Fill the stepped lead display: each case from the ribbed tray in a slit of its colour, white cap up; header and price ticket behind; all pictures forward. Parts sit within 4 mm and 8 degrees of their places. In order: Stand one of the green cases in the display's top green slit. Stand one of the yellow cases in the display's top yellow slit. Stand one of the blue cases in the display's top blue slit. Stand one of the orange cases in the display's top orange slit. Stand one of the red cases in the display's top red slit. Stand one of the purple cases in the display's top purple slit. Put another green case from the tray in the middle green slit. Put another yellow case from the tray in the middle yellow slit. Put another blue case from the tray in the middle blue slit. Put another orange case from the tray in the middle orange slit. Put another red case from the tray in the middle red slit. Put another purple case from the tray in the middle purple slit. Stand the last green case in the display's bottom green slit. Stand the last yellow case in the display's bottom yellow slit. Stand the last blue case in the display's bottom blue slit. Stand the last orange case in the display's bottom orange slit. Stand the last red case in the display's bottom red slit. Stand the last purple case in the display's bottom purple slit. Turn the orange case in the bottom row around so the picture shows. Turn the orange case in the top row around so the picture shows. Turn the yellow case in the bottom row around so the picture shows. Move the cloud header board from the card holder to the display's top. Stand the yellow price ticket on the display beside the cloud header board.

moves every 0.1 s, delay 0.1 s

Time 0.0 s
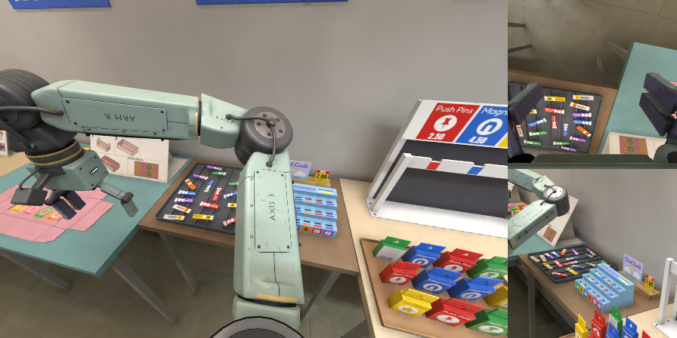C538 R417581315500600500400500505120e503543328 E502538

hold
B500501499
B500504496
B499509492
B499513488
B499517484
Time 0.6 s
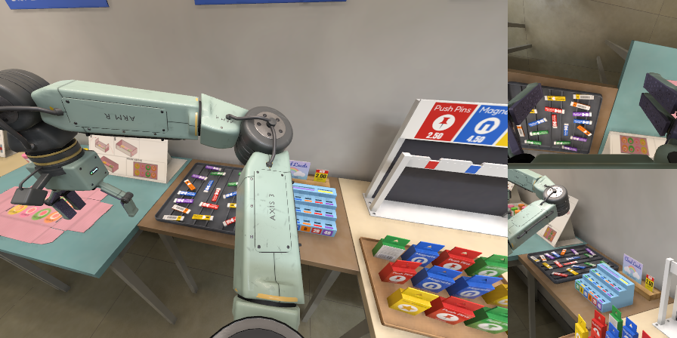C538 R417581315500600500400500505120e503543328 E502538

B499521481
B498525477
B498529474
B498532471
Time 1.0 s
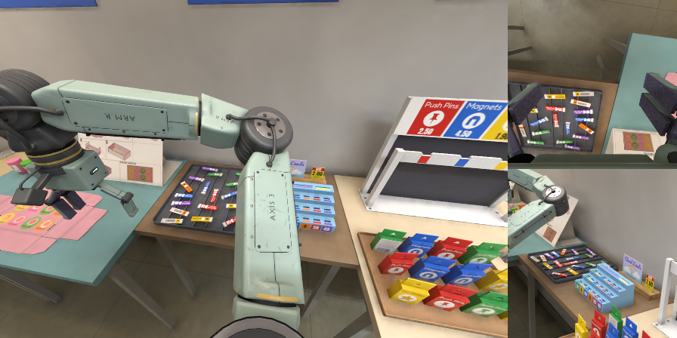C538 R417581315500600500400500505120e503543328 E502538

B498535469
B498537466
B498539464
B498540463
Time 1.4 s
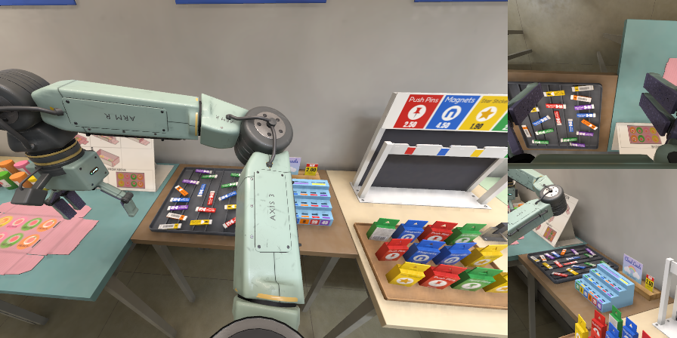C538 R417581315500600500400500505120e503543328 E502538

B498542461
B498543460
B498544460
B498545459
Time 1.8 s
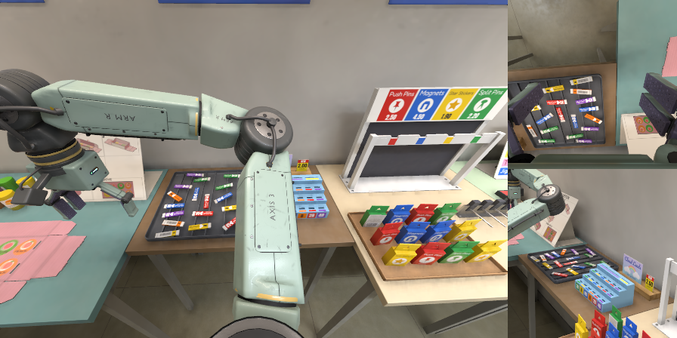C538 R417581315500600500400500505120e503543328 E502538

B498545459
B498544460
B498541462
B498541462
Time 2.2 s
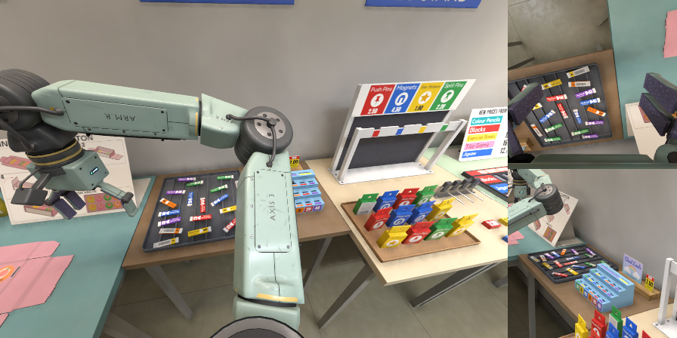C538 R417581315500600500400500505120e503543328 E502538

B498539465
B498537466
B498534469
B498530472
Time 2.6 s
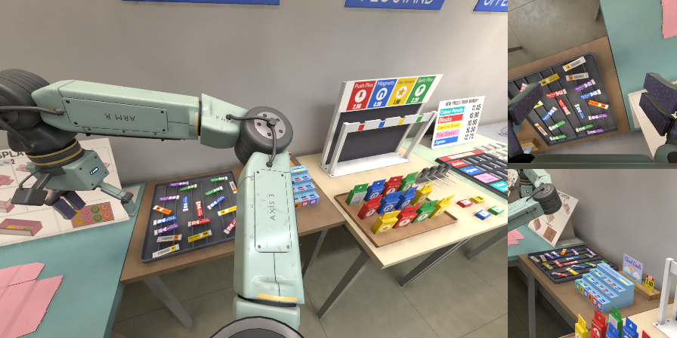C538 R417581315500600500400500505120e503543328 E502538

B498527475
B499524478
B499520482
B499517485
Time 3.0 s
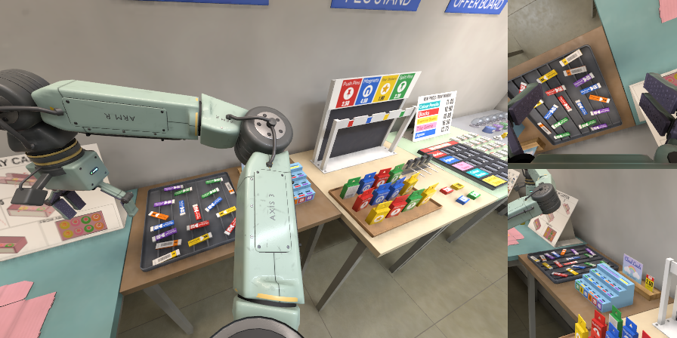C538 R417581315500600500400500505120e503543328 E502538

B499512488
B499508492
hold
hold
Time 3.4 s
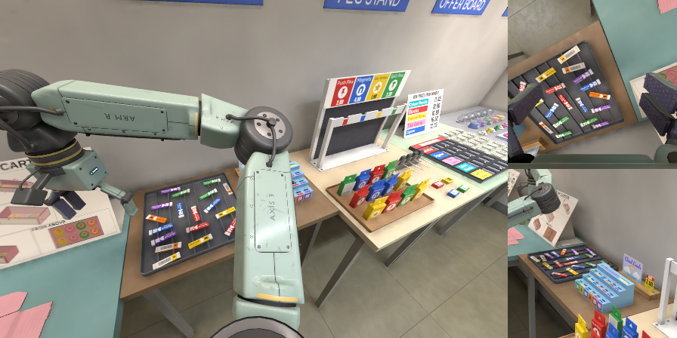C538 R417581315500600500400500505120e503543328 E502538

hold
hold
hold
hold
E512506
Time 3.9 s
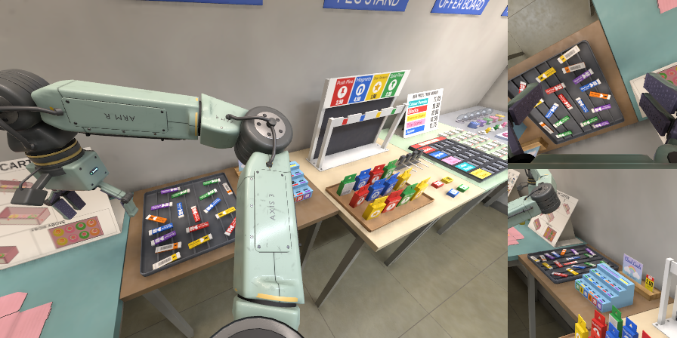C538 R417581315500600500400500505120e503543328 E502538

E531516
E545523
E541521
hold
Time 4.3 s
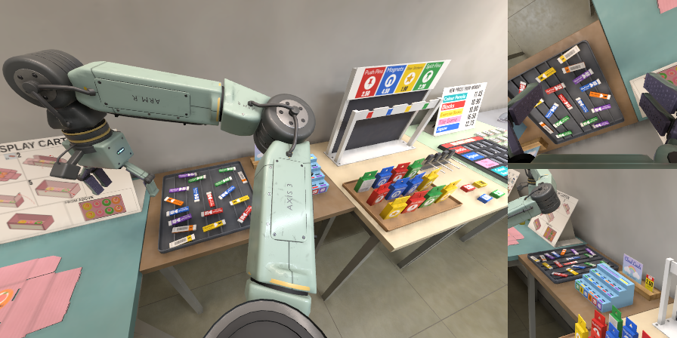C542 R428580325500600500401500517120e515542327 E510542

hold
hold
hold
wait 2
R500500500500500500460
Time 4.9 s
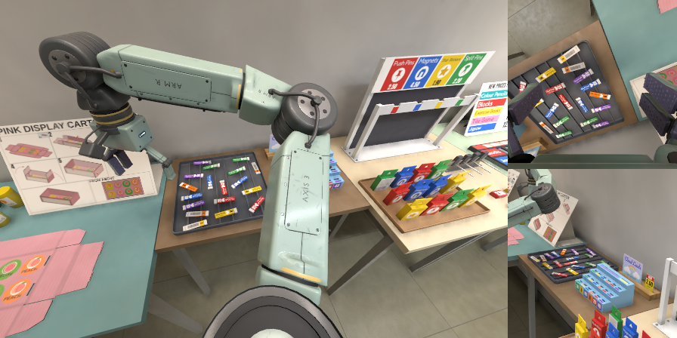C543 R434579329500600500403500523120e521541326 E513543

R502501502500501500460
R504503506500504500460
R508507513500512500460
R513511519500522501460
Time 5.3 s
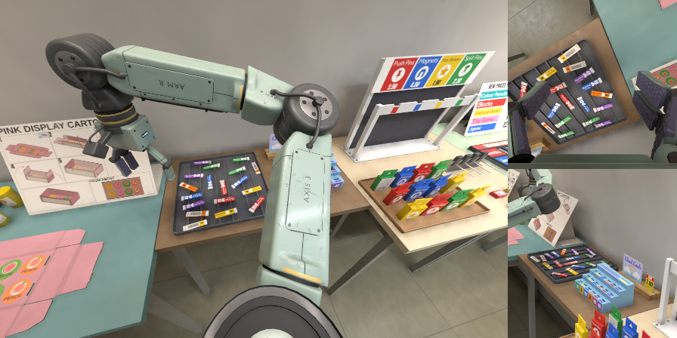C543 R435580331500600500404500527102e522541326 E513543

R517515525500534501460
R520516528499543501460
R520516529499547501460e518509498
R520517530499549501462e517513500
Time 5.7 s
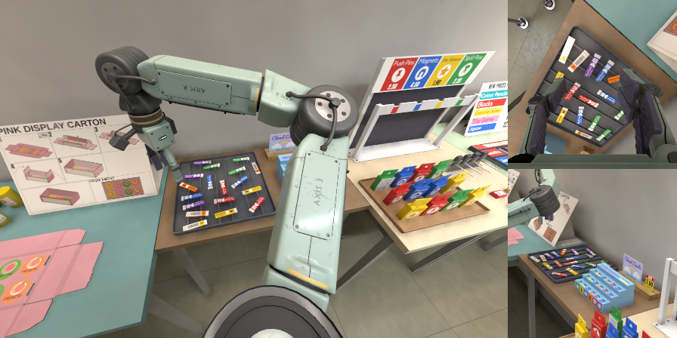C543 R443587342499600499432500573065e530541324 E513543

R520517530499549501500
R520516529499549500500e513501495
R520515529499549500500e511510500
R520516529499548500500e511511500
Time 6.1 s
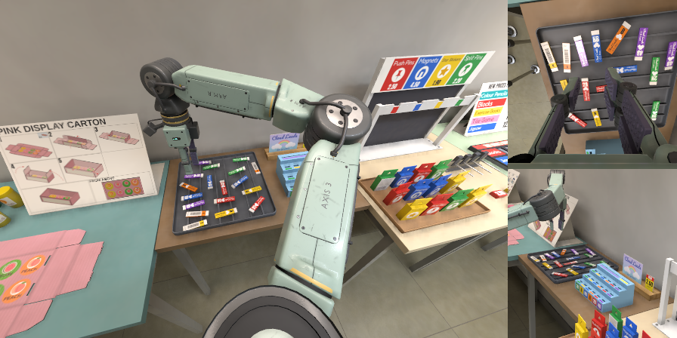C543 R451594354497600499497501600032e536544323 E513543

R520516530499549500500e509504498
R520515529499549500500
R520515529499548500500
R521516530499548499500e504506500
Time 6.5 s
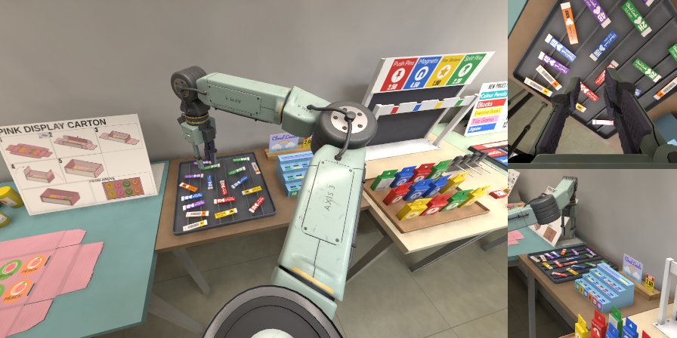C543 R460601367496600499564503577032e540547323 E513543

R522516531499549499500e504514503
R522516531499549499500e502511503
R522515531499549499500e500505502
R521514530500548499500
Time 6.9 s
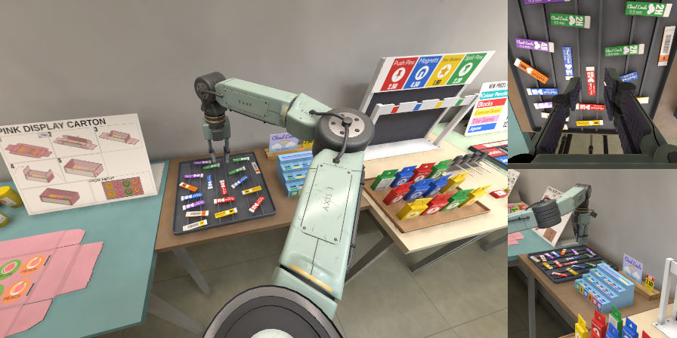C543 R469607380497600499599503515032e541551323 E513543

R522516532500549499500
R521516531499548499500
R521516531499548499500
R522516530500547499500
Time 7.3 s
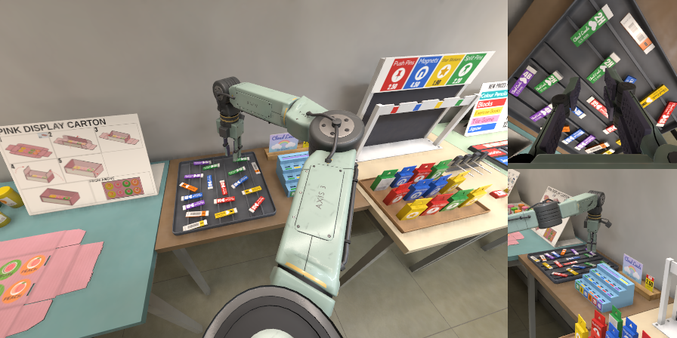C543 R479614394498600499584501445032e539553325 E513543

R522517530501547498500
R520517528501543498500
R516517522501535498500
R511516514500523499500
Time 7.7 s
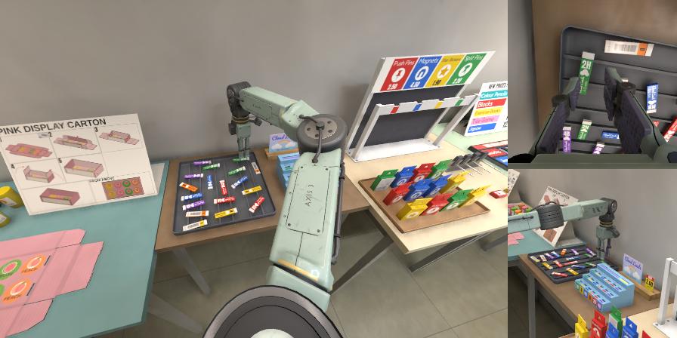C543 R488622406499600500532500405032e535556328 E513543

R505509507500511500500
R501502502501503500500
hold
hold
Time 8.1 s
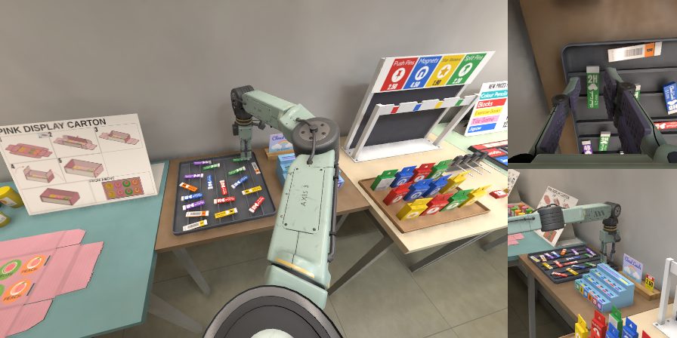C543 R490625409500600500517500401032e533559329 E513543

R499506500500500501500
R499512499499500502500
R500515499
R500514500
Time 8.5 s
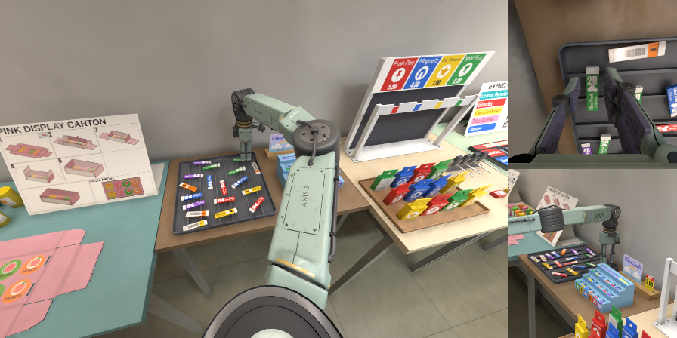C543 R490628409498600499517500401032e533560330 E513543

R499508500
hold
hold
R501500500500500500483
hold
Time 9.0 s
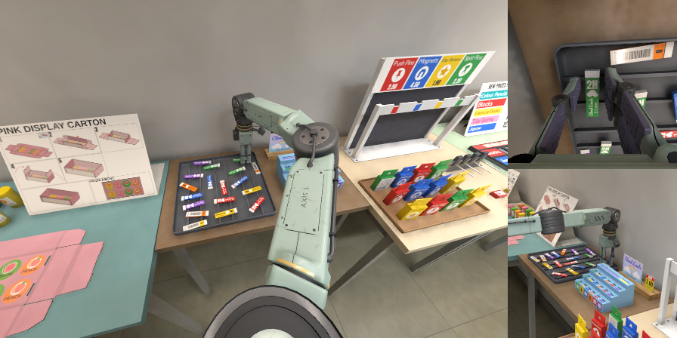C543 R490631409498600499517500401032e534562330 E513543

R500500500
hold
hold
hold
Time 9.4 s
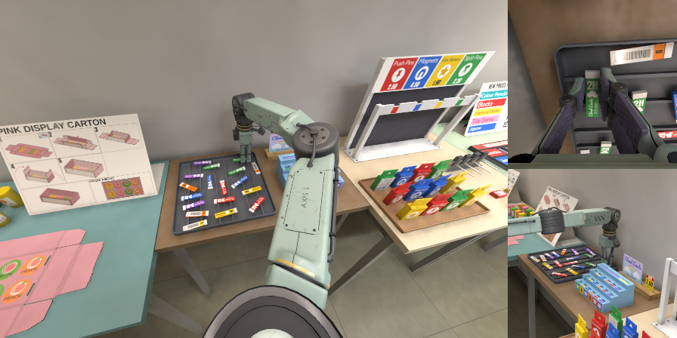C543 R490631409498600499517500401019e534562330 E513543

R500500500500500500496
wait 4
R502489499501497501500
R504477497503493502500
R512470491508480506500
R519470485513467510500
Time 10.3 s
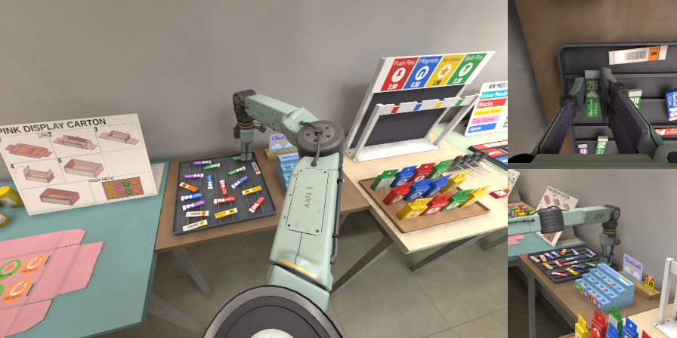C543 R490626408497600501522502402019e536559328 E513543

R524471482517460512500
R525474480519458512500
R525476478522458511500
R526477477525459510500
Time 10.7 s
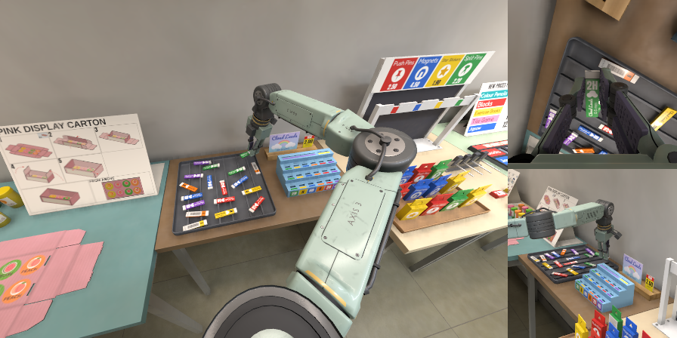C543 R499614401477596518566529431019e561557313 E513543

R527478477529463508500
R529480476534467506500e545547442
R529482476538474502500e538554437
R529484477542482499500
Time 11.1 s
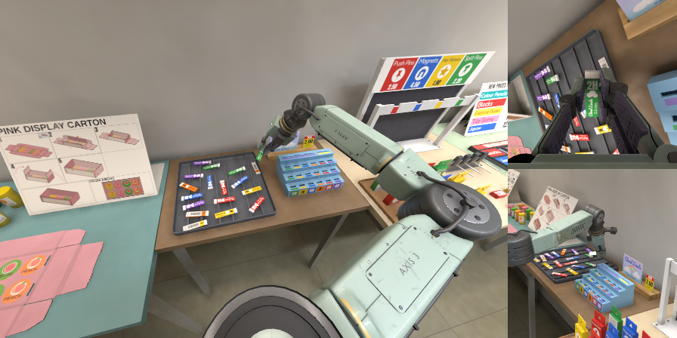C543 R511605390452580537584554494019e582572289 E513543

R530488478546492495500
R528491481546501493500
R523495484542508491500e497559435
R520499487537512490500e484566448
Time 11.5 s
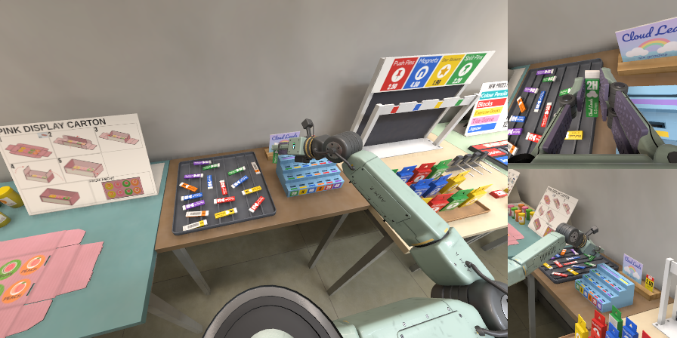C543 R524599381450547573586535537019e591596258 E513543

R516502490532515491500
R514505492528516493500
R510510495520513495500
R507513497512509496500
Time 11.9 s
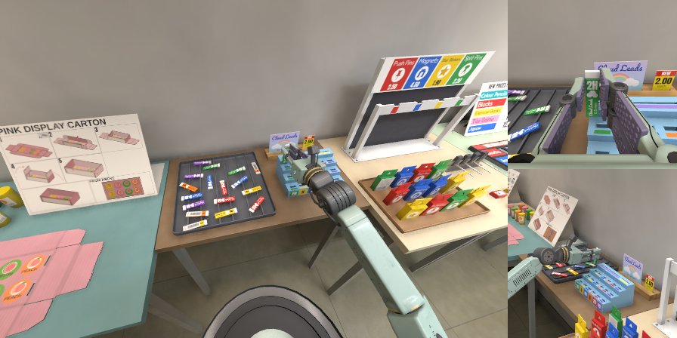C543 R531599376471510595596506528019e579628240 E513543

R503509499505504498500
hold
R500502501
hold
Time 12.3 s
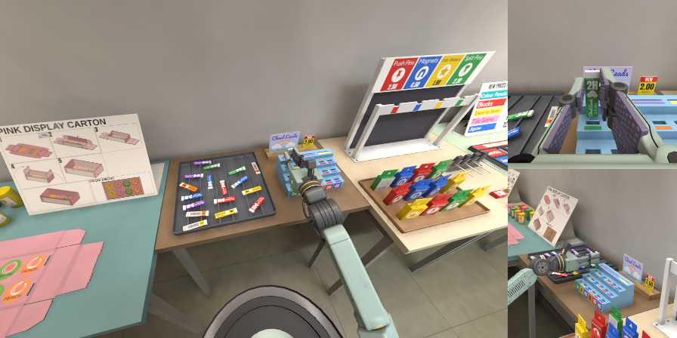C543 R533603375479499598598500521019e569640236 E513543

hold
hold
R501501500
R501504500499500500500
R502506499498500499500
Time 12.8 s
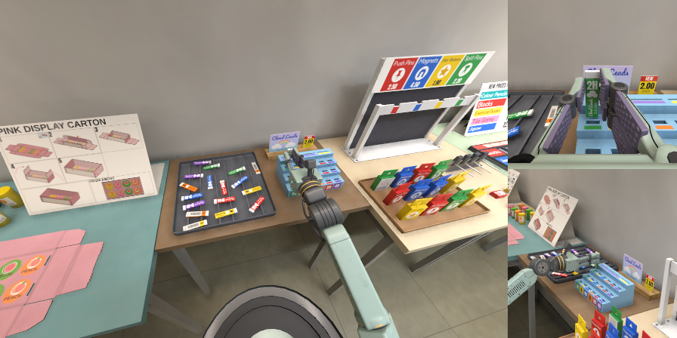C543 R533603375479500598598500521019e569640236 E513543

R501506499
R500505500
R500506500
R500506500
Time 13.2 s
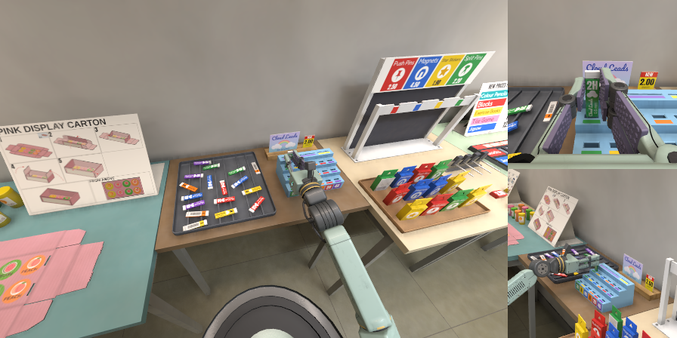C543 R533606375479502598598499521019e570640236 E513543

R500506500
R500505500
R500505500
R500506500
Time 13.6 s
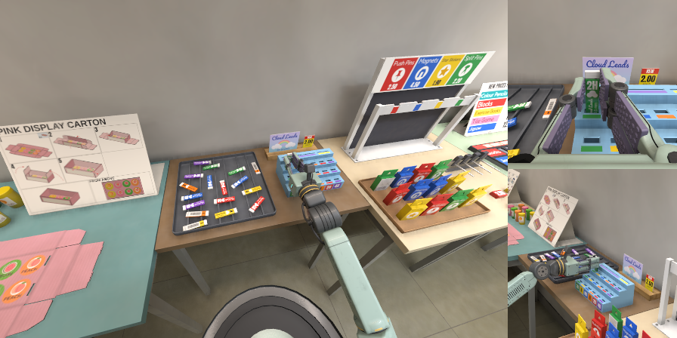C543 R533608375479502598598500521019e569641234 E513543

R500506500
R500506500
R500506500
R500506500
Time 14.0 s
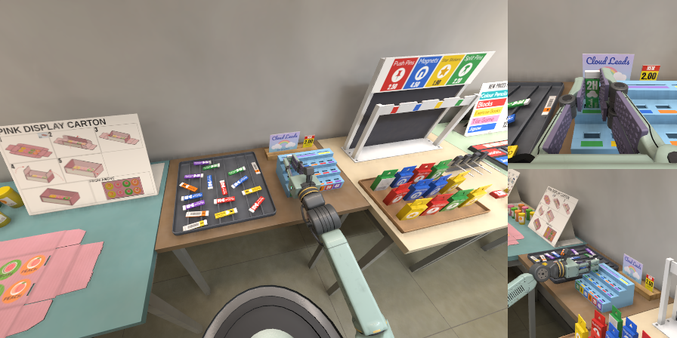C543 R533611375479502598598499521019e568641233 E513543

hold
hold
hold
R500500500500500500510
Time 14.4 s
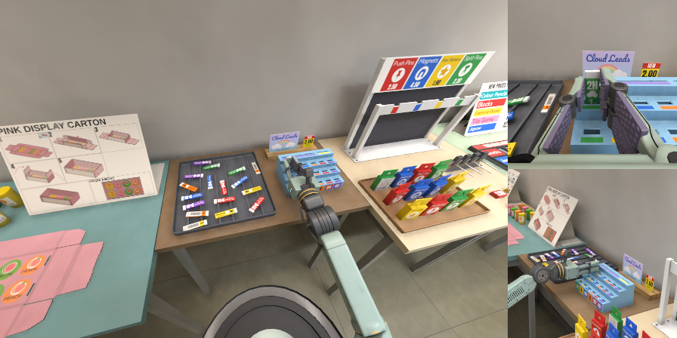C543 R533612375479502598598500521019e567642233 E513543

R500500500500500500505
hold
hold
hold
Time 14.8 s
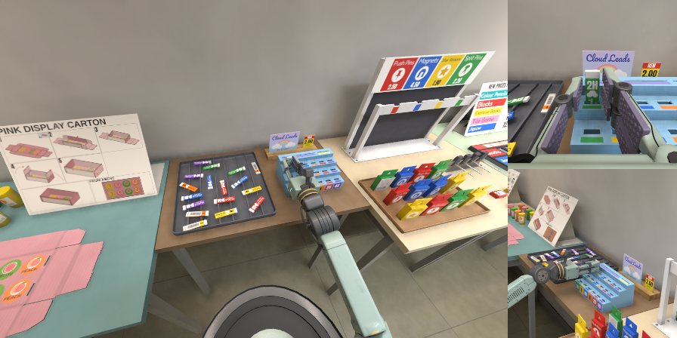C543 R533612375479502598598500521024e567642233 E513543

hold
hold
R500500490497500498500
R498500479492499494508e518476485
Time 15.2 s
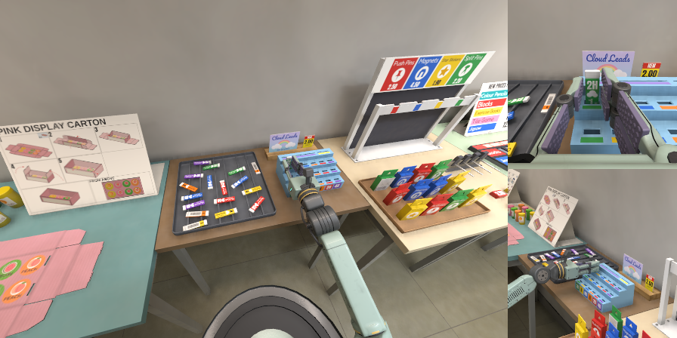C543 R533612375479502598598500521024e567642233 E513543

R490501476483496483500
R480502480475493473500
R473504485472488467500e549418544
R472505489474484466500e537413556
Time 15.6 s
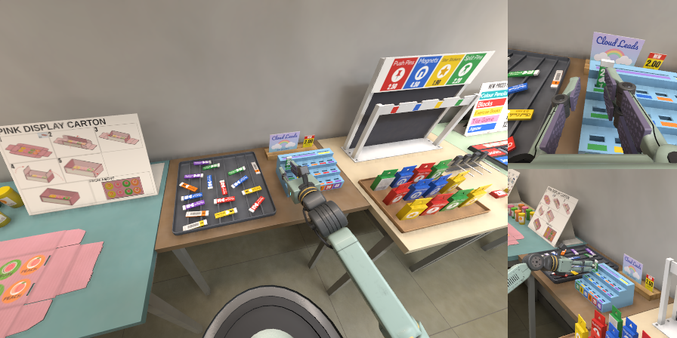C543 R529612366478529593594482528032e582622233 E513543

R470505492475479465500e526405564
R471506494477476466500
R471506496478472469500
R470506497477469471500
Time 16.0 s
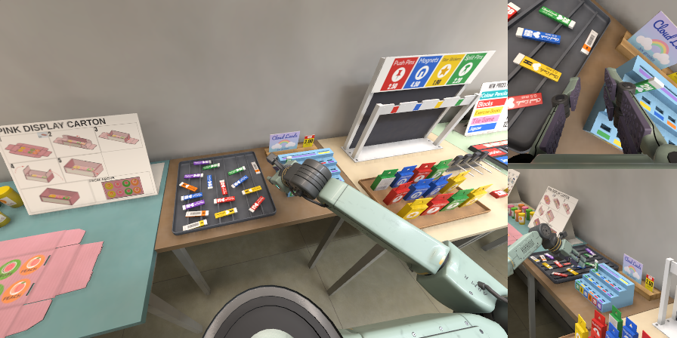C543 R517615362481571568565457563032e593584258 E513543

R470507497477467474500
R470509497477465477500e467468565
R470511497477465482500e463483562
R471512497477466485500e460491558
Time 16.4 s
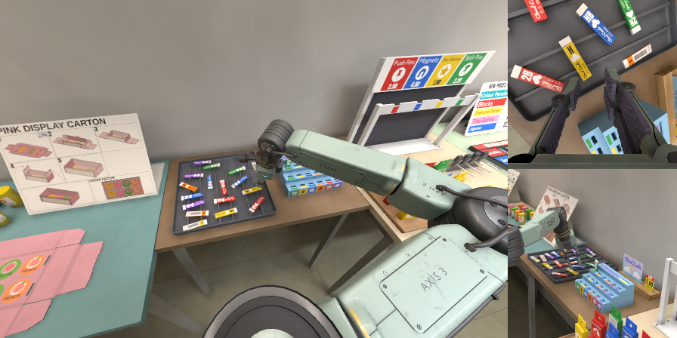C543 R504618361490594531508469595032e582561287 E513543

R478514498482474490500e466501545
R485514498488483494500e477505529
R493510499494491497500
hold
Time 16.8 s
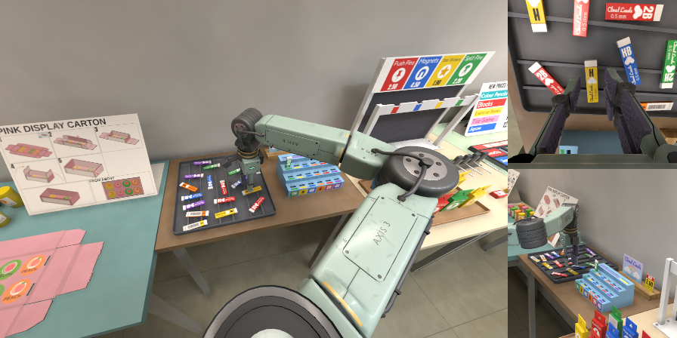C543 R494624360499600502467498595032e568560306 E513543

R500501500500500500500
R500500500
R500501500
R500505500
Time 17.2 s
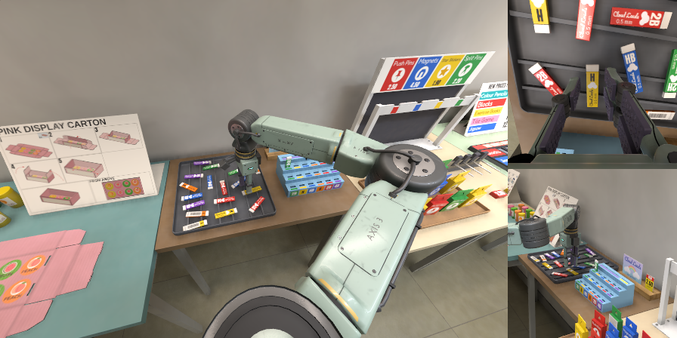C543 R493625360500600500464500593032e567561308 E513543

R500511500
R500514500
R500513500
R500508500
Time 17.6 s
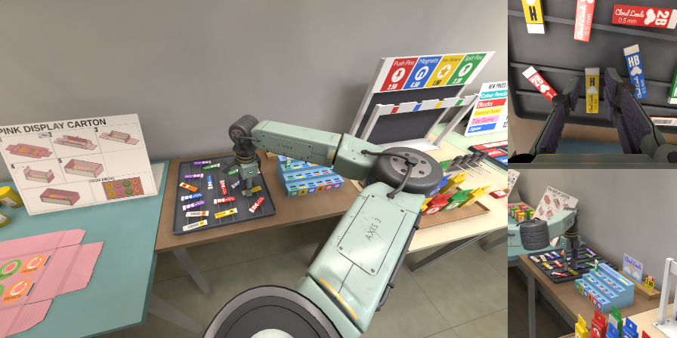C543 R493629360500600500465500594032e567562308 E513543

hold
hold
R500500500500500500483
hold
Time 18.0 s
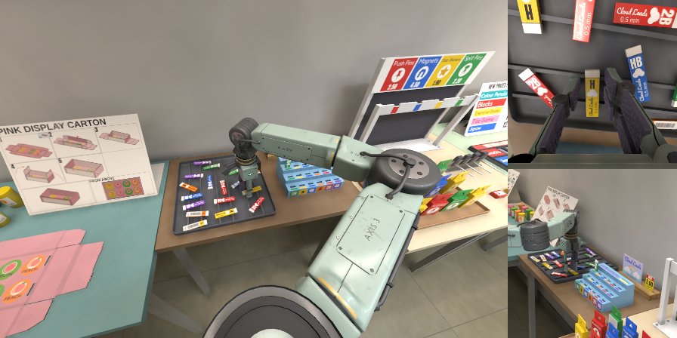C543 R493631360500600500465500594032e567563308 E513543

hold
hold
hold
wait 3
R502488500501503501500
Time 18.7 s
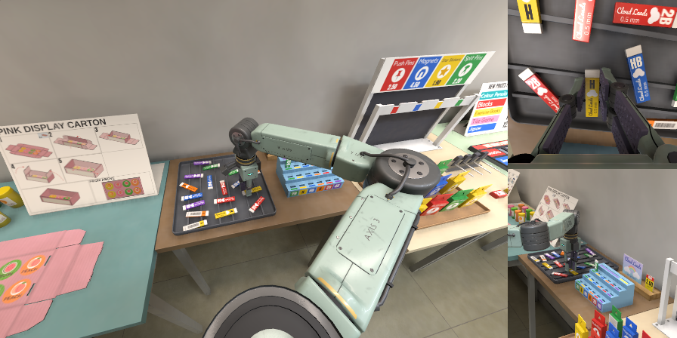C543 R493631360500600500465500594019e567563308 E513543

R506476500504509503500
R519472501511523507500
R531474501518536510500
R542475502522541513500
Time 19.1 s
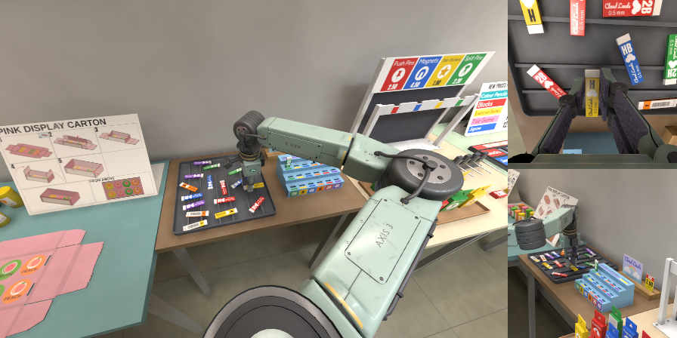C543 R497623360496600509481491598019e572560301 E513543

R548476503524542515500
R552477506527540517500e532515426
R553477508530538518500e527531427
R551478511532533521500
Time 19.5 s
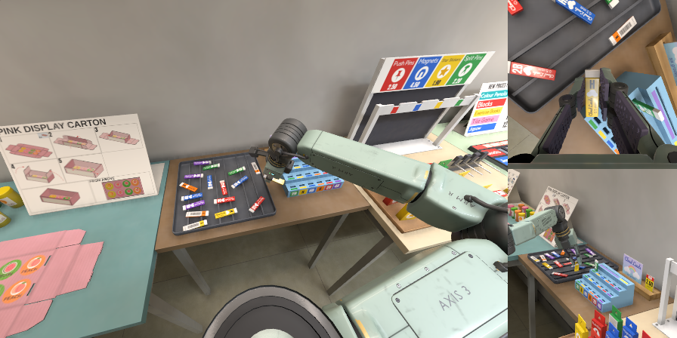C543 R516613362492588547544461581019e588561272 E513543

R545480514534527523500
R536483516533520526500e501578447
R528485518532513528500e489590457
R520489520530506531500e476599468
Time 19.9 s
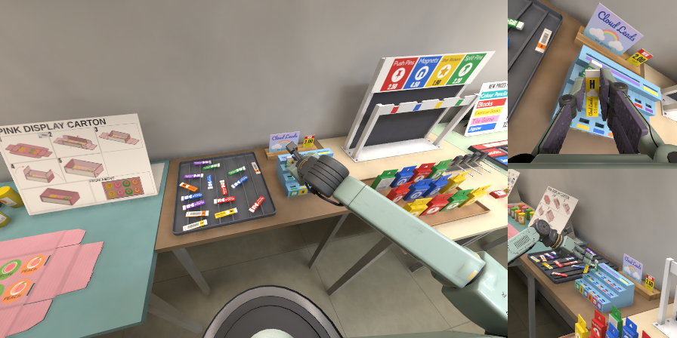C543 R536603367495553585584456533019e593587245 E513543

R512494521529500535500e463600479
R506501518524497531500e463578488
R501509513516496523500
R498511508508496513500
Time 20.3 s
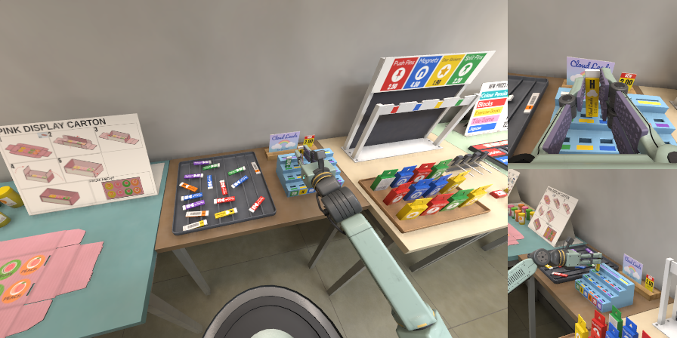C543 R542600375483509598598490518019e581624234 E513543

hold
hold
hold
hold
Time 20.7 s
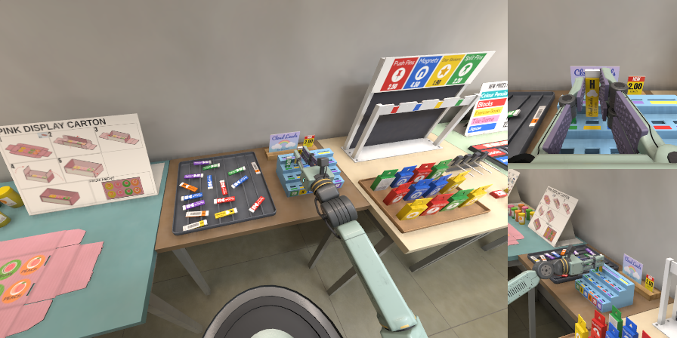C543 R542602377479500598598500521019e577630234 E513543

hold
R499501501
hold
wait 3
R501502499
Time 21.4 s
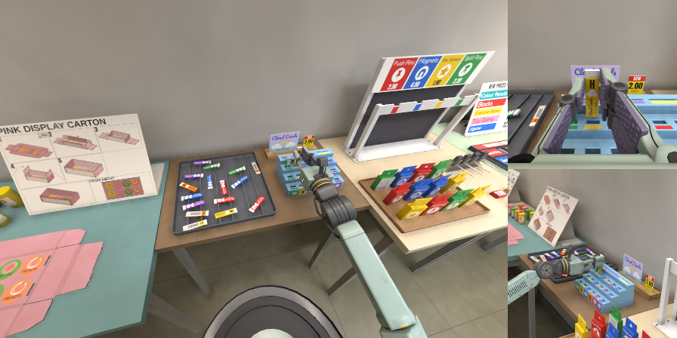C543 R541603377479500598598500521019e577630234 E513543

R501505499
R501506499501500500500
R501506500
R501506500
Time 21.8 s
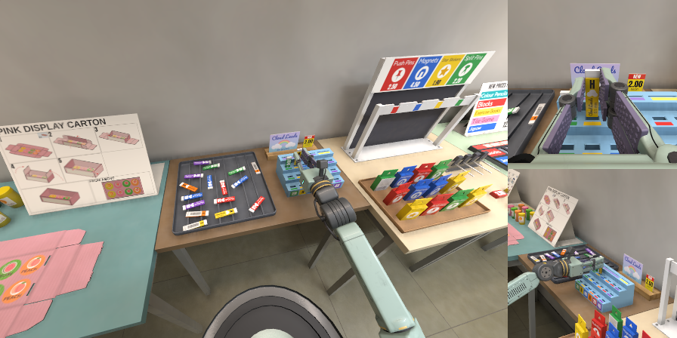C543 R542605377479500598598500521019e576631233 E513543

R500506500
R500506500
R500505500
R500505500
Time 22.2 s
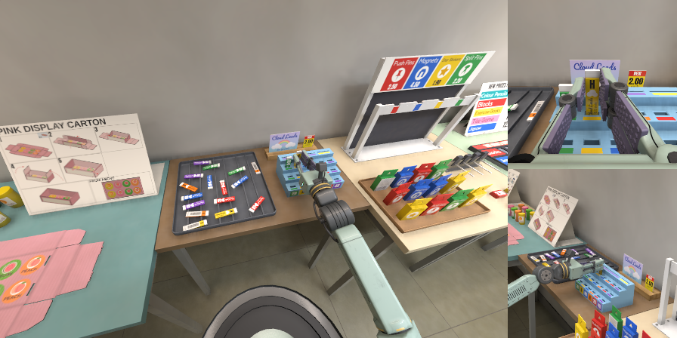C543 R542607377479499598598500521019e576632232 E513543

R500506500
R500506500
R500506500
R500505500
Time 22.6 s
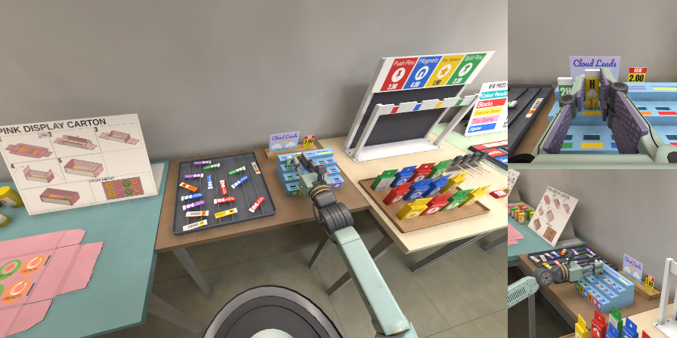C543 R542610377479499598598500521019e575633232 E513543

R500505500
R500506500
hold
R500502500
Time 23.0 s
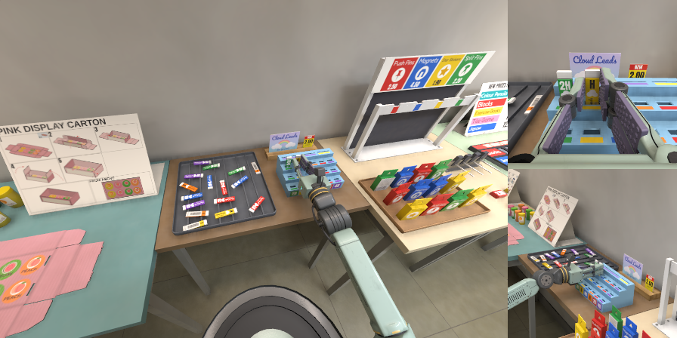C543 R542612377479499598598500521019e574633231 E513543

hold
R500500500
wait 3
R501499500
hold
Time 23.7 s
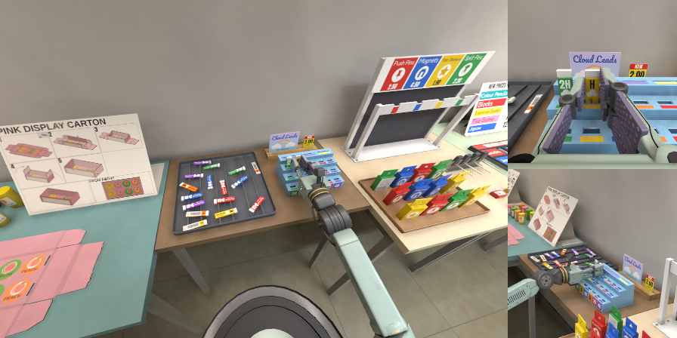C543 R542612377479500598598500521019e574633231 E513543

hold
hold
R500500500500500500510
R500500500500500500505
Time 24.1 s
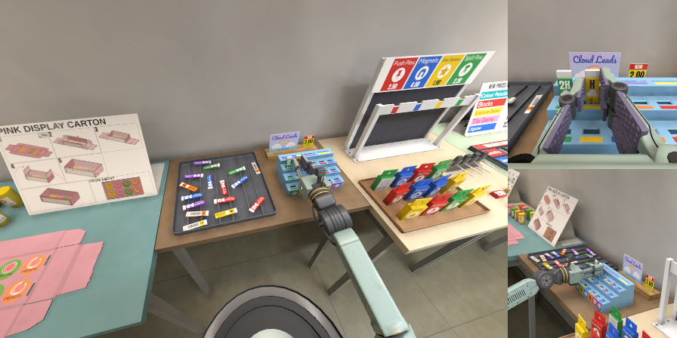C543 R542612377479500598598500521019e574633231 E513543

hold
hold
hold
hold
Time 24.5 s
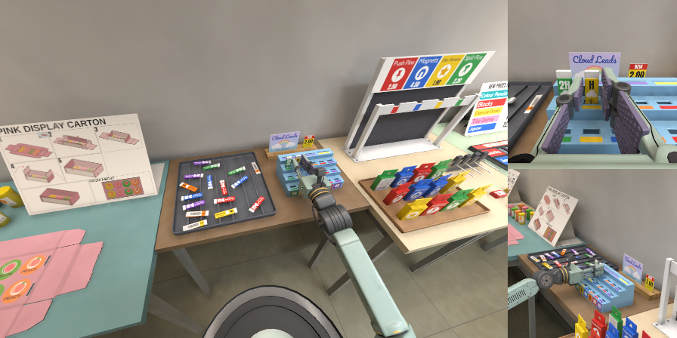C543 R542612377479500598598500521024e574633231 E513543

R499500489498500499500
R494500478494499496504e508482481
R477499473484497487500e523461491
R458500474475494478500e537438514
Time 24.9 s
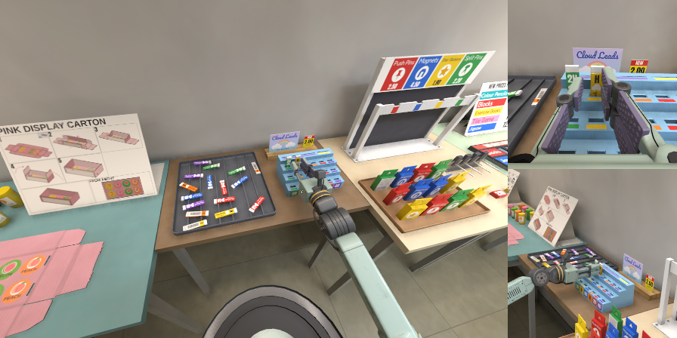C543 R540612371478507597598497522026e575630227 E513543

R445502478472490473500e543418542
R440504483472486472500
R439506488475482472500
R439506491478479473500
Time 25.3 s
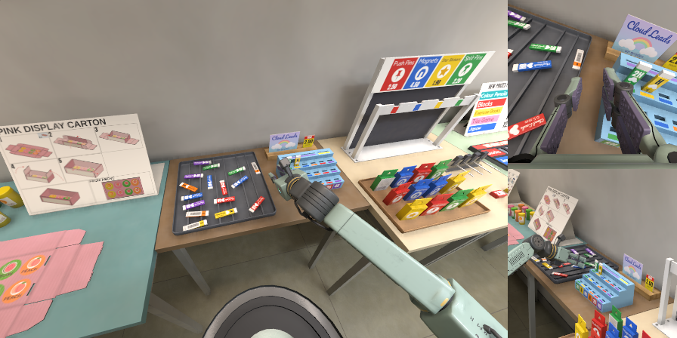C543 R517613362476553581586473544028e591598242 E513543

R438506493480477475500
R440506494481476478500
R438507494482475480500
R439507495484475482500
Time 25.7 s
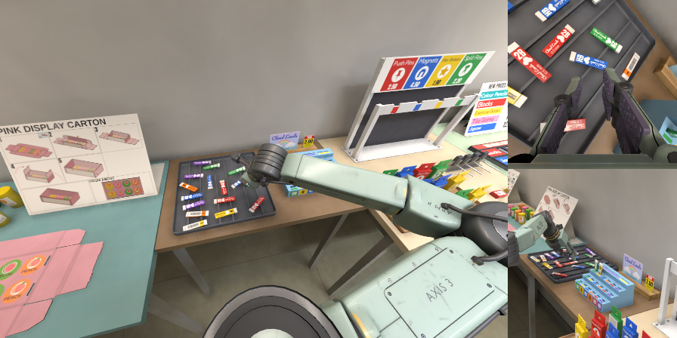C543 R491616359478582552553465578028e586566279 E513543

R439507495485474483500
R440506494485474485500
R439507493485476486500
R440507494487477488500
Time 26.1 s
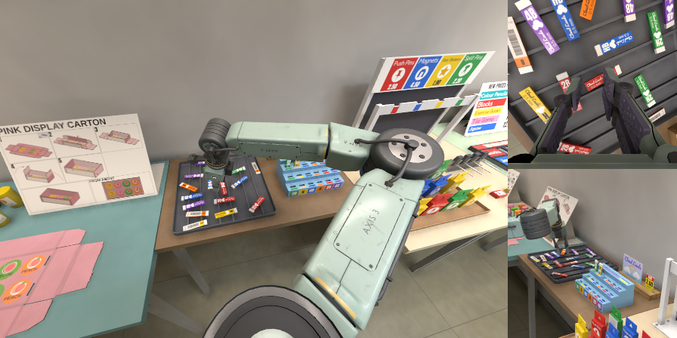C543 R465619357485596524511477597028e562554310 E513543

R441507493488479489500
R446507492489482490500
R459508492492487493500
R473510494495492496500
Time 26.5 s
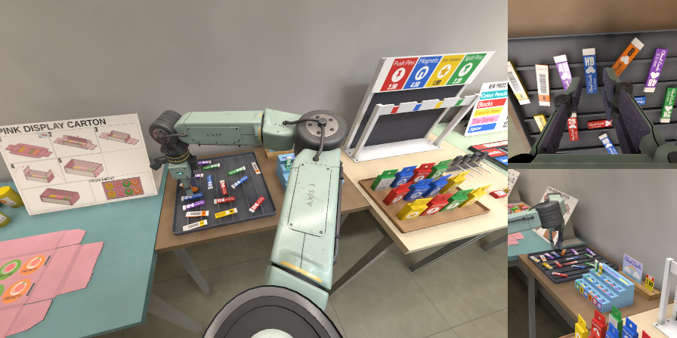C543 R440622354497600503480496598028e533554328 E513543

R488507497498497498500
hold
hold
R501505501500500501500
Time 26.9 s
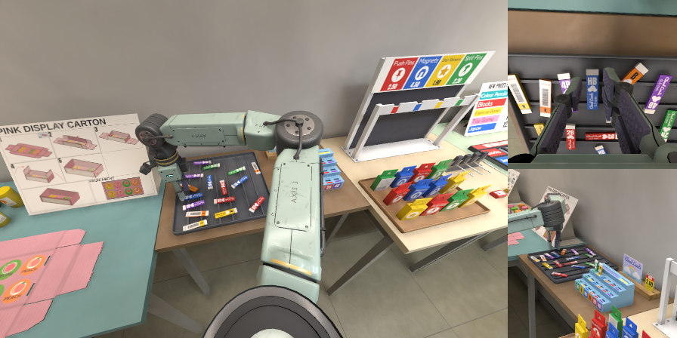C543 R436624353501600500476500597028e523556332 E513543

R502512501500499501500
R503515501500499500500
R501513501
R500508500
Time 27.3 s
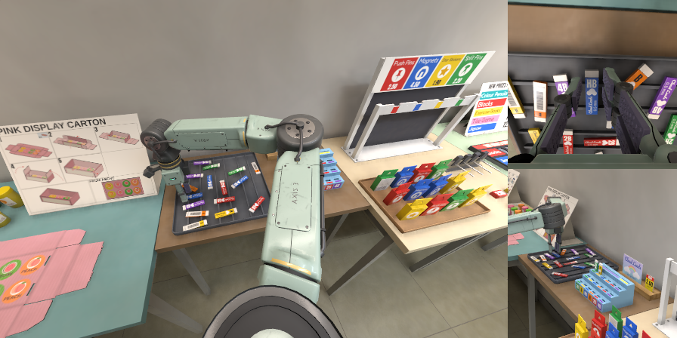C543 R436629353500600500475500597028e524558332 E513543

hold
hold
R500500500500500500487
R500500500
hold
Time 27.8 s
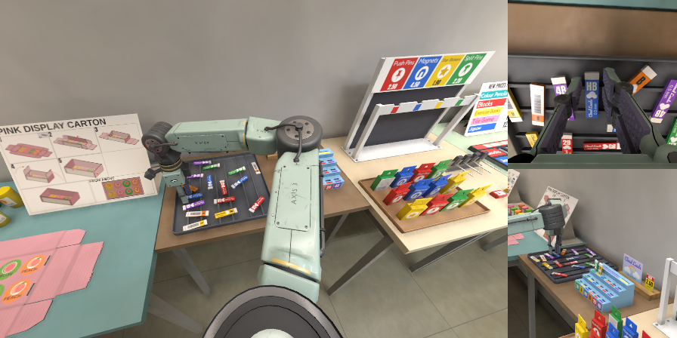C543 R436631353500600500475500597027e524559332 E513543

hold
hold
hold
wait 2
R504489501501502501500
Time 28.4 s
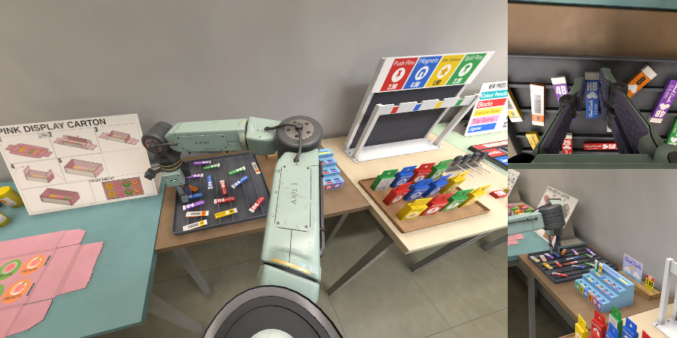C543 R436631353500600500475500597019e524559332 E513543

R511479502504505503500
R529475504510513508500
R546478506515520512500
R558481507517524514500e576488457
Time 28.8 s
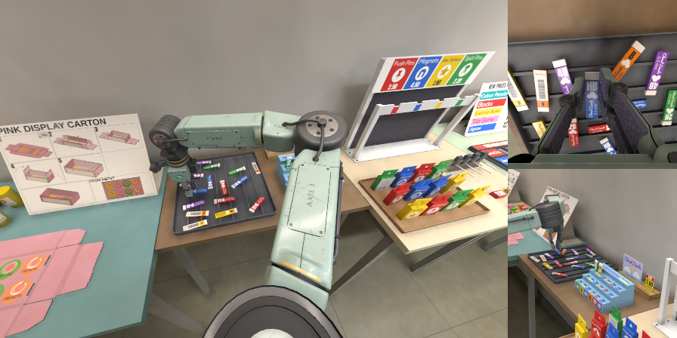C543 R445622355493599511489488599019e533554328 E513543

R560484506516523513500e572495451
R561486506516522512500e567498445
R562487506516521512500e559504441
R561488507515520512500
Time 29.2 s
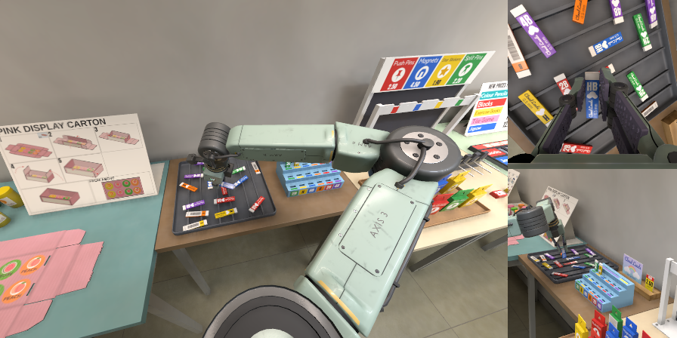C543 R471615357482590540526465590019e564551307 E513543

R562488507515519512500
R563488507515519512500
R562488508515518511500
R563488509516518512500
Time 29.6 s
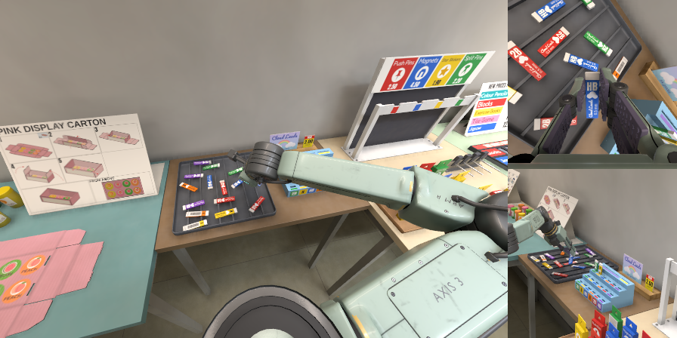C543 R498610360482575564556454569019e585558279 E513543

R563489509516517513500
R561489510517516514500
R561488513518515516500
R560488515520513519500e492568448
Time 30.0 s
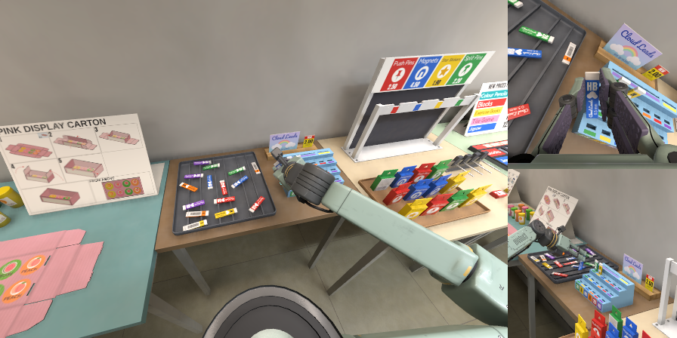C543 R525605364487553584580455540019e593578249 E513543

R557488519522511523500e484573458
R549489525524506530500e477576474
R538492529524501533500e475570491
R521501523518498527500e480549502
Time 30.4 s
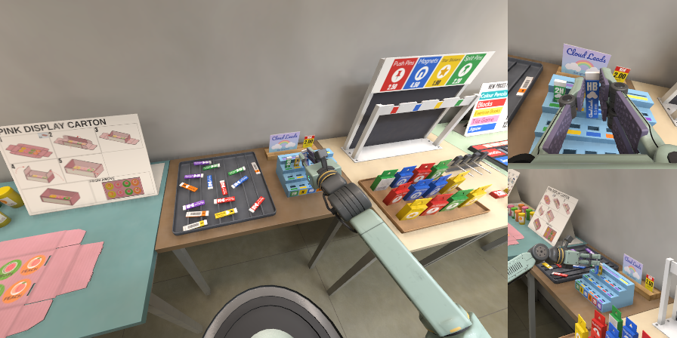C543 R548600373485518597596481519019e588607232 E513543

R505508515510497517500
R499506507504498508500
R498503503501499503500
hold
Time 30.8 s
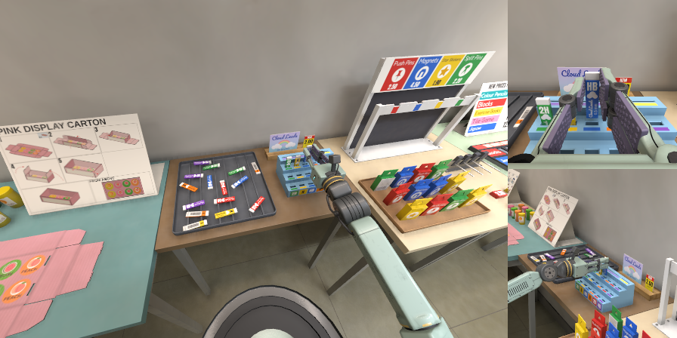C543 R551601379480500598598500520019e582621232 E513543

hold
R500500500
R500502500
R500505499
R500506499500499500500
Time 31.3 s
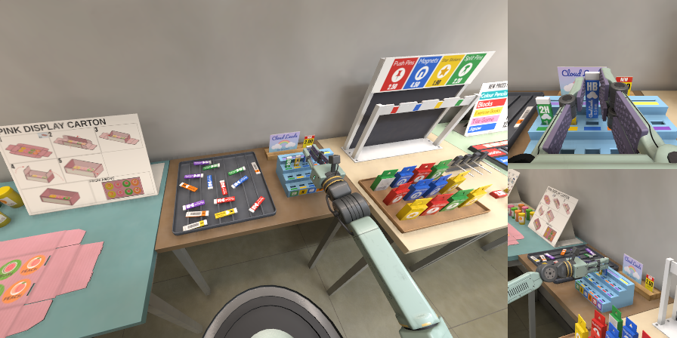C543 R551602379479500598598500521019e582621233 E513543

R500506500
R500506500
R500506500499500500500
R500505500
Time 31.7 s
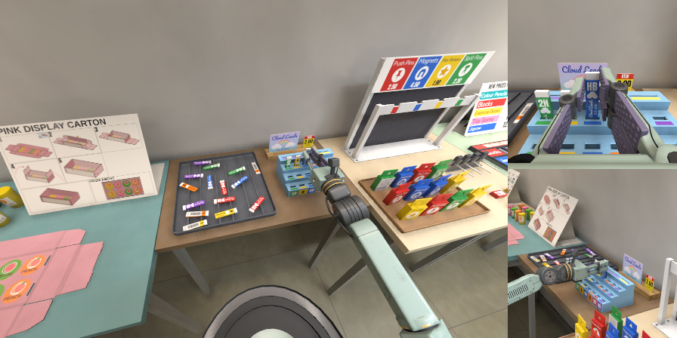C543 R551605379479500598598500521019e582621232 E513543

R500505500
R500506500
R500506500
R500506500
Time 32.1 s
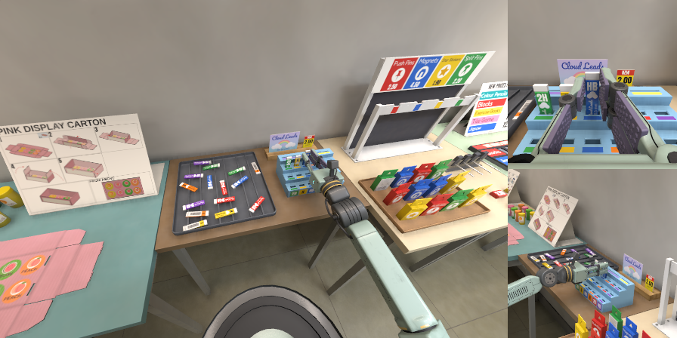C543 R551607379479501598598500521019e582622231 E513543

R500506500
R500506500
R500506500
R500506500
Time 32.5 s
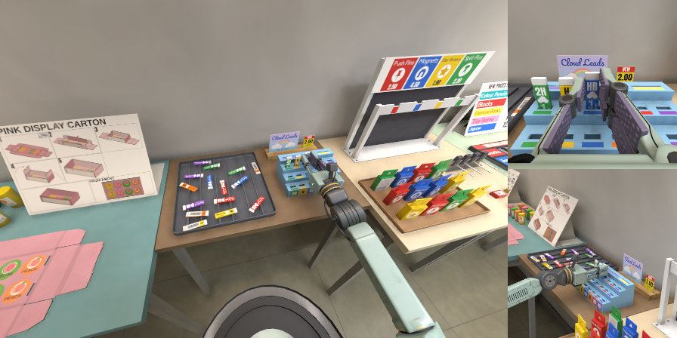C543 R551610379479501598598500521019e581623231 E513543

R500505500
hold
hold
R500500500500500500510
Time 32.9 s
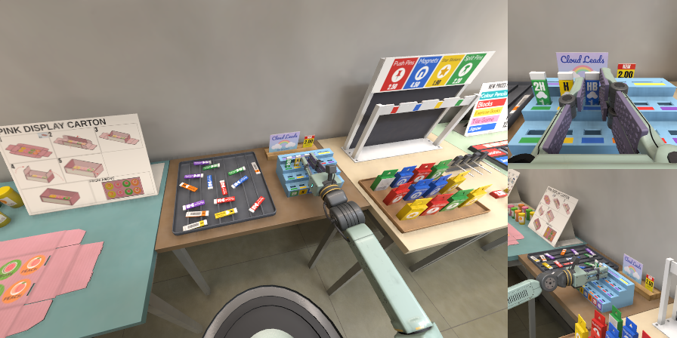C543 R551611379479501598598500521019e581623231 E513543

R500500500500500500505
hold
hold
hold
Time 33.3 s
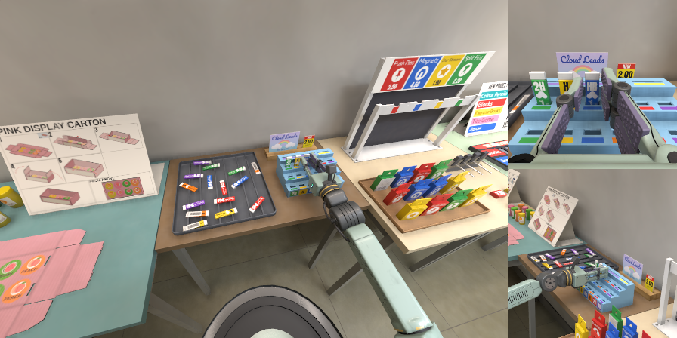C543 R551611379479501598598500521024e581623231 E513543

hold
hold
R499499490496500502500
R495499479490499505504
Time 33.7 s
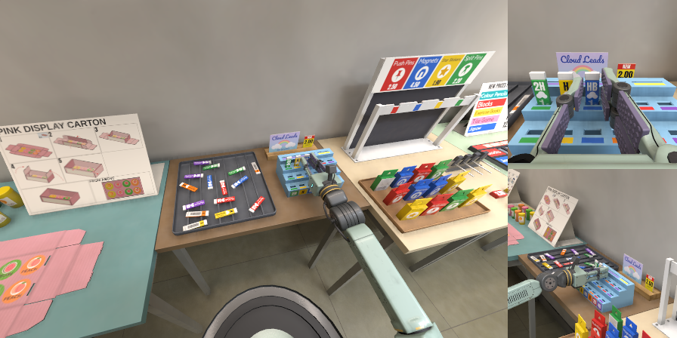C543 R550611378479501598598501521024e581623231 E513543

R483499474477500510500e513467489
R467500474464501515500e521455507
R454500474457504517500e525447531
R447500474455507516500e525439551
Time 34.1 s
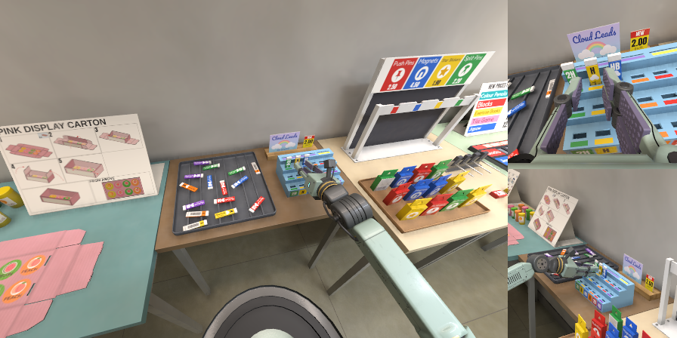C543 R541611367476535591596525515028e585611228 E513543

R443500475459511513500e517437568
R440500477462514510500e509439577
R441501479467516507500e496443582
R441501480471517504500e484446583
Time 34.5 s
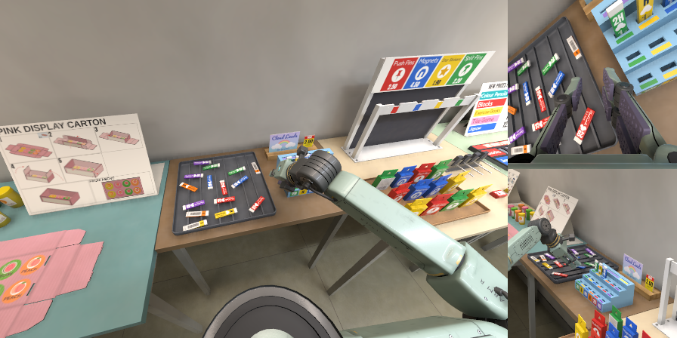C543 R517611357480576561588541478028e593586253 E513543

R441503481476518502500
R440505480478520501500
R441506481481522499500
R442507481484524497500
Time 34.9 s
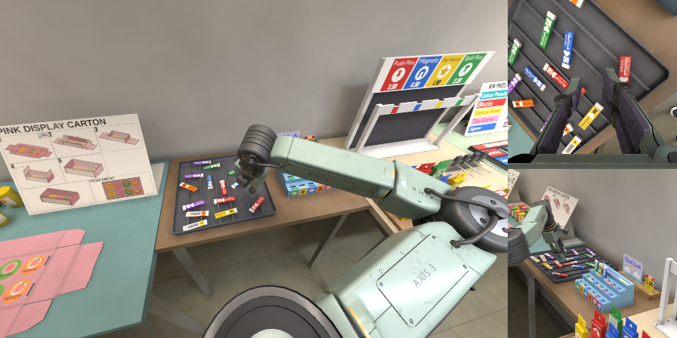C543 R492613348491593535575529441028e582566288 E513543

R442510481486525496500
R443512481487526496500
R446515481488527495500
R453517483490525494500
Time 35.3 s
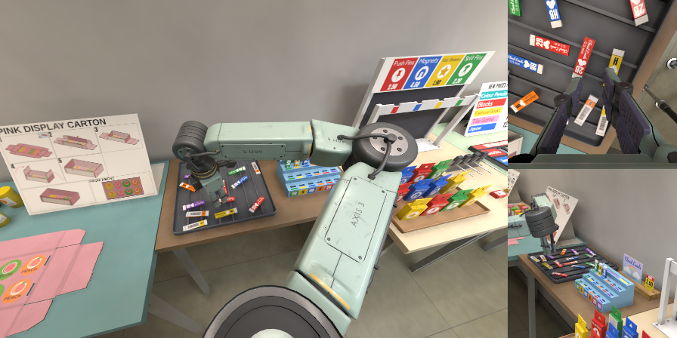C543 R467618340507599515548510413028e556554316 E513543

R469515488493517496500
R484511494497510498500
R494507497499505500500
R498504499
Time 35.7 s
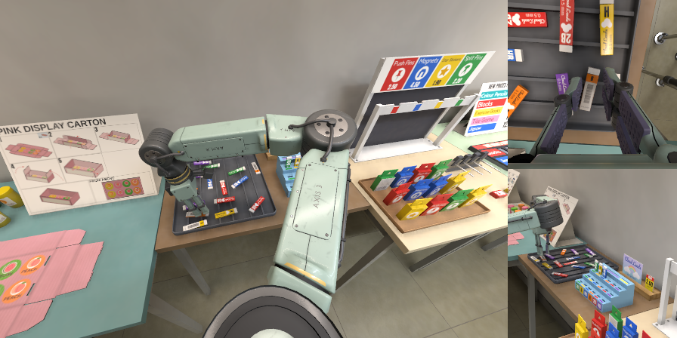C543 R455623336516599504527500404028e536553327 E513543

R499502500
hold
hold
hold
R501500501498500502500
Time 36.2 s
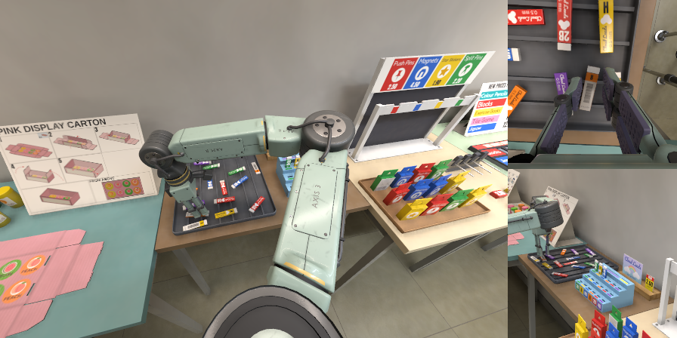C543 R455624336515599504527500404028e535554327 E513543

R502500502496500504500
R503500502495500505500
R503500502495500505500
R503502502495500505500
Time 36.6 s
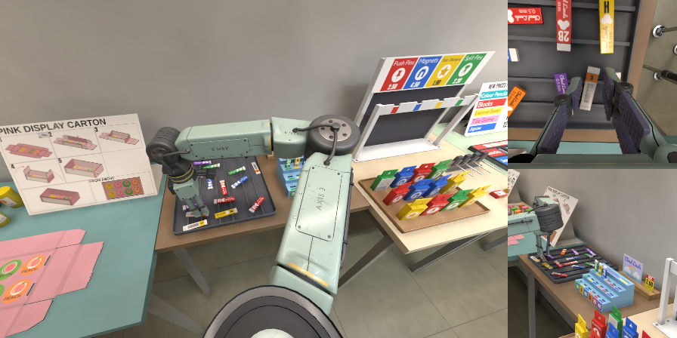C543 R456624336511599499527496404028e539556326 E513543

R503504502495500505500
R503508502496500504500
R502512501497501502500
R501514500e504512501
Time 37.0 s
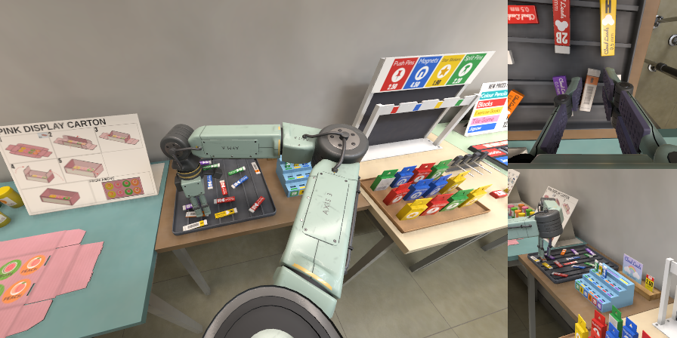C543 R457626337504600492527492404028e544561325 E513543

R500513500500500501500
R500507500
hold
R500500500
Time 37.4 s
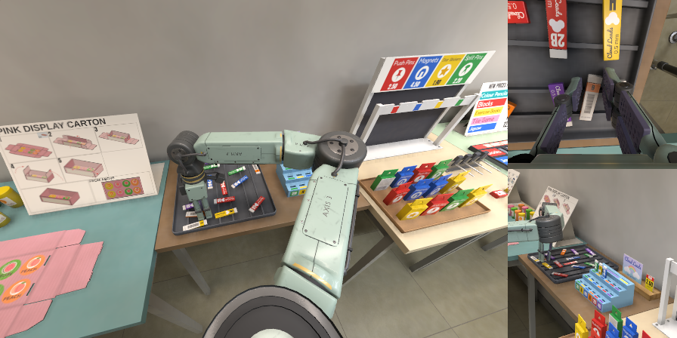C543 R457631337502600491527491404028e545565325 E513543

R500500500500500500487
hold
hold
hold
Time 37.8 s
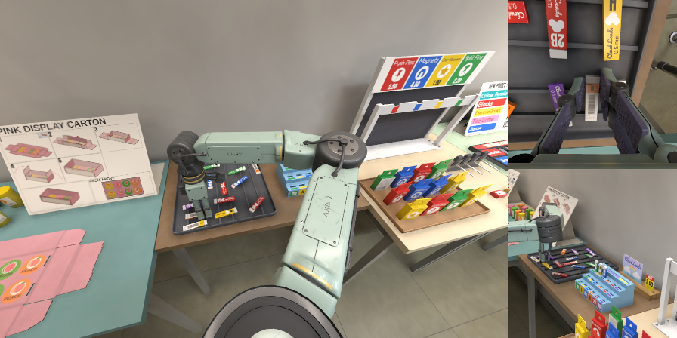C543 R457631337502600491527491404019e545565326 E513543

hold
hold
R500500500500500500495
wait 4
R503490502502499500500
R509480505504497500500
R525476513511492501500
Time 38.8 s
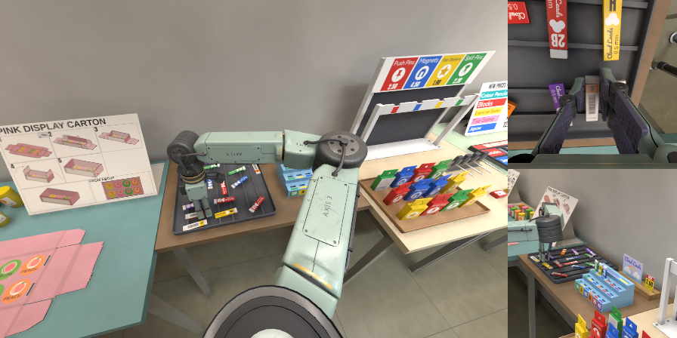C543 R458629337502600492528492404019e545564325 E513543

R542478521517487501500
R554481524520484500500
R556484522519483497500
R557485522518483495500e545499453
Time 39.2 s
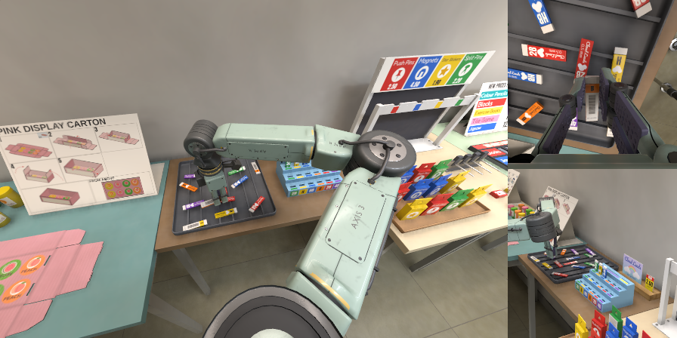C543 R473620345500599514543512411019e560558313 E513543

R557485521517484494500
R559486521517485492500
R558486520517485491500
R559486519517484490500
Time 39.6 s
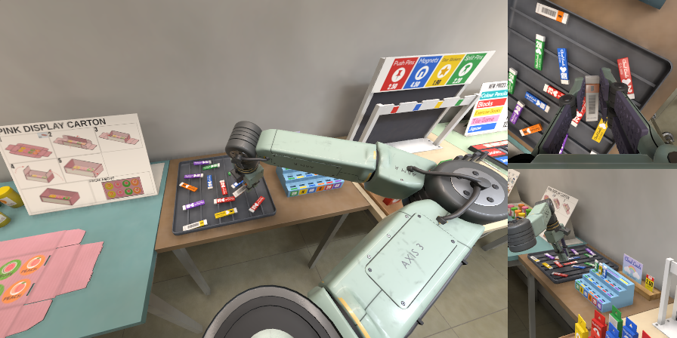C543 R498613354502592540565529430019e579558291 E513543

R559487518517484489500
R559487519517485488500
R559487519518485487500
R558487519519484486500
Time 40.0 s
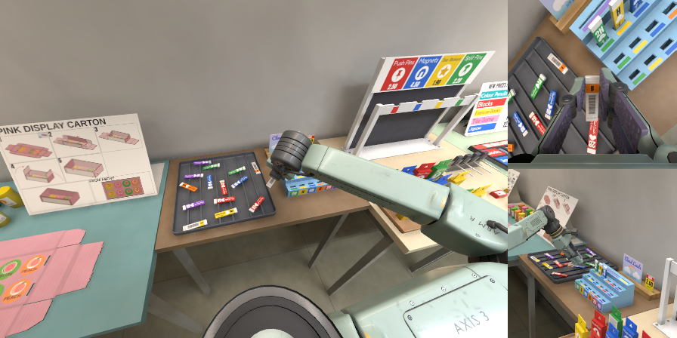C543 R524608362504578562584532455019e590564265 E513543

R558486520522483486500e507529441
R556486523527481485500e503537443
R552486525533480483500
R539489525538480485500
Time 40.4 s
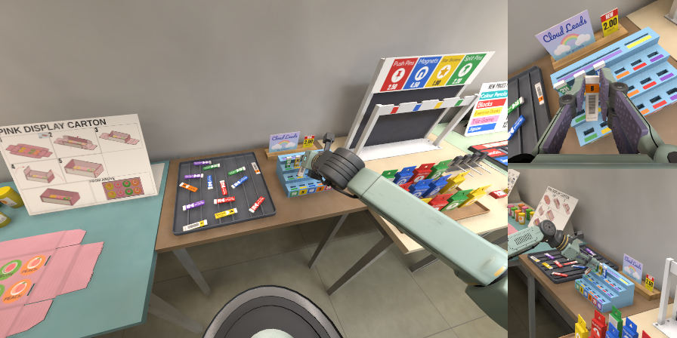C543 R549602371499554584597522487019e593576241 E513543

R522494523539482489500
R507502516531487494500
R497510509520493498500
R495508505510497500500
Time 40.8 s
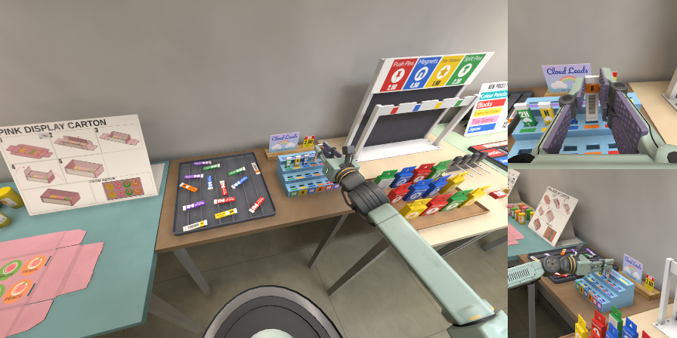C543 R560599380481507598598502519019e590600232 E513543

R497504502
hold
R500500500499500500500
hold
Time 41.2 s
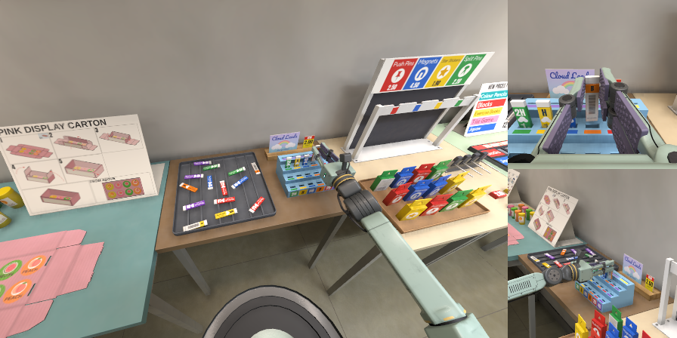C543 R559602381479498598598500521019e588608232 E513543

hold
hold
R500502500
R500505499
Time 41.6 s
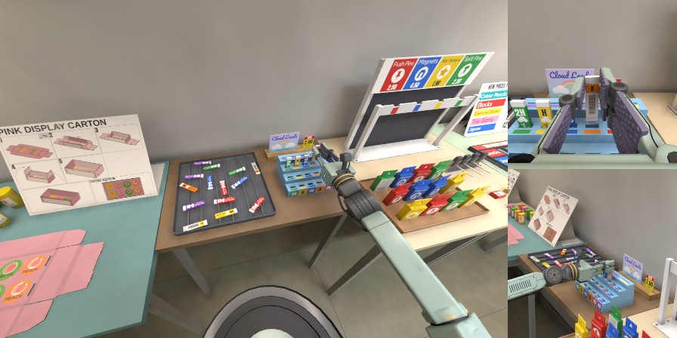C543 R559602381479499598598500521019e588607232 E513543

R500506499
R500506499
R500506499
R500506500500500499500
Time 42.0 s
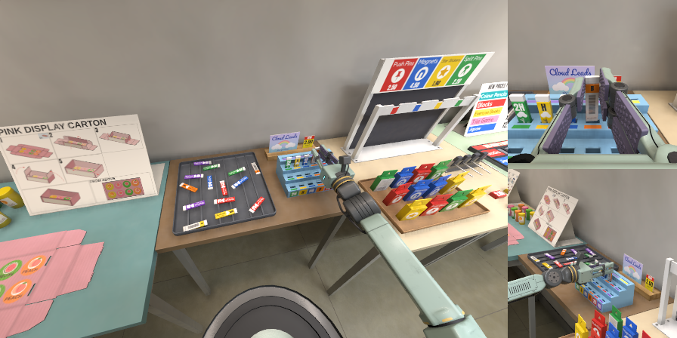C543 R559604381479499598598500521019e587609232 E513543

R500506500
R500508500
R500510501
R500500501499500500500
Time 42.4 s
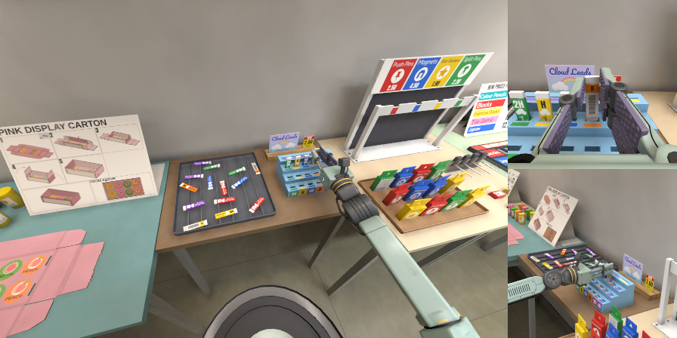C543 R559605381479498598598499521019e587611232 E513543

hold
hold
R500500500
hold
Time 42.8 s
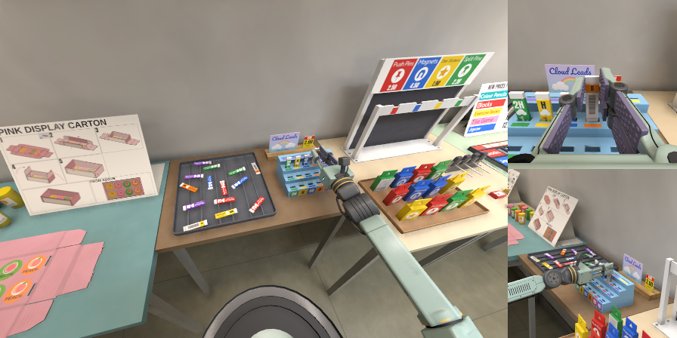C543 R559604381479498598598499521019e587610232 E513543

hold
R500492500499500500500
R500486500
R500490500
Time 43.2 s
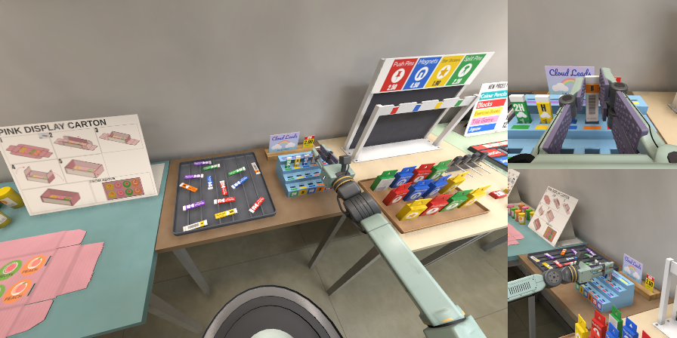C543 R559602381479499598598499521019e587609232 E513543

hold
hold
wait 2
R500501500
R500502500
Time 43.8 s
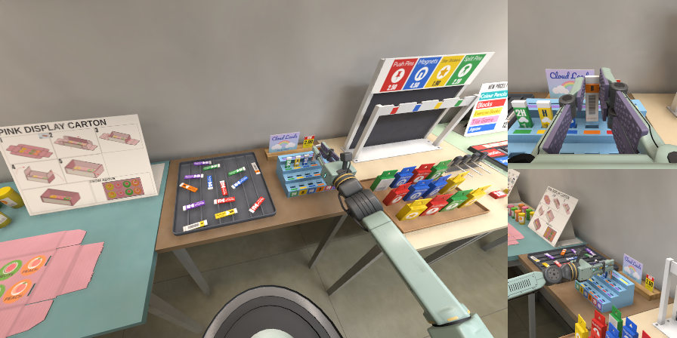C543 R559601381479499598598499521019e588607232 E513543

R500502500
hold
hold
hold
R500502500500500501500
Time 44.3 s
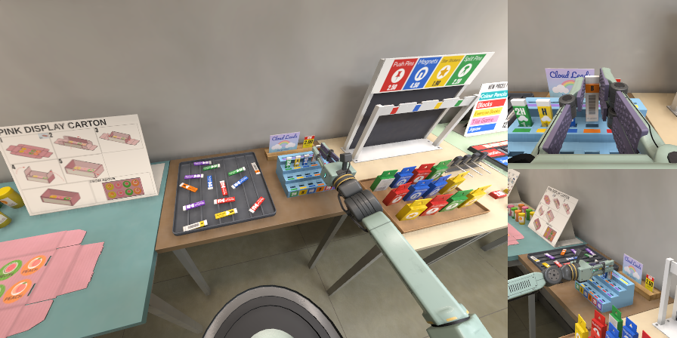C543 R559601381479499598598499521019e588607232 E513543

R500505500
R501506500501500501500
R501506500
R500506500
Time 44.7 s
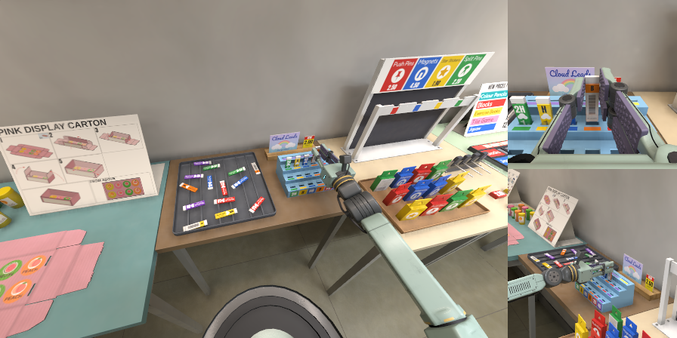C543 R559603381479498598598500521019e587609232 E513543

R500506500
R500506500
R500506500
R500506500
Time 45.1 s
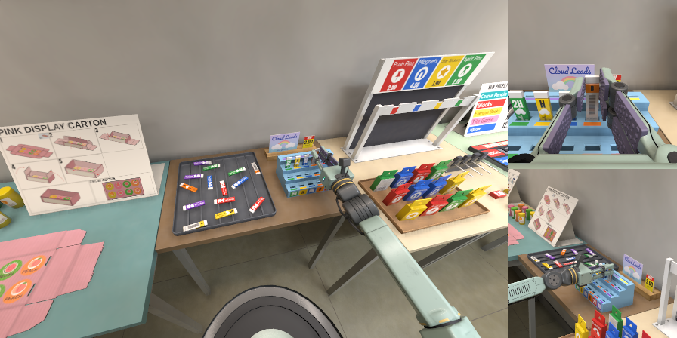C543 R559606381479498598598500521019e587611232 E513543

R500506500
R500505500
R501506500
R501506500
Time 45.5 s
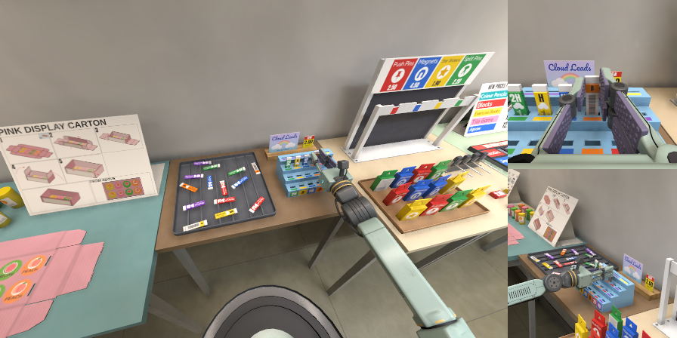C543 R559608381479498598598500521019e586612232 E513543

R500506500
R499505500
R500504500
hold
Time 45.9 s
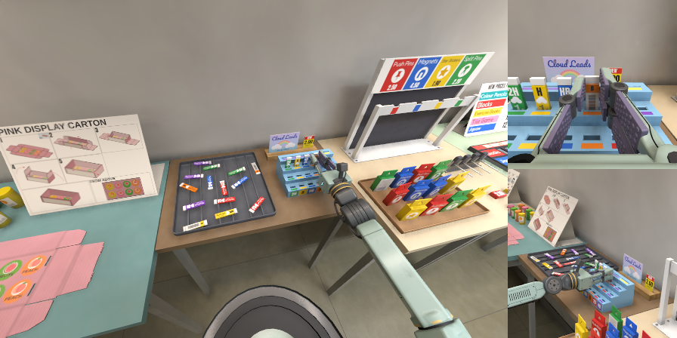C543 R559610381479498598598500521019e585613232 E513543

R500500500
hold
R500500500500500500510
R500500500500500500505
hold
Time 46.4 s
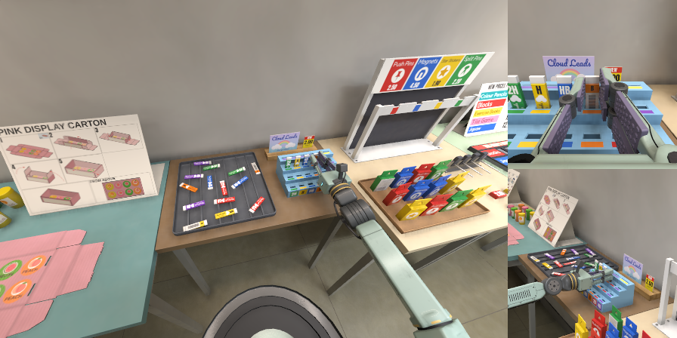C543 R559611381479498598598500521019e585614232 E513543

hold
hold
hold
hold
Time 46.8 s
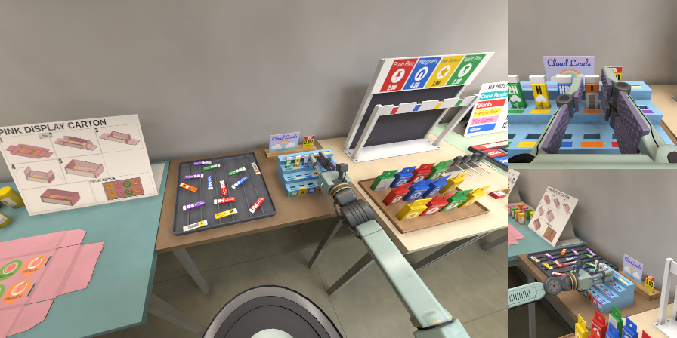C543 R559611381479498598598500521024e585614232 E513543

hold
R498500490499501498500
R492500480496502496508
R475501475489504489500
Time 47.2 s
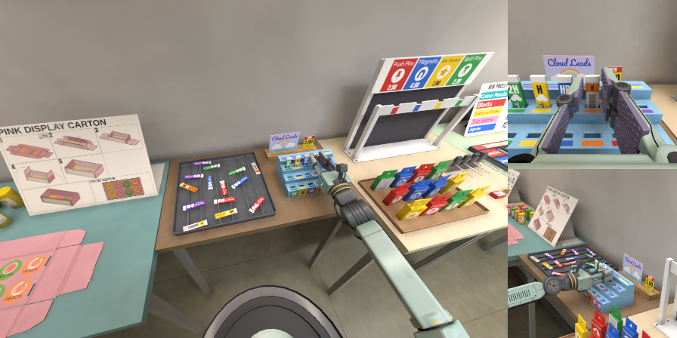C543 R559611379479499598598499521024e585614230 E513543

R458503476483506482500
R448504479478503477500
R443506481475499475500
R443509483473493475500
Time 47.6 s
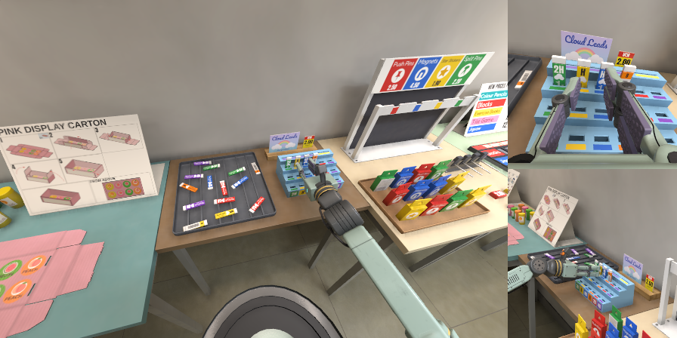C543 R543612369488525596597480517032e585613228 E513543

R440510484471488476500
R440510487471482477500e506409580
R439510487471477478500e488414583
R439510487472473479500
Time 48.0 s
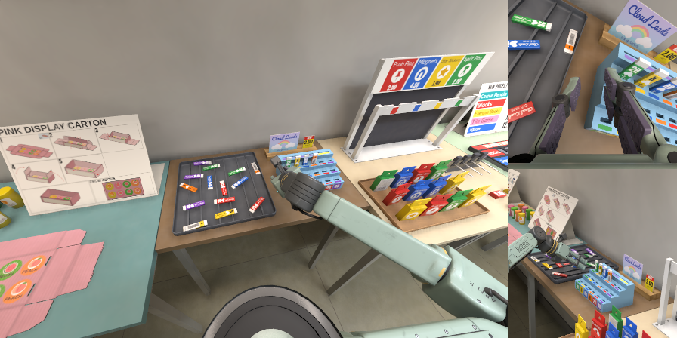C543 R519616362490564576580460544032e593581257 E513543

R440509487472470481500
R442509486473468483500
R441508485474465484500e452482571
R443508484476464486500e447495567
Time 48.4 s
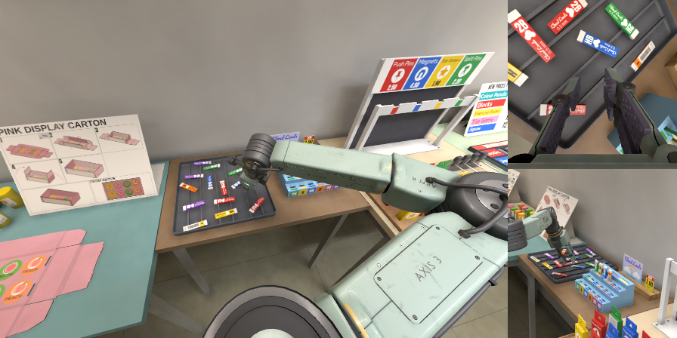C543 R493620357489592538539469587032e578556290 E513543

R448508484478466487500
R460509487484473490500
R473509491490481494500
R489506495496491498500
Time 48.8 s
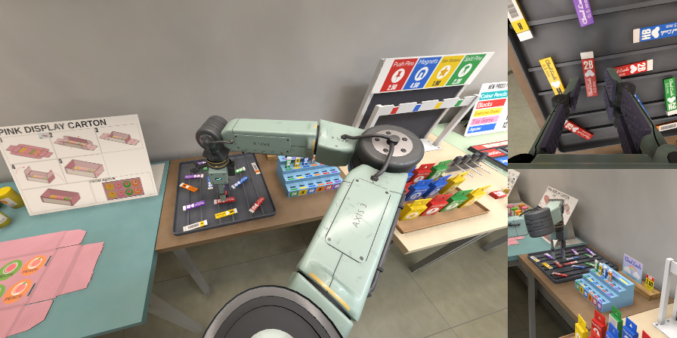C543 R471624350498600503489496599032e556555316 E513543

R497502498
R500500500
hold
hold
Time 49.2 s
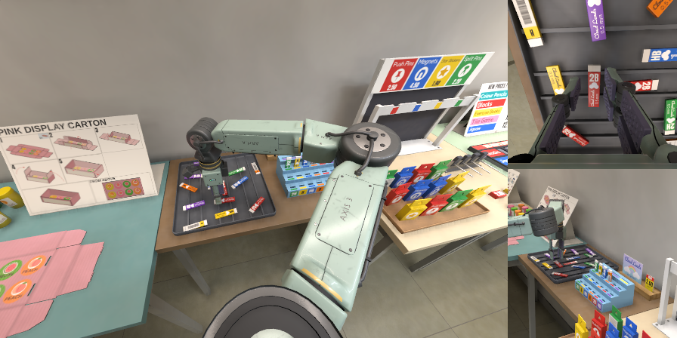C543 R468625349500600500481500598032e552556319 E513543

hold
R500506501
R500512502500499500500
R500514502
R500512500
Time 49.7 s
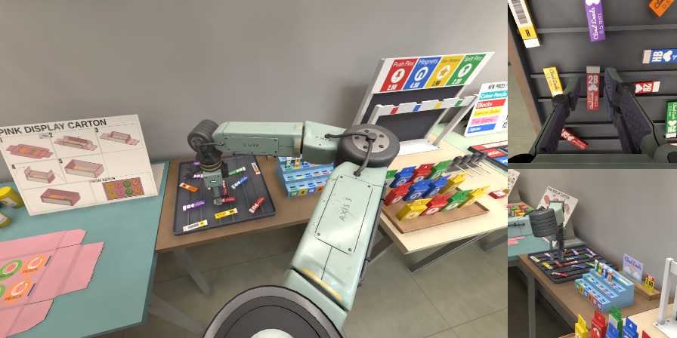C543 R468628350500600500480500598032e552557319 E513543

R500507500
R500503500
hold
hold
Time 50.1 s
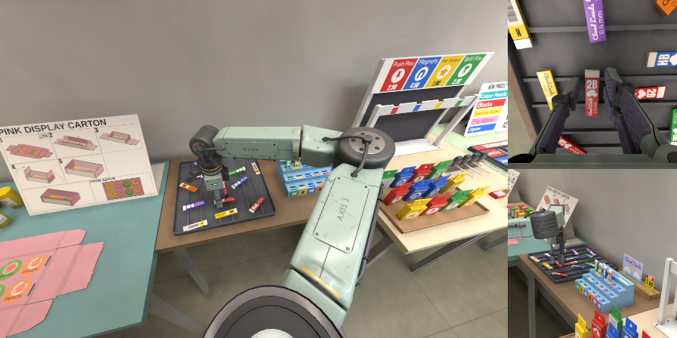C543 R468631350500600500480500598032e552559320 E513543

R500500500500500500483
hold
hold
hold
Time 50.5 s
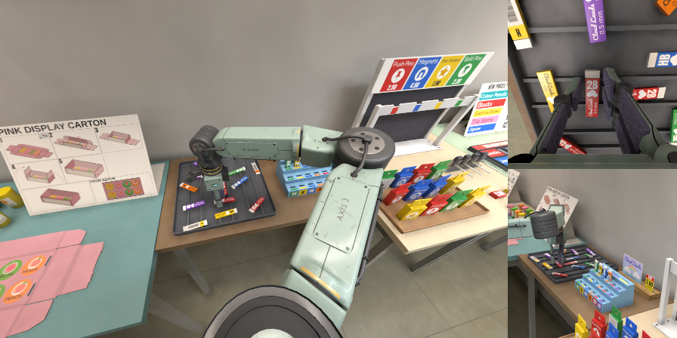C543 R468631350500600500480500598025e552559320 E513543

hold
hold
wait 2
R503489501501503501500
R509479503503507502500
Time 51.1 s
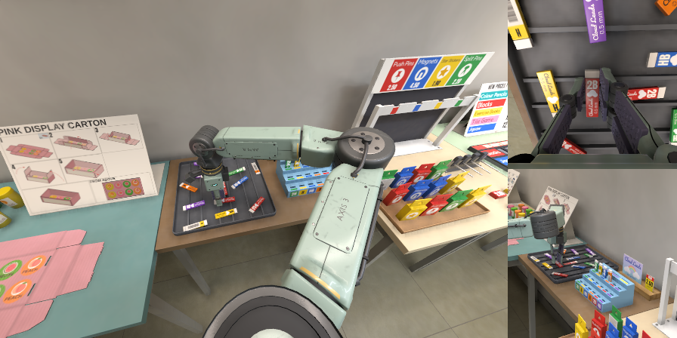C543 R468631350500600500480500598019e552559320 E513543

R527477507509518505500
R544480511515529508500
R554482513518532509500
R557485512518531508500
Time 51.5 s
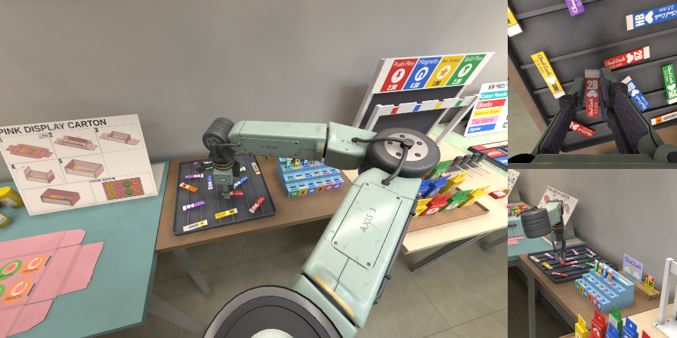C543 R479622353495599514507487599019e564553308 E513543

R559487512517529507500
R560487511517526507500e534506442
R560488511518524507500
R559489511518522506500
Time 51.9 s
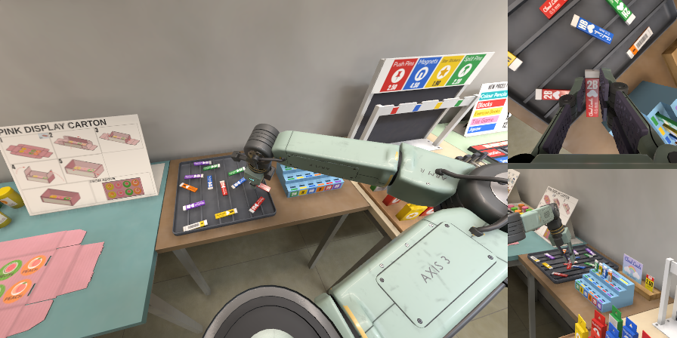C543 R504616358495591542549466580019e582553282 E513543

R560488512518521507500
R559488513519519507500
R560488514521517508500
R558487515522515509500
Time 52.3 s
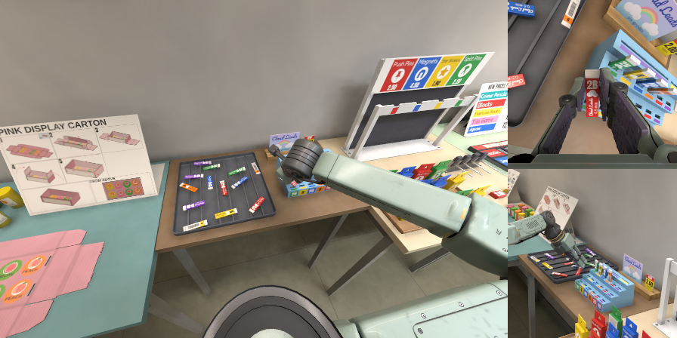C543 R530611363503576565574455549019e591561258 E513543

R559486517525513512500
R557486520528509516500
R550486525530503522500e490579462
R541487528531498526500e485572476
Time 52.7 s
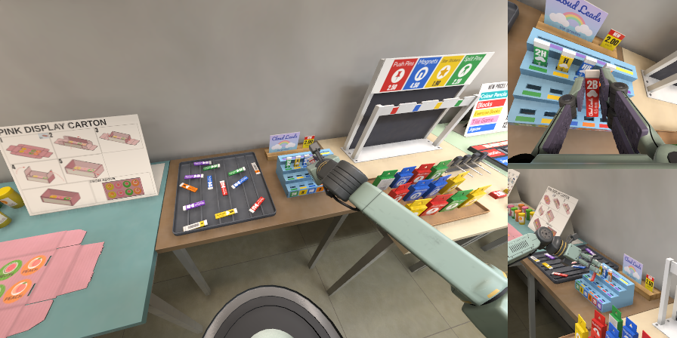C543 R555605370505549587589459518019e593585237 E513543

R527491527528492529500e489545490
R513496523523488527500e499506502
R506502516515490520500
R502507509508494512500
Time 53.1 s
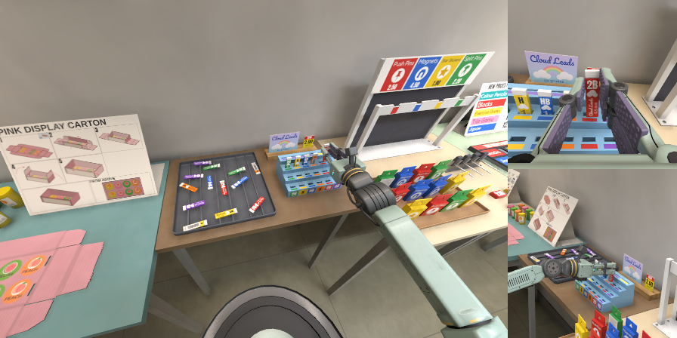C543 R567601381484510598598491516019e589602231 E513543

R499506505
R499502502
hold
hold
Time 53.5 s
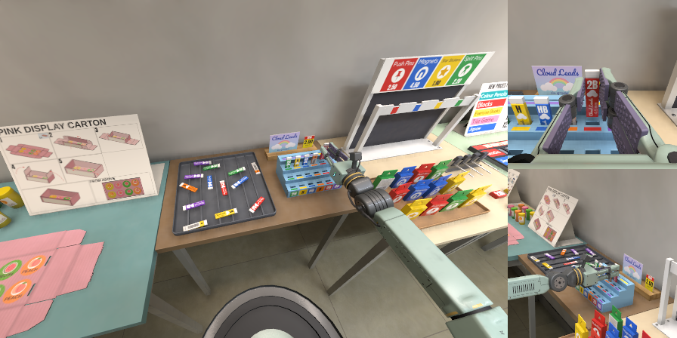C543 R568603383479501598598500521019e591597234 E513543

hold
R500503499
R501505499500500501500
R501505498
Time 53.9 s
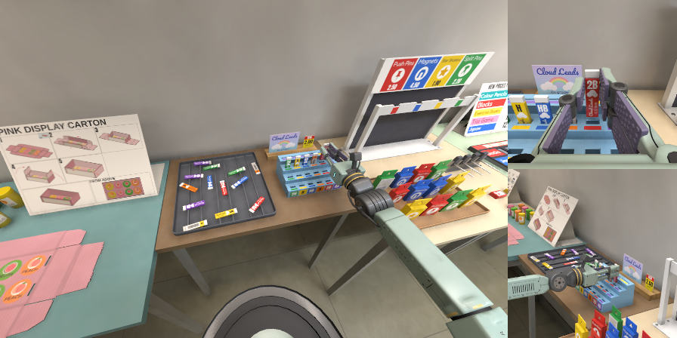C543 R568603383479501598598500521019e591597234 E513543

R501505498
R500505499
R500506500
R500506500
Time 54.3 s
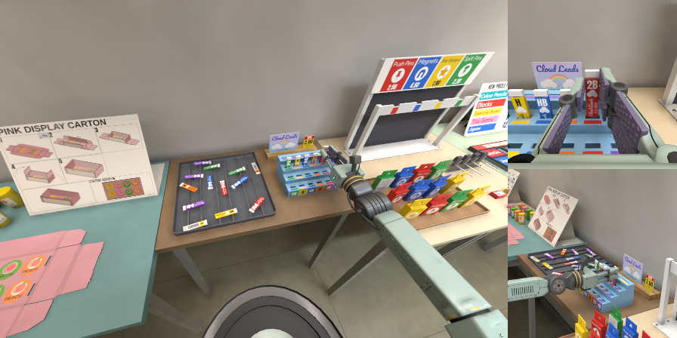C543 R568606383479501598598500521019e591598233 E513543

R500506500
R500506500499500500500
R500506500
R500506500
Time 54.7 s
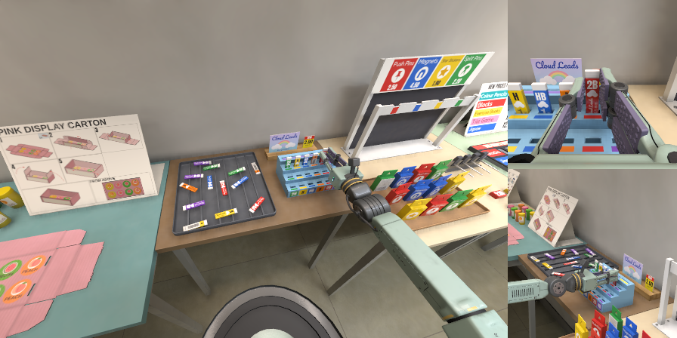C543 R568608383479501598598501521019e590599233 E513543

R500506500
R500506500
R500506500
R500506500
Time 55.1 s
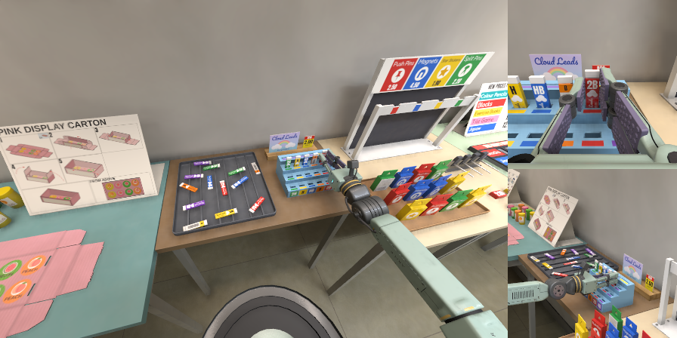C543 R568611383479501598598501521019e590600233 E513543

R500505500
hold
hold
R500500500500500500510
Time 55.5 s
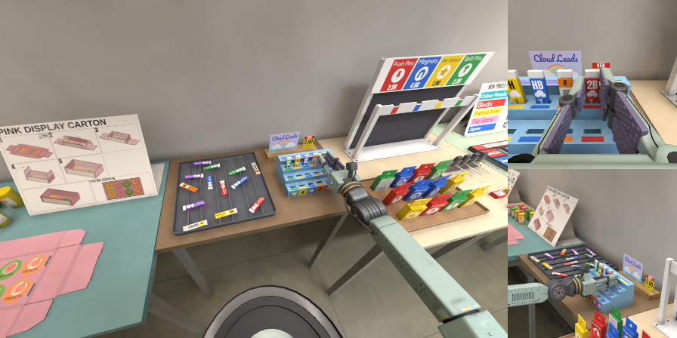C543 R568613383479501598598501521019e590600233 E513543

R500500500500500500505
hold
hold
hold
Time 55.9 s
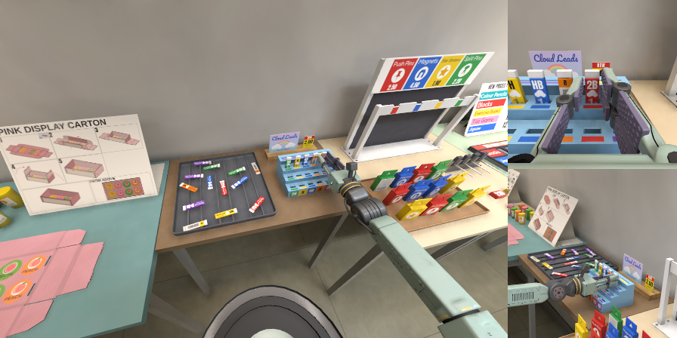C543 R568613383479501598598501521024e590600234 E513543

hold
hold
hold
R500500498
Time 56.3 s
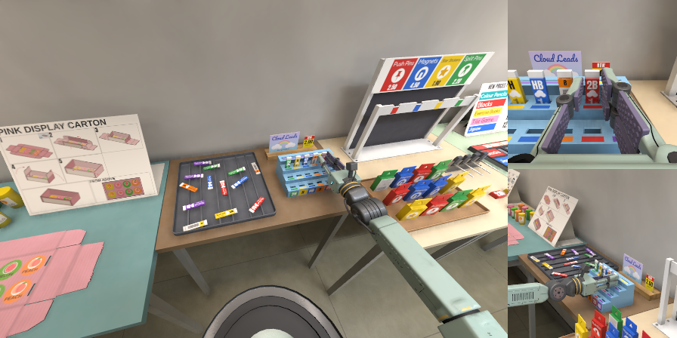C543 R568613383479501598598501521024e590600234 E513543

R498499489499500497500
R492499479496501492508
R473498474490501482500e491515476
R454499474485500474500e493513486
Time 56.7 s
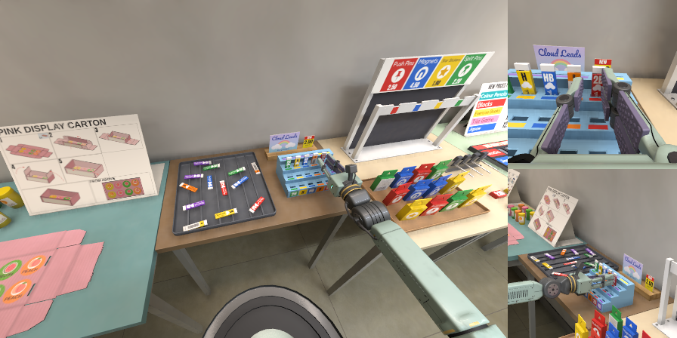C543 R565612377480508598598493520026e589601229 E513543

R444499476482497470500e503490503
R440502479480494471500
R438505483479490474500
R436506485479488477500
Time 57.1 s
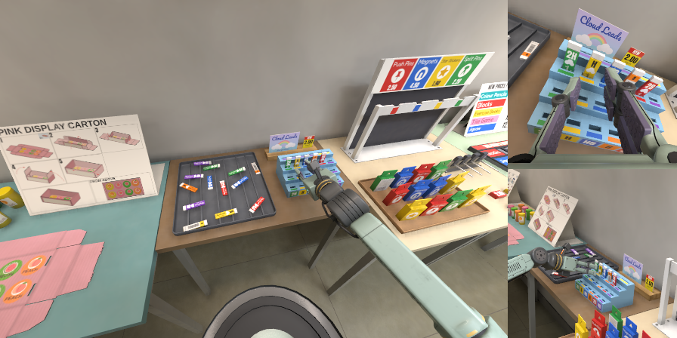C543 R541613367485541590586461532032e590599229 E513543

R434507485480485479500e507427565
R434508485481484481500e496429571
R436508486481483483500e485438574
R435508487481481484500
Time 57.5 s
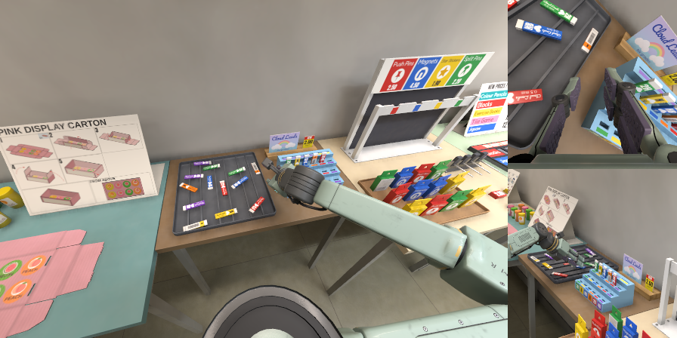C543 R513616360484569570562451562032e593570254 E513543

R437507488482481486500
R437507487483480487500
R435507486483478487500e456490573
R437507485483478488500e452505570
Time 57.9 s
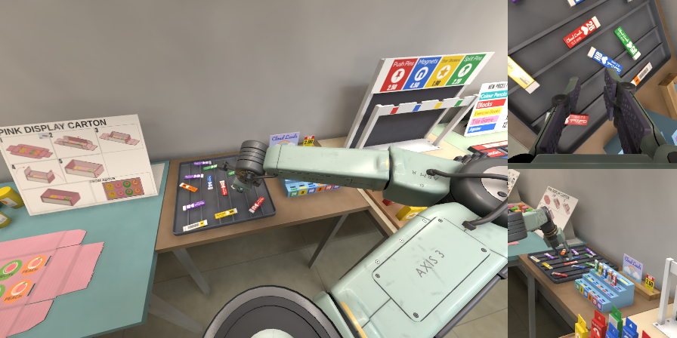C543 R486619355485588545529461587032e579551287 E513543

R437507485483477488500e445503565
R437506484484476489500
R438506483484475489500
R441507483485475489500
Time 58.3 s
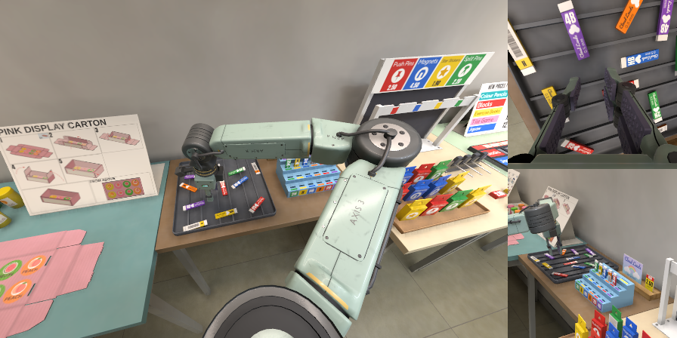C543 R459622348491598517491482598032e556552315 E513543

R454508486488480492500
R470508490492487495500
R486506495496493498500
R496502499
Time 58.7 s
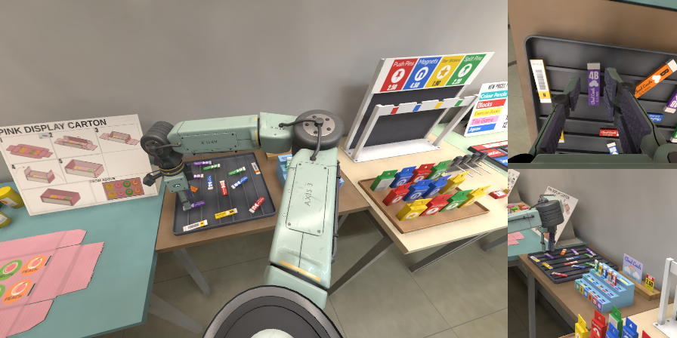C543 R441625343500600499465501594032e531554329 E513543

hold
hold
R501506502501500500500
R501512502
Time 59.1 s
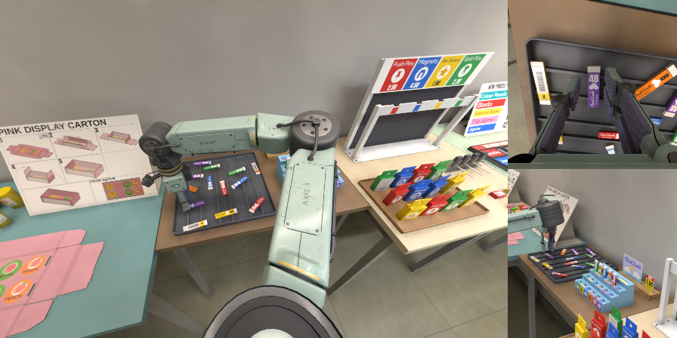C543 R441625343500600499464501593032e530555329 E513543

R501514501
R500512501
R500508500
hold
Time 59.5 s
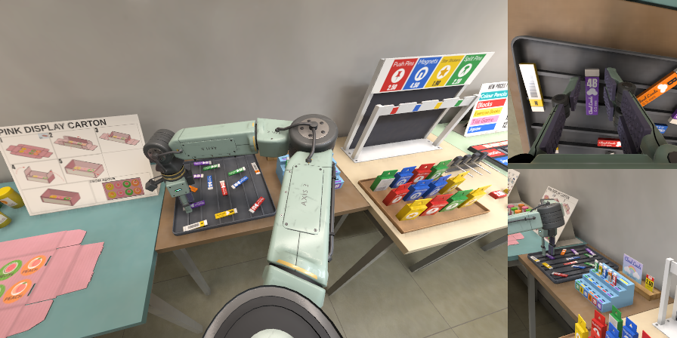C543 R441631344500600500464500593032e530557330 E513543

hold
R500500500500500500483
hold
hold
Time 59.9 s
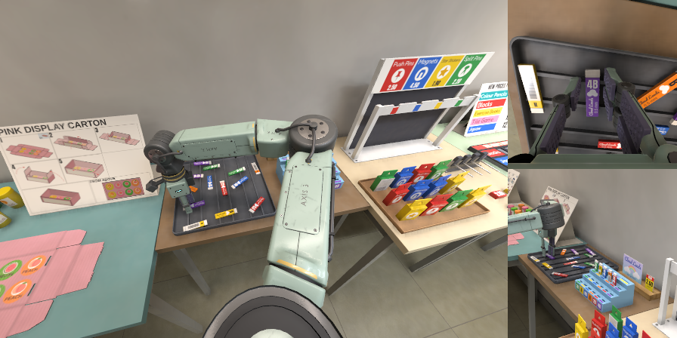C543 R442631343500600500464500593028e530558330 E513543

hold
hold
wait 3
R504489502501500501500
R511479504502502502500
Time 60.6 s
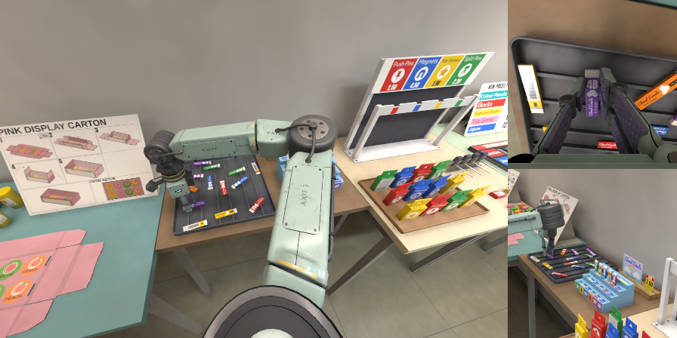C543 R442631343500600500464500593019e530558330 E513543

R529476508503506503500
R547478513505509505500
R558481515507510507500
R559484514507510507500
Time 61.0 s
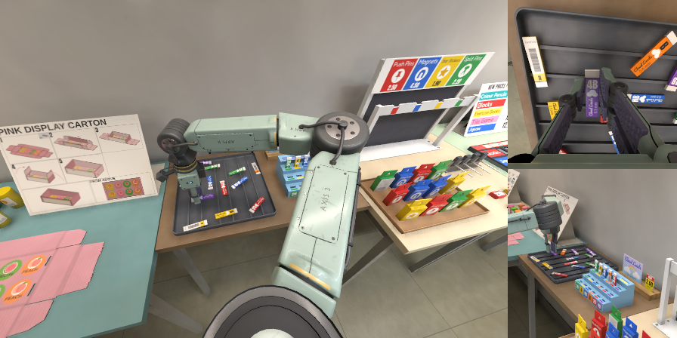C543 R454622347495600506472493596019e544553323 E513543

R559486513507511507500
R561487513507511507500
R561487513508511507500
R561488513508511507500
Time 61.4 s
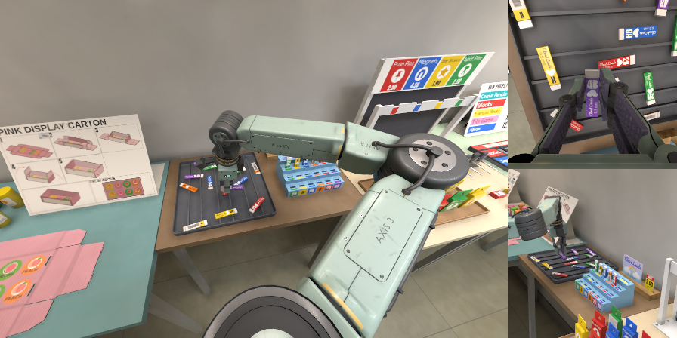C543 R479615353486597518489480597019e569554302 E513543

R562488513509512508500
R561489513509513509500
R562489514510514509500e526527444
R562489514510514510500
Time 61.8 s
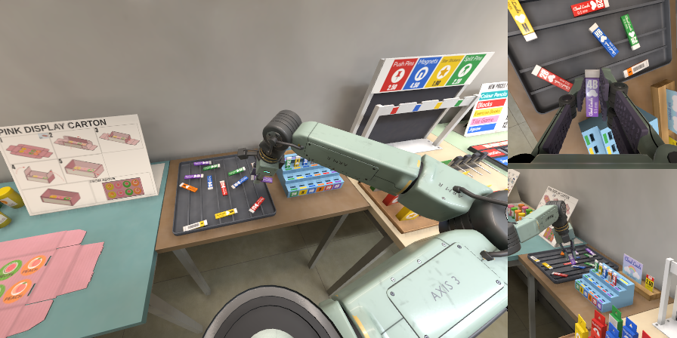C543 R506610358479592534509467594019e586561277 E513543

R561490514510514511500
R561490515511515512500
R562490516513517514500
R562490516514518516500
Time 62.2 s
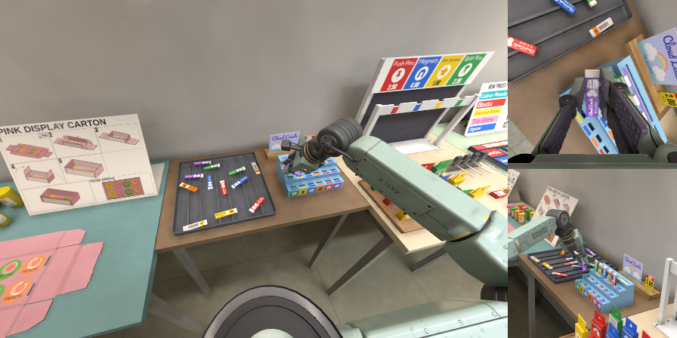C543 R533605364473581552535457584019e593574255 E513543

R561490518516519520500
R559490519517520523500
R558491522520521528500
R553493524523522533500
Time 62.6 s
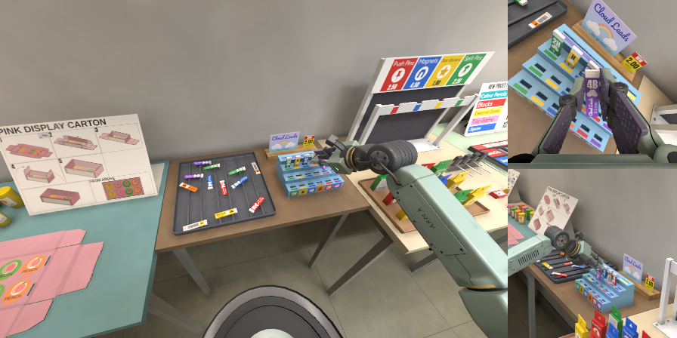C543 R559601372471558576568457559019e592593240 E513543

R539498525524519537500
R524502523524515537500
R509508517518509528500
R499512511511505517500
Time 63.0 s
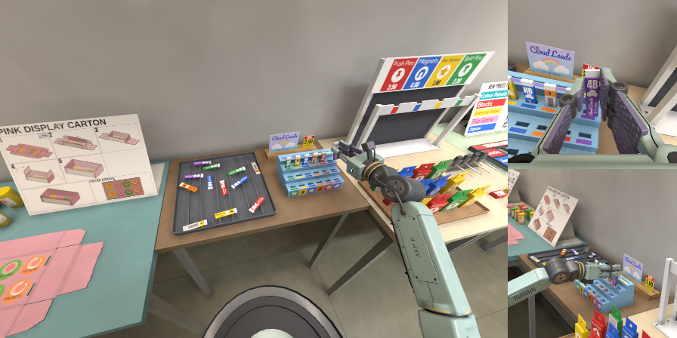C543 R577599382476514596596486526019e582623239 E513543

R496509506505502509500
hold
hold
hold
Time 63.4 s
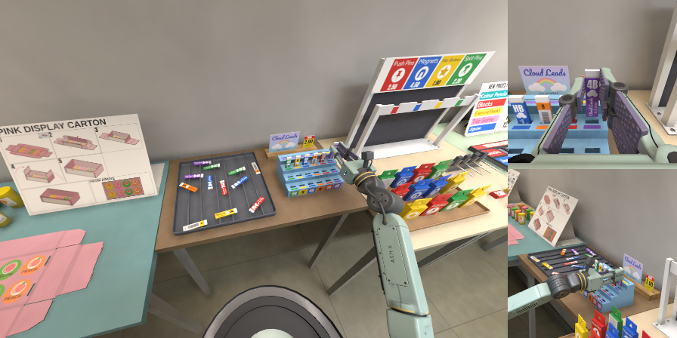C543 R577603384479500598598500521019e575634241 E513543

hold
hold
R500502500
R500505500
R500506501500500499500
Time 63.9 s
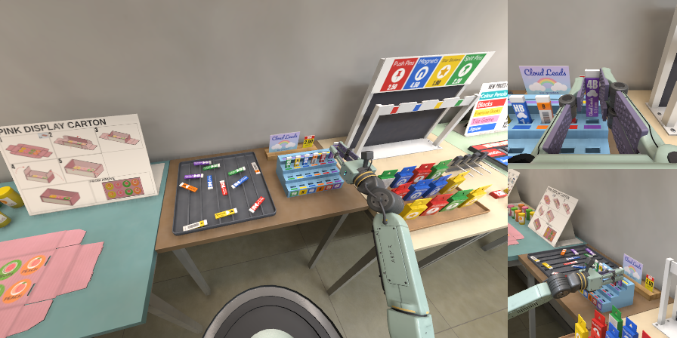C543 R577603385479500598598500521019e575634241 E513543

R499506501
R499506500
R500506500
R500506500
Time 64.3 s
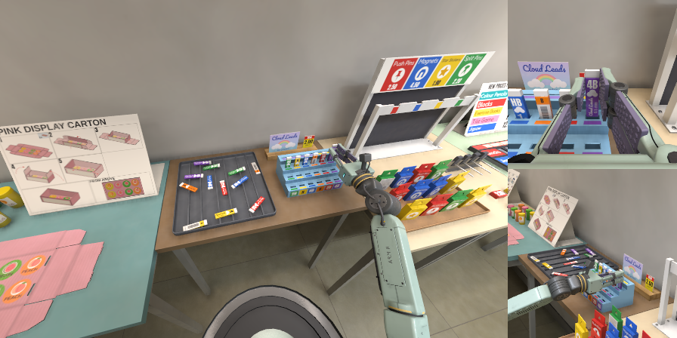C543 R577605385479500598598499521019e574635241 E513543

R499506500
R500506500
R500505500
R500505500
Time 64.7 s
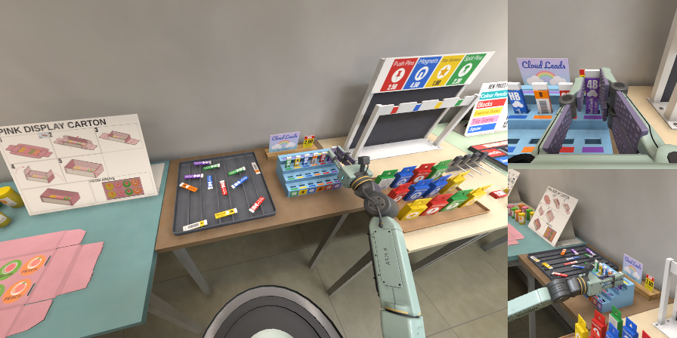C543 R577608385479500598598499521019e573637241 E513543

R500506500
R500506500
R500506500
R500506500
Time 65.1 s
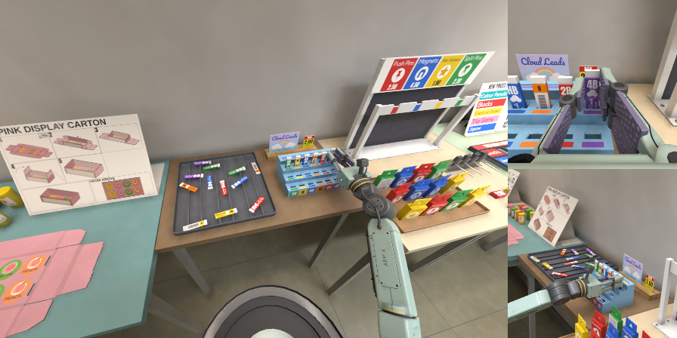C543 R577610385479500598598499521019e572638241 E513543

R500505500
hold
hold
hold
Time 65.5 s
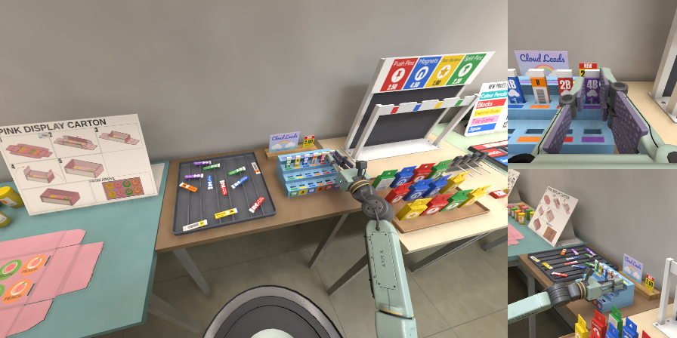C543 R577612385479500598598499521019e570639241 E513543

R500500500500500500510
R500500500500500500505
hold
hold
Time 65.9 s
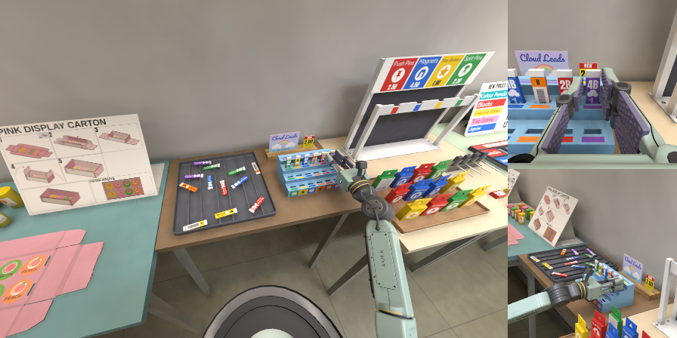C543 R577612385479500598598499521024e571639241 E513543

hold
hold
hold
hold
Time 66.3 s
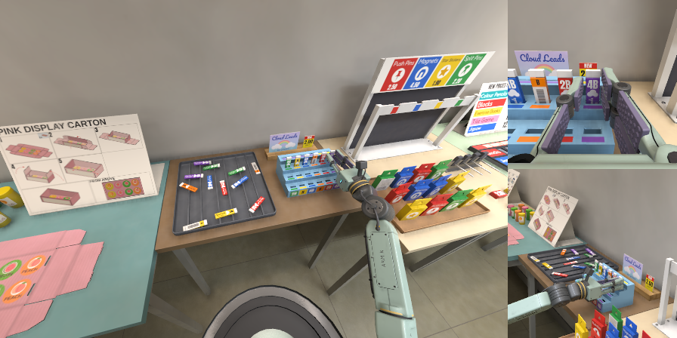C543 R577612385479500598598499521024e571639241 E513543

R500499489498499501500
R497498478493498502508
R485496470482496504500
R470495468471494505500
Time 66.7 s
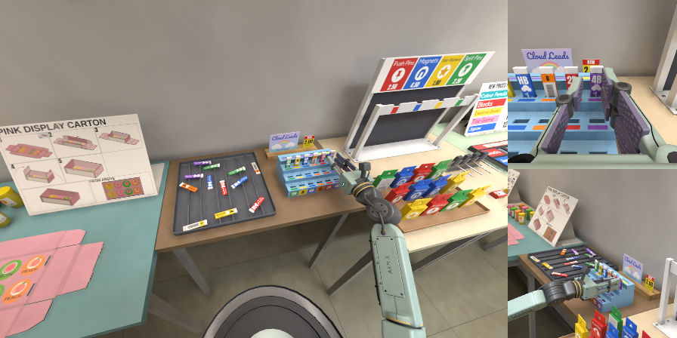C543 R575612379477507597597503523027e571638236 E513543

R457496470464494506500
R448496474460496506500
R442497481461498504500
R438498488463501503500
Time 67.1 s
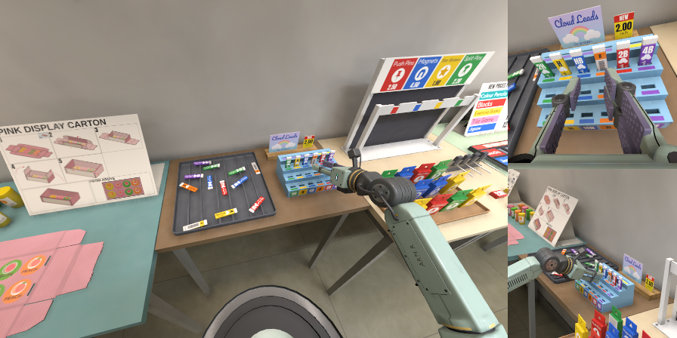C543 R557610367469552579595524521032e587609231 E513543

R437500496468505502500
R438501502472507501500
R440502507476510500500
R441503511479514499500
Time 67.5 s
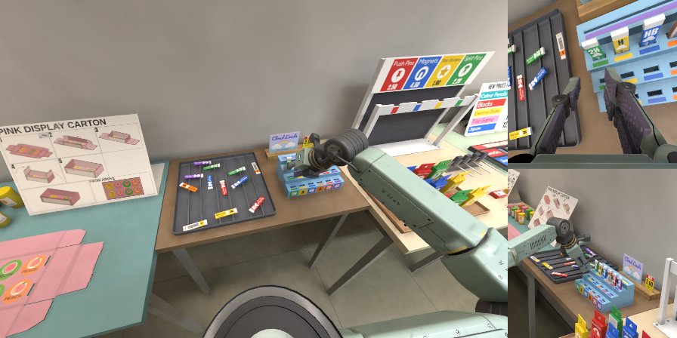C543 R530610365472582551595532500032e593579254 E513543

R441505515482517498500e473461576
R442505517484519498500e464469575
R443507520486522498500
R444507523488525497500
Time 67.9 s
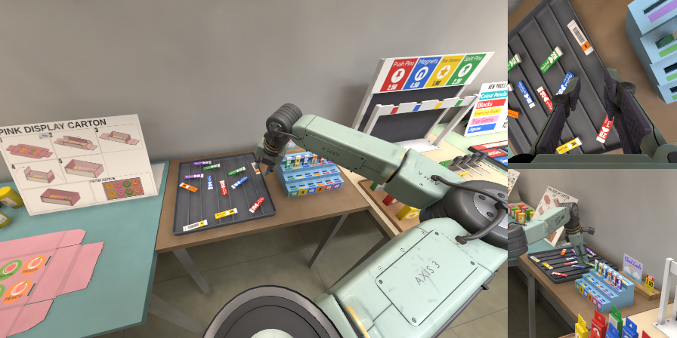C543 R505613372486593532591525468032e582562287 E513543

R444508525490527497500
R446509525491529496500
R447510526492532496500
R446511528493535496500
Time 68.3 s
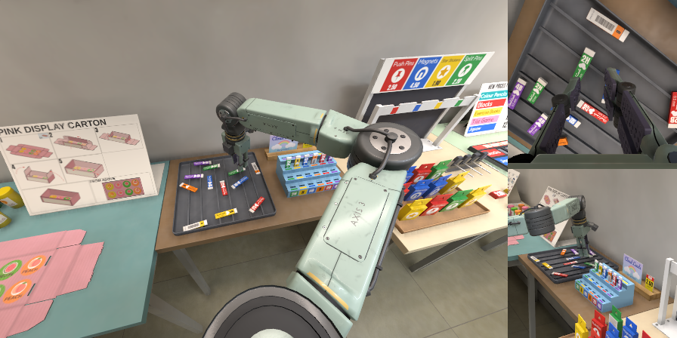C543 R482616383502598519571512430032e557553314 E513543

R449513528495536496500
R452515527495536496500
R464515521497529497500
R478513513499519498500
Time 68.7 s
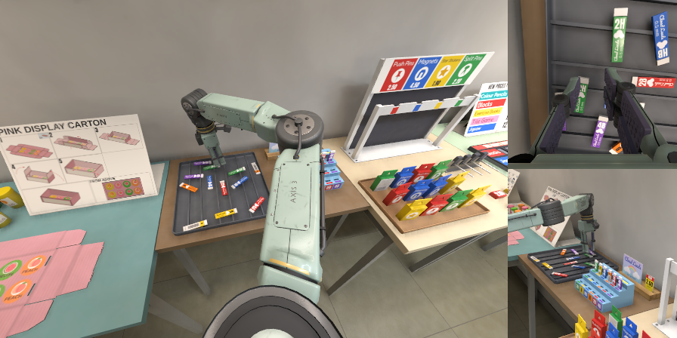C543 R461622394515599505527501404032e524556331 E513543

R491508506500510499500
hold
hold
hold
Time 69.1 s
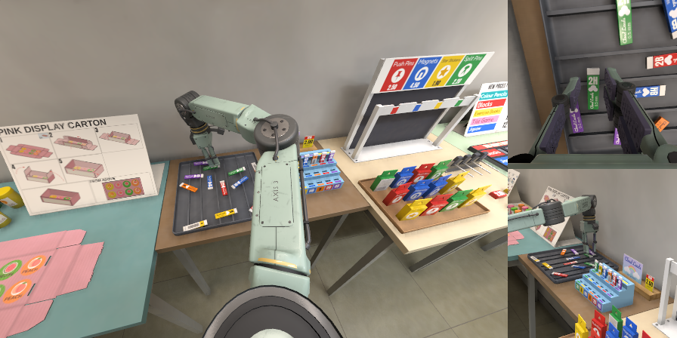C543 R457625397517598502514500401032e513559334 E513543

R500503500500499503500
R500507500500499506500
R501508500501500508500
R500507500501500508500
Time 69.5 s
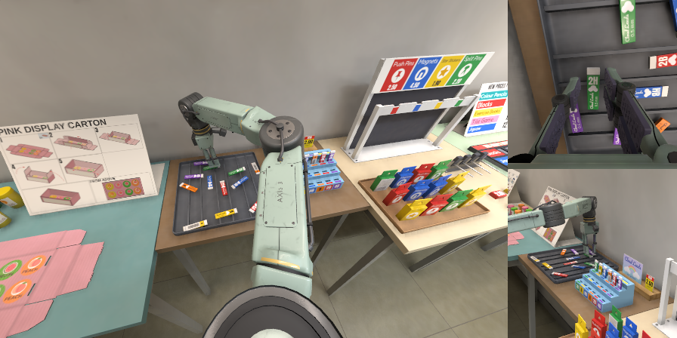C543 R457627397512599503515501401032e516560334 E513543

R500509500500499506500
R500512499500499503500
R500509500
R500503500
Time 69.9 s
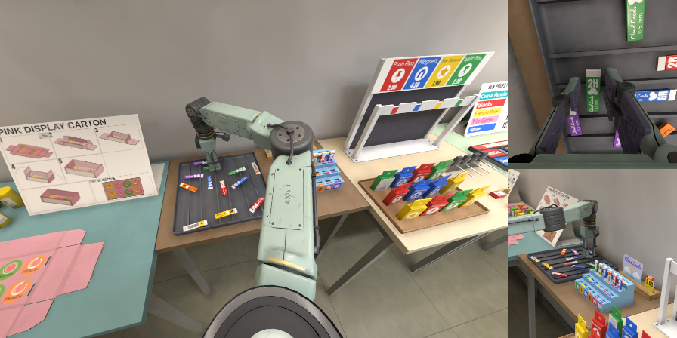C543 R457631396504600504515503401032e521563334 E513543

hold
R500500500500500500483
hold
hold
hold
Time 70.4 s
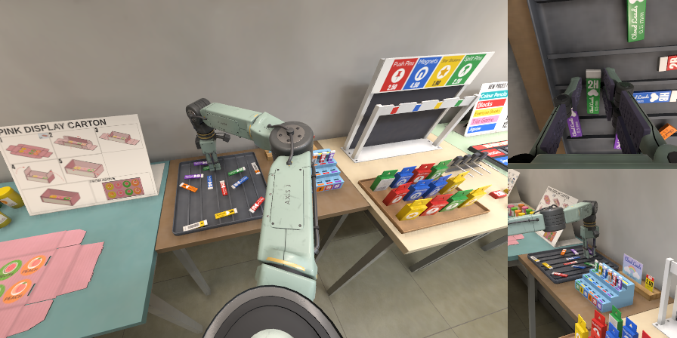C543 R457631397504600504515503401025e521563334 E513543

hold
hold
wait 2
R503489499500497500500
R508479496500492501500
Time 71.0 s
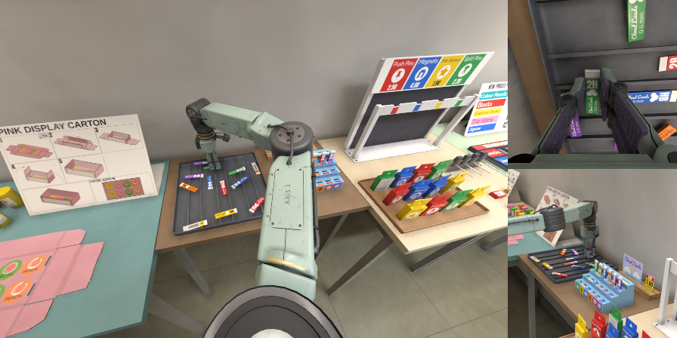C543 R457631397504600504515503401019e521563334 E513543

R522475488502478504500
R537477481505464506500e561493479
R548478476510458507500e579498466
R551480474515458508500
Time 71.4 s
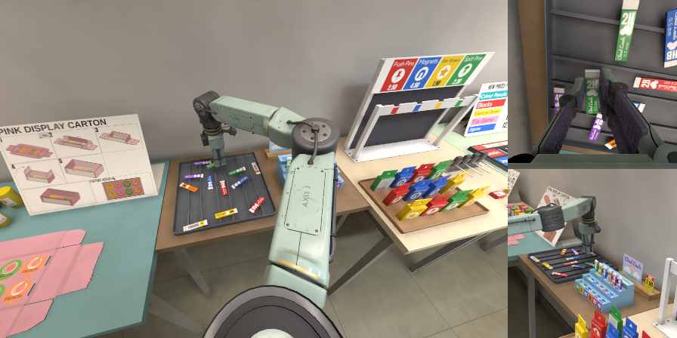C543 R466622392498600509544509411019e536559328 E513543

R551482473520460508500
R550483474524464508500
R553484475530468506500
R554484477534473504500
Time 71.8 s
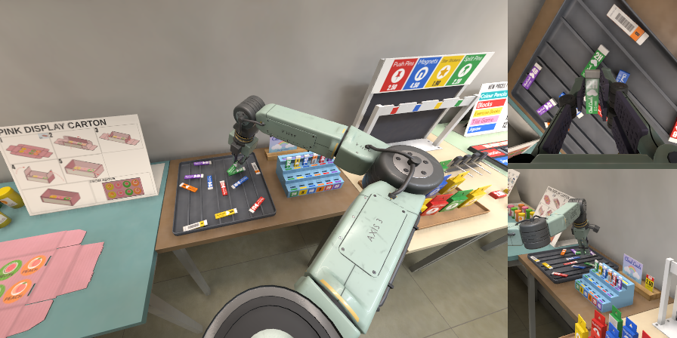C543 R487614381477592530583535456019e571563304 E513543

R555484478539478501500
R555485480543483497500
R553488484544490492500
R551491487545497488500
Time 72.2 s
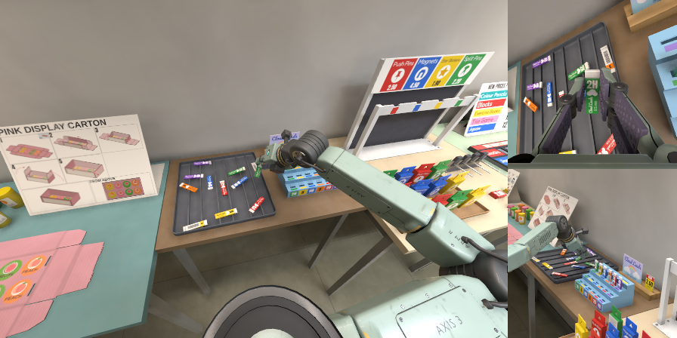C543 R510607371460565565589545510019e592583263 E513543

R549495491543504484500e480577423
R542500494538508483500
R528507498526508487500
R515512500514507492500
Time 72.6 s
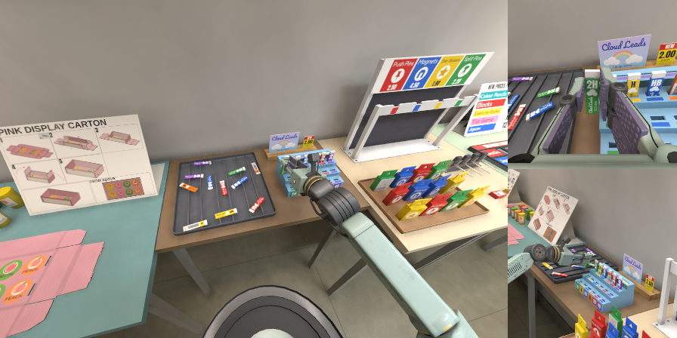C543 R531604367472521593596511527019e585614230 E513543

R507510501506504496500
hold
hold
hold
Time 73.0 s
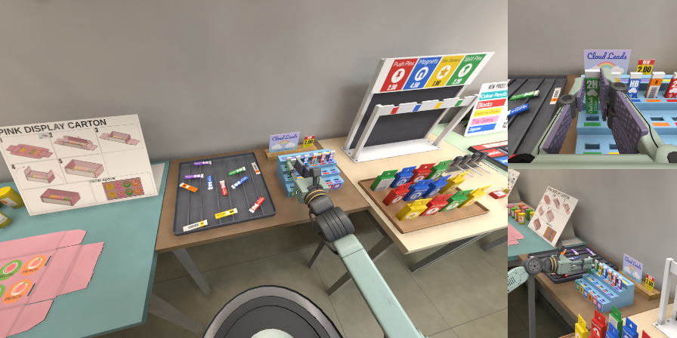C543 R535608367479510597598500521019e577627225 E513543

R500502500
R500504499499500499500
R500505499
R500505499499501500500
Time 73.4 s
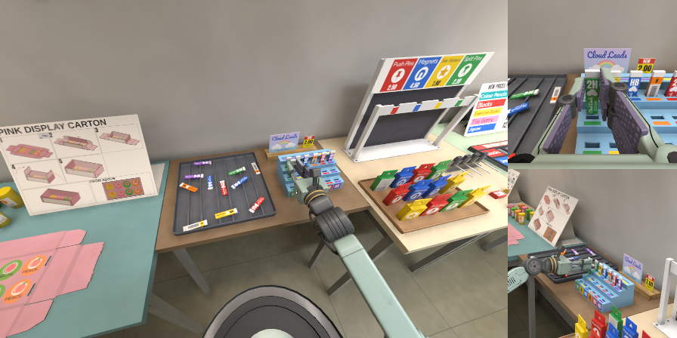C543 R535608367479511597598500521019e577626225 E513543

R501506499499501500500
R500506500
R500506500
R500506500
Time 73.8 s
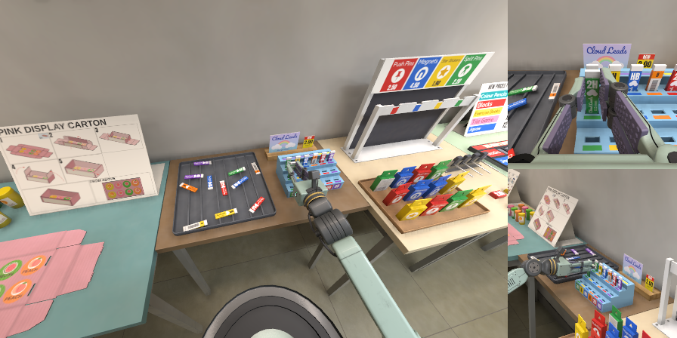C543 R535611366479512597598500521019e576628224 E513543

R501506500
R500506500
R500506500
R500505500
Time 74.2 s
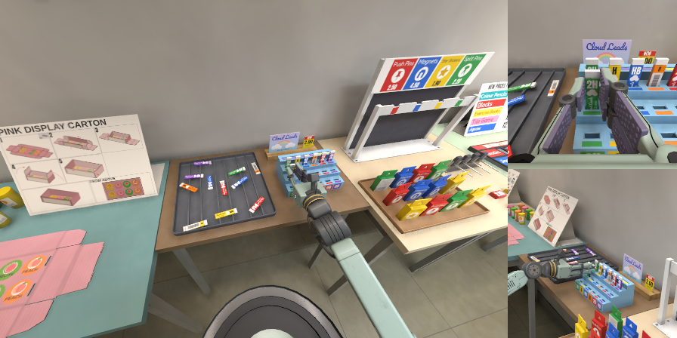C543 R535613366480512597598500521019e575629224 E513543

R500505500
R500506500
R500506499
R500504499
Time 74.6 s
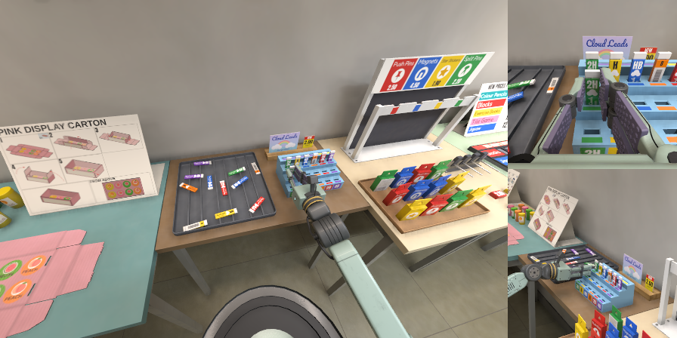C543 R535616366480512597598500521019e574630223 E513543

R500502500
hold
hold
R500500500500500500510
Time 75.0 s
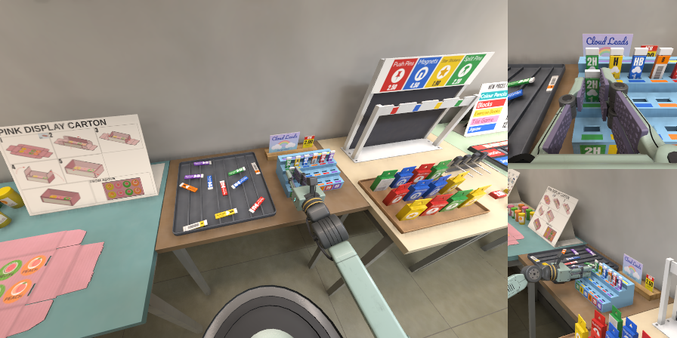C543 R535617366480512597598500521019e574630223 E513543

R500500500500500500505
hold
hold
hold
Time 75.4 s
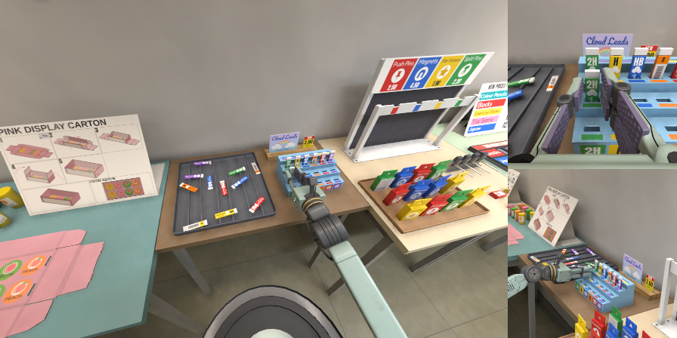C543 R535617366480512597598500521024e574630223 E513543

hold
hold
hold
hold
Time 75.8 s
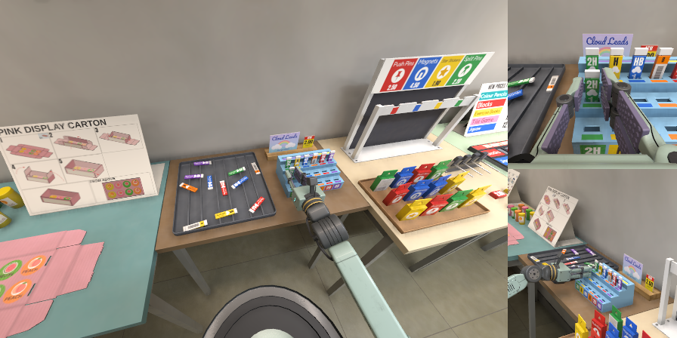C543 R535617366480512597598500521024e574630223 E513543

hold
R500498490497499502500
R498497481491498504508
R488496478479497509500
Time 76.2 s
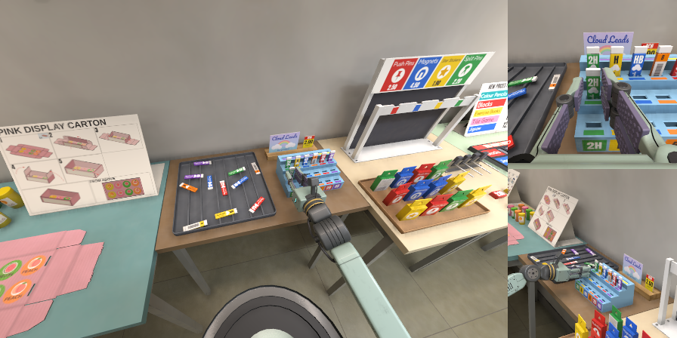C543 R535616363478515596598503521024e575628221 E513543

R477497480466498514500
R468499482459501515500e537433545
R463500482456505515500e532431563
R459502483458512512500e520436576
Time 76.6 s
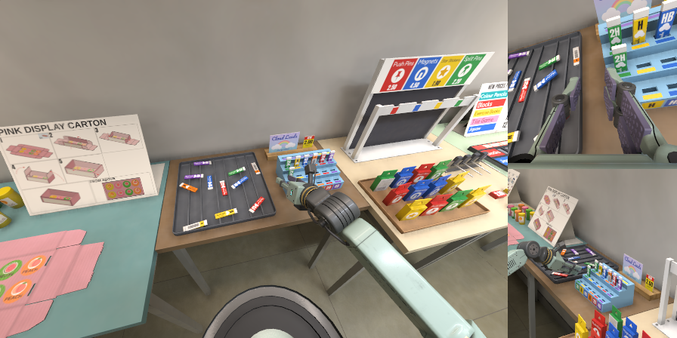C543 R525616355471555579594531513032e588606229 E513543

R456504483458518509500e508439587
R456506484462524506500e494445590
R455507484466528503500e481450589
R455508484470532501500
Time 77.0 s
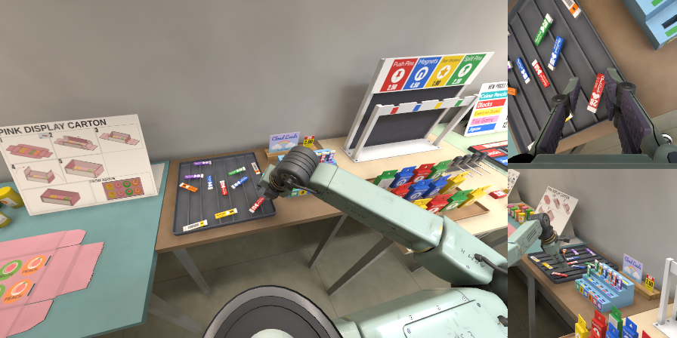C543 R506618347480588543585537464032e592580263 E513543

R454508484472535499500
R456509485475537497500
R460509487479536496500
R470511490485528497500
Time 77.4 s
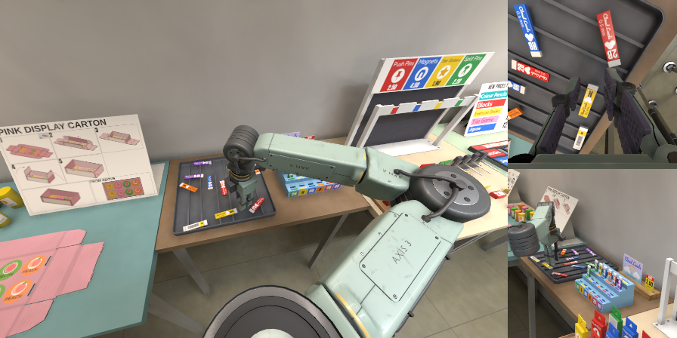C543 R487621341496599511553511416032e576563297 E513543

R481511493491518498500
R491507497495509499500
hold
R500500500
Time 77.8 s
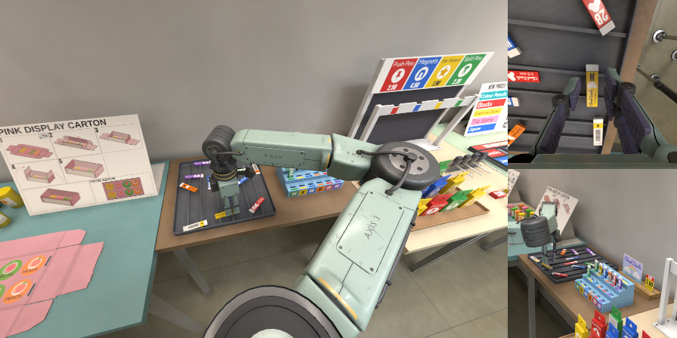C543 R480625338501600499532499405032e565560310 E513543

hold
R500501500
R500507500501500501500
R500513500
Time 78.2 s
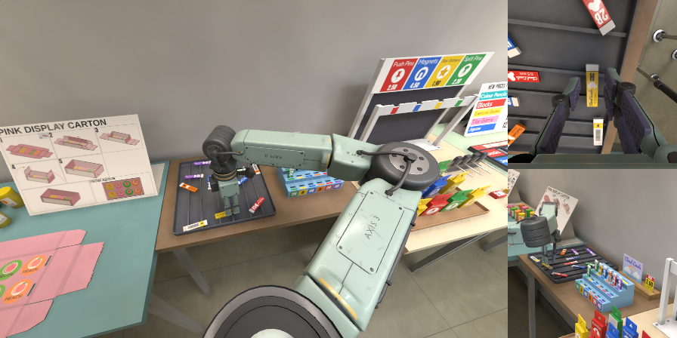C543 R480625338500600499533499405032e565561310 E513543

R500515500501500501500
R500513500
R500508500
hold
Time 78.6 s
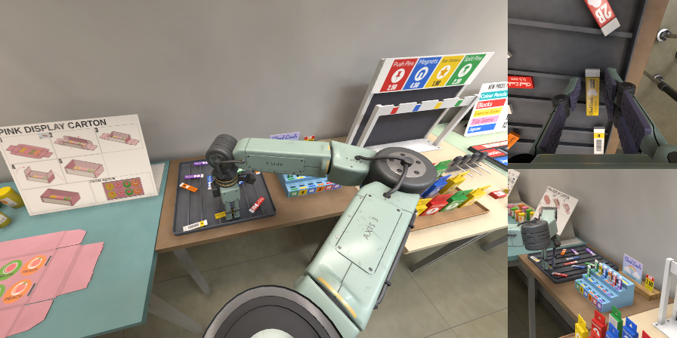C543 R480631338499600500532500405032e566563310 E513543

hold
R500499500500500500483
hold
R500500500
hold
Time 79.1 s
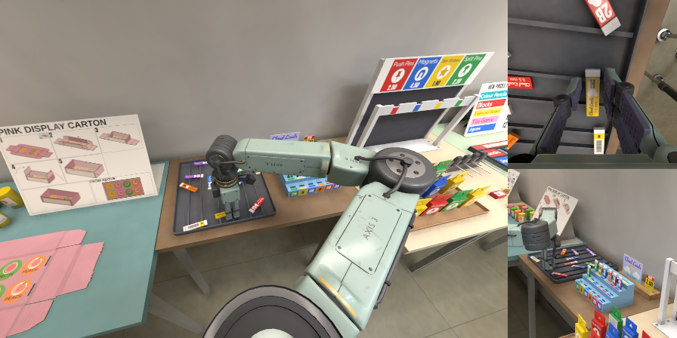C543 R480631338499600500533501405026e566564310 E513543

hold
hold
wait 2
R502490500501499499500
R506479502502495497500
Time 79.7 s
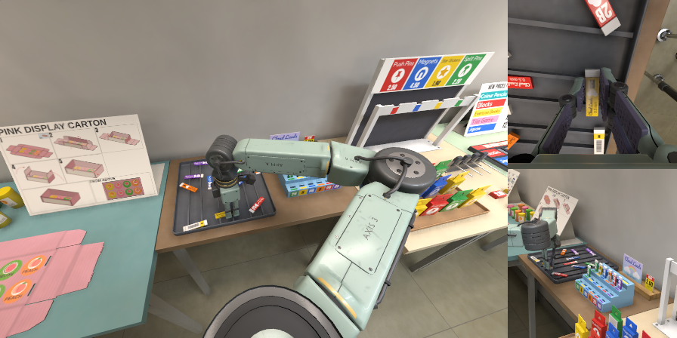C543 R480631338499600500533501405019e566564310 E513543

R521473507506486492500e506482489
R537472512511477487500e512478480
R549474515514472486500e521480468
R552478515514471486500e527487459
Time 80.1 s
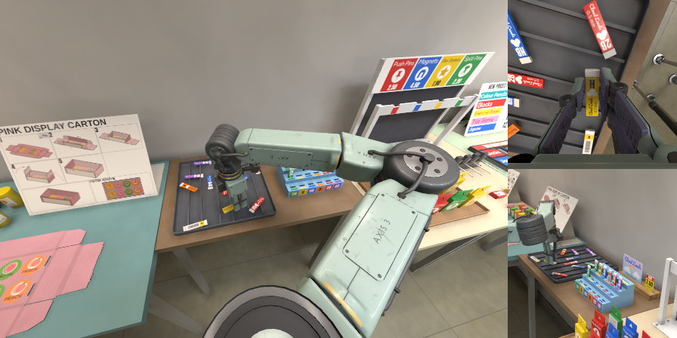C543 R489621341509599511551505414019e569556304 E513543

R554482515515471487500
R554485516516471488500
R554487517518471489500
R554488518521470490500
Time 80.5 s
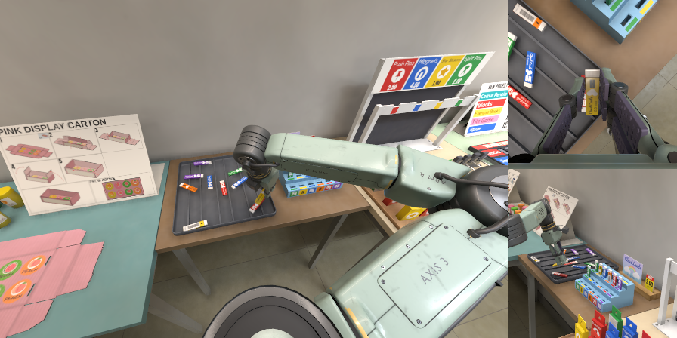C543 R512612348516591538583508445019e582554283 E513543

R553489520526470491500
R551489522531470492500
R542490522535473495500
R533492523539477497500e488578425
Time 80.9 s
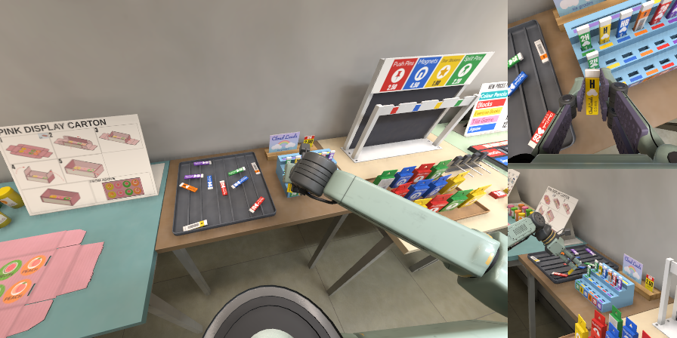C543 R535608356503568573599507490019e593572244 E513543

R521495523542484500500e478589450
R509500520540489503500e470595474
R500507514530494503500e468585490
R496511508518498503500e471561499
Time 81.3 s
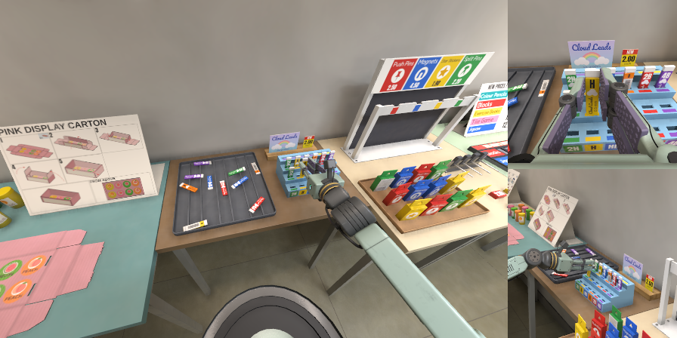C543 R545605366481517597598501519019e585608222 E513543

R496508504508499502500e482534501
Re494511501
hold
hold
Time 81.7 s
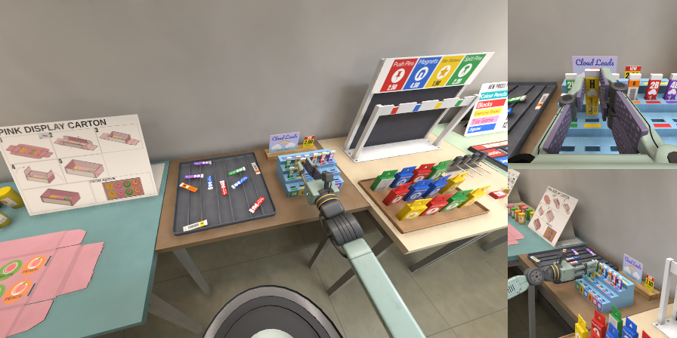C543 R544608368479500598598500521019e577625221 E513543

hold
R500503501498500500500
R500505501496500499500
R500506501496500499500
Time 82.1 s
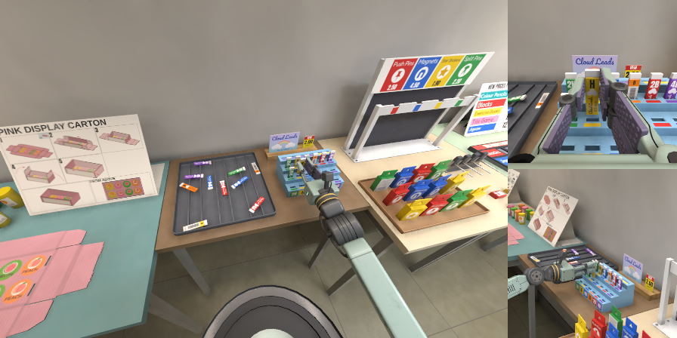C543 R544608368479501598598500521019e578624221 E513543

R499506500
R499506500
R500506500
R500506500
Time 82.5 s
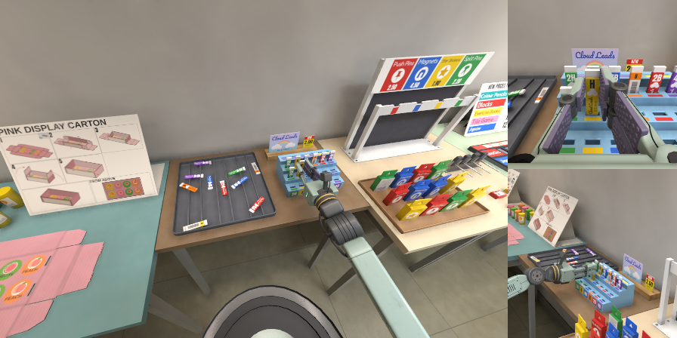C543 R544611368479505598598500521019e578623222 E513543

R500506500
R500506500
R500506500
R500506500
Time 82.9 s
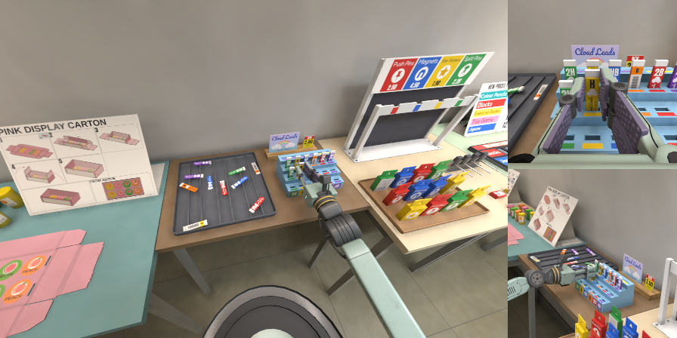C543 R544614368479505598598500521019e577624221 E513543

R500506500
R500505500
R500505500
R500505500
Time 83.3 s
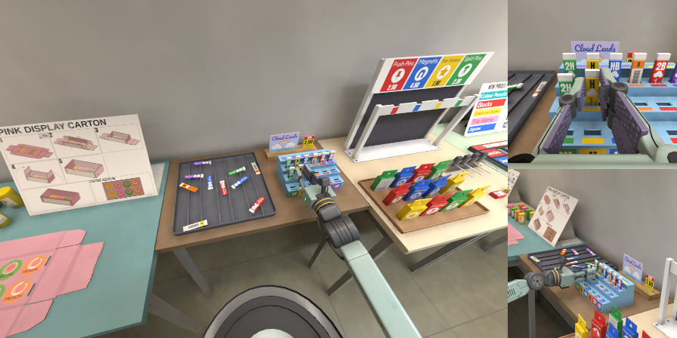C543 R544616368479505598598500521019e577625221 E513543

hold
hold
R500500500500500500510
R500500500500500500505
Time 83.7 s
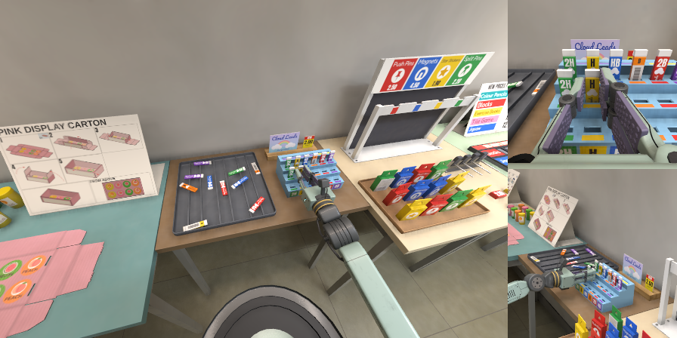C543 R544617368479505598598500521019e576626221 E513543

hold
hold
hold
hold
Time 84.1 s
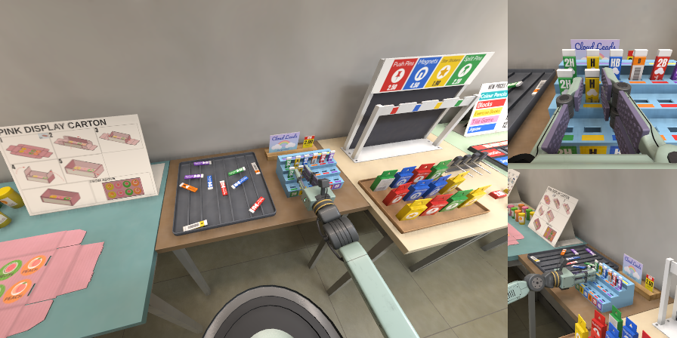C543 R544617368479505598598500521024e576626221 E513543

R499496490497501500500
R495491481493501499500
R479482480482499495500
R462478484470495490500e541428533
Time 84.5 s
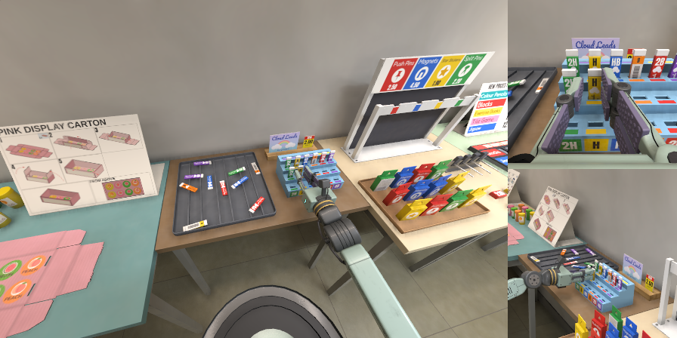C543 R543615364480510598598501520024e576623217 E513543

R449483491465487483500e543420566
R445492498465479477500e531425589
R446500504471471474500e514429594
R448505506476465473500e498430591
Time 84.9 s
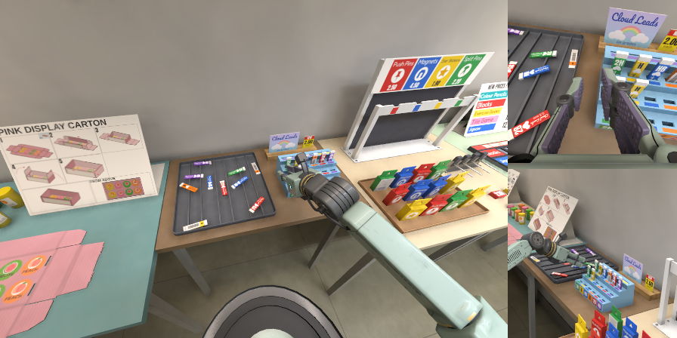C543 R524609360474557577592491538024e592594241 E513543

R454510508481463474500e485446584
R458512510485461475500
R462514510488459476500
R465514510490458476500
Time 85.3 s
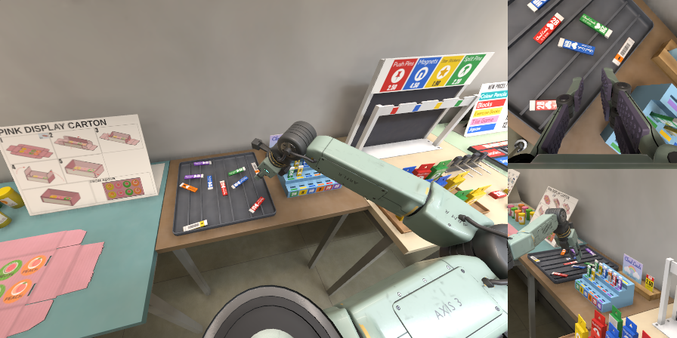C543 R504613363471588539552480583024e587569278 E513543

R467515510491457477500
R470515511492458478500
R473515510492457479500
R476515509493459481500
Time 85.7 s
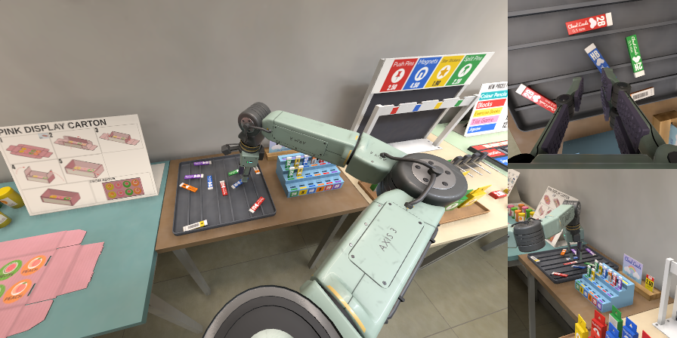C543 R489619368488599511486487598024e569561306 E513543

R482515507494469486500
R489513504496480490500
R495509502498489495500
hold
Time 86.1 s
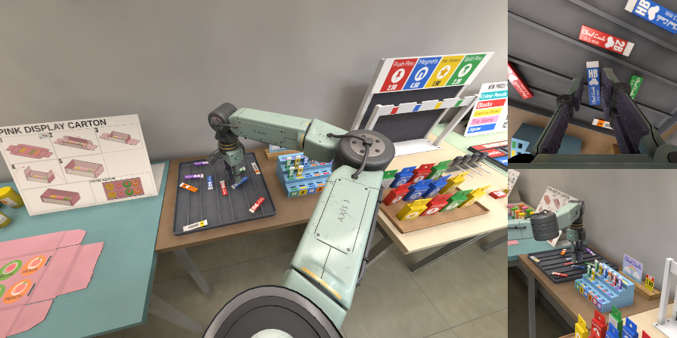C543 R481625371508600500441505580024e552560320 E513543

R500500500
hold
R500500500501500500504
R500503500502500498500
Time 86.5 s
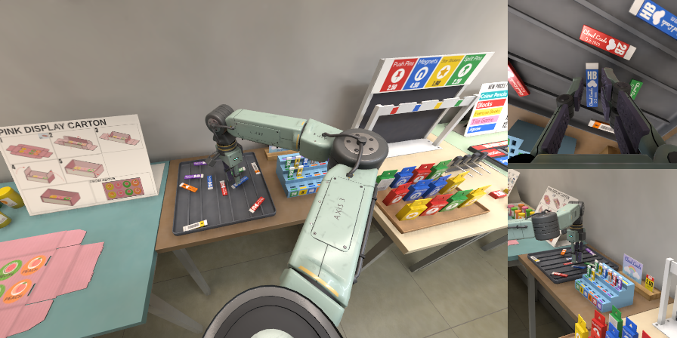C543 R481626371509600500438506579024e551560321 E513543

R501506500503500497500
R501508500503499496500
R502509500503499495500
R501510499502500497500
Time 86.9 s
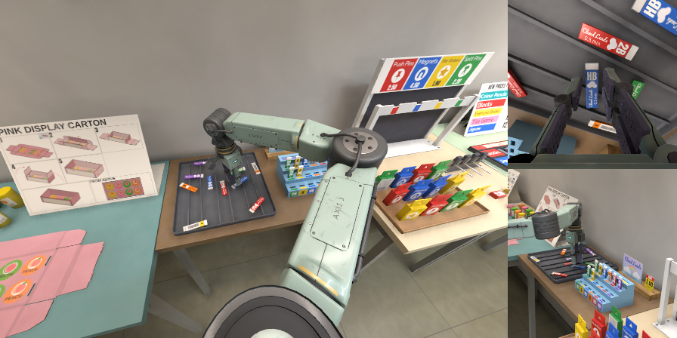C543 R482628371513599504438505578028e550560321 E513543

R500511499
R500507500
hold
hold
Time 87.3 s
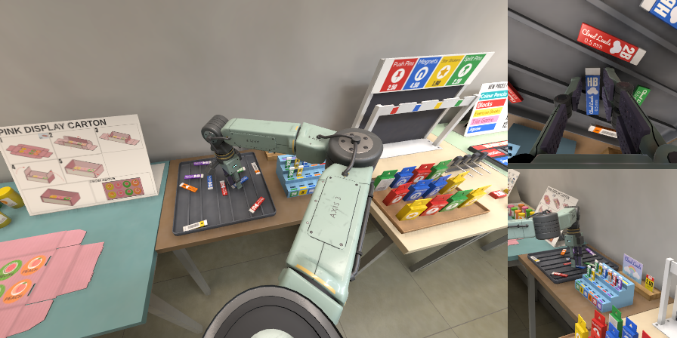C543 R482632371516599505438506579028e549561322 E513543

R500500500500500500487
hold
hold
hold
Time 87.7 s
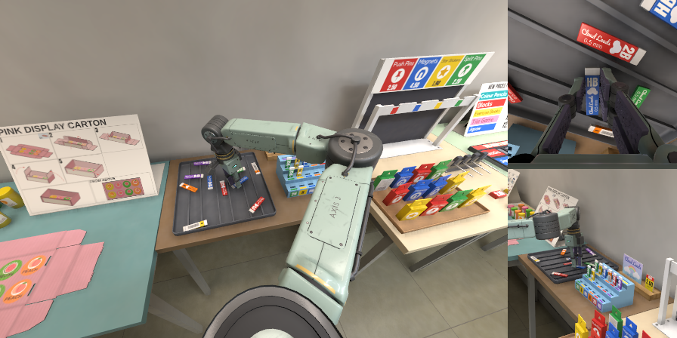C543 R482632371516599506438506579019e549561322 E513543

hold
R500500500500500500496
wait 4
R502488498502503501500
R507476495506508503500
R522469489513520509500
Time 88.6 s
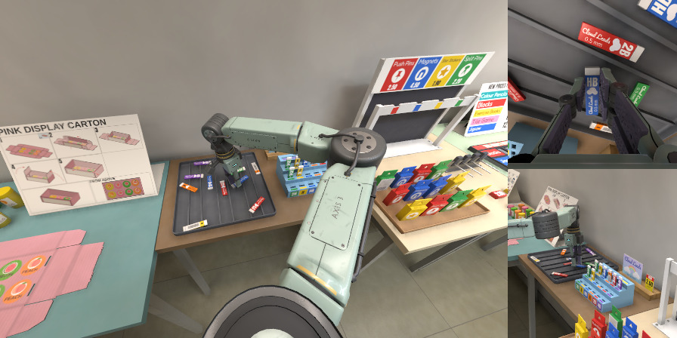C543 R482629370515599507441503581019e550560321 E513543

R537469484520532514500e557488448
R549470482525538518500e565495432
R553474484525538519500e560503424
R558477487526537520500e554513416
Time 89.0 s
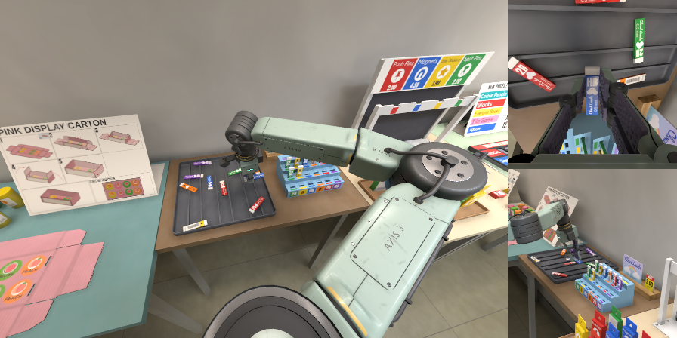C543 R499616364504594534486467593019e571555301 E513543

R560479491527534521500e544526414
R562481495529532523500e536543411
R562484498529530525500e524561413
R559487502530526528500
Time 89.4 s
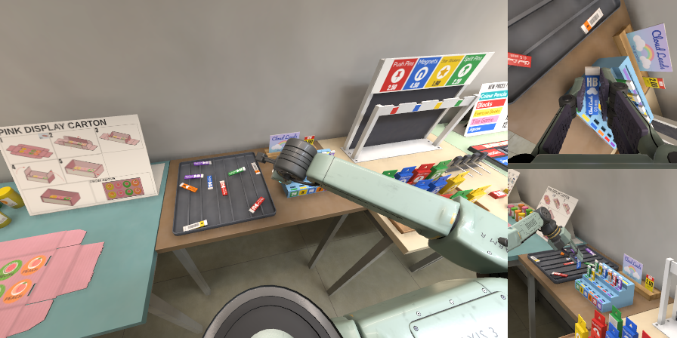C543 R525607360501573569544438565019e591566264 E513543

R554490507531521530500
R546495511530515533500
R537499514529508536500
R525504517526501539500e458581469
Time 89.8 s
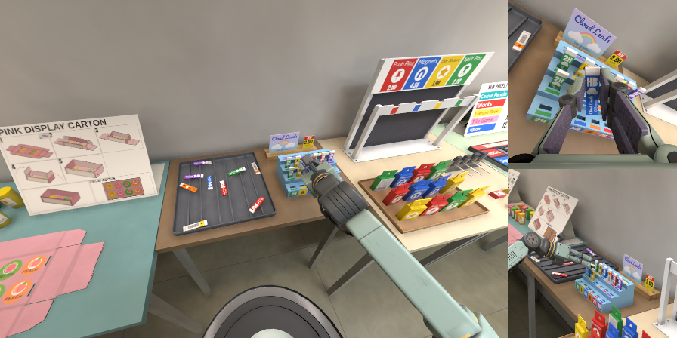C543 R546603363497536593585451521019e589604232 E513543

R515508517522495540500
R508512514515493532500
R503515509509494522500
R500512504504496511500
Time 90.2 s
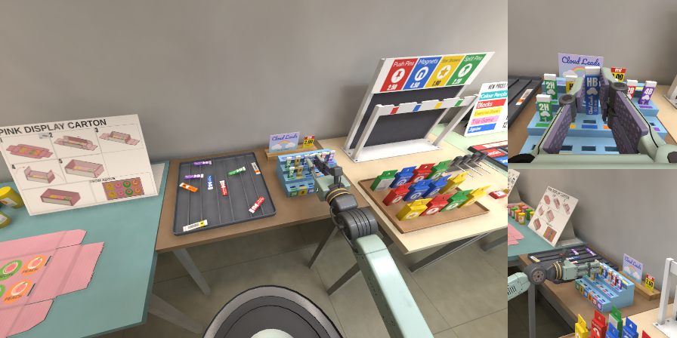C543 R552606369481502598598494519019e576628222 E513543

hold
R500501501499500500500
hold
hold
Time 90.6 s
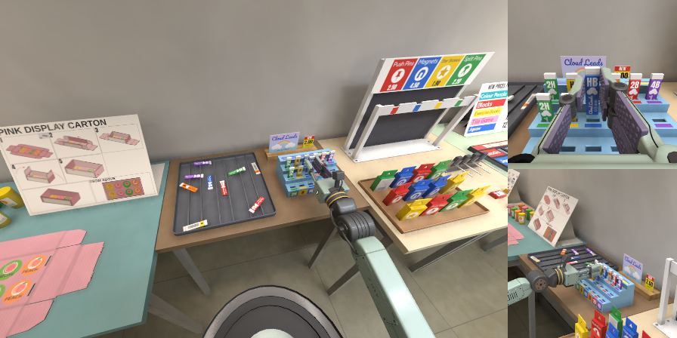C543 R552608370479500598598500521019e577626222 E513543

hold
R500502500
R501504500
R502506500
R501506500
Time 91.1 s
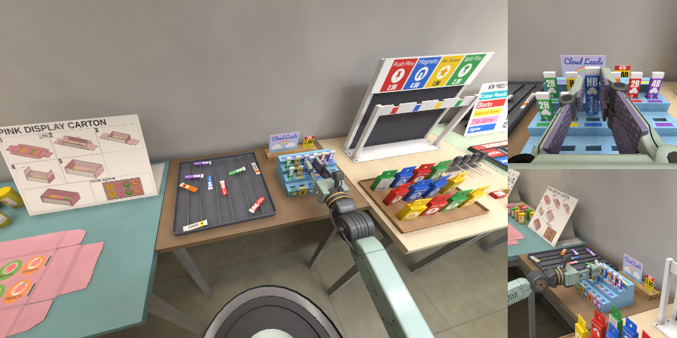C543 R552609370479500598598500521019e576626222 E513543

R500506500
R500505500
R500506500
R500506500
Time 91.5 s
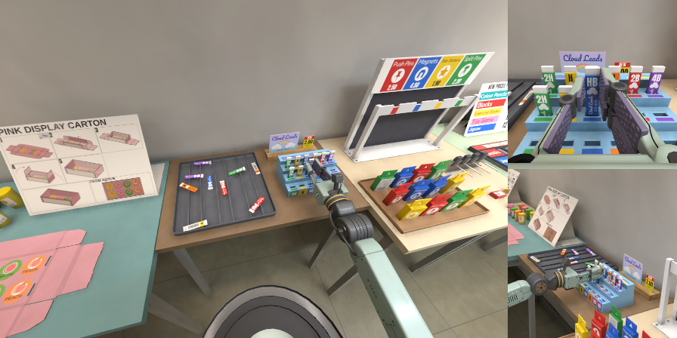C543 R553612370479500598598500521019e576626221 E513543

R500506500
R500505500
R500506500
R500506500
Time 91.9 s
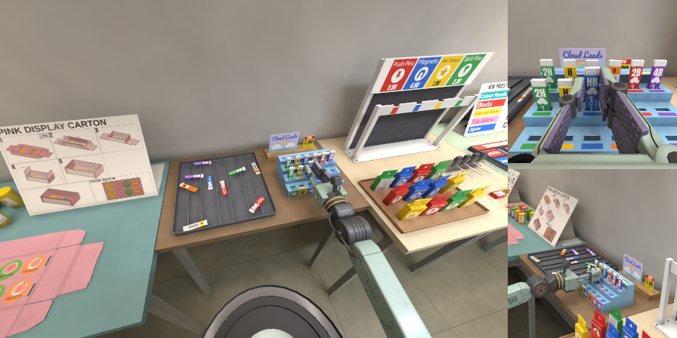C543 R553614370479500598598500521019e576626221 E513543

R500506500
R500506500
R500506500
R500505500
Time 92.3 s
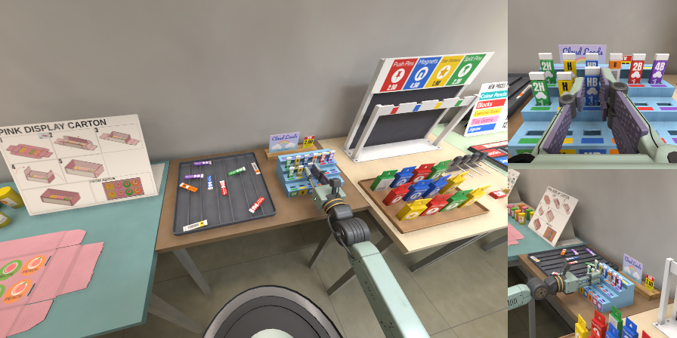C543 R553617370479500598598500521019e576626221 E513543

hold
hold
R500500500500500500510
R500500500500500500505
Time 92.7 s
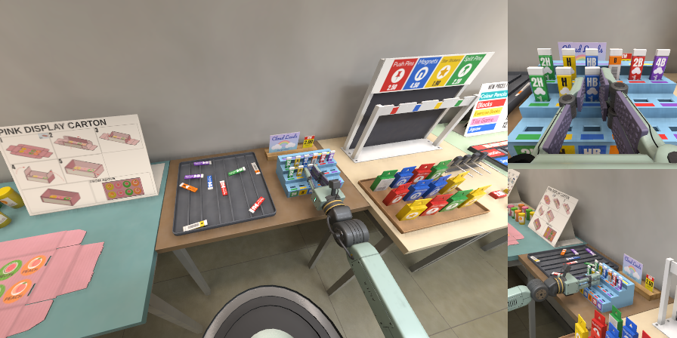C543 R553618370479500598598500521019e576626220 E513543

hold
hold
hold
hold
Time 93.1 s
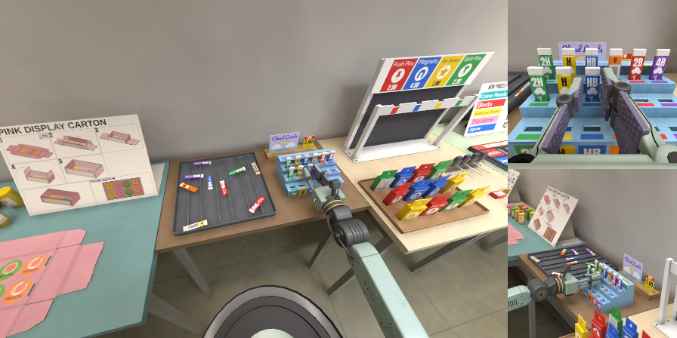C543 R553618370479500598598500521024e576626220 E513543

hold
hold
hold
R498499490498499499500
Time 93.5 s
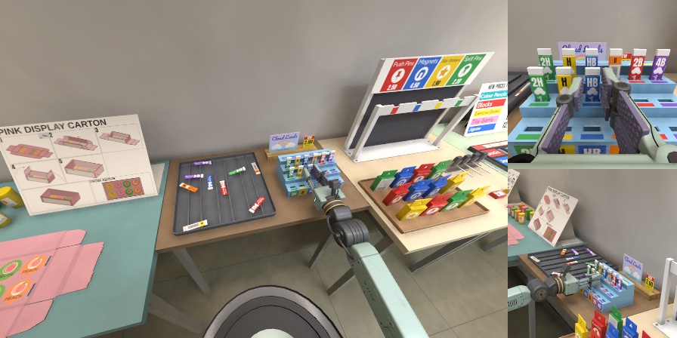C543 R553618370479500598598500521024e576626220 E513543

R492497479495498497508
R476493473488495491500e508472482
R458490474481491486500e517462495
R446492479477488483500e526454516
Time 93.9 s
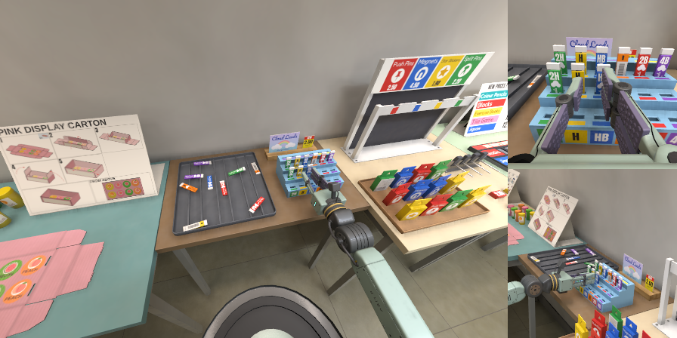C543 R548617363476509597597496524028e577620215 E513543

R441496486477487483500e531448539
R438499492478486483500e532442559
R438501497479486484500e524441577
R438503501480486485500e513442590
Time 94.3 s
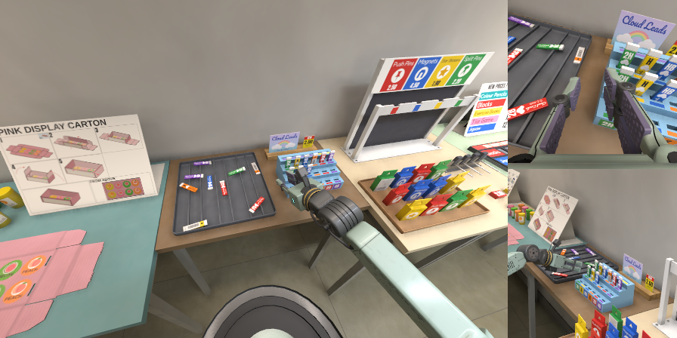C543 R523614356467547582588484545032e590598229 E513543

R438504504482487486500e499446596
R439505507483488487500e485452596
R439506509484488488500e472458594
R439507511486488489500e462468586
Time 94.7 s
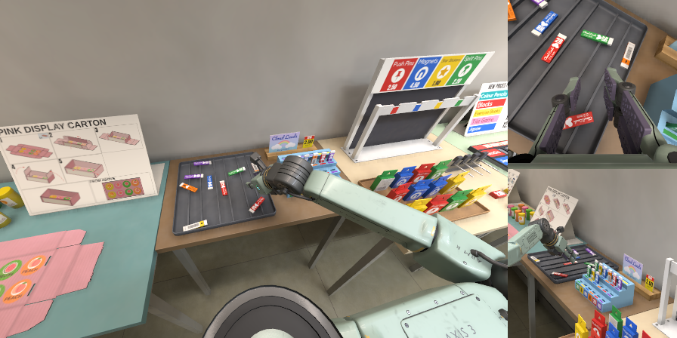C543 R497616357467575558573482566032e590575269 E513543

R440507511486489490500e452474580
R440507511487490491500
R440507512488490491500
R441507512489491491500
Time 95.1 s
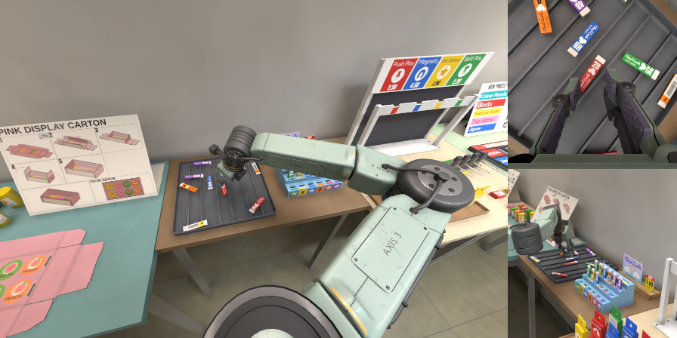C543 R471619362472590534559488580032e570563304 E513543

R439506512489491492500
R442506511490492492500
R444506509491493493500
R458507505494496495500
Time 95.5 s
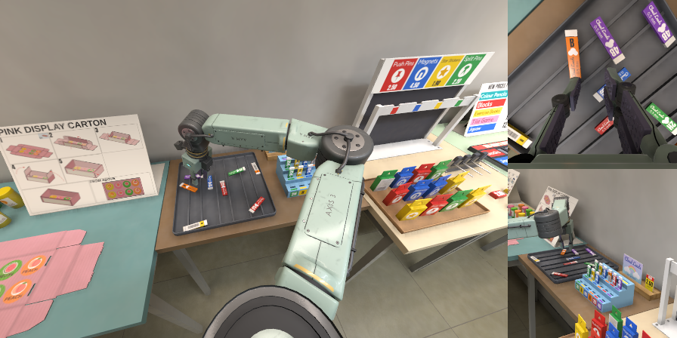C543 R445622368481597515547495588032e541560326 E513543

R473507502496497497500
R486505501
hold
hold
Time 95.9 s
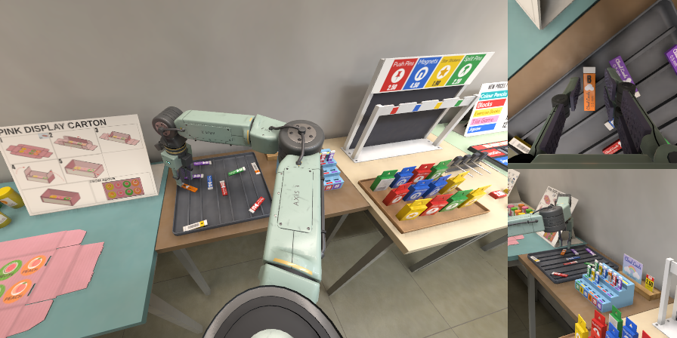C543 R432625369486599507542500591032e525562333 E513543

hold
hold
hold
R501506499
R501512498499500500500
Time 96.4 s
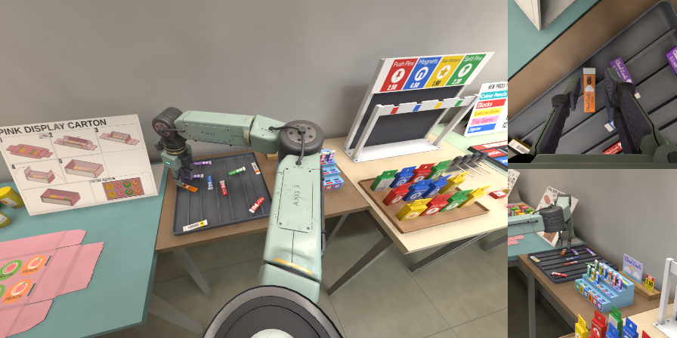C543 R432625369486599507542499591032e525562333 E513543

R501515498
R500513499
R500507500
R500503500
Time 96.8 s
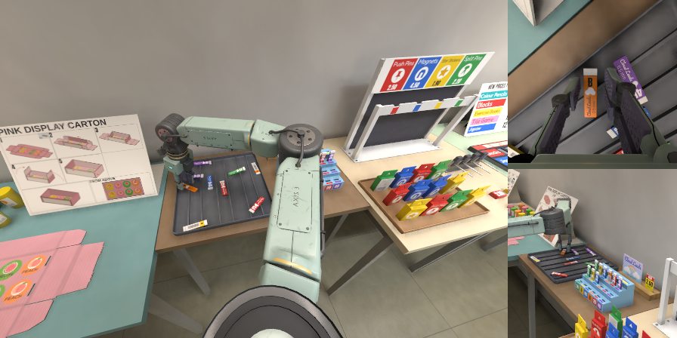C543 R432630369486599506542500591032e525565333 E513543

hold
hold
R500499500500500500483
hold
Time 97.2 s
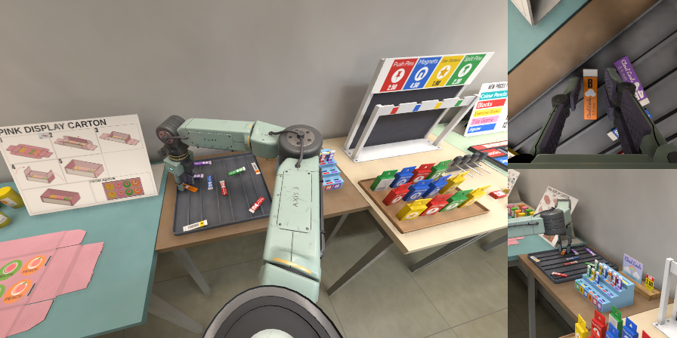C543 R432631369486599506542500591032e525565333 E513543

R500500500
hold
hold
hold
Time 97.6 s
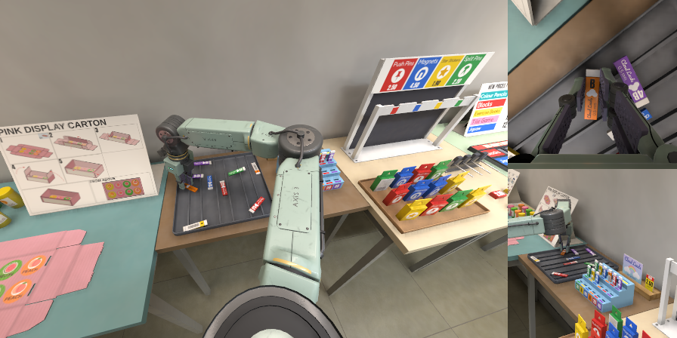C543 R432631369486599506542500591019e525565333 E513543

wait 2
R503490499501502501500
R509480498502504502500
R525475494504510505500
R542477490506516507500
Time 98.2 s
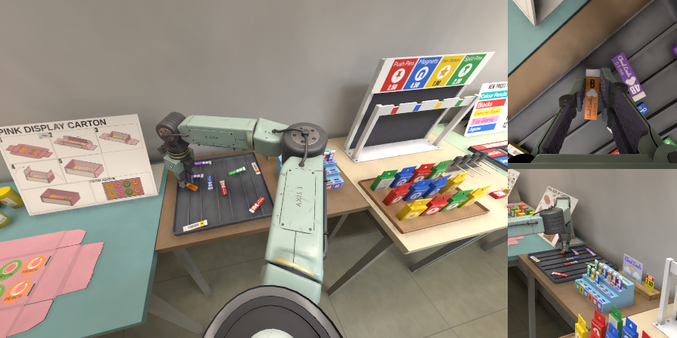C543 R434626368485598509544499590019e528562332 E513543

R553480489507517508500
R557483489507516508500e564494461
R559486491508516507500e561496455
R559488492508515506500e554499452
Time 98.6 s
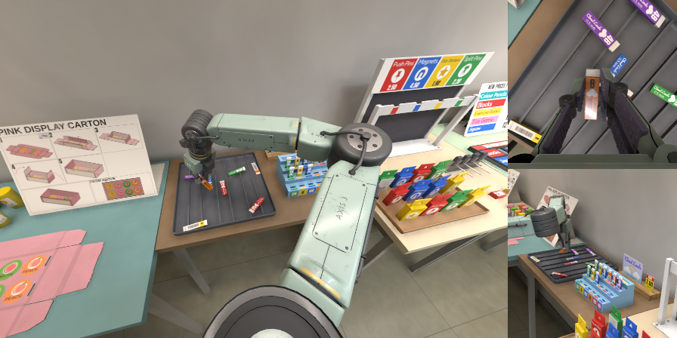C543 R455618364477595524565496576019e554557318 E513543

R560489493508514505500
R561489494509513505500
R560491496509513504500
R560491497509513503500
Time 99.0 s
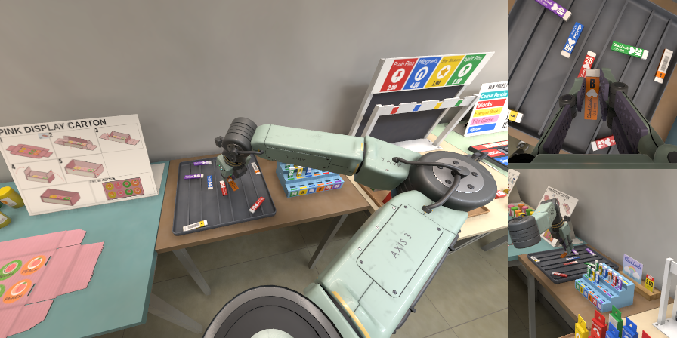C543 R481612360476588541580494560019e576558295 E513543

R561492497511512503500
R562492498512511503500
R561492500513510504500
R562493501514510504500
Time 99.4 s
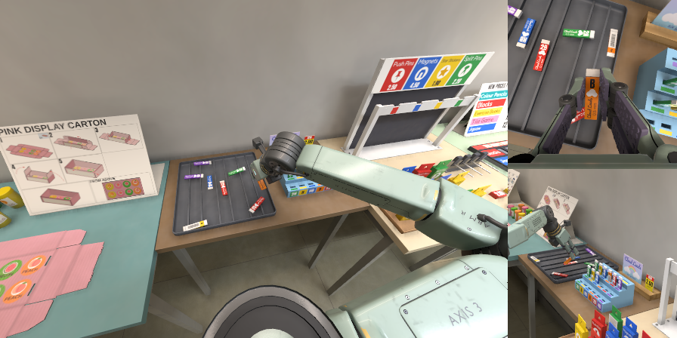C543 R506609359480579558589490544019e589563268 E513543

R560494502515510504500
R562494504518510504500
R562495506521509505500
R561495509525507506500
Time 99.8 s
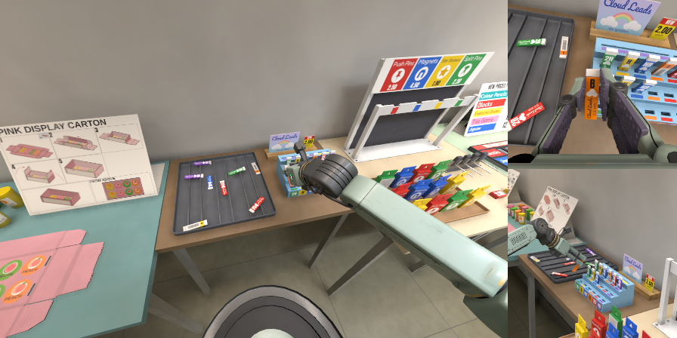C543 R533606360486562577595488528019e593579239 E513543

R557497514530505509500e477573454
R551499518535502512500e471575467
R532502519535498513500e477555486
R517505518532496513500
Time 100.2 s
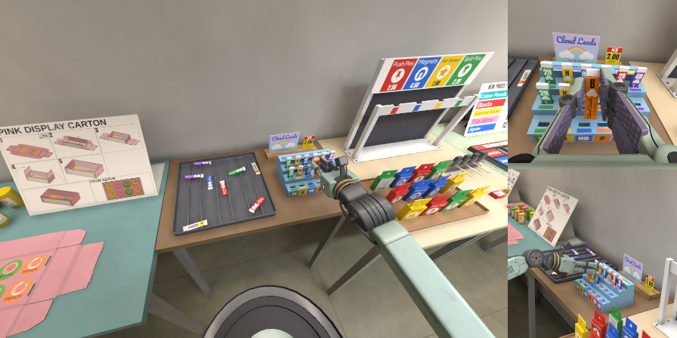C543 R557604365486522596598492516019e585607219 E513543

R505510512522496509500
R499512507512497506500
R497507503505498503500
hold
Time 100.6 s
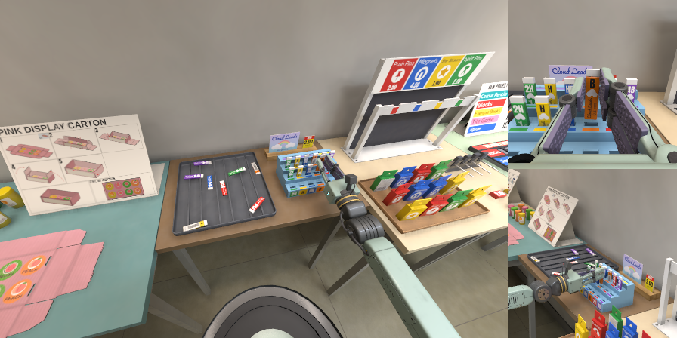C543 R562608371480486597598499520019e583614221 E513543

hold
hold
hold
hold
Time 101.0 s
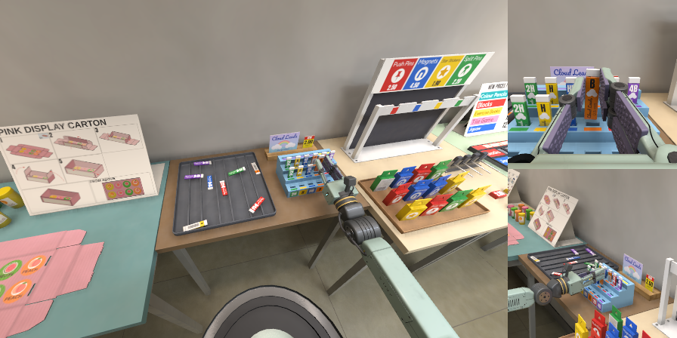C543 R561608371479485597598500521019e583614222 E513543

R500500501
hold
R500500501
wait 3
R500502500501500499500
R500504500501500497500
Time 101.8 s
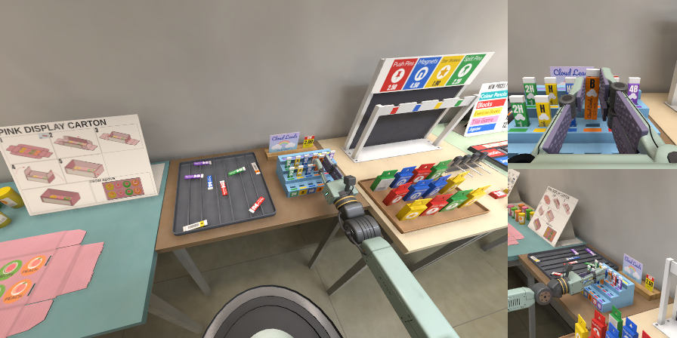C543 R561608371479485597598500521019e583614222 E513543

R500506500501500496500
R500506500
R500506500500500499500
R500506500
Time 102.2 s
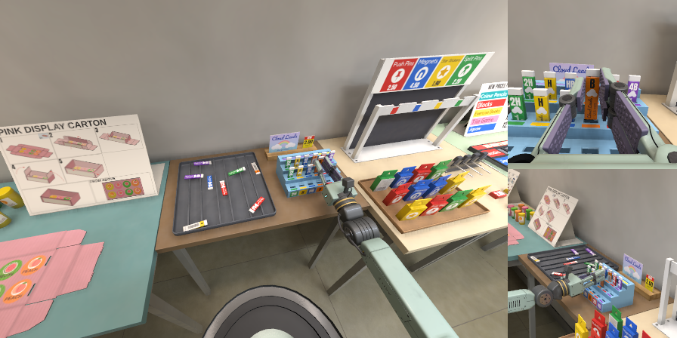C543 R561610371479484596598496521019e583614222 E513543

R500506500
R500506500
R500506500
R500506500
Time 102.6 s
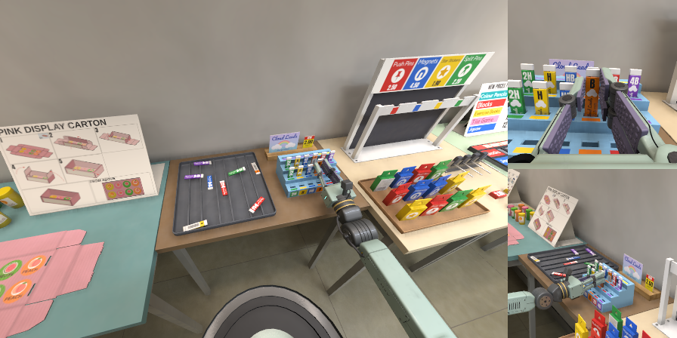C543 R561613371479484596598495521019e583614223 E513543

R500506500
R500506500
R500505500
R500505500
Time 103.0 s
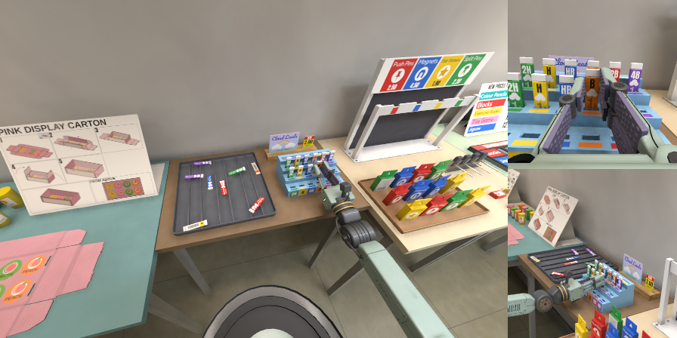C543 R561616371479484596598495521019e583614223 E513543

R500506500
R500505500
hold
hold
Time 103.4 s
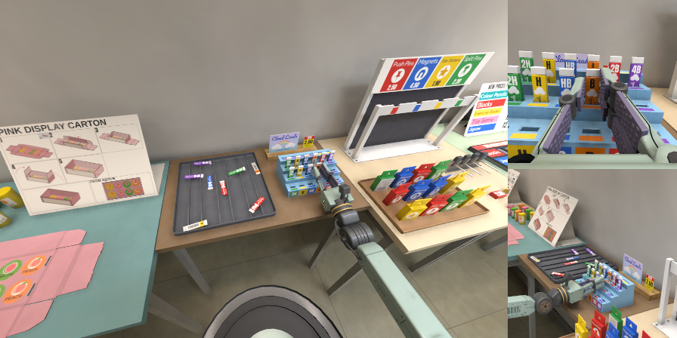C543 R561618371479484596598495521019e583615223 E513543

hold
hold
R500500500500500500510
R500500500500500500505
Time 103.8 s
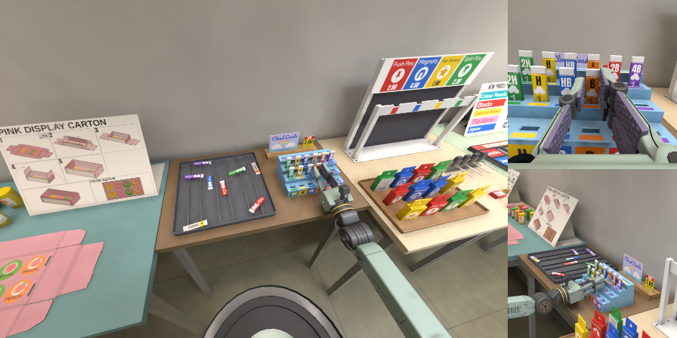C543 R561618371479484596598495521019e583615223 E513543

hold
hold
hold
hold
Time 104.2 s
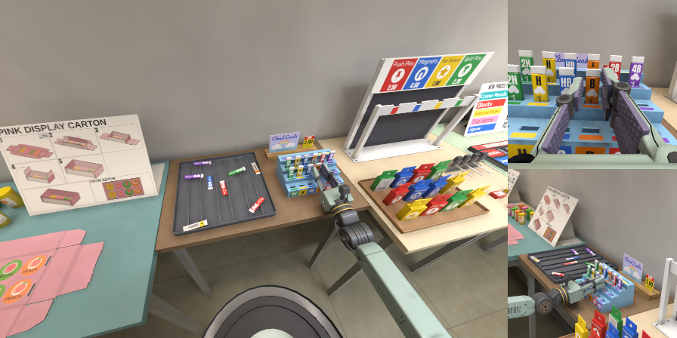C543 R561618371479484596598495521024e583615223 E513543

hold
hold
hold
R499499492498501497500
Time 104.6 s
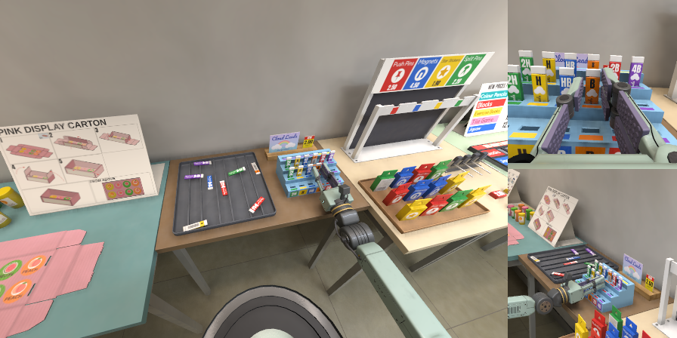C543 R561618371479484596598495521024e583615223 E513543

R497497483496503494508
R489492481491505488500
R479489484485505482500e478529483
R469489485478502477500e496504497
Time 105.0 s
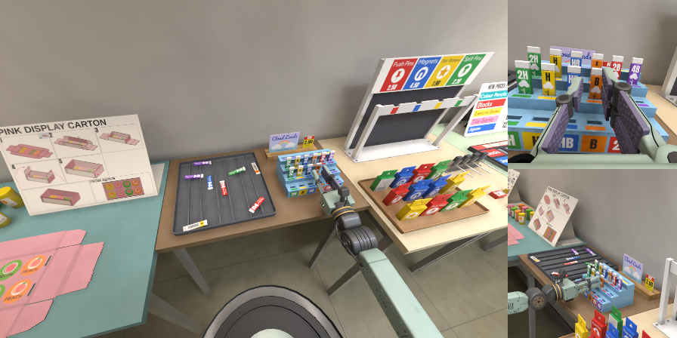C543 R559616366482493598598487517027e578619216 E513543

R462491483471498472500e522466513
R458496482469491470500e535446528
R455502482468483471500e537431544
R454507483469476472500e533415552
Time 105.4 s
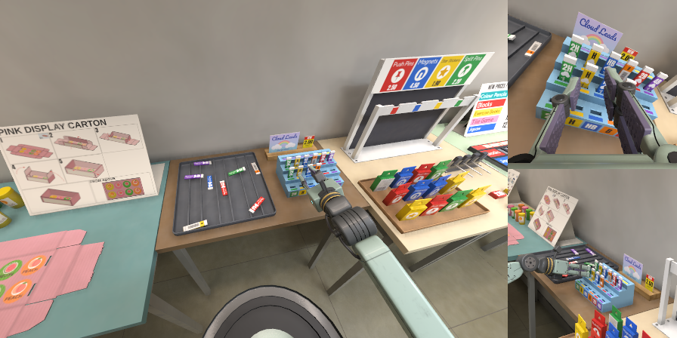C543 R544612359485536592586459530032e584611220 E513543

R455508484472471472500
R458509485475467474500
R460509486477464475500
R463509487480462477500e492457565
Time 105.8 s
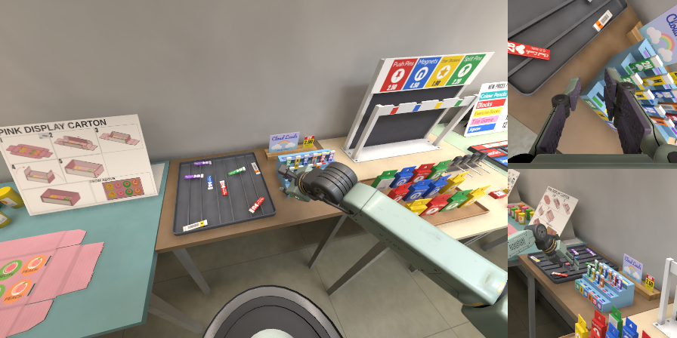C543 R525616352478577560544453576032e593575243 E513543

R467509488483461479500
R470509489485459480500
R471509490486457481500
R474509491488457483500
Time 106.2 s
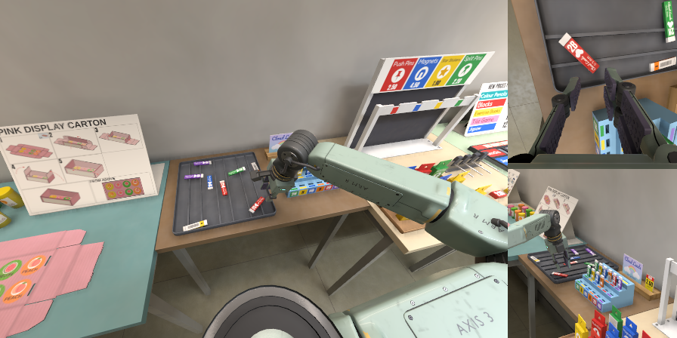C543 R510619346483595525479472594032e588560270 E513543

R478509492490459485500
R484510493492468489500
R489510496495478493500
R495506498497488497500
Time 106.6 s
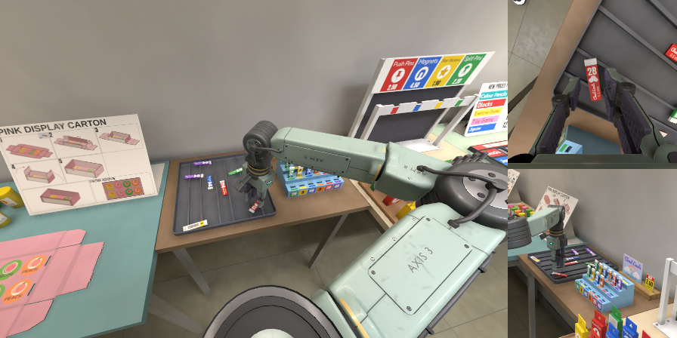C543 R501623343497600502427496568032e578556292 E513543

R499502500499496499500
hold
hold
R500506499
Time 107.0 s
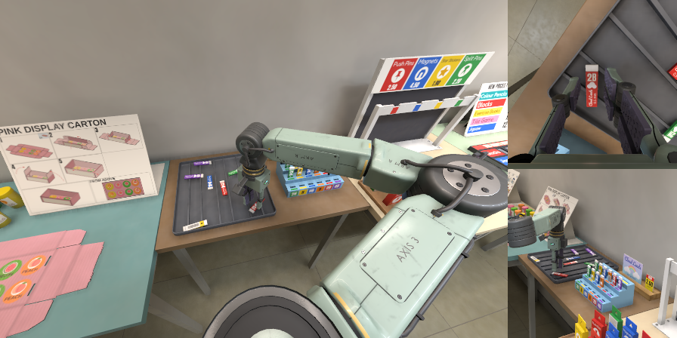C543 R499625342500600500420500559032e576556295 E513543

R501512499
R501515500
R500513500
R500508500
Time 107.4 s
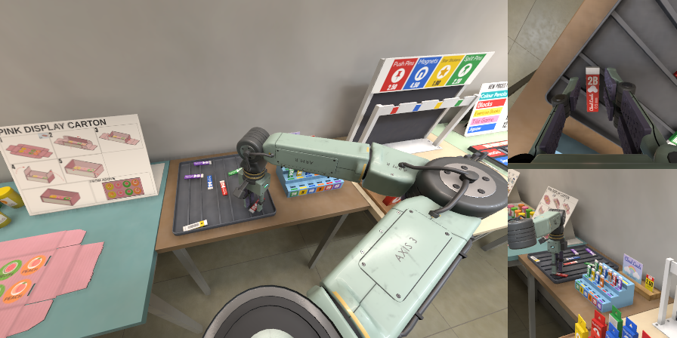C543 R500629342500600500420500560032e576558295 E513543

R500502500
hold
R500500500500500500483
R500500500
hold
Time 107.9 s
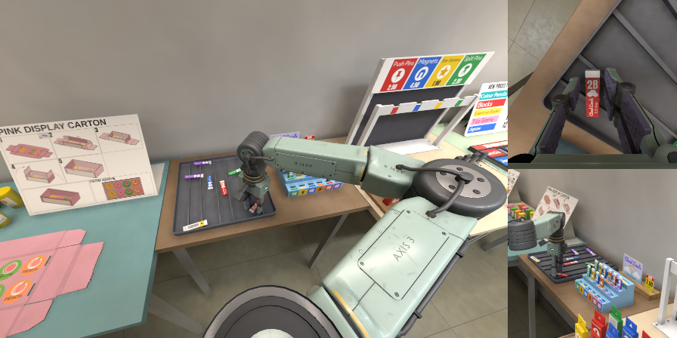C543 R500631342500600500420500560032e576559296 E513543

hold
hold
hold
hold
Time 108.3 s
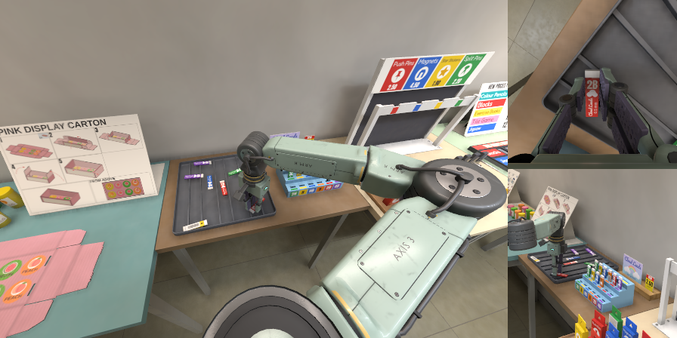C543 R500631342500600500420500560019e576559296 E513543

hold
R503489501502500502500
R509477502504500506500
R525472505508501516500
R541473509512503526500
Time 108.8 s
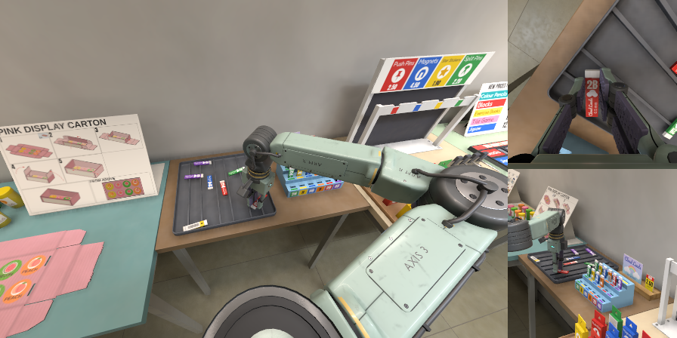C543 R502625343494600504420492559019e579558291 E513543

R554476512512506533500
R557480514509509535500
R559483516504513536500
R559485516500516537500
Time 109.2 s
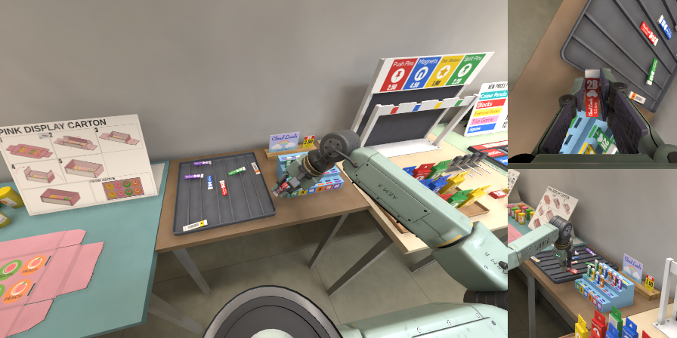C543 R525615348450584522441449563019e593580258 E513543

R561487518497520538500
R559488519494524537500
R554490520491528536500
R550491522489532536500
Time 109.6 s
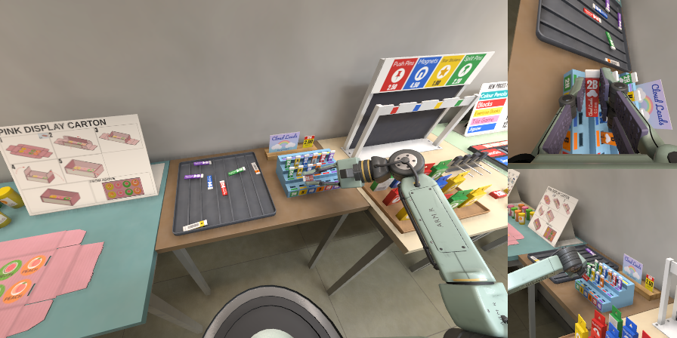C543 R550609355422549539497436576019e591602246 E513543

R543492523489535534500
R535493523490537533500e488523472
R525494522493538531500e487521468
R517496522496538531500e487516466
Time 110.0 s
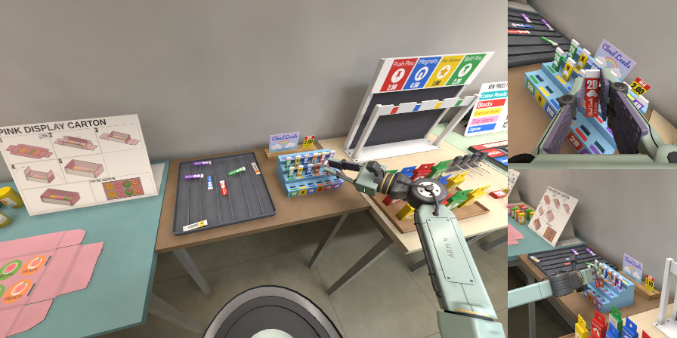C543 R568606365434520573564463568019e586613237 E513543

R508499520499536528500
R501501516501531523500
R496505509502521516500e502487485
R495508504502512509500e502490493
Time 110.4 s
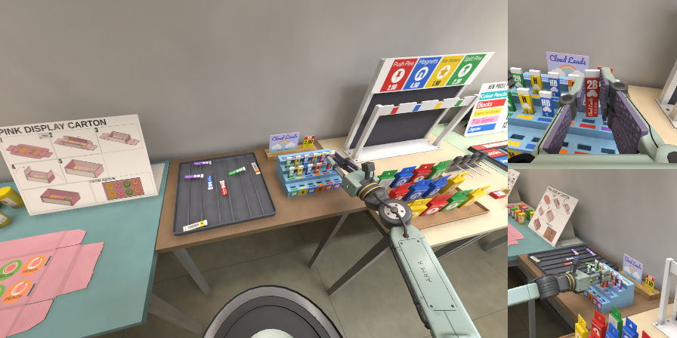C543 R571605373472502596596495528019e583615225 E513543

R497506502501506504500e501495498
hold
hold
hold
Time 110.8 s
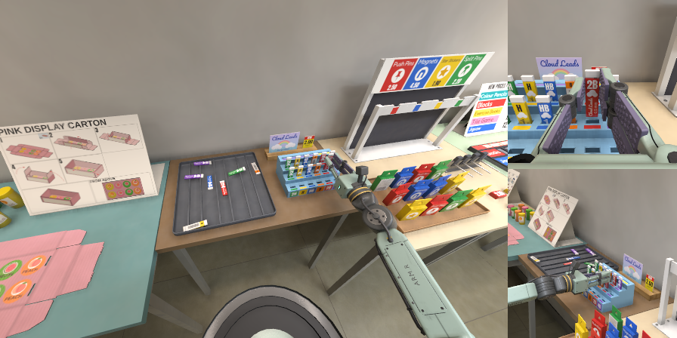C543 R570607374480500598598500520019e584613223 E513543

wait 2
R500502500
R500504500500499499500
R500506501
R500506501
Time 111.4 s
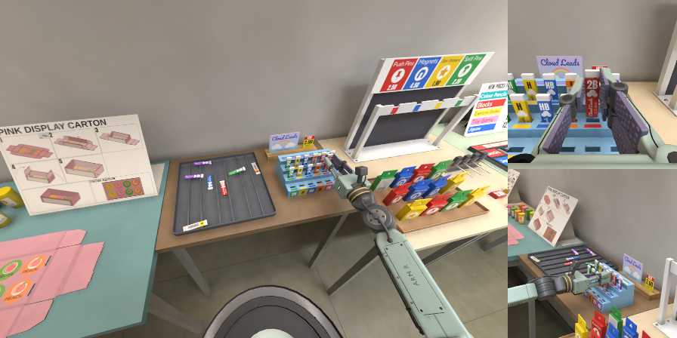C543 R570608374479500598598500521019e583614223 E513543

R500505501
R500505500
R500506500
R500506500
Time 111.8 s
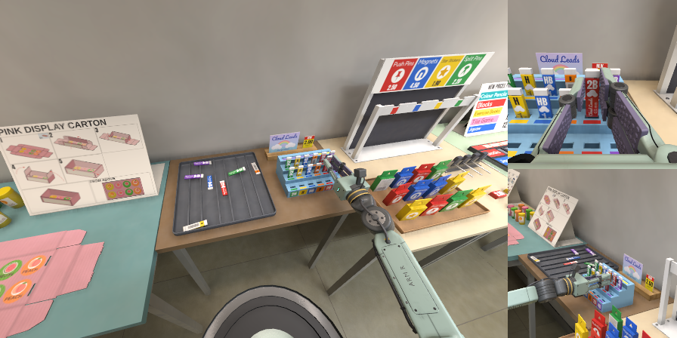C543 R570611374479500598598499521019e582618224 E513543

R500506500
R500506500
R500506500
R500506500
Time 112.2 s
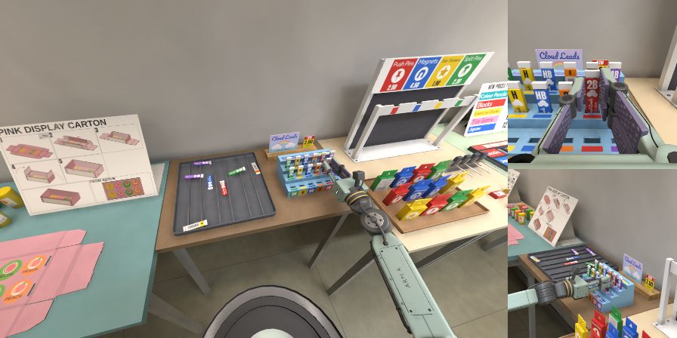C543 R570613374479500598598499521019e580621224 E513543

R500506500
R500506500
R500506500
R500505500
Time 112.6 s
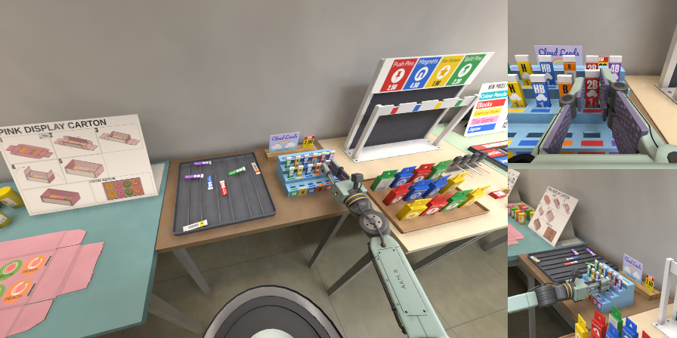C543 R570616374479500598598499521019e579623224 E513543

R500503500
hold
hold
hold
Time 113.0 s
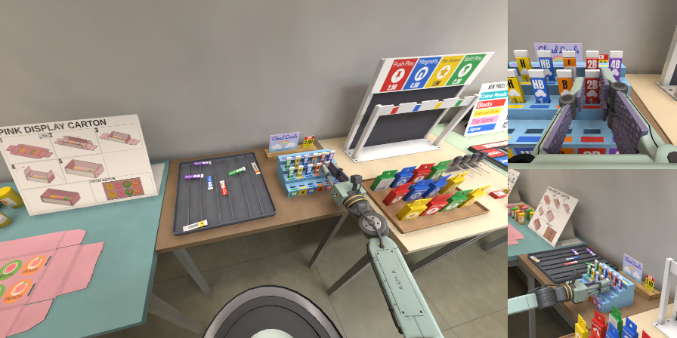C543 R570617374479500598598499521019e578625224 E513543

hold
R500500499
hold
hold
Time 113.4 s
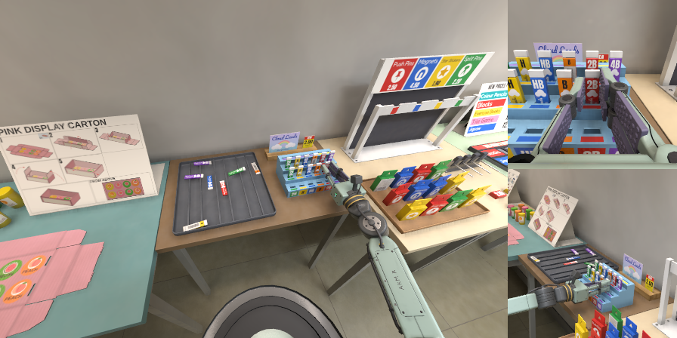C543 R570617374479500598598499521019e578625224 E513543

hold
hold
R501500500500500500510
R501500500500500500505
R500500500
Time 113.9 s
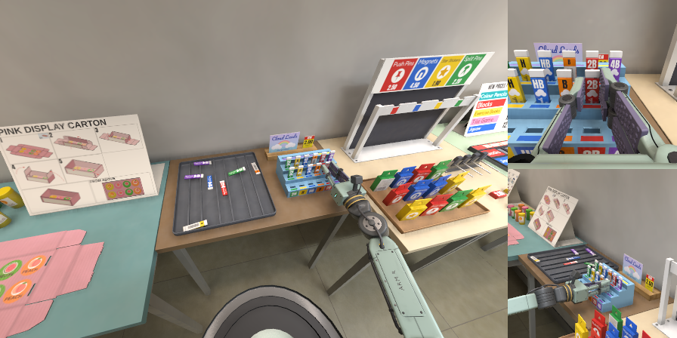C543 R570617374479500598598499521021e578625224 E513543

hold
hold
hold
hold
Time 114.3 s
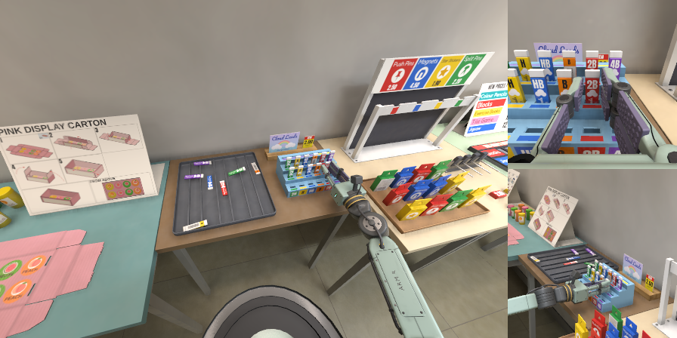C543 R570617374479500598598499521024e578625224 E513543

R499496489500500502500
R495490479500501506508
R482476476501504516500
R466464480502505525500
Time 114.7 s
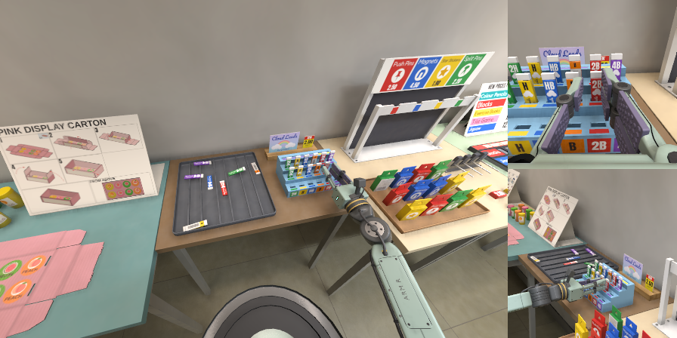C543 R569614368480498598598506520026e577624219 E513543

R454461487502505532500e525434496
R449465497501504534500e521450519
R446474508499503533500e520468539
R442481516497502531500
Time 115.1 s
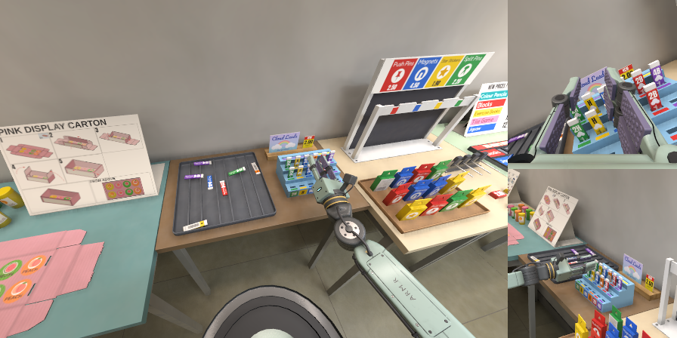C543 R549599364490490599586550513032e586599217 E513543

R441492521493501528500
R441500523488500525500
R440508524484499522500
R440514525480499520500
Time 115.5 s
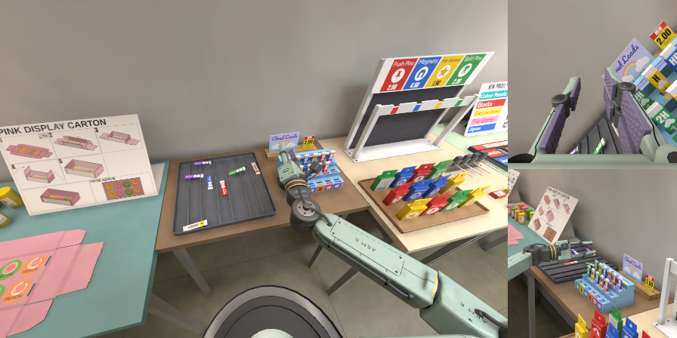C543 R523596373494500600559581504032e593592245 E513543

R441519523476499517500
R442521520473499515500e477471577
R442522516469500512500e469469574
R440524513466501510500e460470573
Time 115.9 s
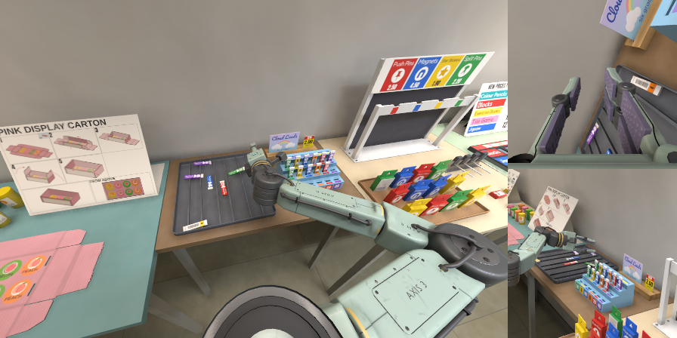C543 R498604383489534593538588472032e587584280 E513543

R440525508464503508500e453474568
R438524505462505506500
R438525500460506503500
R439523496459508501500
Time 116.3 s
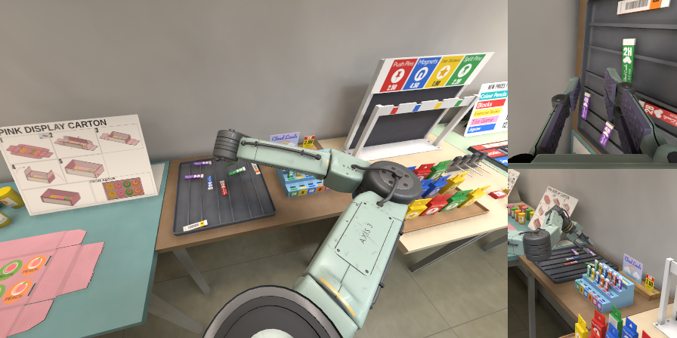C543 R472615387488576564526564428032e567573311 E513543

R439522491459509498500
R443520488462510496500e415499539
R457516489471508495500
R472511492481506496500
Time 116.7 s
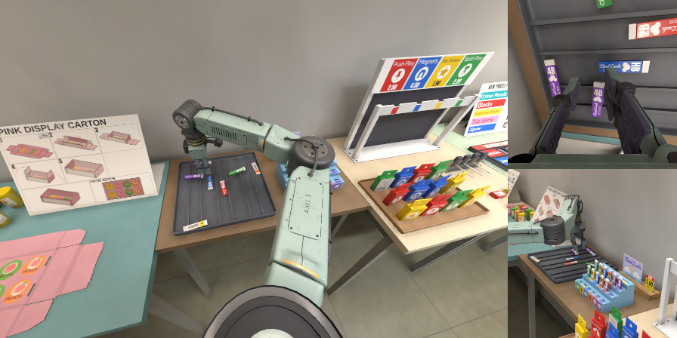C543 R447624383497599512515512402032e533572332 E513543

R487507495491503498500
R496503498497501499500
hold
R500500501
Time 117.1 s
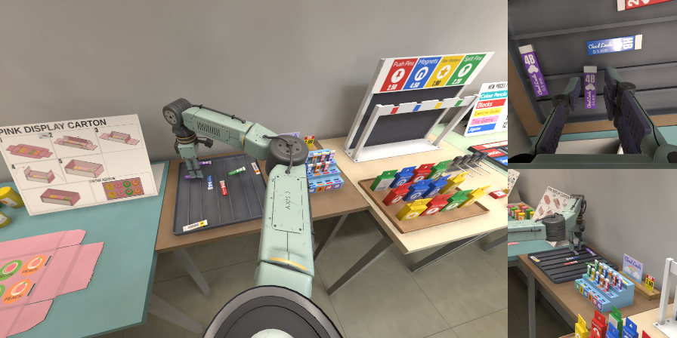C543 R442626381501600499511499401032e519573335 E513543

R500501501
R499505502501500501500
R499510503
R499513502
R499512501
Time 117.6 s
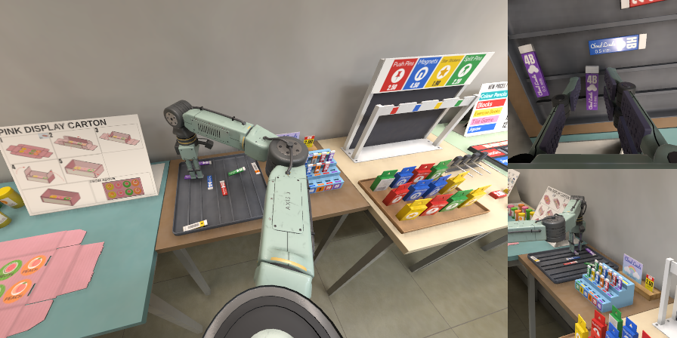C543 R442628382500600500511500401032e519575336 E513543

R500506500
R500502500
hold
R500500500501500500483
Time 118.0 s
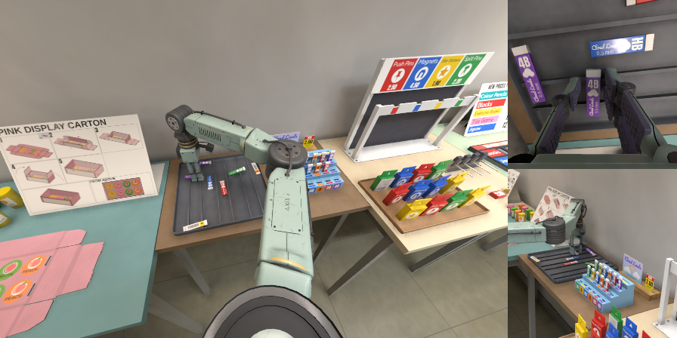C543 R442631382500600500511500401032e519576336 E513543

hold
hold
hold
hold
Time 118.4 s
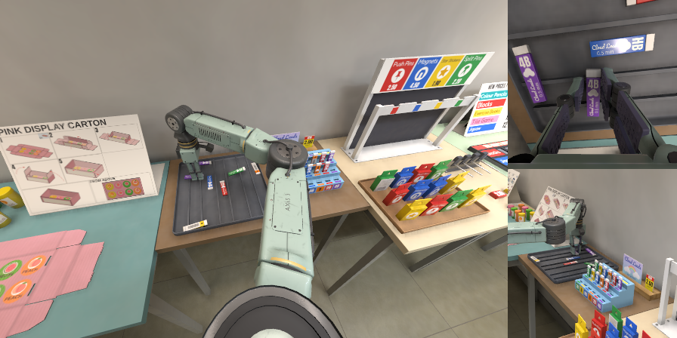C543 R442631382500600501511501401019e519576336 E513543

hold
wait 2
R503490499501504500500
R508479497504509500500
R521473493512522500500e530479492
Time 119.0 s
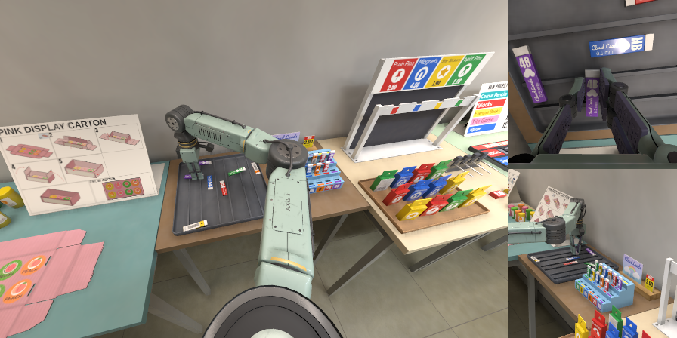C543 R442630382500600501509501400019e520576335 E513543

R534474490518534501500e543475486
R542477489520540503500e547478482
R545479490521543505500e543482480
R546481491522543507500e539485479
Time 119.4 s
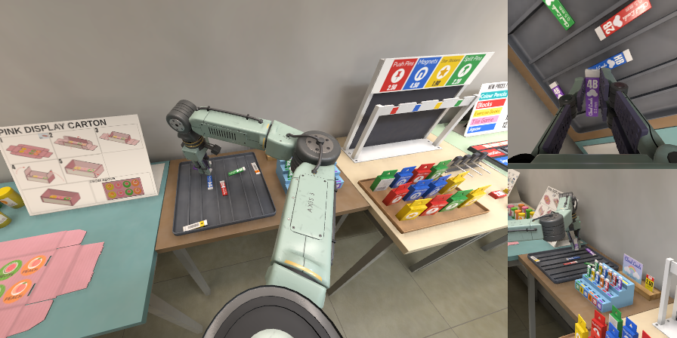C543 R455619378504597525465525409019e536566330 E513543

R547481493522542509500e536488478
R550481494524542511500
R551483495524540513500
R552484496525540517500
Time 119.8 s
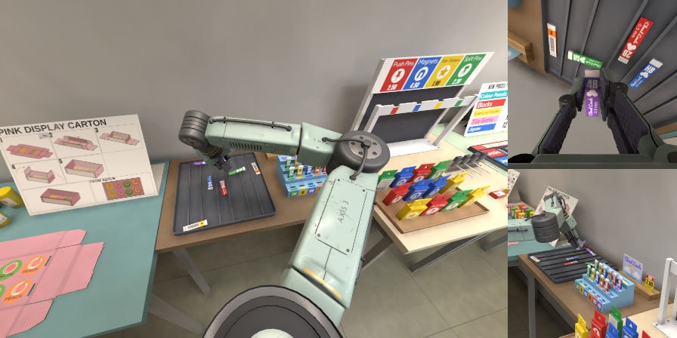C543 R475610375516585551418540459019e553561320 E513543

R552485497526538519500e534508473
R554485498528536521500e534513470
R553486498528533522500e533521470
R553487499528530525500e533529465
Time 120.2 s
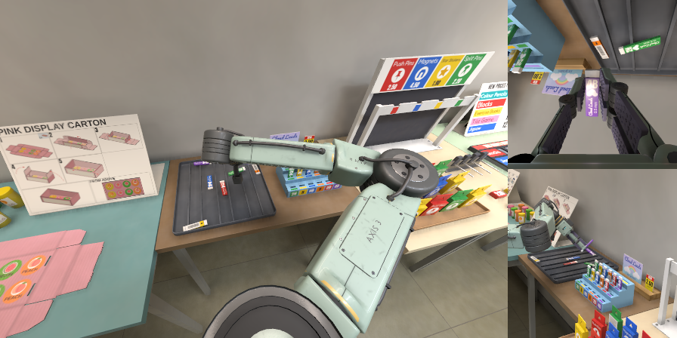C543 R498603373528567569404517523019e568565307 E513543

R553488500529527527500e532536460
R554489501531525530500
R553491502531522531500e526551449
R553492503530519533500e519557443
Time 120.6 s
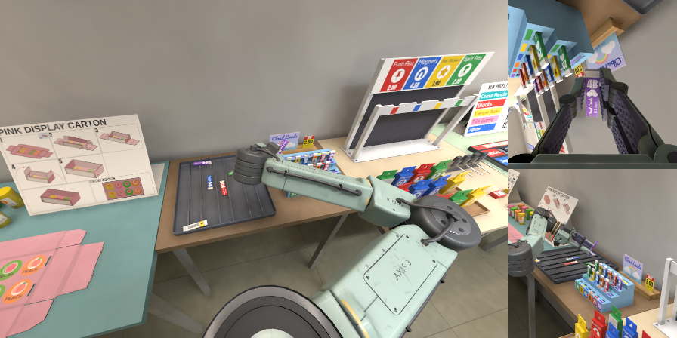C543 R521598373536547580426462555019e582582290 E513543

R551493503530515535500e509565440
R551495504530511538500e498573437
R548497504528507539500e486574440
R545498504526503540500e474570447
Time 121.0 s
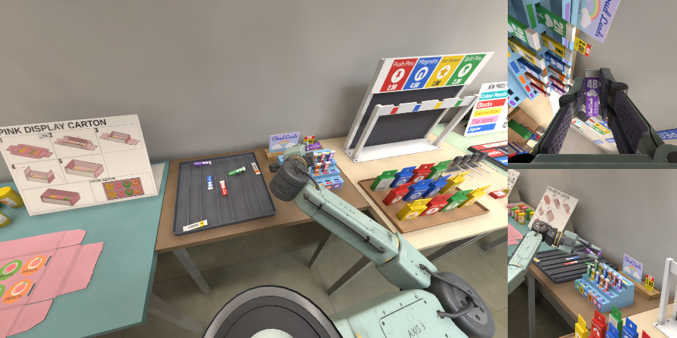C543 R544595374536529589474412539019e587609264 E513543

R542500504524500542500e466563456
R540503504522497544500e464553465
R536504503519494544500e469539474
R532506503515491545500e472531484
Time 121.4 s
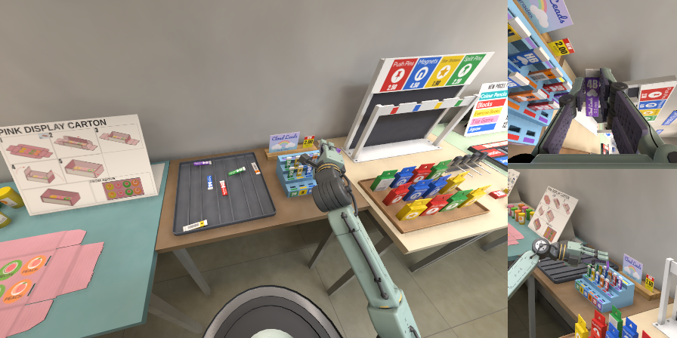C543 R563595376524514596534406506019e574635245 E513543

R528509502512489546500e477523491
R522511501508487545500
R517513500505486543500
R512514499502486539500
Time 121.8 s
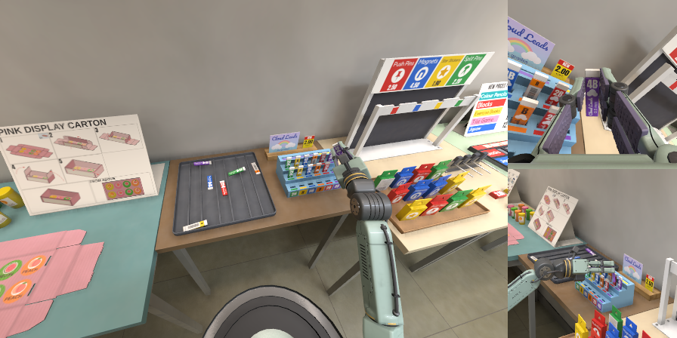C543 R575599376502505600585448501019e565645240 E513543

R507515499500487532500e500500498
R502517499499490523500
R500518499498493515500
R499512499499496508500
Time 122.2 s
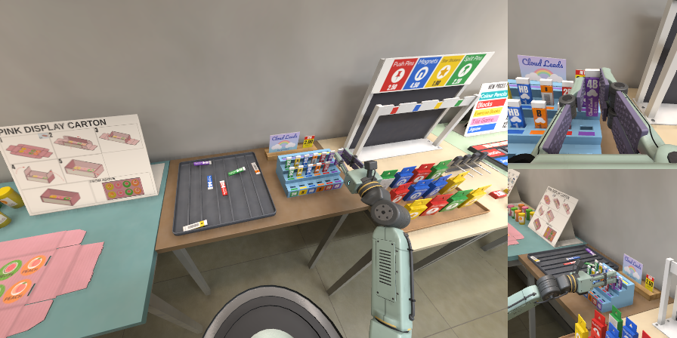C543 R579605376483500598598493517019e565645238 E513543

R499504500
hold
hold
hold
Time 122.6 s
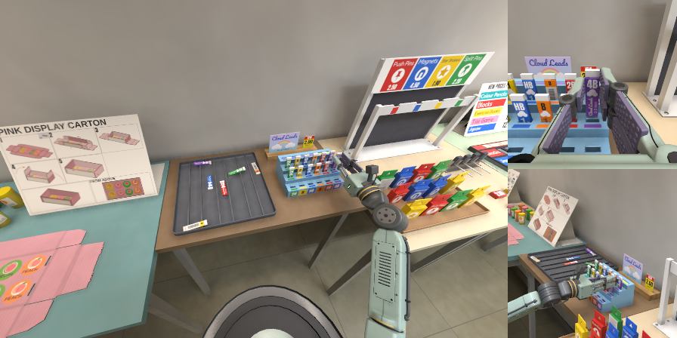C543 R579608376479499598598500521019e563647239 E513543

hold
R500501500499500500500
R501504500
R501505500
R501506500
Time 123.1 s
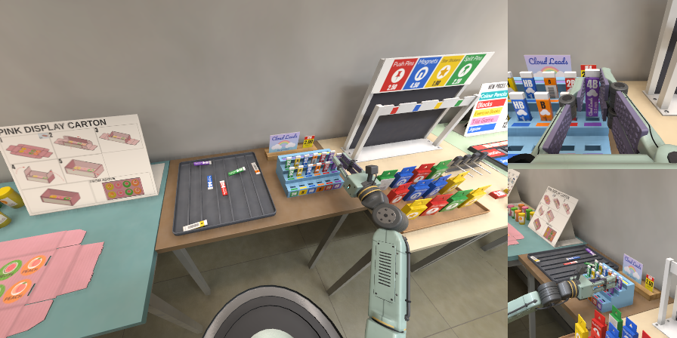C543 R579609376479500598598500521019e563647239 E513543

R501506500
R500506500
R500506500
R500506500
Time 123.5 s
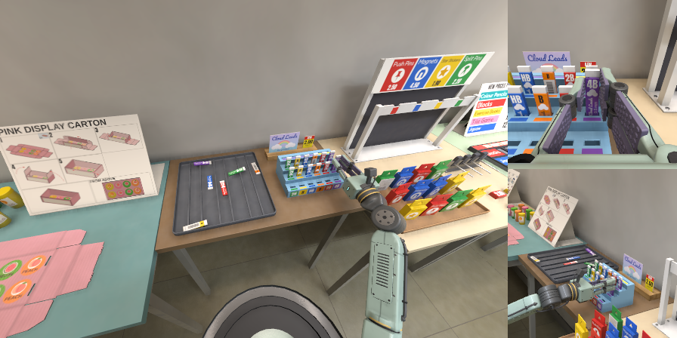C543 R579612376479500598598500521019e561648239 E513543

R500506500
R500506500
R500506500
R500505500e500499498
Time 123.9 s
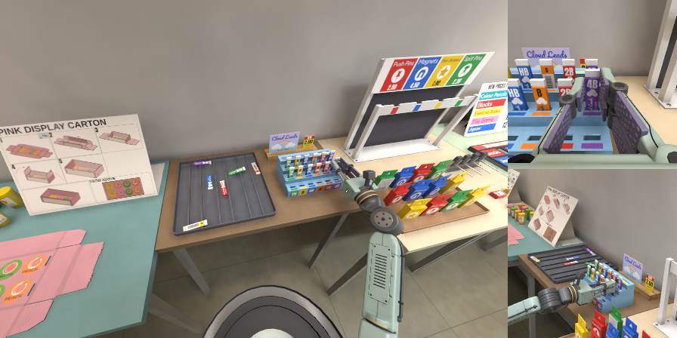C543 R579614376479500598598500521019e560650239 E513543

R500505500
R500506500
R500506500
hold
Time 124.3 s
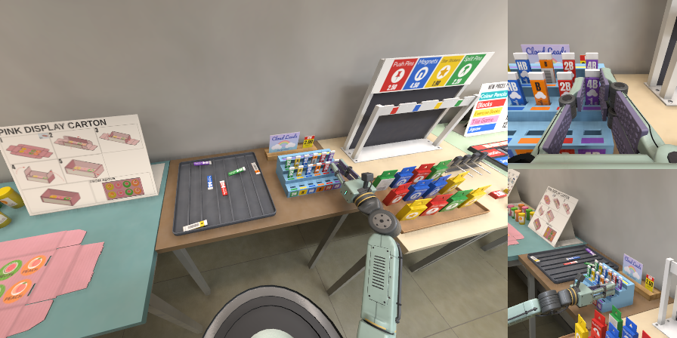C543 R579617376479500598598500521019e559650238 E513543

hold
R500500500499500500510
R500500500499500500505
hold
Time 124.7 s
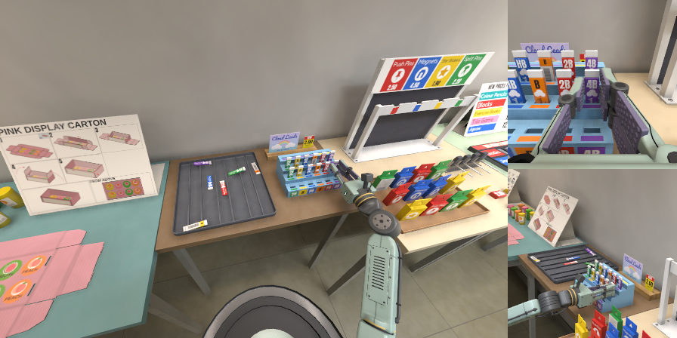C543 R579617376479501598598501521023e559650238 E513543

hold
hold
hold
hold
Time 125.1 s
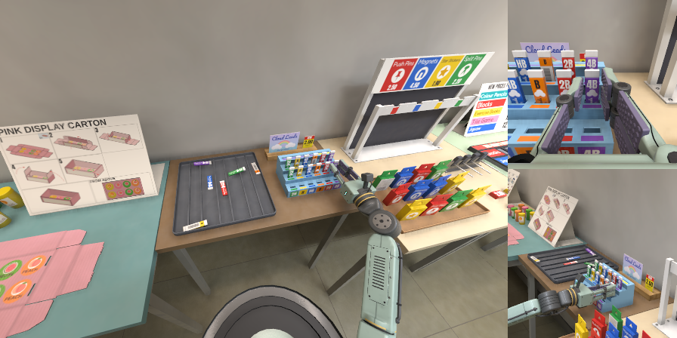C543 R579617376479501598598501521024e559650238 E513543

hold
hold
hold
R499498490500498496500
R496495480500495489508
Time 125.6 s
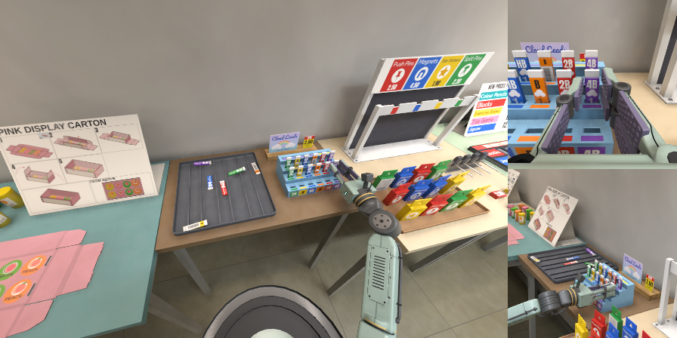C543 R579617375479501598598500521024e559650238 E513543

R487488477499490477500
R478483480498485465500e527474489
R472481484499481458500e534466494
R469482487501478457500e534464500
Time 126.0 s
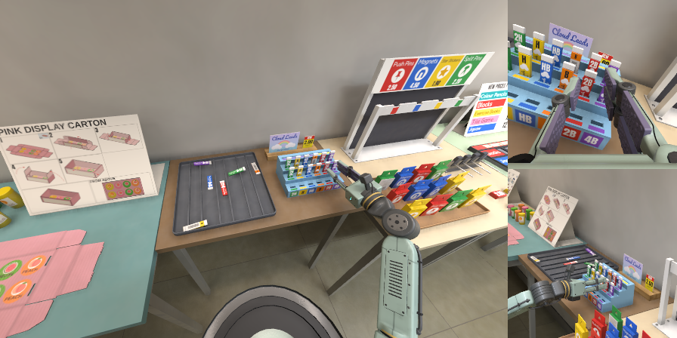C543 R572612366466514593585463537032e564645234 E513543

R468485491502477459500e531464507
R468485494504476459500e529463512
R467487496506474459500e527462517
R467489498506473460500e524462521
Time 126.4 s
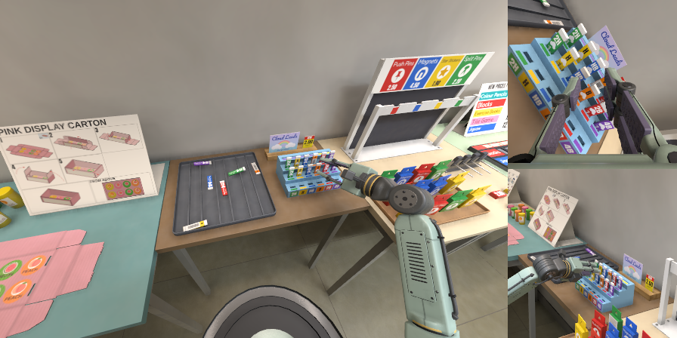C543 R559605363452537579531423555032e577630236 E513543

R467491500507471462500e521463526
R467493502508470464500e518463529
R468495503509470465500
R468496505509469465500
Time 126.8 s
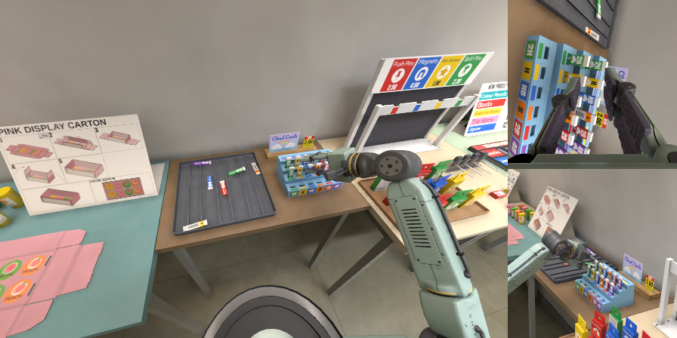C543 R544601363448559562461419544032e587613246 E513543

R467498507508468466500
R466499509508466467500e504461541
R467502510508465468500
R467503511507464469500
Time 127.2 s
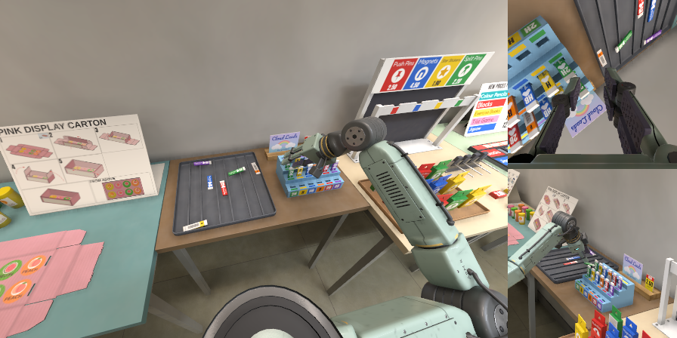C543 R530601366456577546414449503032e590598262 E513543

R467506512505463471500
R468508514504462472500e484467548
R467510515503460473500e479467549
R467511516502460475500e474471548
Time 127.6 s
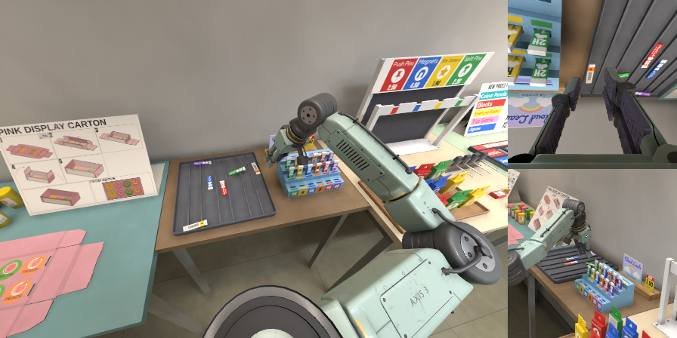C543 R516604372471590531414490450032e586584283 E513543

R465514518500458476500
R467516519498459478500
R466519521497457479500
R467522521495457482500e455489544
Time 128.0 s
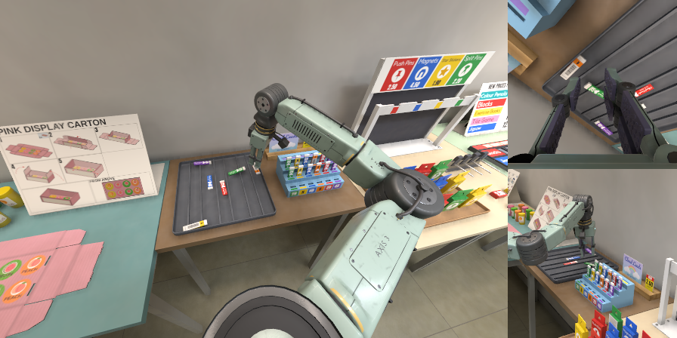C543 R501610380489598517461511409032e572573305 E513543

R468525522493457485500e453493539
R471527521492460488500e454500534
R478525516494469492500
R486521510496479496500
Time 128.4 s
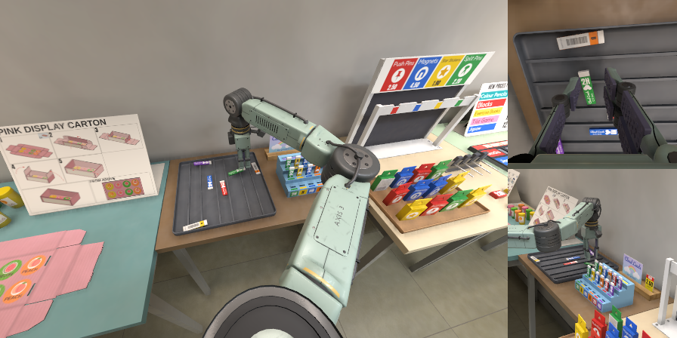C543 R488621389504600503522502403032e552571322 E513543

R494512505498490499500
hold
hold
hold
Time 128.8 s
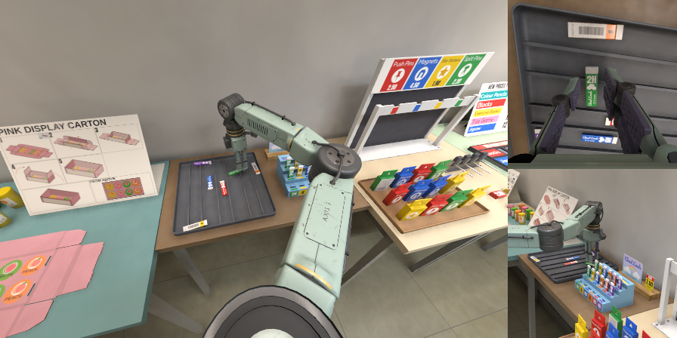C543 R485625391506600501535499406032e545573326 E513543

R500506500501500500500
R499512501501501500500
R500515501501501500500
R500513500
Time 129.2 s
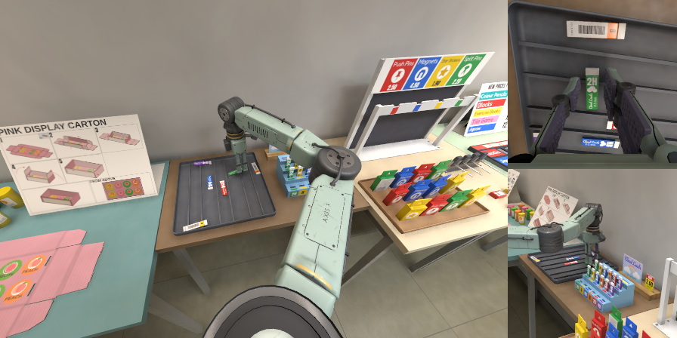C543 R485628391506600502534500406032e546575326 E513543

R500507500
R500502500
hold
R500500500500500500483
hold
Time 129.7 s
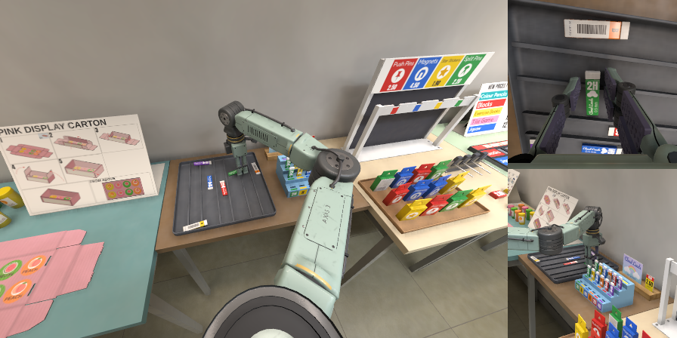C543 R485631391506600503534500406032e546577326 E513543

hold
hold
hold
hold
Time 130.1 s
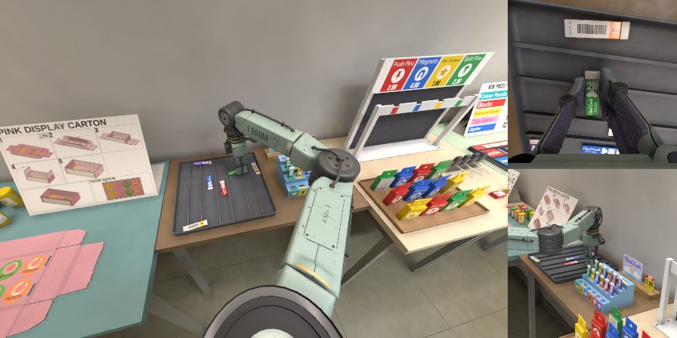C543 R485631391506600503534500406019e546577326 E513543

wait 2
R501489498501497500500
R505479495503492499500e508486495
R515475485507480497500e526483483
R524477475513466496500e545486469
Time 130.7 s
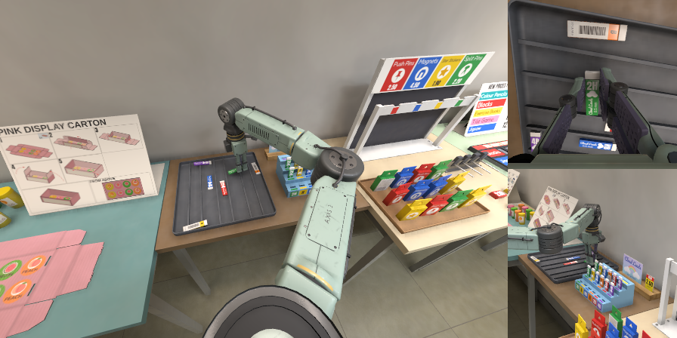C543 R486627390507600505539502408019e548574325 E513543

R532480468517459496500e559492453
R535482465520459496500e563501440
R538485464523460497500e565512424
R539487466524464498500
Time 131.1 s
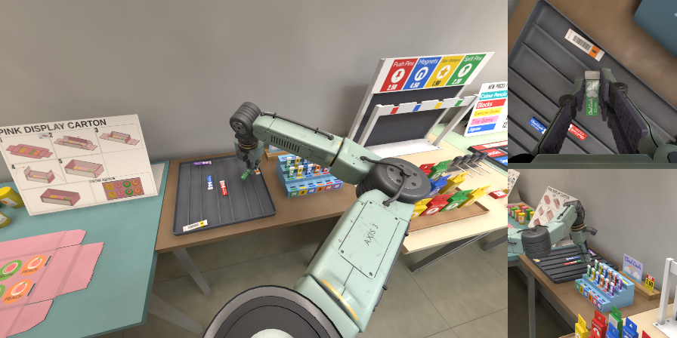C543 R499618377503594533582517446019e571570306 E513543

R540488468527469499500
R539488471530473500500
R539489476533478499500
R540490482537484497500e493565387
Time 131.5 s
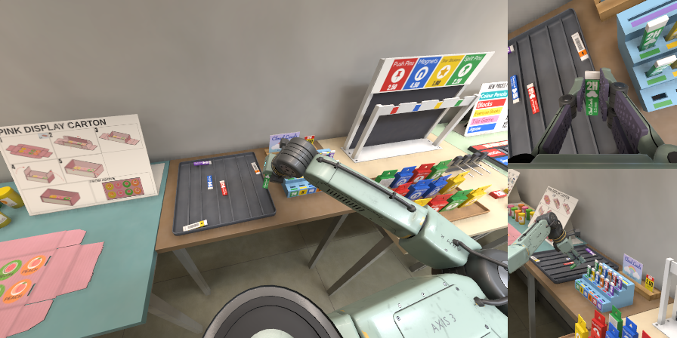C543 R515612363481574565597526498019e592586264 E513543

R539492487540491496500
R537495493541499493500e462561417
R530500498535504492500e465544444
R517507500522504494500e475528471
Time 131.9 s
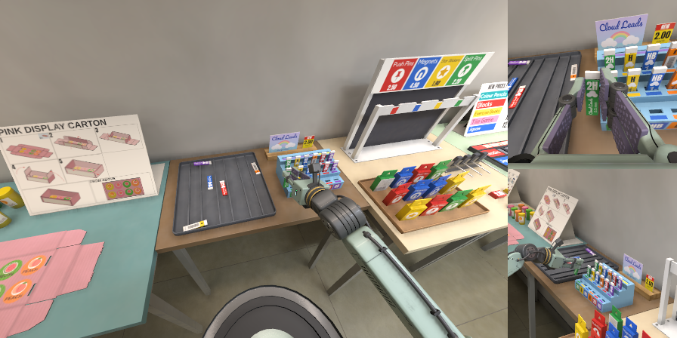C543 R532609357474529592597511524019e583613221 E513543

R508510502511502497500e485519488
R503507502504501499500e493509497
Re498502499
hold
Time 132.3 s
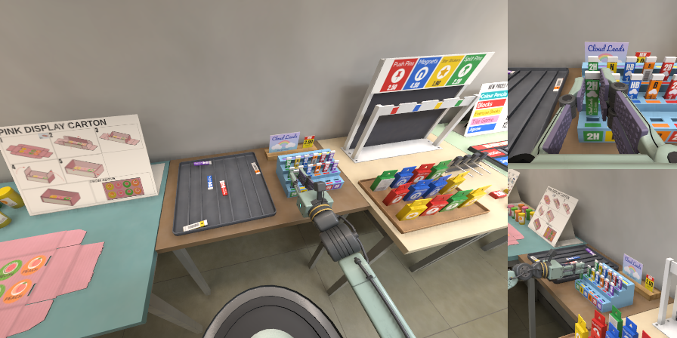C543 R537612358479509597598500521019e575622213 E513543

hold
R500501500
R500503500e501498500
R500505500e501497499
R500506500e501497499
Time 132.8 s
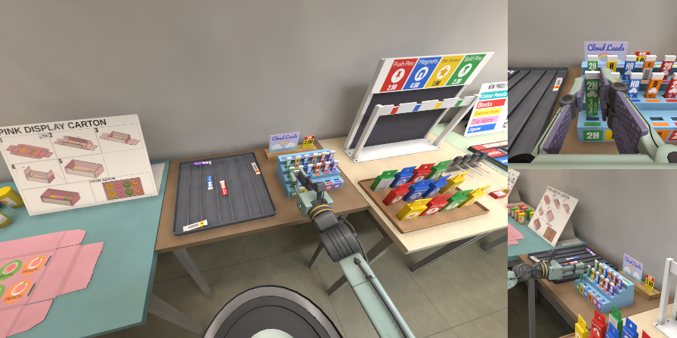C543 R537612358479510597598500521019e575622213 E513543

R500506500
R500506500
R500506500
R500506500
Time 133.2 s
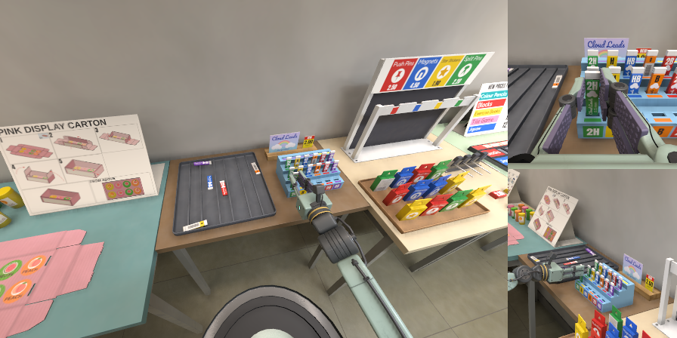C543 R537615358479510597598500521019e575622212 E513543

R500506500e501497500
R500506500
R500506500
R500506500
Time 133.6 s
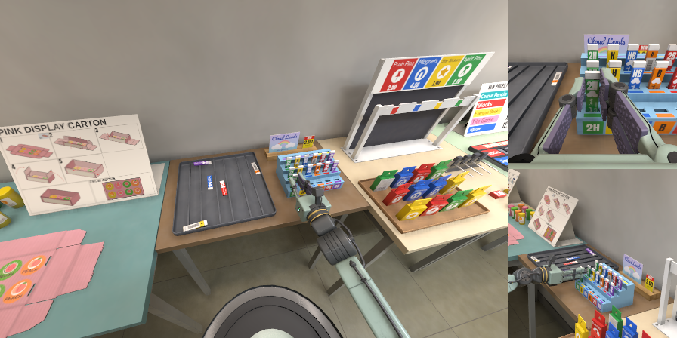C543 R537617358479510597598500521019e575622212 E513543

R500505500499500500500
R500505500
R500506500e500499500
R500506500e500499499
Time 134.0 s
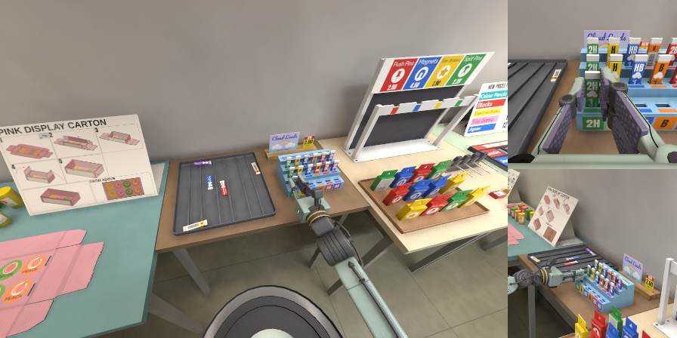C543 R537620358479510597598500521019e575622212 E513543

Re500499499
hold
hold
R500500500500500500510
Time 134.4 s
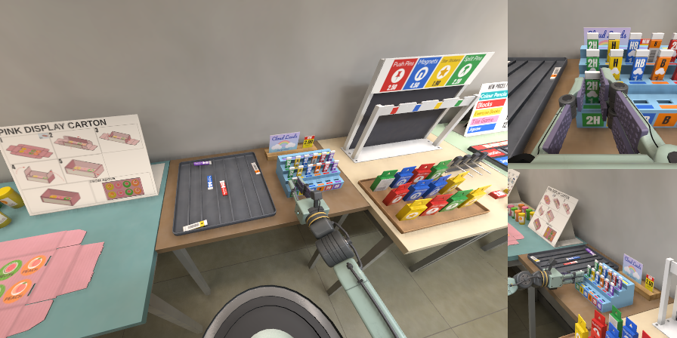C543 R537621358479510597598500521019e575622211 E513543

R500500500500500500505
hold
hold
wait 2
R503496495496501499500
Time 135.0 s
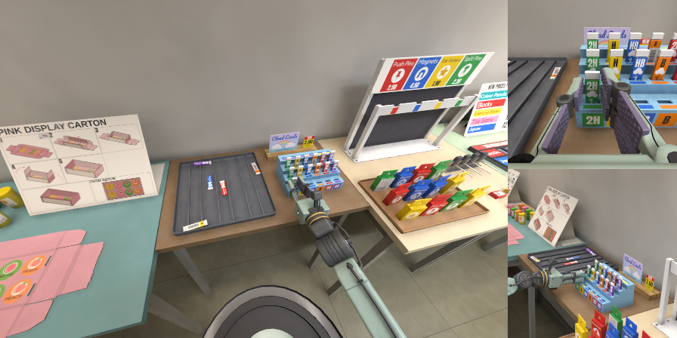C543 R537621358479510597598500521024e575622211 E513543

R505492491489502498500
R503488495479503497500e532442517
R500485503472503497500e541419539
R495484506467503496540e537405556
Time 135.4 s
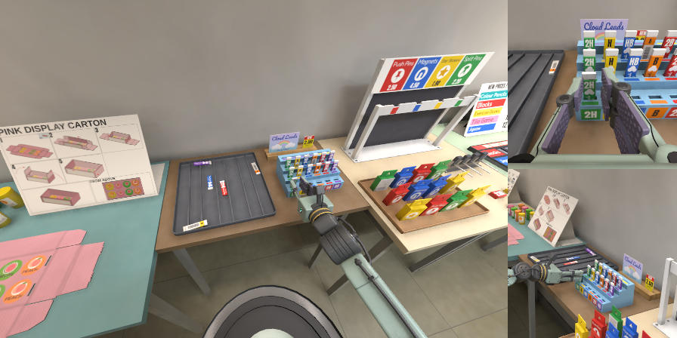C543 R538618356482527595598501518024e582608213 E513543

R489484504465503496540e523400565
R480486501463502496540e507408572
R470489497460501497540e494423580
R459493491460500498540
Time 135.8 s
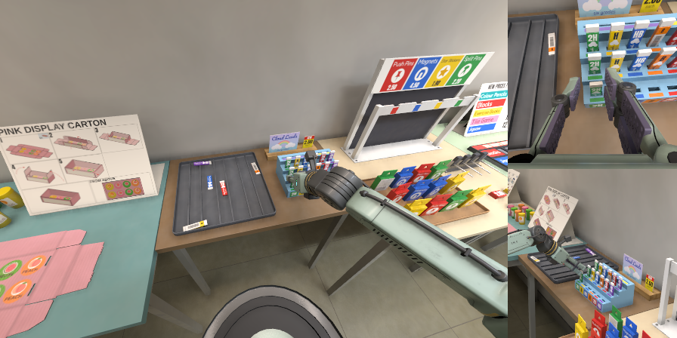C543 R534612357488571570599503513036e592568240 E513543

R449497485463498498540e478463582
R443501481468497498532e475486580
R442506479474496498500
R443510478479496498500
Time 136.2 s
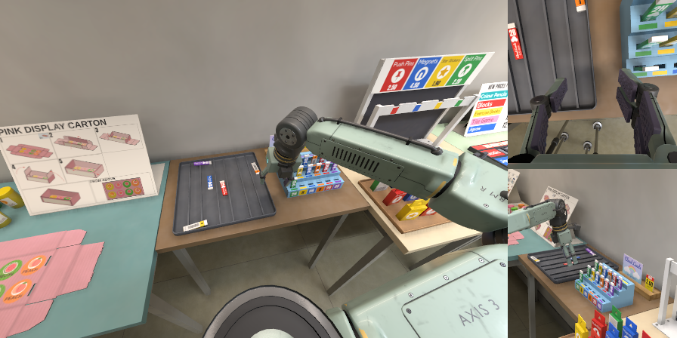C543 R513609351491597523599507512072e584551274 E513543

R444511478483495497500e470506557
R445512478486495497500e468513555
R445513479489495498500e464508549
R446514479491494497500e459502544
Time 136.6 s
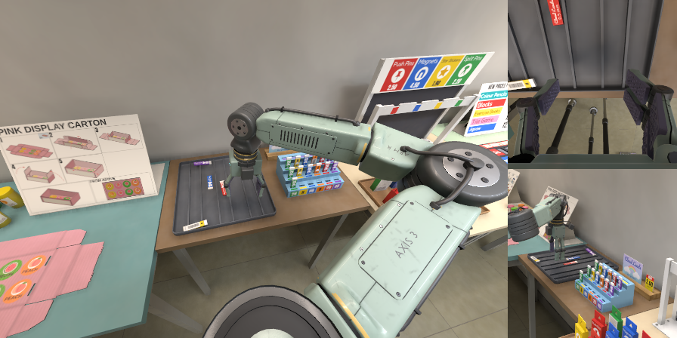C543 R488614342494600496598506518086e571552300 E513543

R446515480492493497500e455501542
R447515481493493496500e451503539
R447517481494493496500e447505537
R456517485496493496500e452507529
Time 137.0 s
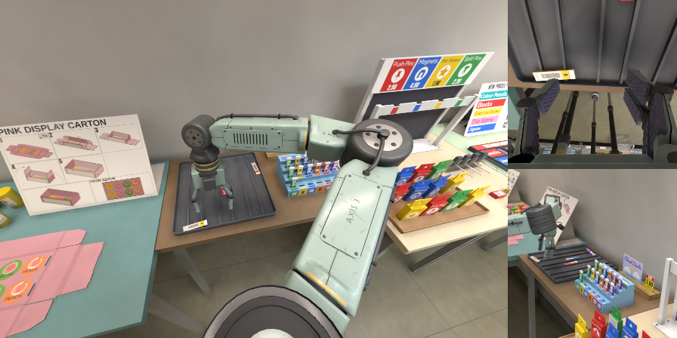C543 R465620333501599483596503526086e551553319 E513543

R470515490497495497500e465507519
R482512494498497498500
R493506498
hold
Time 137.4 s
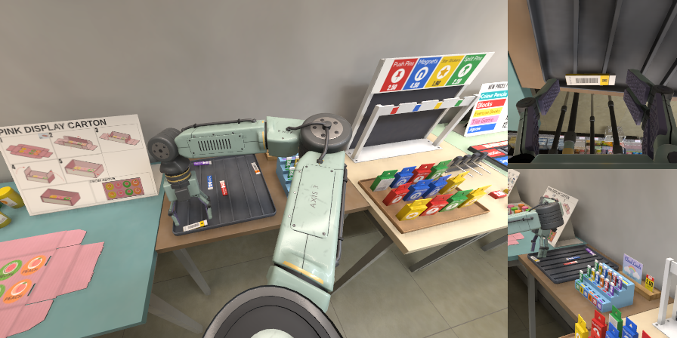C543 R451626328508597478594499534086e534556328 E513543

R501500501500500501500
hold
R500500500
R500502500
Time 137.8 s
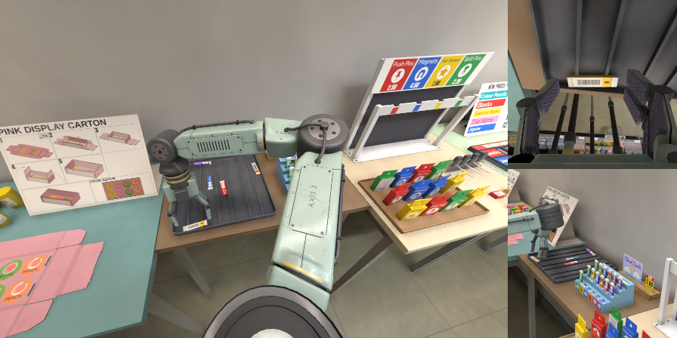C543 R450627328508597478594500534086e534556328 E513543

R500508501
R500513501
R500514500
R500511500
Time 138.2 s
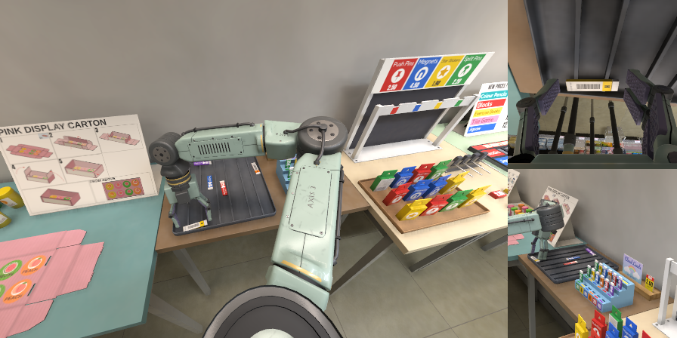C543 R450630329508597478594500534086e534558329 E513543

R500506500
R500501500
hold
R500500500500500500486
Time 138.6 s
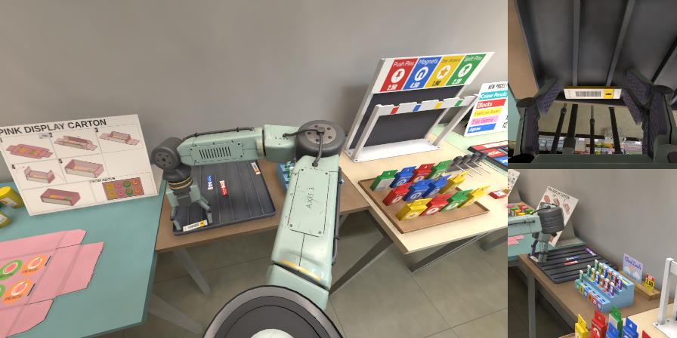C543 R450633329508597478594500534086e534560329 E513543

R500500500e501496499
hold
hold
hold
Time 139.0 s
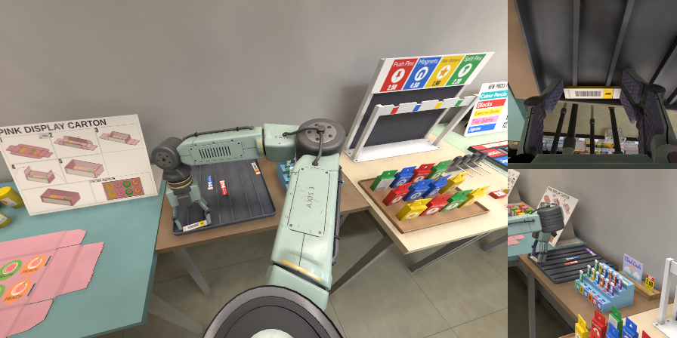C543 R450633329508597478594500534076e534559329 E513543

hold
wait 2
R498494507500503500500
R496490514500506500500
R495497519500508500500
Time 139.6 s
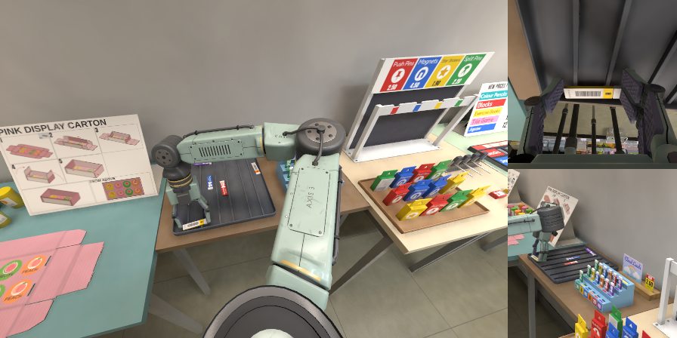C543 R450631331507597478595500531075e534559329 E513543

R495508519500508500500
R497509513500506500500
hold
hold
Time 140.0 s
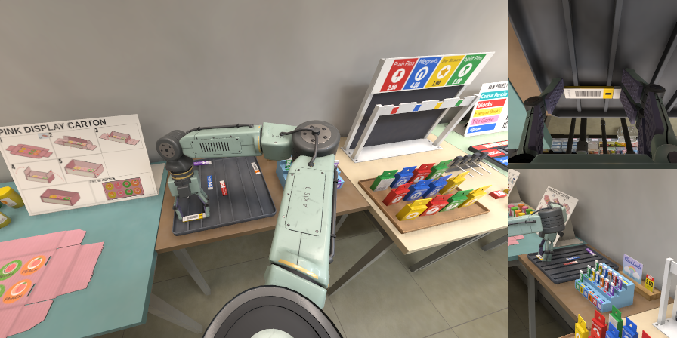C543 R448633337505597477598500522075e532561330 E513543

hold
R500500500500500500510
R500500500500500500508
hold
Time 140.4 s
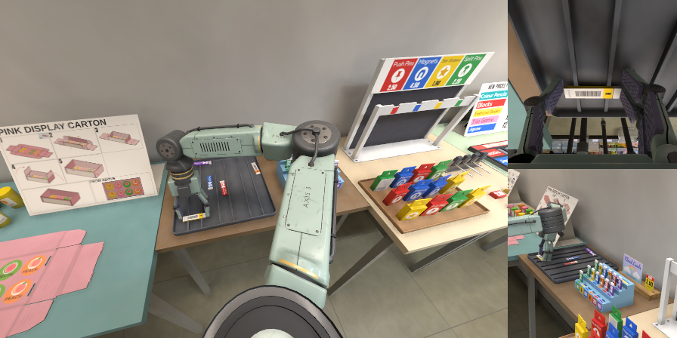C543 R448633337505597477598500522078e532561330 E513543

hold
hold
hold
R501493500502503499500e500490498
R502487499504509498500e503482495
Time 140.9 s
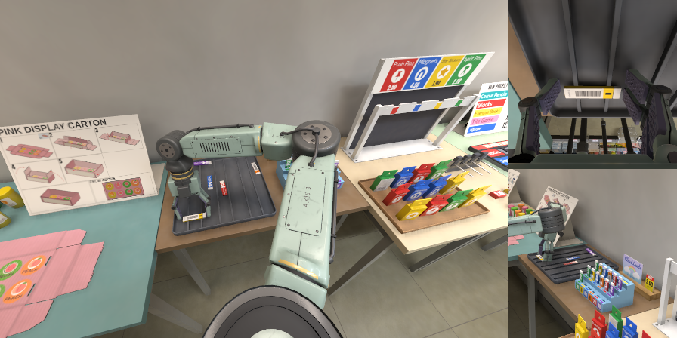C543 R448633337505597478598500521084e532561330 E513543

R503488499509522498500e507477491
R504493499513534497460e511479490
R505496498513541497460e513494493
R505497498511544499460e513498494
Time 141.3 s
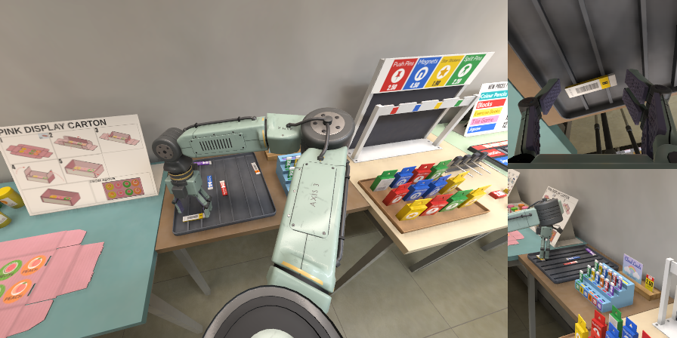C543 R450628336503600491598495483081e535552327 E513543

R505497498508545500460e512504496
R505495498505546501461e510503496
R505494498502544501500e508495495
R505493497501542500500e506496496
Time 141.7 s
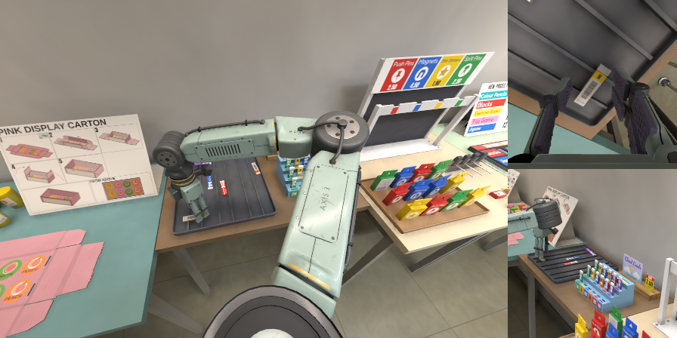C543 R452626335500600501567500426049e540553324 E513543

R504496497499533500500e506508500
R503499498498521500500e505509501
R502500499499511500500
hold
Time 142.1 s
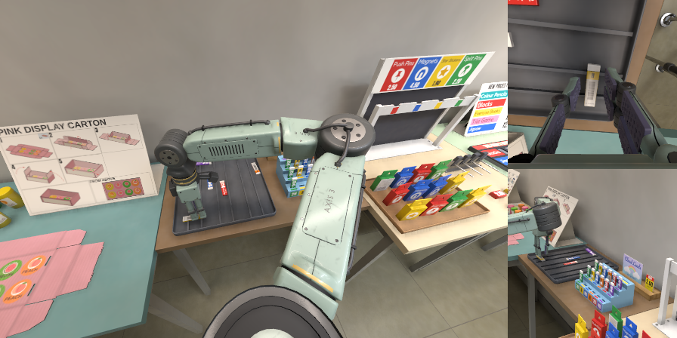C543 R454625334500600499530499405032e543554324 E513543

hold
hold
R500503500500502500500
R500507500500504500500
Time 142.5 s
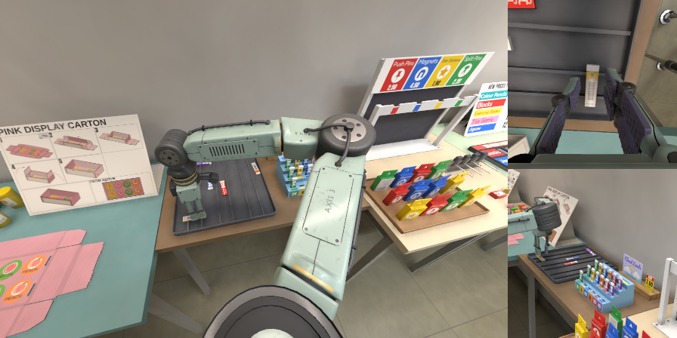C543 R454625334500600500528500404032e543554324 E513543

R499510500500504500500
R499510500500504500500
R500510500500503500500
R500510500
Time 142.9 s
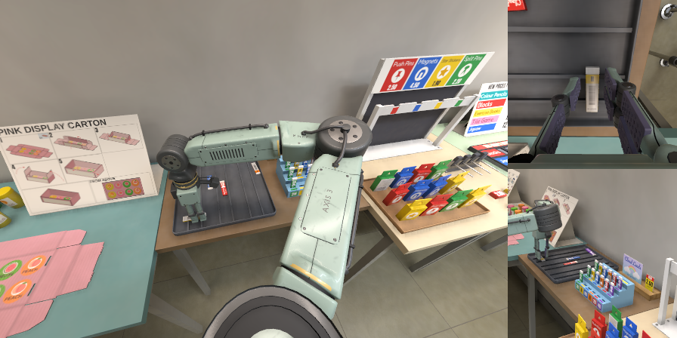C543 R453629334500600500522500402032e542555324 E513543

R500506500
hold
hold
R500500500500500500483
hold
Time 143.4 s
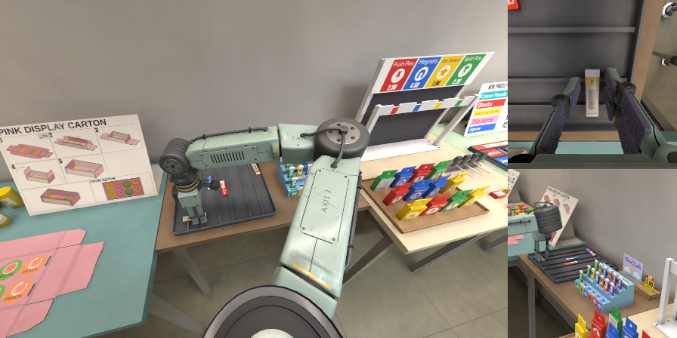C543 R453631334500600500522500402032e542557325 E513543

hold
hold
hold
hold
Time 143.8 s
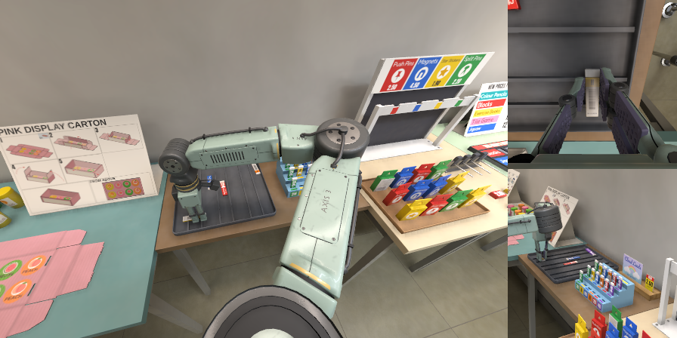C543 R453631334500600500522500402019e542557325 E513543

R500500500500500500496
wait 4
R505490502501499500500
R513480504502496500500
R532478508506491499500e528485479
R550481512509486498500e543486467
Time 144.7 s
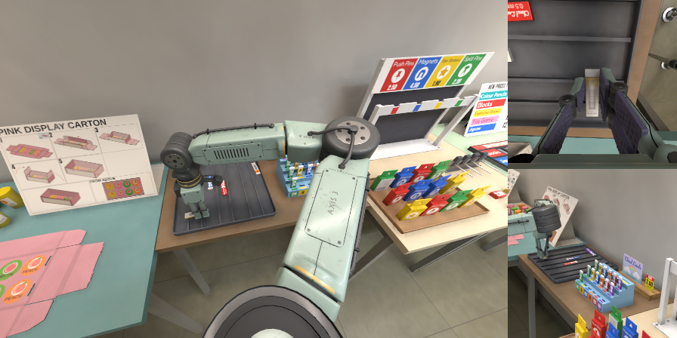C543 R458626335500600502526502403019e545555323 E513543

R559484513510482497500e550492459
R562486513510481496500e550497454
R564488513511479494500e549500448
R564489512512478493500e546504443
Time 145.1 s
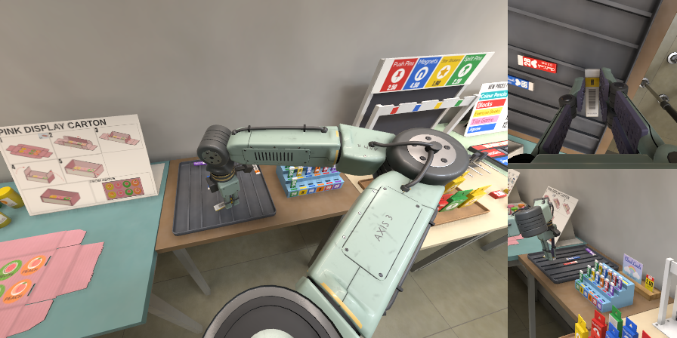C543 R483619341502598518551515415019e565551305 E513543

R562489511514478493500e541507438
R564488512515477492500e539512430
R564488512517476490500e534518424
R564489512521474489500e528526417
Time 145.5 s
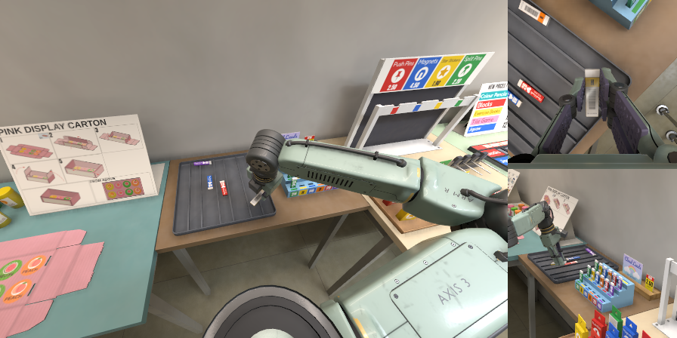C543 R511614346502592539578523441019e584555278 E513543

R563490513526473487500e520538409
R561490514531473485500e510550404
R553491515537474484500
R542493516542477486500
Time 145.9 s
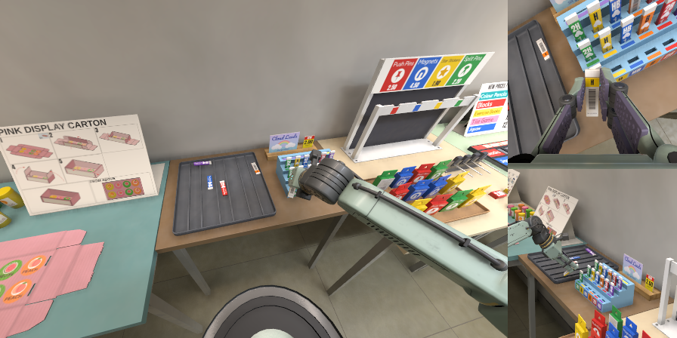C543 R537610352497569572597519486019e593570240 E513543

R525498515544482489500
R512502514545486493500
R501508510535491497500
R496514507523495500500
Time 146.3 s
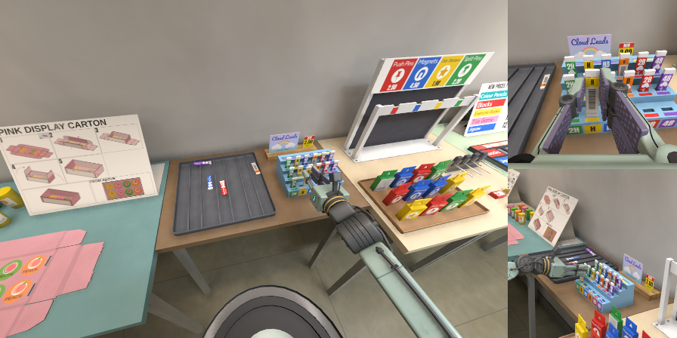C543 R547609358482515597598503518019e583604212 E513543

R495511504511498501500
R497505501
hold
hold
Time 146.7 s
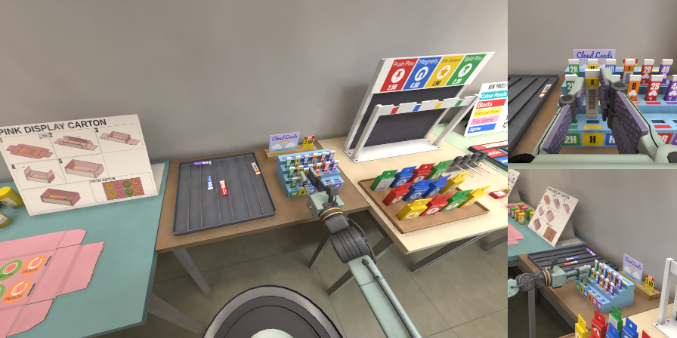C543 R546612359479500598598500521019e575620211 E513543

hold
hold
R500501501
R500504501
R501506501
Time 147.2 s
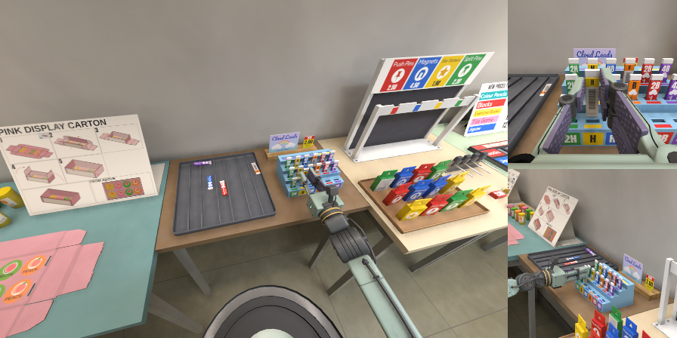C543 R546613359479500598598500521019e576620211 E513543

R501506501
R500505500
R500505500
R500506500
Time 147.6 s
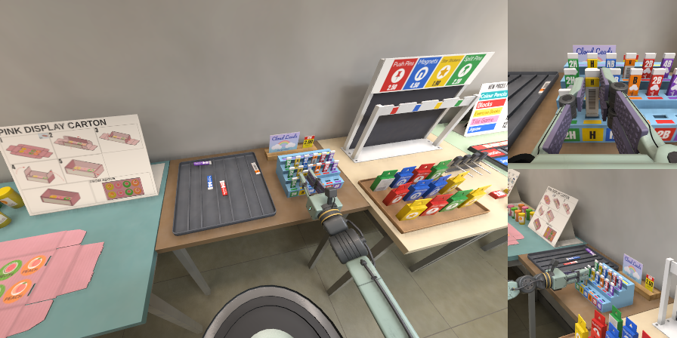C543 R546615359479500598598500521019e575621211 E513543

R500506500
R500506500
R500506500
R500506500
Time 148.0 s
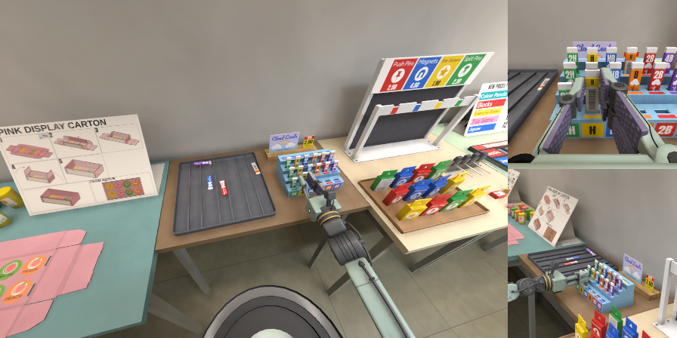C543 R546618360479500598598500521019e574622211 E513543

R500506500
R500506500
R500505500
R500505500
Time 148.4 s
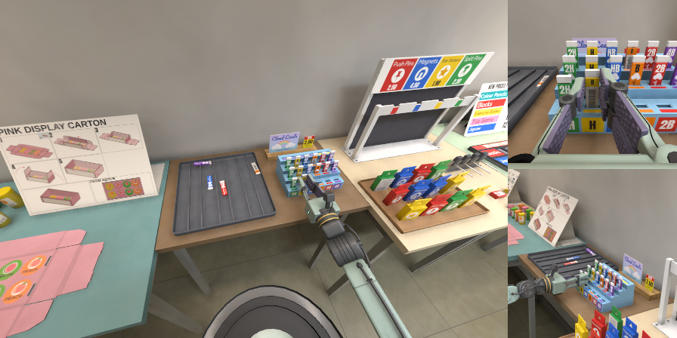C543 R546620359479500598598500521019e574623210 E513543

R500505500
R500504500
hold
hold
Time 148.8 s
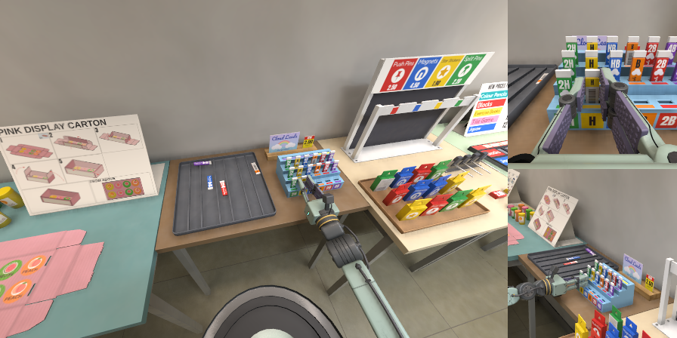C543 R546622359479500598598500521019e573623210 E513543

R500500500500500500510
R500500500500500500505
hold
hold
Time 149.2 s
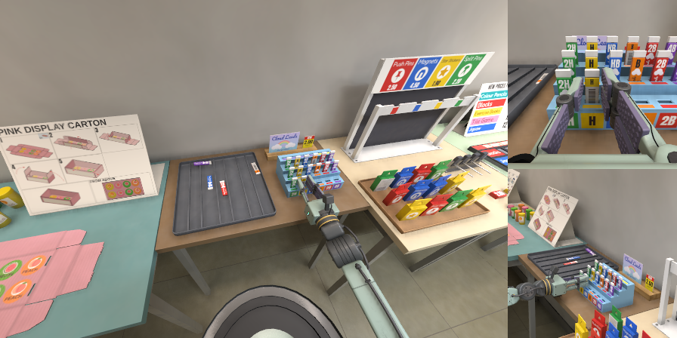C543 R546622359479500598598500521024e573624210 E513543

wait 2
R501499491495500502500
R501498482488501506540e512464485
R497495483476503513540e523443495
R491493489465506520540
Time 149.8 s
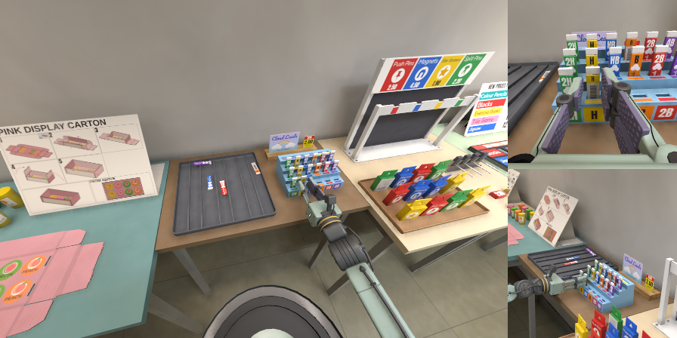C543 R546622356480507598598506520025e575617207 E513543

R483493495460510524540
R478493499461514526540
R472493502463520527539
R470495504466524527500e516465570
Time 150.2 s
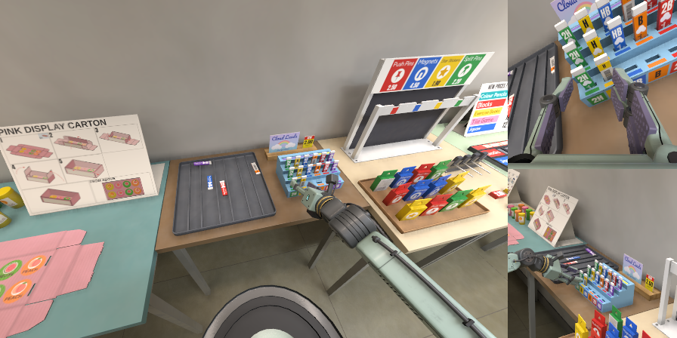C543 R540618353482552584590544492056e589588220 E513543

R467496506469529527500e509470573
R464497508472533526500e502476574
R461498510476536525500e495481572
R461500511479539524500e490484567
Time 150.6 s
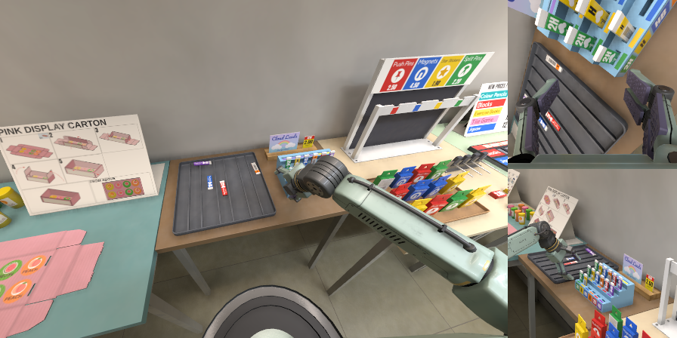C543 R525616355485579559553557437087e593575250 E513543

R461501511481541522500e485486562
R461501511483542521500e481490558
R460502511484545520500e478492555
R462503511485545518500e476494550
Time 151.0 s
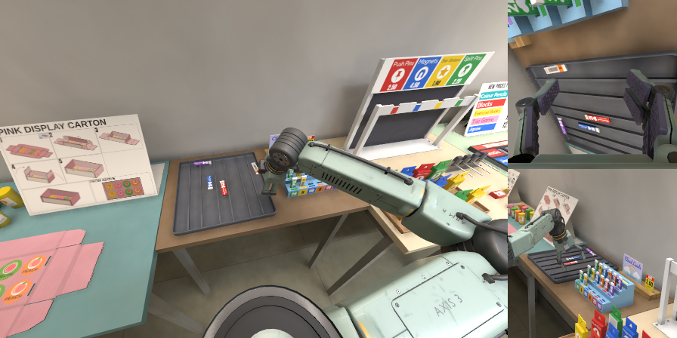C543 R508616360486590542487541410087e587569278 E513543

R462504510486546516500e473493547
R463504510487546515500e472495543
R463504510487548514500e470497541
R465505510488549512500e468497538
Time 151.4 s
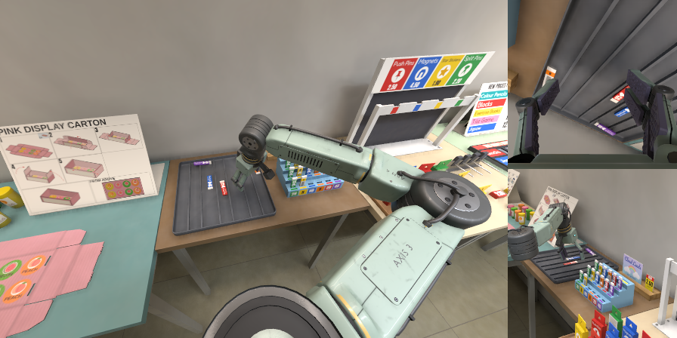C543 R492618364489594531425512435087e576566298 E513543

R466506510489549511500e468497534
R467505509489547510500e468498530
R467506508489548508500e466498529
R468507509489549506500e465499527
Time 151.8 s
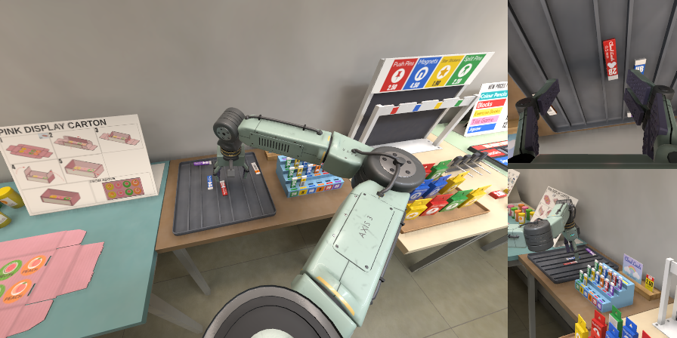C543 R477620369491598520400491501087e562565314 E513543

R469507508490549505500e465500524
R470507508490548504500e465500522
R471509508490548502500e464500520
R474510507491545500500e466502517
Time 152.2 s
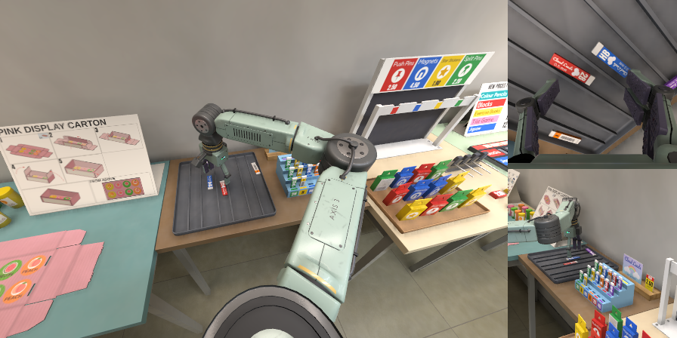C543 R463623372495599509428490569087e546565325 E513543

R480511504494535499500e474503512
R486510503496525499500e482504508
R494506501498512500500e493503503
hold
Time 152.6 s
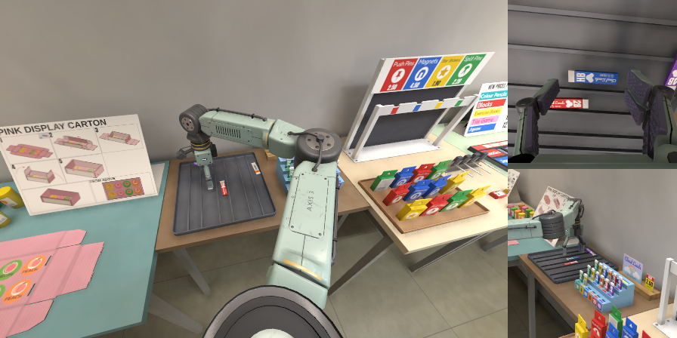C543 R454628375499600500474500596087e534566330 E513543

R500500500
R500500501500500500500
hold
R500500500
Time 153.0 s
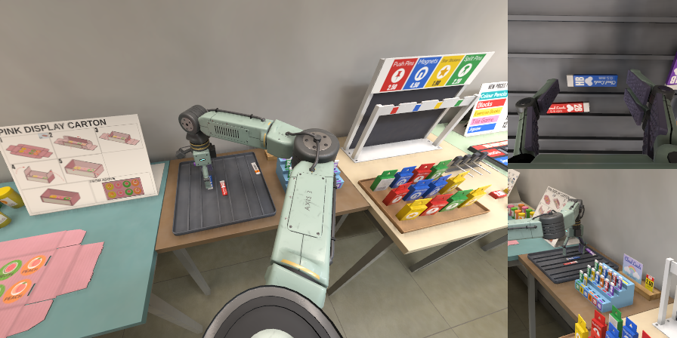C543 R454628375498600499477501597087e533566331 E513543

hold
R500502500
R500505500
R501506499
R501506499501499500500
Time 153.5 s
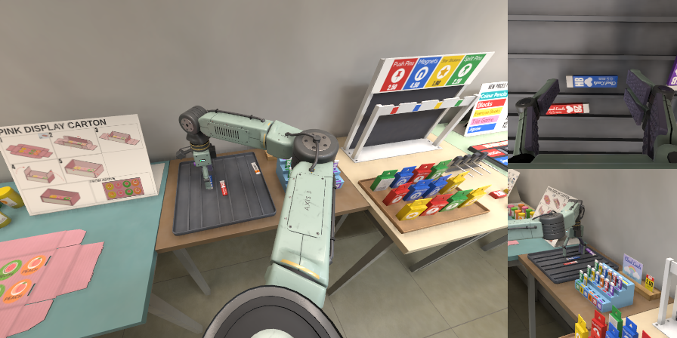C543 R454629375498600499477501597087e533567331 E513543

R500506499
R500505499
R500505500
R500506501
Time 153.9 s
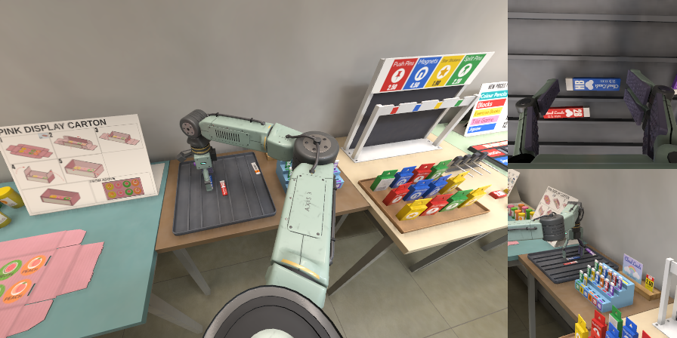C543 R454632374498600500476500597087e534568331 E513543

R500506500
R500505500
hold
hold
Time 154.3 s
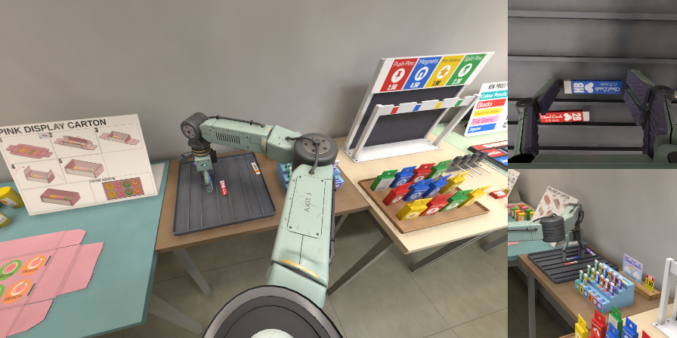C543 R454634374499600500476500597087e534569331 E513543

hold
R500500500500500500486
hold
hold
hold
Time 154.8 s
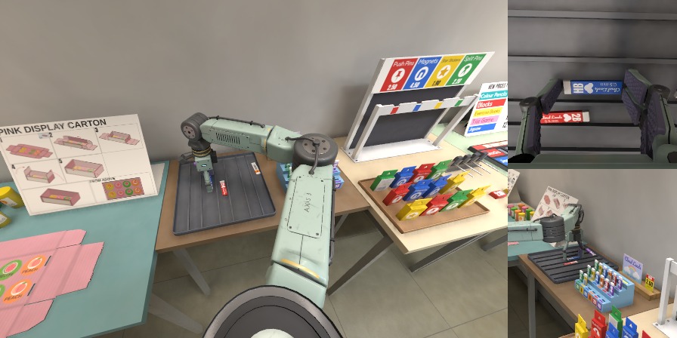C543 R454634374498600500476500597078e534569331 E513543

hold
hold
R500500500500500500496
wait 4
R501491500500498500500
R503483500500493500500
R508483502500480500500e505491497
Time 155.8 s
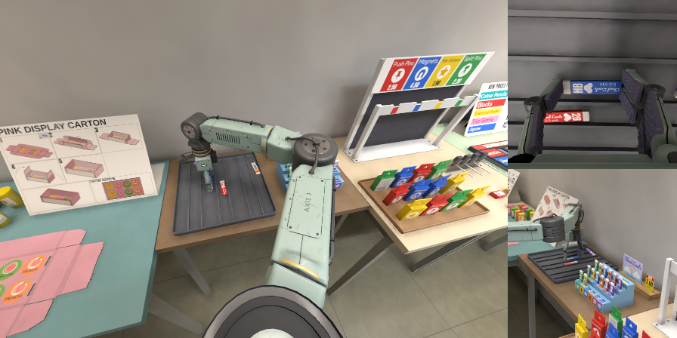C543 R454633374498600500475500597076e534569331 E513543

R513489504500467500500e508494496
R516494505500460500500
R516499504500458500500
R516503504500459499500e509506497
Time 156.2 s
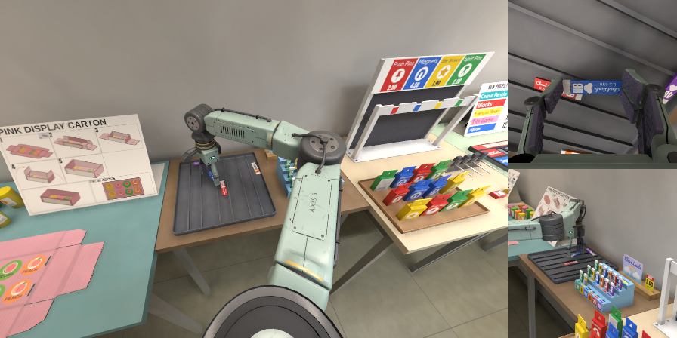C543 R459628376498600499437499578076e537567329 E513543

R515506504500462499500e508504497
R510510503500473500500
R506512502500484500500
R502508501500493499500
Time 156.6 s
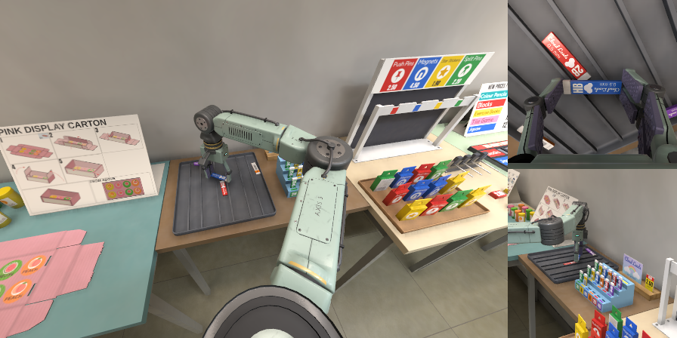C543 R465630377499600499406500535076e541570328 E513543

R501503500
R500500500500500500500
R500500500
R500500500500500500510
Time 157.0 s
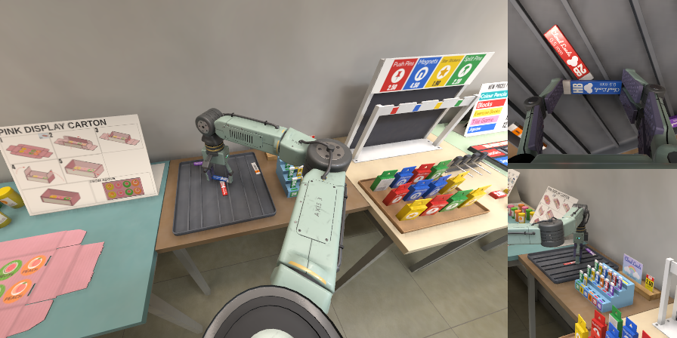C543 R465632378500600499404500529076e541571328 E513543

R500500500500500500507
hold
hold
hold
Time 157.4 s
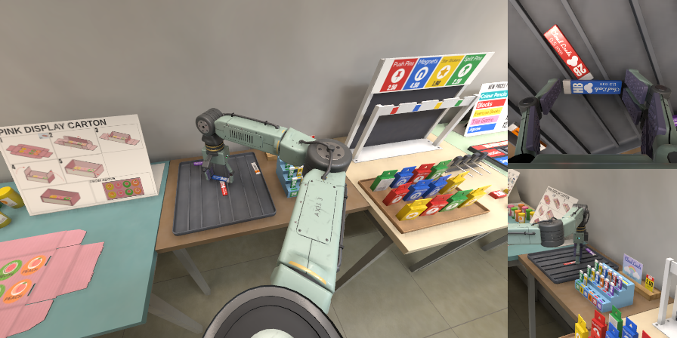C543 R465632378500600499404500529083e541571328 E513543

hold
R501493500500495500500
R502487500501488500500
R504488499501474500500
R506492499501461500460e506497497
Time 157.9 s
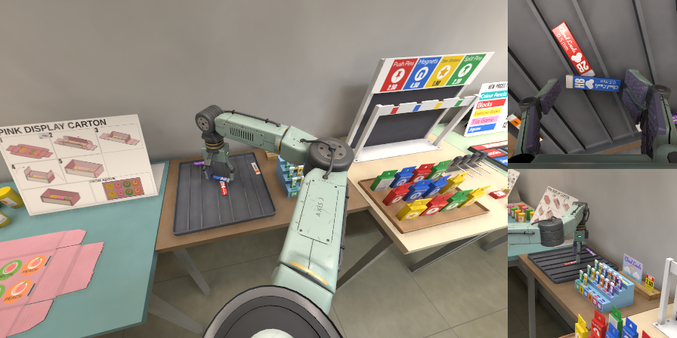C543 R466629377500600499401500517083e541570328 E513543

R506495500501454500460e506498497
R504496500501453500460e504500498
R504496499501451500460e504501499
R504495499500451499460e503501499
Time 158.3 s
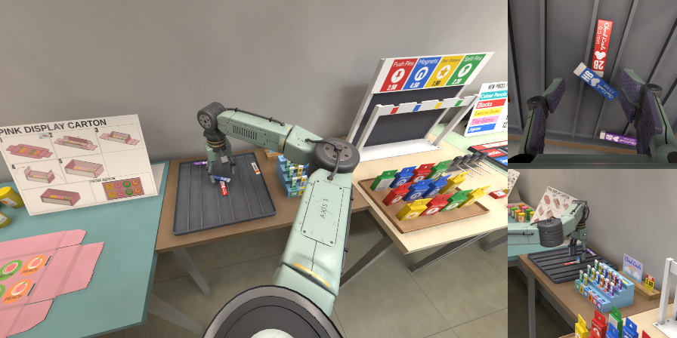C543 R468627377500600501413500451068e543570327 E513543

R504495499500453499500e502501499
R503496500500456500500e502501500
R503498500499466500500
R502500500499476500500
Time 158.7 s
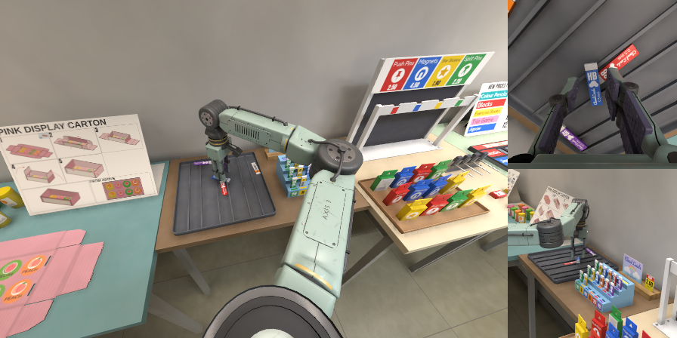C543 R470625377500600501462501407033e545570326 E513543

R500501500500488500500
hold
hold
hold
R500504500500502500500
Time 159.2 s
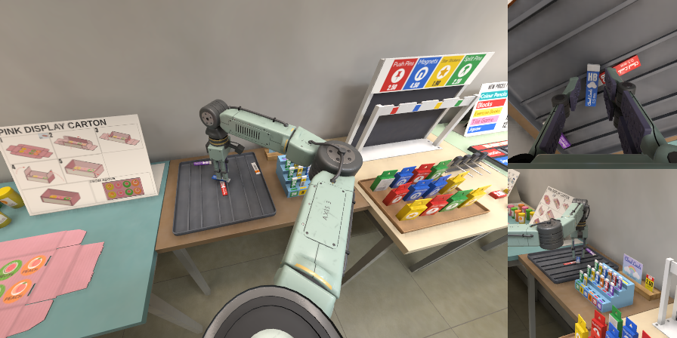C543 R470625377500600500477500403032e545571326 E513543

R500508500500503500500
R500510500500504500500
R500510500500505500500
R500510500
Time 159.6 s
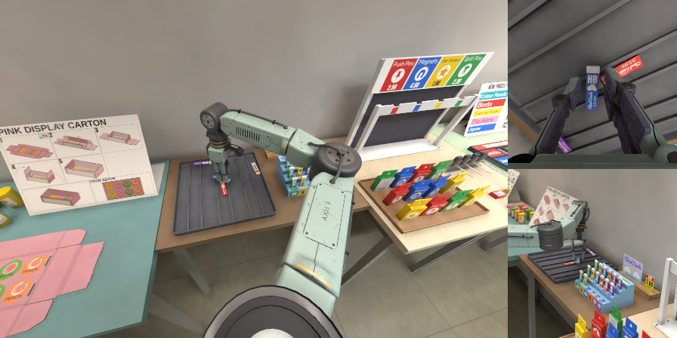C543 R470628377500600500474500404032e545573326 E513543

R500510500
hold
R500502499
R500500500500500500483
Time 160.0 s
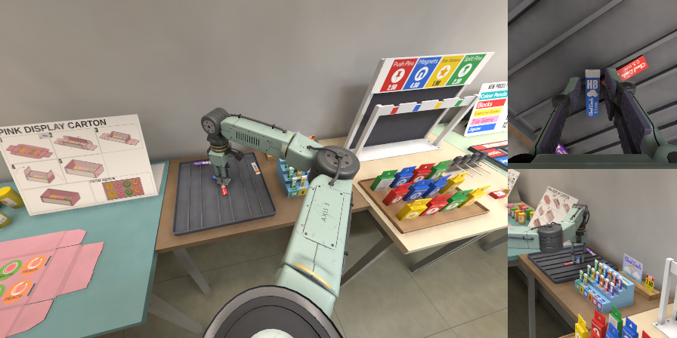C543 R470631377500600500471500404032e545575326 E513543

R500500500
hold
hold
hold
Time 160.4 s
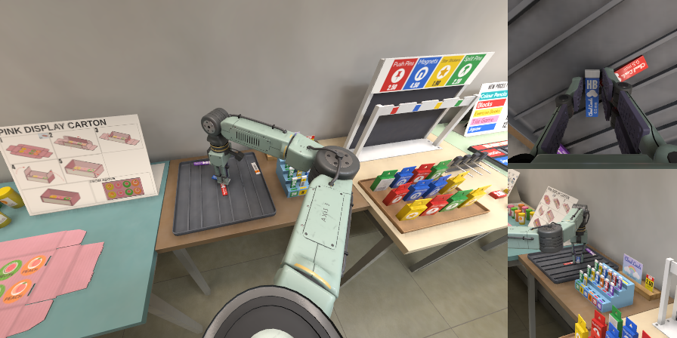C543 R470631377500600500471500404022e545575326 E513543

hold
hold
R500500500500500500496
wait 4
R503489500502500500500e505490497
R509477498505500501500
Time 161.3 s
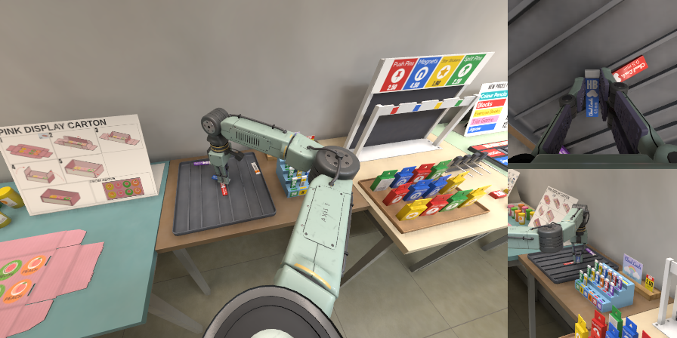C543 R470631377500600500471500404019e545575326 E513543

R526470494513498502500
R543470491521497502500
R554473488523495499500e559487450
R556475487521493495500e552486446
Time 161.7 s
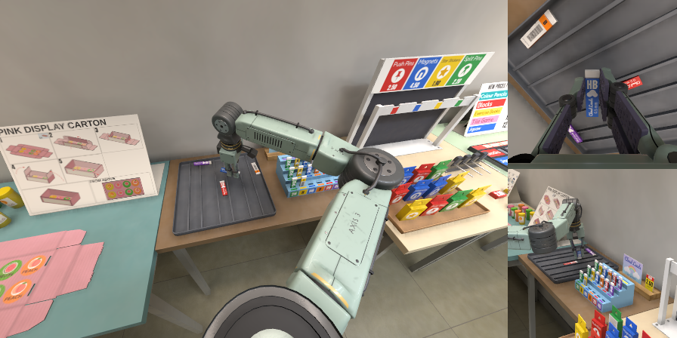C543 R483619374497597524474522406019e559569317 E513543

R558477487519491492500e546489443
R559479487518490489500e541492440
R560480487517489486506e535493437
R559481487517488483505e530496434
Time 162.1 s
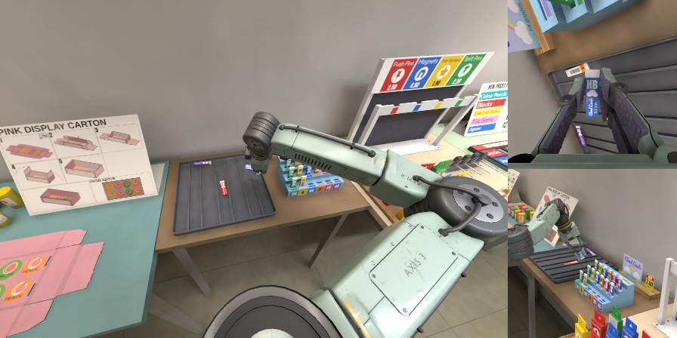C543 R508609368504586551491551414019e580565292 E513543

R561483487516485480500e525500428
R560485487515483477500e519504425
R561486488516480472500e514507416
R559489489517476468500e506513411
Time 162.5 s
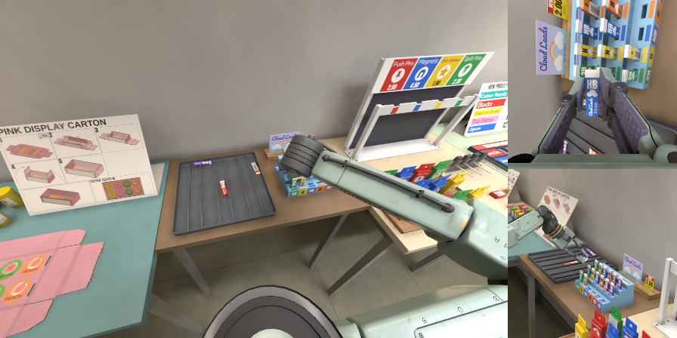C543 R535602362514568572529567431019e591564261 E513543

R551494491518474466500e498520415
R541499493519473465500
R529505497520473464500
R518510500522473464500
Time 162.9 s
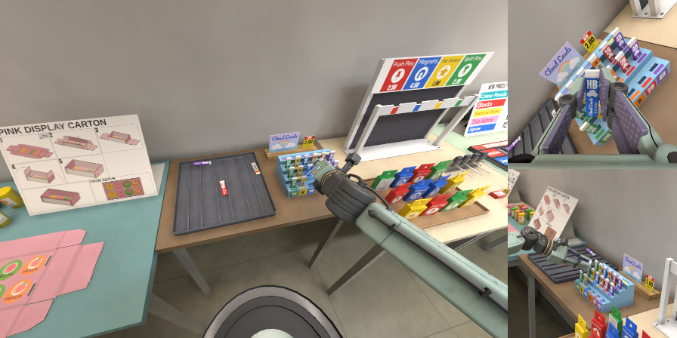C543 R555600359509539592581551470019e591572225 E513543

R505517504524474466500
R495523505524476470500
R491525505519482478500
R491522504512490488500
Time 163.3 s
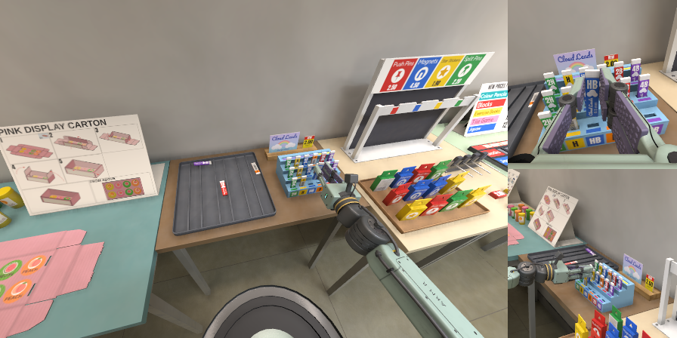C543 R556608360485506599599509515019e584597211 E513543

R494513503505495494500
hold
R499500500
hold
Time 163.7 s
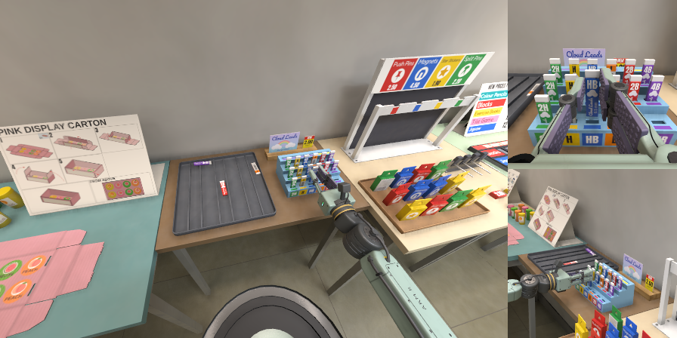C543 R554612361478501598598500522019e581609212 E513543

hold
R501502500
R501504500500501501500
R501506500
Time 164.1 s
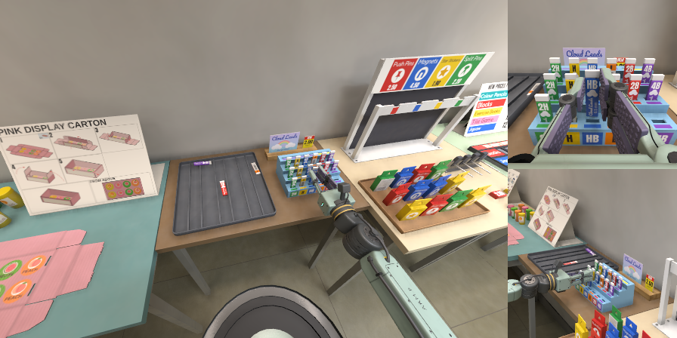C543 R554613361479501598598500521019e581609212 E513543

R500506500
R500506500
R500506500
R500506500
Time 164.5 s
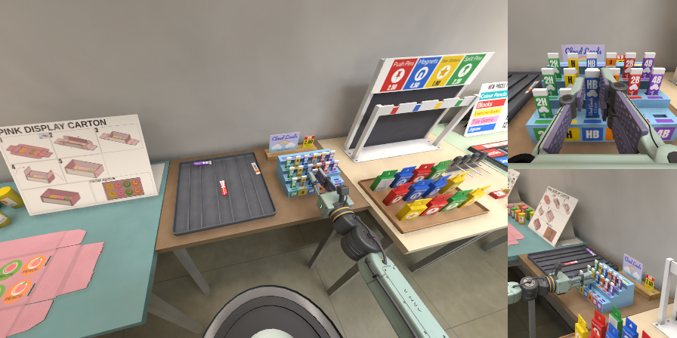C543 R554615361479500598598500521019e580611212 E513543

R500506500
R500506500
R500505500
R500505500
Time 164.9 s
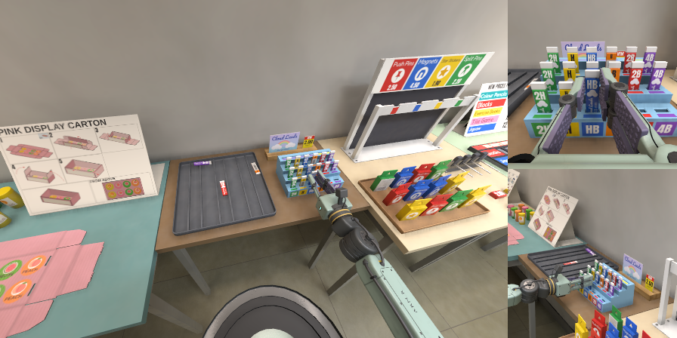C543 R554618361479500598598501521019e579613212 E513543

R500506500
R500506500
R500506500
R500506500
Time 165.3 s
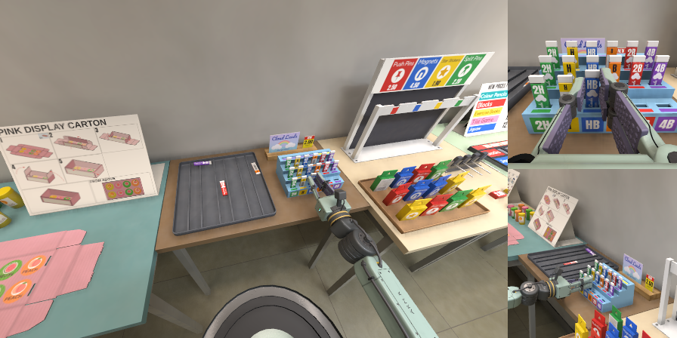C543 R554620361479500598598501521019e578615212 E513543

R500504500
hold
hold
hold
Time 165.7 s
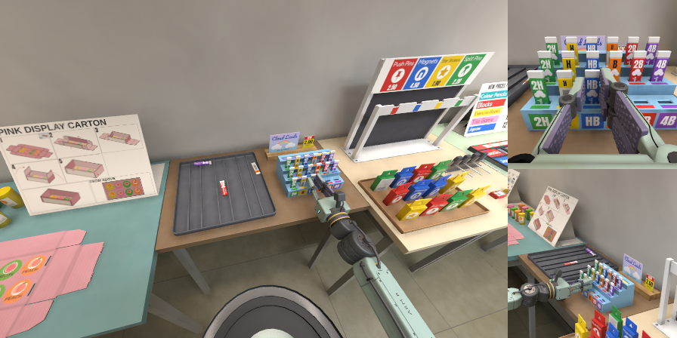C543 R554622361479500598598500521019e578617212 E513543

hold
R500500500500500500510
R500500500500500500505
hold
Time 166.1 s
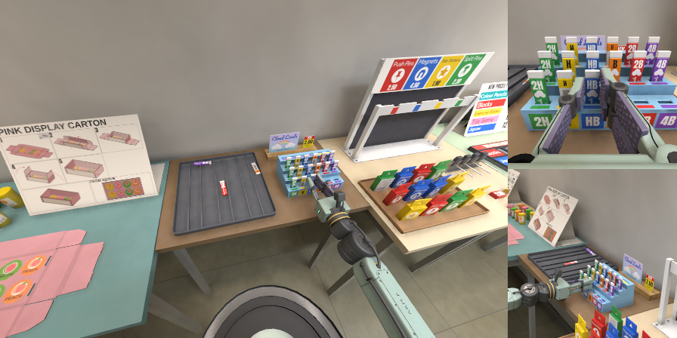C543 R554622361479500598598501521021e578616212 E513543

hold
hold
hold
hold
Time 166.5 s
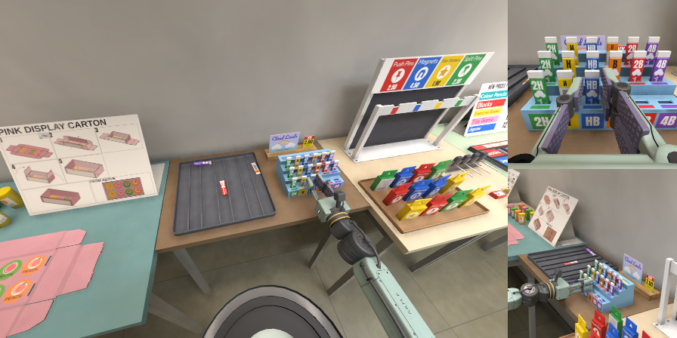C543 R554622361479500598598501521024e578616212 E513543

hold
hold
hold
hold
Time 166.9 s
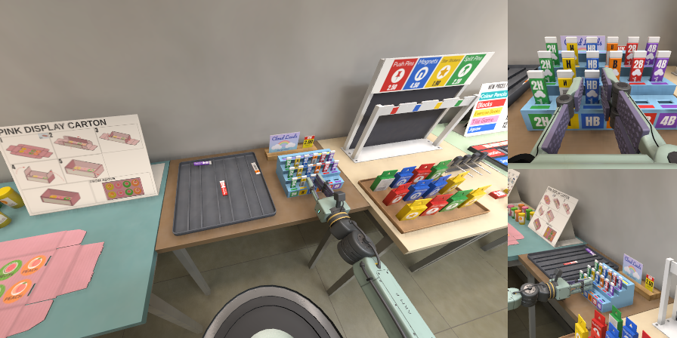C543 R554622361479500598598501521024e578616212 E513543

hold
hold
R501495493498497500500
R501488486496493500540
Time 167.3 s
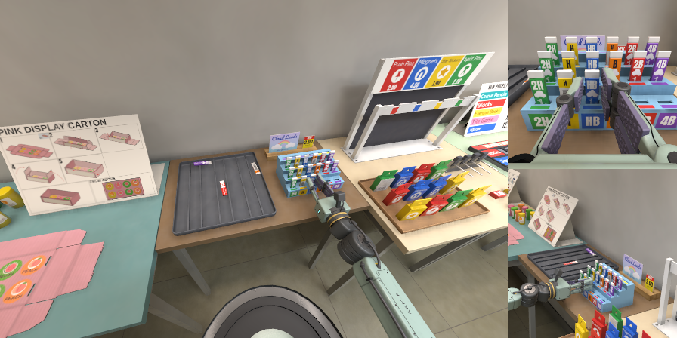C543 R554622361479501598598501521024e578616212 E513543

R498478490492487499540
R492471500489480497540e528415520
R486467506488476495540e523416533
R477466510488469490540e517422549
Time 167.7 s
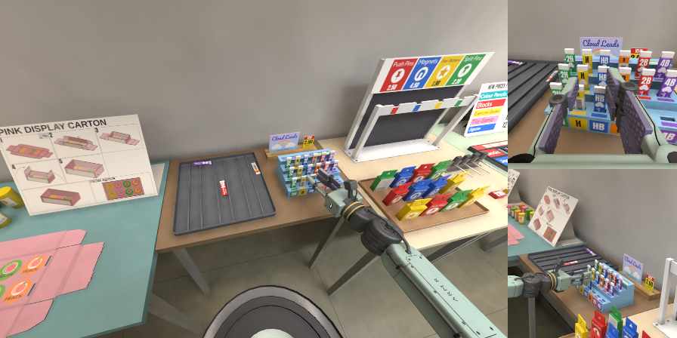C543 R553611358458514590591502542041e586591213 E513543

R468467515489462484540
R461477520493459480532
R456486523498459477500
R454498524502461476500e488471586
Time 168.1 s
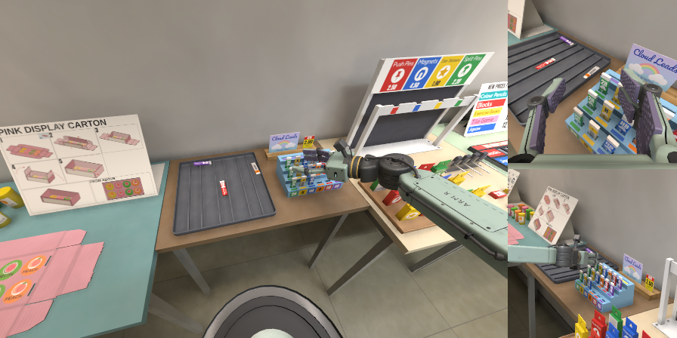C543 R538599365424540552554492584076e591561240 E513543

R451506526504462473500
R452516528504467473500
R455523529503472473500e467492575
R458529529500477472500e463501571
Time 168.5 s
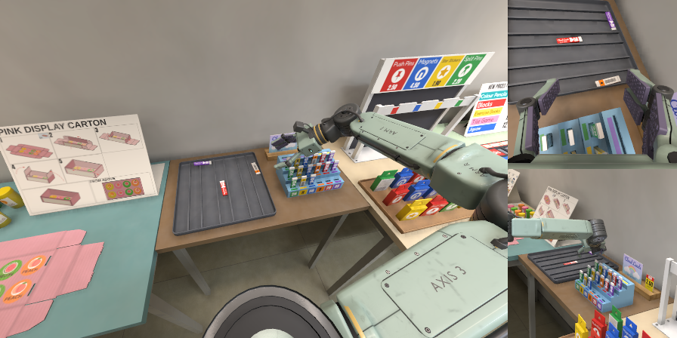C543 R518603377428568514497478597086e583550277 E513543

R461535531498483471500e454499568
R468538530496490472500e450500560
R475538527495496474500e449502552
R484533519496501480500
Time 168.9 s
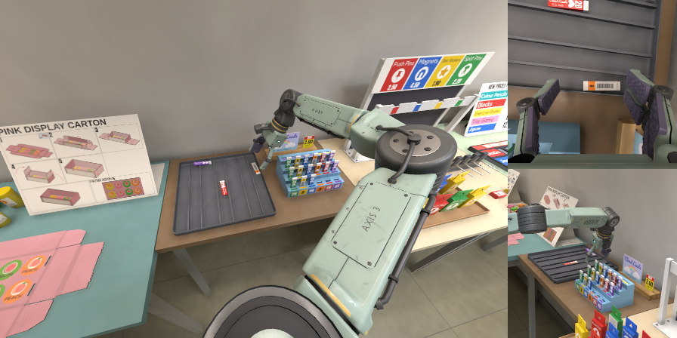C543 R503618390461592495467491594086e564550307 E513543

R492525512497503487500
R498514505499502493500
hold
hold
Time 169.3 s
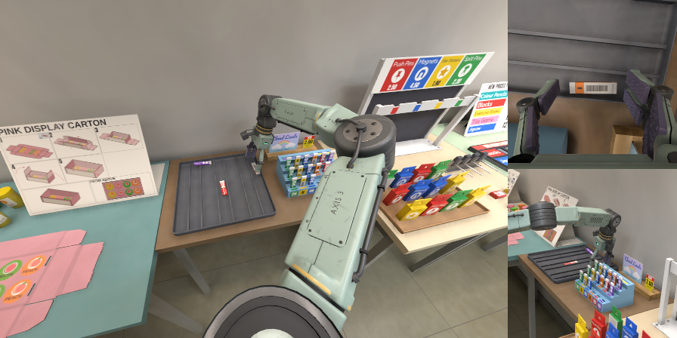C543 R500627394477597492468500595086e551551318 E513543

hold
hold
R500503501
R500505501
R500506501
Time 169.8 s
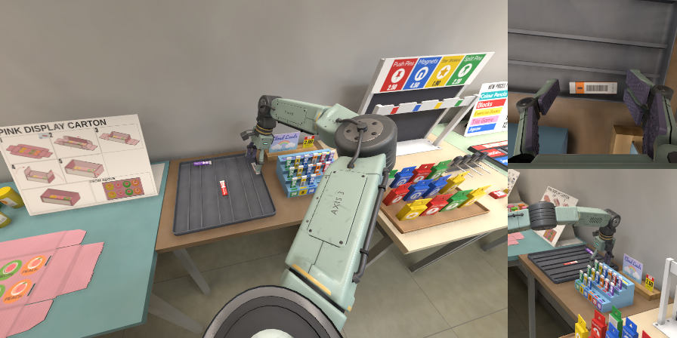C543 R500627395477597493469500595086e551551318 E513543

R500506500
R500506500
R500506501
R500506501
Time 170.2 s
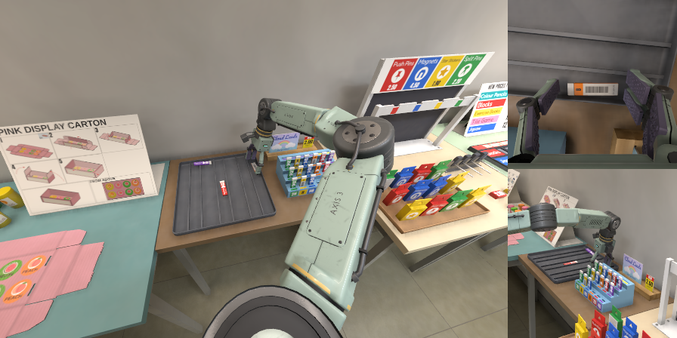C543 R500630395477597493469500595086e551553319 E513543

R500506500
R500505500
R500505500
R500505500
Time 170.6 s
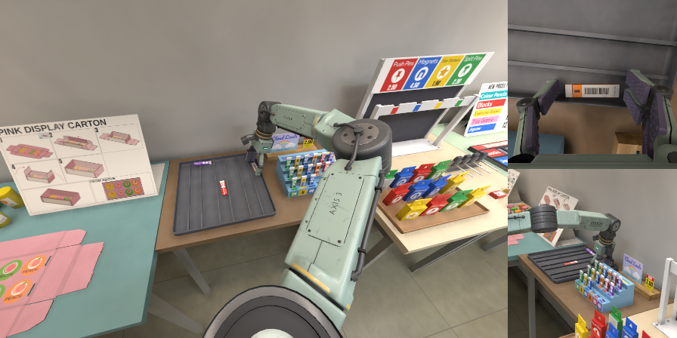C543 R500632395477597493469500595086e551554319 E513543

hold
hold
hold
R500500500500500500486
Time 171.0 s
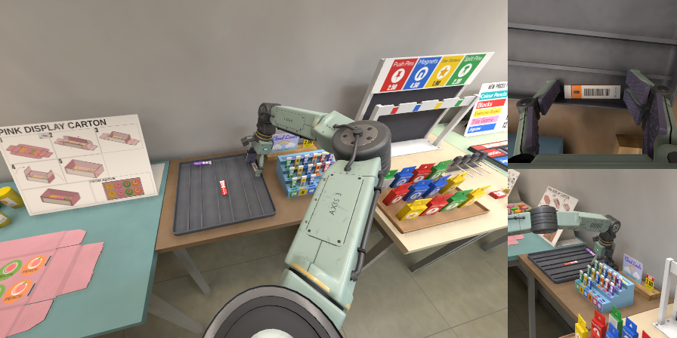C543 R500634395477597493469500595086e551555319 E513543

hold
hold
hold
hold
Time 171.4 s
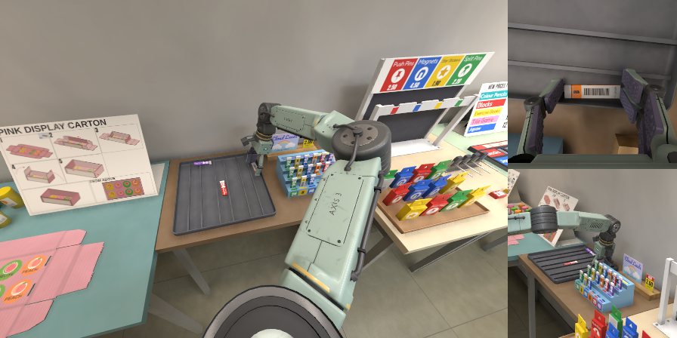C543 R500633395477597493469500595076e551555319 E513543

hold
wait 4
R498489500500504500500
R496480500499510499500
R491481500499524498500e500487495
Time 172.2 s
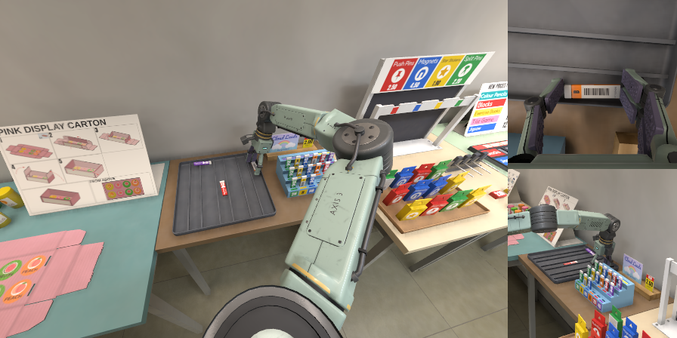C543 R499630395476597494473500596075e551554319 E513543

R486490499498537497500e504493495
R484496500499543498500e506496494
R484500500501544499500e509503495
R485503499502544501500e509503495
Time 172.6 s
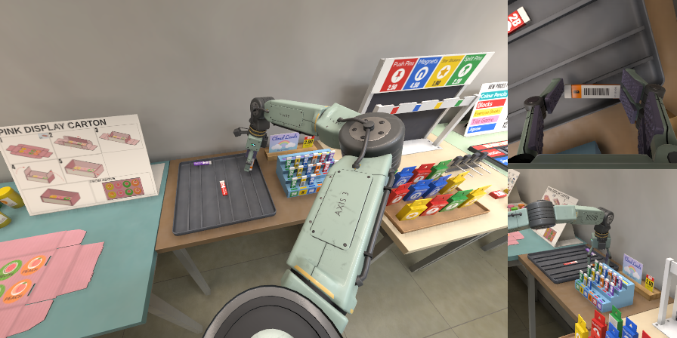C543 R494626395479598504526501597075e552550317 E513543

R487506499502540502500e506503497
R490509499501530502500e503502499
R493511499501518502500e500501501
R496508499501509501500e500500500
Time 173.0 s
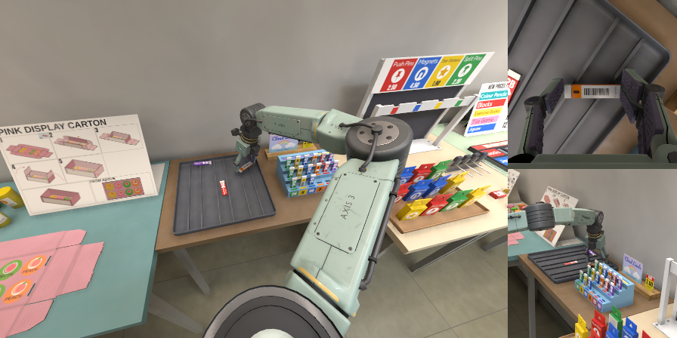C543 R489629394483597516570500572075e554551315 E513543

hold
hold
hold
R501500500500500500510
R500500500500500500508
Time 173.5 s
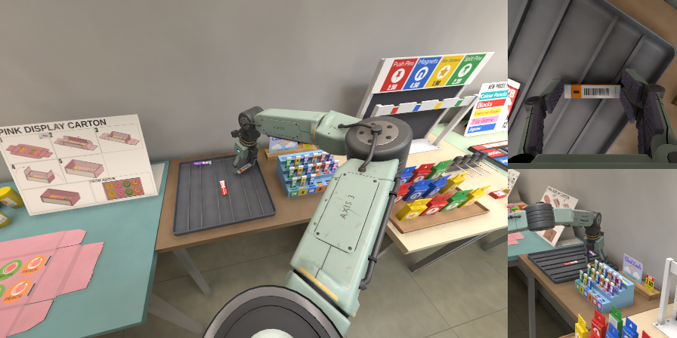C543 R488631394483597518573500568075e554551315 E513543

hold
hold
hold
hold
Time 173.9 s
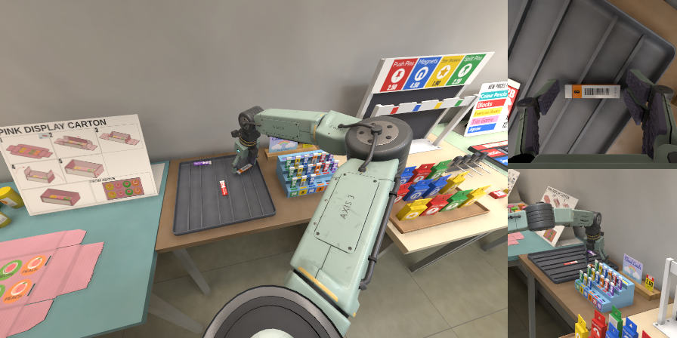C543 R488631394483597518573500568086e554551315 E513543

hold
hold
hold
R500493499500496499500
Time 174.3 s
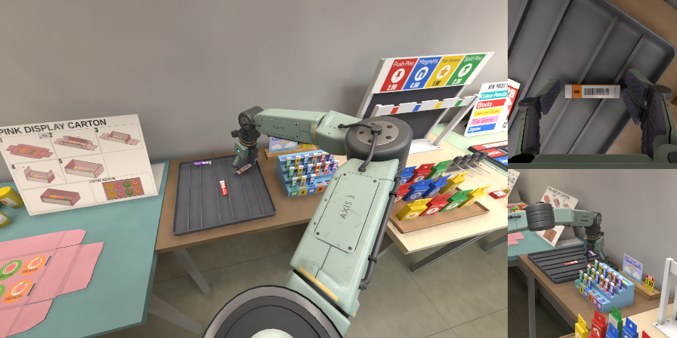C543 R488631394483597518573500568084e554551315 E513543

R499487498500489497500
R498487497500476494500
R497491496500463491460
R498495495500456491460
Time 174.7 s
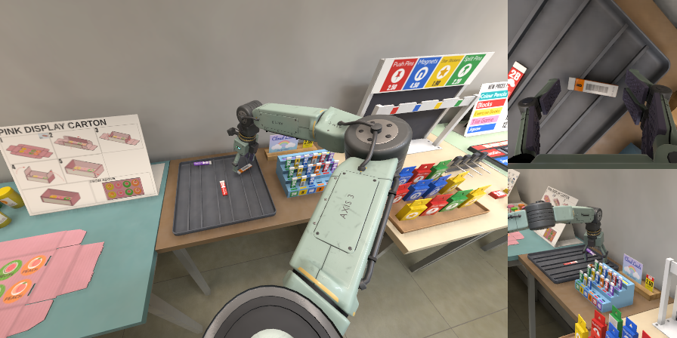C543 R487626393485598514553496584084e554550316 E513543

R498496495499454491460
R498497495499453491460
R497497496499454492460
R498498497499455493500
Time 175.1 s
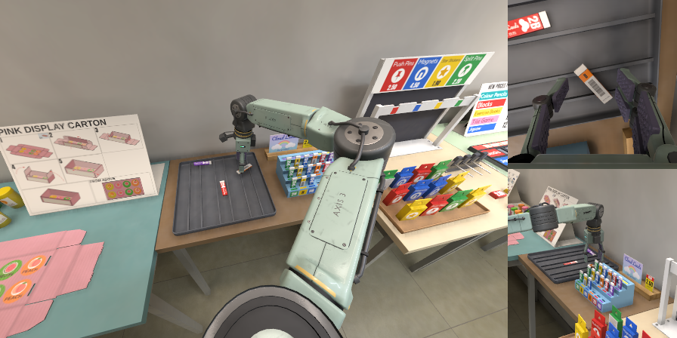C543 R487625391492600505487494599059e550553319 E513543

R499499497498457493500
R499500497498468494500
R499501498499477496500
R500501499500488498500
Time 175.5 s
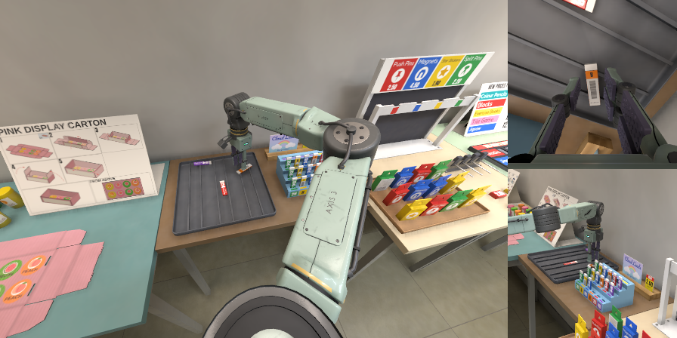C543 R486624390499600500437500578032e546555322 E513543

hold
hold
R499507500
R499514500
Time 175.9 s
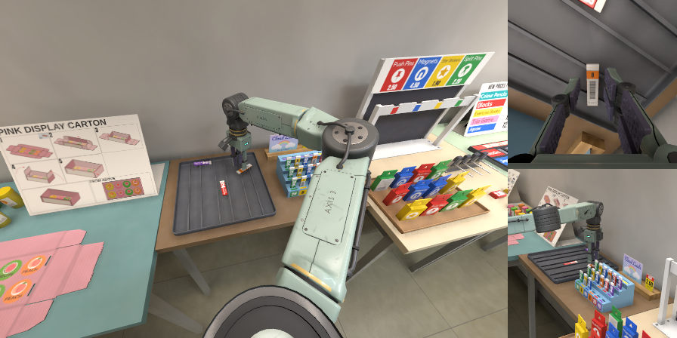C543 R486625390500600500432500573032e546556323 E513543

R500517500
R500515500
R500509500
hold
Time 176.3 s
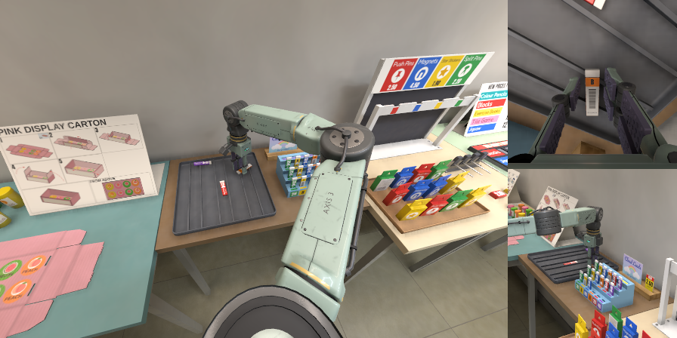C543 R486631390501600500432500573032e546559323 E513543

hold
R500500500500500501483
hold
hold
hold
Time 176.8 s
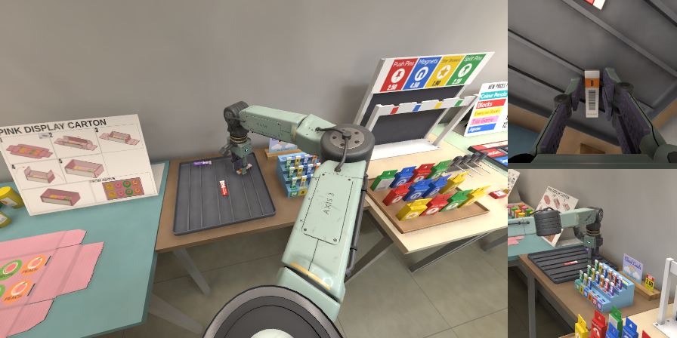C543 R486631390500600500432500573025e546559323 E513543

hold
hold
R500500500500500499496
hold
hold
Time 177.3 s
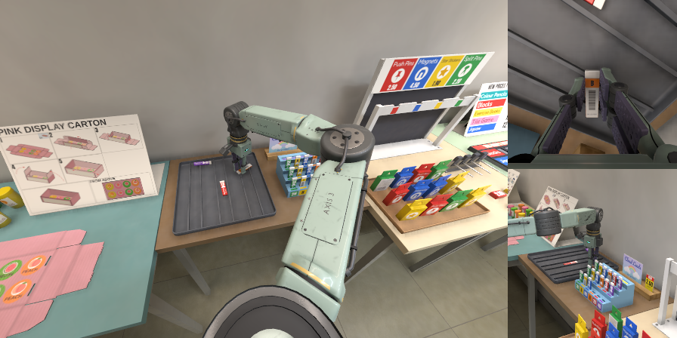C543 R486631390500600500432500573019e546559323 E513543

hold
hold
R501488499501501500500
R504476496502505499500
R513465488508515497500
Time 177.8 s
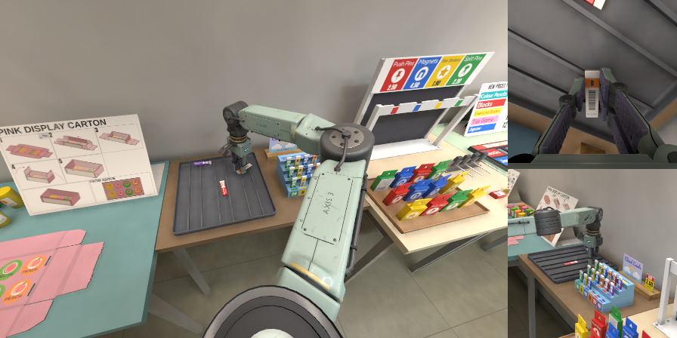C543 R486630389501600501432500574019e546558323 E513543

R524460479514524495500e531478472
R535460474518527496500e544491464
R542465475520527498500e546497459
R546470476521525501500e547505454
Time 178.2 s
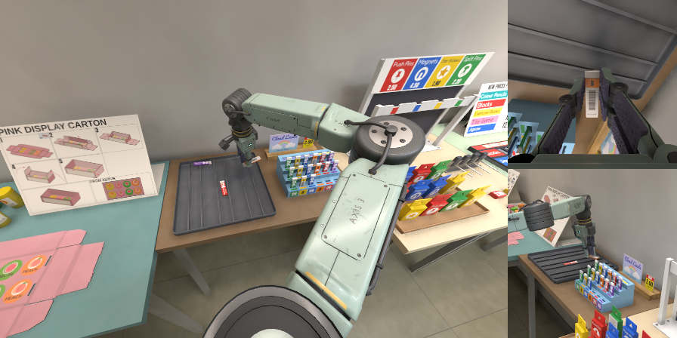C543 R495613382509598519457487589019e558550312 E513543

R550473476522524503500e547509448
R553478478523522507500e545510438
R555482480525521511500e544516428
R557487482527520516500e542533418
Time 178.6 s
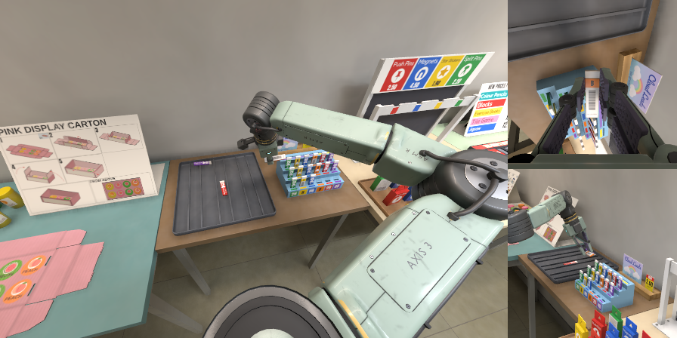C543 R516602372515588546491455589019e578552288 E513543

R557491484528519522500e536555412
R555496487529517529500
R550500490529515533500
R544505493528513537500
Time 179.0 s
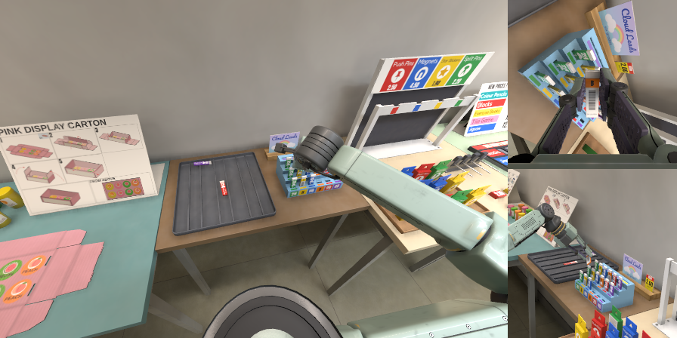C543 R540597365508566574533428561019e593574252 E513543

R536510496524509540500
R530513499522506543500
R524516500520504544500
R518518502516502543500
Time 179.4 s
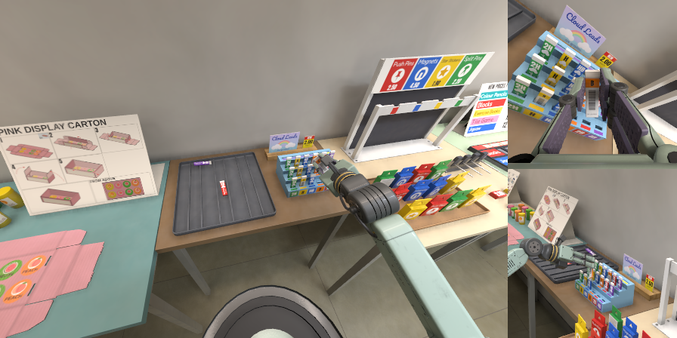C543 R556601362490533594580446527019e582618225 E513543

R513520504513499540500
R508521503510498530500
R504519502506499518500
R501512501502500509500
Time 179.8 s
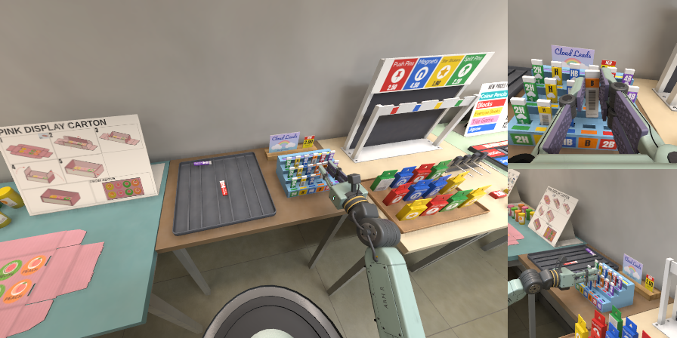C543 R562609363480504598598493521019e565640220 E513543

hold
hold
hold
R500501500
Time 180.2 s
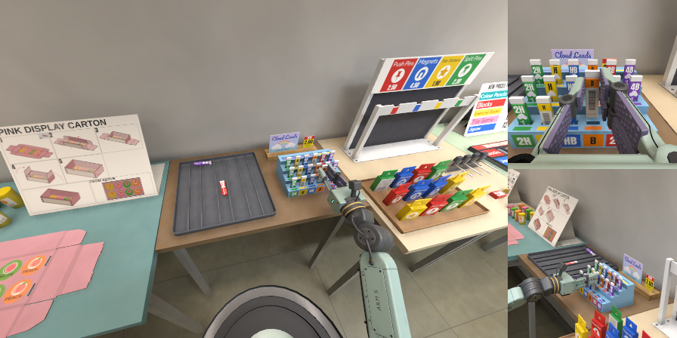C543 R563612363480500598598500520019e561643220 E513543

R501503500500499500500
R501505500
R501506500
R501506500500500499500
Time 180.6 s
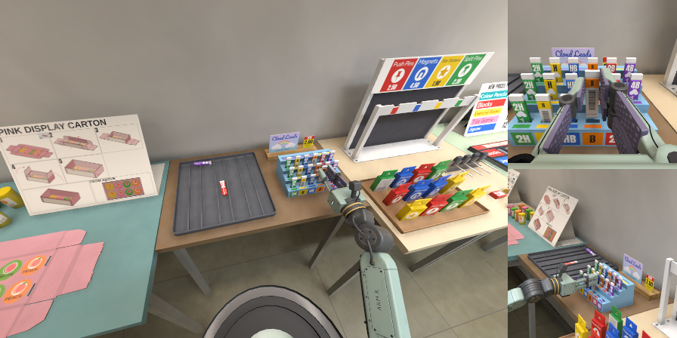C543 R563613363479500598598500521019e561643220 E513543

R501506500
R500506500
R499506500
R499506500
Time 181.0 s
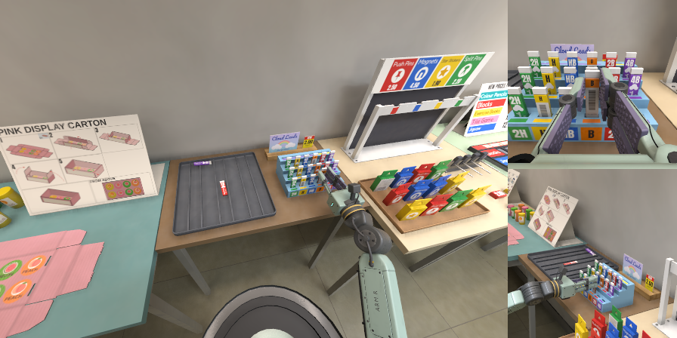C543 R563616363479500598598499521019e560645220 E513543

R500506500
R501506500
R501506500
R500506500
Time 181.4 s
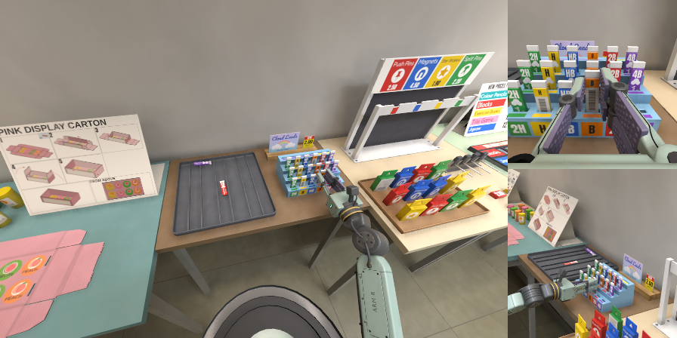C543 R563618363479500598598499521019e558646219 E513543

R500506500
R500505500
R500505500
hold
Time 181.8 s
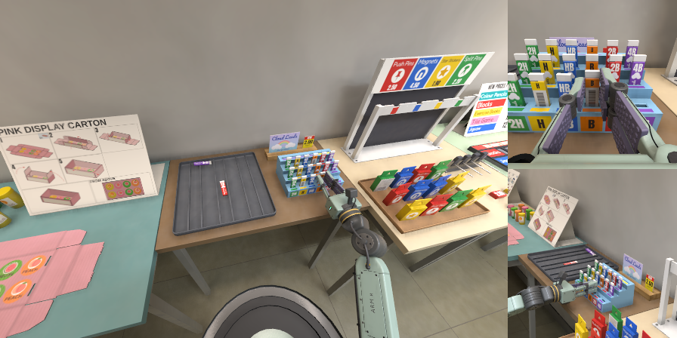C543 R563621363479500598598499521019e557647219 E513543

R500501500
hold
hold
R500500500500500500510
R500500500500500500505
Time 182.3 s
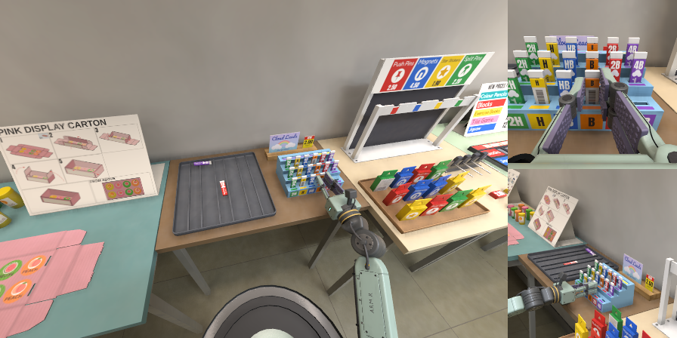C543 R563622363479501598598499521019e556647219 E513543

hold
hold
hold
hold
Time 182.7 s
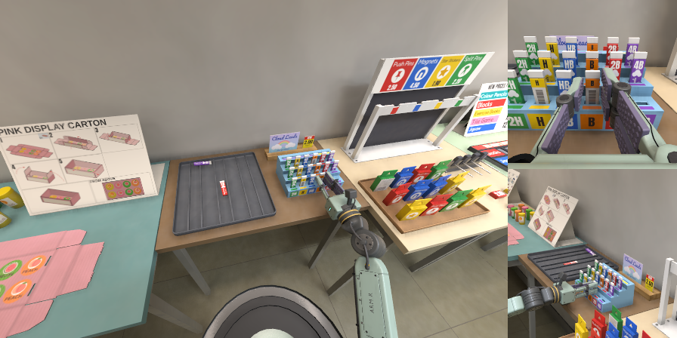C543 R563622363479501598598499521024e556647219 E513543

hold
R497498489499499499500
R492493479498497496540
R475485476496492488540
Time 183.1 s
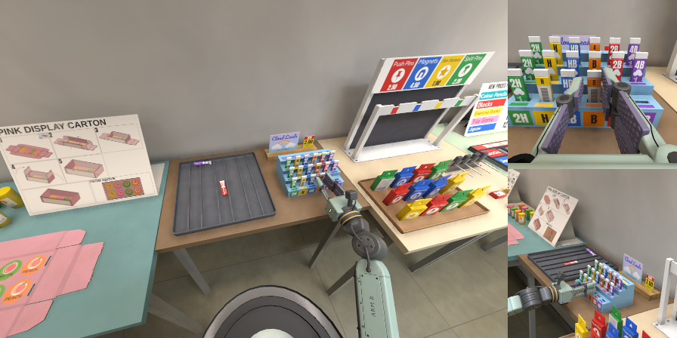C543 R562621360478502597597498522024e556647218 E513543

R456480478494487481540
R445481484491485476540
R440484491490483473540
R437490497489481472540
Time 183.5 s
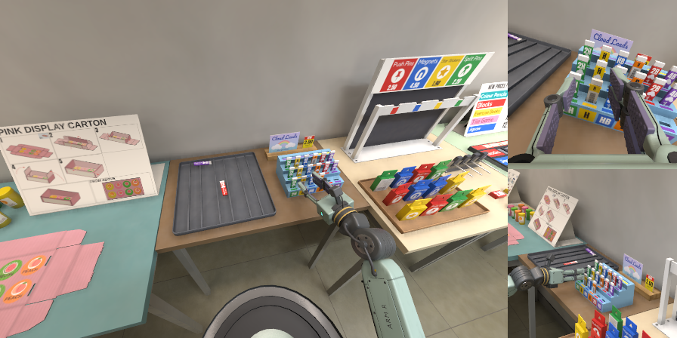C543 R543613352463521591587474541049e566634211 E513543

R435496501488480471532
R436502506486479470500
R439507510485478471500
R439511512484477472500
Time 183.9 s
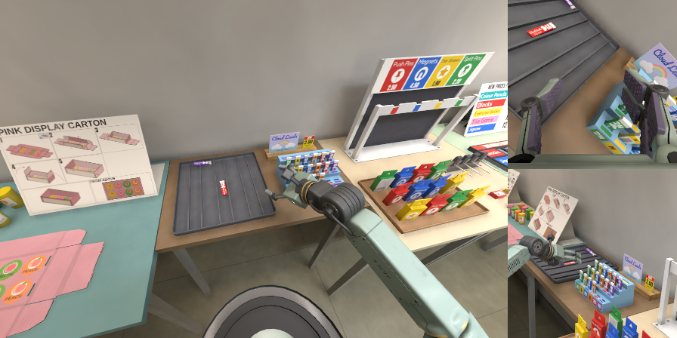C543 R516612354456556570553453571085e588608233 E513543

R439513514482476473500
R441515516480475476500
R440516517478475478500
R443518516477476482500e439474598
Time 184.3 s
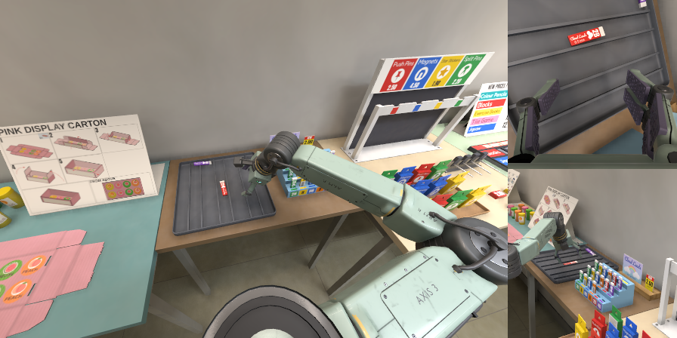C543 R490618360465587533505466594086e587578280 E513543

R447519515477477486500
R459519511482482490500
R473516507488489494500
R488509503495496498500
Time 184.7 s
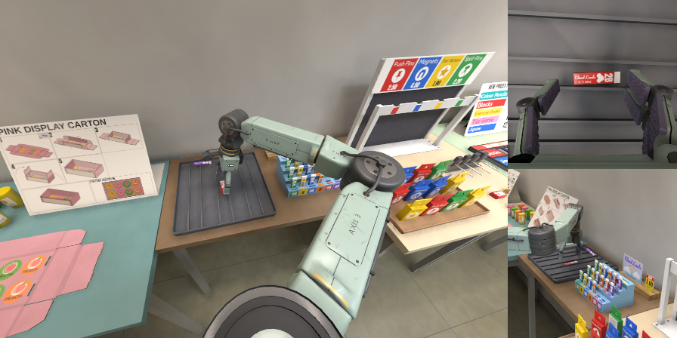C543 R470626366478598496473498596086e561571316 E513543

R496503500499499500500
R500500500
hold
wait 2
R500501501
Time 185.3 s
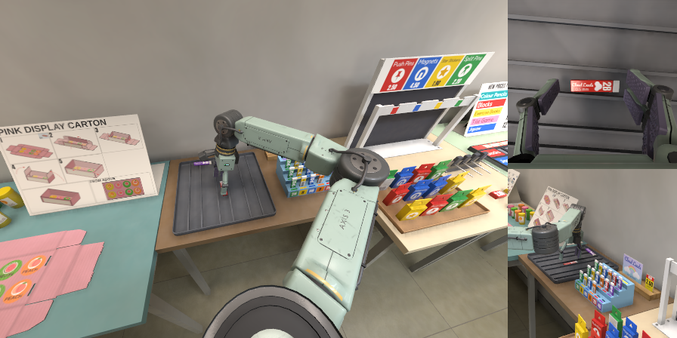C543 R468628366479598493470501596086e556572320 E513543

R500504501
R500506502500501501500
R500506502
R500505502
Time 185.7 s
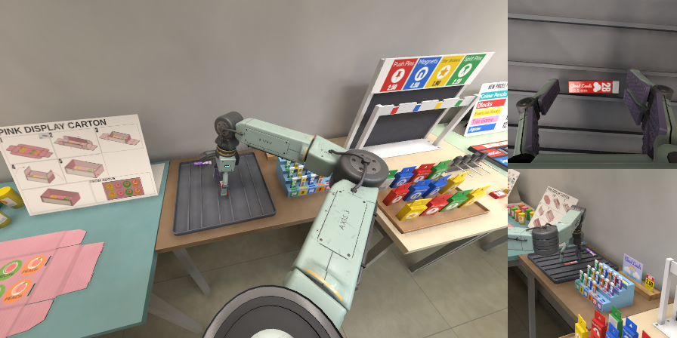C543 R468629367478597493471500596086e556572320 E513543

R500505501
R500506500
R500506500
R500506500
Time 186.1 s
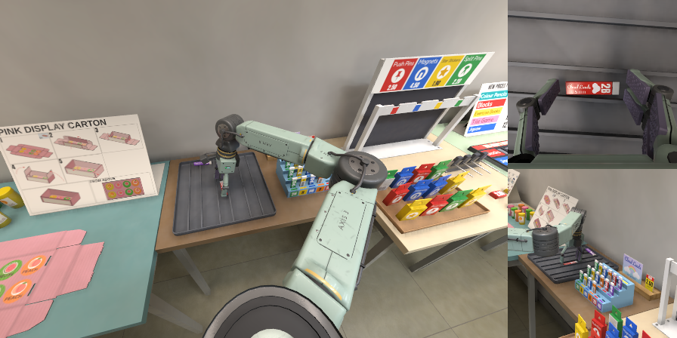C543 R468632367478597493471500596086e556574320 E513543

R500505500
R500503500
hold
hold
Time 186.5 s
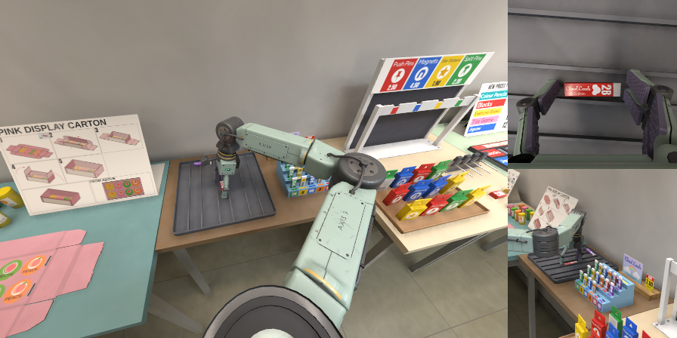C543 R468633367478597493471500596086e556575320 E513543

R500500500501500500486
hold
R500500500500500500500
hold
hold
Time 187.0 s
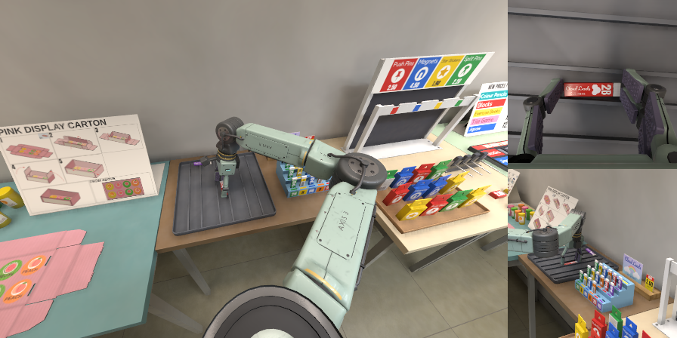C543 R468633367478597494471500596076e556575320 E513543

hold
R500492500501495500500
R500486500502487499500
R499487499503471498500
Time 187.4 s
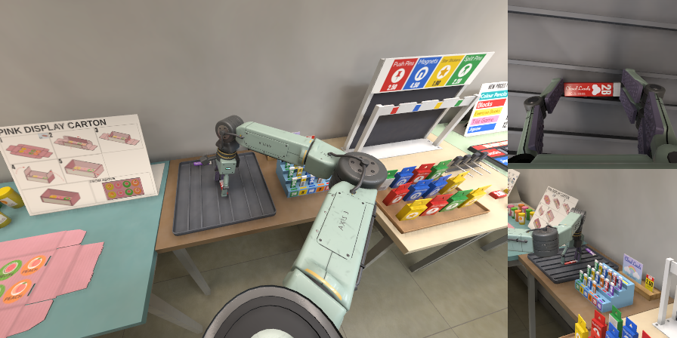C543 R468631367479598494466499594075e556574320 E513543

R499494499502458498500
R499499499500452499500
R499502499498452499500
R499506499497463499500
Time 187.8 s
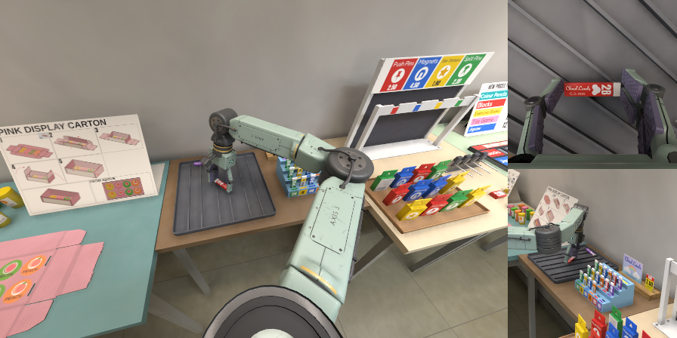C543 R468629367487598485418498558075e551574323 E513543

R500509499497476500500
R500507500499488500500
R500502500500496500500
hold
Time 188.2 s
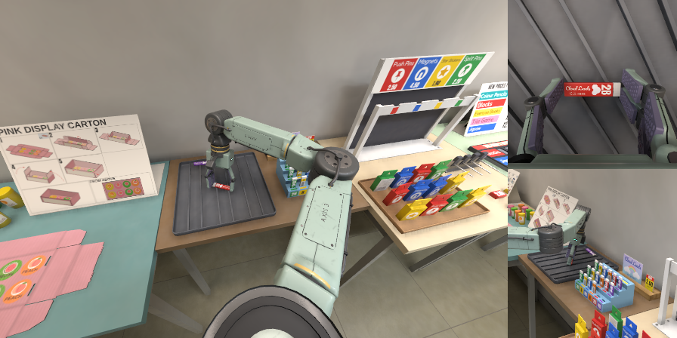C543 R468631366493597479404500529076e545576327 E513543

hold
R500501500500500500510
R500501500500500500508
hold
hold
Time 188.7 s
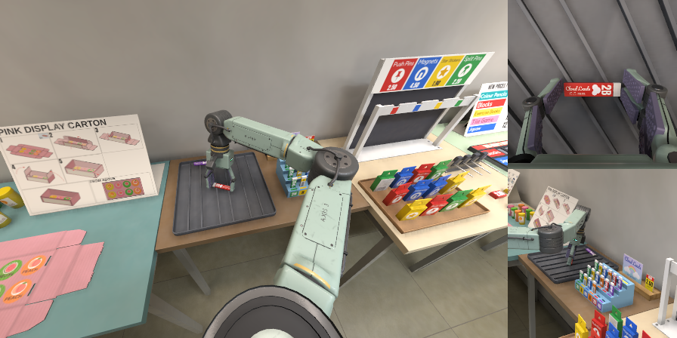C543 R468632366493597478404500529081e545576327 E513543

hold
hold
R499492501501505499500
R498486501501512498500
R497487502503524496500
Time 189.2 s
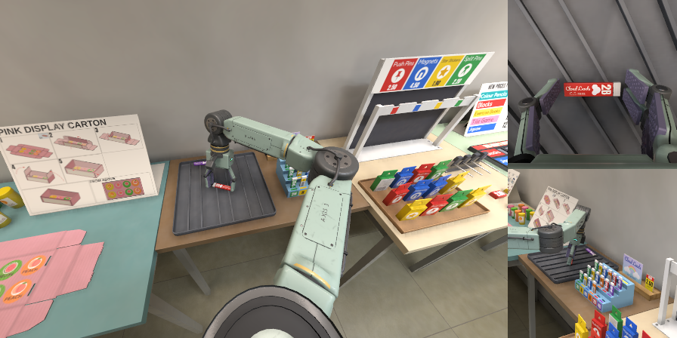C543 R468631366493598479405500532084e545575326 E513543

R496492503504536493460
R495495503504544492460
R495496503504547493460
R496496502504546494460
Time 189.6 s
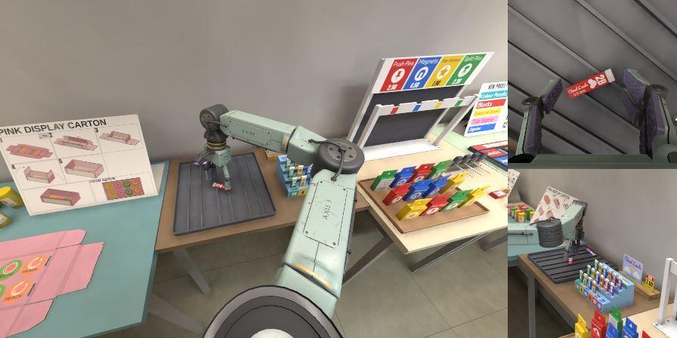C543 R466626368494599487432505573076e545568326 E513543

R497497502504547495464
R497497502504545495500
R497498502503542496500
R497499501502533497500
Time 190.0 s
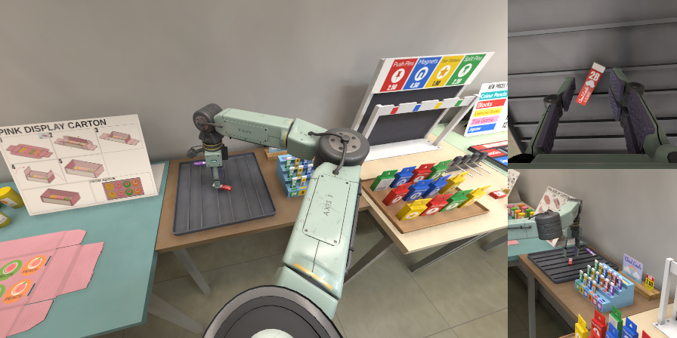C543 R465625369497600497494503600041e544561325 E513543

R498501501502523498500
R499501500501512499500
R500501500
hold
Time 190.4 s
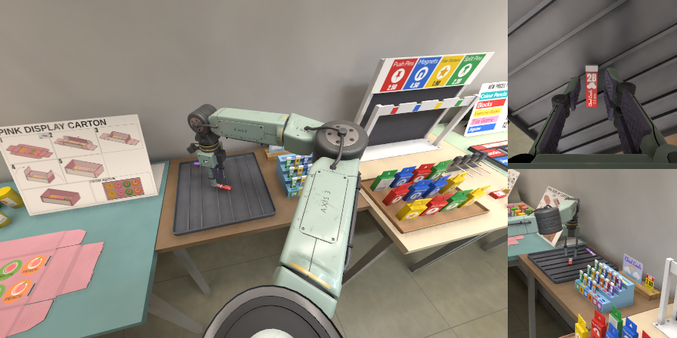C543 R464625369500600500530500596032e543558325 E513543

hold
R500506500
R500512499500499500500
R500515499
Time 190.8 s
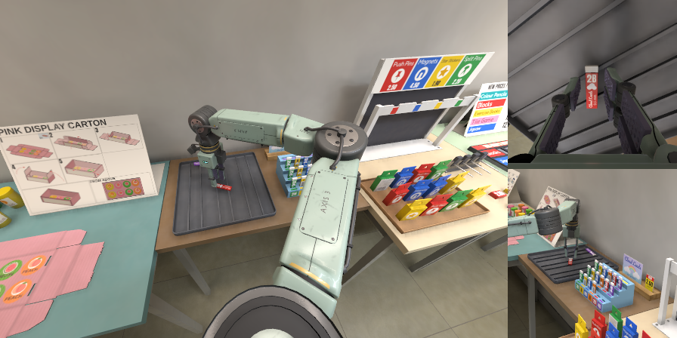C543 R464627369500600500530500596032e543559325 E513543

R501513500
R501508500
R500503500
hold
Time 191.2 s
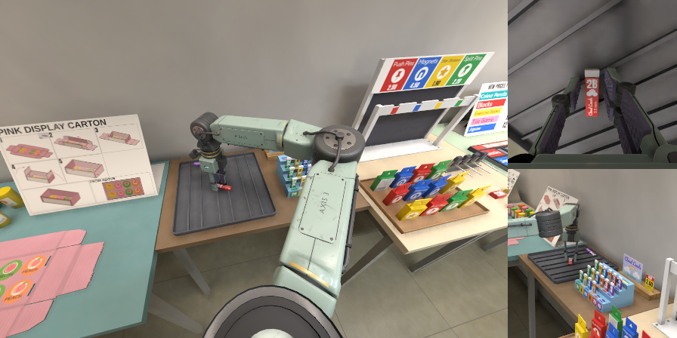C543 R464631369500600500529500596032e543561326 E513543

R500500500500500500483
hold
hold
hold
hold
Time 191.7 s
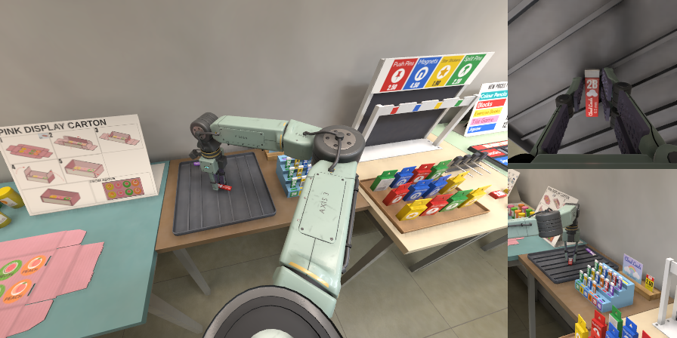C543 R464631369500600500529500596021e543561326 E513543

hold
hold
R500500500500500500496
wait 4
R502490499501501500500
R507479496503504501500
R523475490507511504500
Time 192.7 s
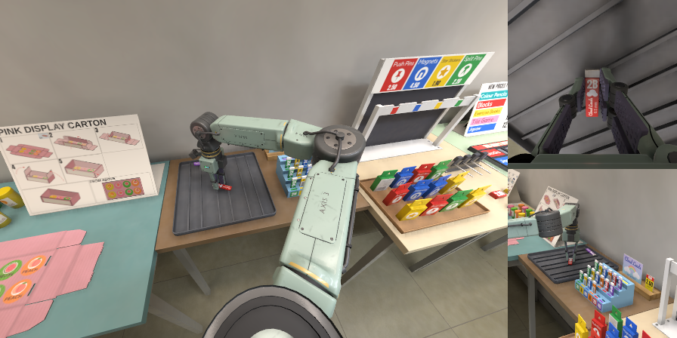C543 R464630369500600500529500596019e543560325 E513543

R538476484511517506500
R549478483514521507500
R553481483514522508500e556491442
R557484485515521507500e553496436
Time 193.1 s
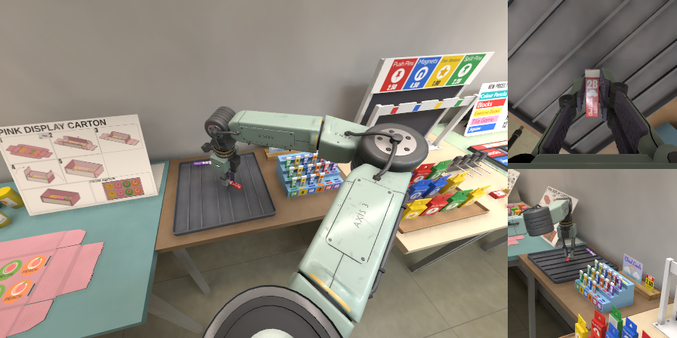C543 R478619363494598517550488586019e561552310 E513543

R556486488515520506500
R556487490516519505500
R558488491516518505500
R559489493517517505500
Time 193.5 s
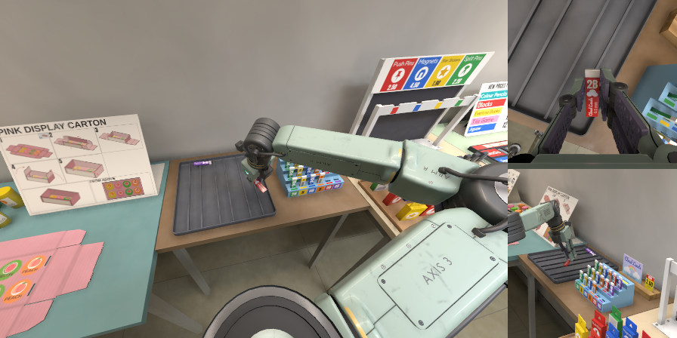C543 R503613357493591542575477562019e582551281 E513543

R559489496518517505500
R560490497519516506500
R560491499520515506500
R561492501521514506500
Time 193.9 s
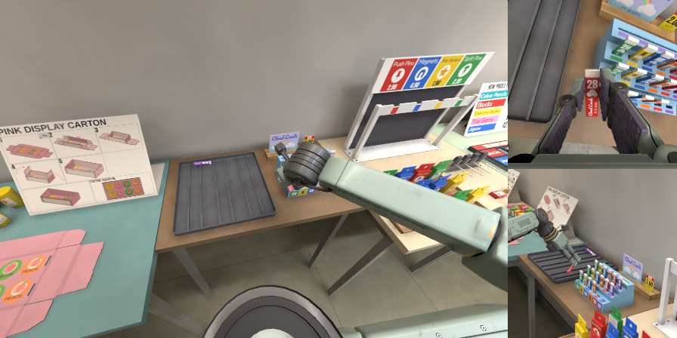C543 R528608355499576565590471534019e591560250 E513543

R560494503523511506500
R561496507526508508500
R557498510528504510500e479576450
R548502514528498513500e476565463
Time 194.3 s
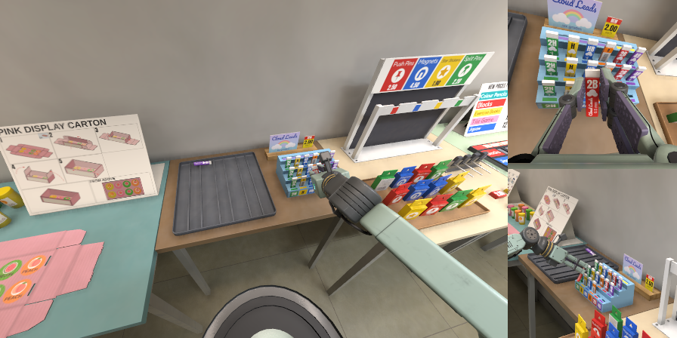C543 R555605356505549587596474509019e590586222 E513543

R539507516528493515500e481542478
R524510515523489515500
R512513513518488514500
R504514509511490510500
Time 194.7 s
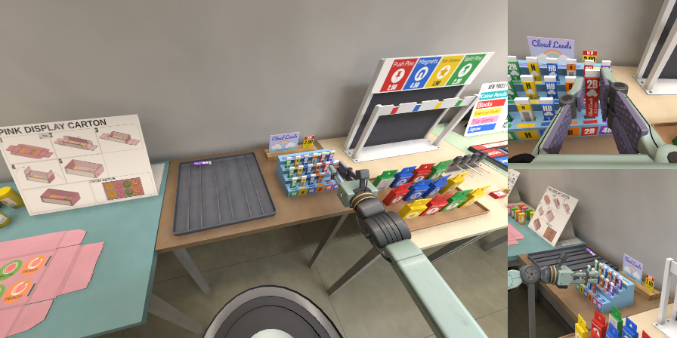C543 R571607362491513599599492510019e583601211 E513543

R500513505505493505500
R499508502502497502500
R499503501501499501500
hold
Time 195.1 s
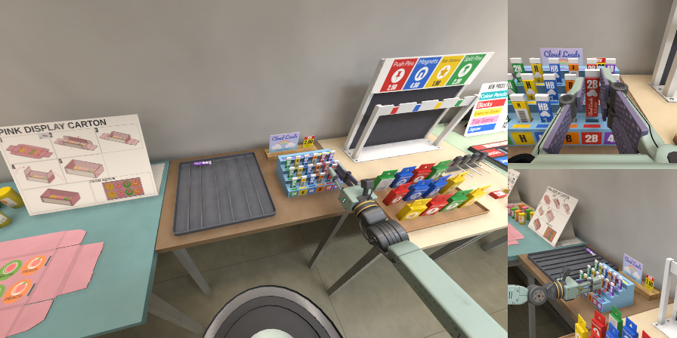C543 R572612365479500598598500521019e588591217 E513543

hold
hold
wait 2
R499500501
hold
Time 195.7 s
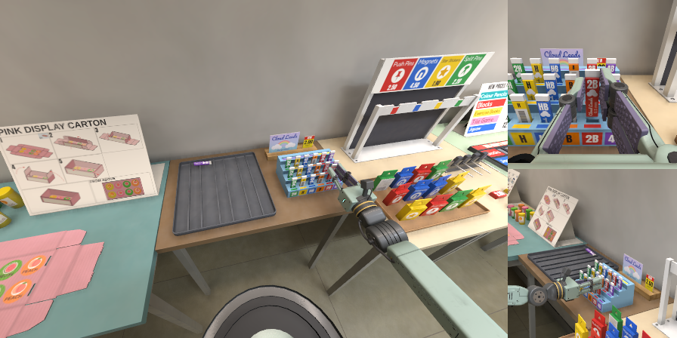C543 R572612365479500598598500521019e588591217 E513543

hold
hold
R500501500
R501503500
R501505500
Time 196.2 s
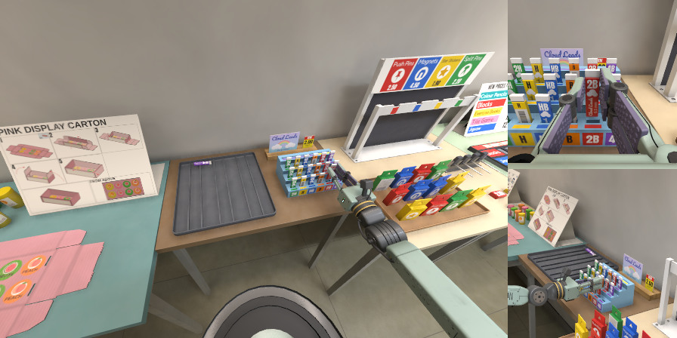C543 R572613365479500598598500521019e588592217 E513543

R501506500
R500506500
R500506500
R500506500
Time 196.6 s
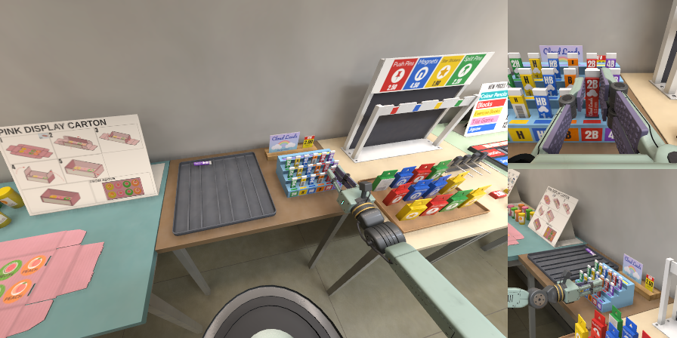C543 R572615365479500598598500521019e588593218 E513543

R500506500
R500506500
R500506500
R500506500
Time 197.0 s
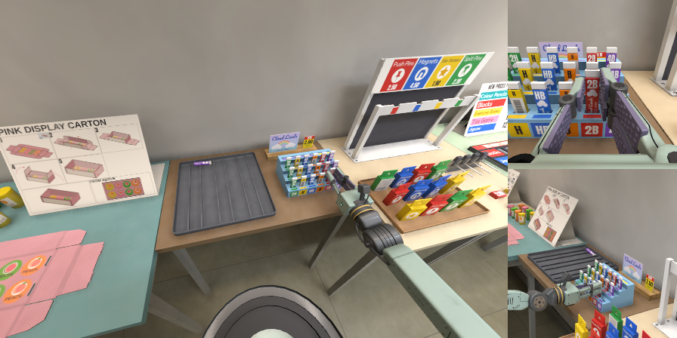C543 R572618365479500598598500521019e588594218 E513543

R500506500
R500505500
R500505500
R500505500
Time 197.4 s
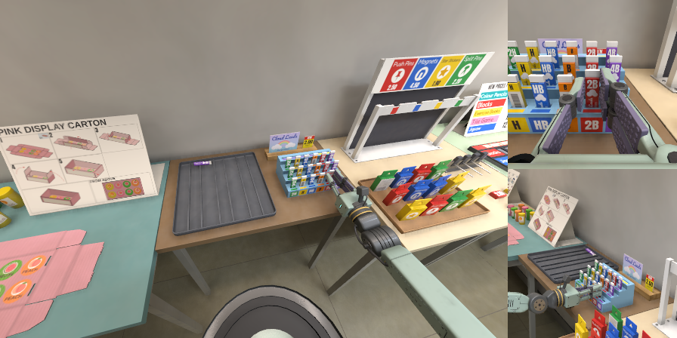C543 R572620365479500598598500521019e587595218 E513543

R500504500
hold
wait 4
R501500499
hold
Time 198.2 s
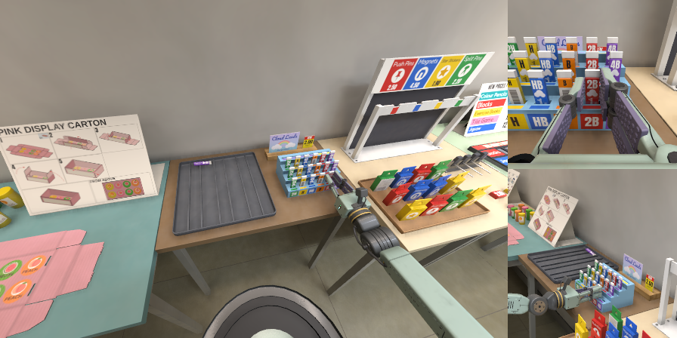C543 R572622365479500598598500521019e587596219 E513543

hold
hold
R500500500499500500510
R500500500499500500505
R500500500500500500500
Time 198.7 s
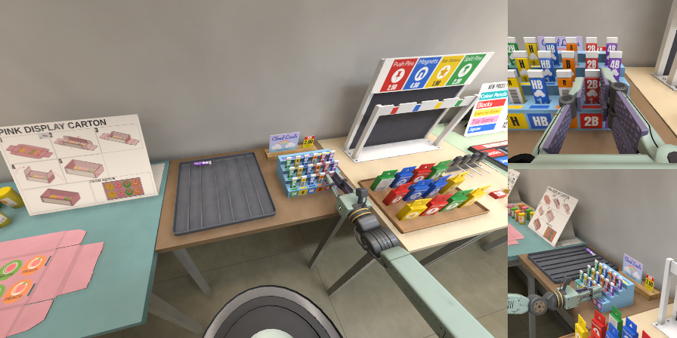C543 R572622365479500598598500521019e587595219 E513543

hold
hold
hold
hold
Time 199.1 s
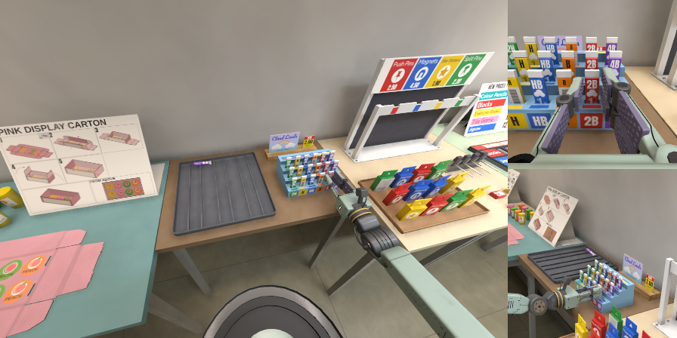C543 R572622365479500598598500521024e587595219 E513543

hold
R500500498
R498498489498500500500
R494494480494500499536
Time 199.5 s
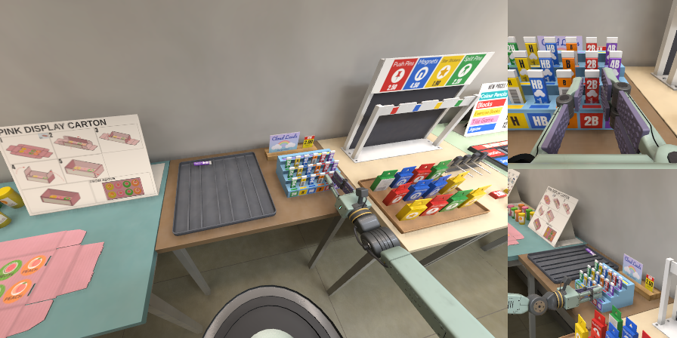C543 R572622365479500598598500521024e587595218 E513543

R480484478486501498500
R464475481478501498500
R450474487473500497500e501463498
R443477494472499496500e508452521
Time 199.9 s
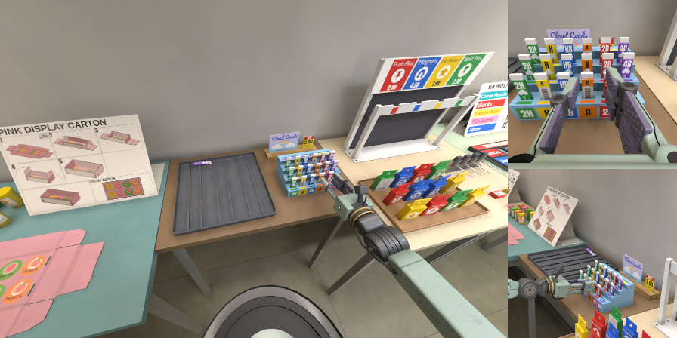C543 R564615356481519596598502519039e585585209 E513543

R443482502474499496500e513447543
R442485507476499496500e511441560
R442488512478499496500e504440573
R442493515480498496500e499458579
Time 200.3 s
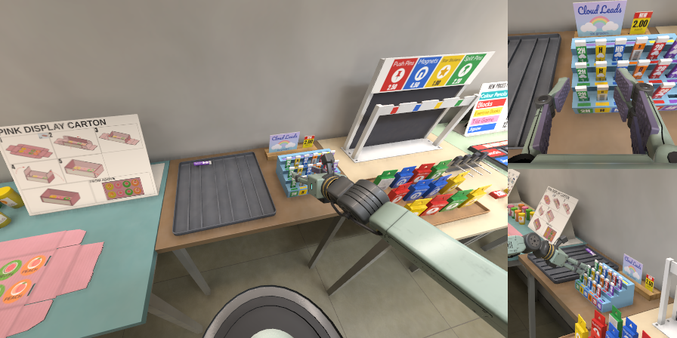C543 R539607356482556581598504519060e589563226 E513543

R442495519482498496500e494474585
R444498521484498496500e489491588
R443500524486498496500e482499589
R442503526487497496500e473504588
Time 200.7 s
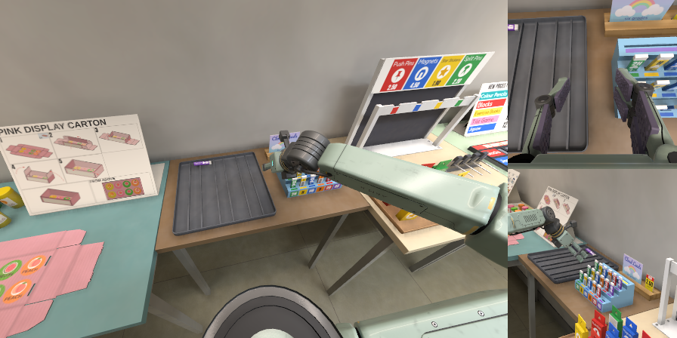C543 R515604364485577562598504520060e587550261 E513543

R445507526488497495500e464498579
R445508526489498495500e456493570
R444509527491498494500e450499567
R446511527492498494500e449512561
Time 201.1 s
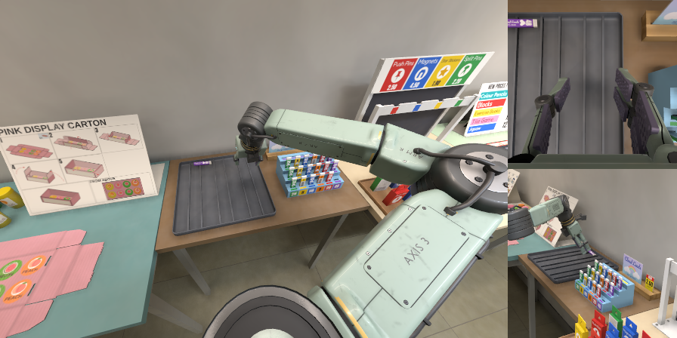C543 R490607375488588545597501523060e572549297 E513543

R446513528492497495500e444514556
R448515528493497494500e441509546
R447515529494498494500
R448516528494498494500
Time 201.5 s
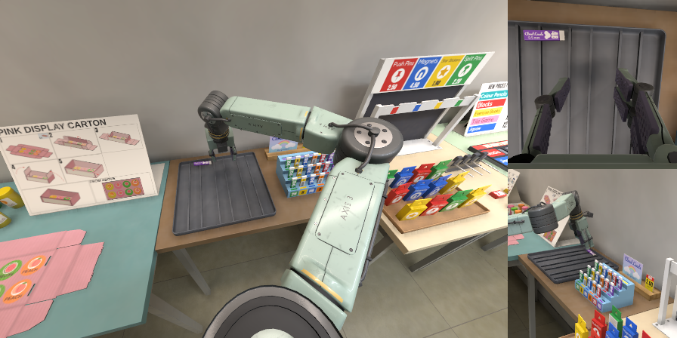C543 R467612387495594533596496527060e548553321 E513543

R449518527494498493500
R453519523495498493500
R464518517497499495500
R477516511498499497500
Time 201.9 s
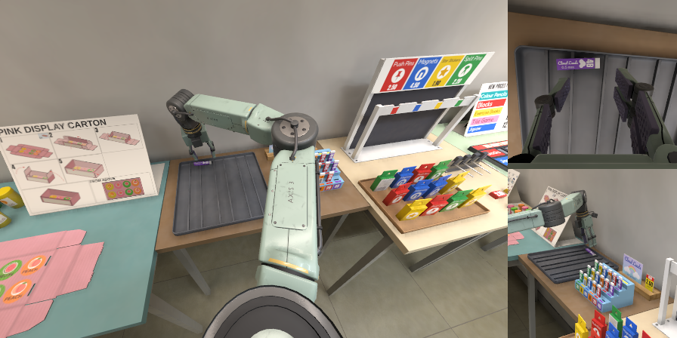C543 R445619398504597523595489530060e518558333 E513543

R490509507
R497503503501500500500
hold
hold
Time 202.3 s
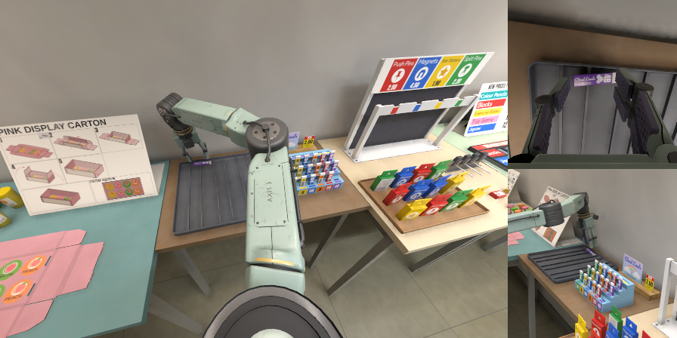C543 R439624401507598521594487531060e508562335 E513543

R501500499498500502500
R502500497496500504500
R503501496494500505500
R503502496494500505500
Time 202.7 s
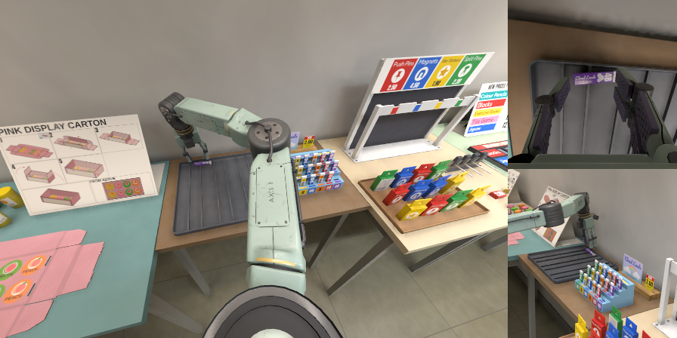C543 R439624401504598518595490531060e509562335 E513543

R502508496494500505500
R501514497495500504500
R501516498
R501514499
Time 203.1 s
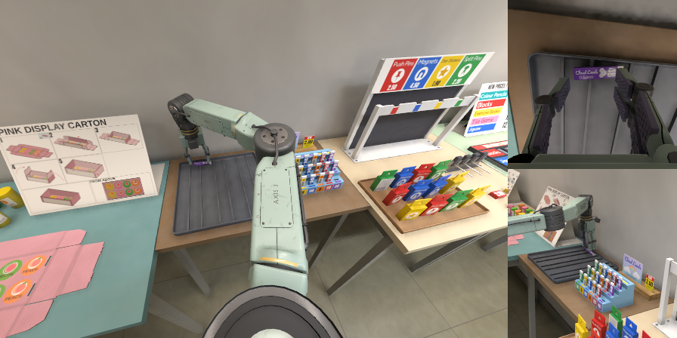C543 R440627399497599510595499531060e512566336 E513543

R500509500
R500504500
R502500501
R506500502
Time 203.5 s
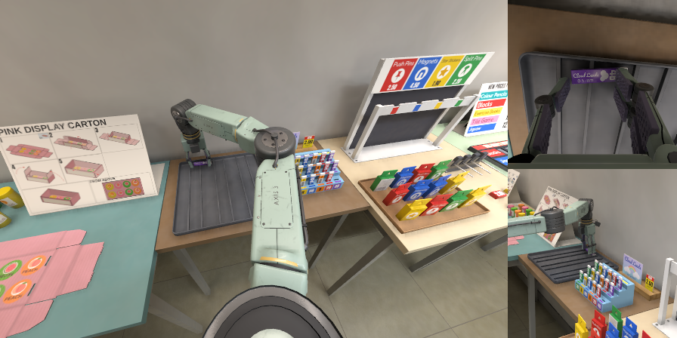C543 R440631399497600509595500531060e512568336 E513543

R507500503
R507500502500499501500
R505500500500495501500
R504500498500491500500
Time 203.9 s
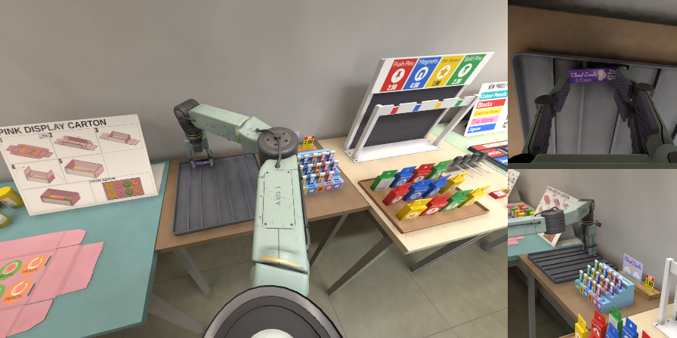C543 R443631400496599510595500532060e514568336 E513543

R503500496500488499500
R504500496500487499500
R504500496500486500500
R504500496500486500500
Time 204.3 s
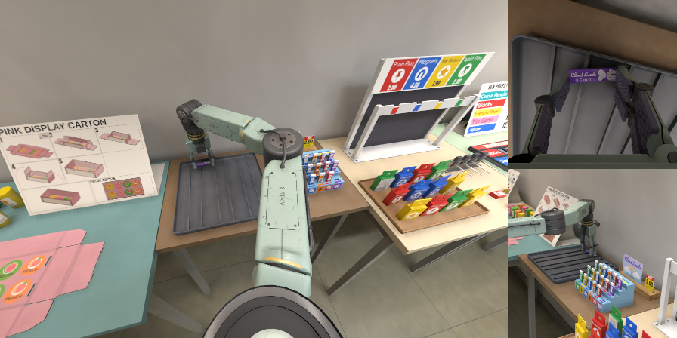C543 R444631398495599509588500547060e517568335 E513543

R505500496500485500500
R504500496500485500500
R503500497500488500500
R502500498500490500500
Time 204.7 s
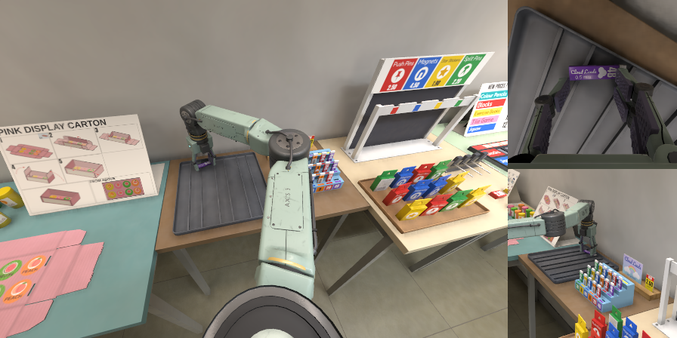C543 R446631396493599508576500565060e520569335 E513543

hold
R501500499
R499500498
R498499498
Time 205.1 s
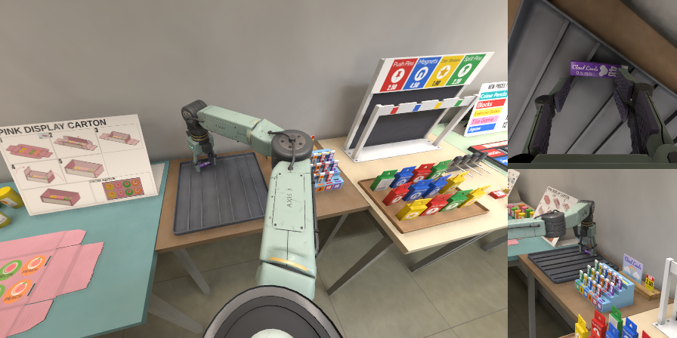C543 R447631396492599507570500572060e522569334 E513543

hold
hold
hold
R500494501499504500500
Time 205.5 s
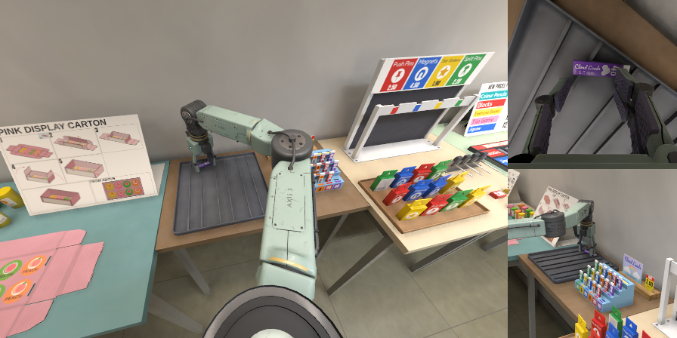C543 R446631395492599507570500572060e521569334 E513543

R500488501498511501500
R499488502496524503500
R499492503493537504472
R499496504492544503500
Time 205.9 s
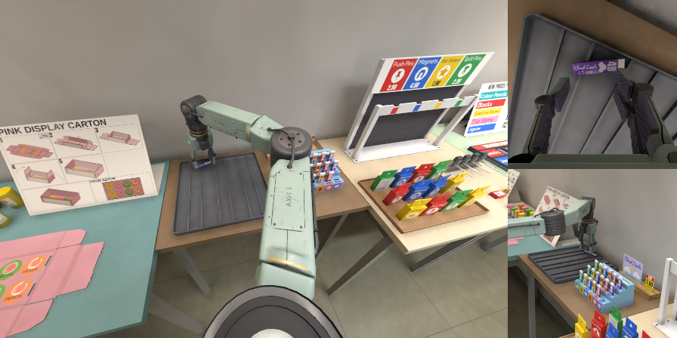C543 R446627396491599505586505551060e521567335 E513543

R500498504492546503500
R500498503492547503500
R500498503492546502500
R499498503492545502500
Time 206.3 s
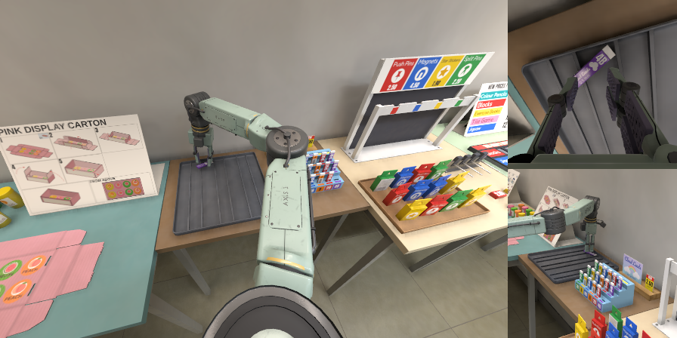C543 R446625397488599499598512485034e518567335 E513543

R499499503493543501500
R500501503495534501500
R499502502497522501500
R500502501498511500500
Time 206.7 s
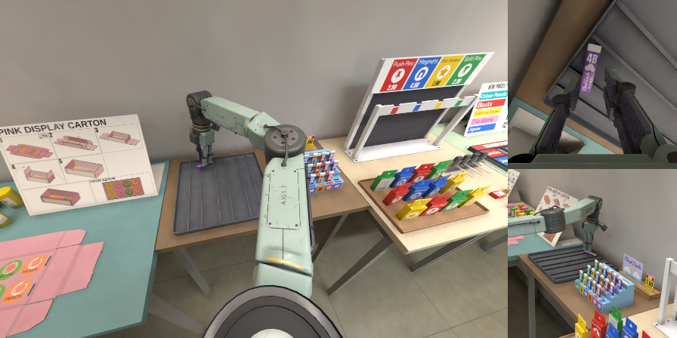C543 R446625399485599498575510435032e517566335 E513543

hold
R500500500500500500500
hold
R500500500500501500500
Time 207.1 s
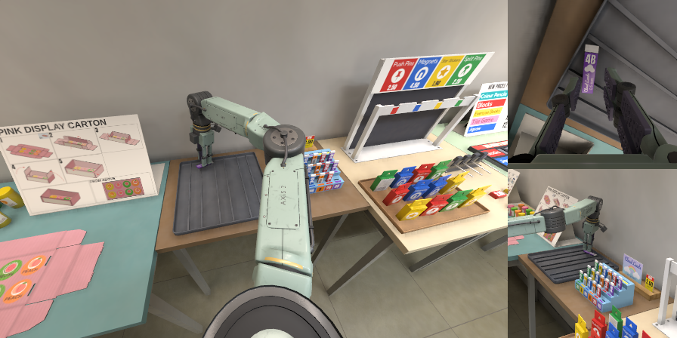C543 R445626399485599498571509430032e517566335 E513543

R497500500499503500500
R494500500499505499500
R492504499498507499500
R492508499498507499500
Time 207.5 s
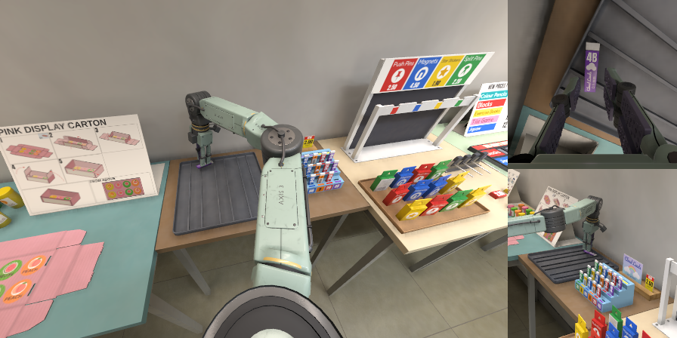C543 R444626399486599497567508426032e516566335 E513543

R495513500
R499514500
R500510500
hold
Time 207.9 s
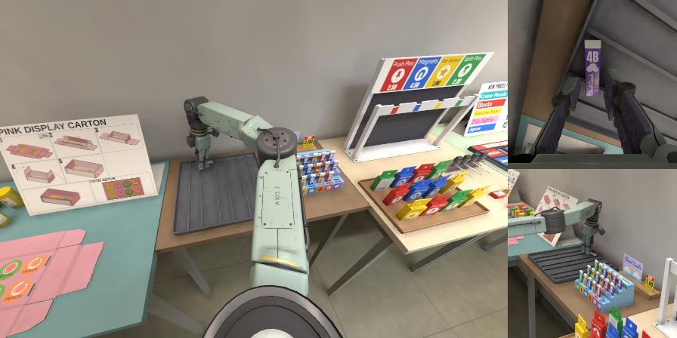C543 R442631398486599496563506423032e513568336 E513543

hold
R500500500500501500483
hold
R500500500500500500500
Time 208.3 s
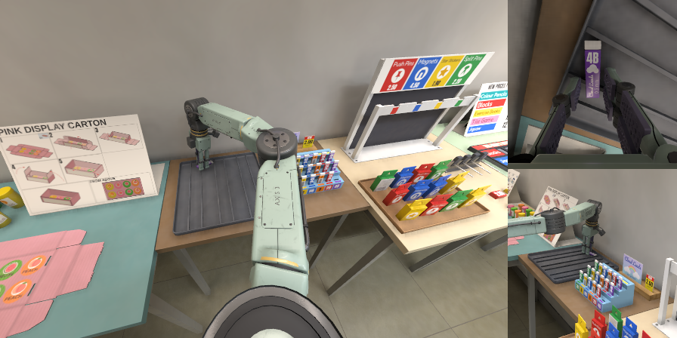C543 R442631399486599496563506422028e513569336 E513543

hold
hold
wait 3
R498492499
R495485496501499498500
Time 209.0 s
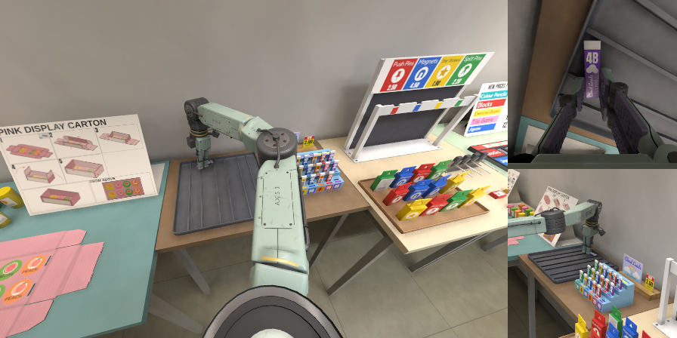C543 R442631399486599496563506422019e513569336 E513543

R484490489502497493500
R475501482503495489500
R477509484503496490500
R487511491502498495500
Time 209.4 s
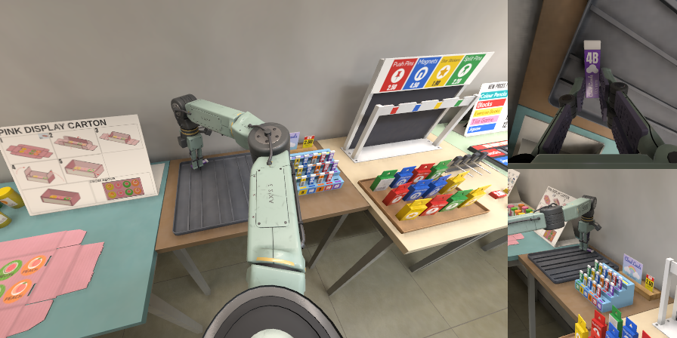C543 R436628394495600499566502425019e507565336 E513543

R496508496
hold
hold
hold
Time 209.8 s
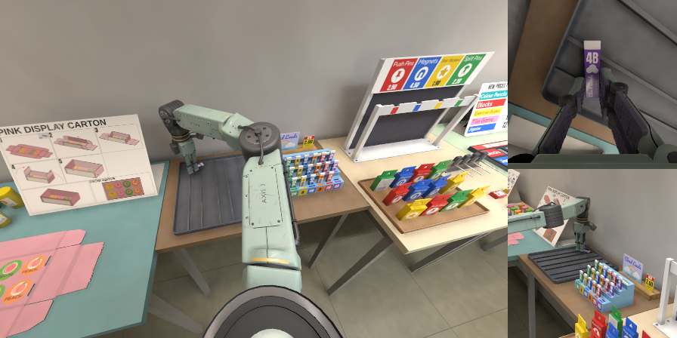C543 R433631392499600500568501426019e504565336 E513543

R500500500500500500510
R500500500500500500507
hold
hold
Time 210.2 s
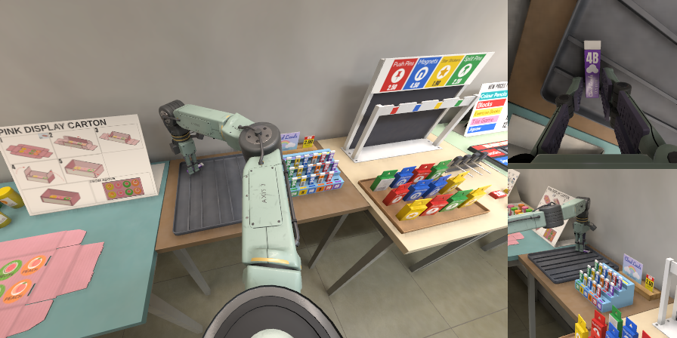C543 R433631392499600500568501426026e504565336 E513543

hold
hold
R504491504
R508483508500500499506
R513483512
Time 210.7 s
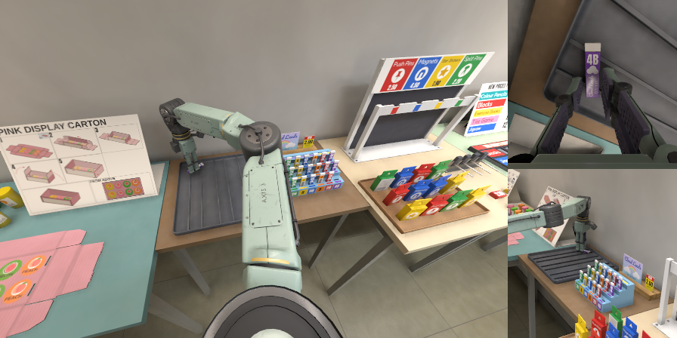C543 R434629393499600500568501426026e504564336 E513543

R515490513
R511496510
hold
R500500500500500500500
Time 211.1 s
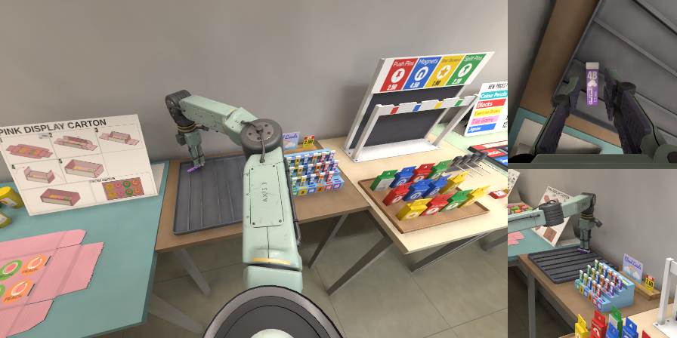C543 R438625397500600500568500426032e504563335 E513543

hold
hold
hold
R501506501
R502512502
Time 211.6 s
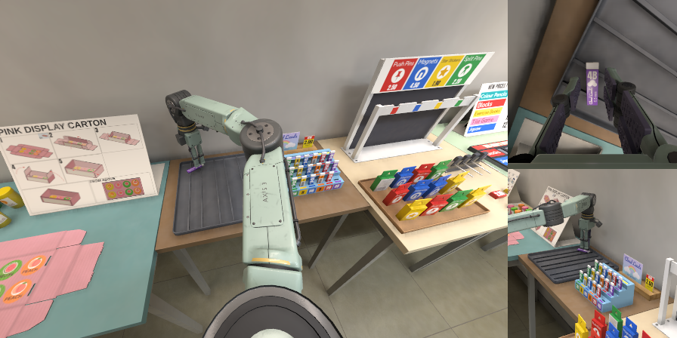C543 R438625397500600500568500426032e505563335 E513543

R502515502
R501514501
R500509500
hold
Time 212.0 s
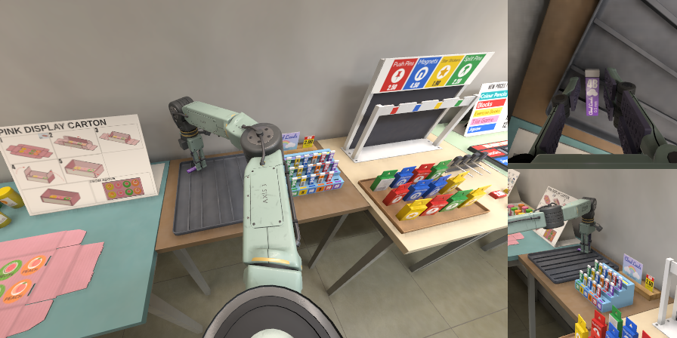C543 R439631398500600500568500426032e505565336 E513543

hold
R500499500500499500483
hold
hold
hold
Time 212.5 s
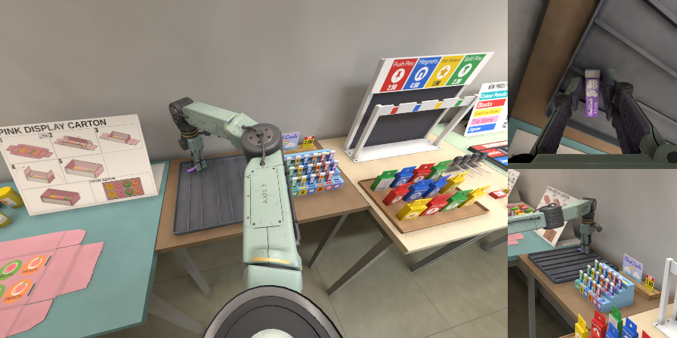C543 R439631398500600500568500427025e505566336 E513543

hold
hold
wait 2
R502489500501500500500
R506475499504499500500
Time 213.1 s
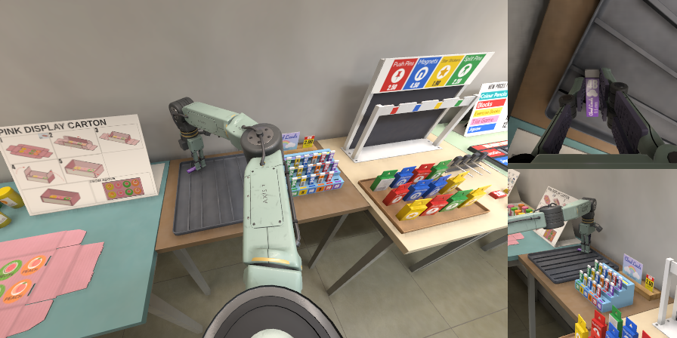C543 R439631398500600500568500427019e505566336 E513543

R516461496511495498500
R527454493518492497500e546463486
R535451490521490496500e556464480
R539452489522490496500e560481479
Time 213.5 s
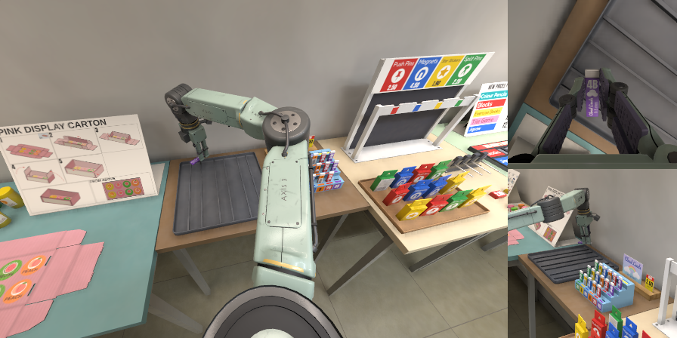C543 R448614396502598521574512434019e517554332 E513543

R541455489523490496500e559496478
R544456489524490496500e560501474
R546459488523490496500e558496467
R548462488523490496500e558502462
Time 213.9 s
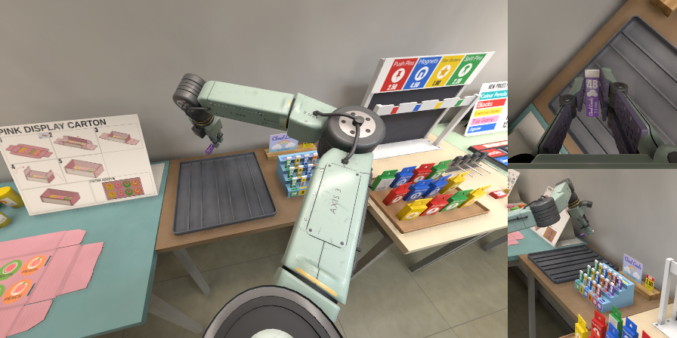C543 R466594390502584554584528454019e543549322 E513543

R551465487523490495500e559514458
R553468487523490496500
R554473487522490496500
R556476487522490496500
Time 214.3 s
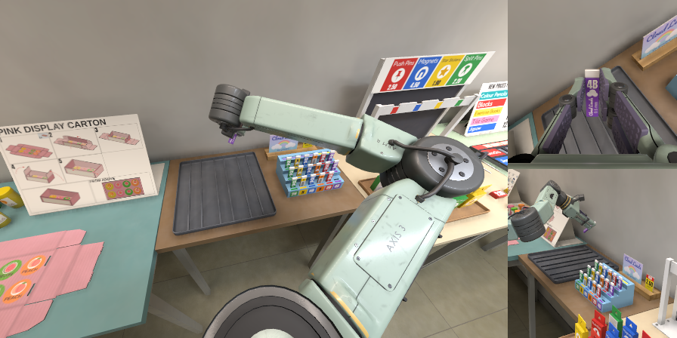C543 R488579384496561579592534478019e569553302 E513543

R557482486521490496500
R560487486520491496500e541545421
R560493486519492496500e528550421
R561499487518493496500e518551420
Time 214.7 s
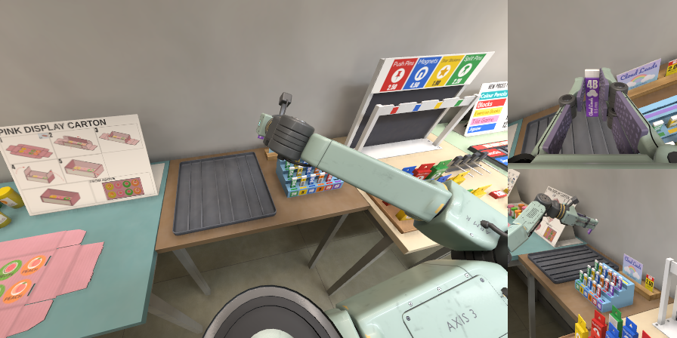C543 R512571378487535593595531502019e589567272 E513543

R562506487516493496500e507547421
R561512488514494496500e498535428
R558519489513496495500e493522438
R556524490512497495500e491509448
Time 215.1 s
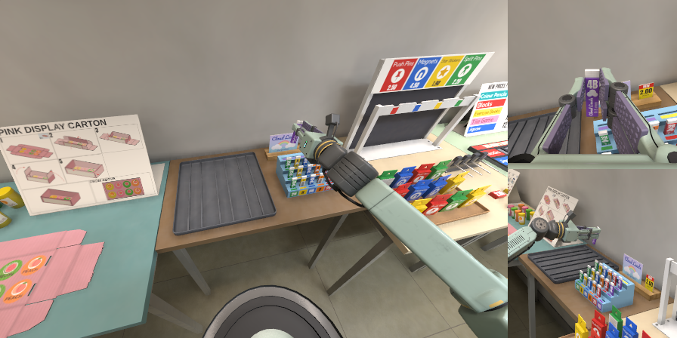C543 R539575373480513597596522517019e593586239 E513543

R554529491509498495500
R552533491507499495500
R548537493506500494500
R545540494505500494500
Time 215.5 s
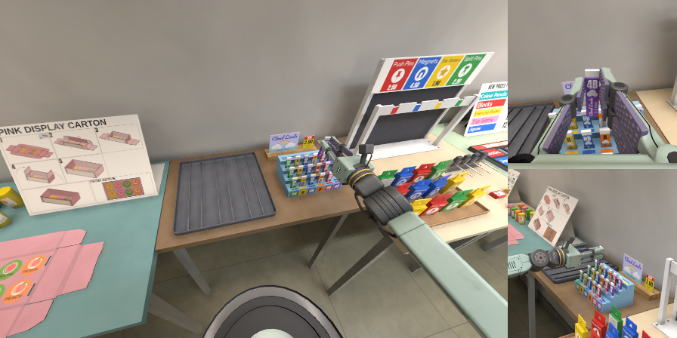C543 R562588368478502598597512522019e589587220 E513543

R541544496503501494500
R536545497501501494500e499510501
R523538498500501495500e500511504
R513532499499501497500e500507504
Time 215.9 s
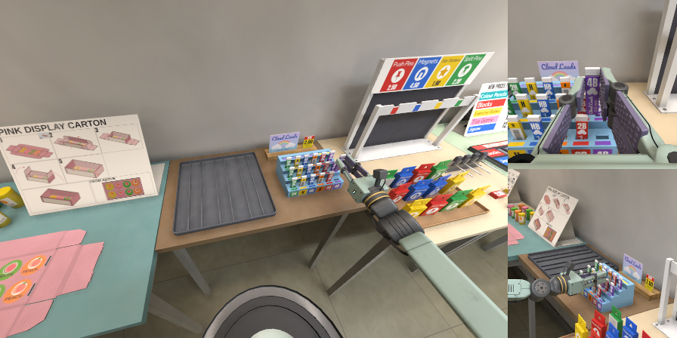C543 R579605367478498598598502522019e588589218 E513543

R505516501e501501504
hold
R500500500
hold
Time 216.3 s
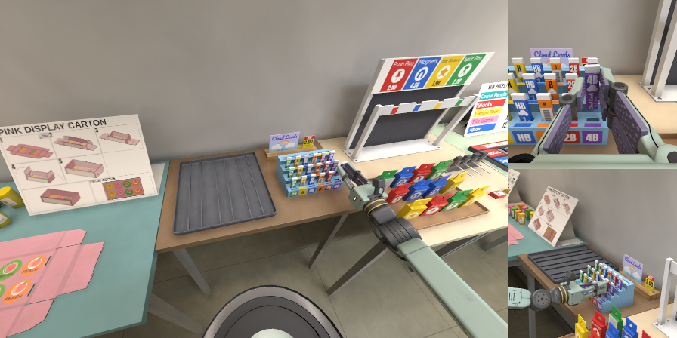C543 R581612366479500598598500521018e589590219 E513543

hold
R500500500498500500500
R500501500495500499500
R500501501494500499500
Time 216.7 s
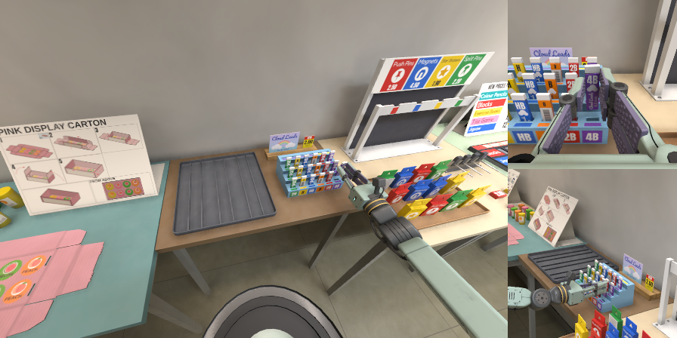C543 R581613366479502598598501521018e589589219 E513543

R500501501494500499500
R500501501494500499500
R500501500495500499500
R500501500497500499500
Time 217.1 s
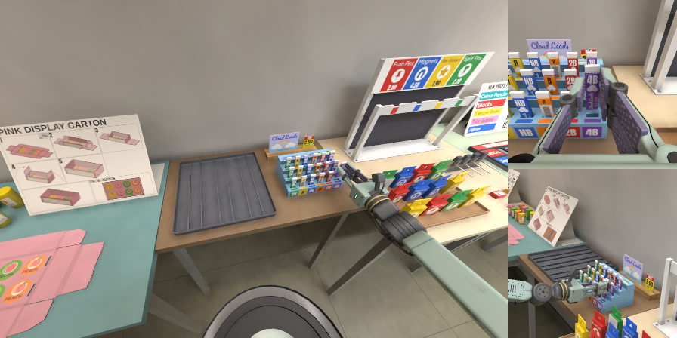C543 R581613367479511597598501521018e590580221 E513543

hold
hold
hold
R500502500
R500505500
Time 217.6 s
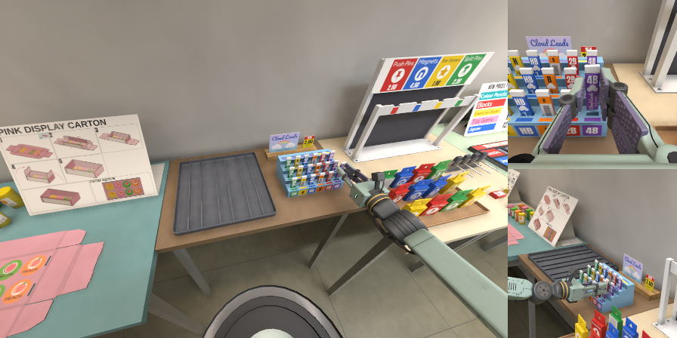C543 R581613367479513597598501521018e590578221 E513543

R501506500
R501506500
R500506500
R499506500
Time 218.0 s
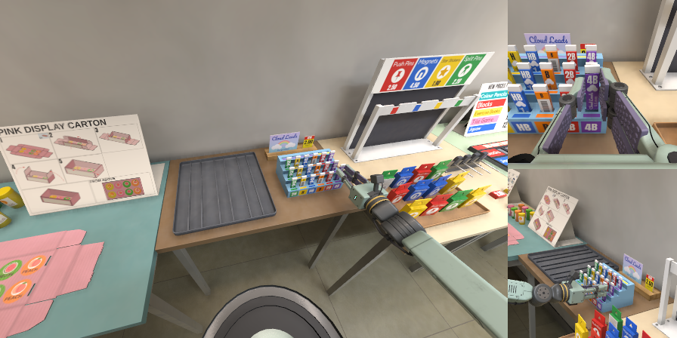C543 R581616367479513597598500521018e590579221 E513543

R499505500
R500506500
R500508500
R500506500
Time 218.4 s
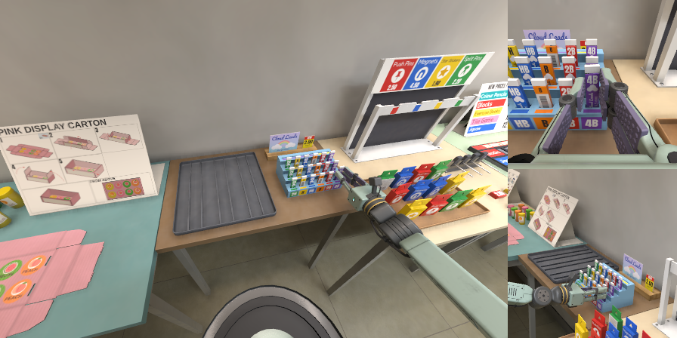C543 R581618367479513597598501521019e590581221 E513543

R500506500
R500506500
R500506500
R500506500
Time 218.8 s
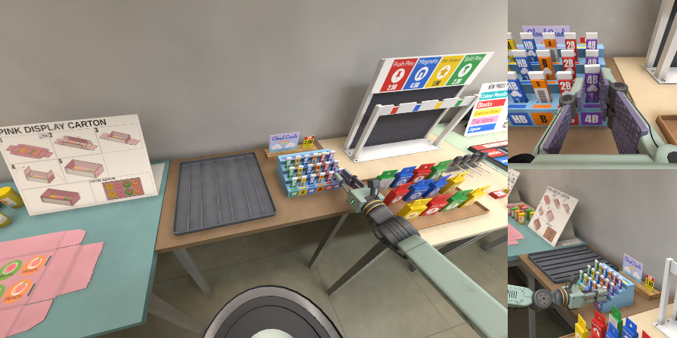C543 R581621367479513597598500521019e590583222 E513543

R500506500
hold
R500501500
hold
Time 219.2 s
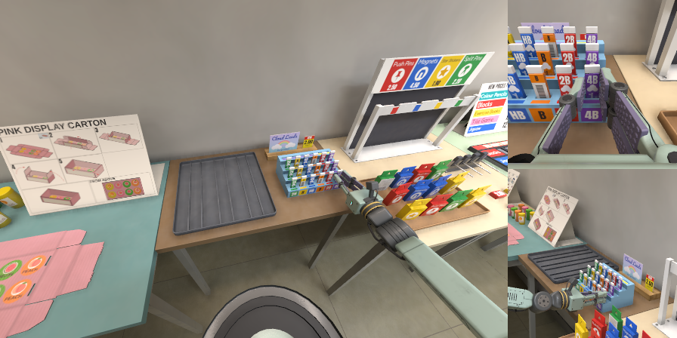C543 R581623367479513597598501521019e590585222 E513543

hold
R500500500500500500510
R500500500500500500505
hold
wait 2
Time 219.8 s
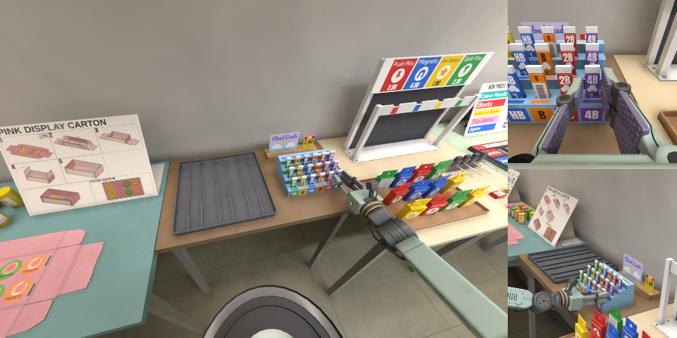C543 R581623367479513597598501521024e590585222 E513543

hold
R501498493498503498500
R501495488495507495500
R499492489490512489500
R496491493485515484491e493516487
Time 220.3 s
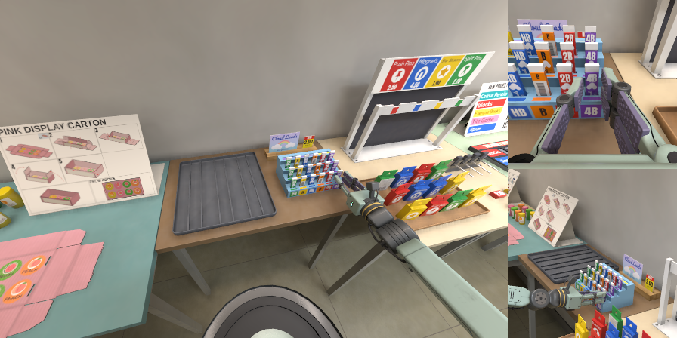C543 R581622364485517597599498516024e589585218 E513543

R494489495479517482500e502496506
R494487496474518480500e511466528
R491485496466514480500e515445551
R487484496459508481500e512439569
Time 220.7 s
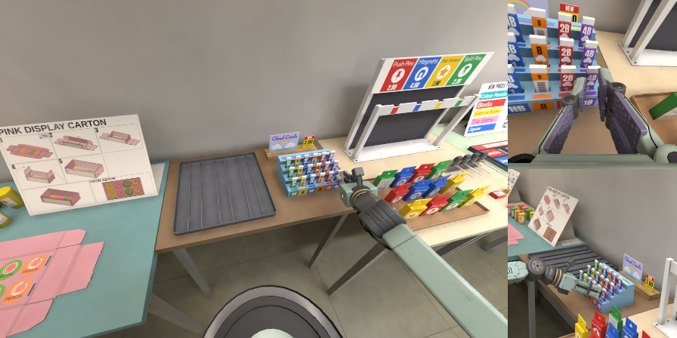C543 R579617362515544588596474497015e589583219 E513543

R483486497457496485500e503441568
R482487499459485490500e494445560
R482489501463474495500e491459548
R484491504468466499500e493479540
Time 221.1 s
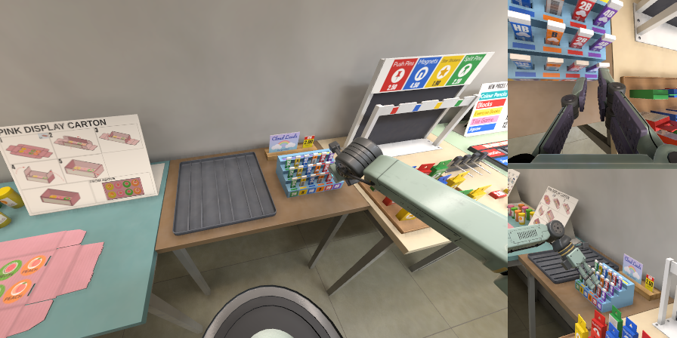C543 R573611360528581551587456522015e591559245 E513543

R486494506474460501500
R487497508477455501500
R489500509480453500500
R490502510483451500500
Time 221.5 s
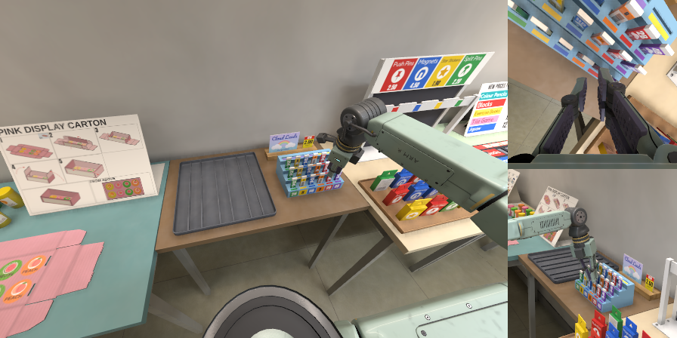C543 R567608362508597524556476579015e588554261 E513543

R491505510486453499500
R493508510488456498500e490503533
R496515507493470499500e493503521
R498521502497487499500e499507508
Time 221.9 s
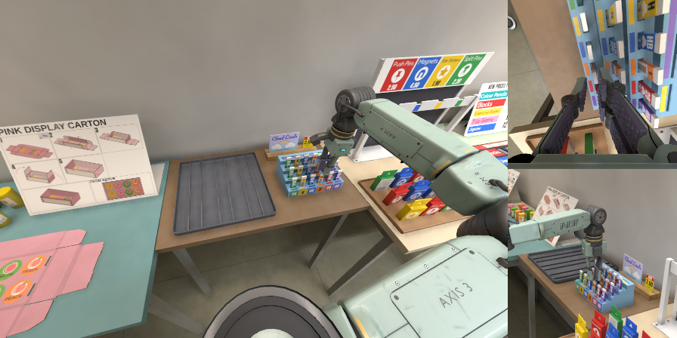C543 R563610366499600503491497600015e585557277 E513543

R500516500
R500506500500500500485
hold
hold
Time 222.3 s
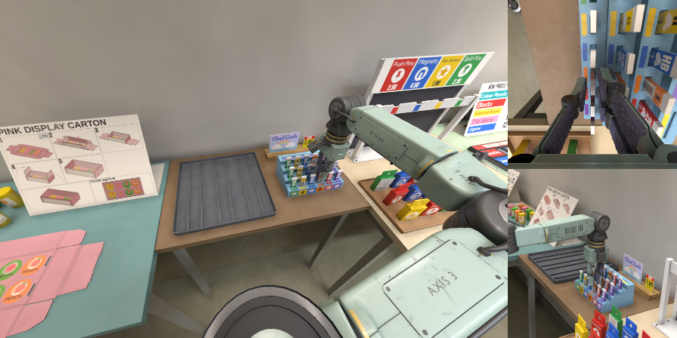C543 R562616367500600500479500598015e585559280 E513543

hold
hold
hold
hold
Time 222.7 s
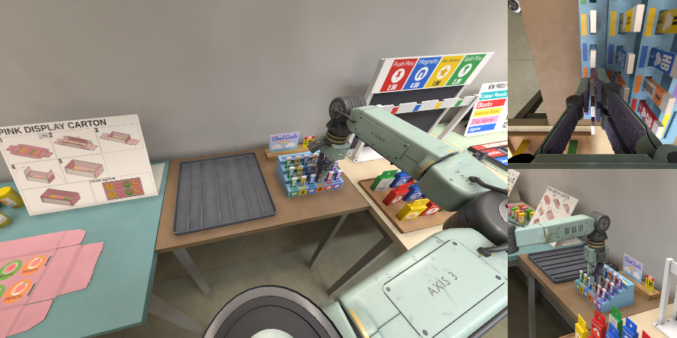C543 R562616367499600500479500598006e585559280 E513543

hold
R500492500
R500483500
R500478500
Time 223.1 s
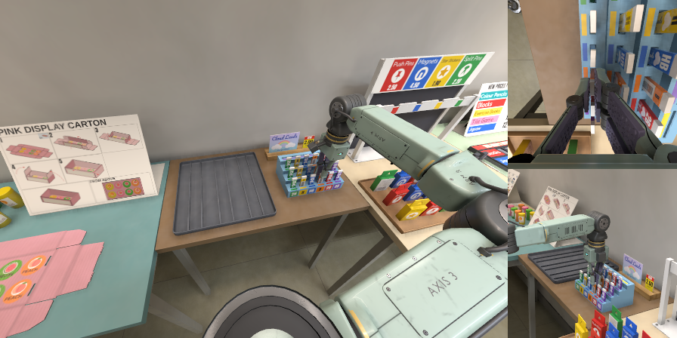C543 R562615367499600500479500598005e584558279 E513543

R500479500500502500500
R500487500500511500500
R500495500500523500500
R500499500500536500500
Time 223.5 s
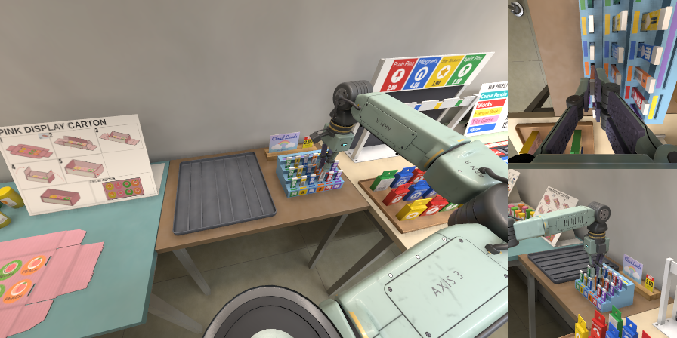C543 R562607367500600500486500599005e583554279 E513543

R500500500500547500500
R500500500500552500500
R500500500500552500500
R500500500500552500500e498494499
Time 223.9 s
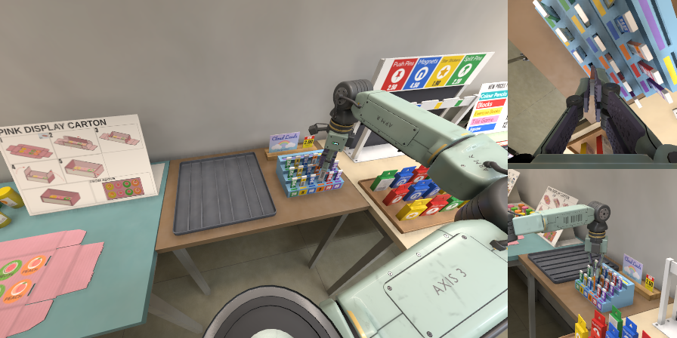C543 R562607367500600500548500588005e582550279 E513543

R500500500500553500500e501501500
R500500500500553500500
R500500500500553500500e500500500
R500500500500552500500e501503501
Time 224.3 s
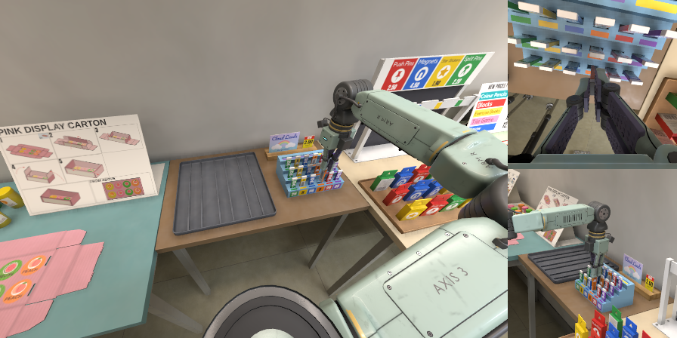C543 R562607367500600500596500527005e582549279 E513543

R500500500500554500500
R500500500500553500500e500499500
R500499500500553500500e501503501
R500500500500553500500
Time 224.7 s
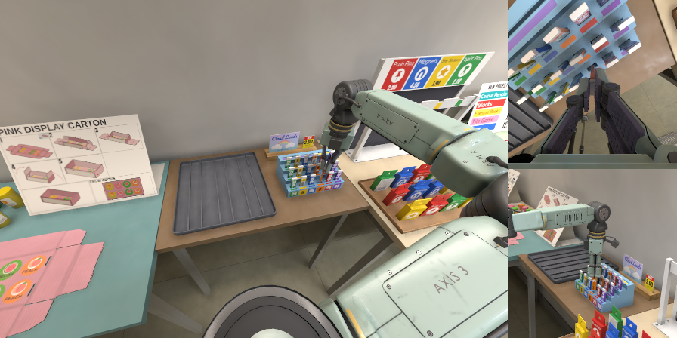C543 R562607367500600500588500452005e582549279 E513543

R500500500500550500500e500500500
R500500500500541500500e502506501
R500500500500530500500
R500500500500516500500
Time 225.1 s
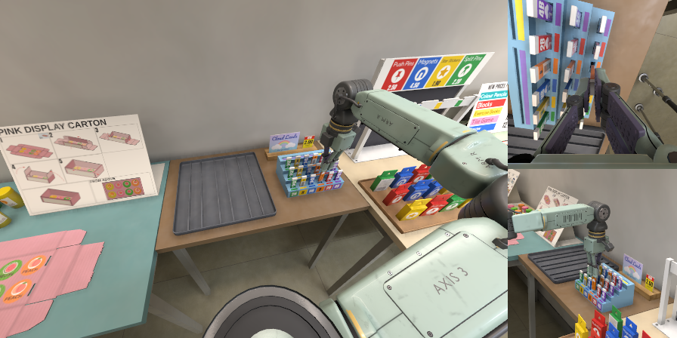C543 R562607367500600500534500406005e582550279 E513543

R500500500
hold
hold
hold
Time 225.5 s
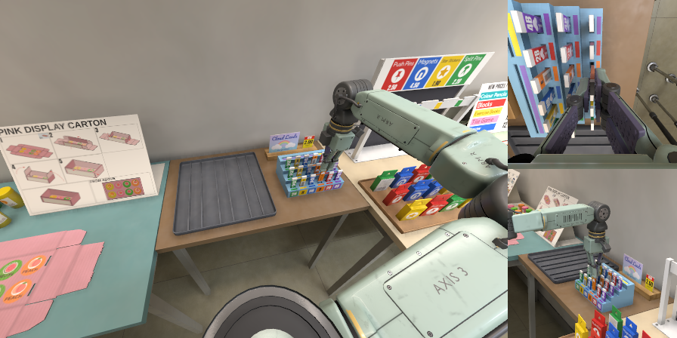C543 R562607367500600500521500402005e582549279 E513543

R500502500
R500505501
R501506501499499501500
R501505501
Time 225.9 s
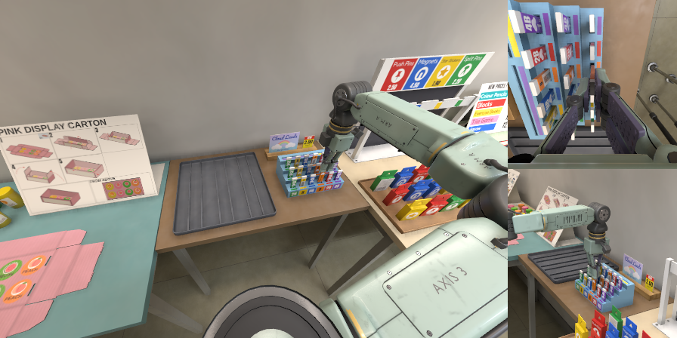C543 R562608367500600500521500402005e582550279 E513543

R500505501
R499506500
R500506500
R500506500
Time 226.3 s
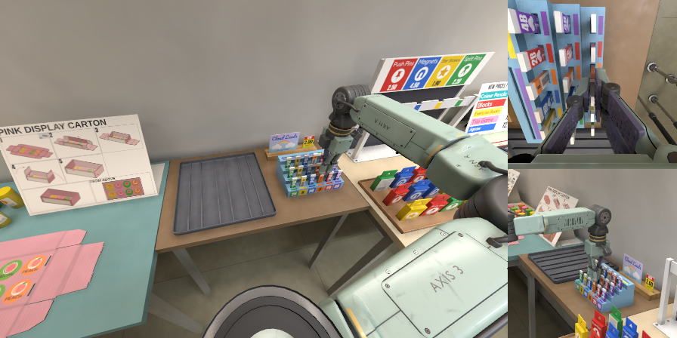C543 R563610367499600499522500402005e582551280 E513543

R500506500
R500506500
R500506500
R500506500
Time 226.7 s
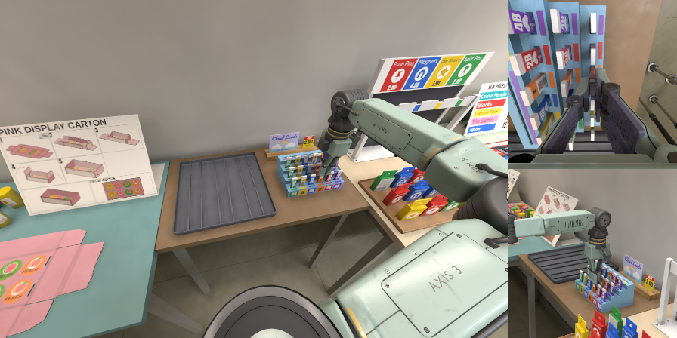C543 R563613368499600499522499402005e583552280 E513543

R500505500
R500505500
R500506500
R500505500
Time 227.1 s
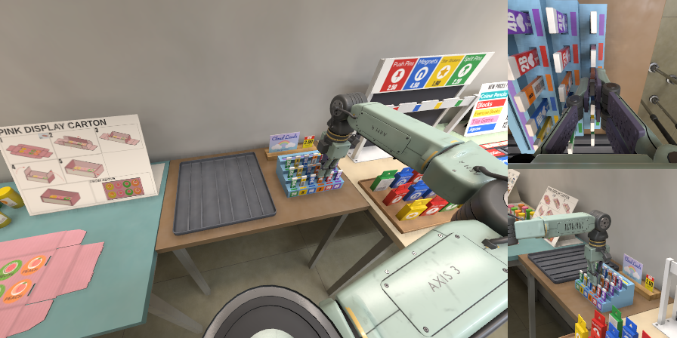C543 R563615368499600499522500402005e583553280 E513543

hold
hold
R500500499500500500510
R500500500500500500508
R500500500
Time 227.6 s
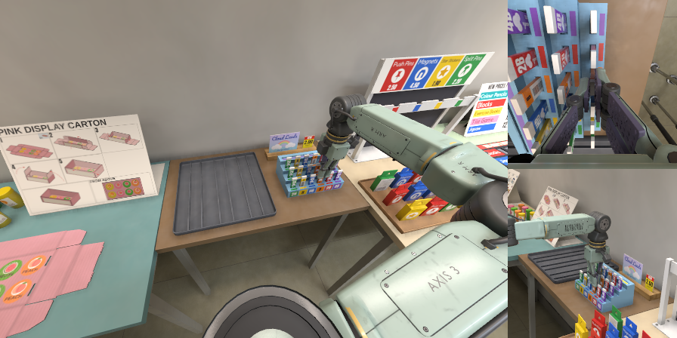C543 R563616367499600499522500402006e583554280 E513543

hold
hold
hold
hold
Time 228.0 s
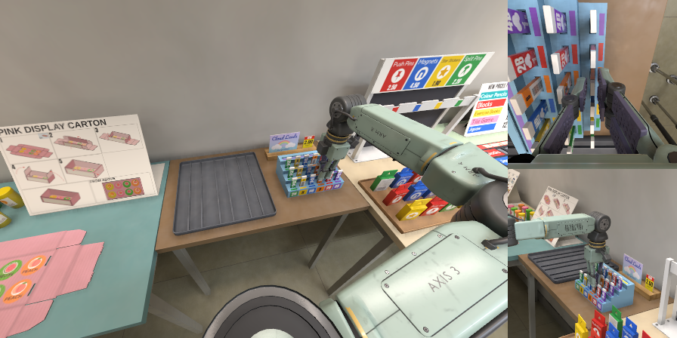C543 R563616367499600499522500402014e583554280 E513543

hold
hold
hold
hold
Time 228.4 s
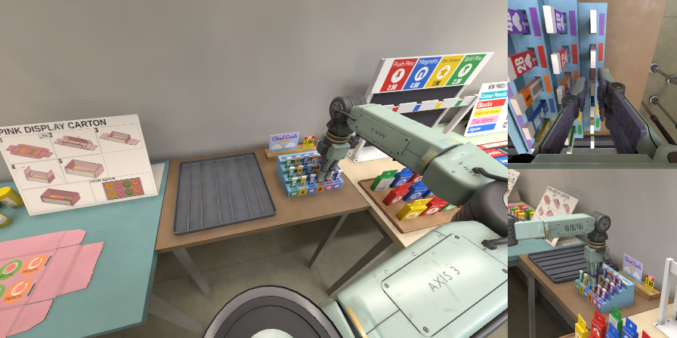C543 R563616367499600499522500402014e583554280 E513543

hold
hold
hold
hold
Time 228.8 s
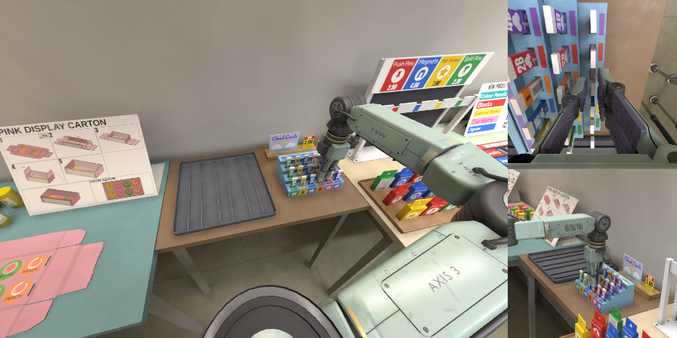C543 R563616367499600499522500402014e583554280 E513543

hold
hold
hold
R500489500
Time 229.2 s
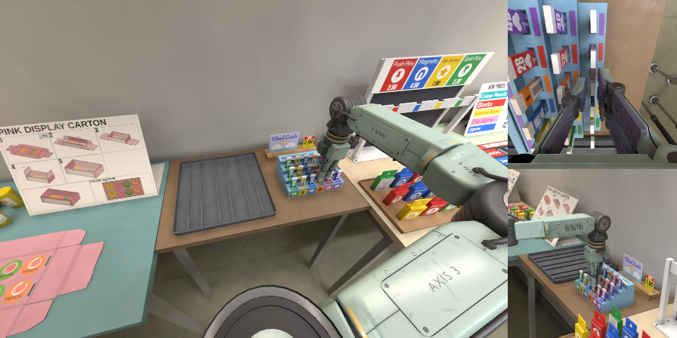C543 R563616367499600499522500402014e583554280 E513543

R500476501
R497465512
R494463525
R490477538
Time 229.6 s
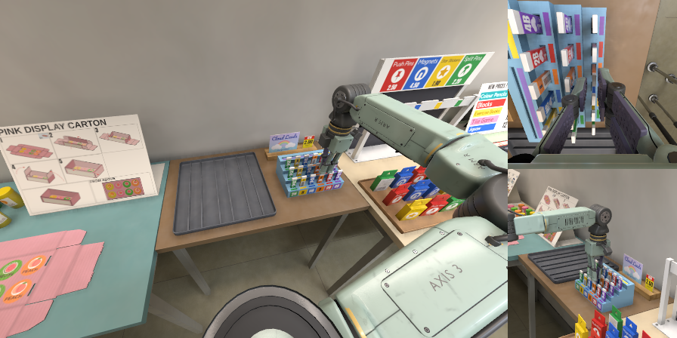C543 R562607369499600500522500402014e581550281 E513543

R489496543
R492512530
R497521511
R500516501501501499500
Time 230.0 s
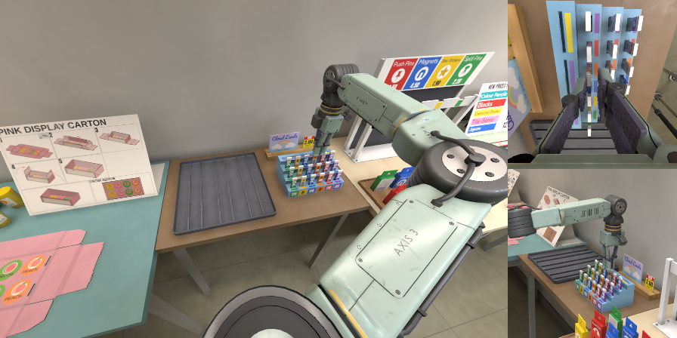C543 R558603384499600499522499402014e573550296 E513543

hold
R500501500
hold
hold
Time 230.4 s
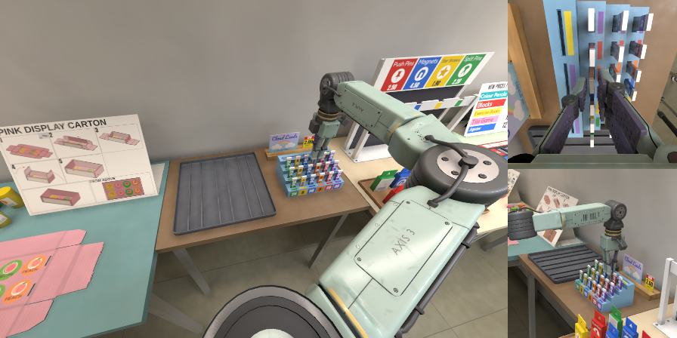C543 R558607385500600500521500402014e573552296 E513543

R500500500500500500486
hold
hold
hold
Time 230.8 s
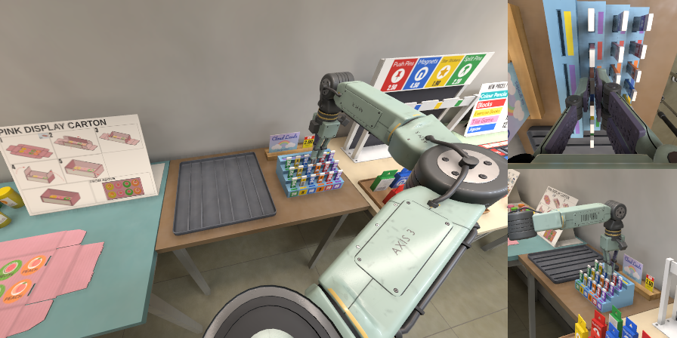C543 R558607385500600500521500402006e573552296 E513543

hold
hold
hold
hold
R500492500
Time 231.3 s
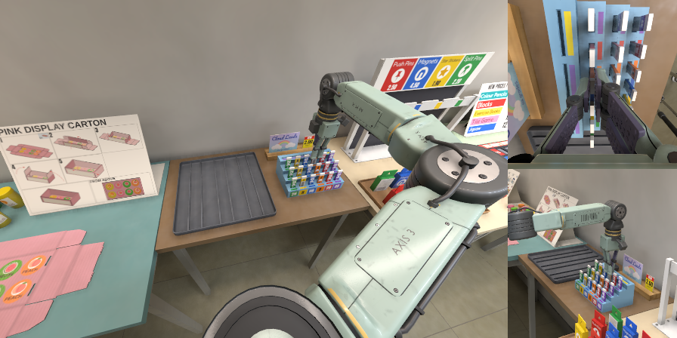C543 R558607385500600500521500402005e573552296 E513543

R501483500
R500478500
R500479500500498500500
R500487500500488500500
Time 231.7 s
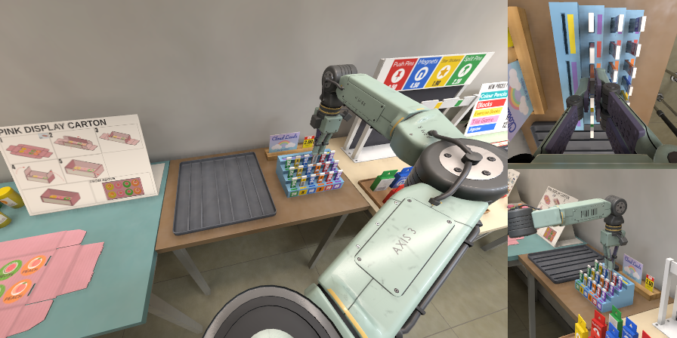C543 R558601385500600500521500402005e572549296 E513543

R500494500500477500500
R500499500500464500500
R500500501500453500500
R500500501500448500500
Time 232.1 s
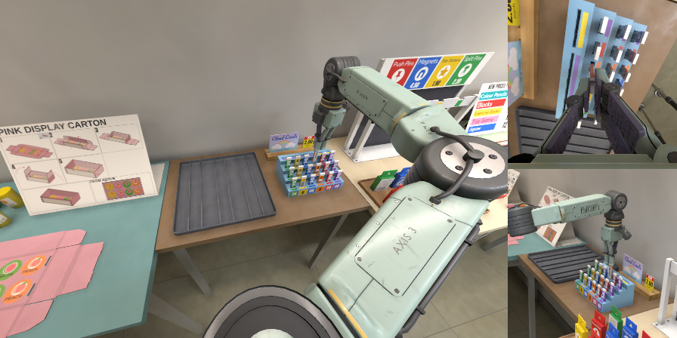C543 R558598385500600500551500414005e572549296 E513543

R500501500500447500500
R500500500500447500500
R500500500500447501500
R500500500500447501500
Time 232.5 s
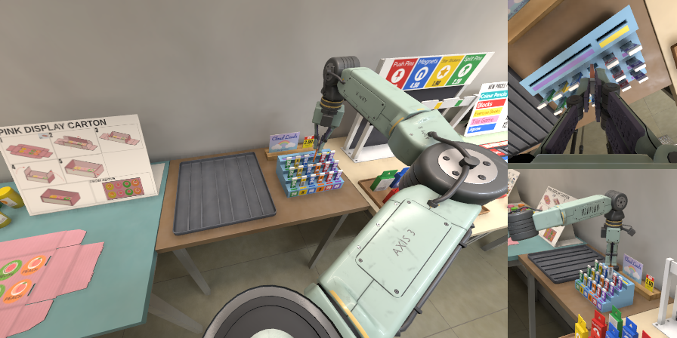C543 R558598385500600500597500475005e573552297 E513543

R500500500500446500500
R500500500500446500500
R500501500500447500500
R500500500501448500500
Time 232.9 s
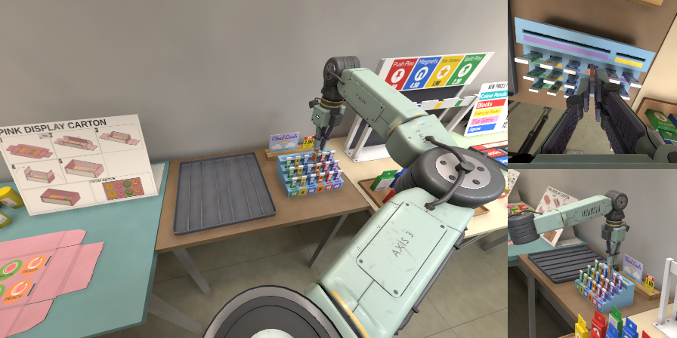C543 R558598385500600499586501551005e573555298 E513543

R500500500501446500500
R500500500500447500500
R500500500500449500500
R500500500500459500500
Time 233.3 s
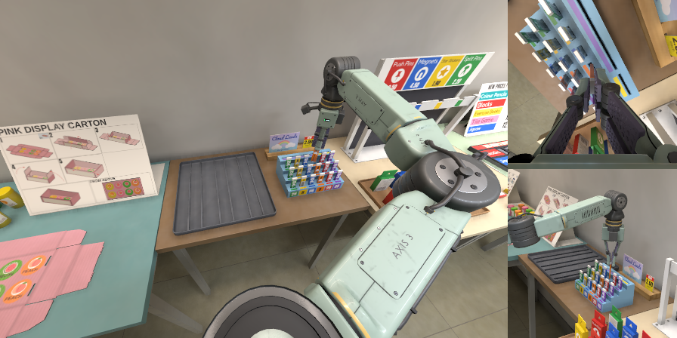C543 R558598385500600500525500597005e574557298 E513543

R500500499500471500500
R500500500500484500500
hold
hold
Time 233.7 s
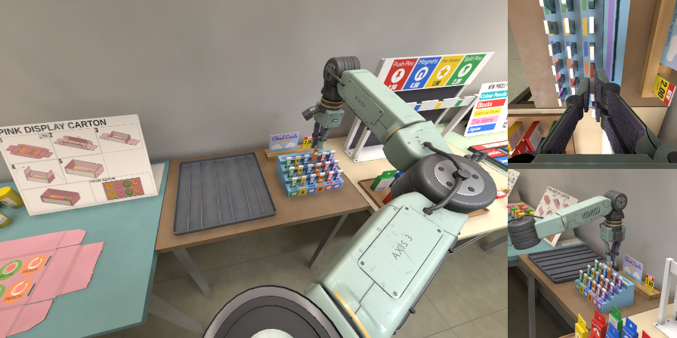C543 R558598385500600500480500598005e574558298 E513543

hold
R500501500500500500500
R501504500
R502506500
R501506500
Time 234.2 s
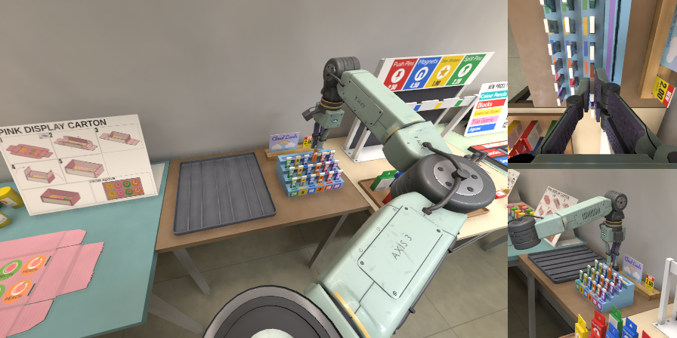C543 R559598385500600500479500598005e574558298 E513543

R500505500500499500500
R500505500
R500506500
R500506500
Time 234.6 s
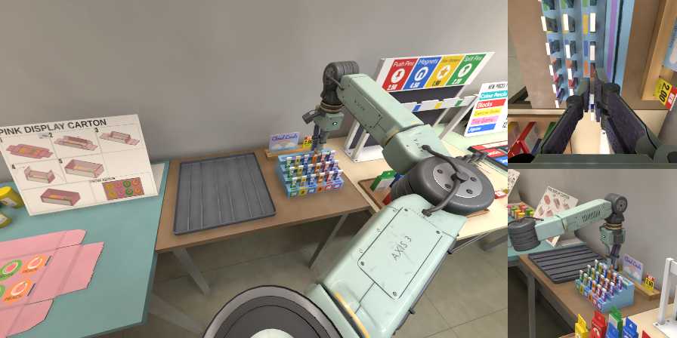C543 R559601385500600500478500598005e575560298 E513543

R500506500
R500506500
R500506500
R500506500
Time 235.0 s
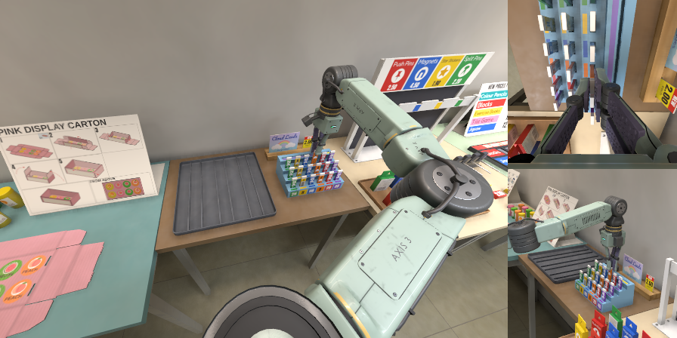C543 R559603385500600500478500598005e575561298 E513543

R500506500
R500506500
R500506500
R500505500
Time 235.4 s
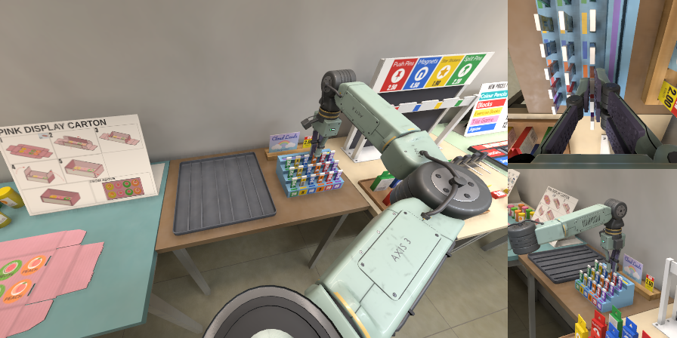C543 R559606385500600500478500598005e576562298 E513543

hold
hold
R500500500500500500510
R500500500500500500508
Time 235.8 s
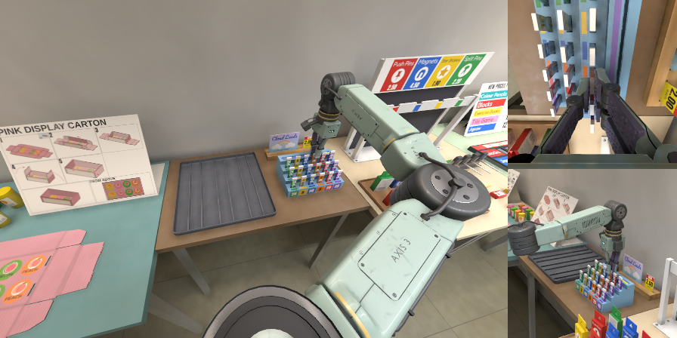C543 R559607385500600500478500598005e576563298 E513543

hold
hold
hold
hold
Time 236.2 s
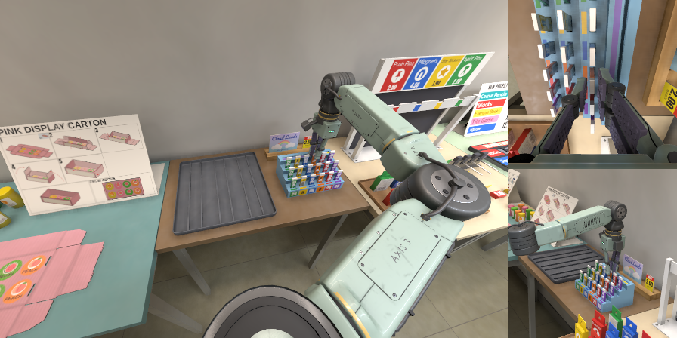C543 R559607385500600500478500598014e576563298 E513543

R500490500
R499480497
R492479483e505482485
R485486467e513482472
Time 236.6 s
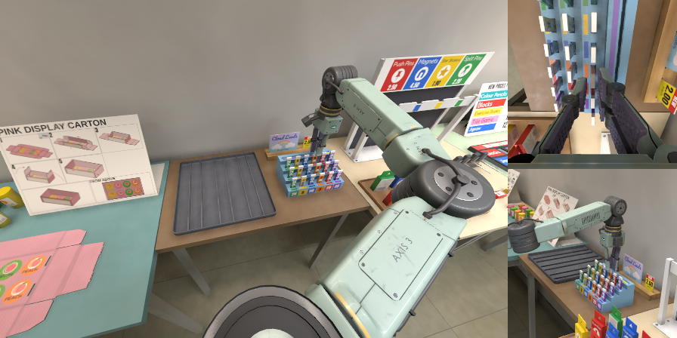C543 R558602384500600500478500598014e575561297 E513543

R481500457e518492466
R478514455
R476527468
R477534481499501501500
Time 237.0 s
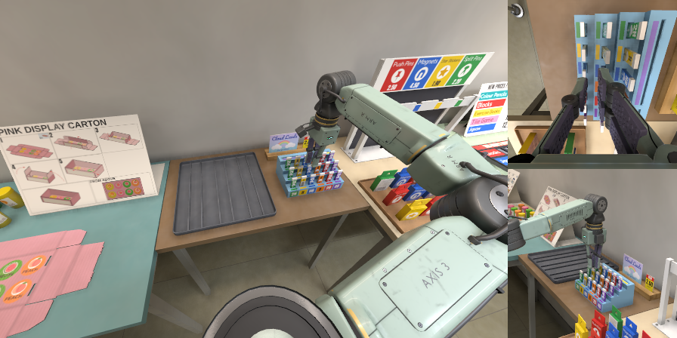C543 R550604367500600501478499598014e582557285 E513543

R485532492
R495525497
R499512499
R500505500
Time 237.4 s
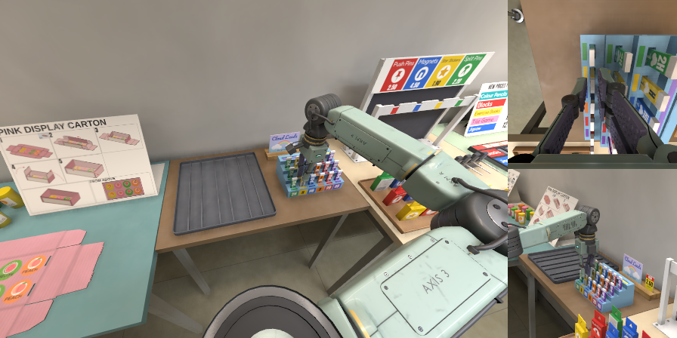C543 R545616363500600500479500598014e584562282 E513543

hold
R500500500500500500486
hold
hold
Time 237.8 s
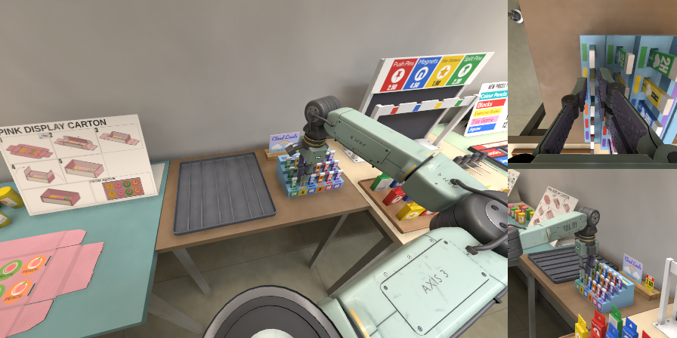C543 R544616363500600500479500598013e584563282 E513543

hold
hold
hold
hold
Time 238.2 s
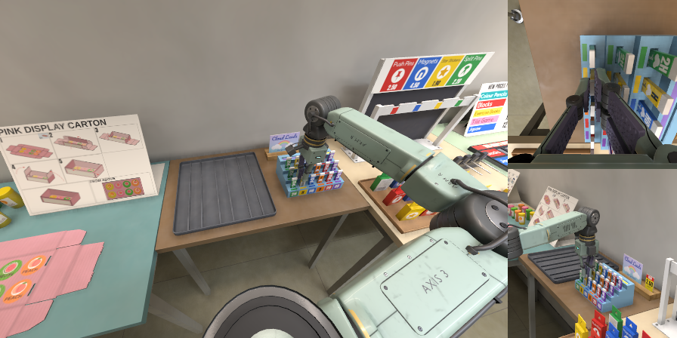C543 R545616363500600500479500598005e584563282 E513543

hold
hold
hold
hold
R500492500
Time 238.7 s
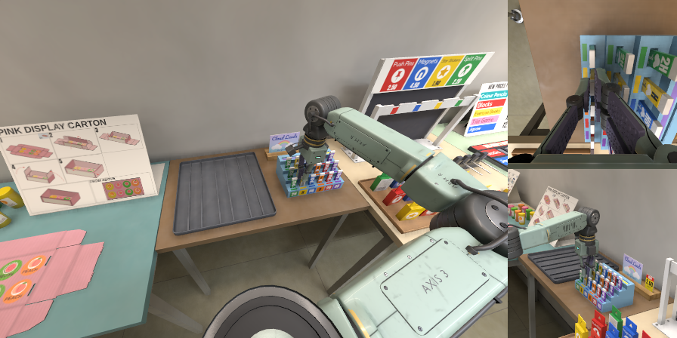C543 R545616363500600500479500598005e584563282 E513543

R500483500
R500478500
R500479500500502500500
R500487500500511500500
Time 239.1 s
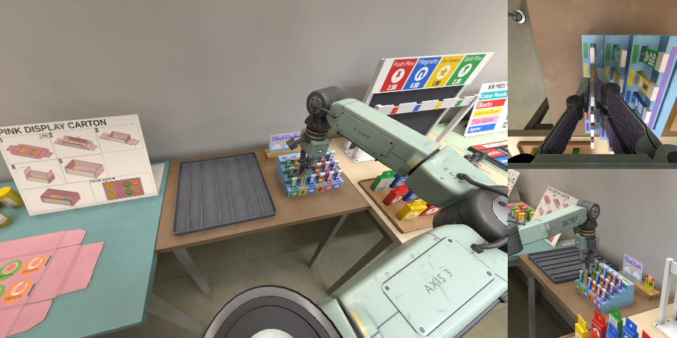C543 R545609363500600500479500598005e584560282 E513543

R500495500499523500500
R500499500499536500500
R500500500500547500500
R500500500500552500500
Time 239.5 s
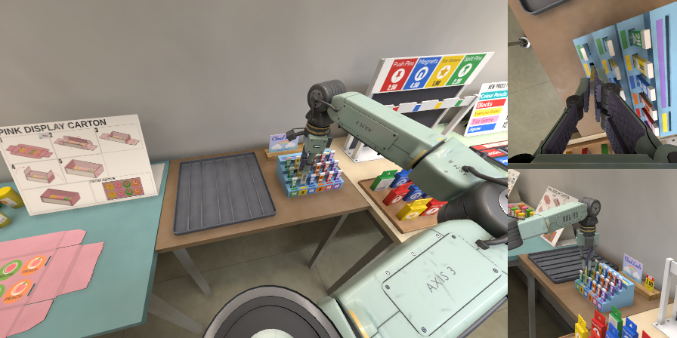C543 R545606363500600499521501598005e583556282 E513543

R501500500500552500500
R501500500500552500500
R500500500500553500500
R500500500500553500500e498495500
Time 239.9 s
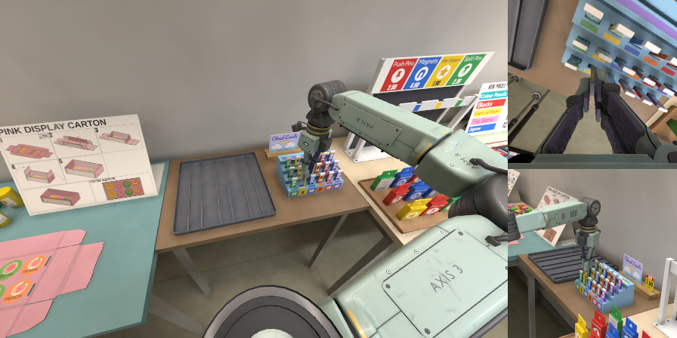C543 R545606363499600500583501555005e581550281 E513543

R500500500500553500500e500501501
R500500500500553500500
R500500500500552500500e500501501
R500499500500553500500e501503501
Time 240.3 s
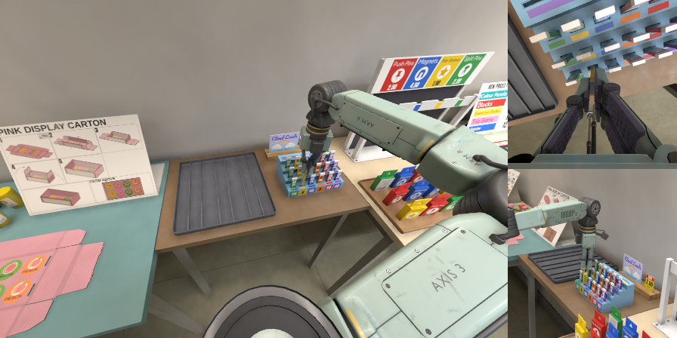C543 R545606363499600500598501479005e581548280 E513543

R500500500499552500500e499499501
R500500500499553500500e500502502
R499500500500551499500
R500500500500542500500
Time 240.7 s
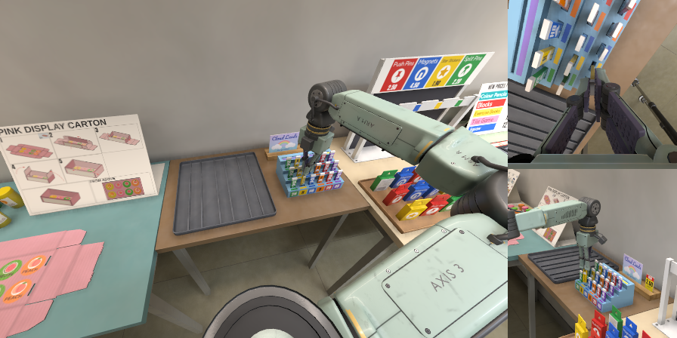C543 R545606363499600500555500416005e581549281 E513543

R500500500500528500500
R501500500500516500500
R500500500
hold
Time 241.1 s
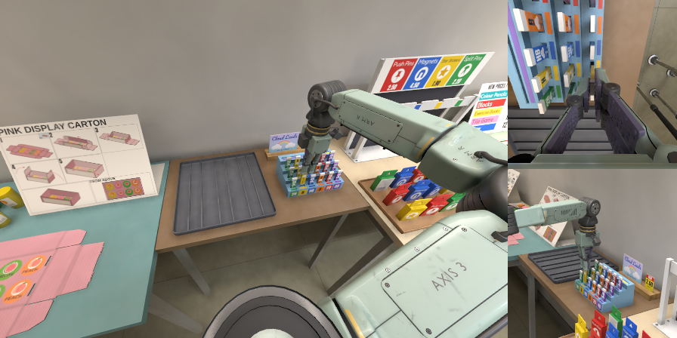C543 R545606363500600500521500402005e580546280 E513543

hold
R500501500
R500504501
R501506501
R501506501
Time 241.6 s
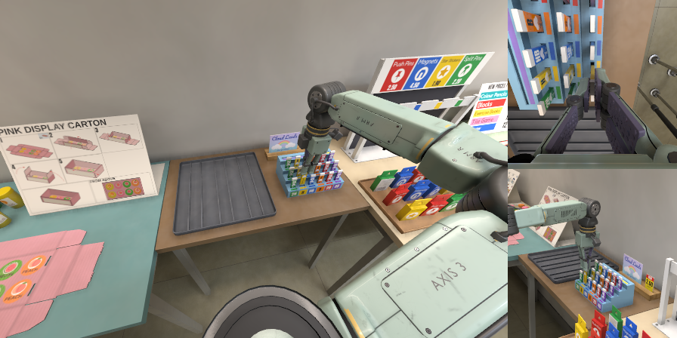C543 R545608363500600500521500402005e580547280 E513543

R501505500
R500505500
R500506500
R500506500
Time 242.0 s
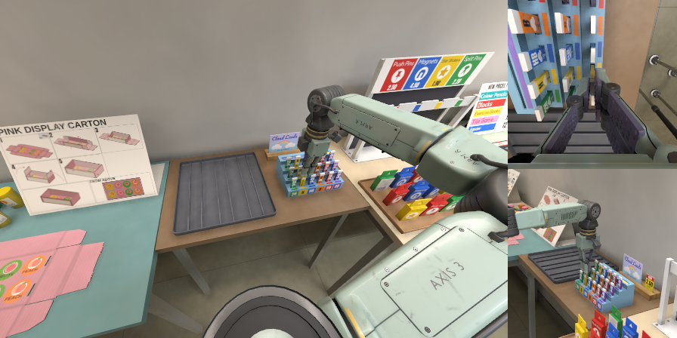C543 R545610364500600500521500402005e581548280 E513543

R500506500
R500506500e502506501
R500506500
R500506500
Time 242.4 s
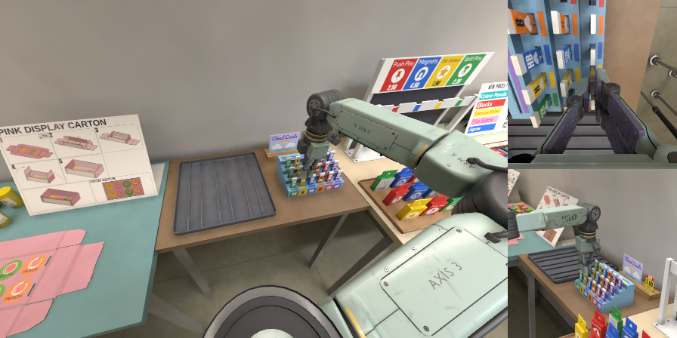C543 R545612364500600500521500402005e581549281 E513543

R500505500
R500505500
R500506500
R500506500
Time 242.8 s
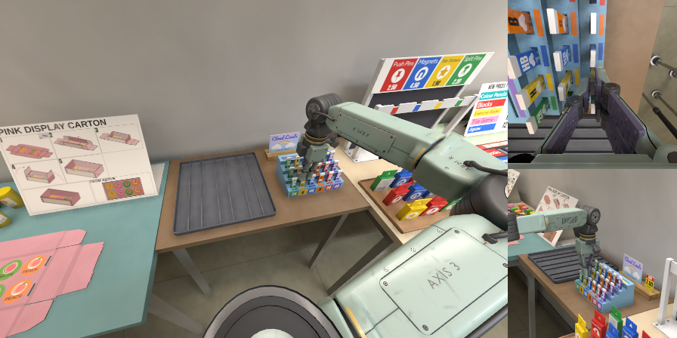C543 R545615364500600500521500402005e581551281 E513543

hold
hold
R500502500499500500510
R500502500499500500508
hold
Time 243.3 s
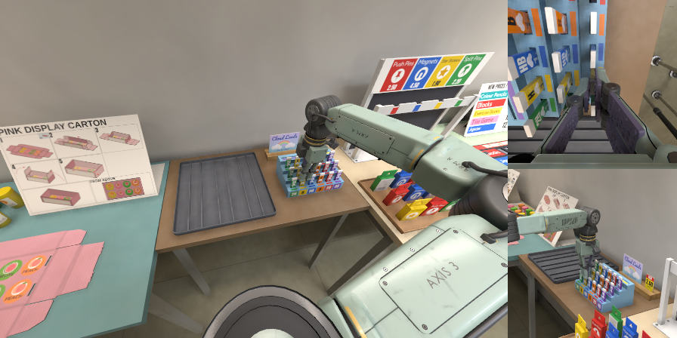C543 R545616364500600500521500402006e582551281 E513543

hold
hold
hold
R500487500
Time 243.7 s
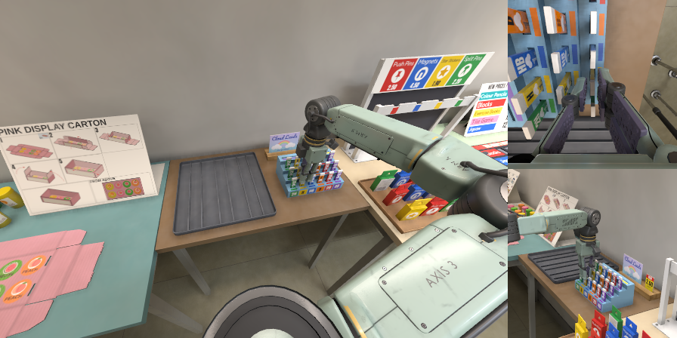C543 R545616364500600499521499402014e582551281 E513543

R500474501500500500510
R496462507e493488505
R491459516e491498518
R484470533e482503536
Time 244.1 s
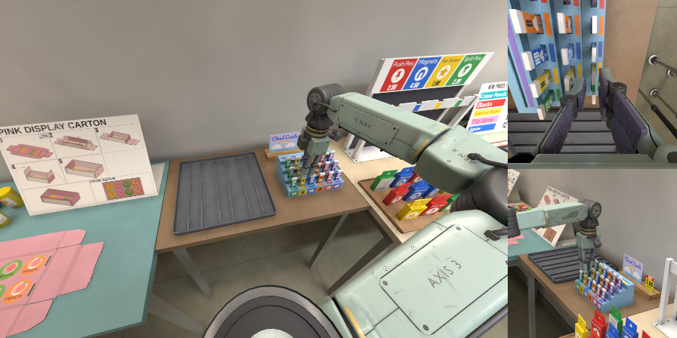C543 R544606365500600499521499402020e580548282 E513543

R477484549
R473493556500500500500
R470497558
R469502555
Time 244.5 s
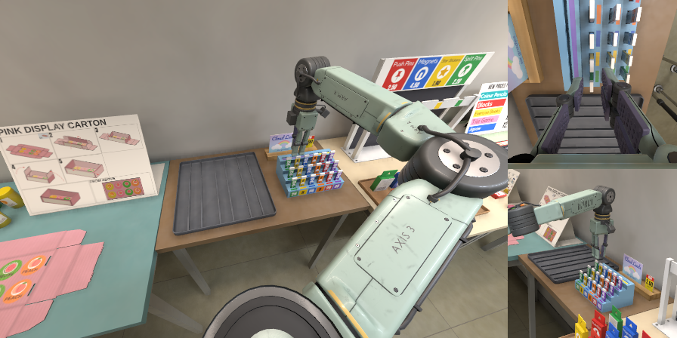C543 R536597383499600499521499402024e569548300 E513543

R470505550501501499500
R478508539
R487510526
R496508514
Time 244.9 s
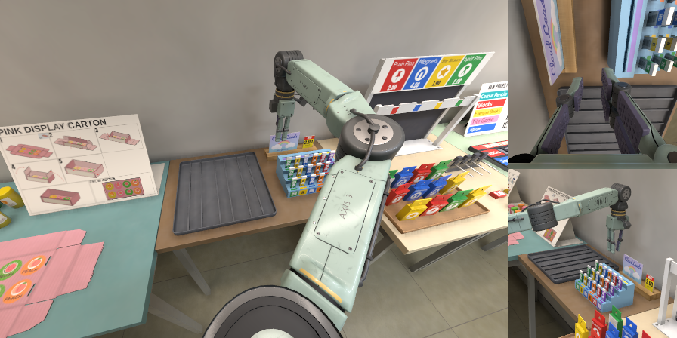C543 R524598404499600498521498402024e549552319 E513543

hold
hold
R500500500501500500500
hold
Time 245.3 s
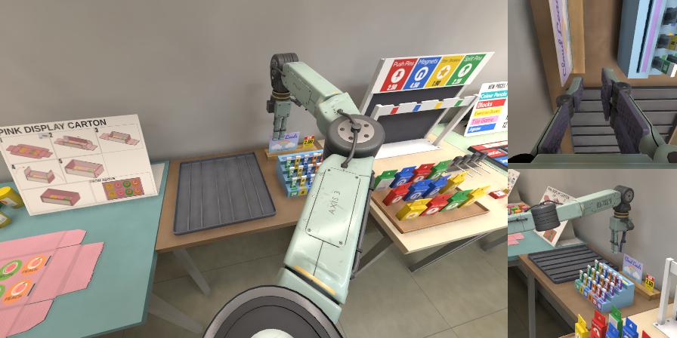C543 R523600407500600499521499402024e546553322 E513543

B501499500
B508494500
R500500500 B520486500
B532477500
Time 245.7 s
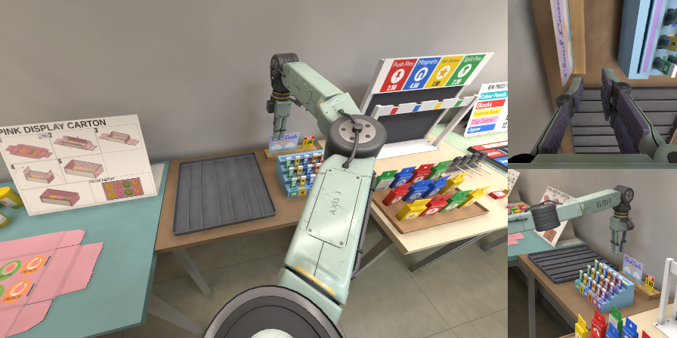C543 R523600407500600500521500402024e547553322 E513543

B538473499
B536474499
B527481500
B512492500
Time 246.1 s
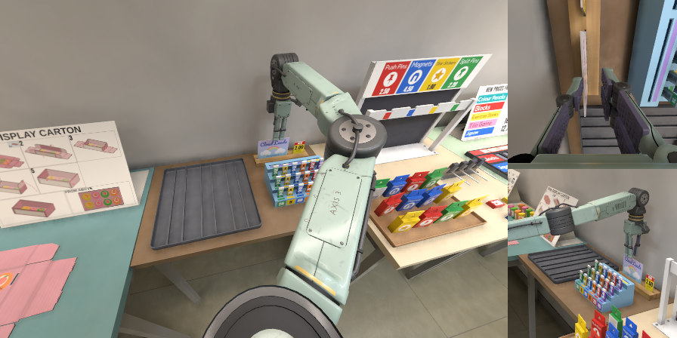C543 R523600407500600499521500402024e546553321 E513543

hold
hold
hold
hold
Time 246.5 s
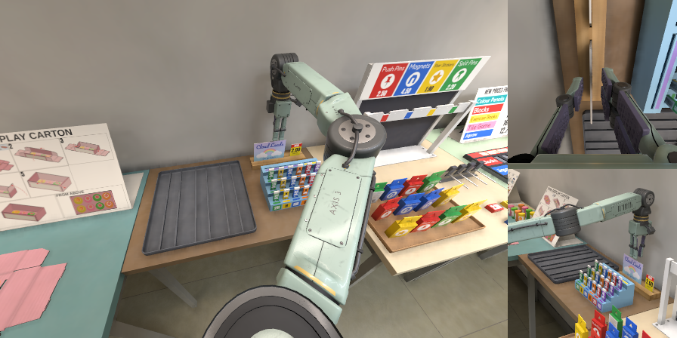C543 R523600407500600500521500402024e547553322 E513543

hold
hold
hold
hold
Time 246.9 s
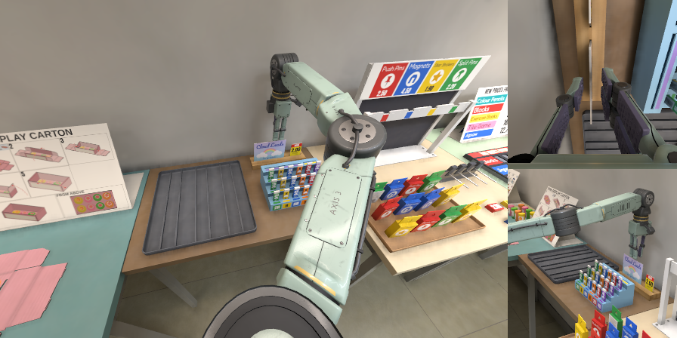C543 R523600407500600500521500402024e547553321 E513543

R501504501
R501509502
R501514502500499500500
R501515502
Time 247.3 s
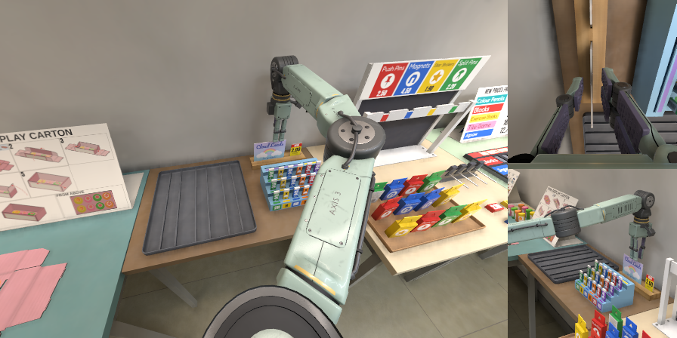C543 R523603408500600500521500402024e547554322 E513543

R501514501
R501512500
R500507500
hold
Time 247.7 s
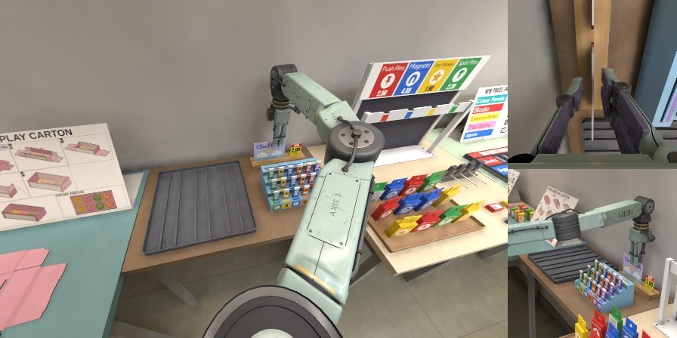C543 R524608408500600500521500402024e548557322 E513543

hold
R500500500500500500476
hold
hold
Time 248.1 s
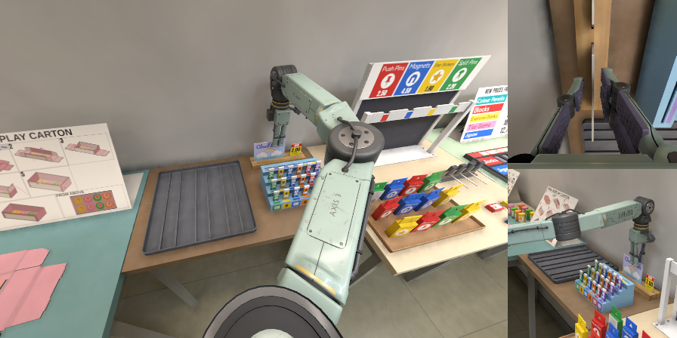C543 R523608408500600500521500402020e548557322 E513543

hold
hold
hold
hold
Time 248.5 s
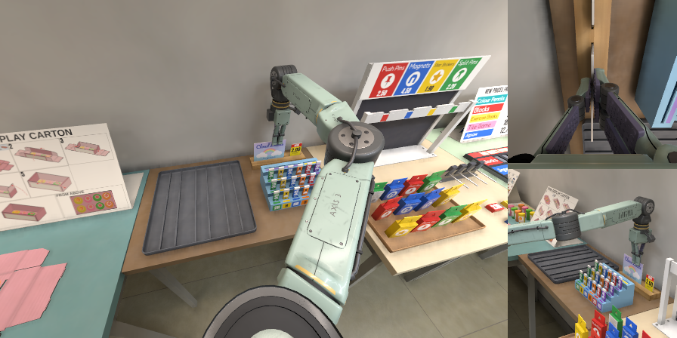C543 R524609408500600500521500402002e548557322 E513543

hold
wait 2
R500487500
R501473497501500500500
R507461484503500502500
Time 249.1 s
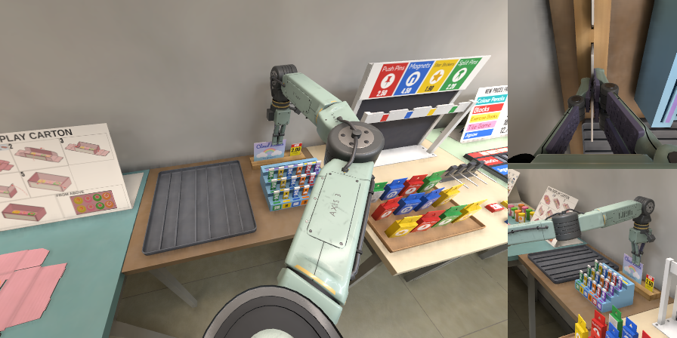C543 R524607408500600499521500402002e547556322 E513543

R514457470505500504500
R519458459504500504500
R519462453501500503500
R515471456498500501500
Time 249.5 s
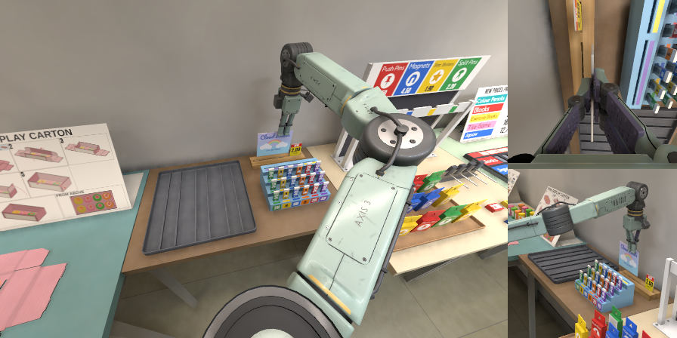C543 R528590397496600506521507403002e559547310 E513543

R511480464496500500500
R506490475496500499500
R503496483496500499500
R501500490497500499500
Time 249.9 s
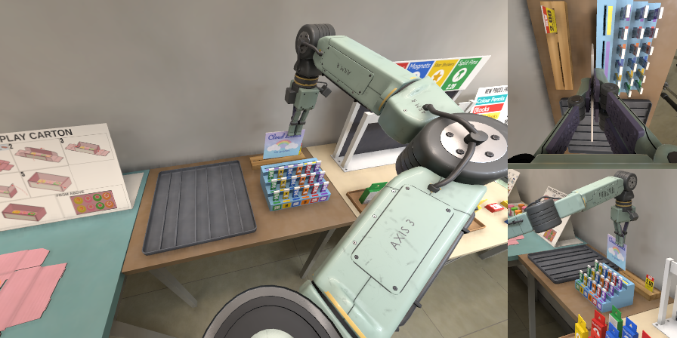C543 R533580382496600503521504402002e567541298 E513543

R501503493498500499500
R501506495
R500507497499500500500
R499506499
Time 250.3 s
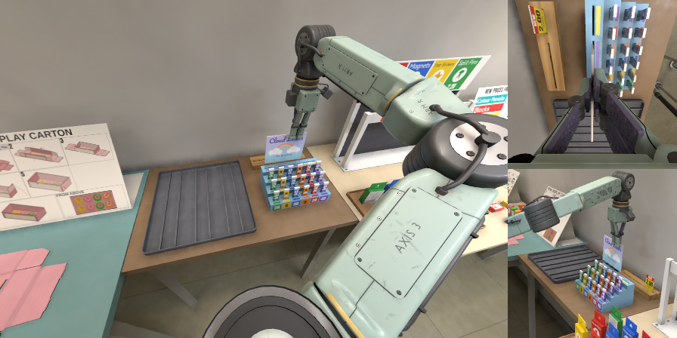C543 R534581378498600500521501402002e568540296 E513543

R500505500
hold
hold
hold
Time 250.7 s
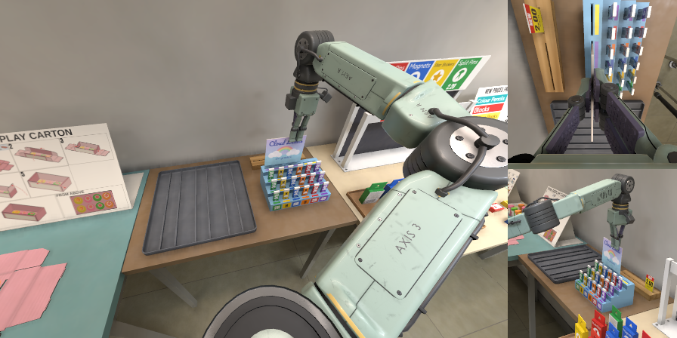C543 R534583378498600499521500402002e568541296 E513543

hold
R500502501
R501505501
R501506501
R501505500
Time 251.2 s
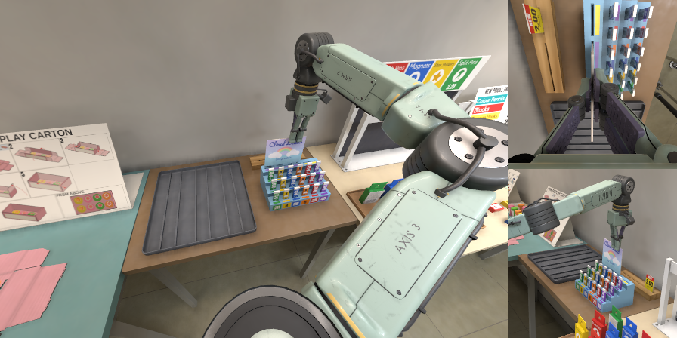C543 R534585378497600499521500402002e568542296 E513543

R501505500
R500506500
R500506500500500499500
R499506500
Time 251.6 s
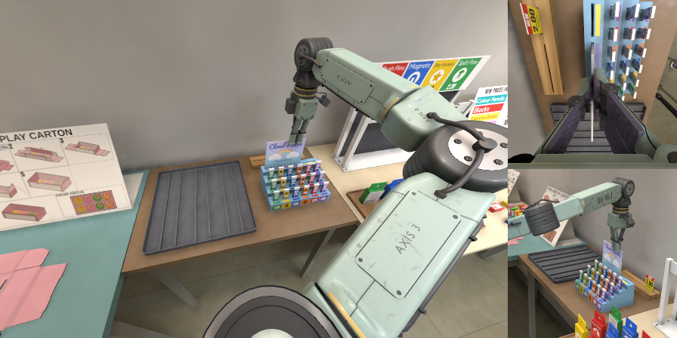C543 R534587378498600499521500402002e569543296 E513543

R499505500
R499506500
R499506500
R499505499501500499500
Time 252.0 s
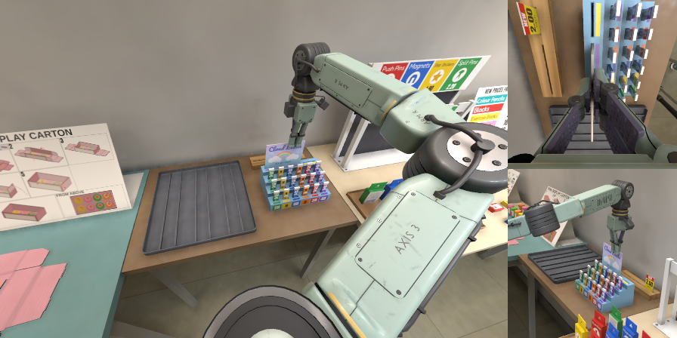C543 R534590378499600499521500402002e569543296 E513543

R499503499
R500501500500500500500
hold
hold
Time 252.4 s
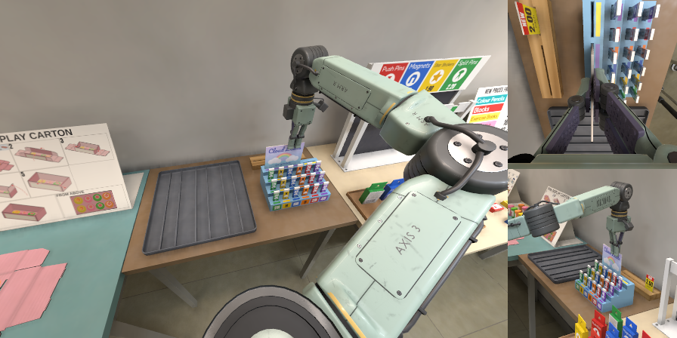C543 R534591378499600500521500402002e570544296 E513543

R500500500500500500510
R500500500500500500508
hold
hold
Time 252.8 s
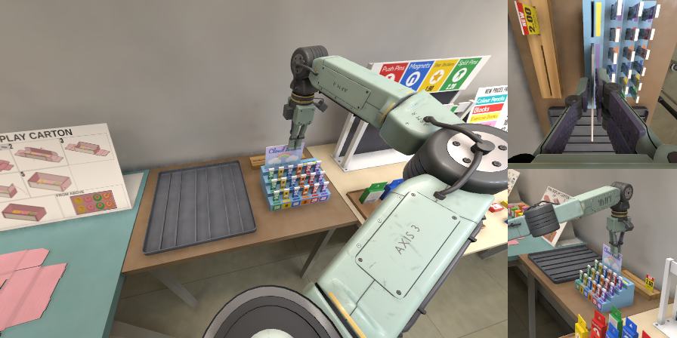C543 R534591378499600500521500402012e570544296 E513543

hold
hold
R500488500
R500477500500500500510
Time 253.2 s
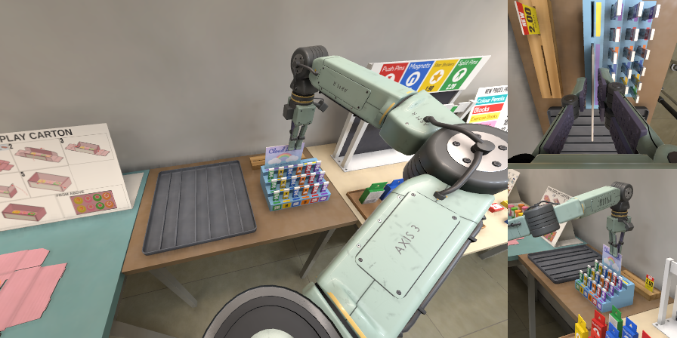C543 R534591378499600500521500402014e570544296 E513543

R500477503
R500485507501500500500
R500492511502500500500
R501495513502500501500
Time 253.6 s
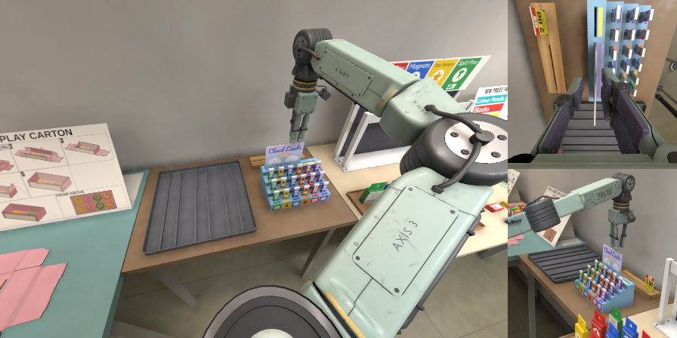C543 R534582380499600501521501402024e567540297 E513543

R502498516502501501500
R503501519502501500500
R505506523503500500500
R508513528
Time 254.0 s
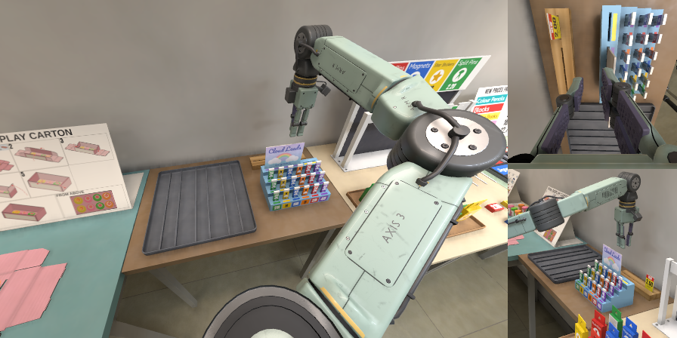C543 R535582387498600504521504402024e564541301 E513543

R514526536502500499500
R518537542501499498500
R520543542499499497500
R520543537497499496500
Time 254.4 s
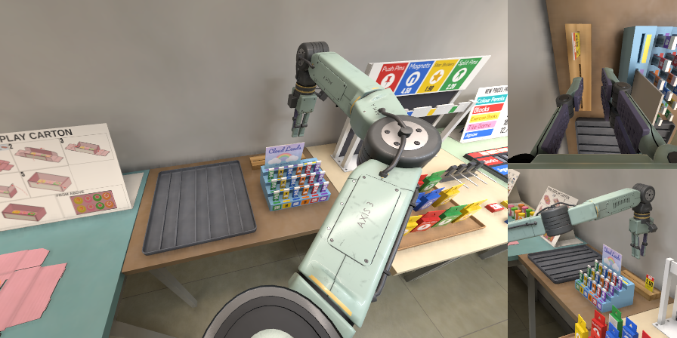C543 R541594403499600505522505403024e558548311 E513543

R515537527497499496500
R508527517499499497500
R504513508500499498500
R502504502
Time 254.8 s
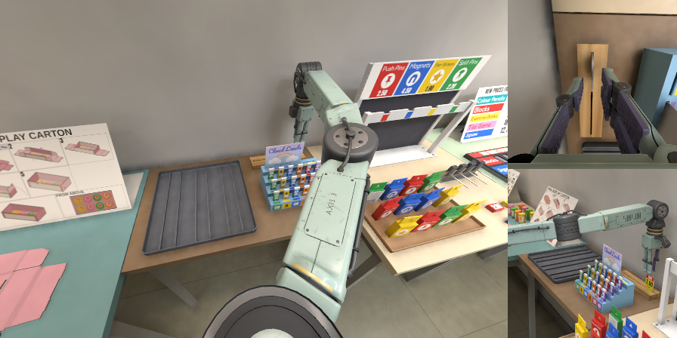C543 R547608413503600501523500403024e547558323 E513543

hold
hold
R499505500501501500500
R499510500
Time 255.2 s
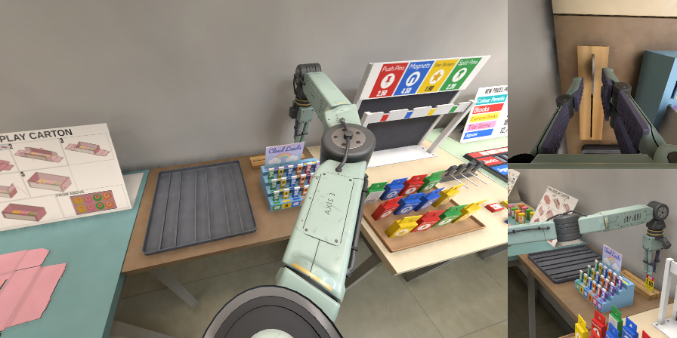C543 R547608413504600501523500403024e546559323 E513543

R500514499500502500500
R500515499
R500514500
R500512500
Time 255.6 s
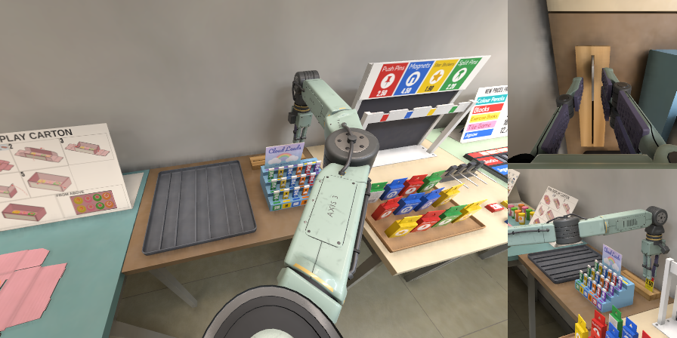C543 R547614413504600501521500402024e548561323 E513543

hold
R500502500
hold
R499500500500500500476
hold
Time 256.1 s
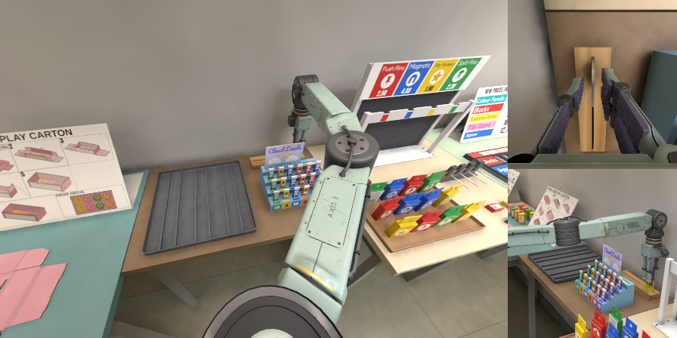C543 R547617413504600501521500402024e549562323 E513543

hold
hold
hold
hold
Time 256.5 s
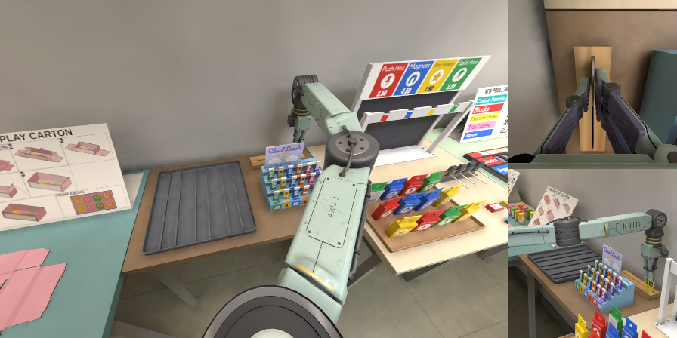C543 R546617413504600501521500402003e549562323 E513543

hold
hold
hold
hold
R500488500
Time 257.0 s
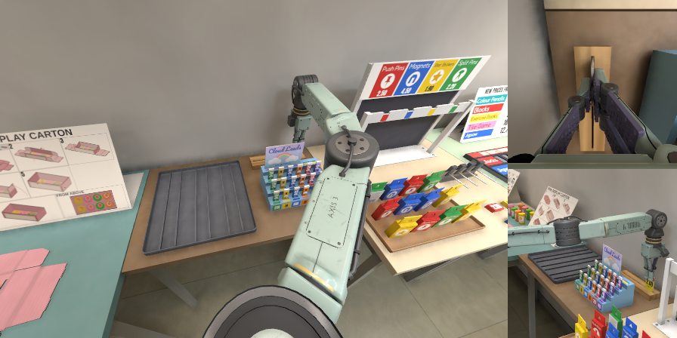C543 R546617413504600501521500402002e549562323 E513543

R502475498
R507463486
R513459472
R517458459501500500500
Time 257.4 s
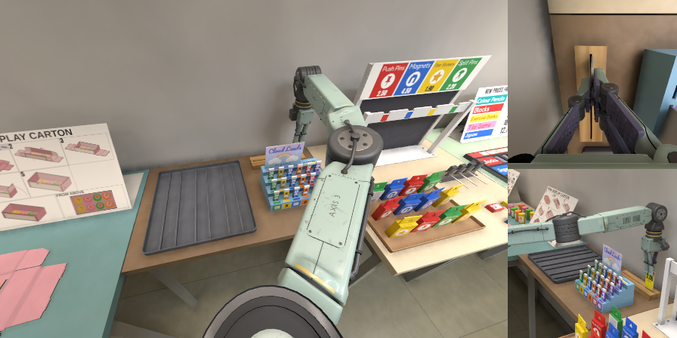C543 R548608411504600501521500402002e550558321 E513543

R517463454
R512471453499500501500
R505478456498500501500
R499489466e518493475
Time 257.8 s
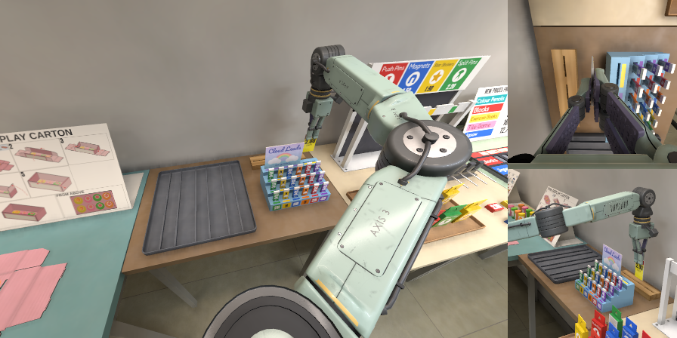C543 R554592393505600503521502402002e565546303 E513543

R496499479498500501500
R496508489
R498510496
R499507499
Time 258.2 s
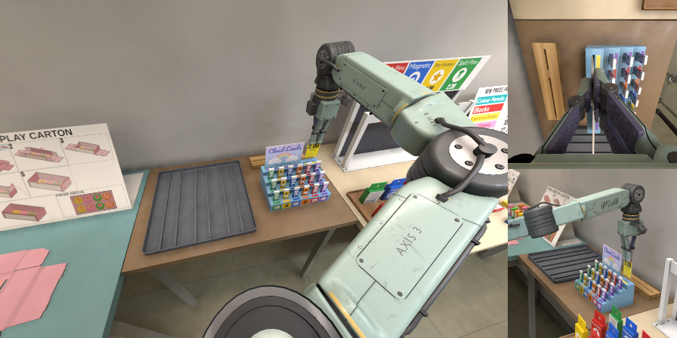C543 R553590382504600501521500402002e571545295 E513543

hold
hold
hold
R500501500
R500504500
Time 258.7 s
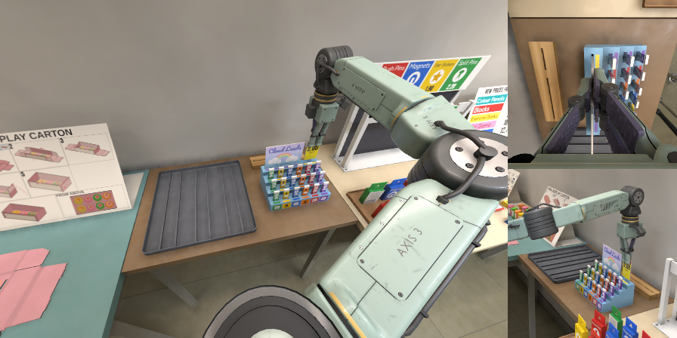C543 R553592382504600501521500402002e571546295 E513543

R501506500
R501506499
R500506499
R500506500500500499500
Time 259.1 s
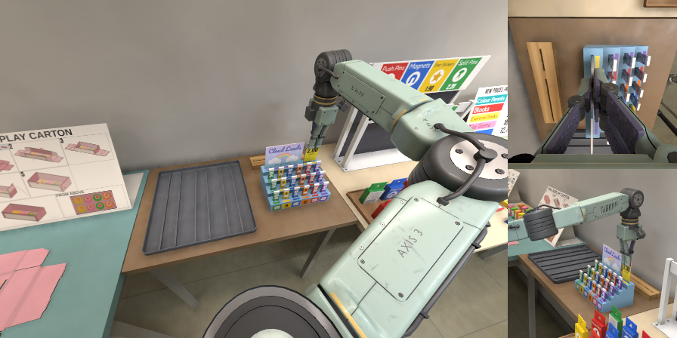C543 R553594382504600501521500402002e572546295 E513543

R500506500
R500505500
R500505500
R500506500
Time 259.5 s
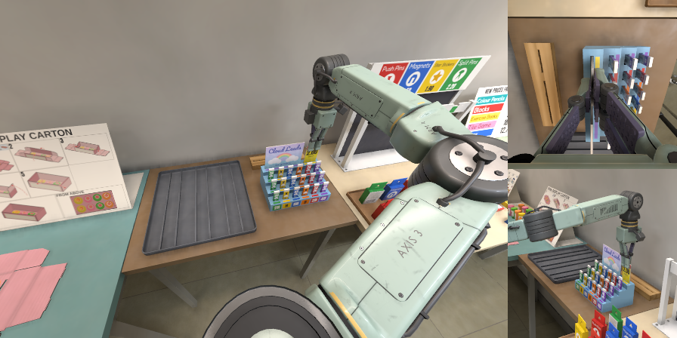C543 R553596382505600501521500402002e572547295 E513543

R500506500
R500505500
R500505500
hold
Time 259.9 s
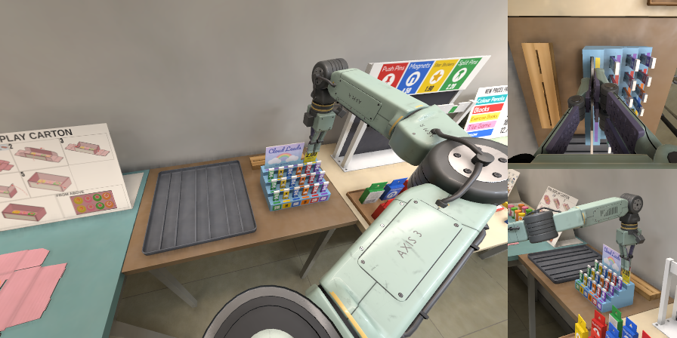C543 R553599382505600501521500402002e573548295 E513543

hold
R500501500500500500510
R500501500500500500508
hold
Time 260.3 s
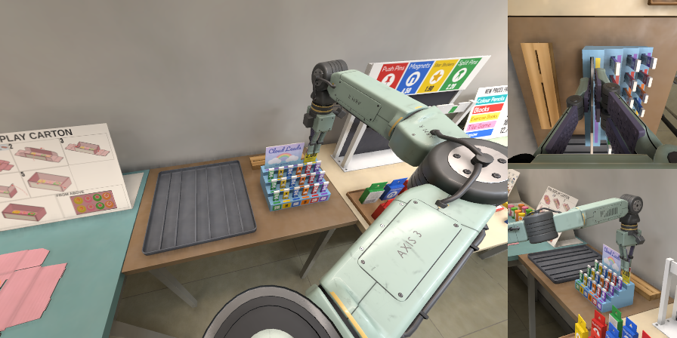C543 R553599382505600501521500402009e573549295 E513543

hold
hold
hold
hold
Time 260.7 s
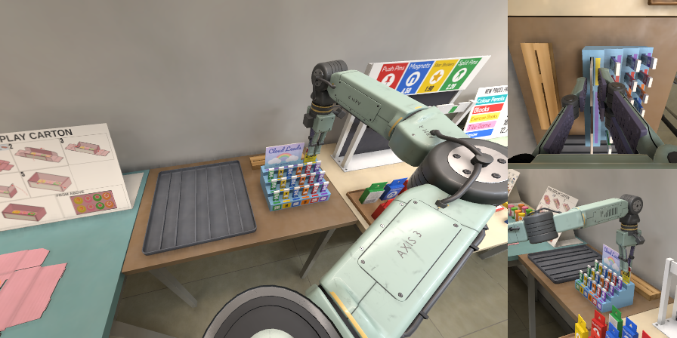C543 R553600382505600501521500402014e573549295 E513543

hold
R500490500
R501479499
R501468495
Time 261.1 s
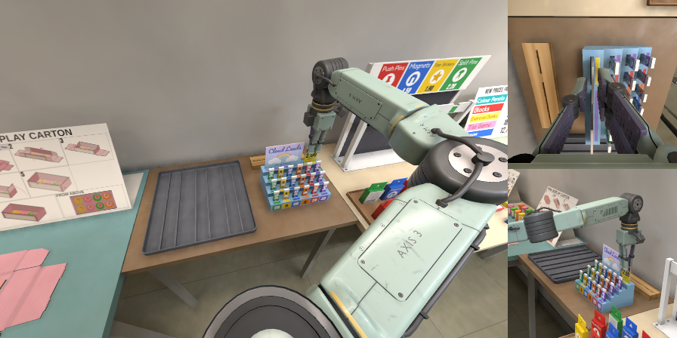C543 R553597382505600501521500402014e573548295 E513543

R502465491
R503473487
R503483485
R502492490
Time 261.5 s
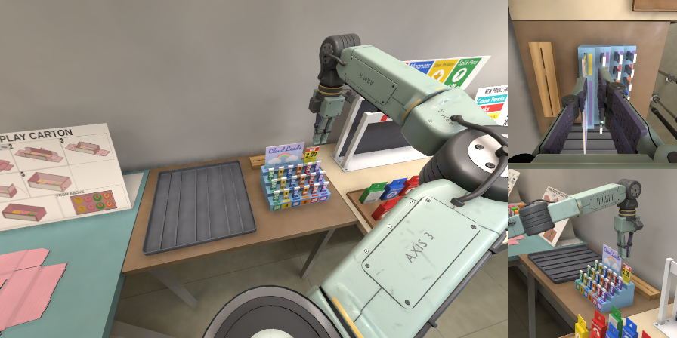C543 R554584378505600501521500402014e572542292 E513543

hold
R500501500
hold
hold
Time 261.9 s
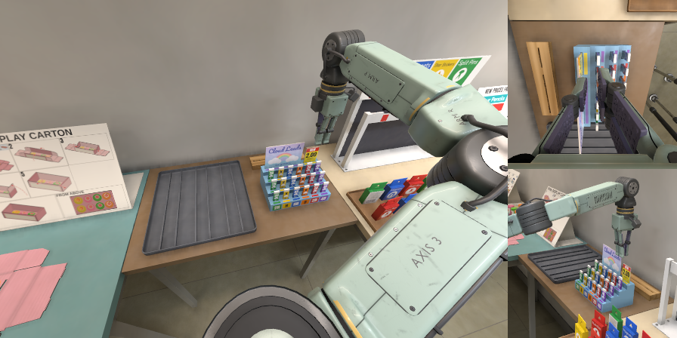C543 R554583376505600501521500402014e573541289 E513543

hold
R500500500
hold
hold
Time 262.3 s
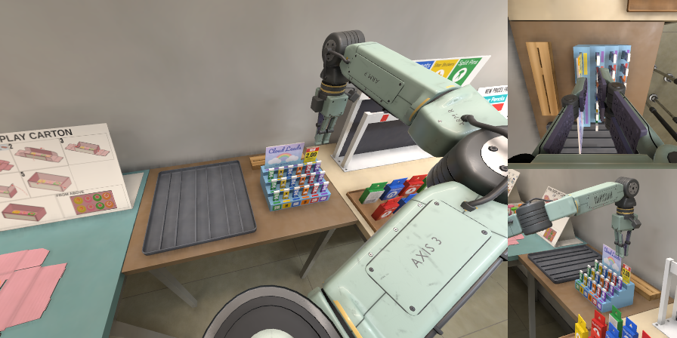C543 R554583376505600501521500402014e573541289 E513543

hold
hold
hold
hold
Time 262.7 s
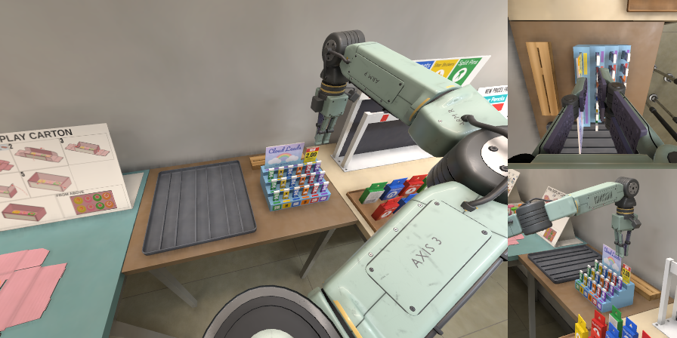C543 R554583376505600501521500402014e573541289 E513543

done
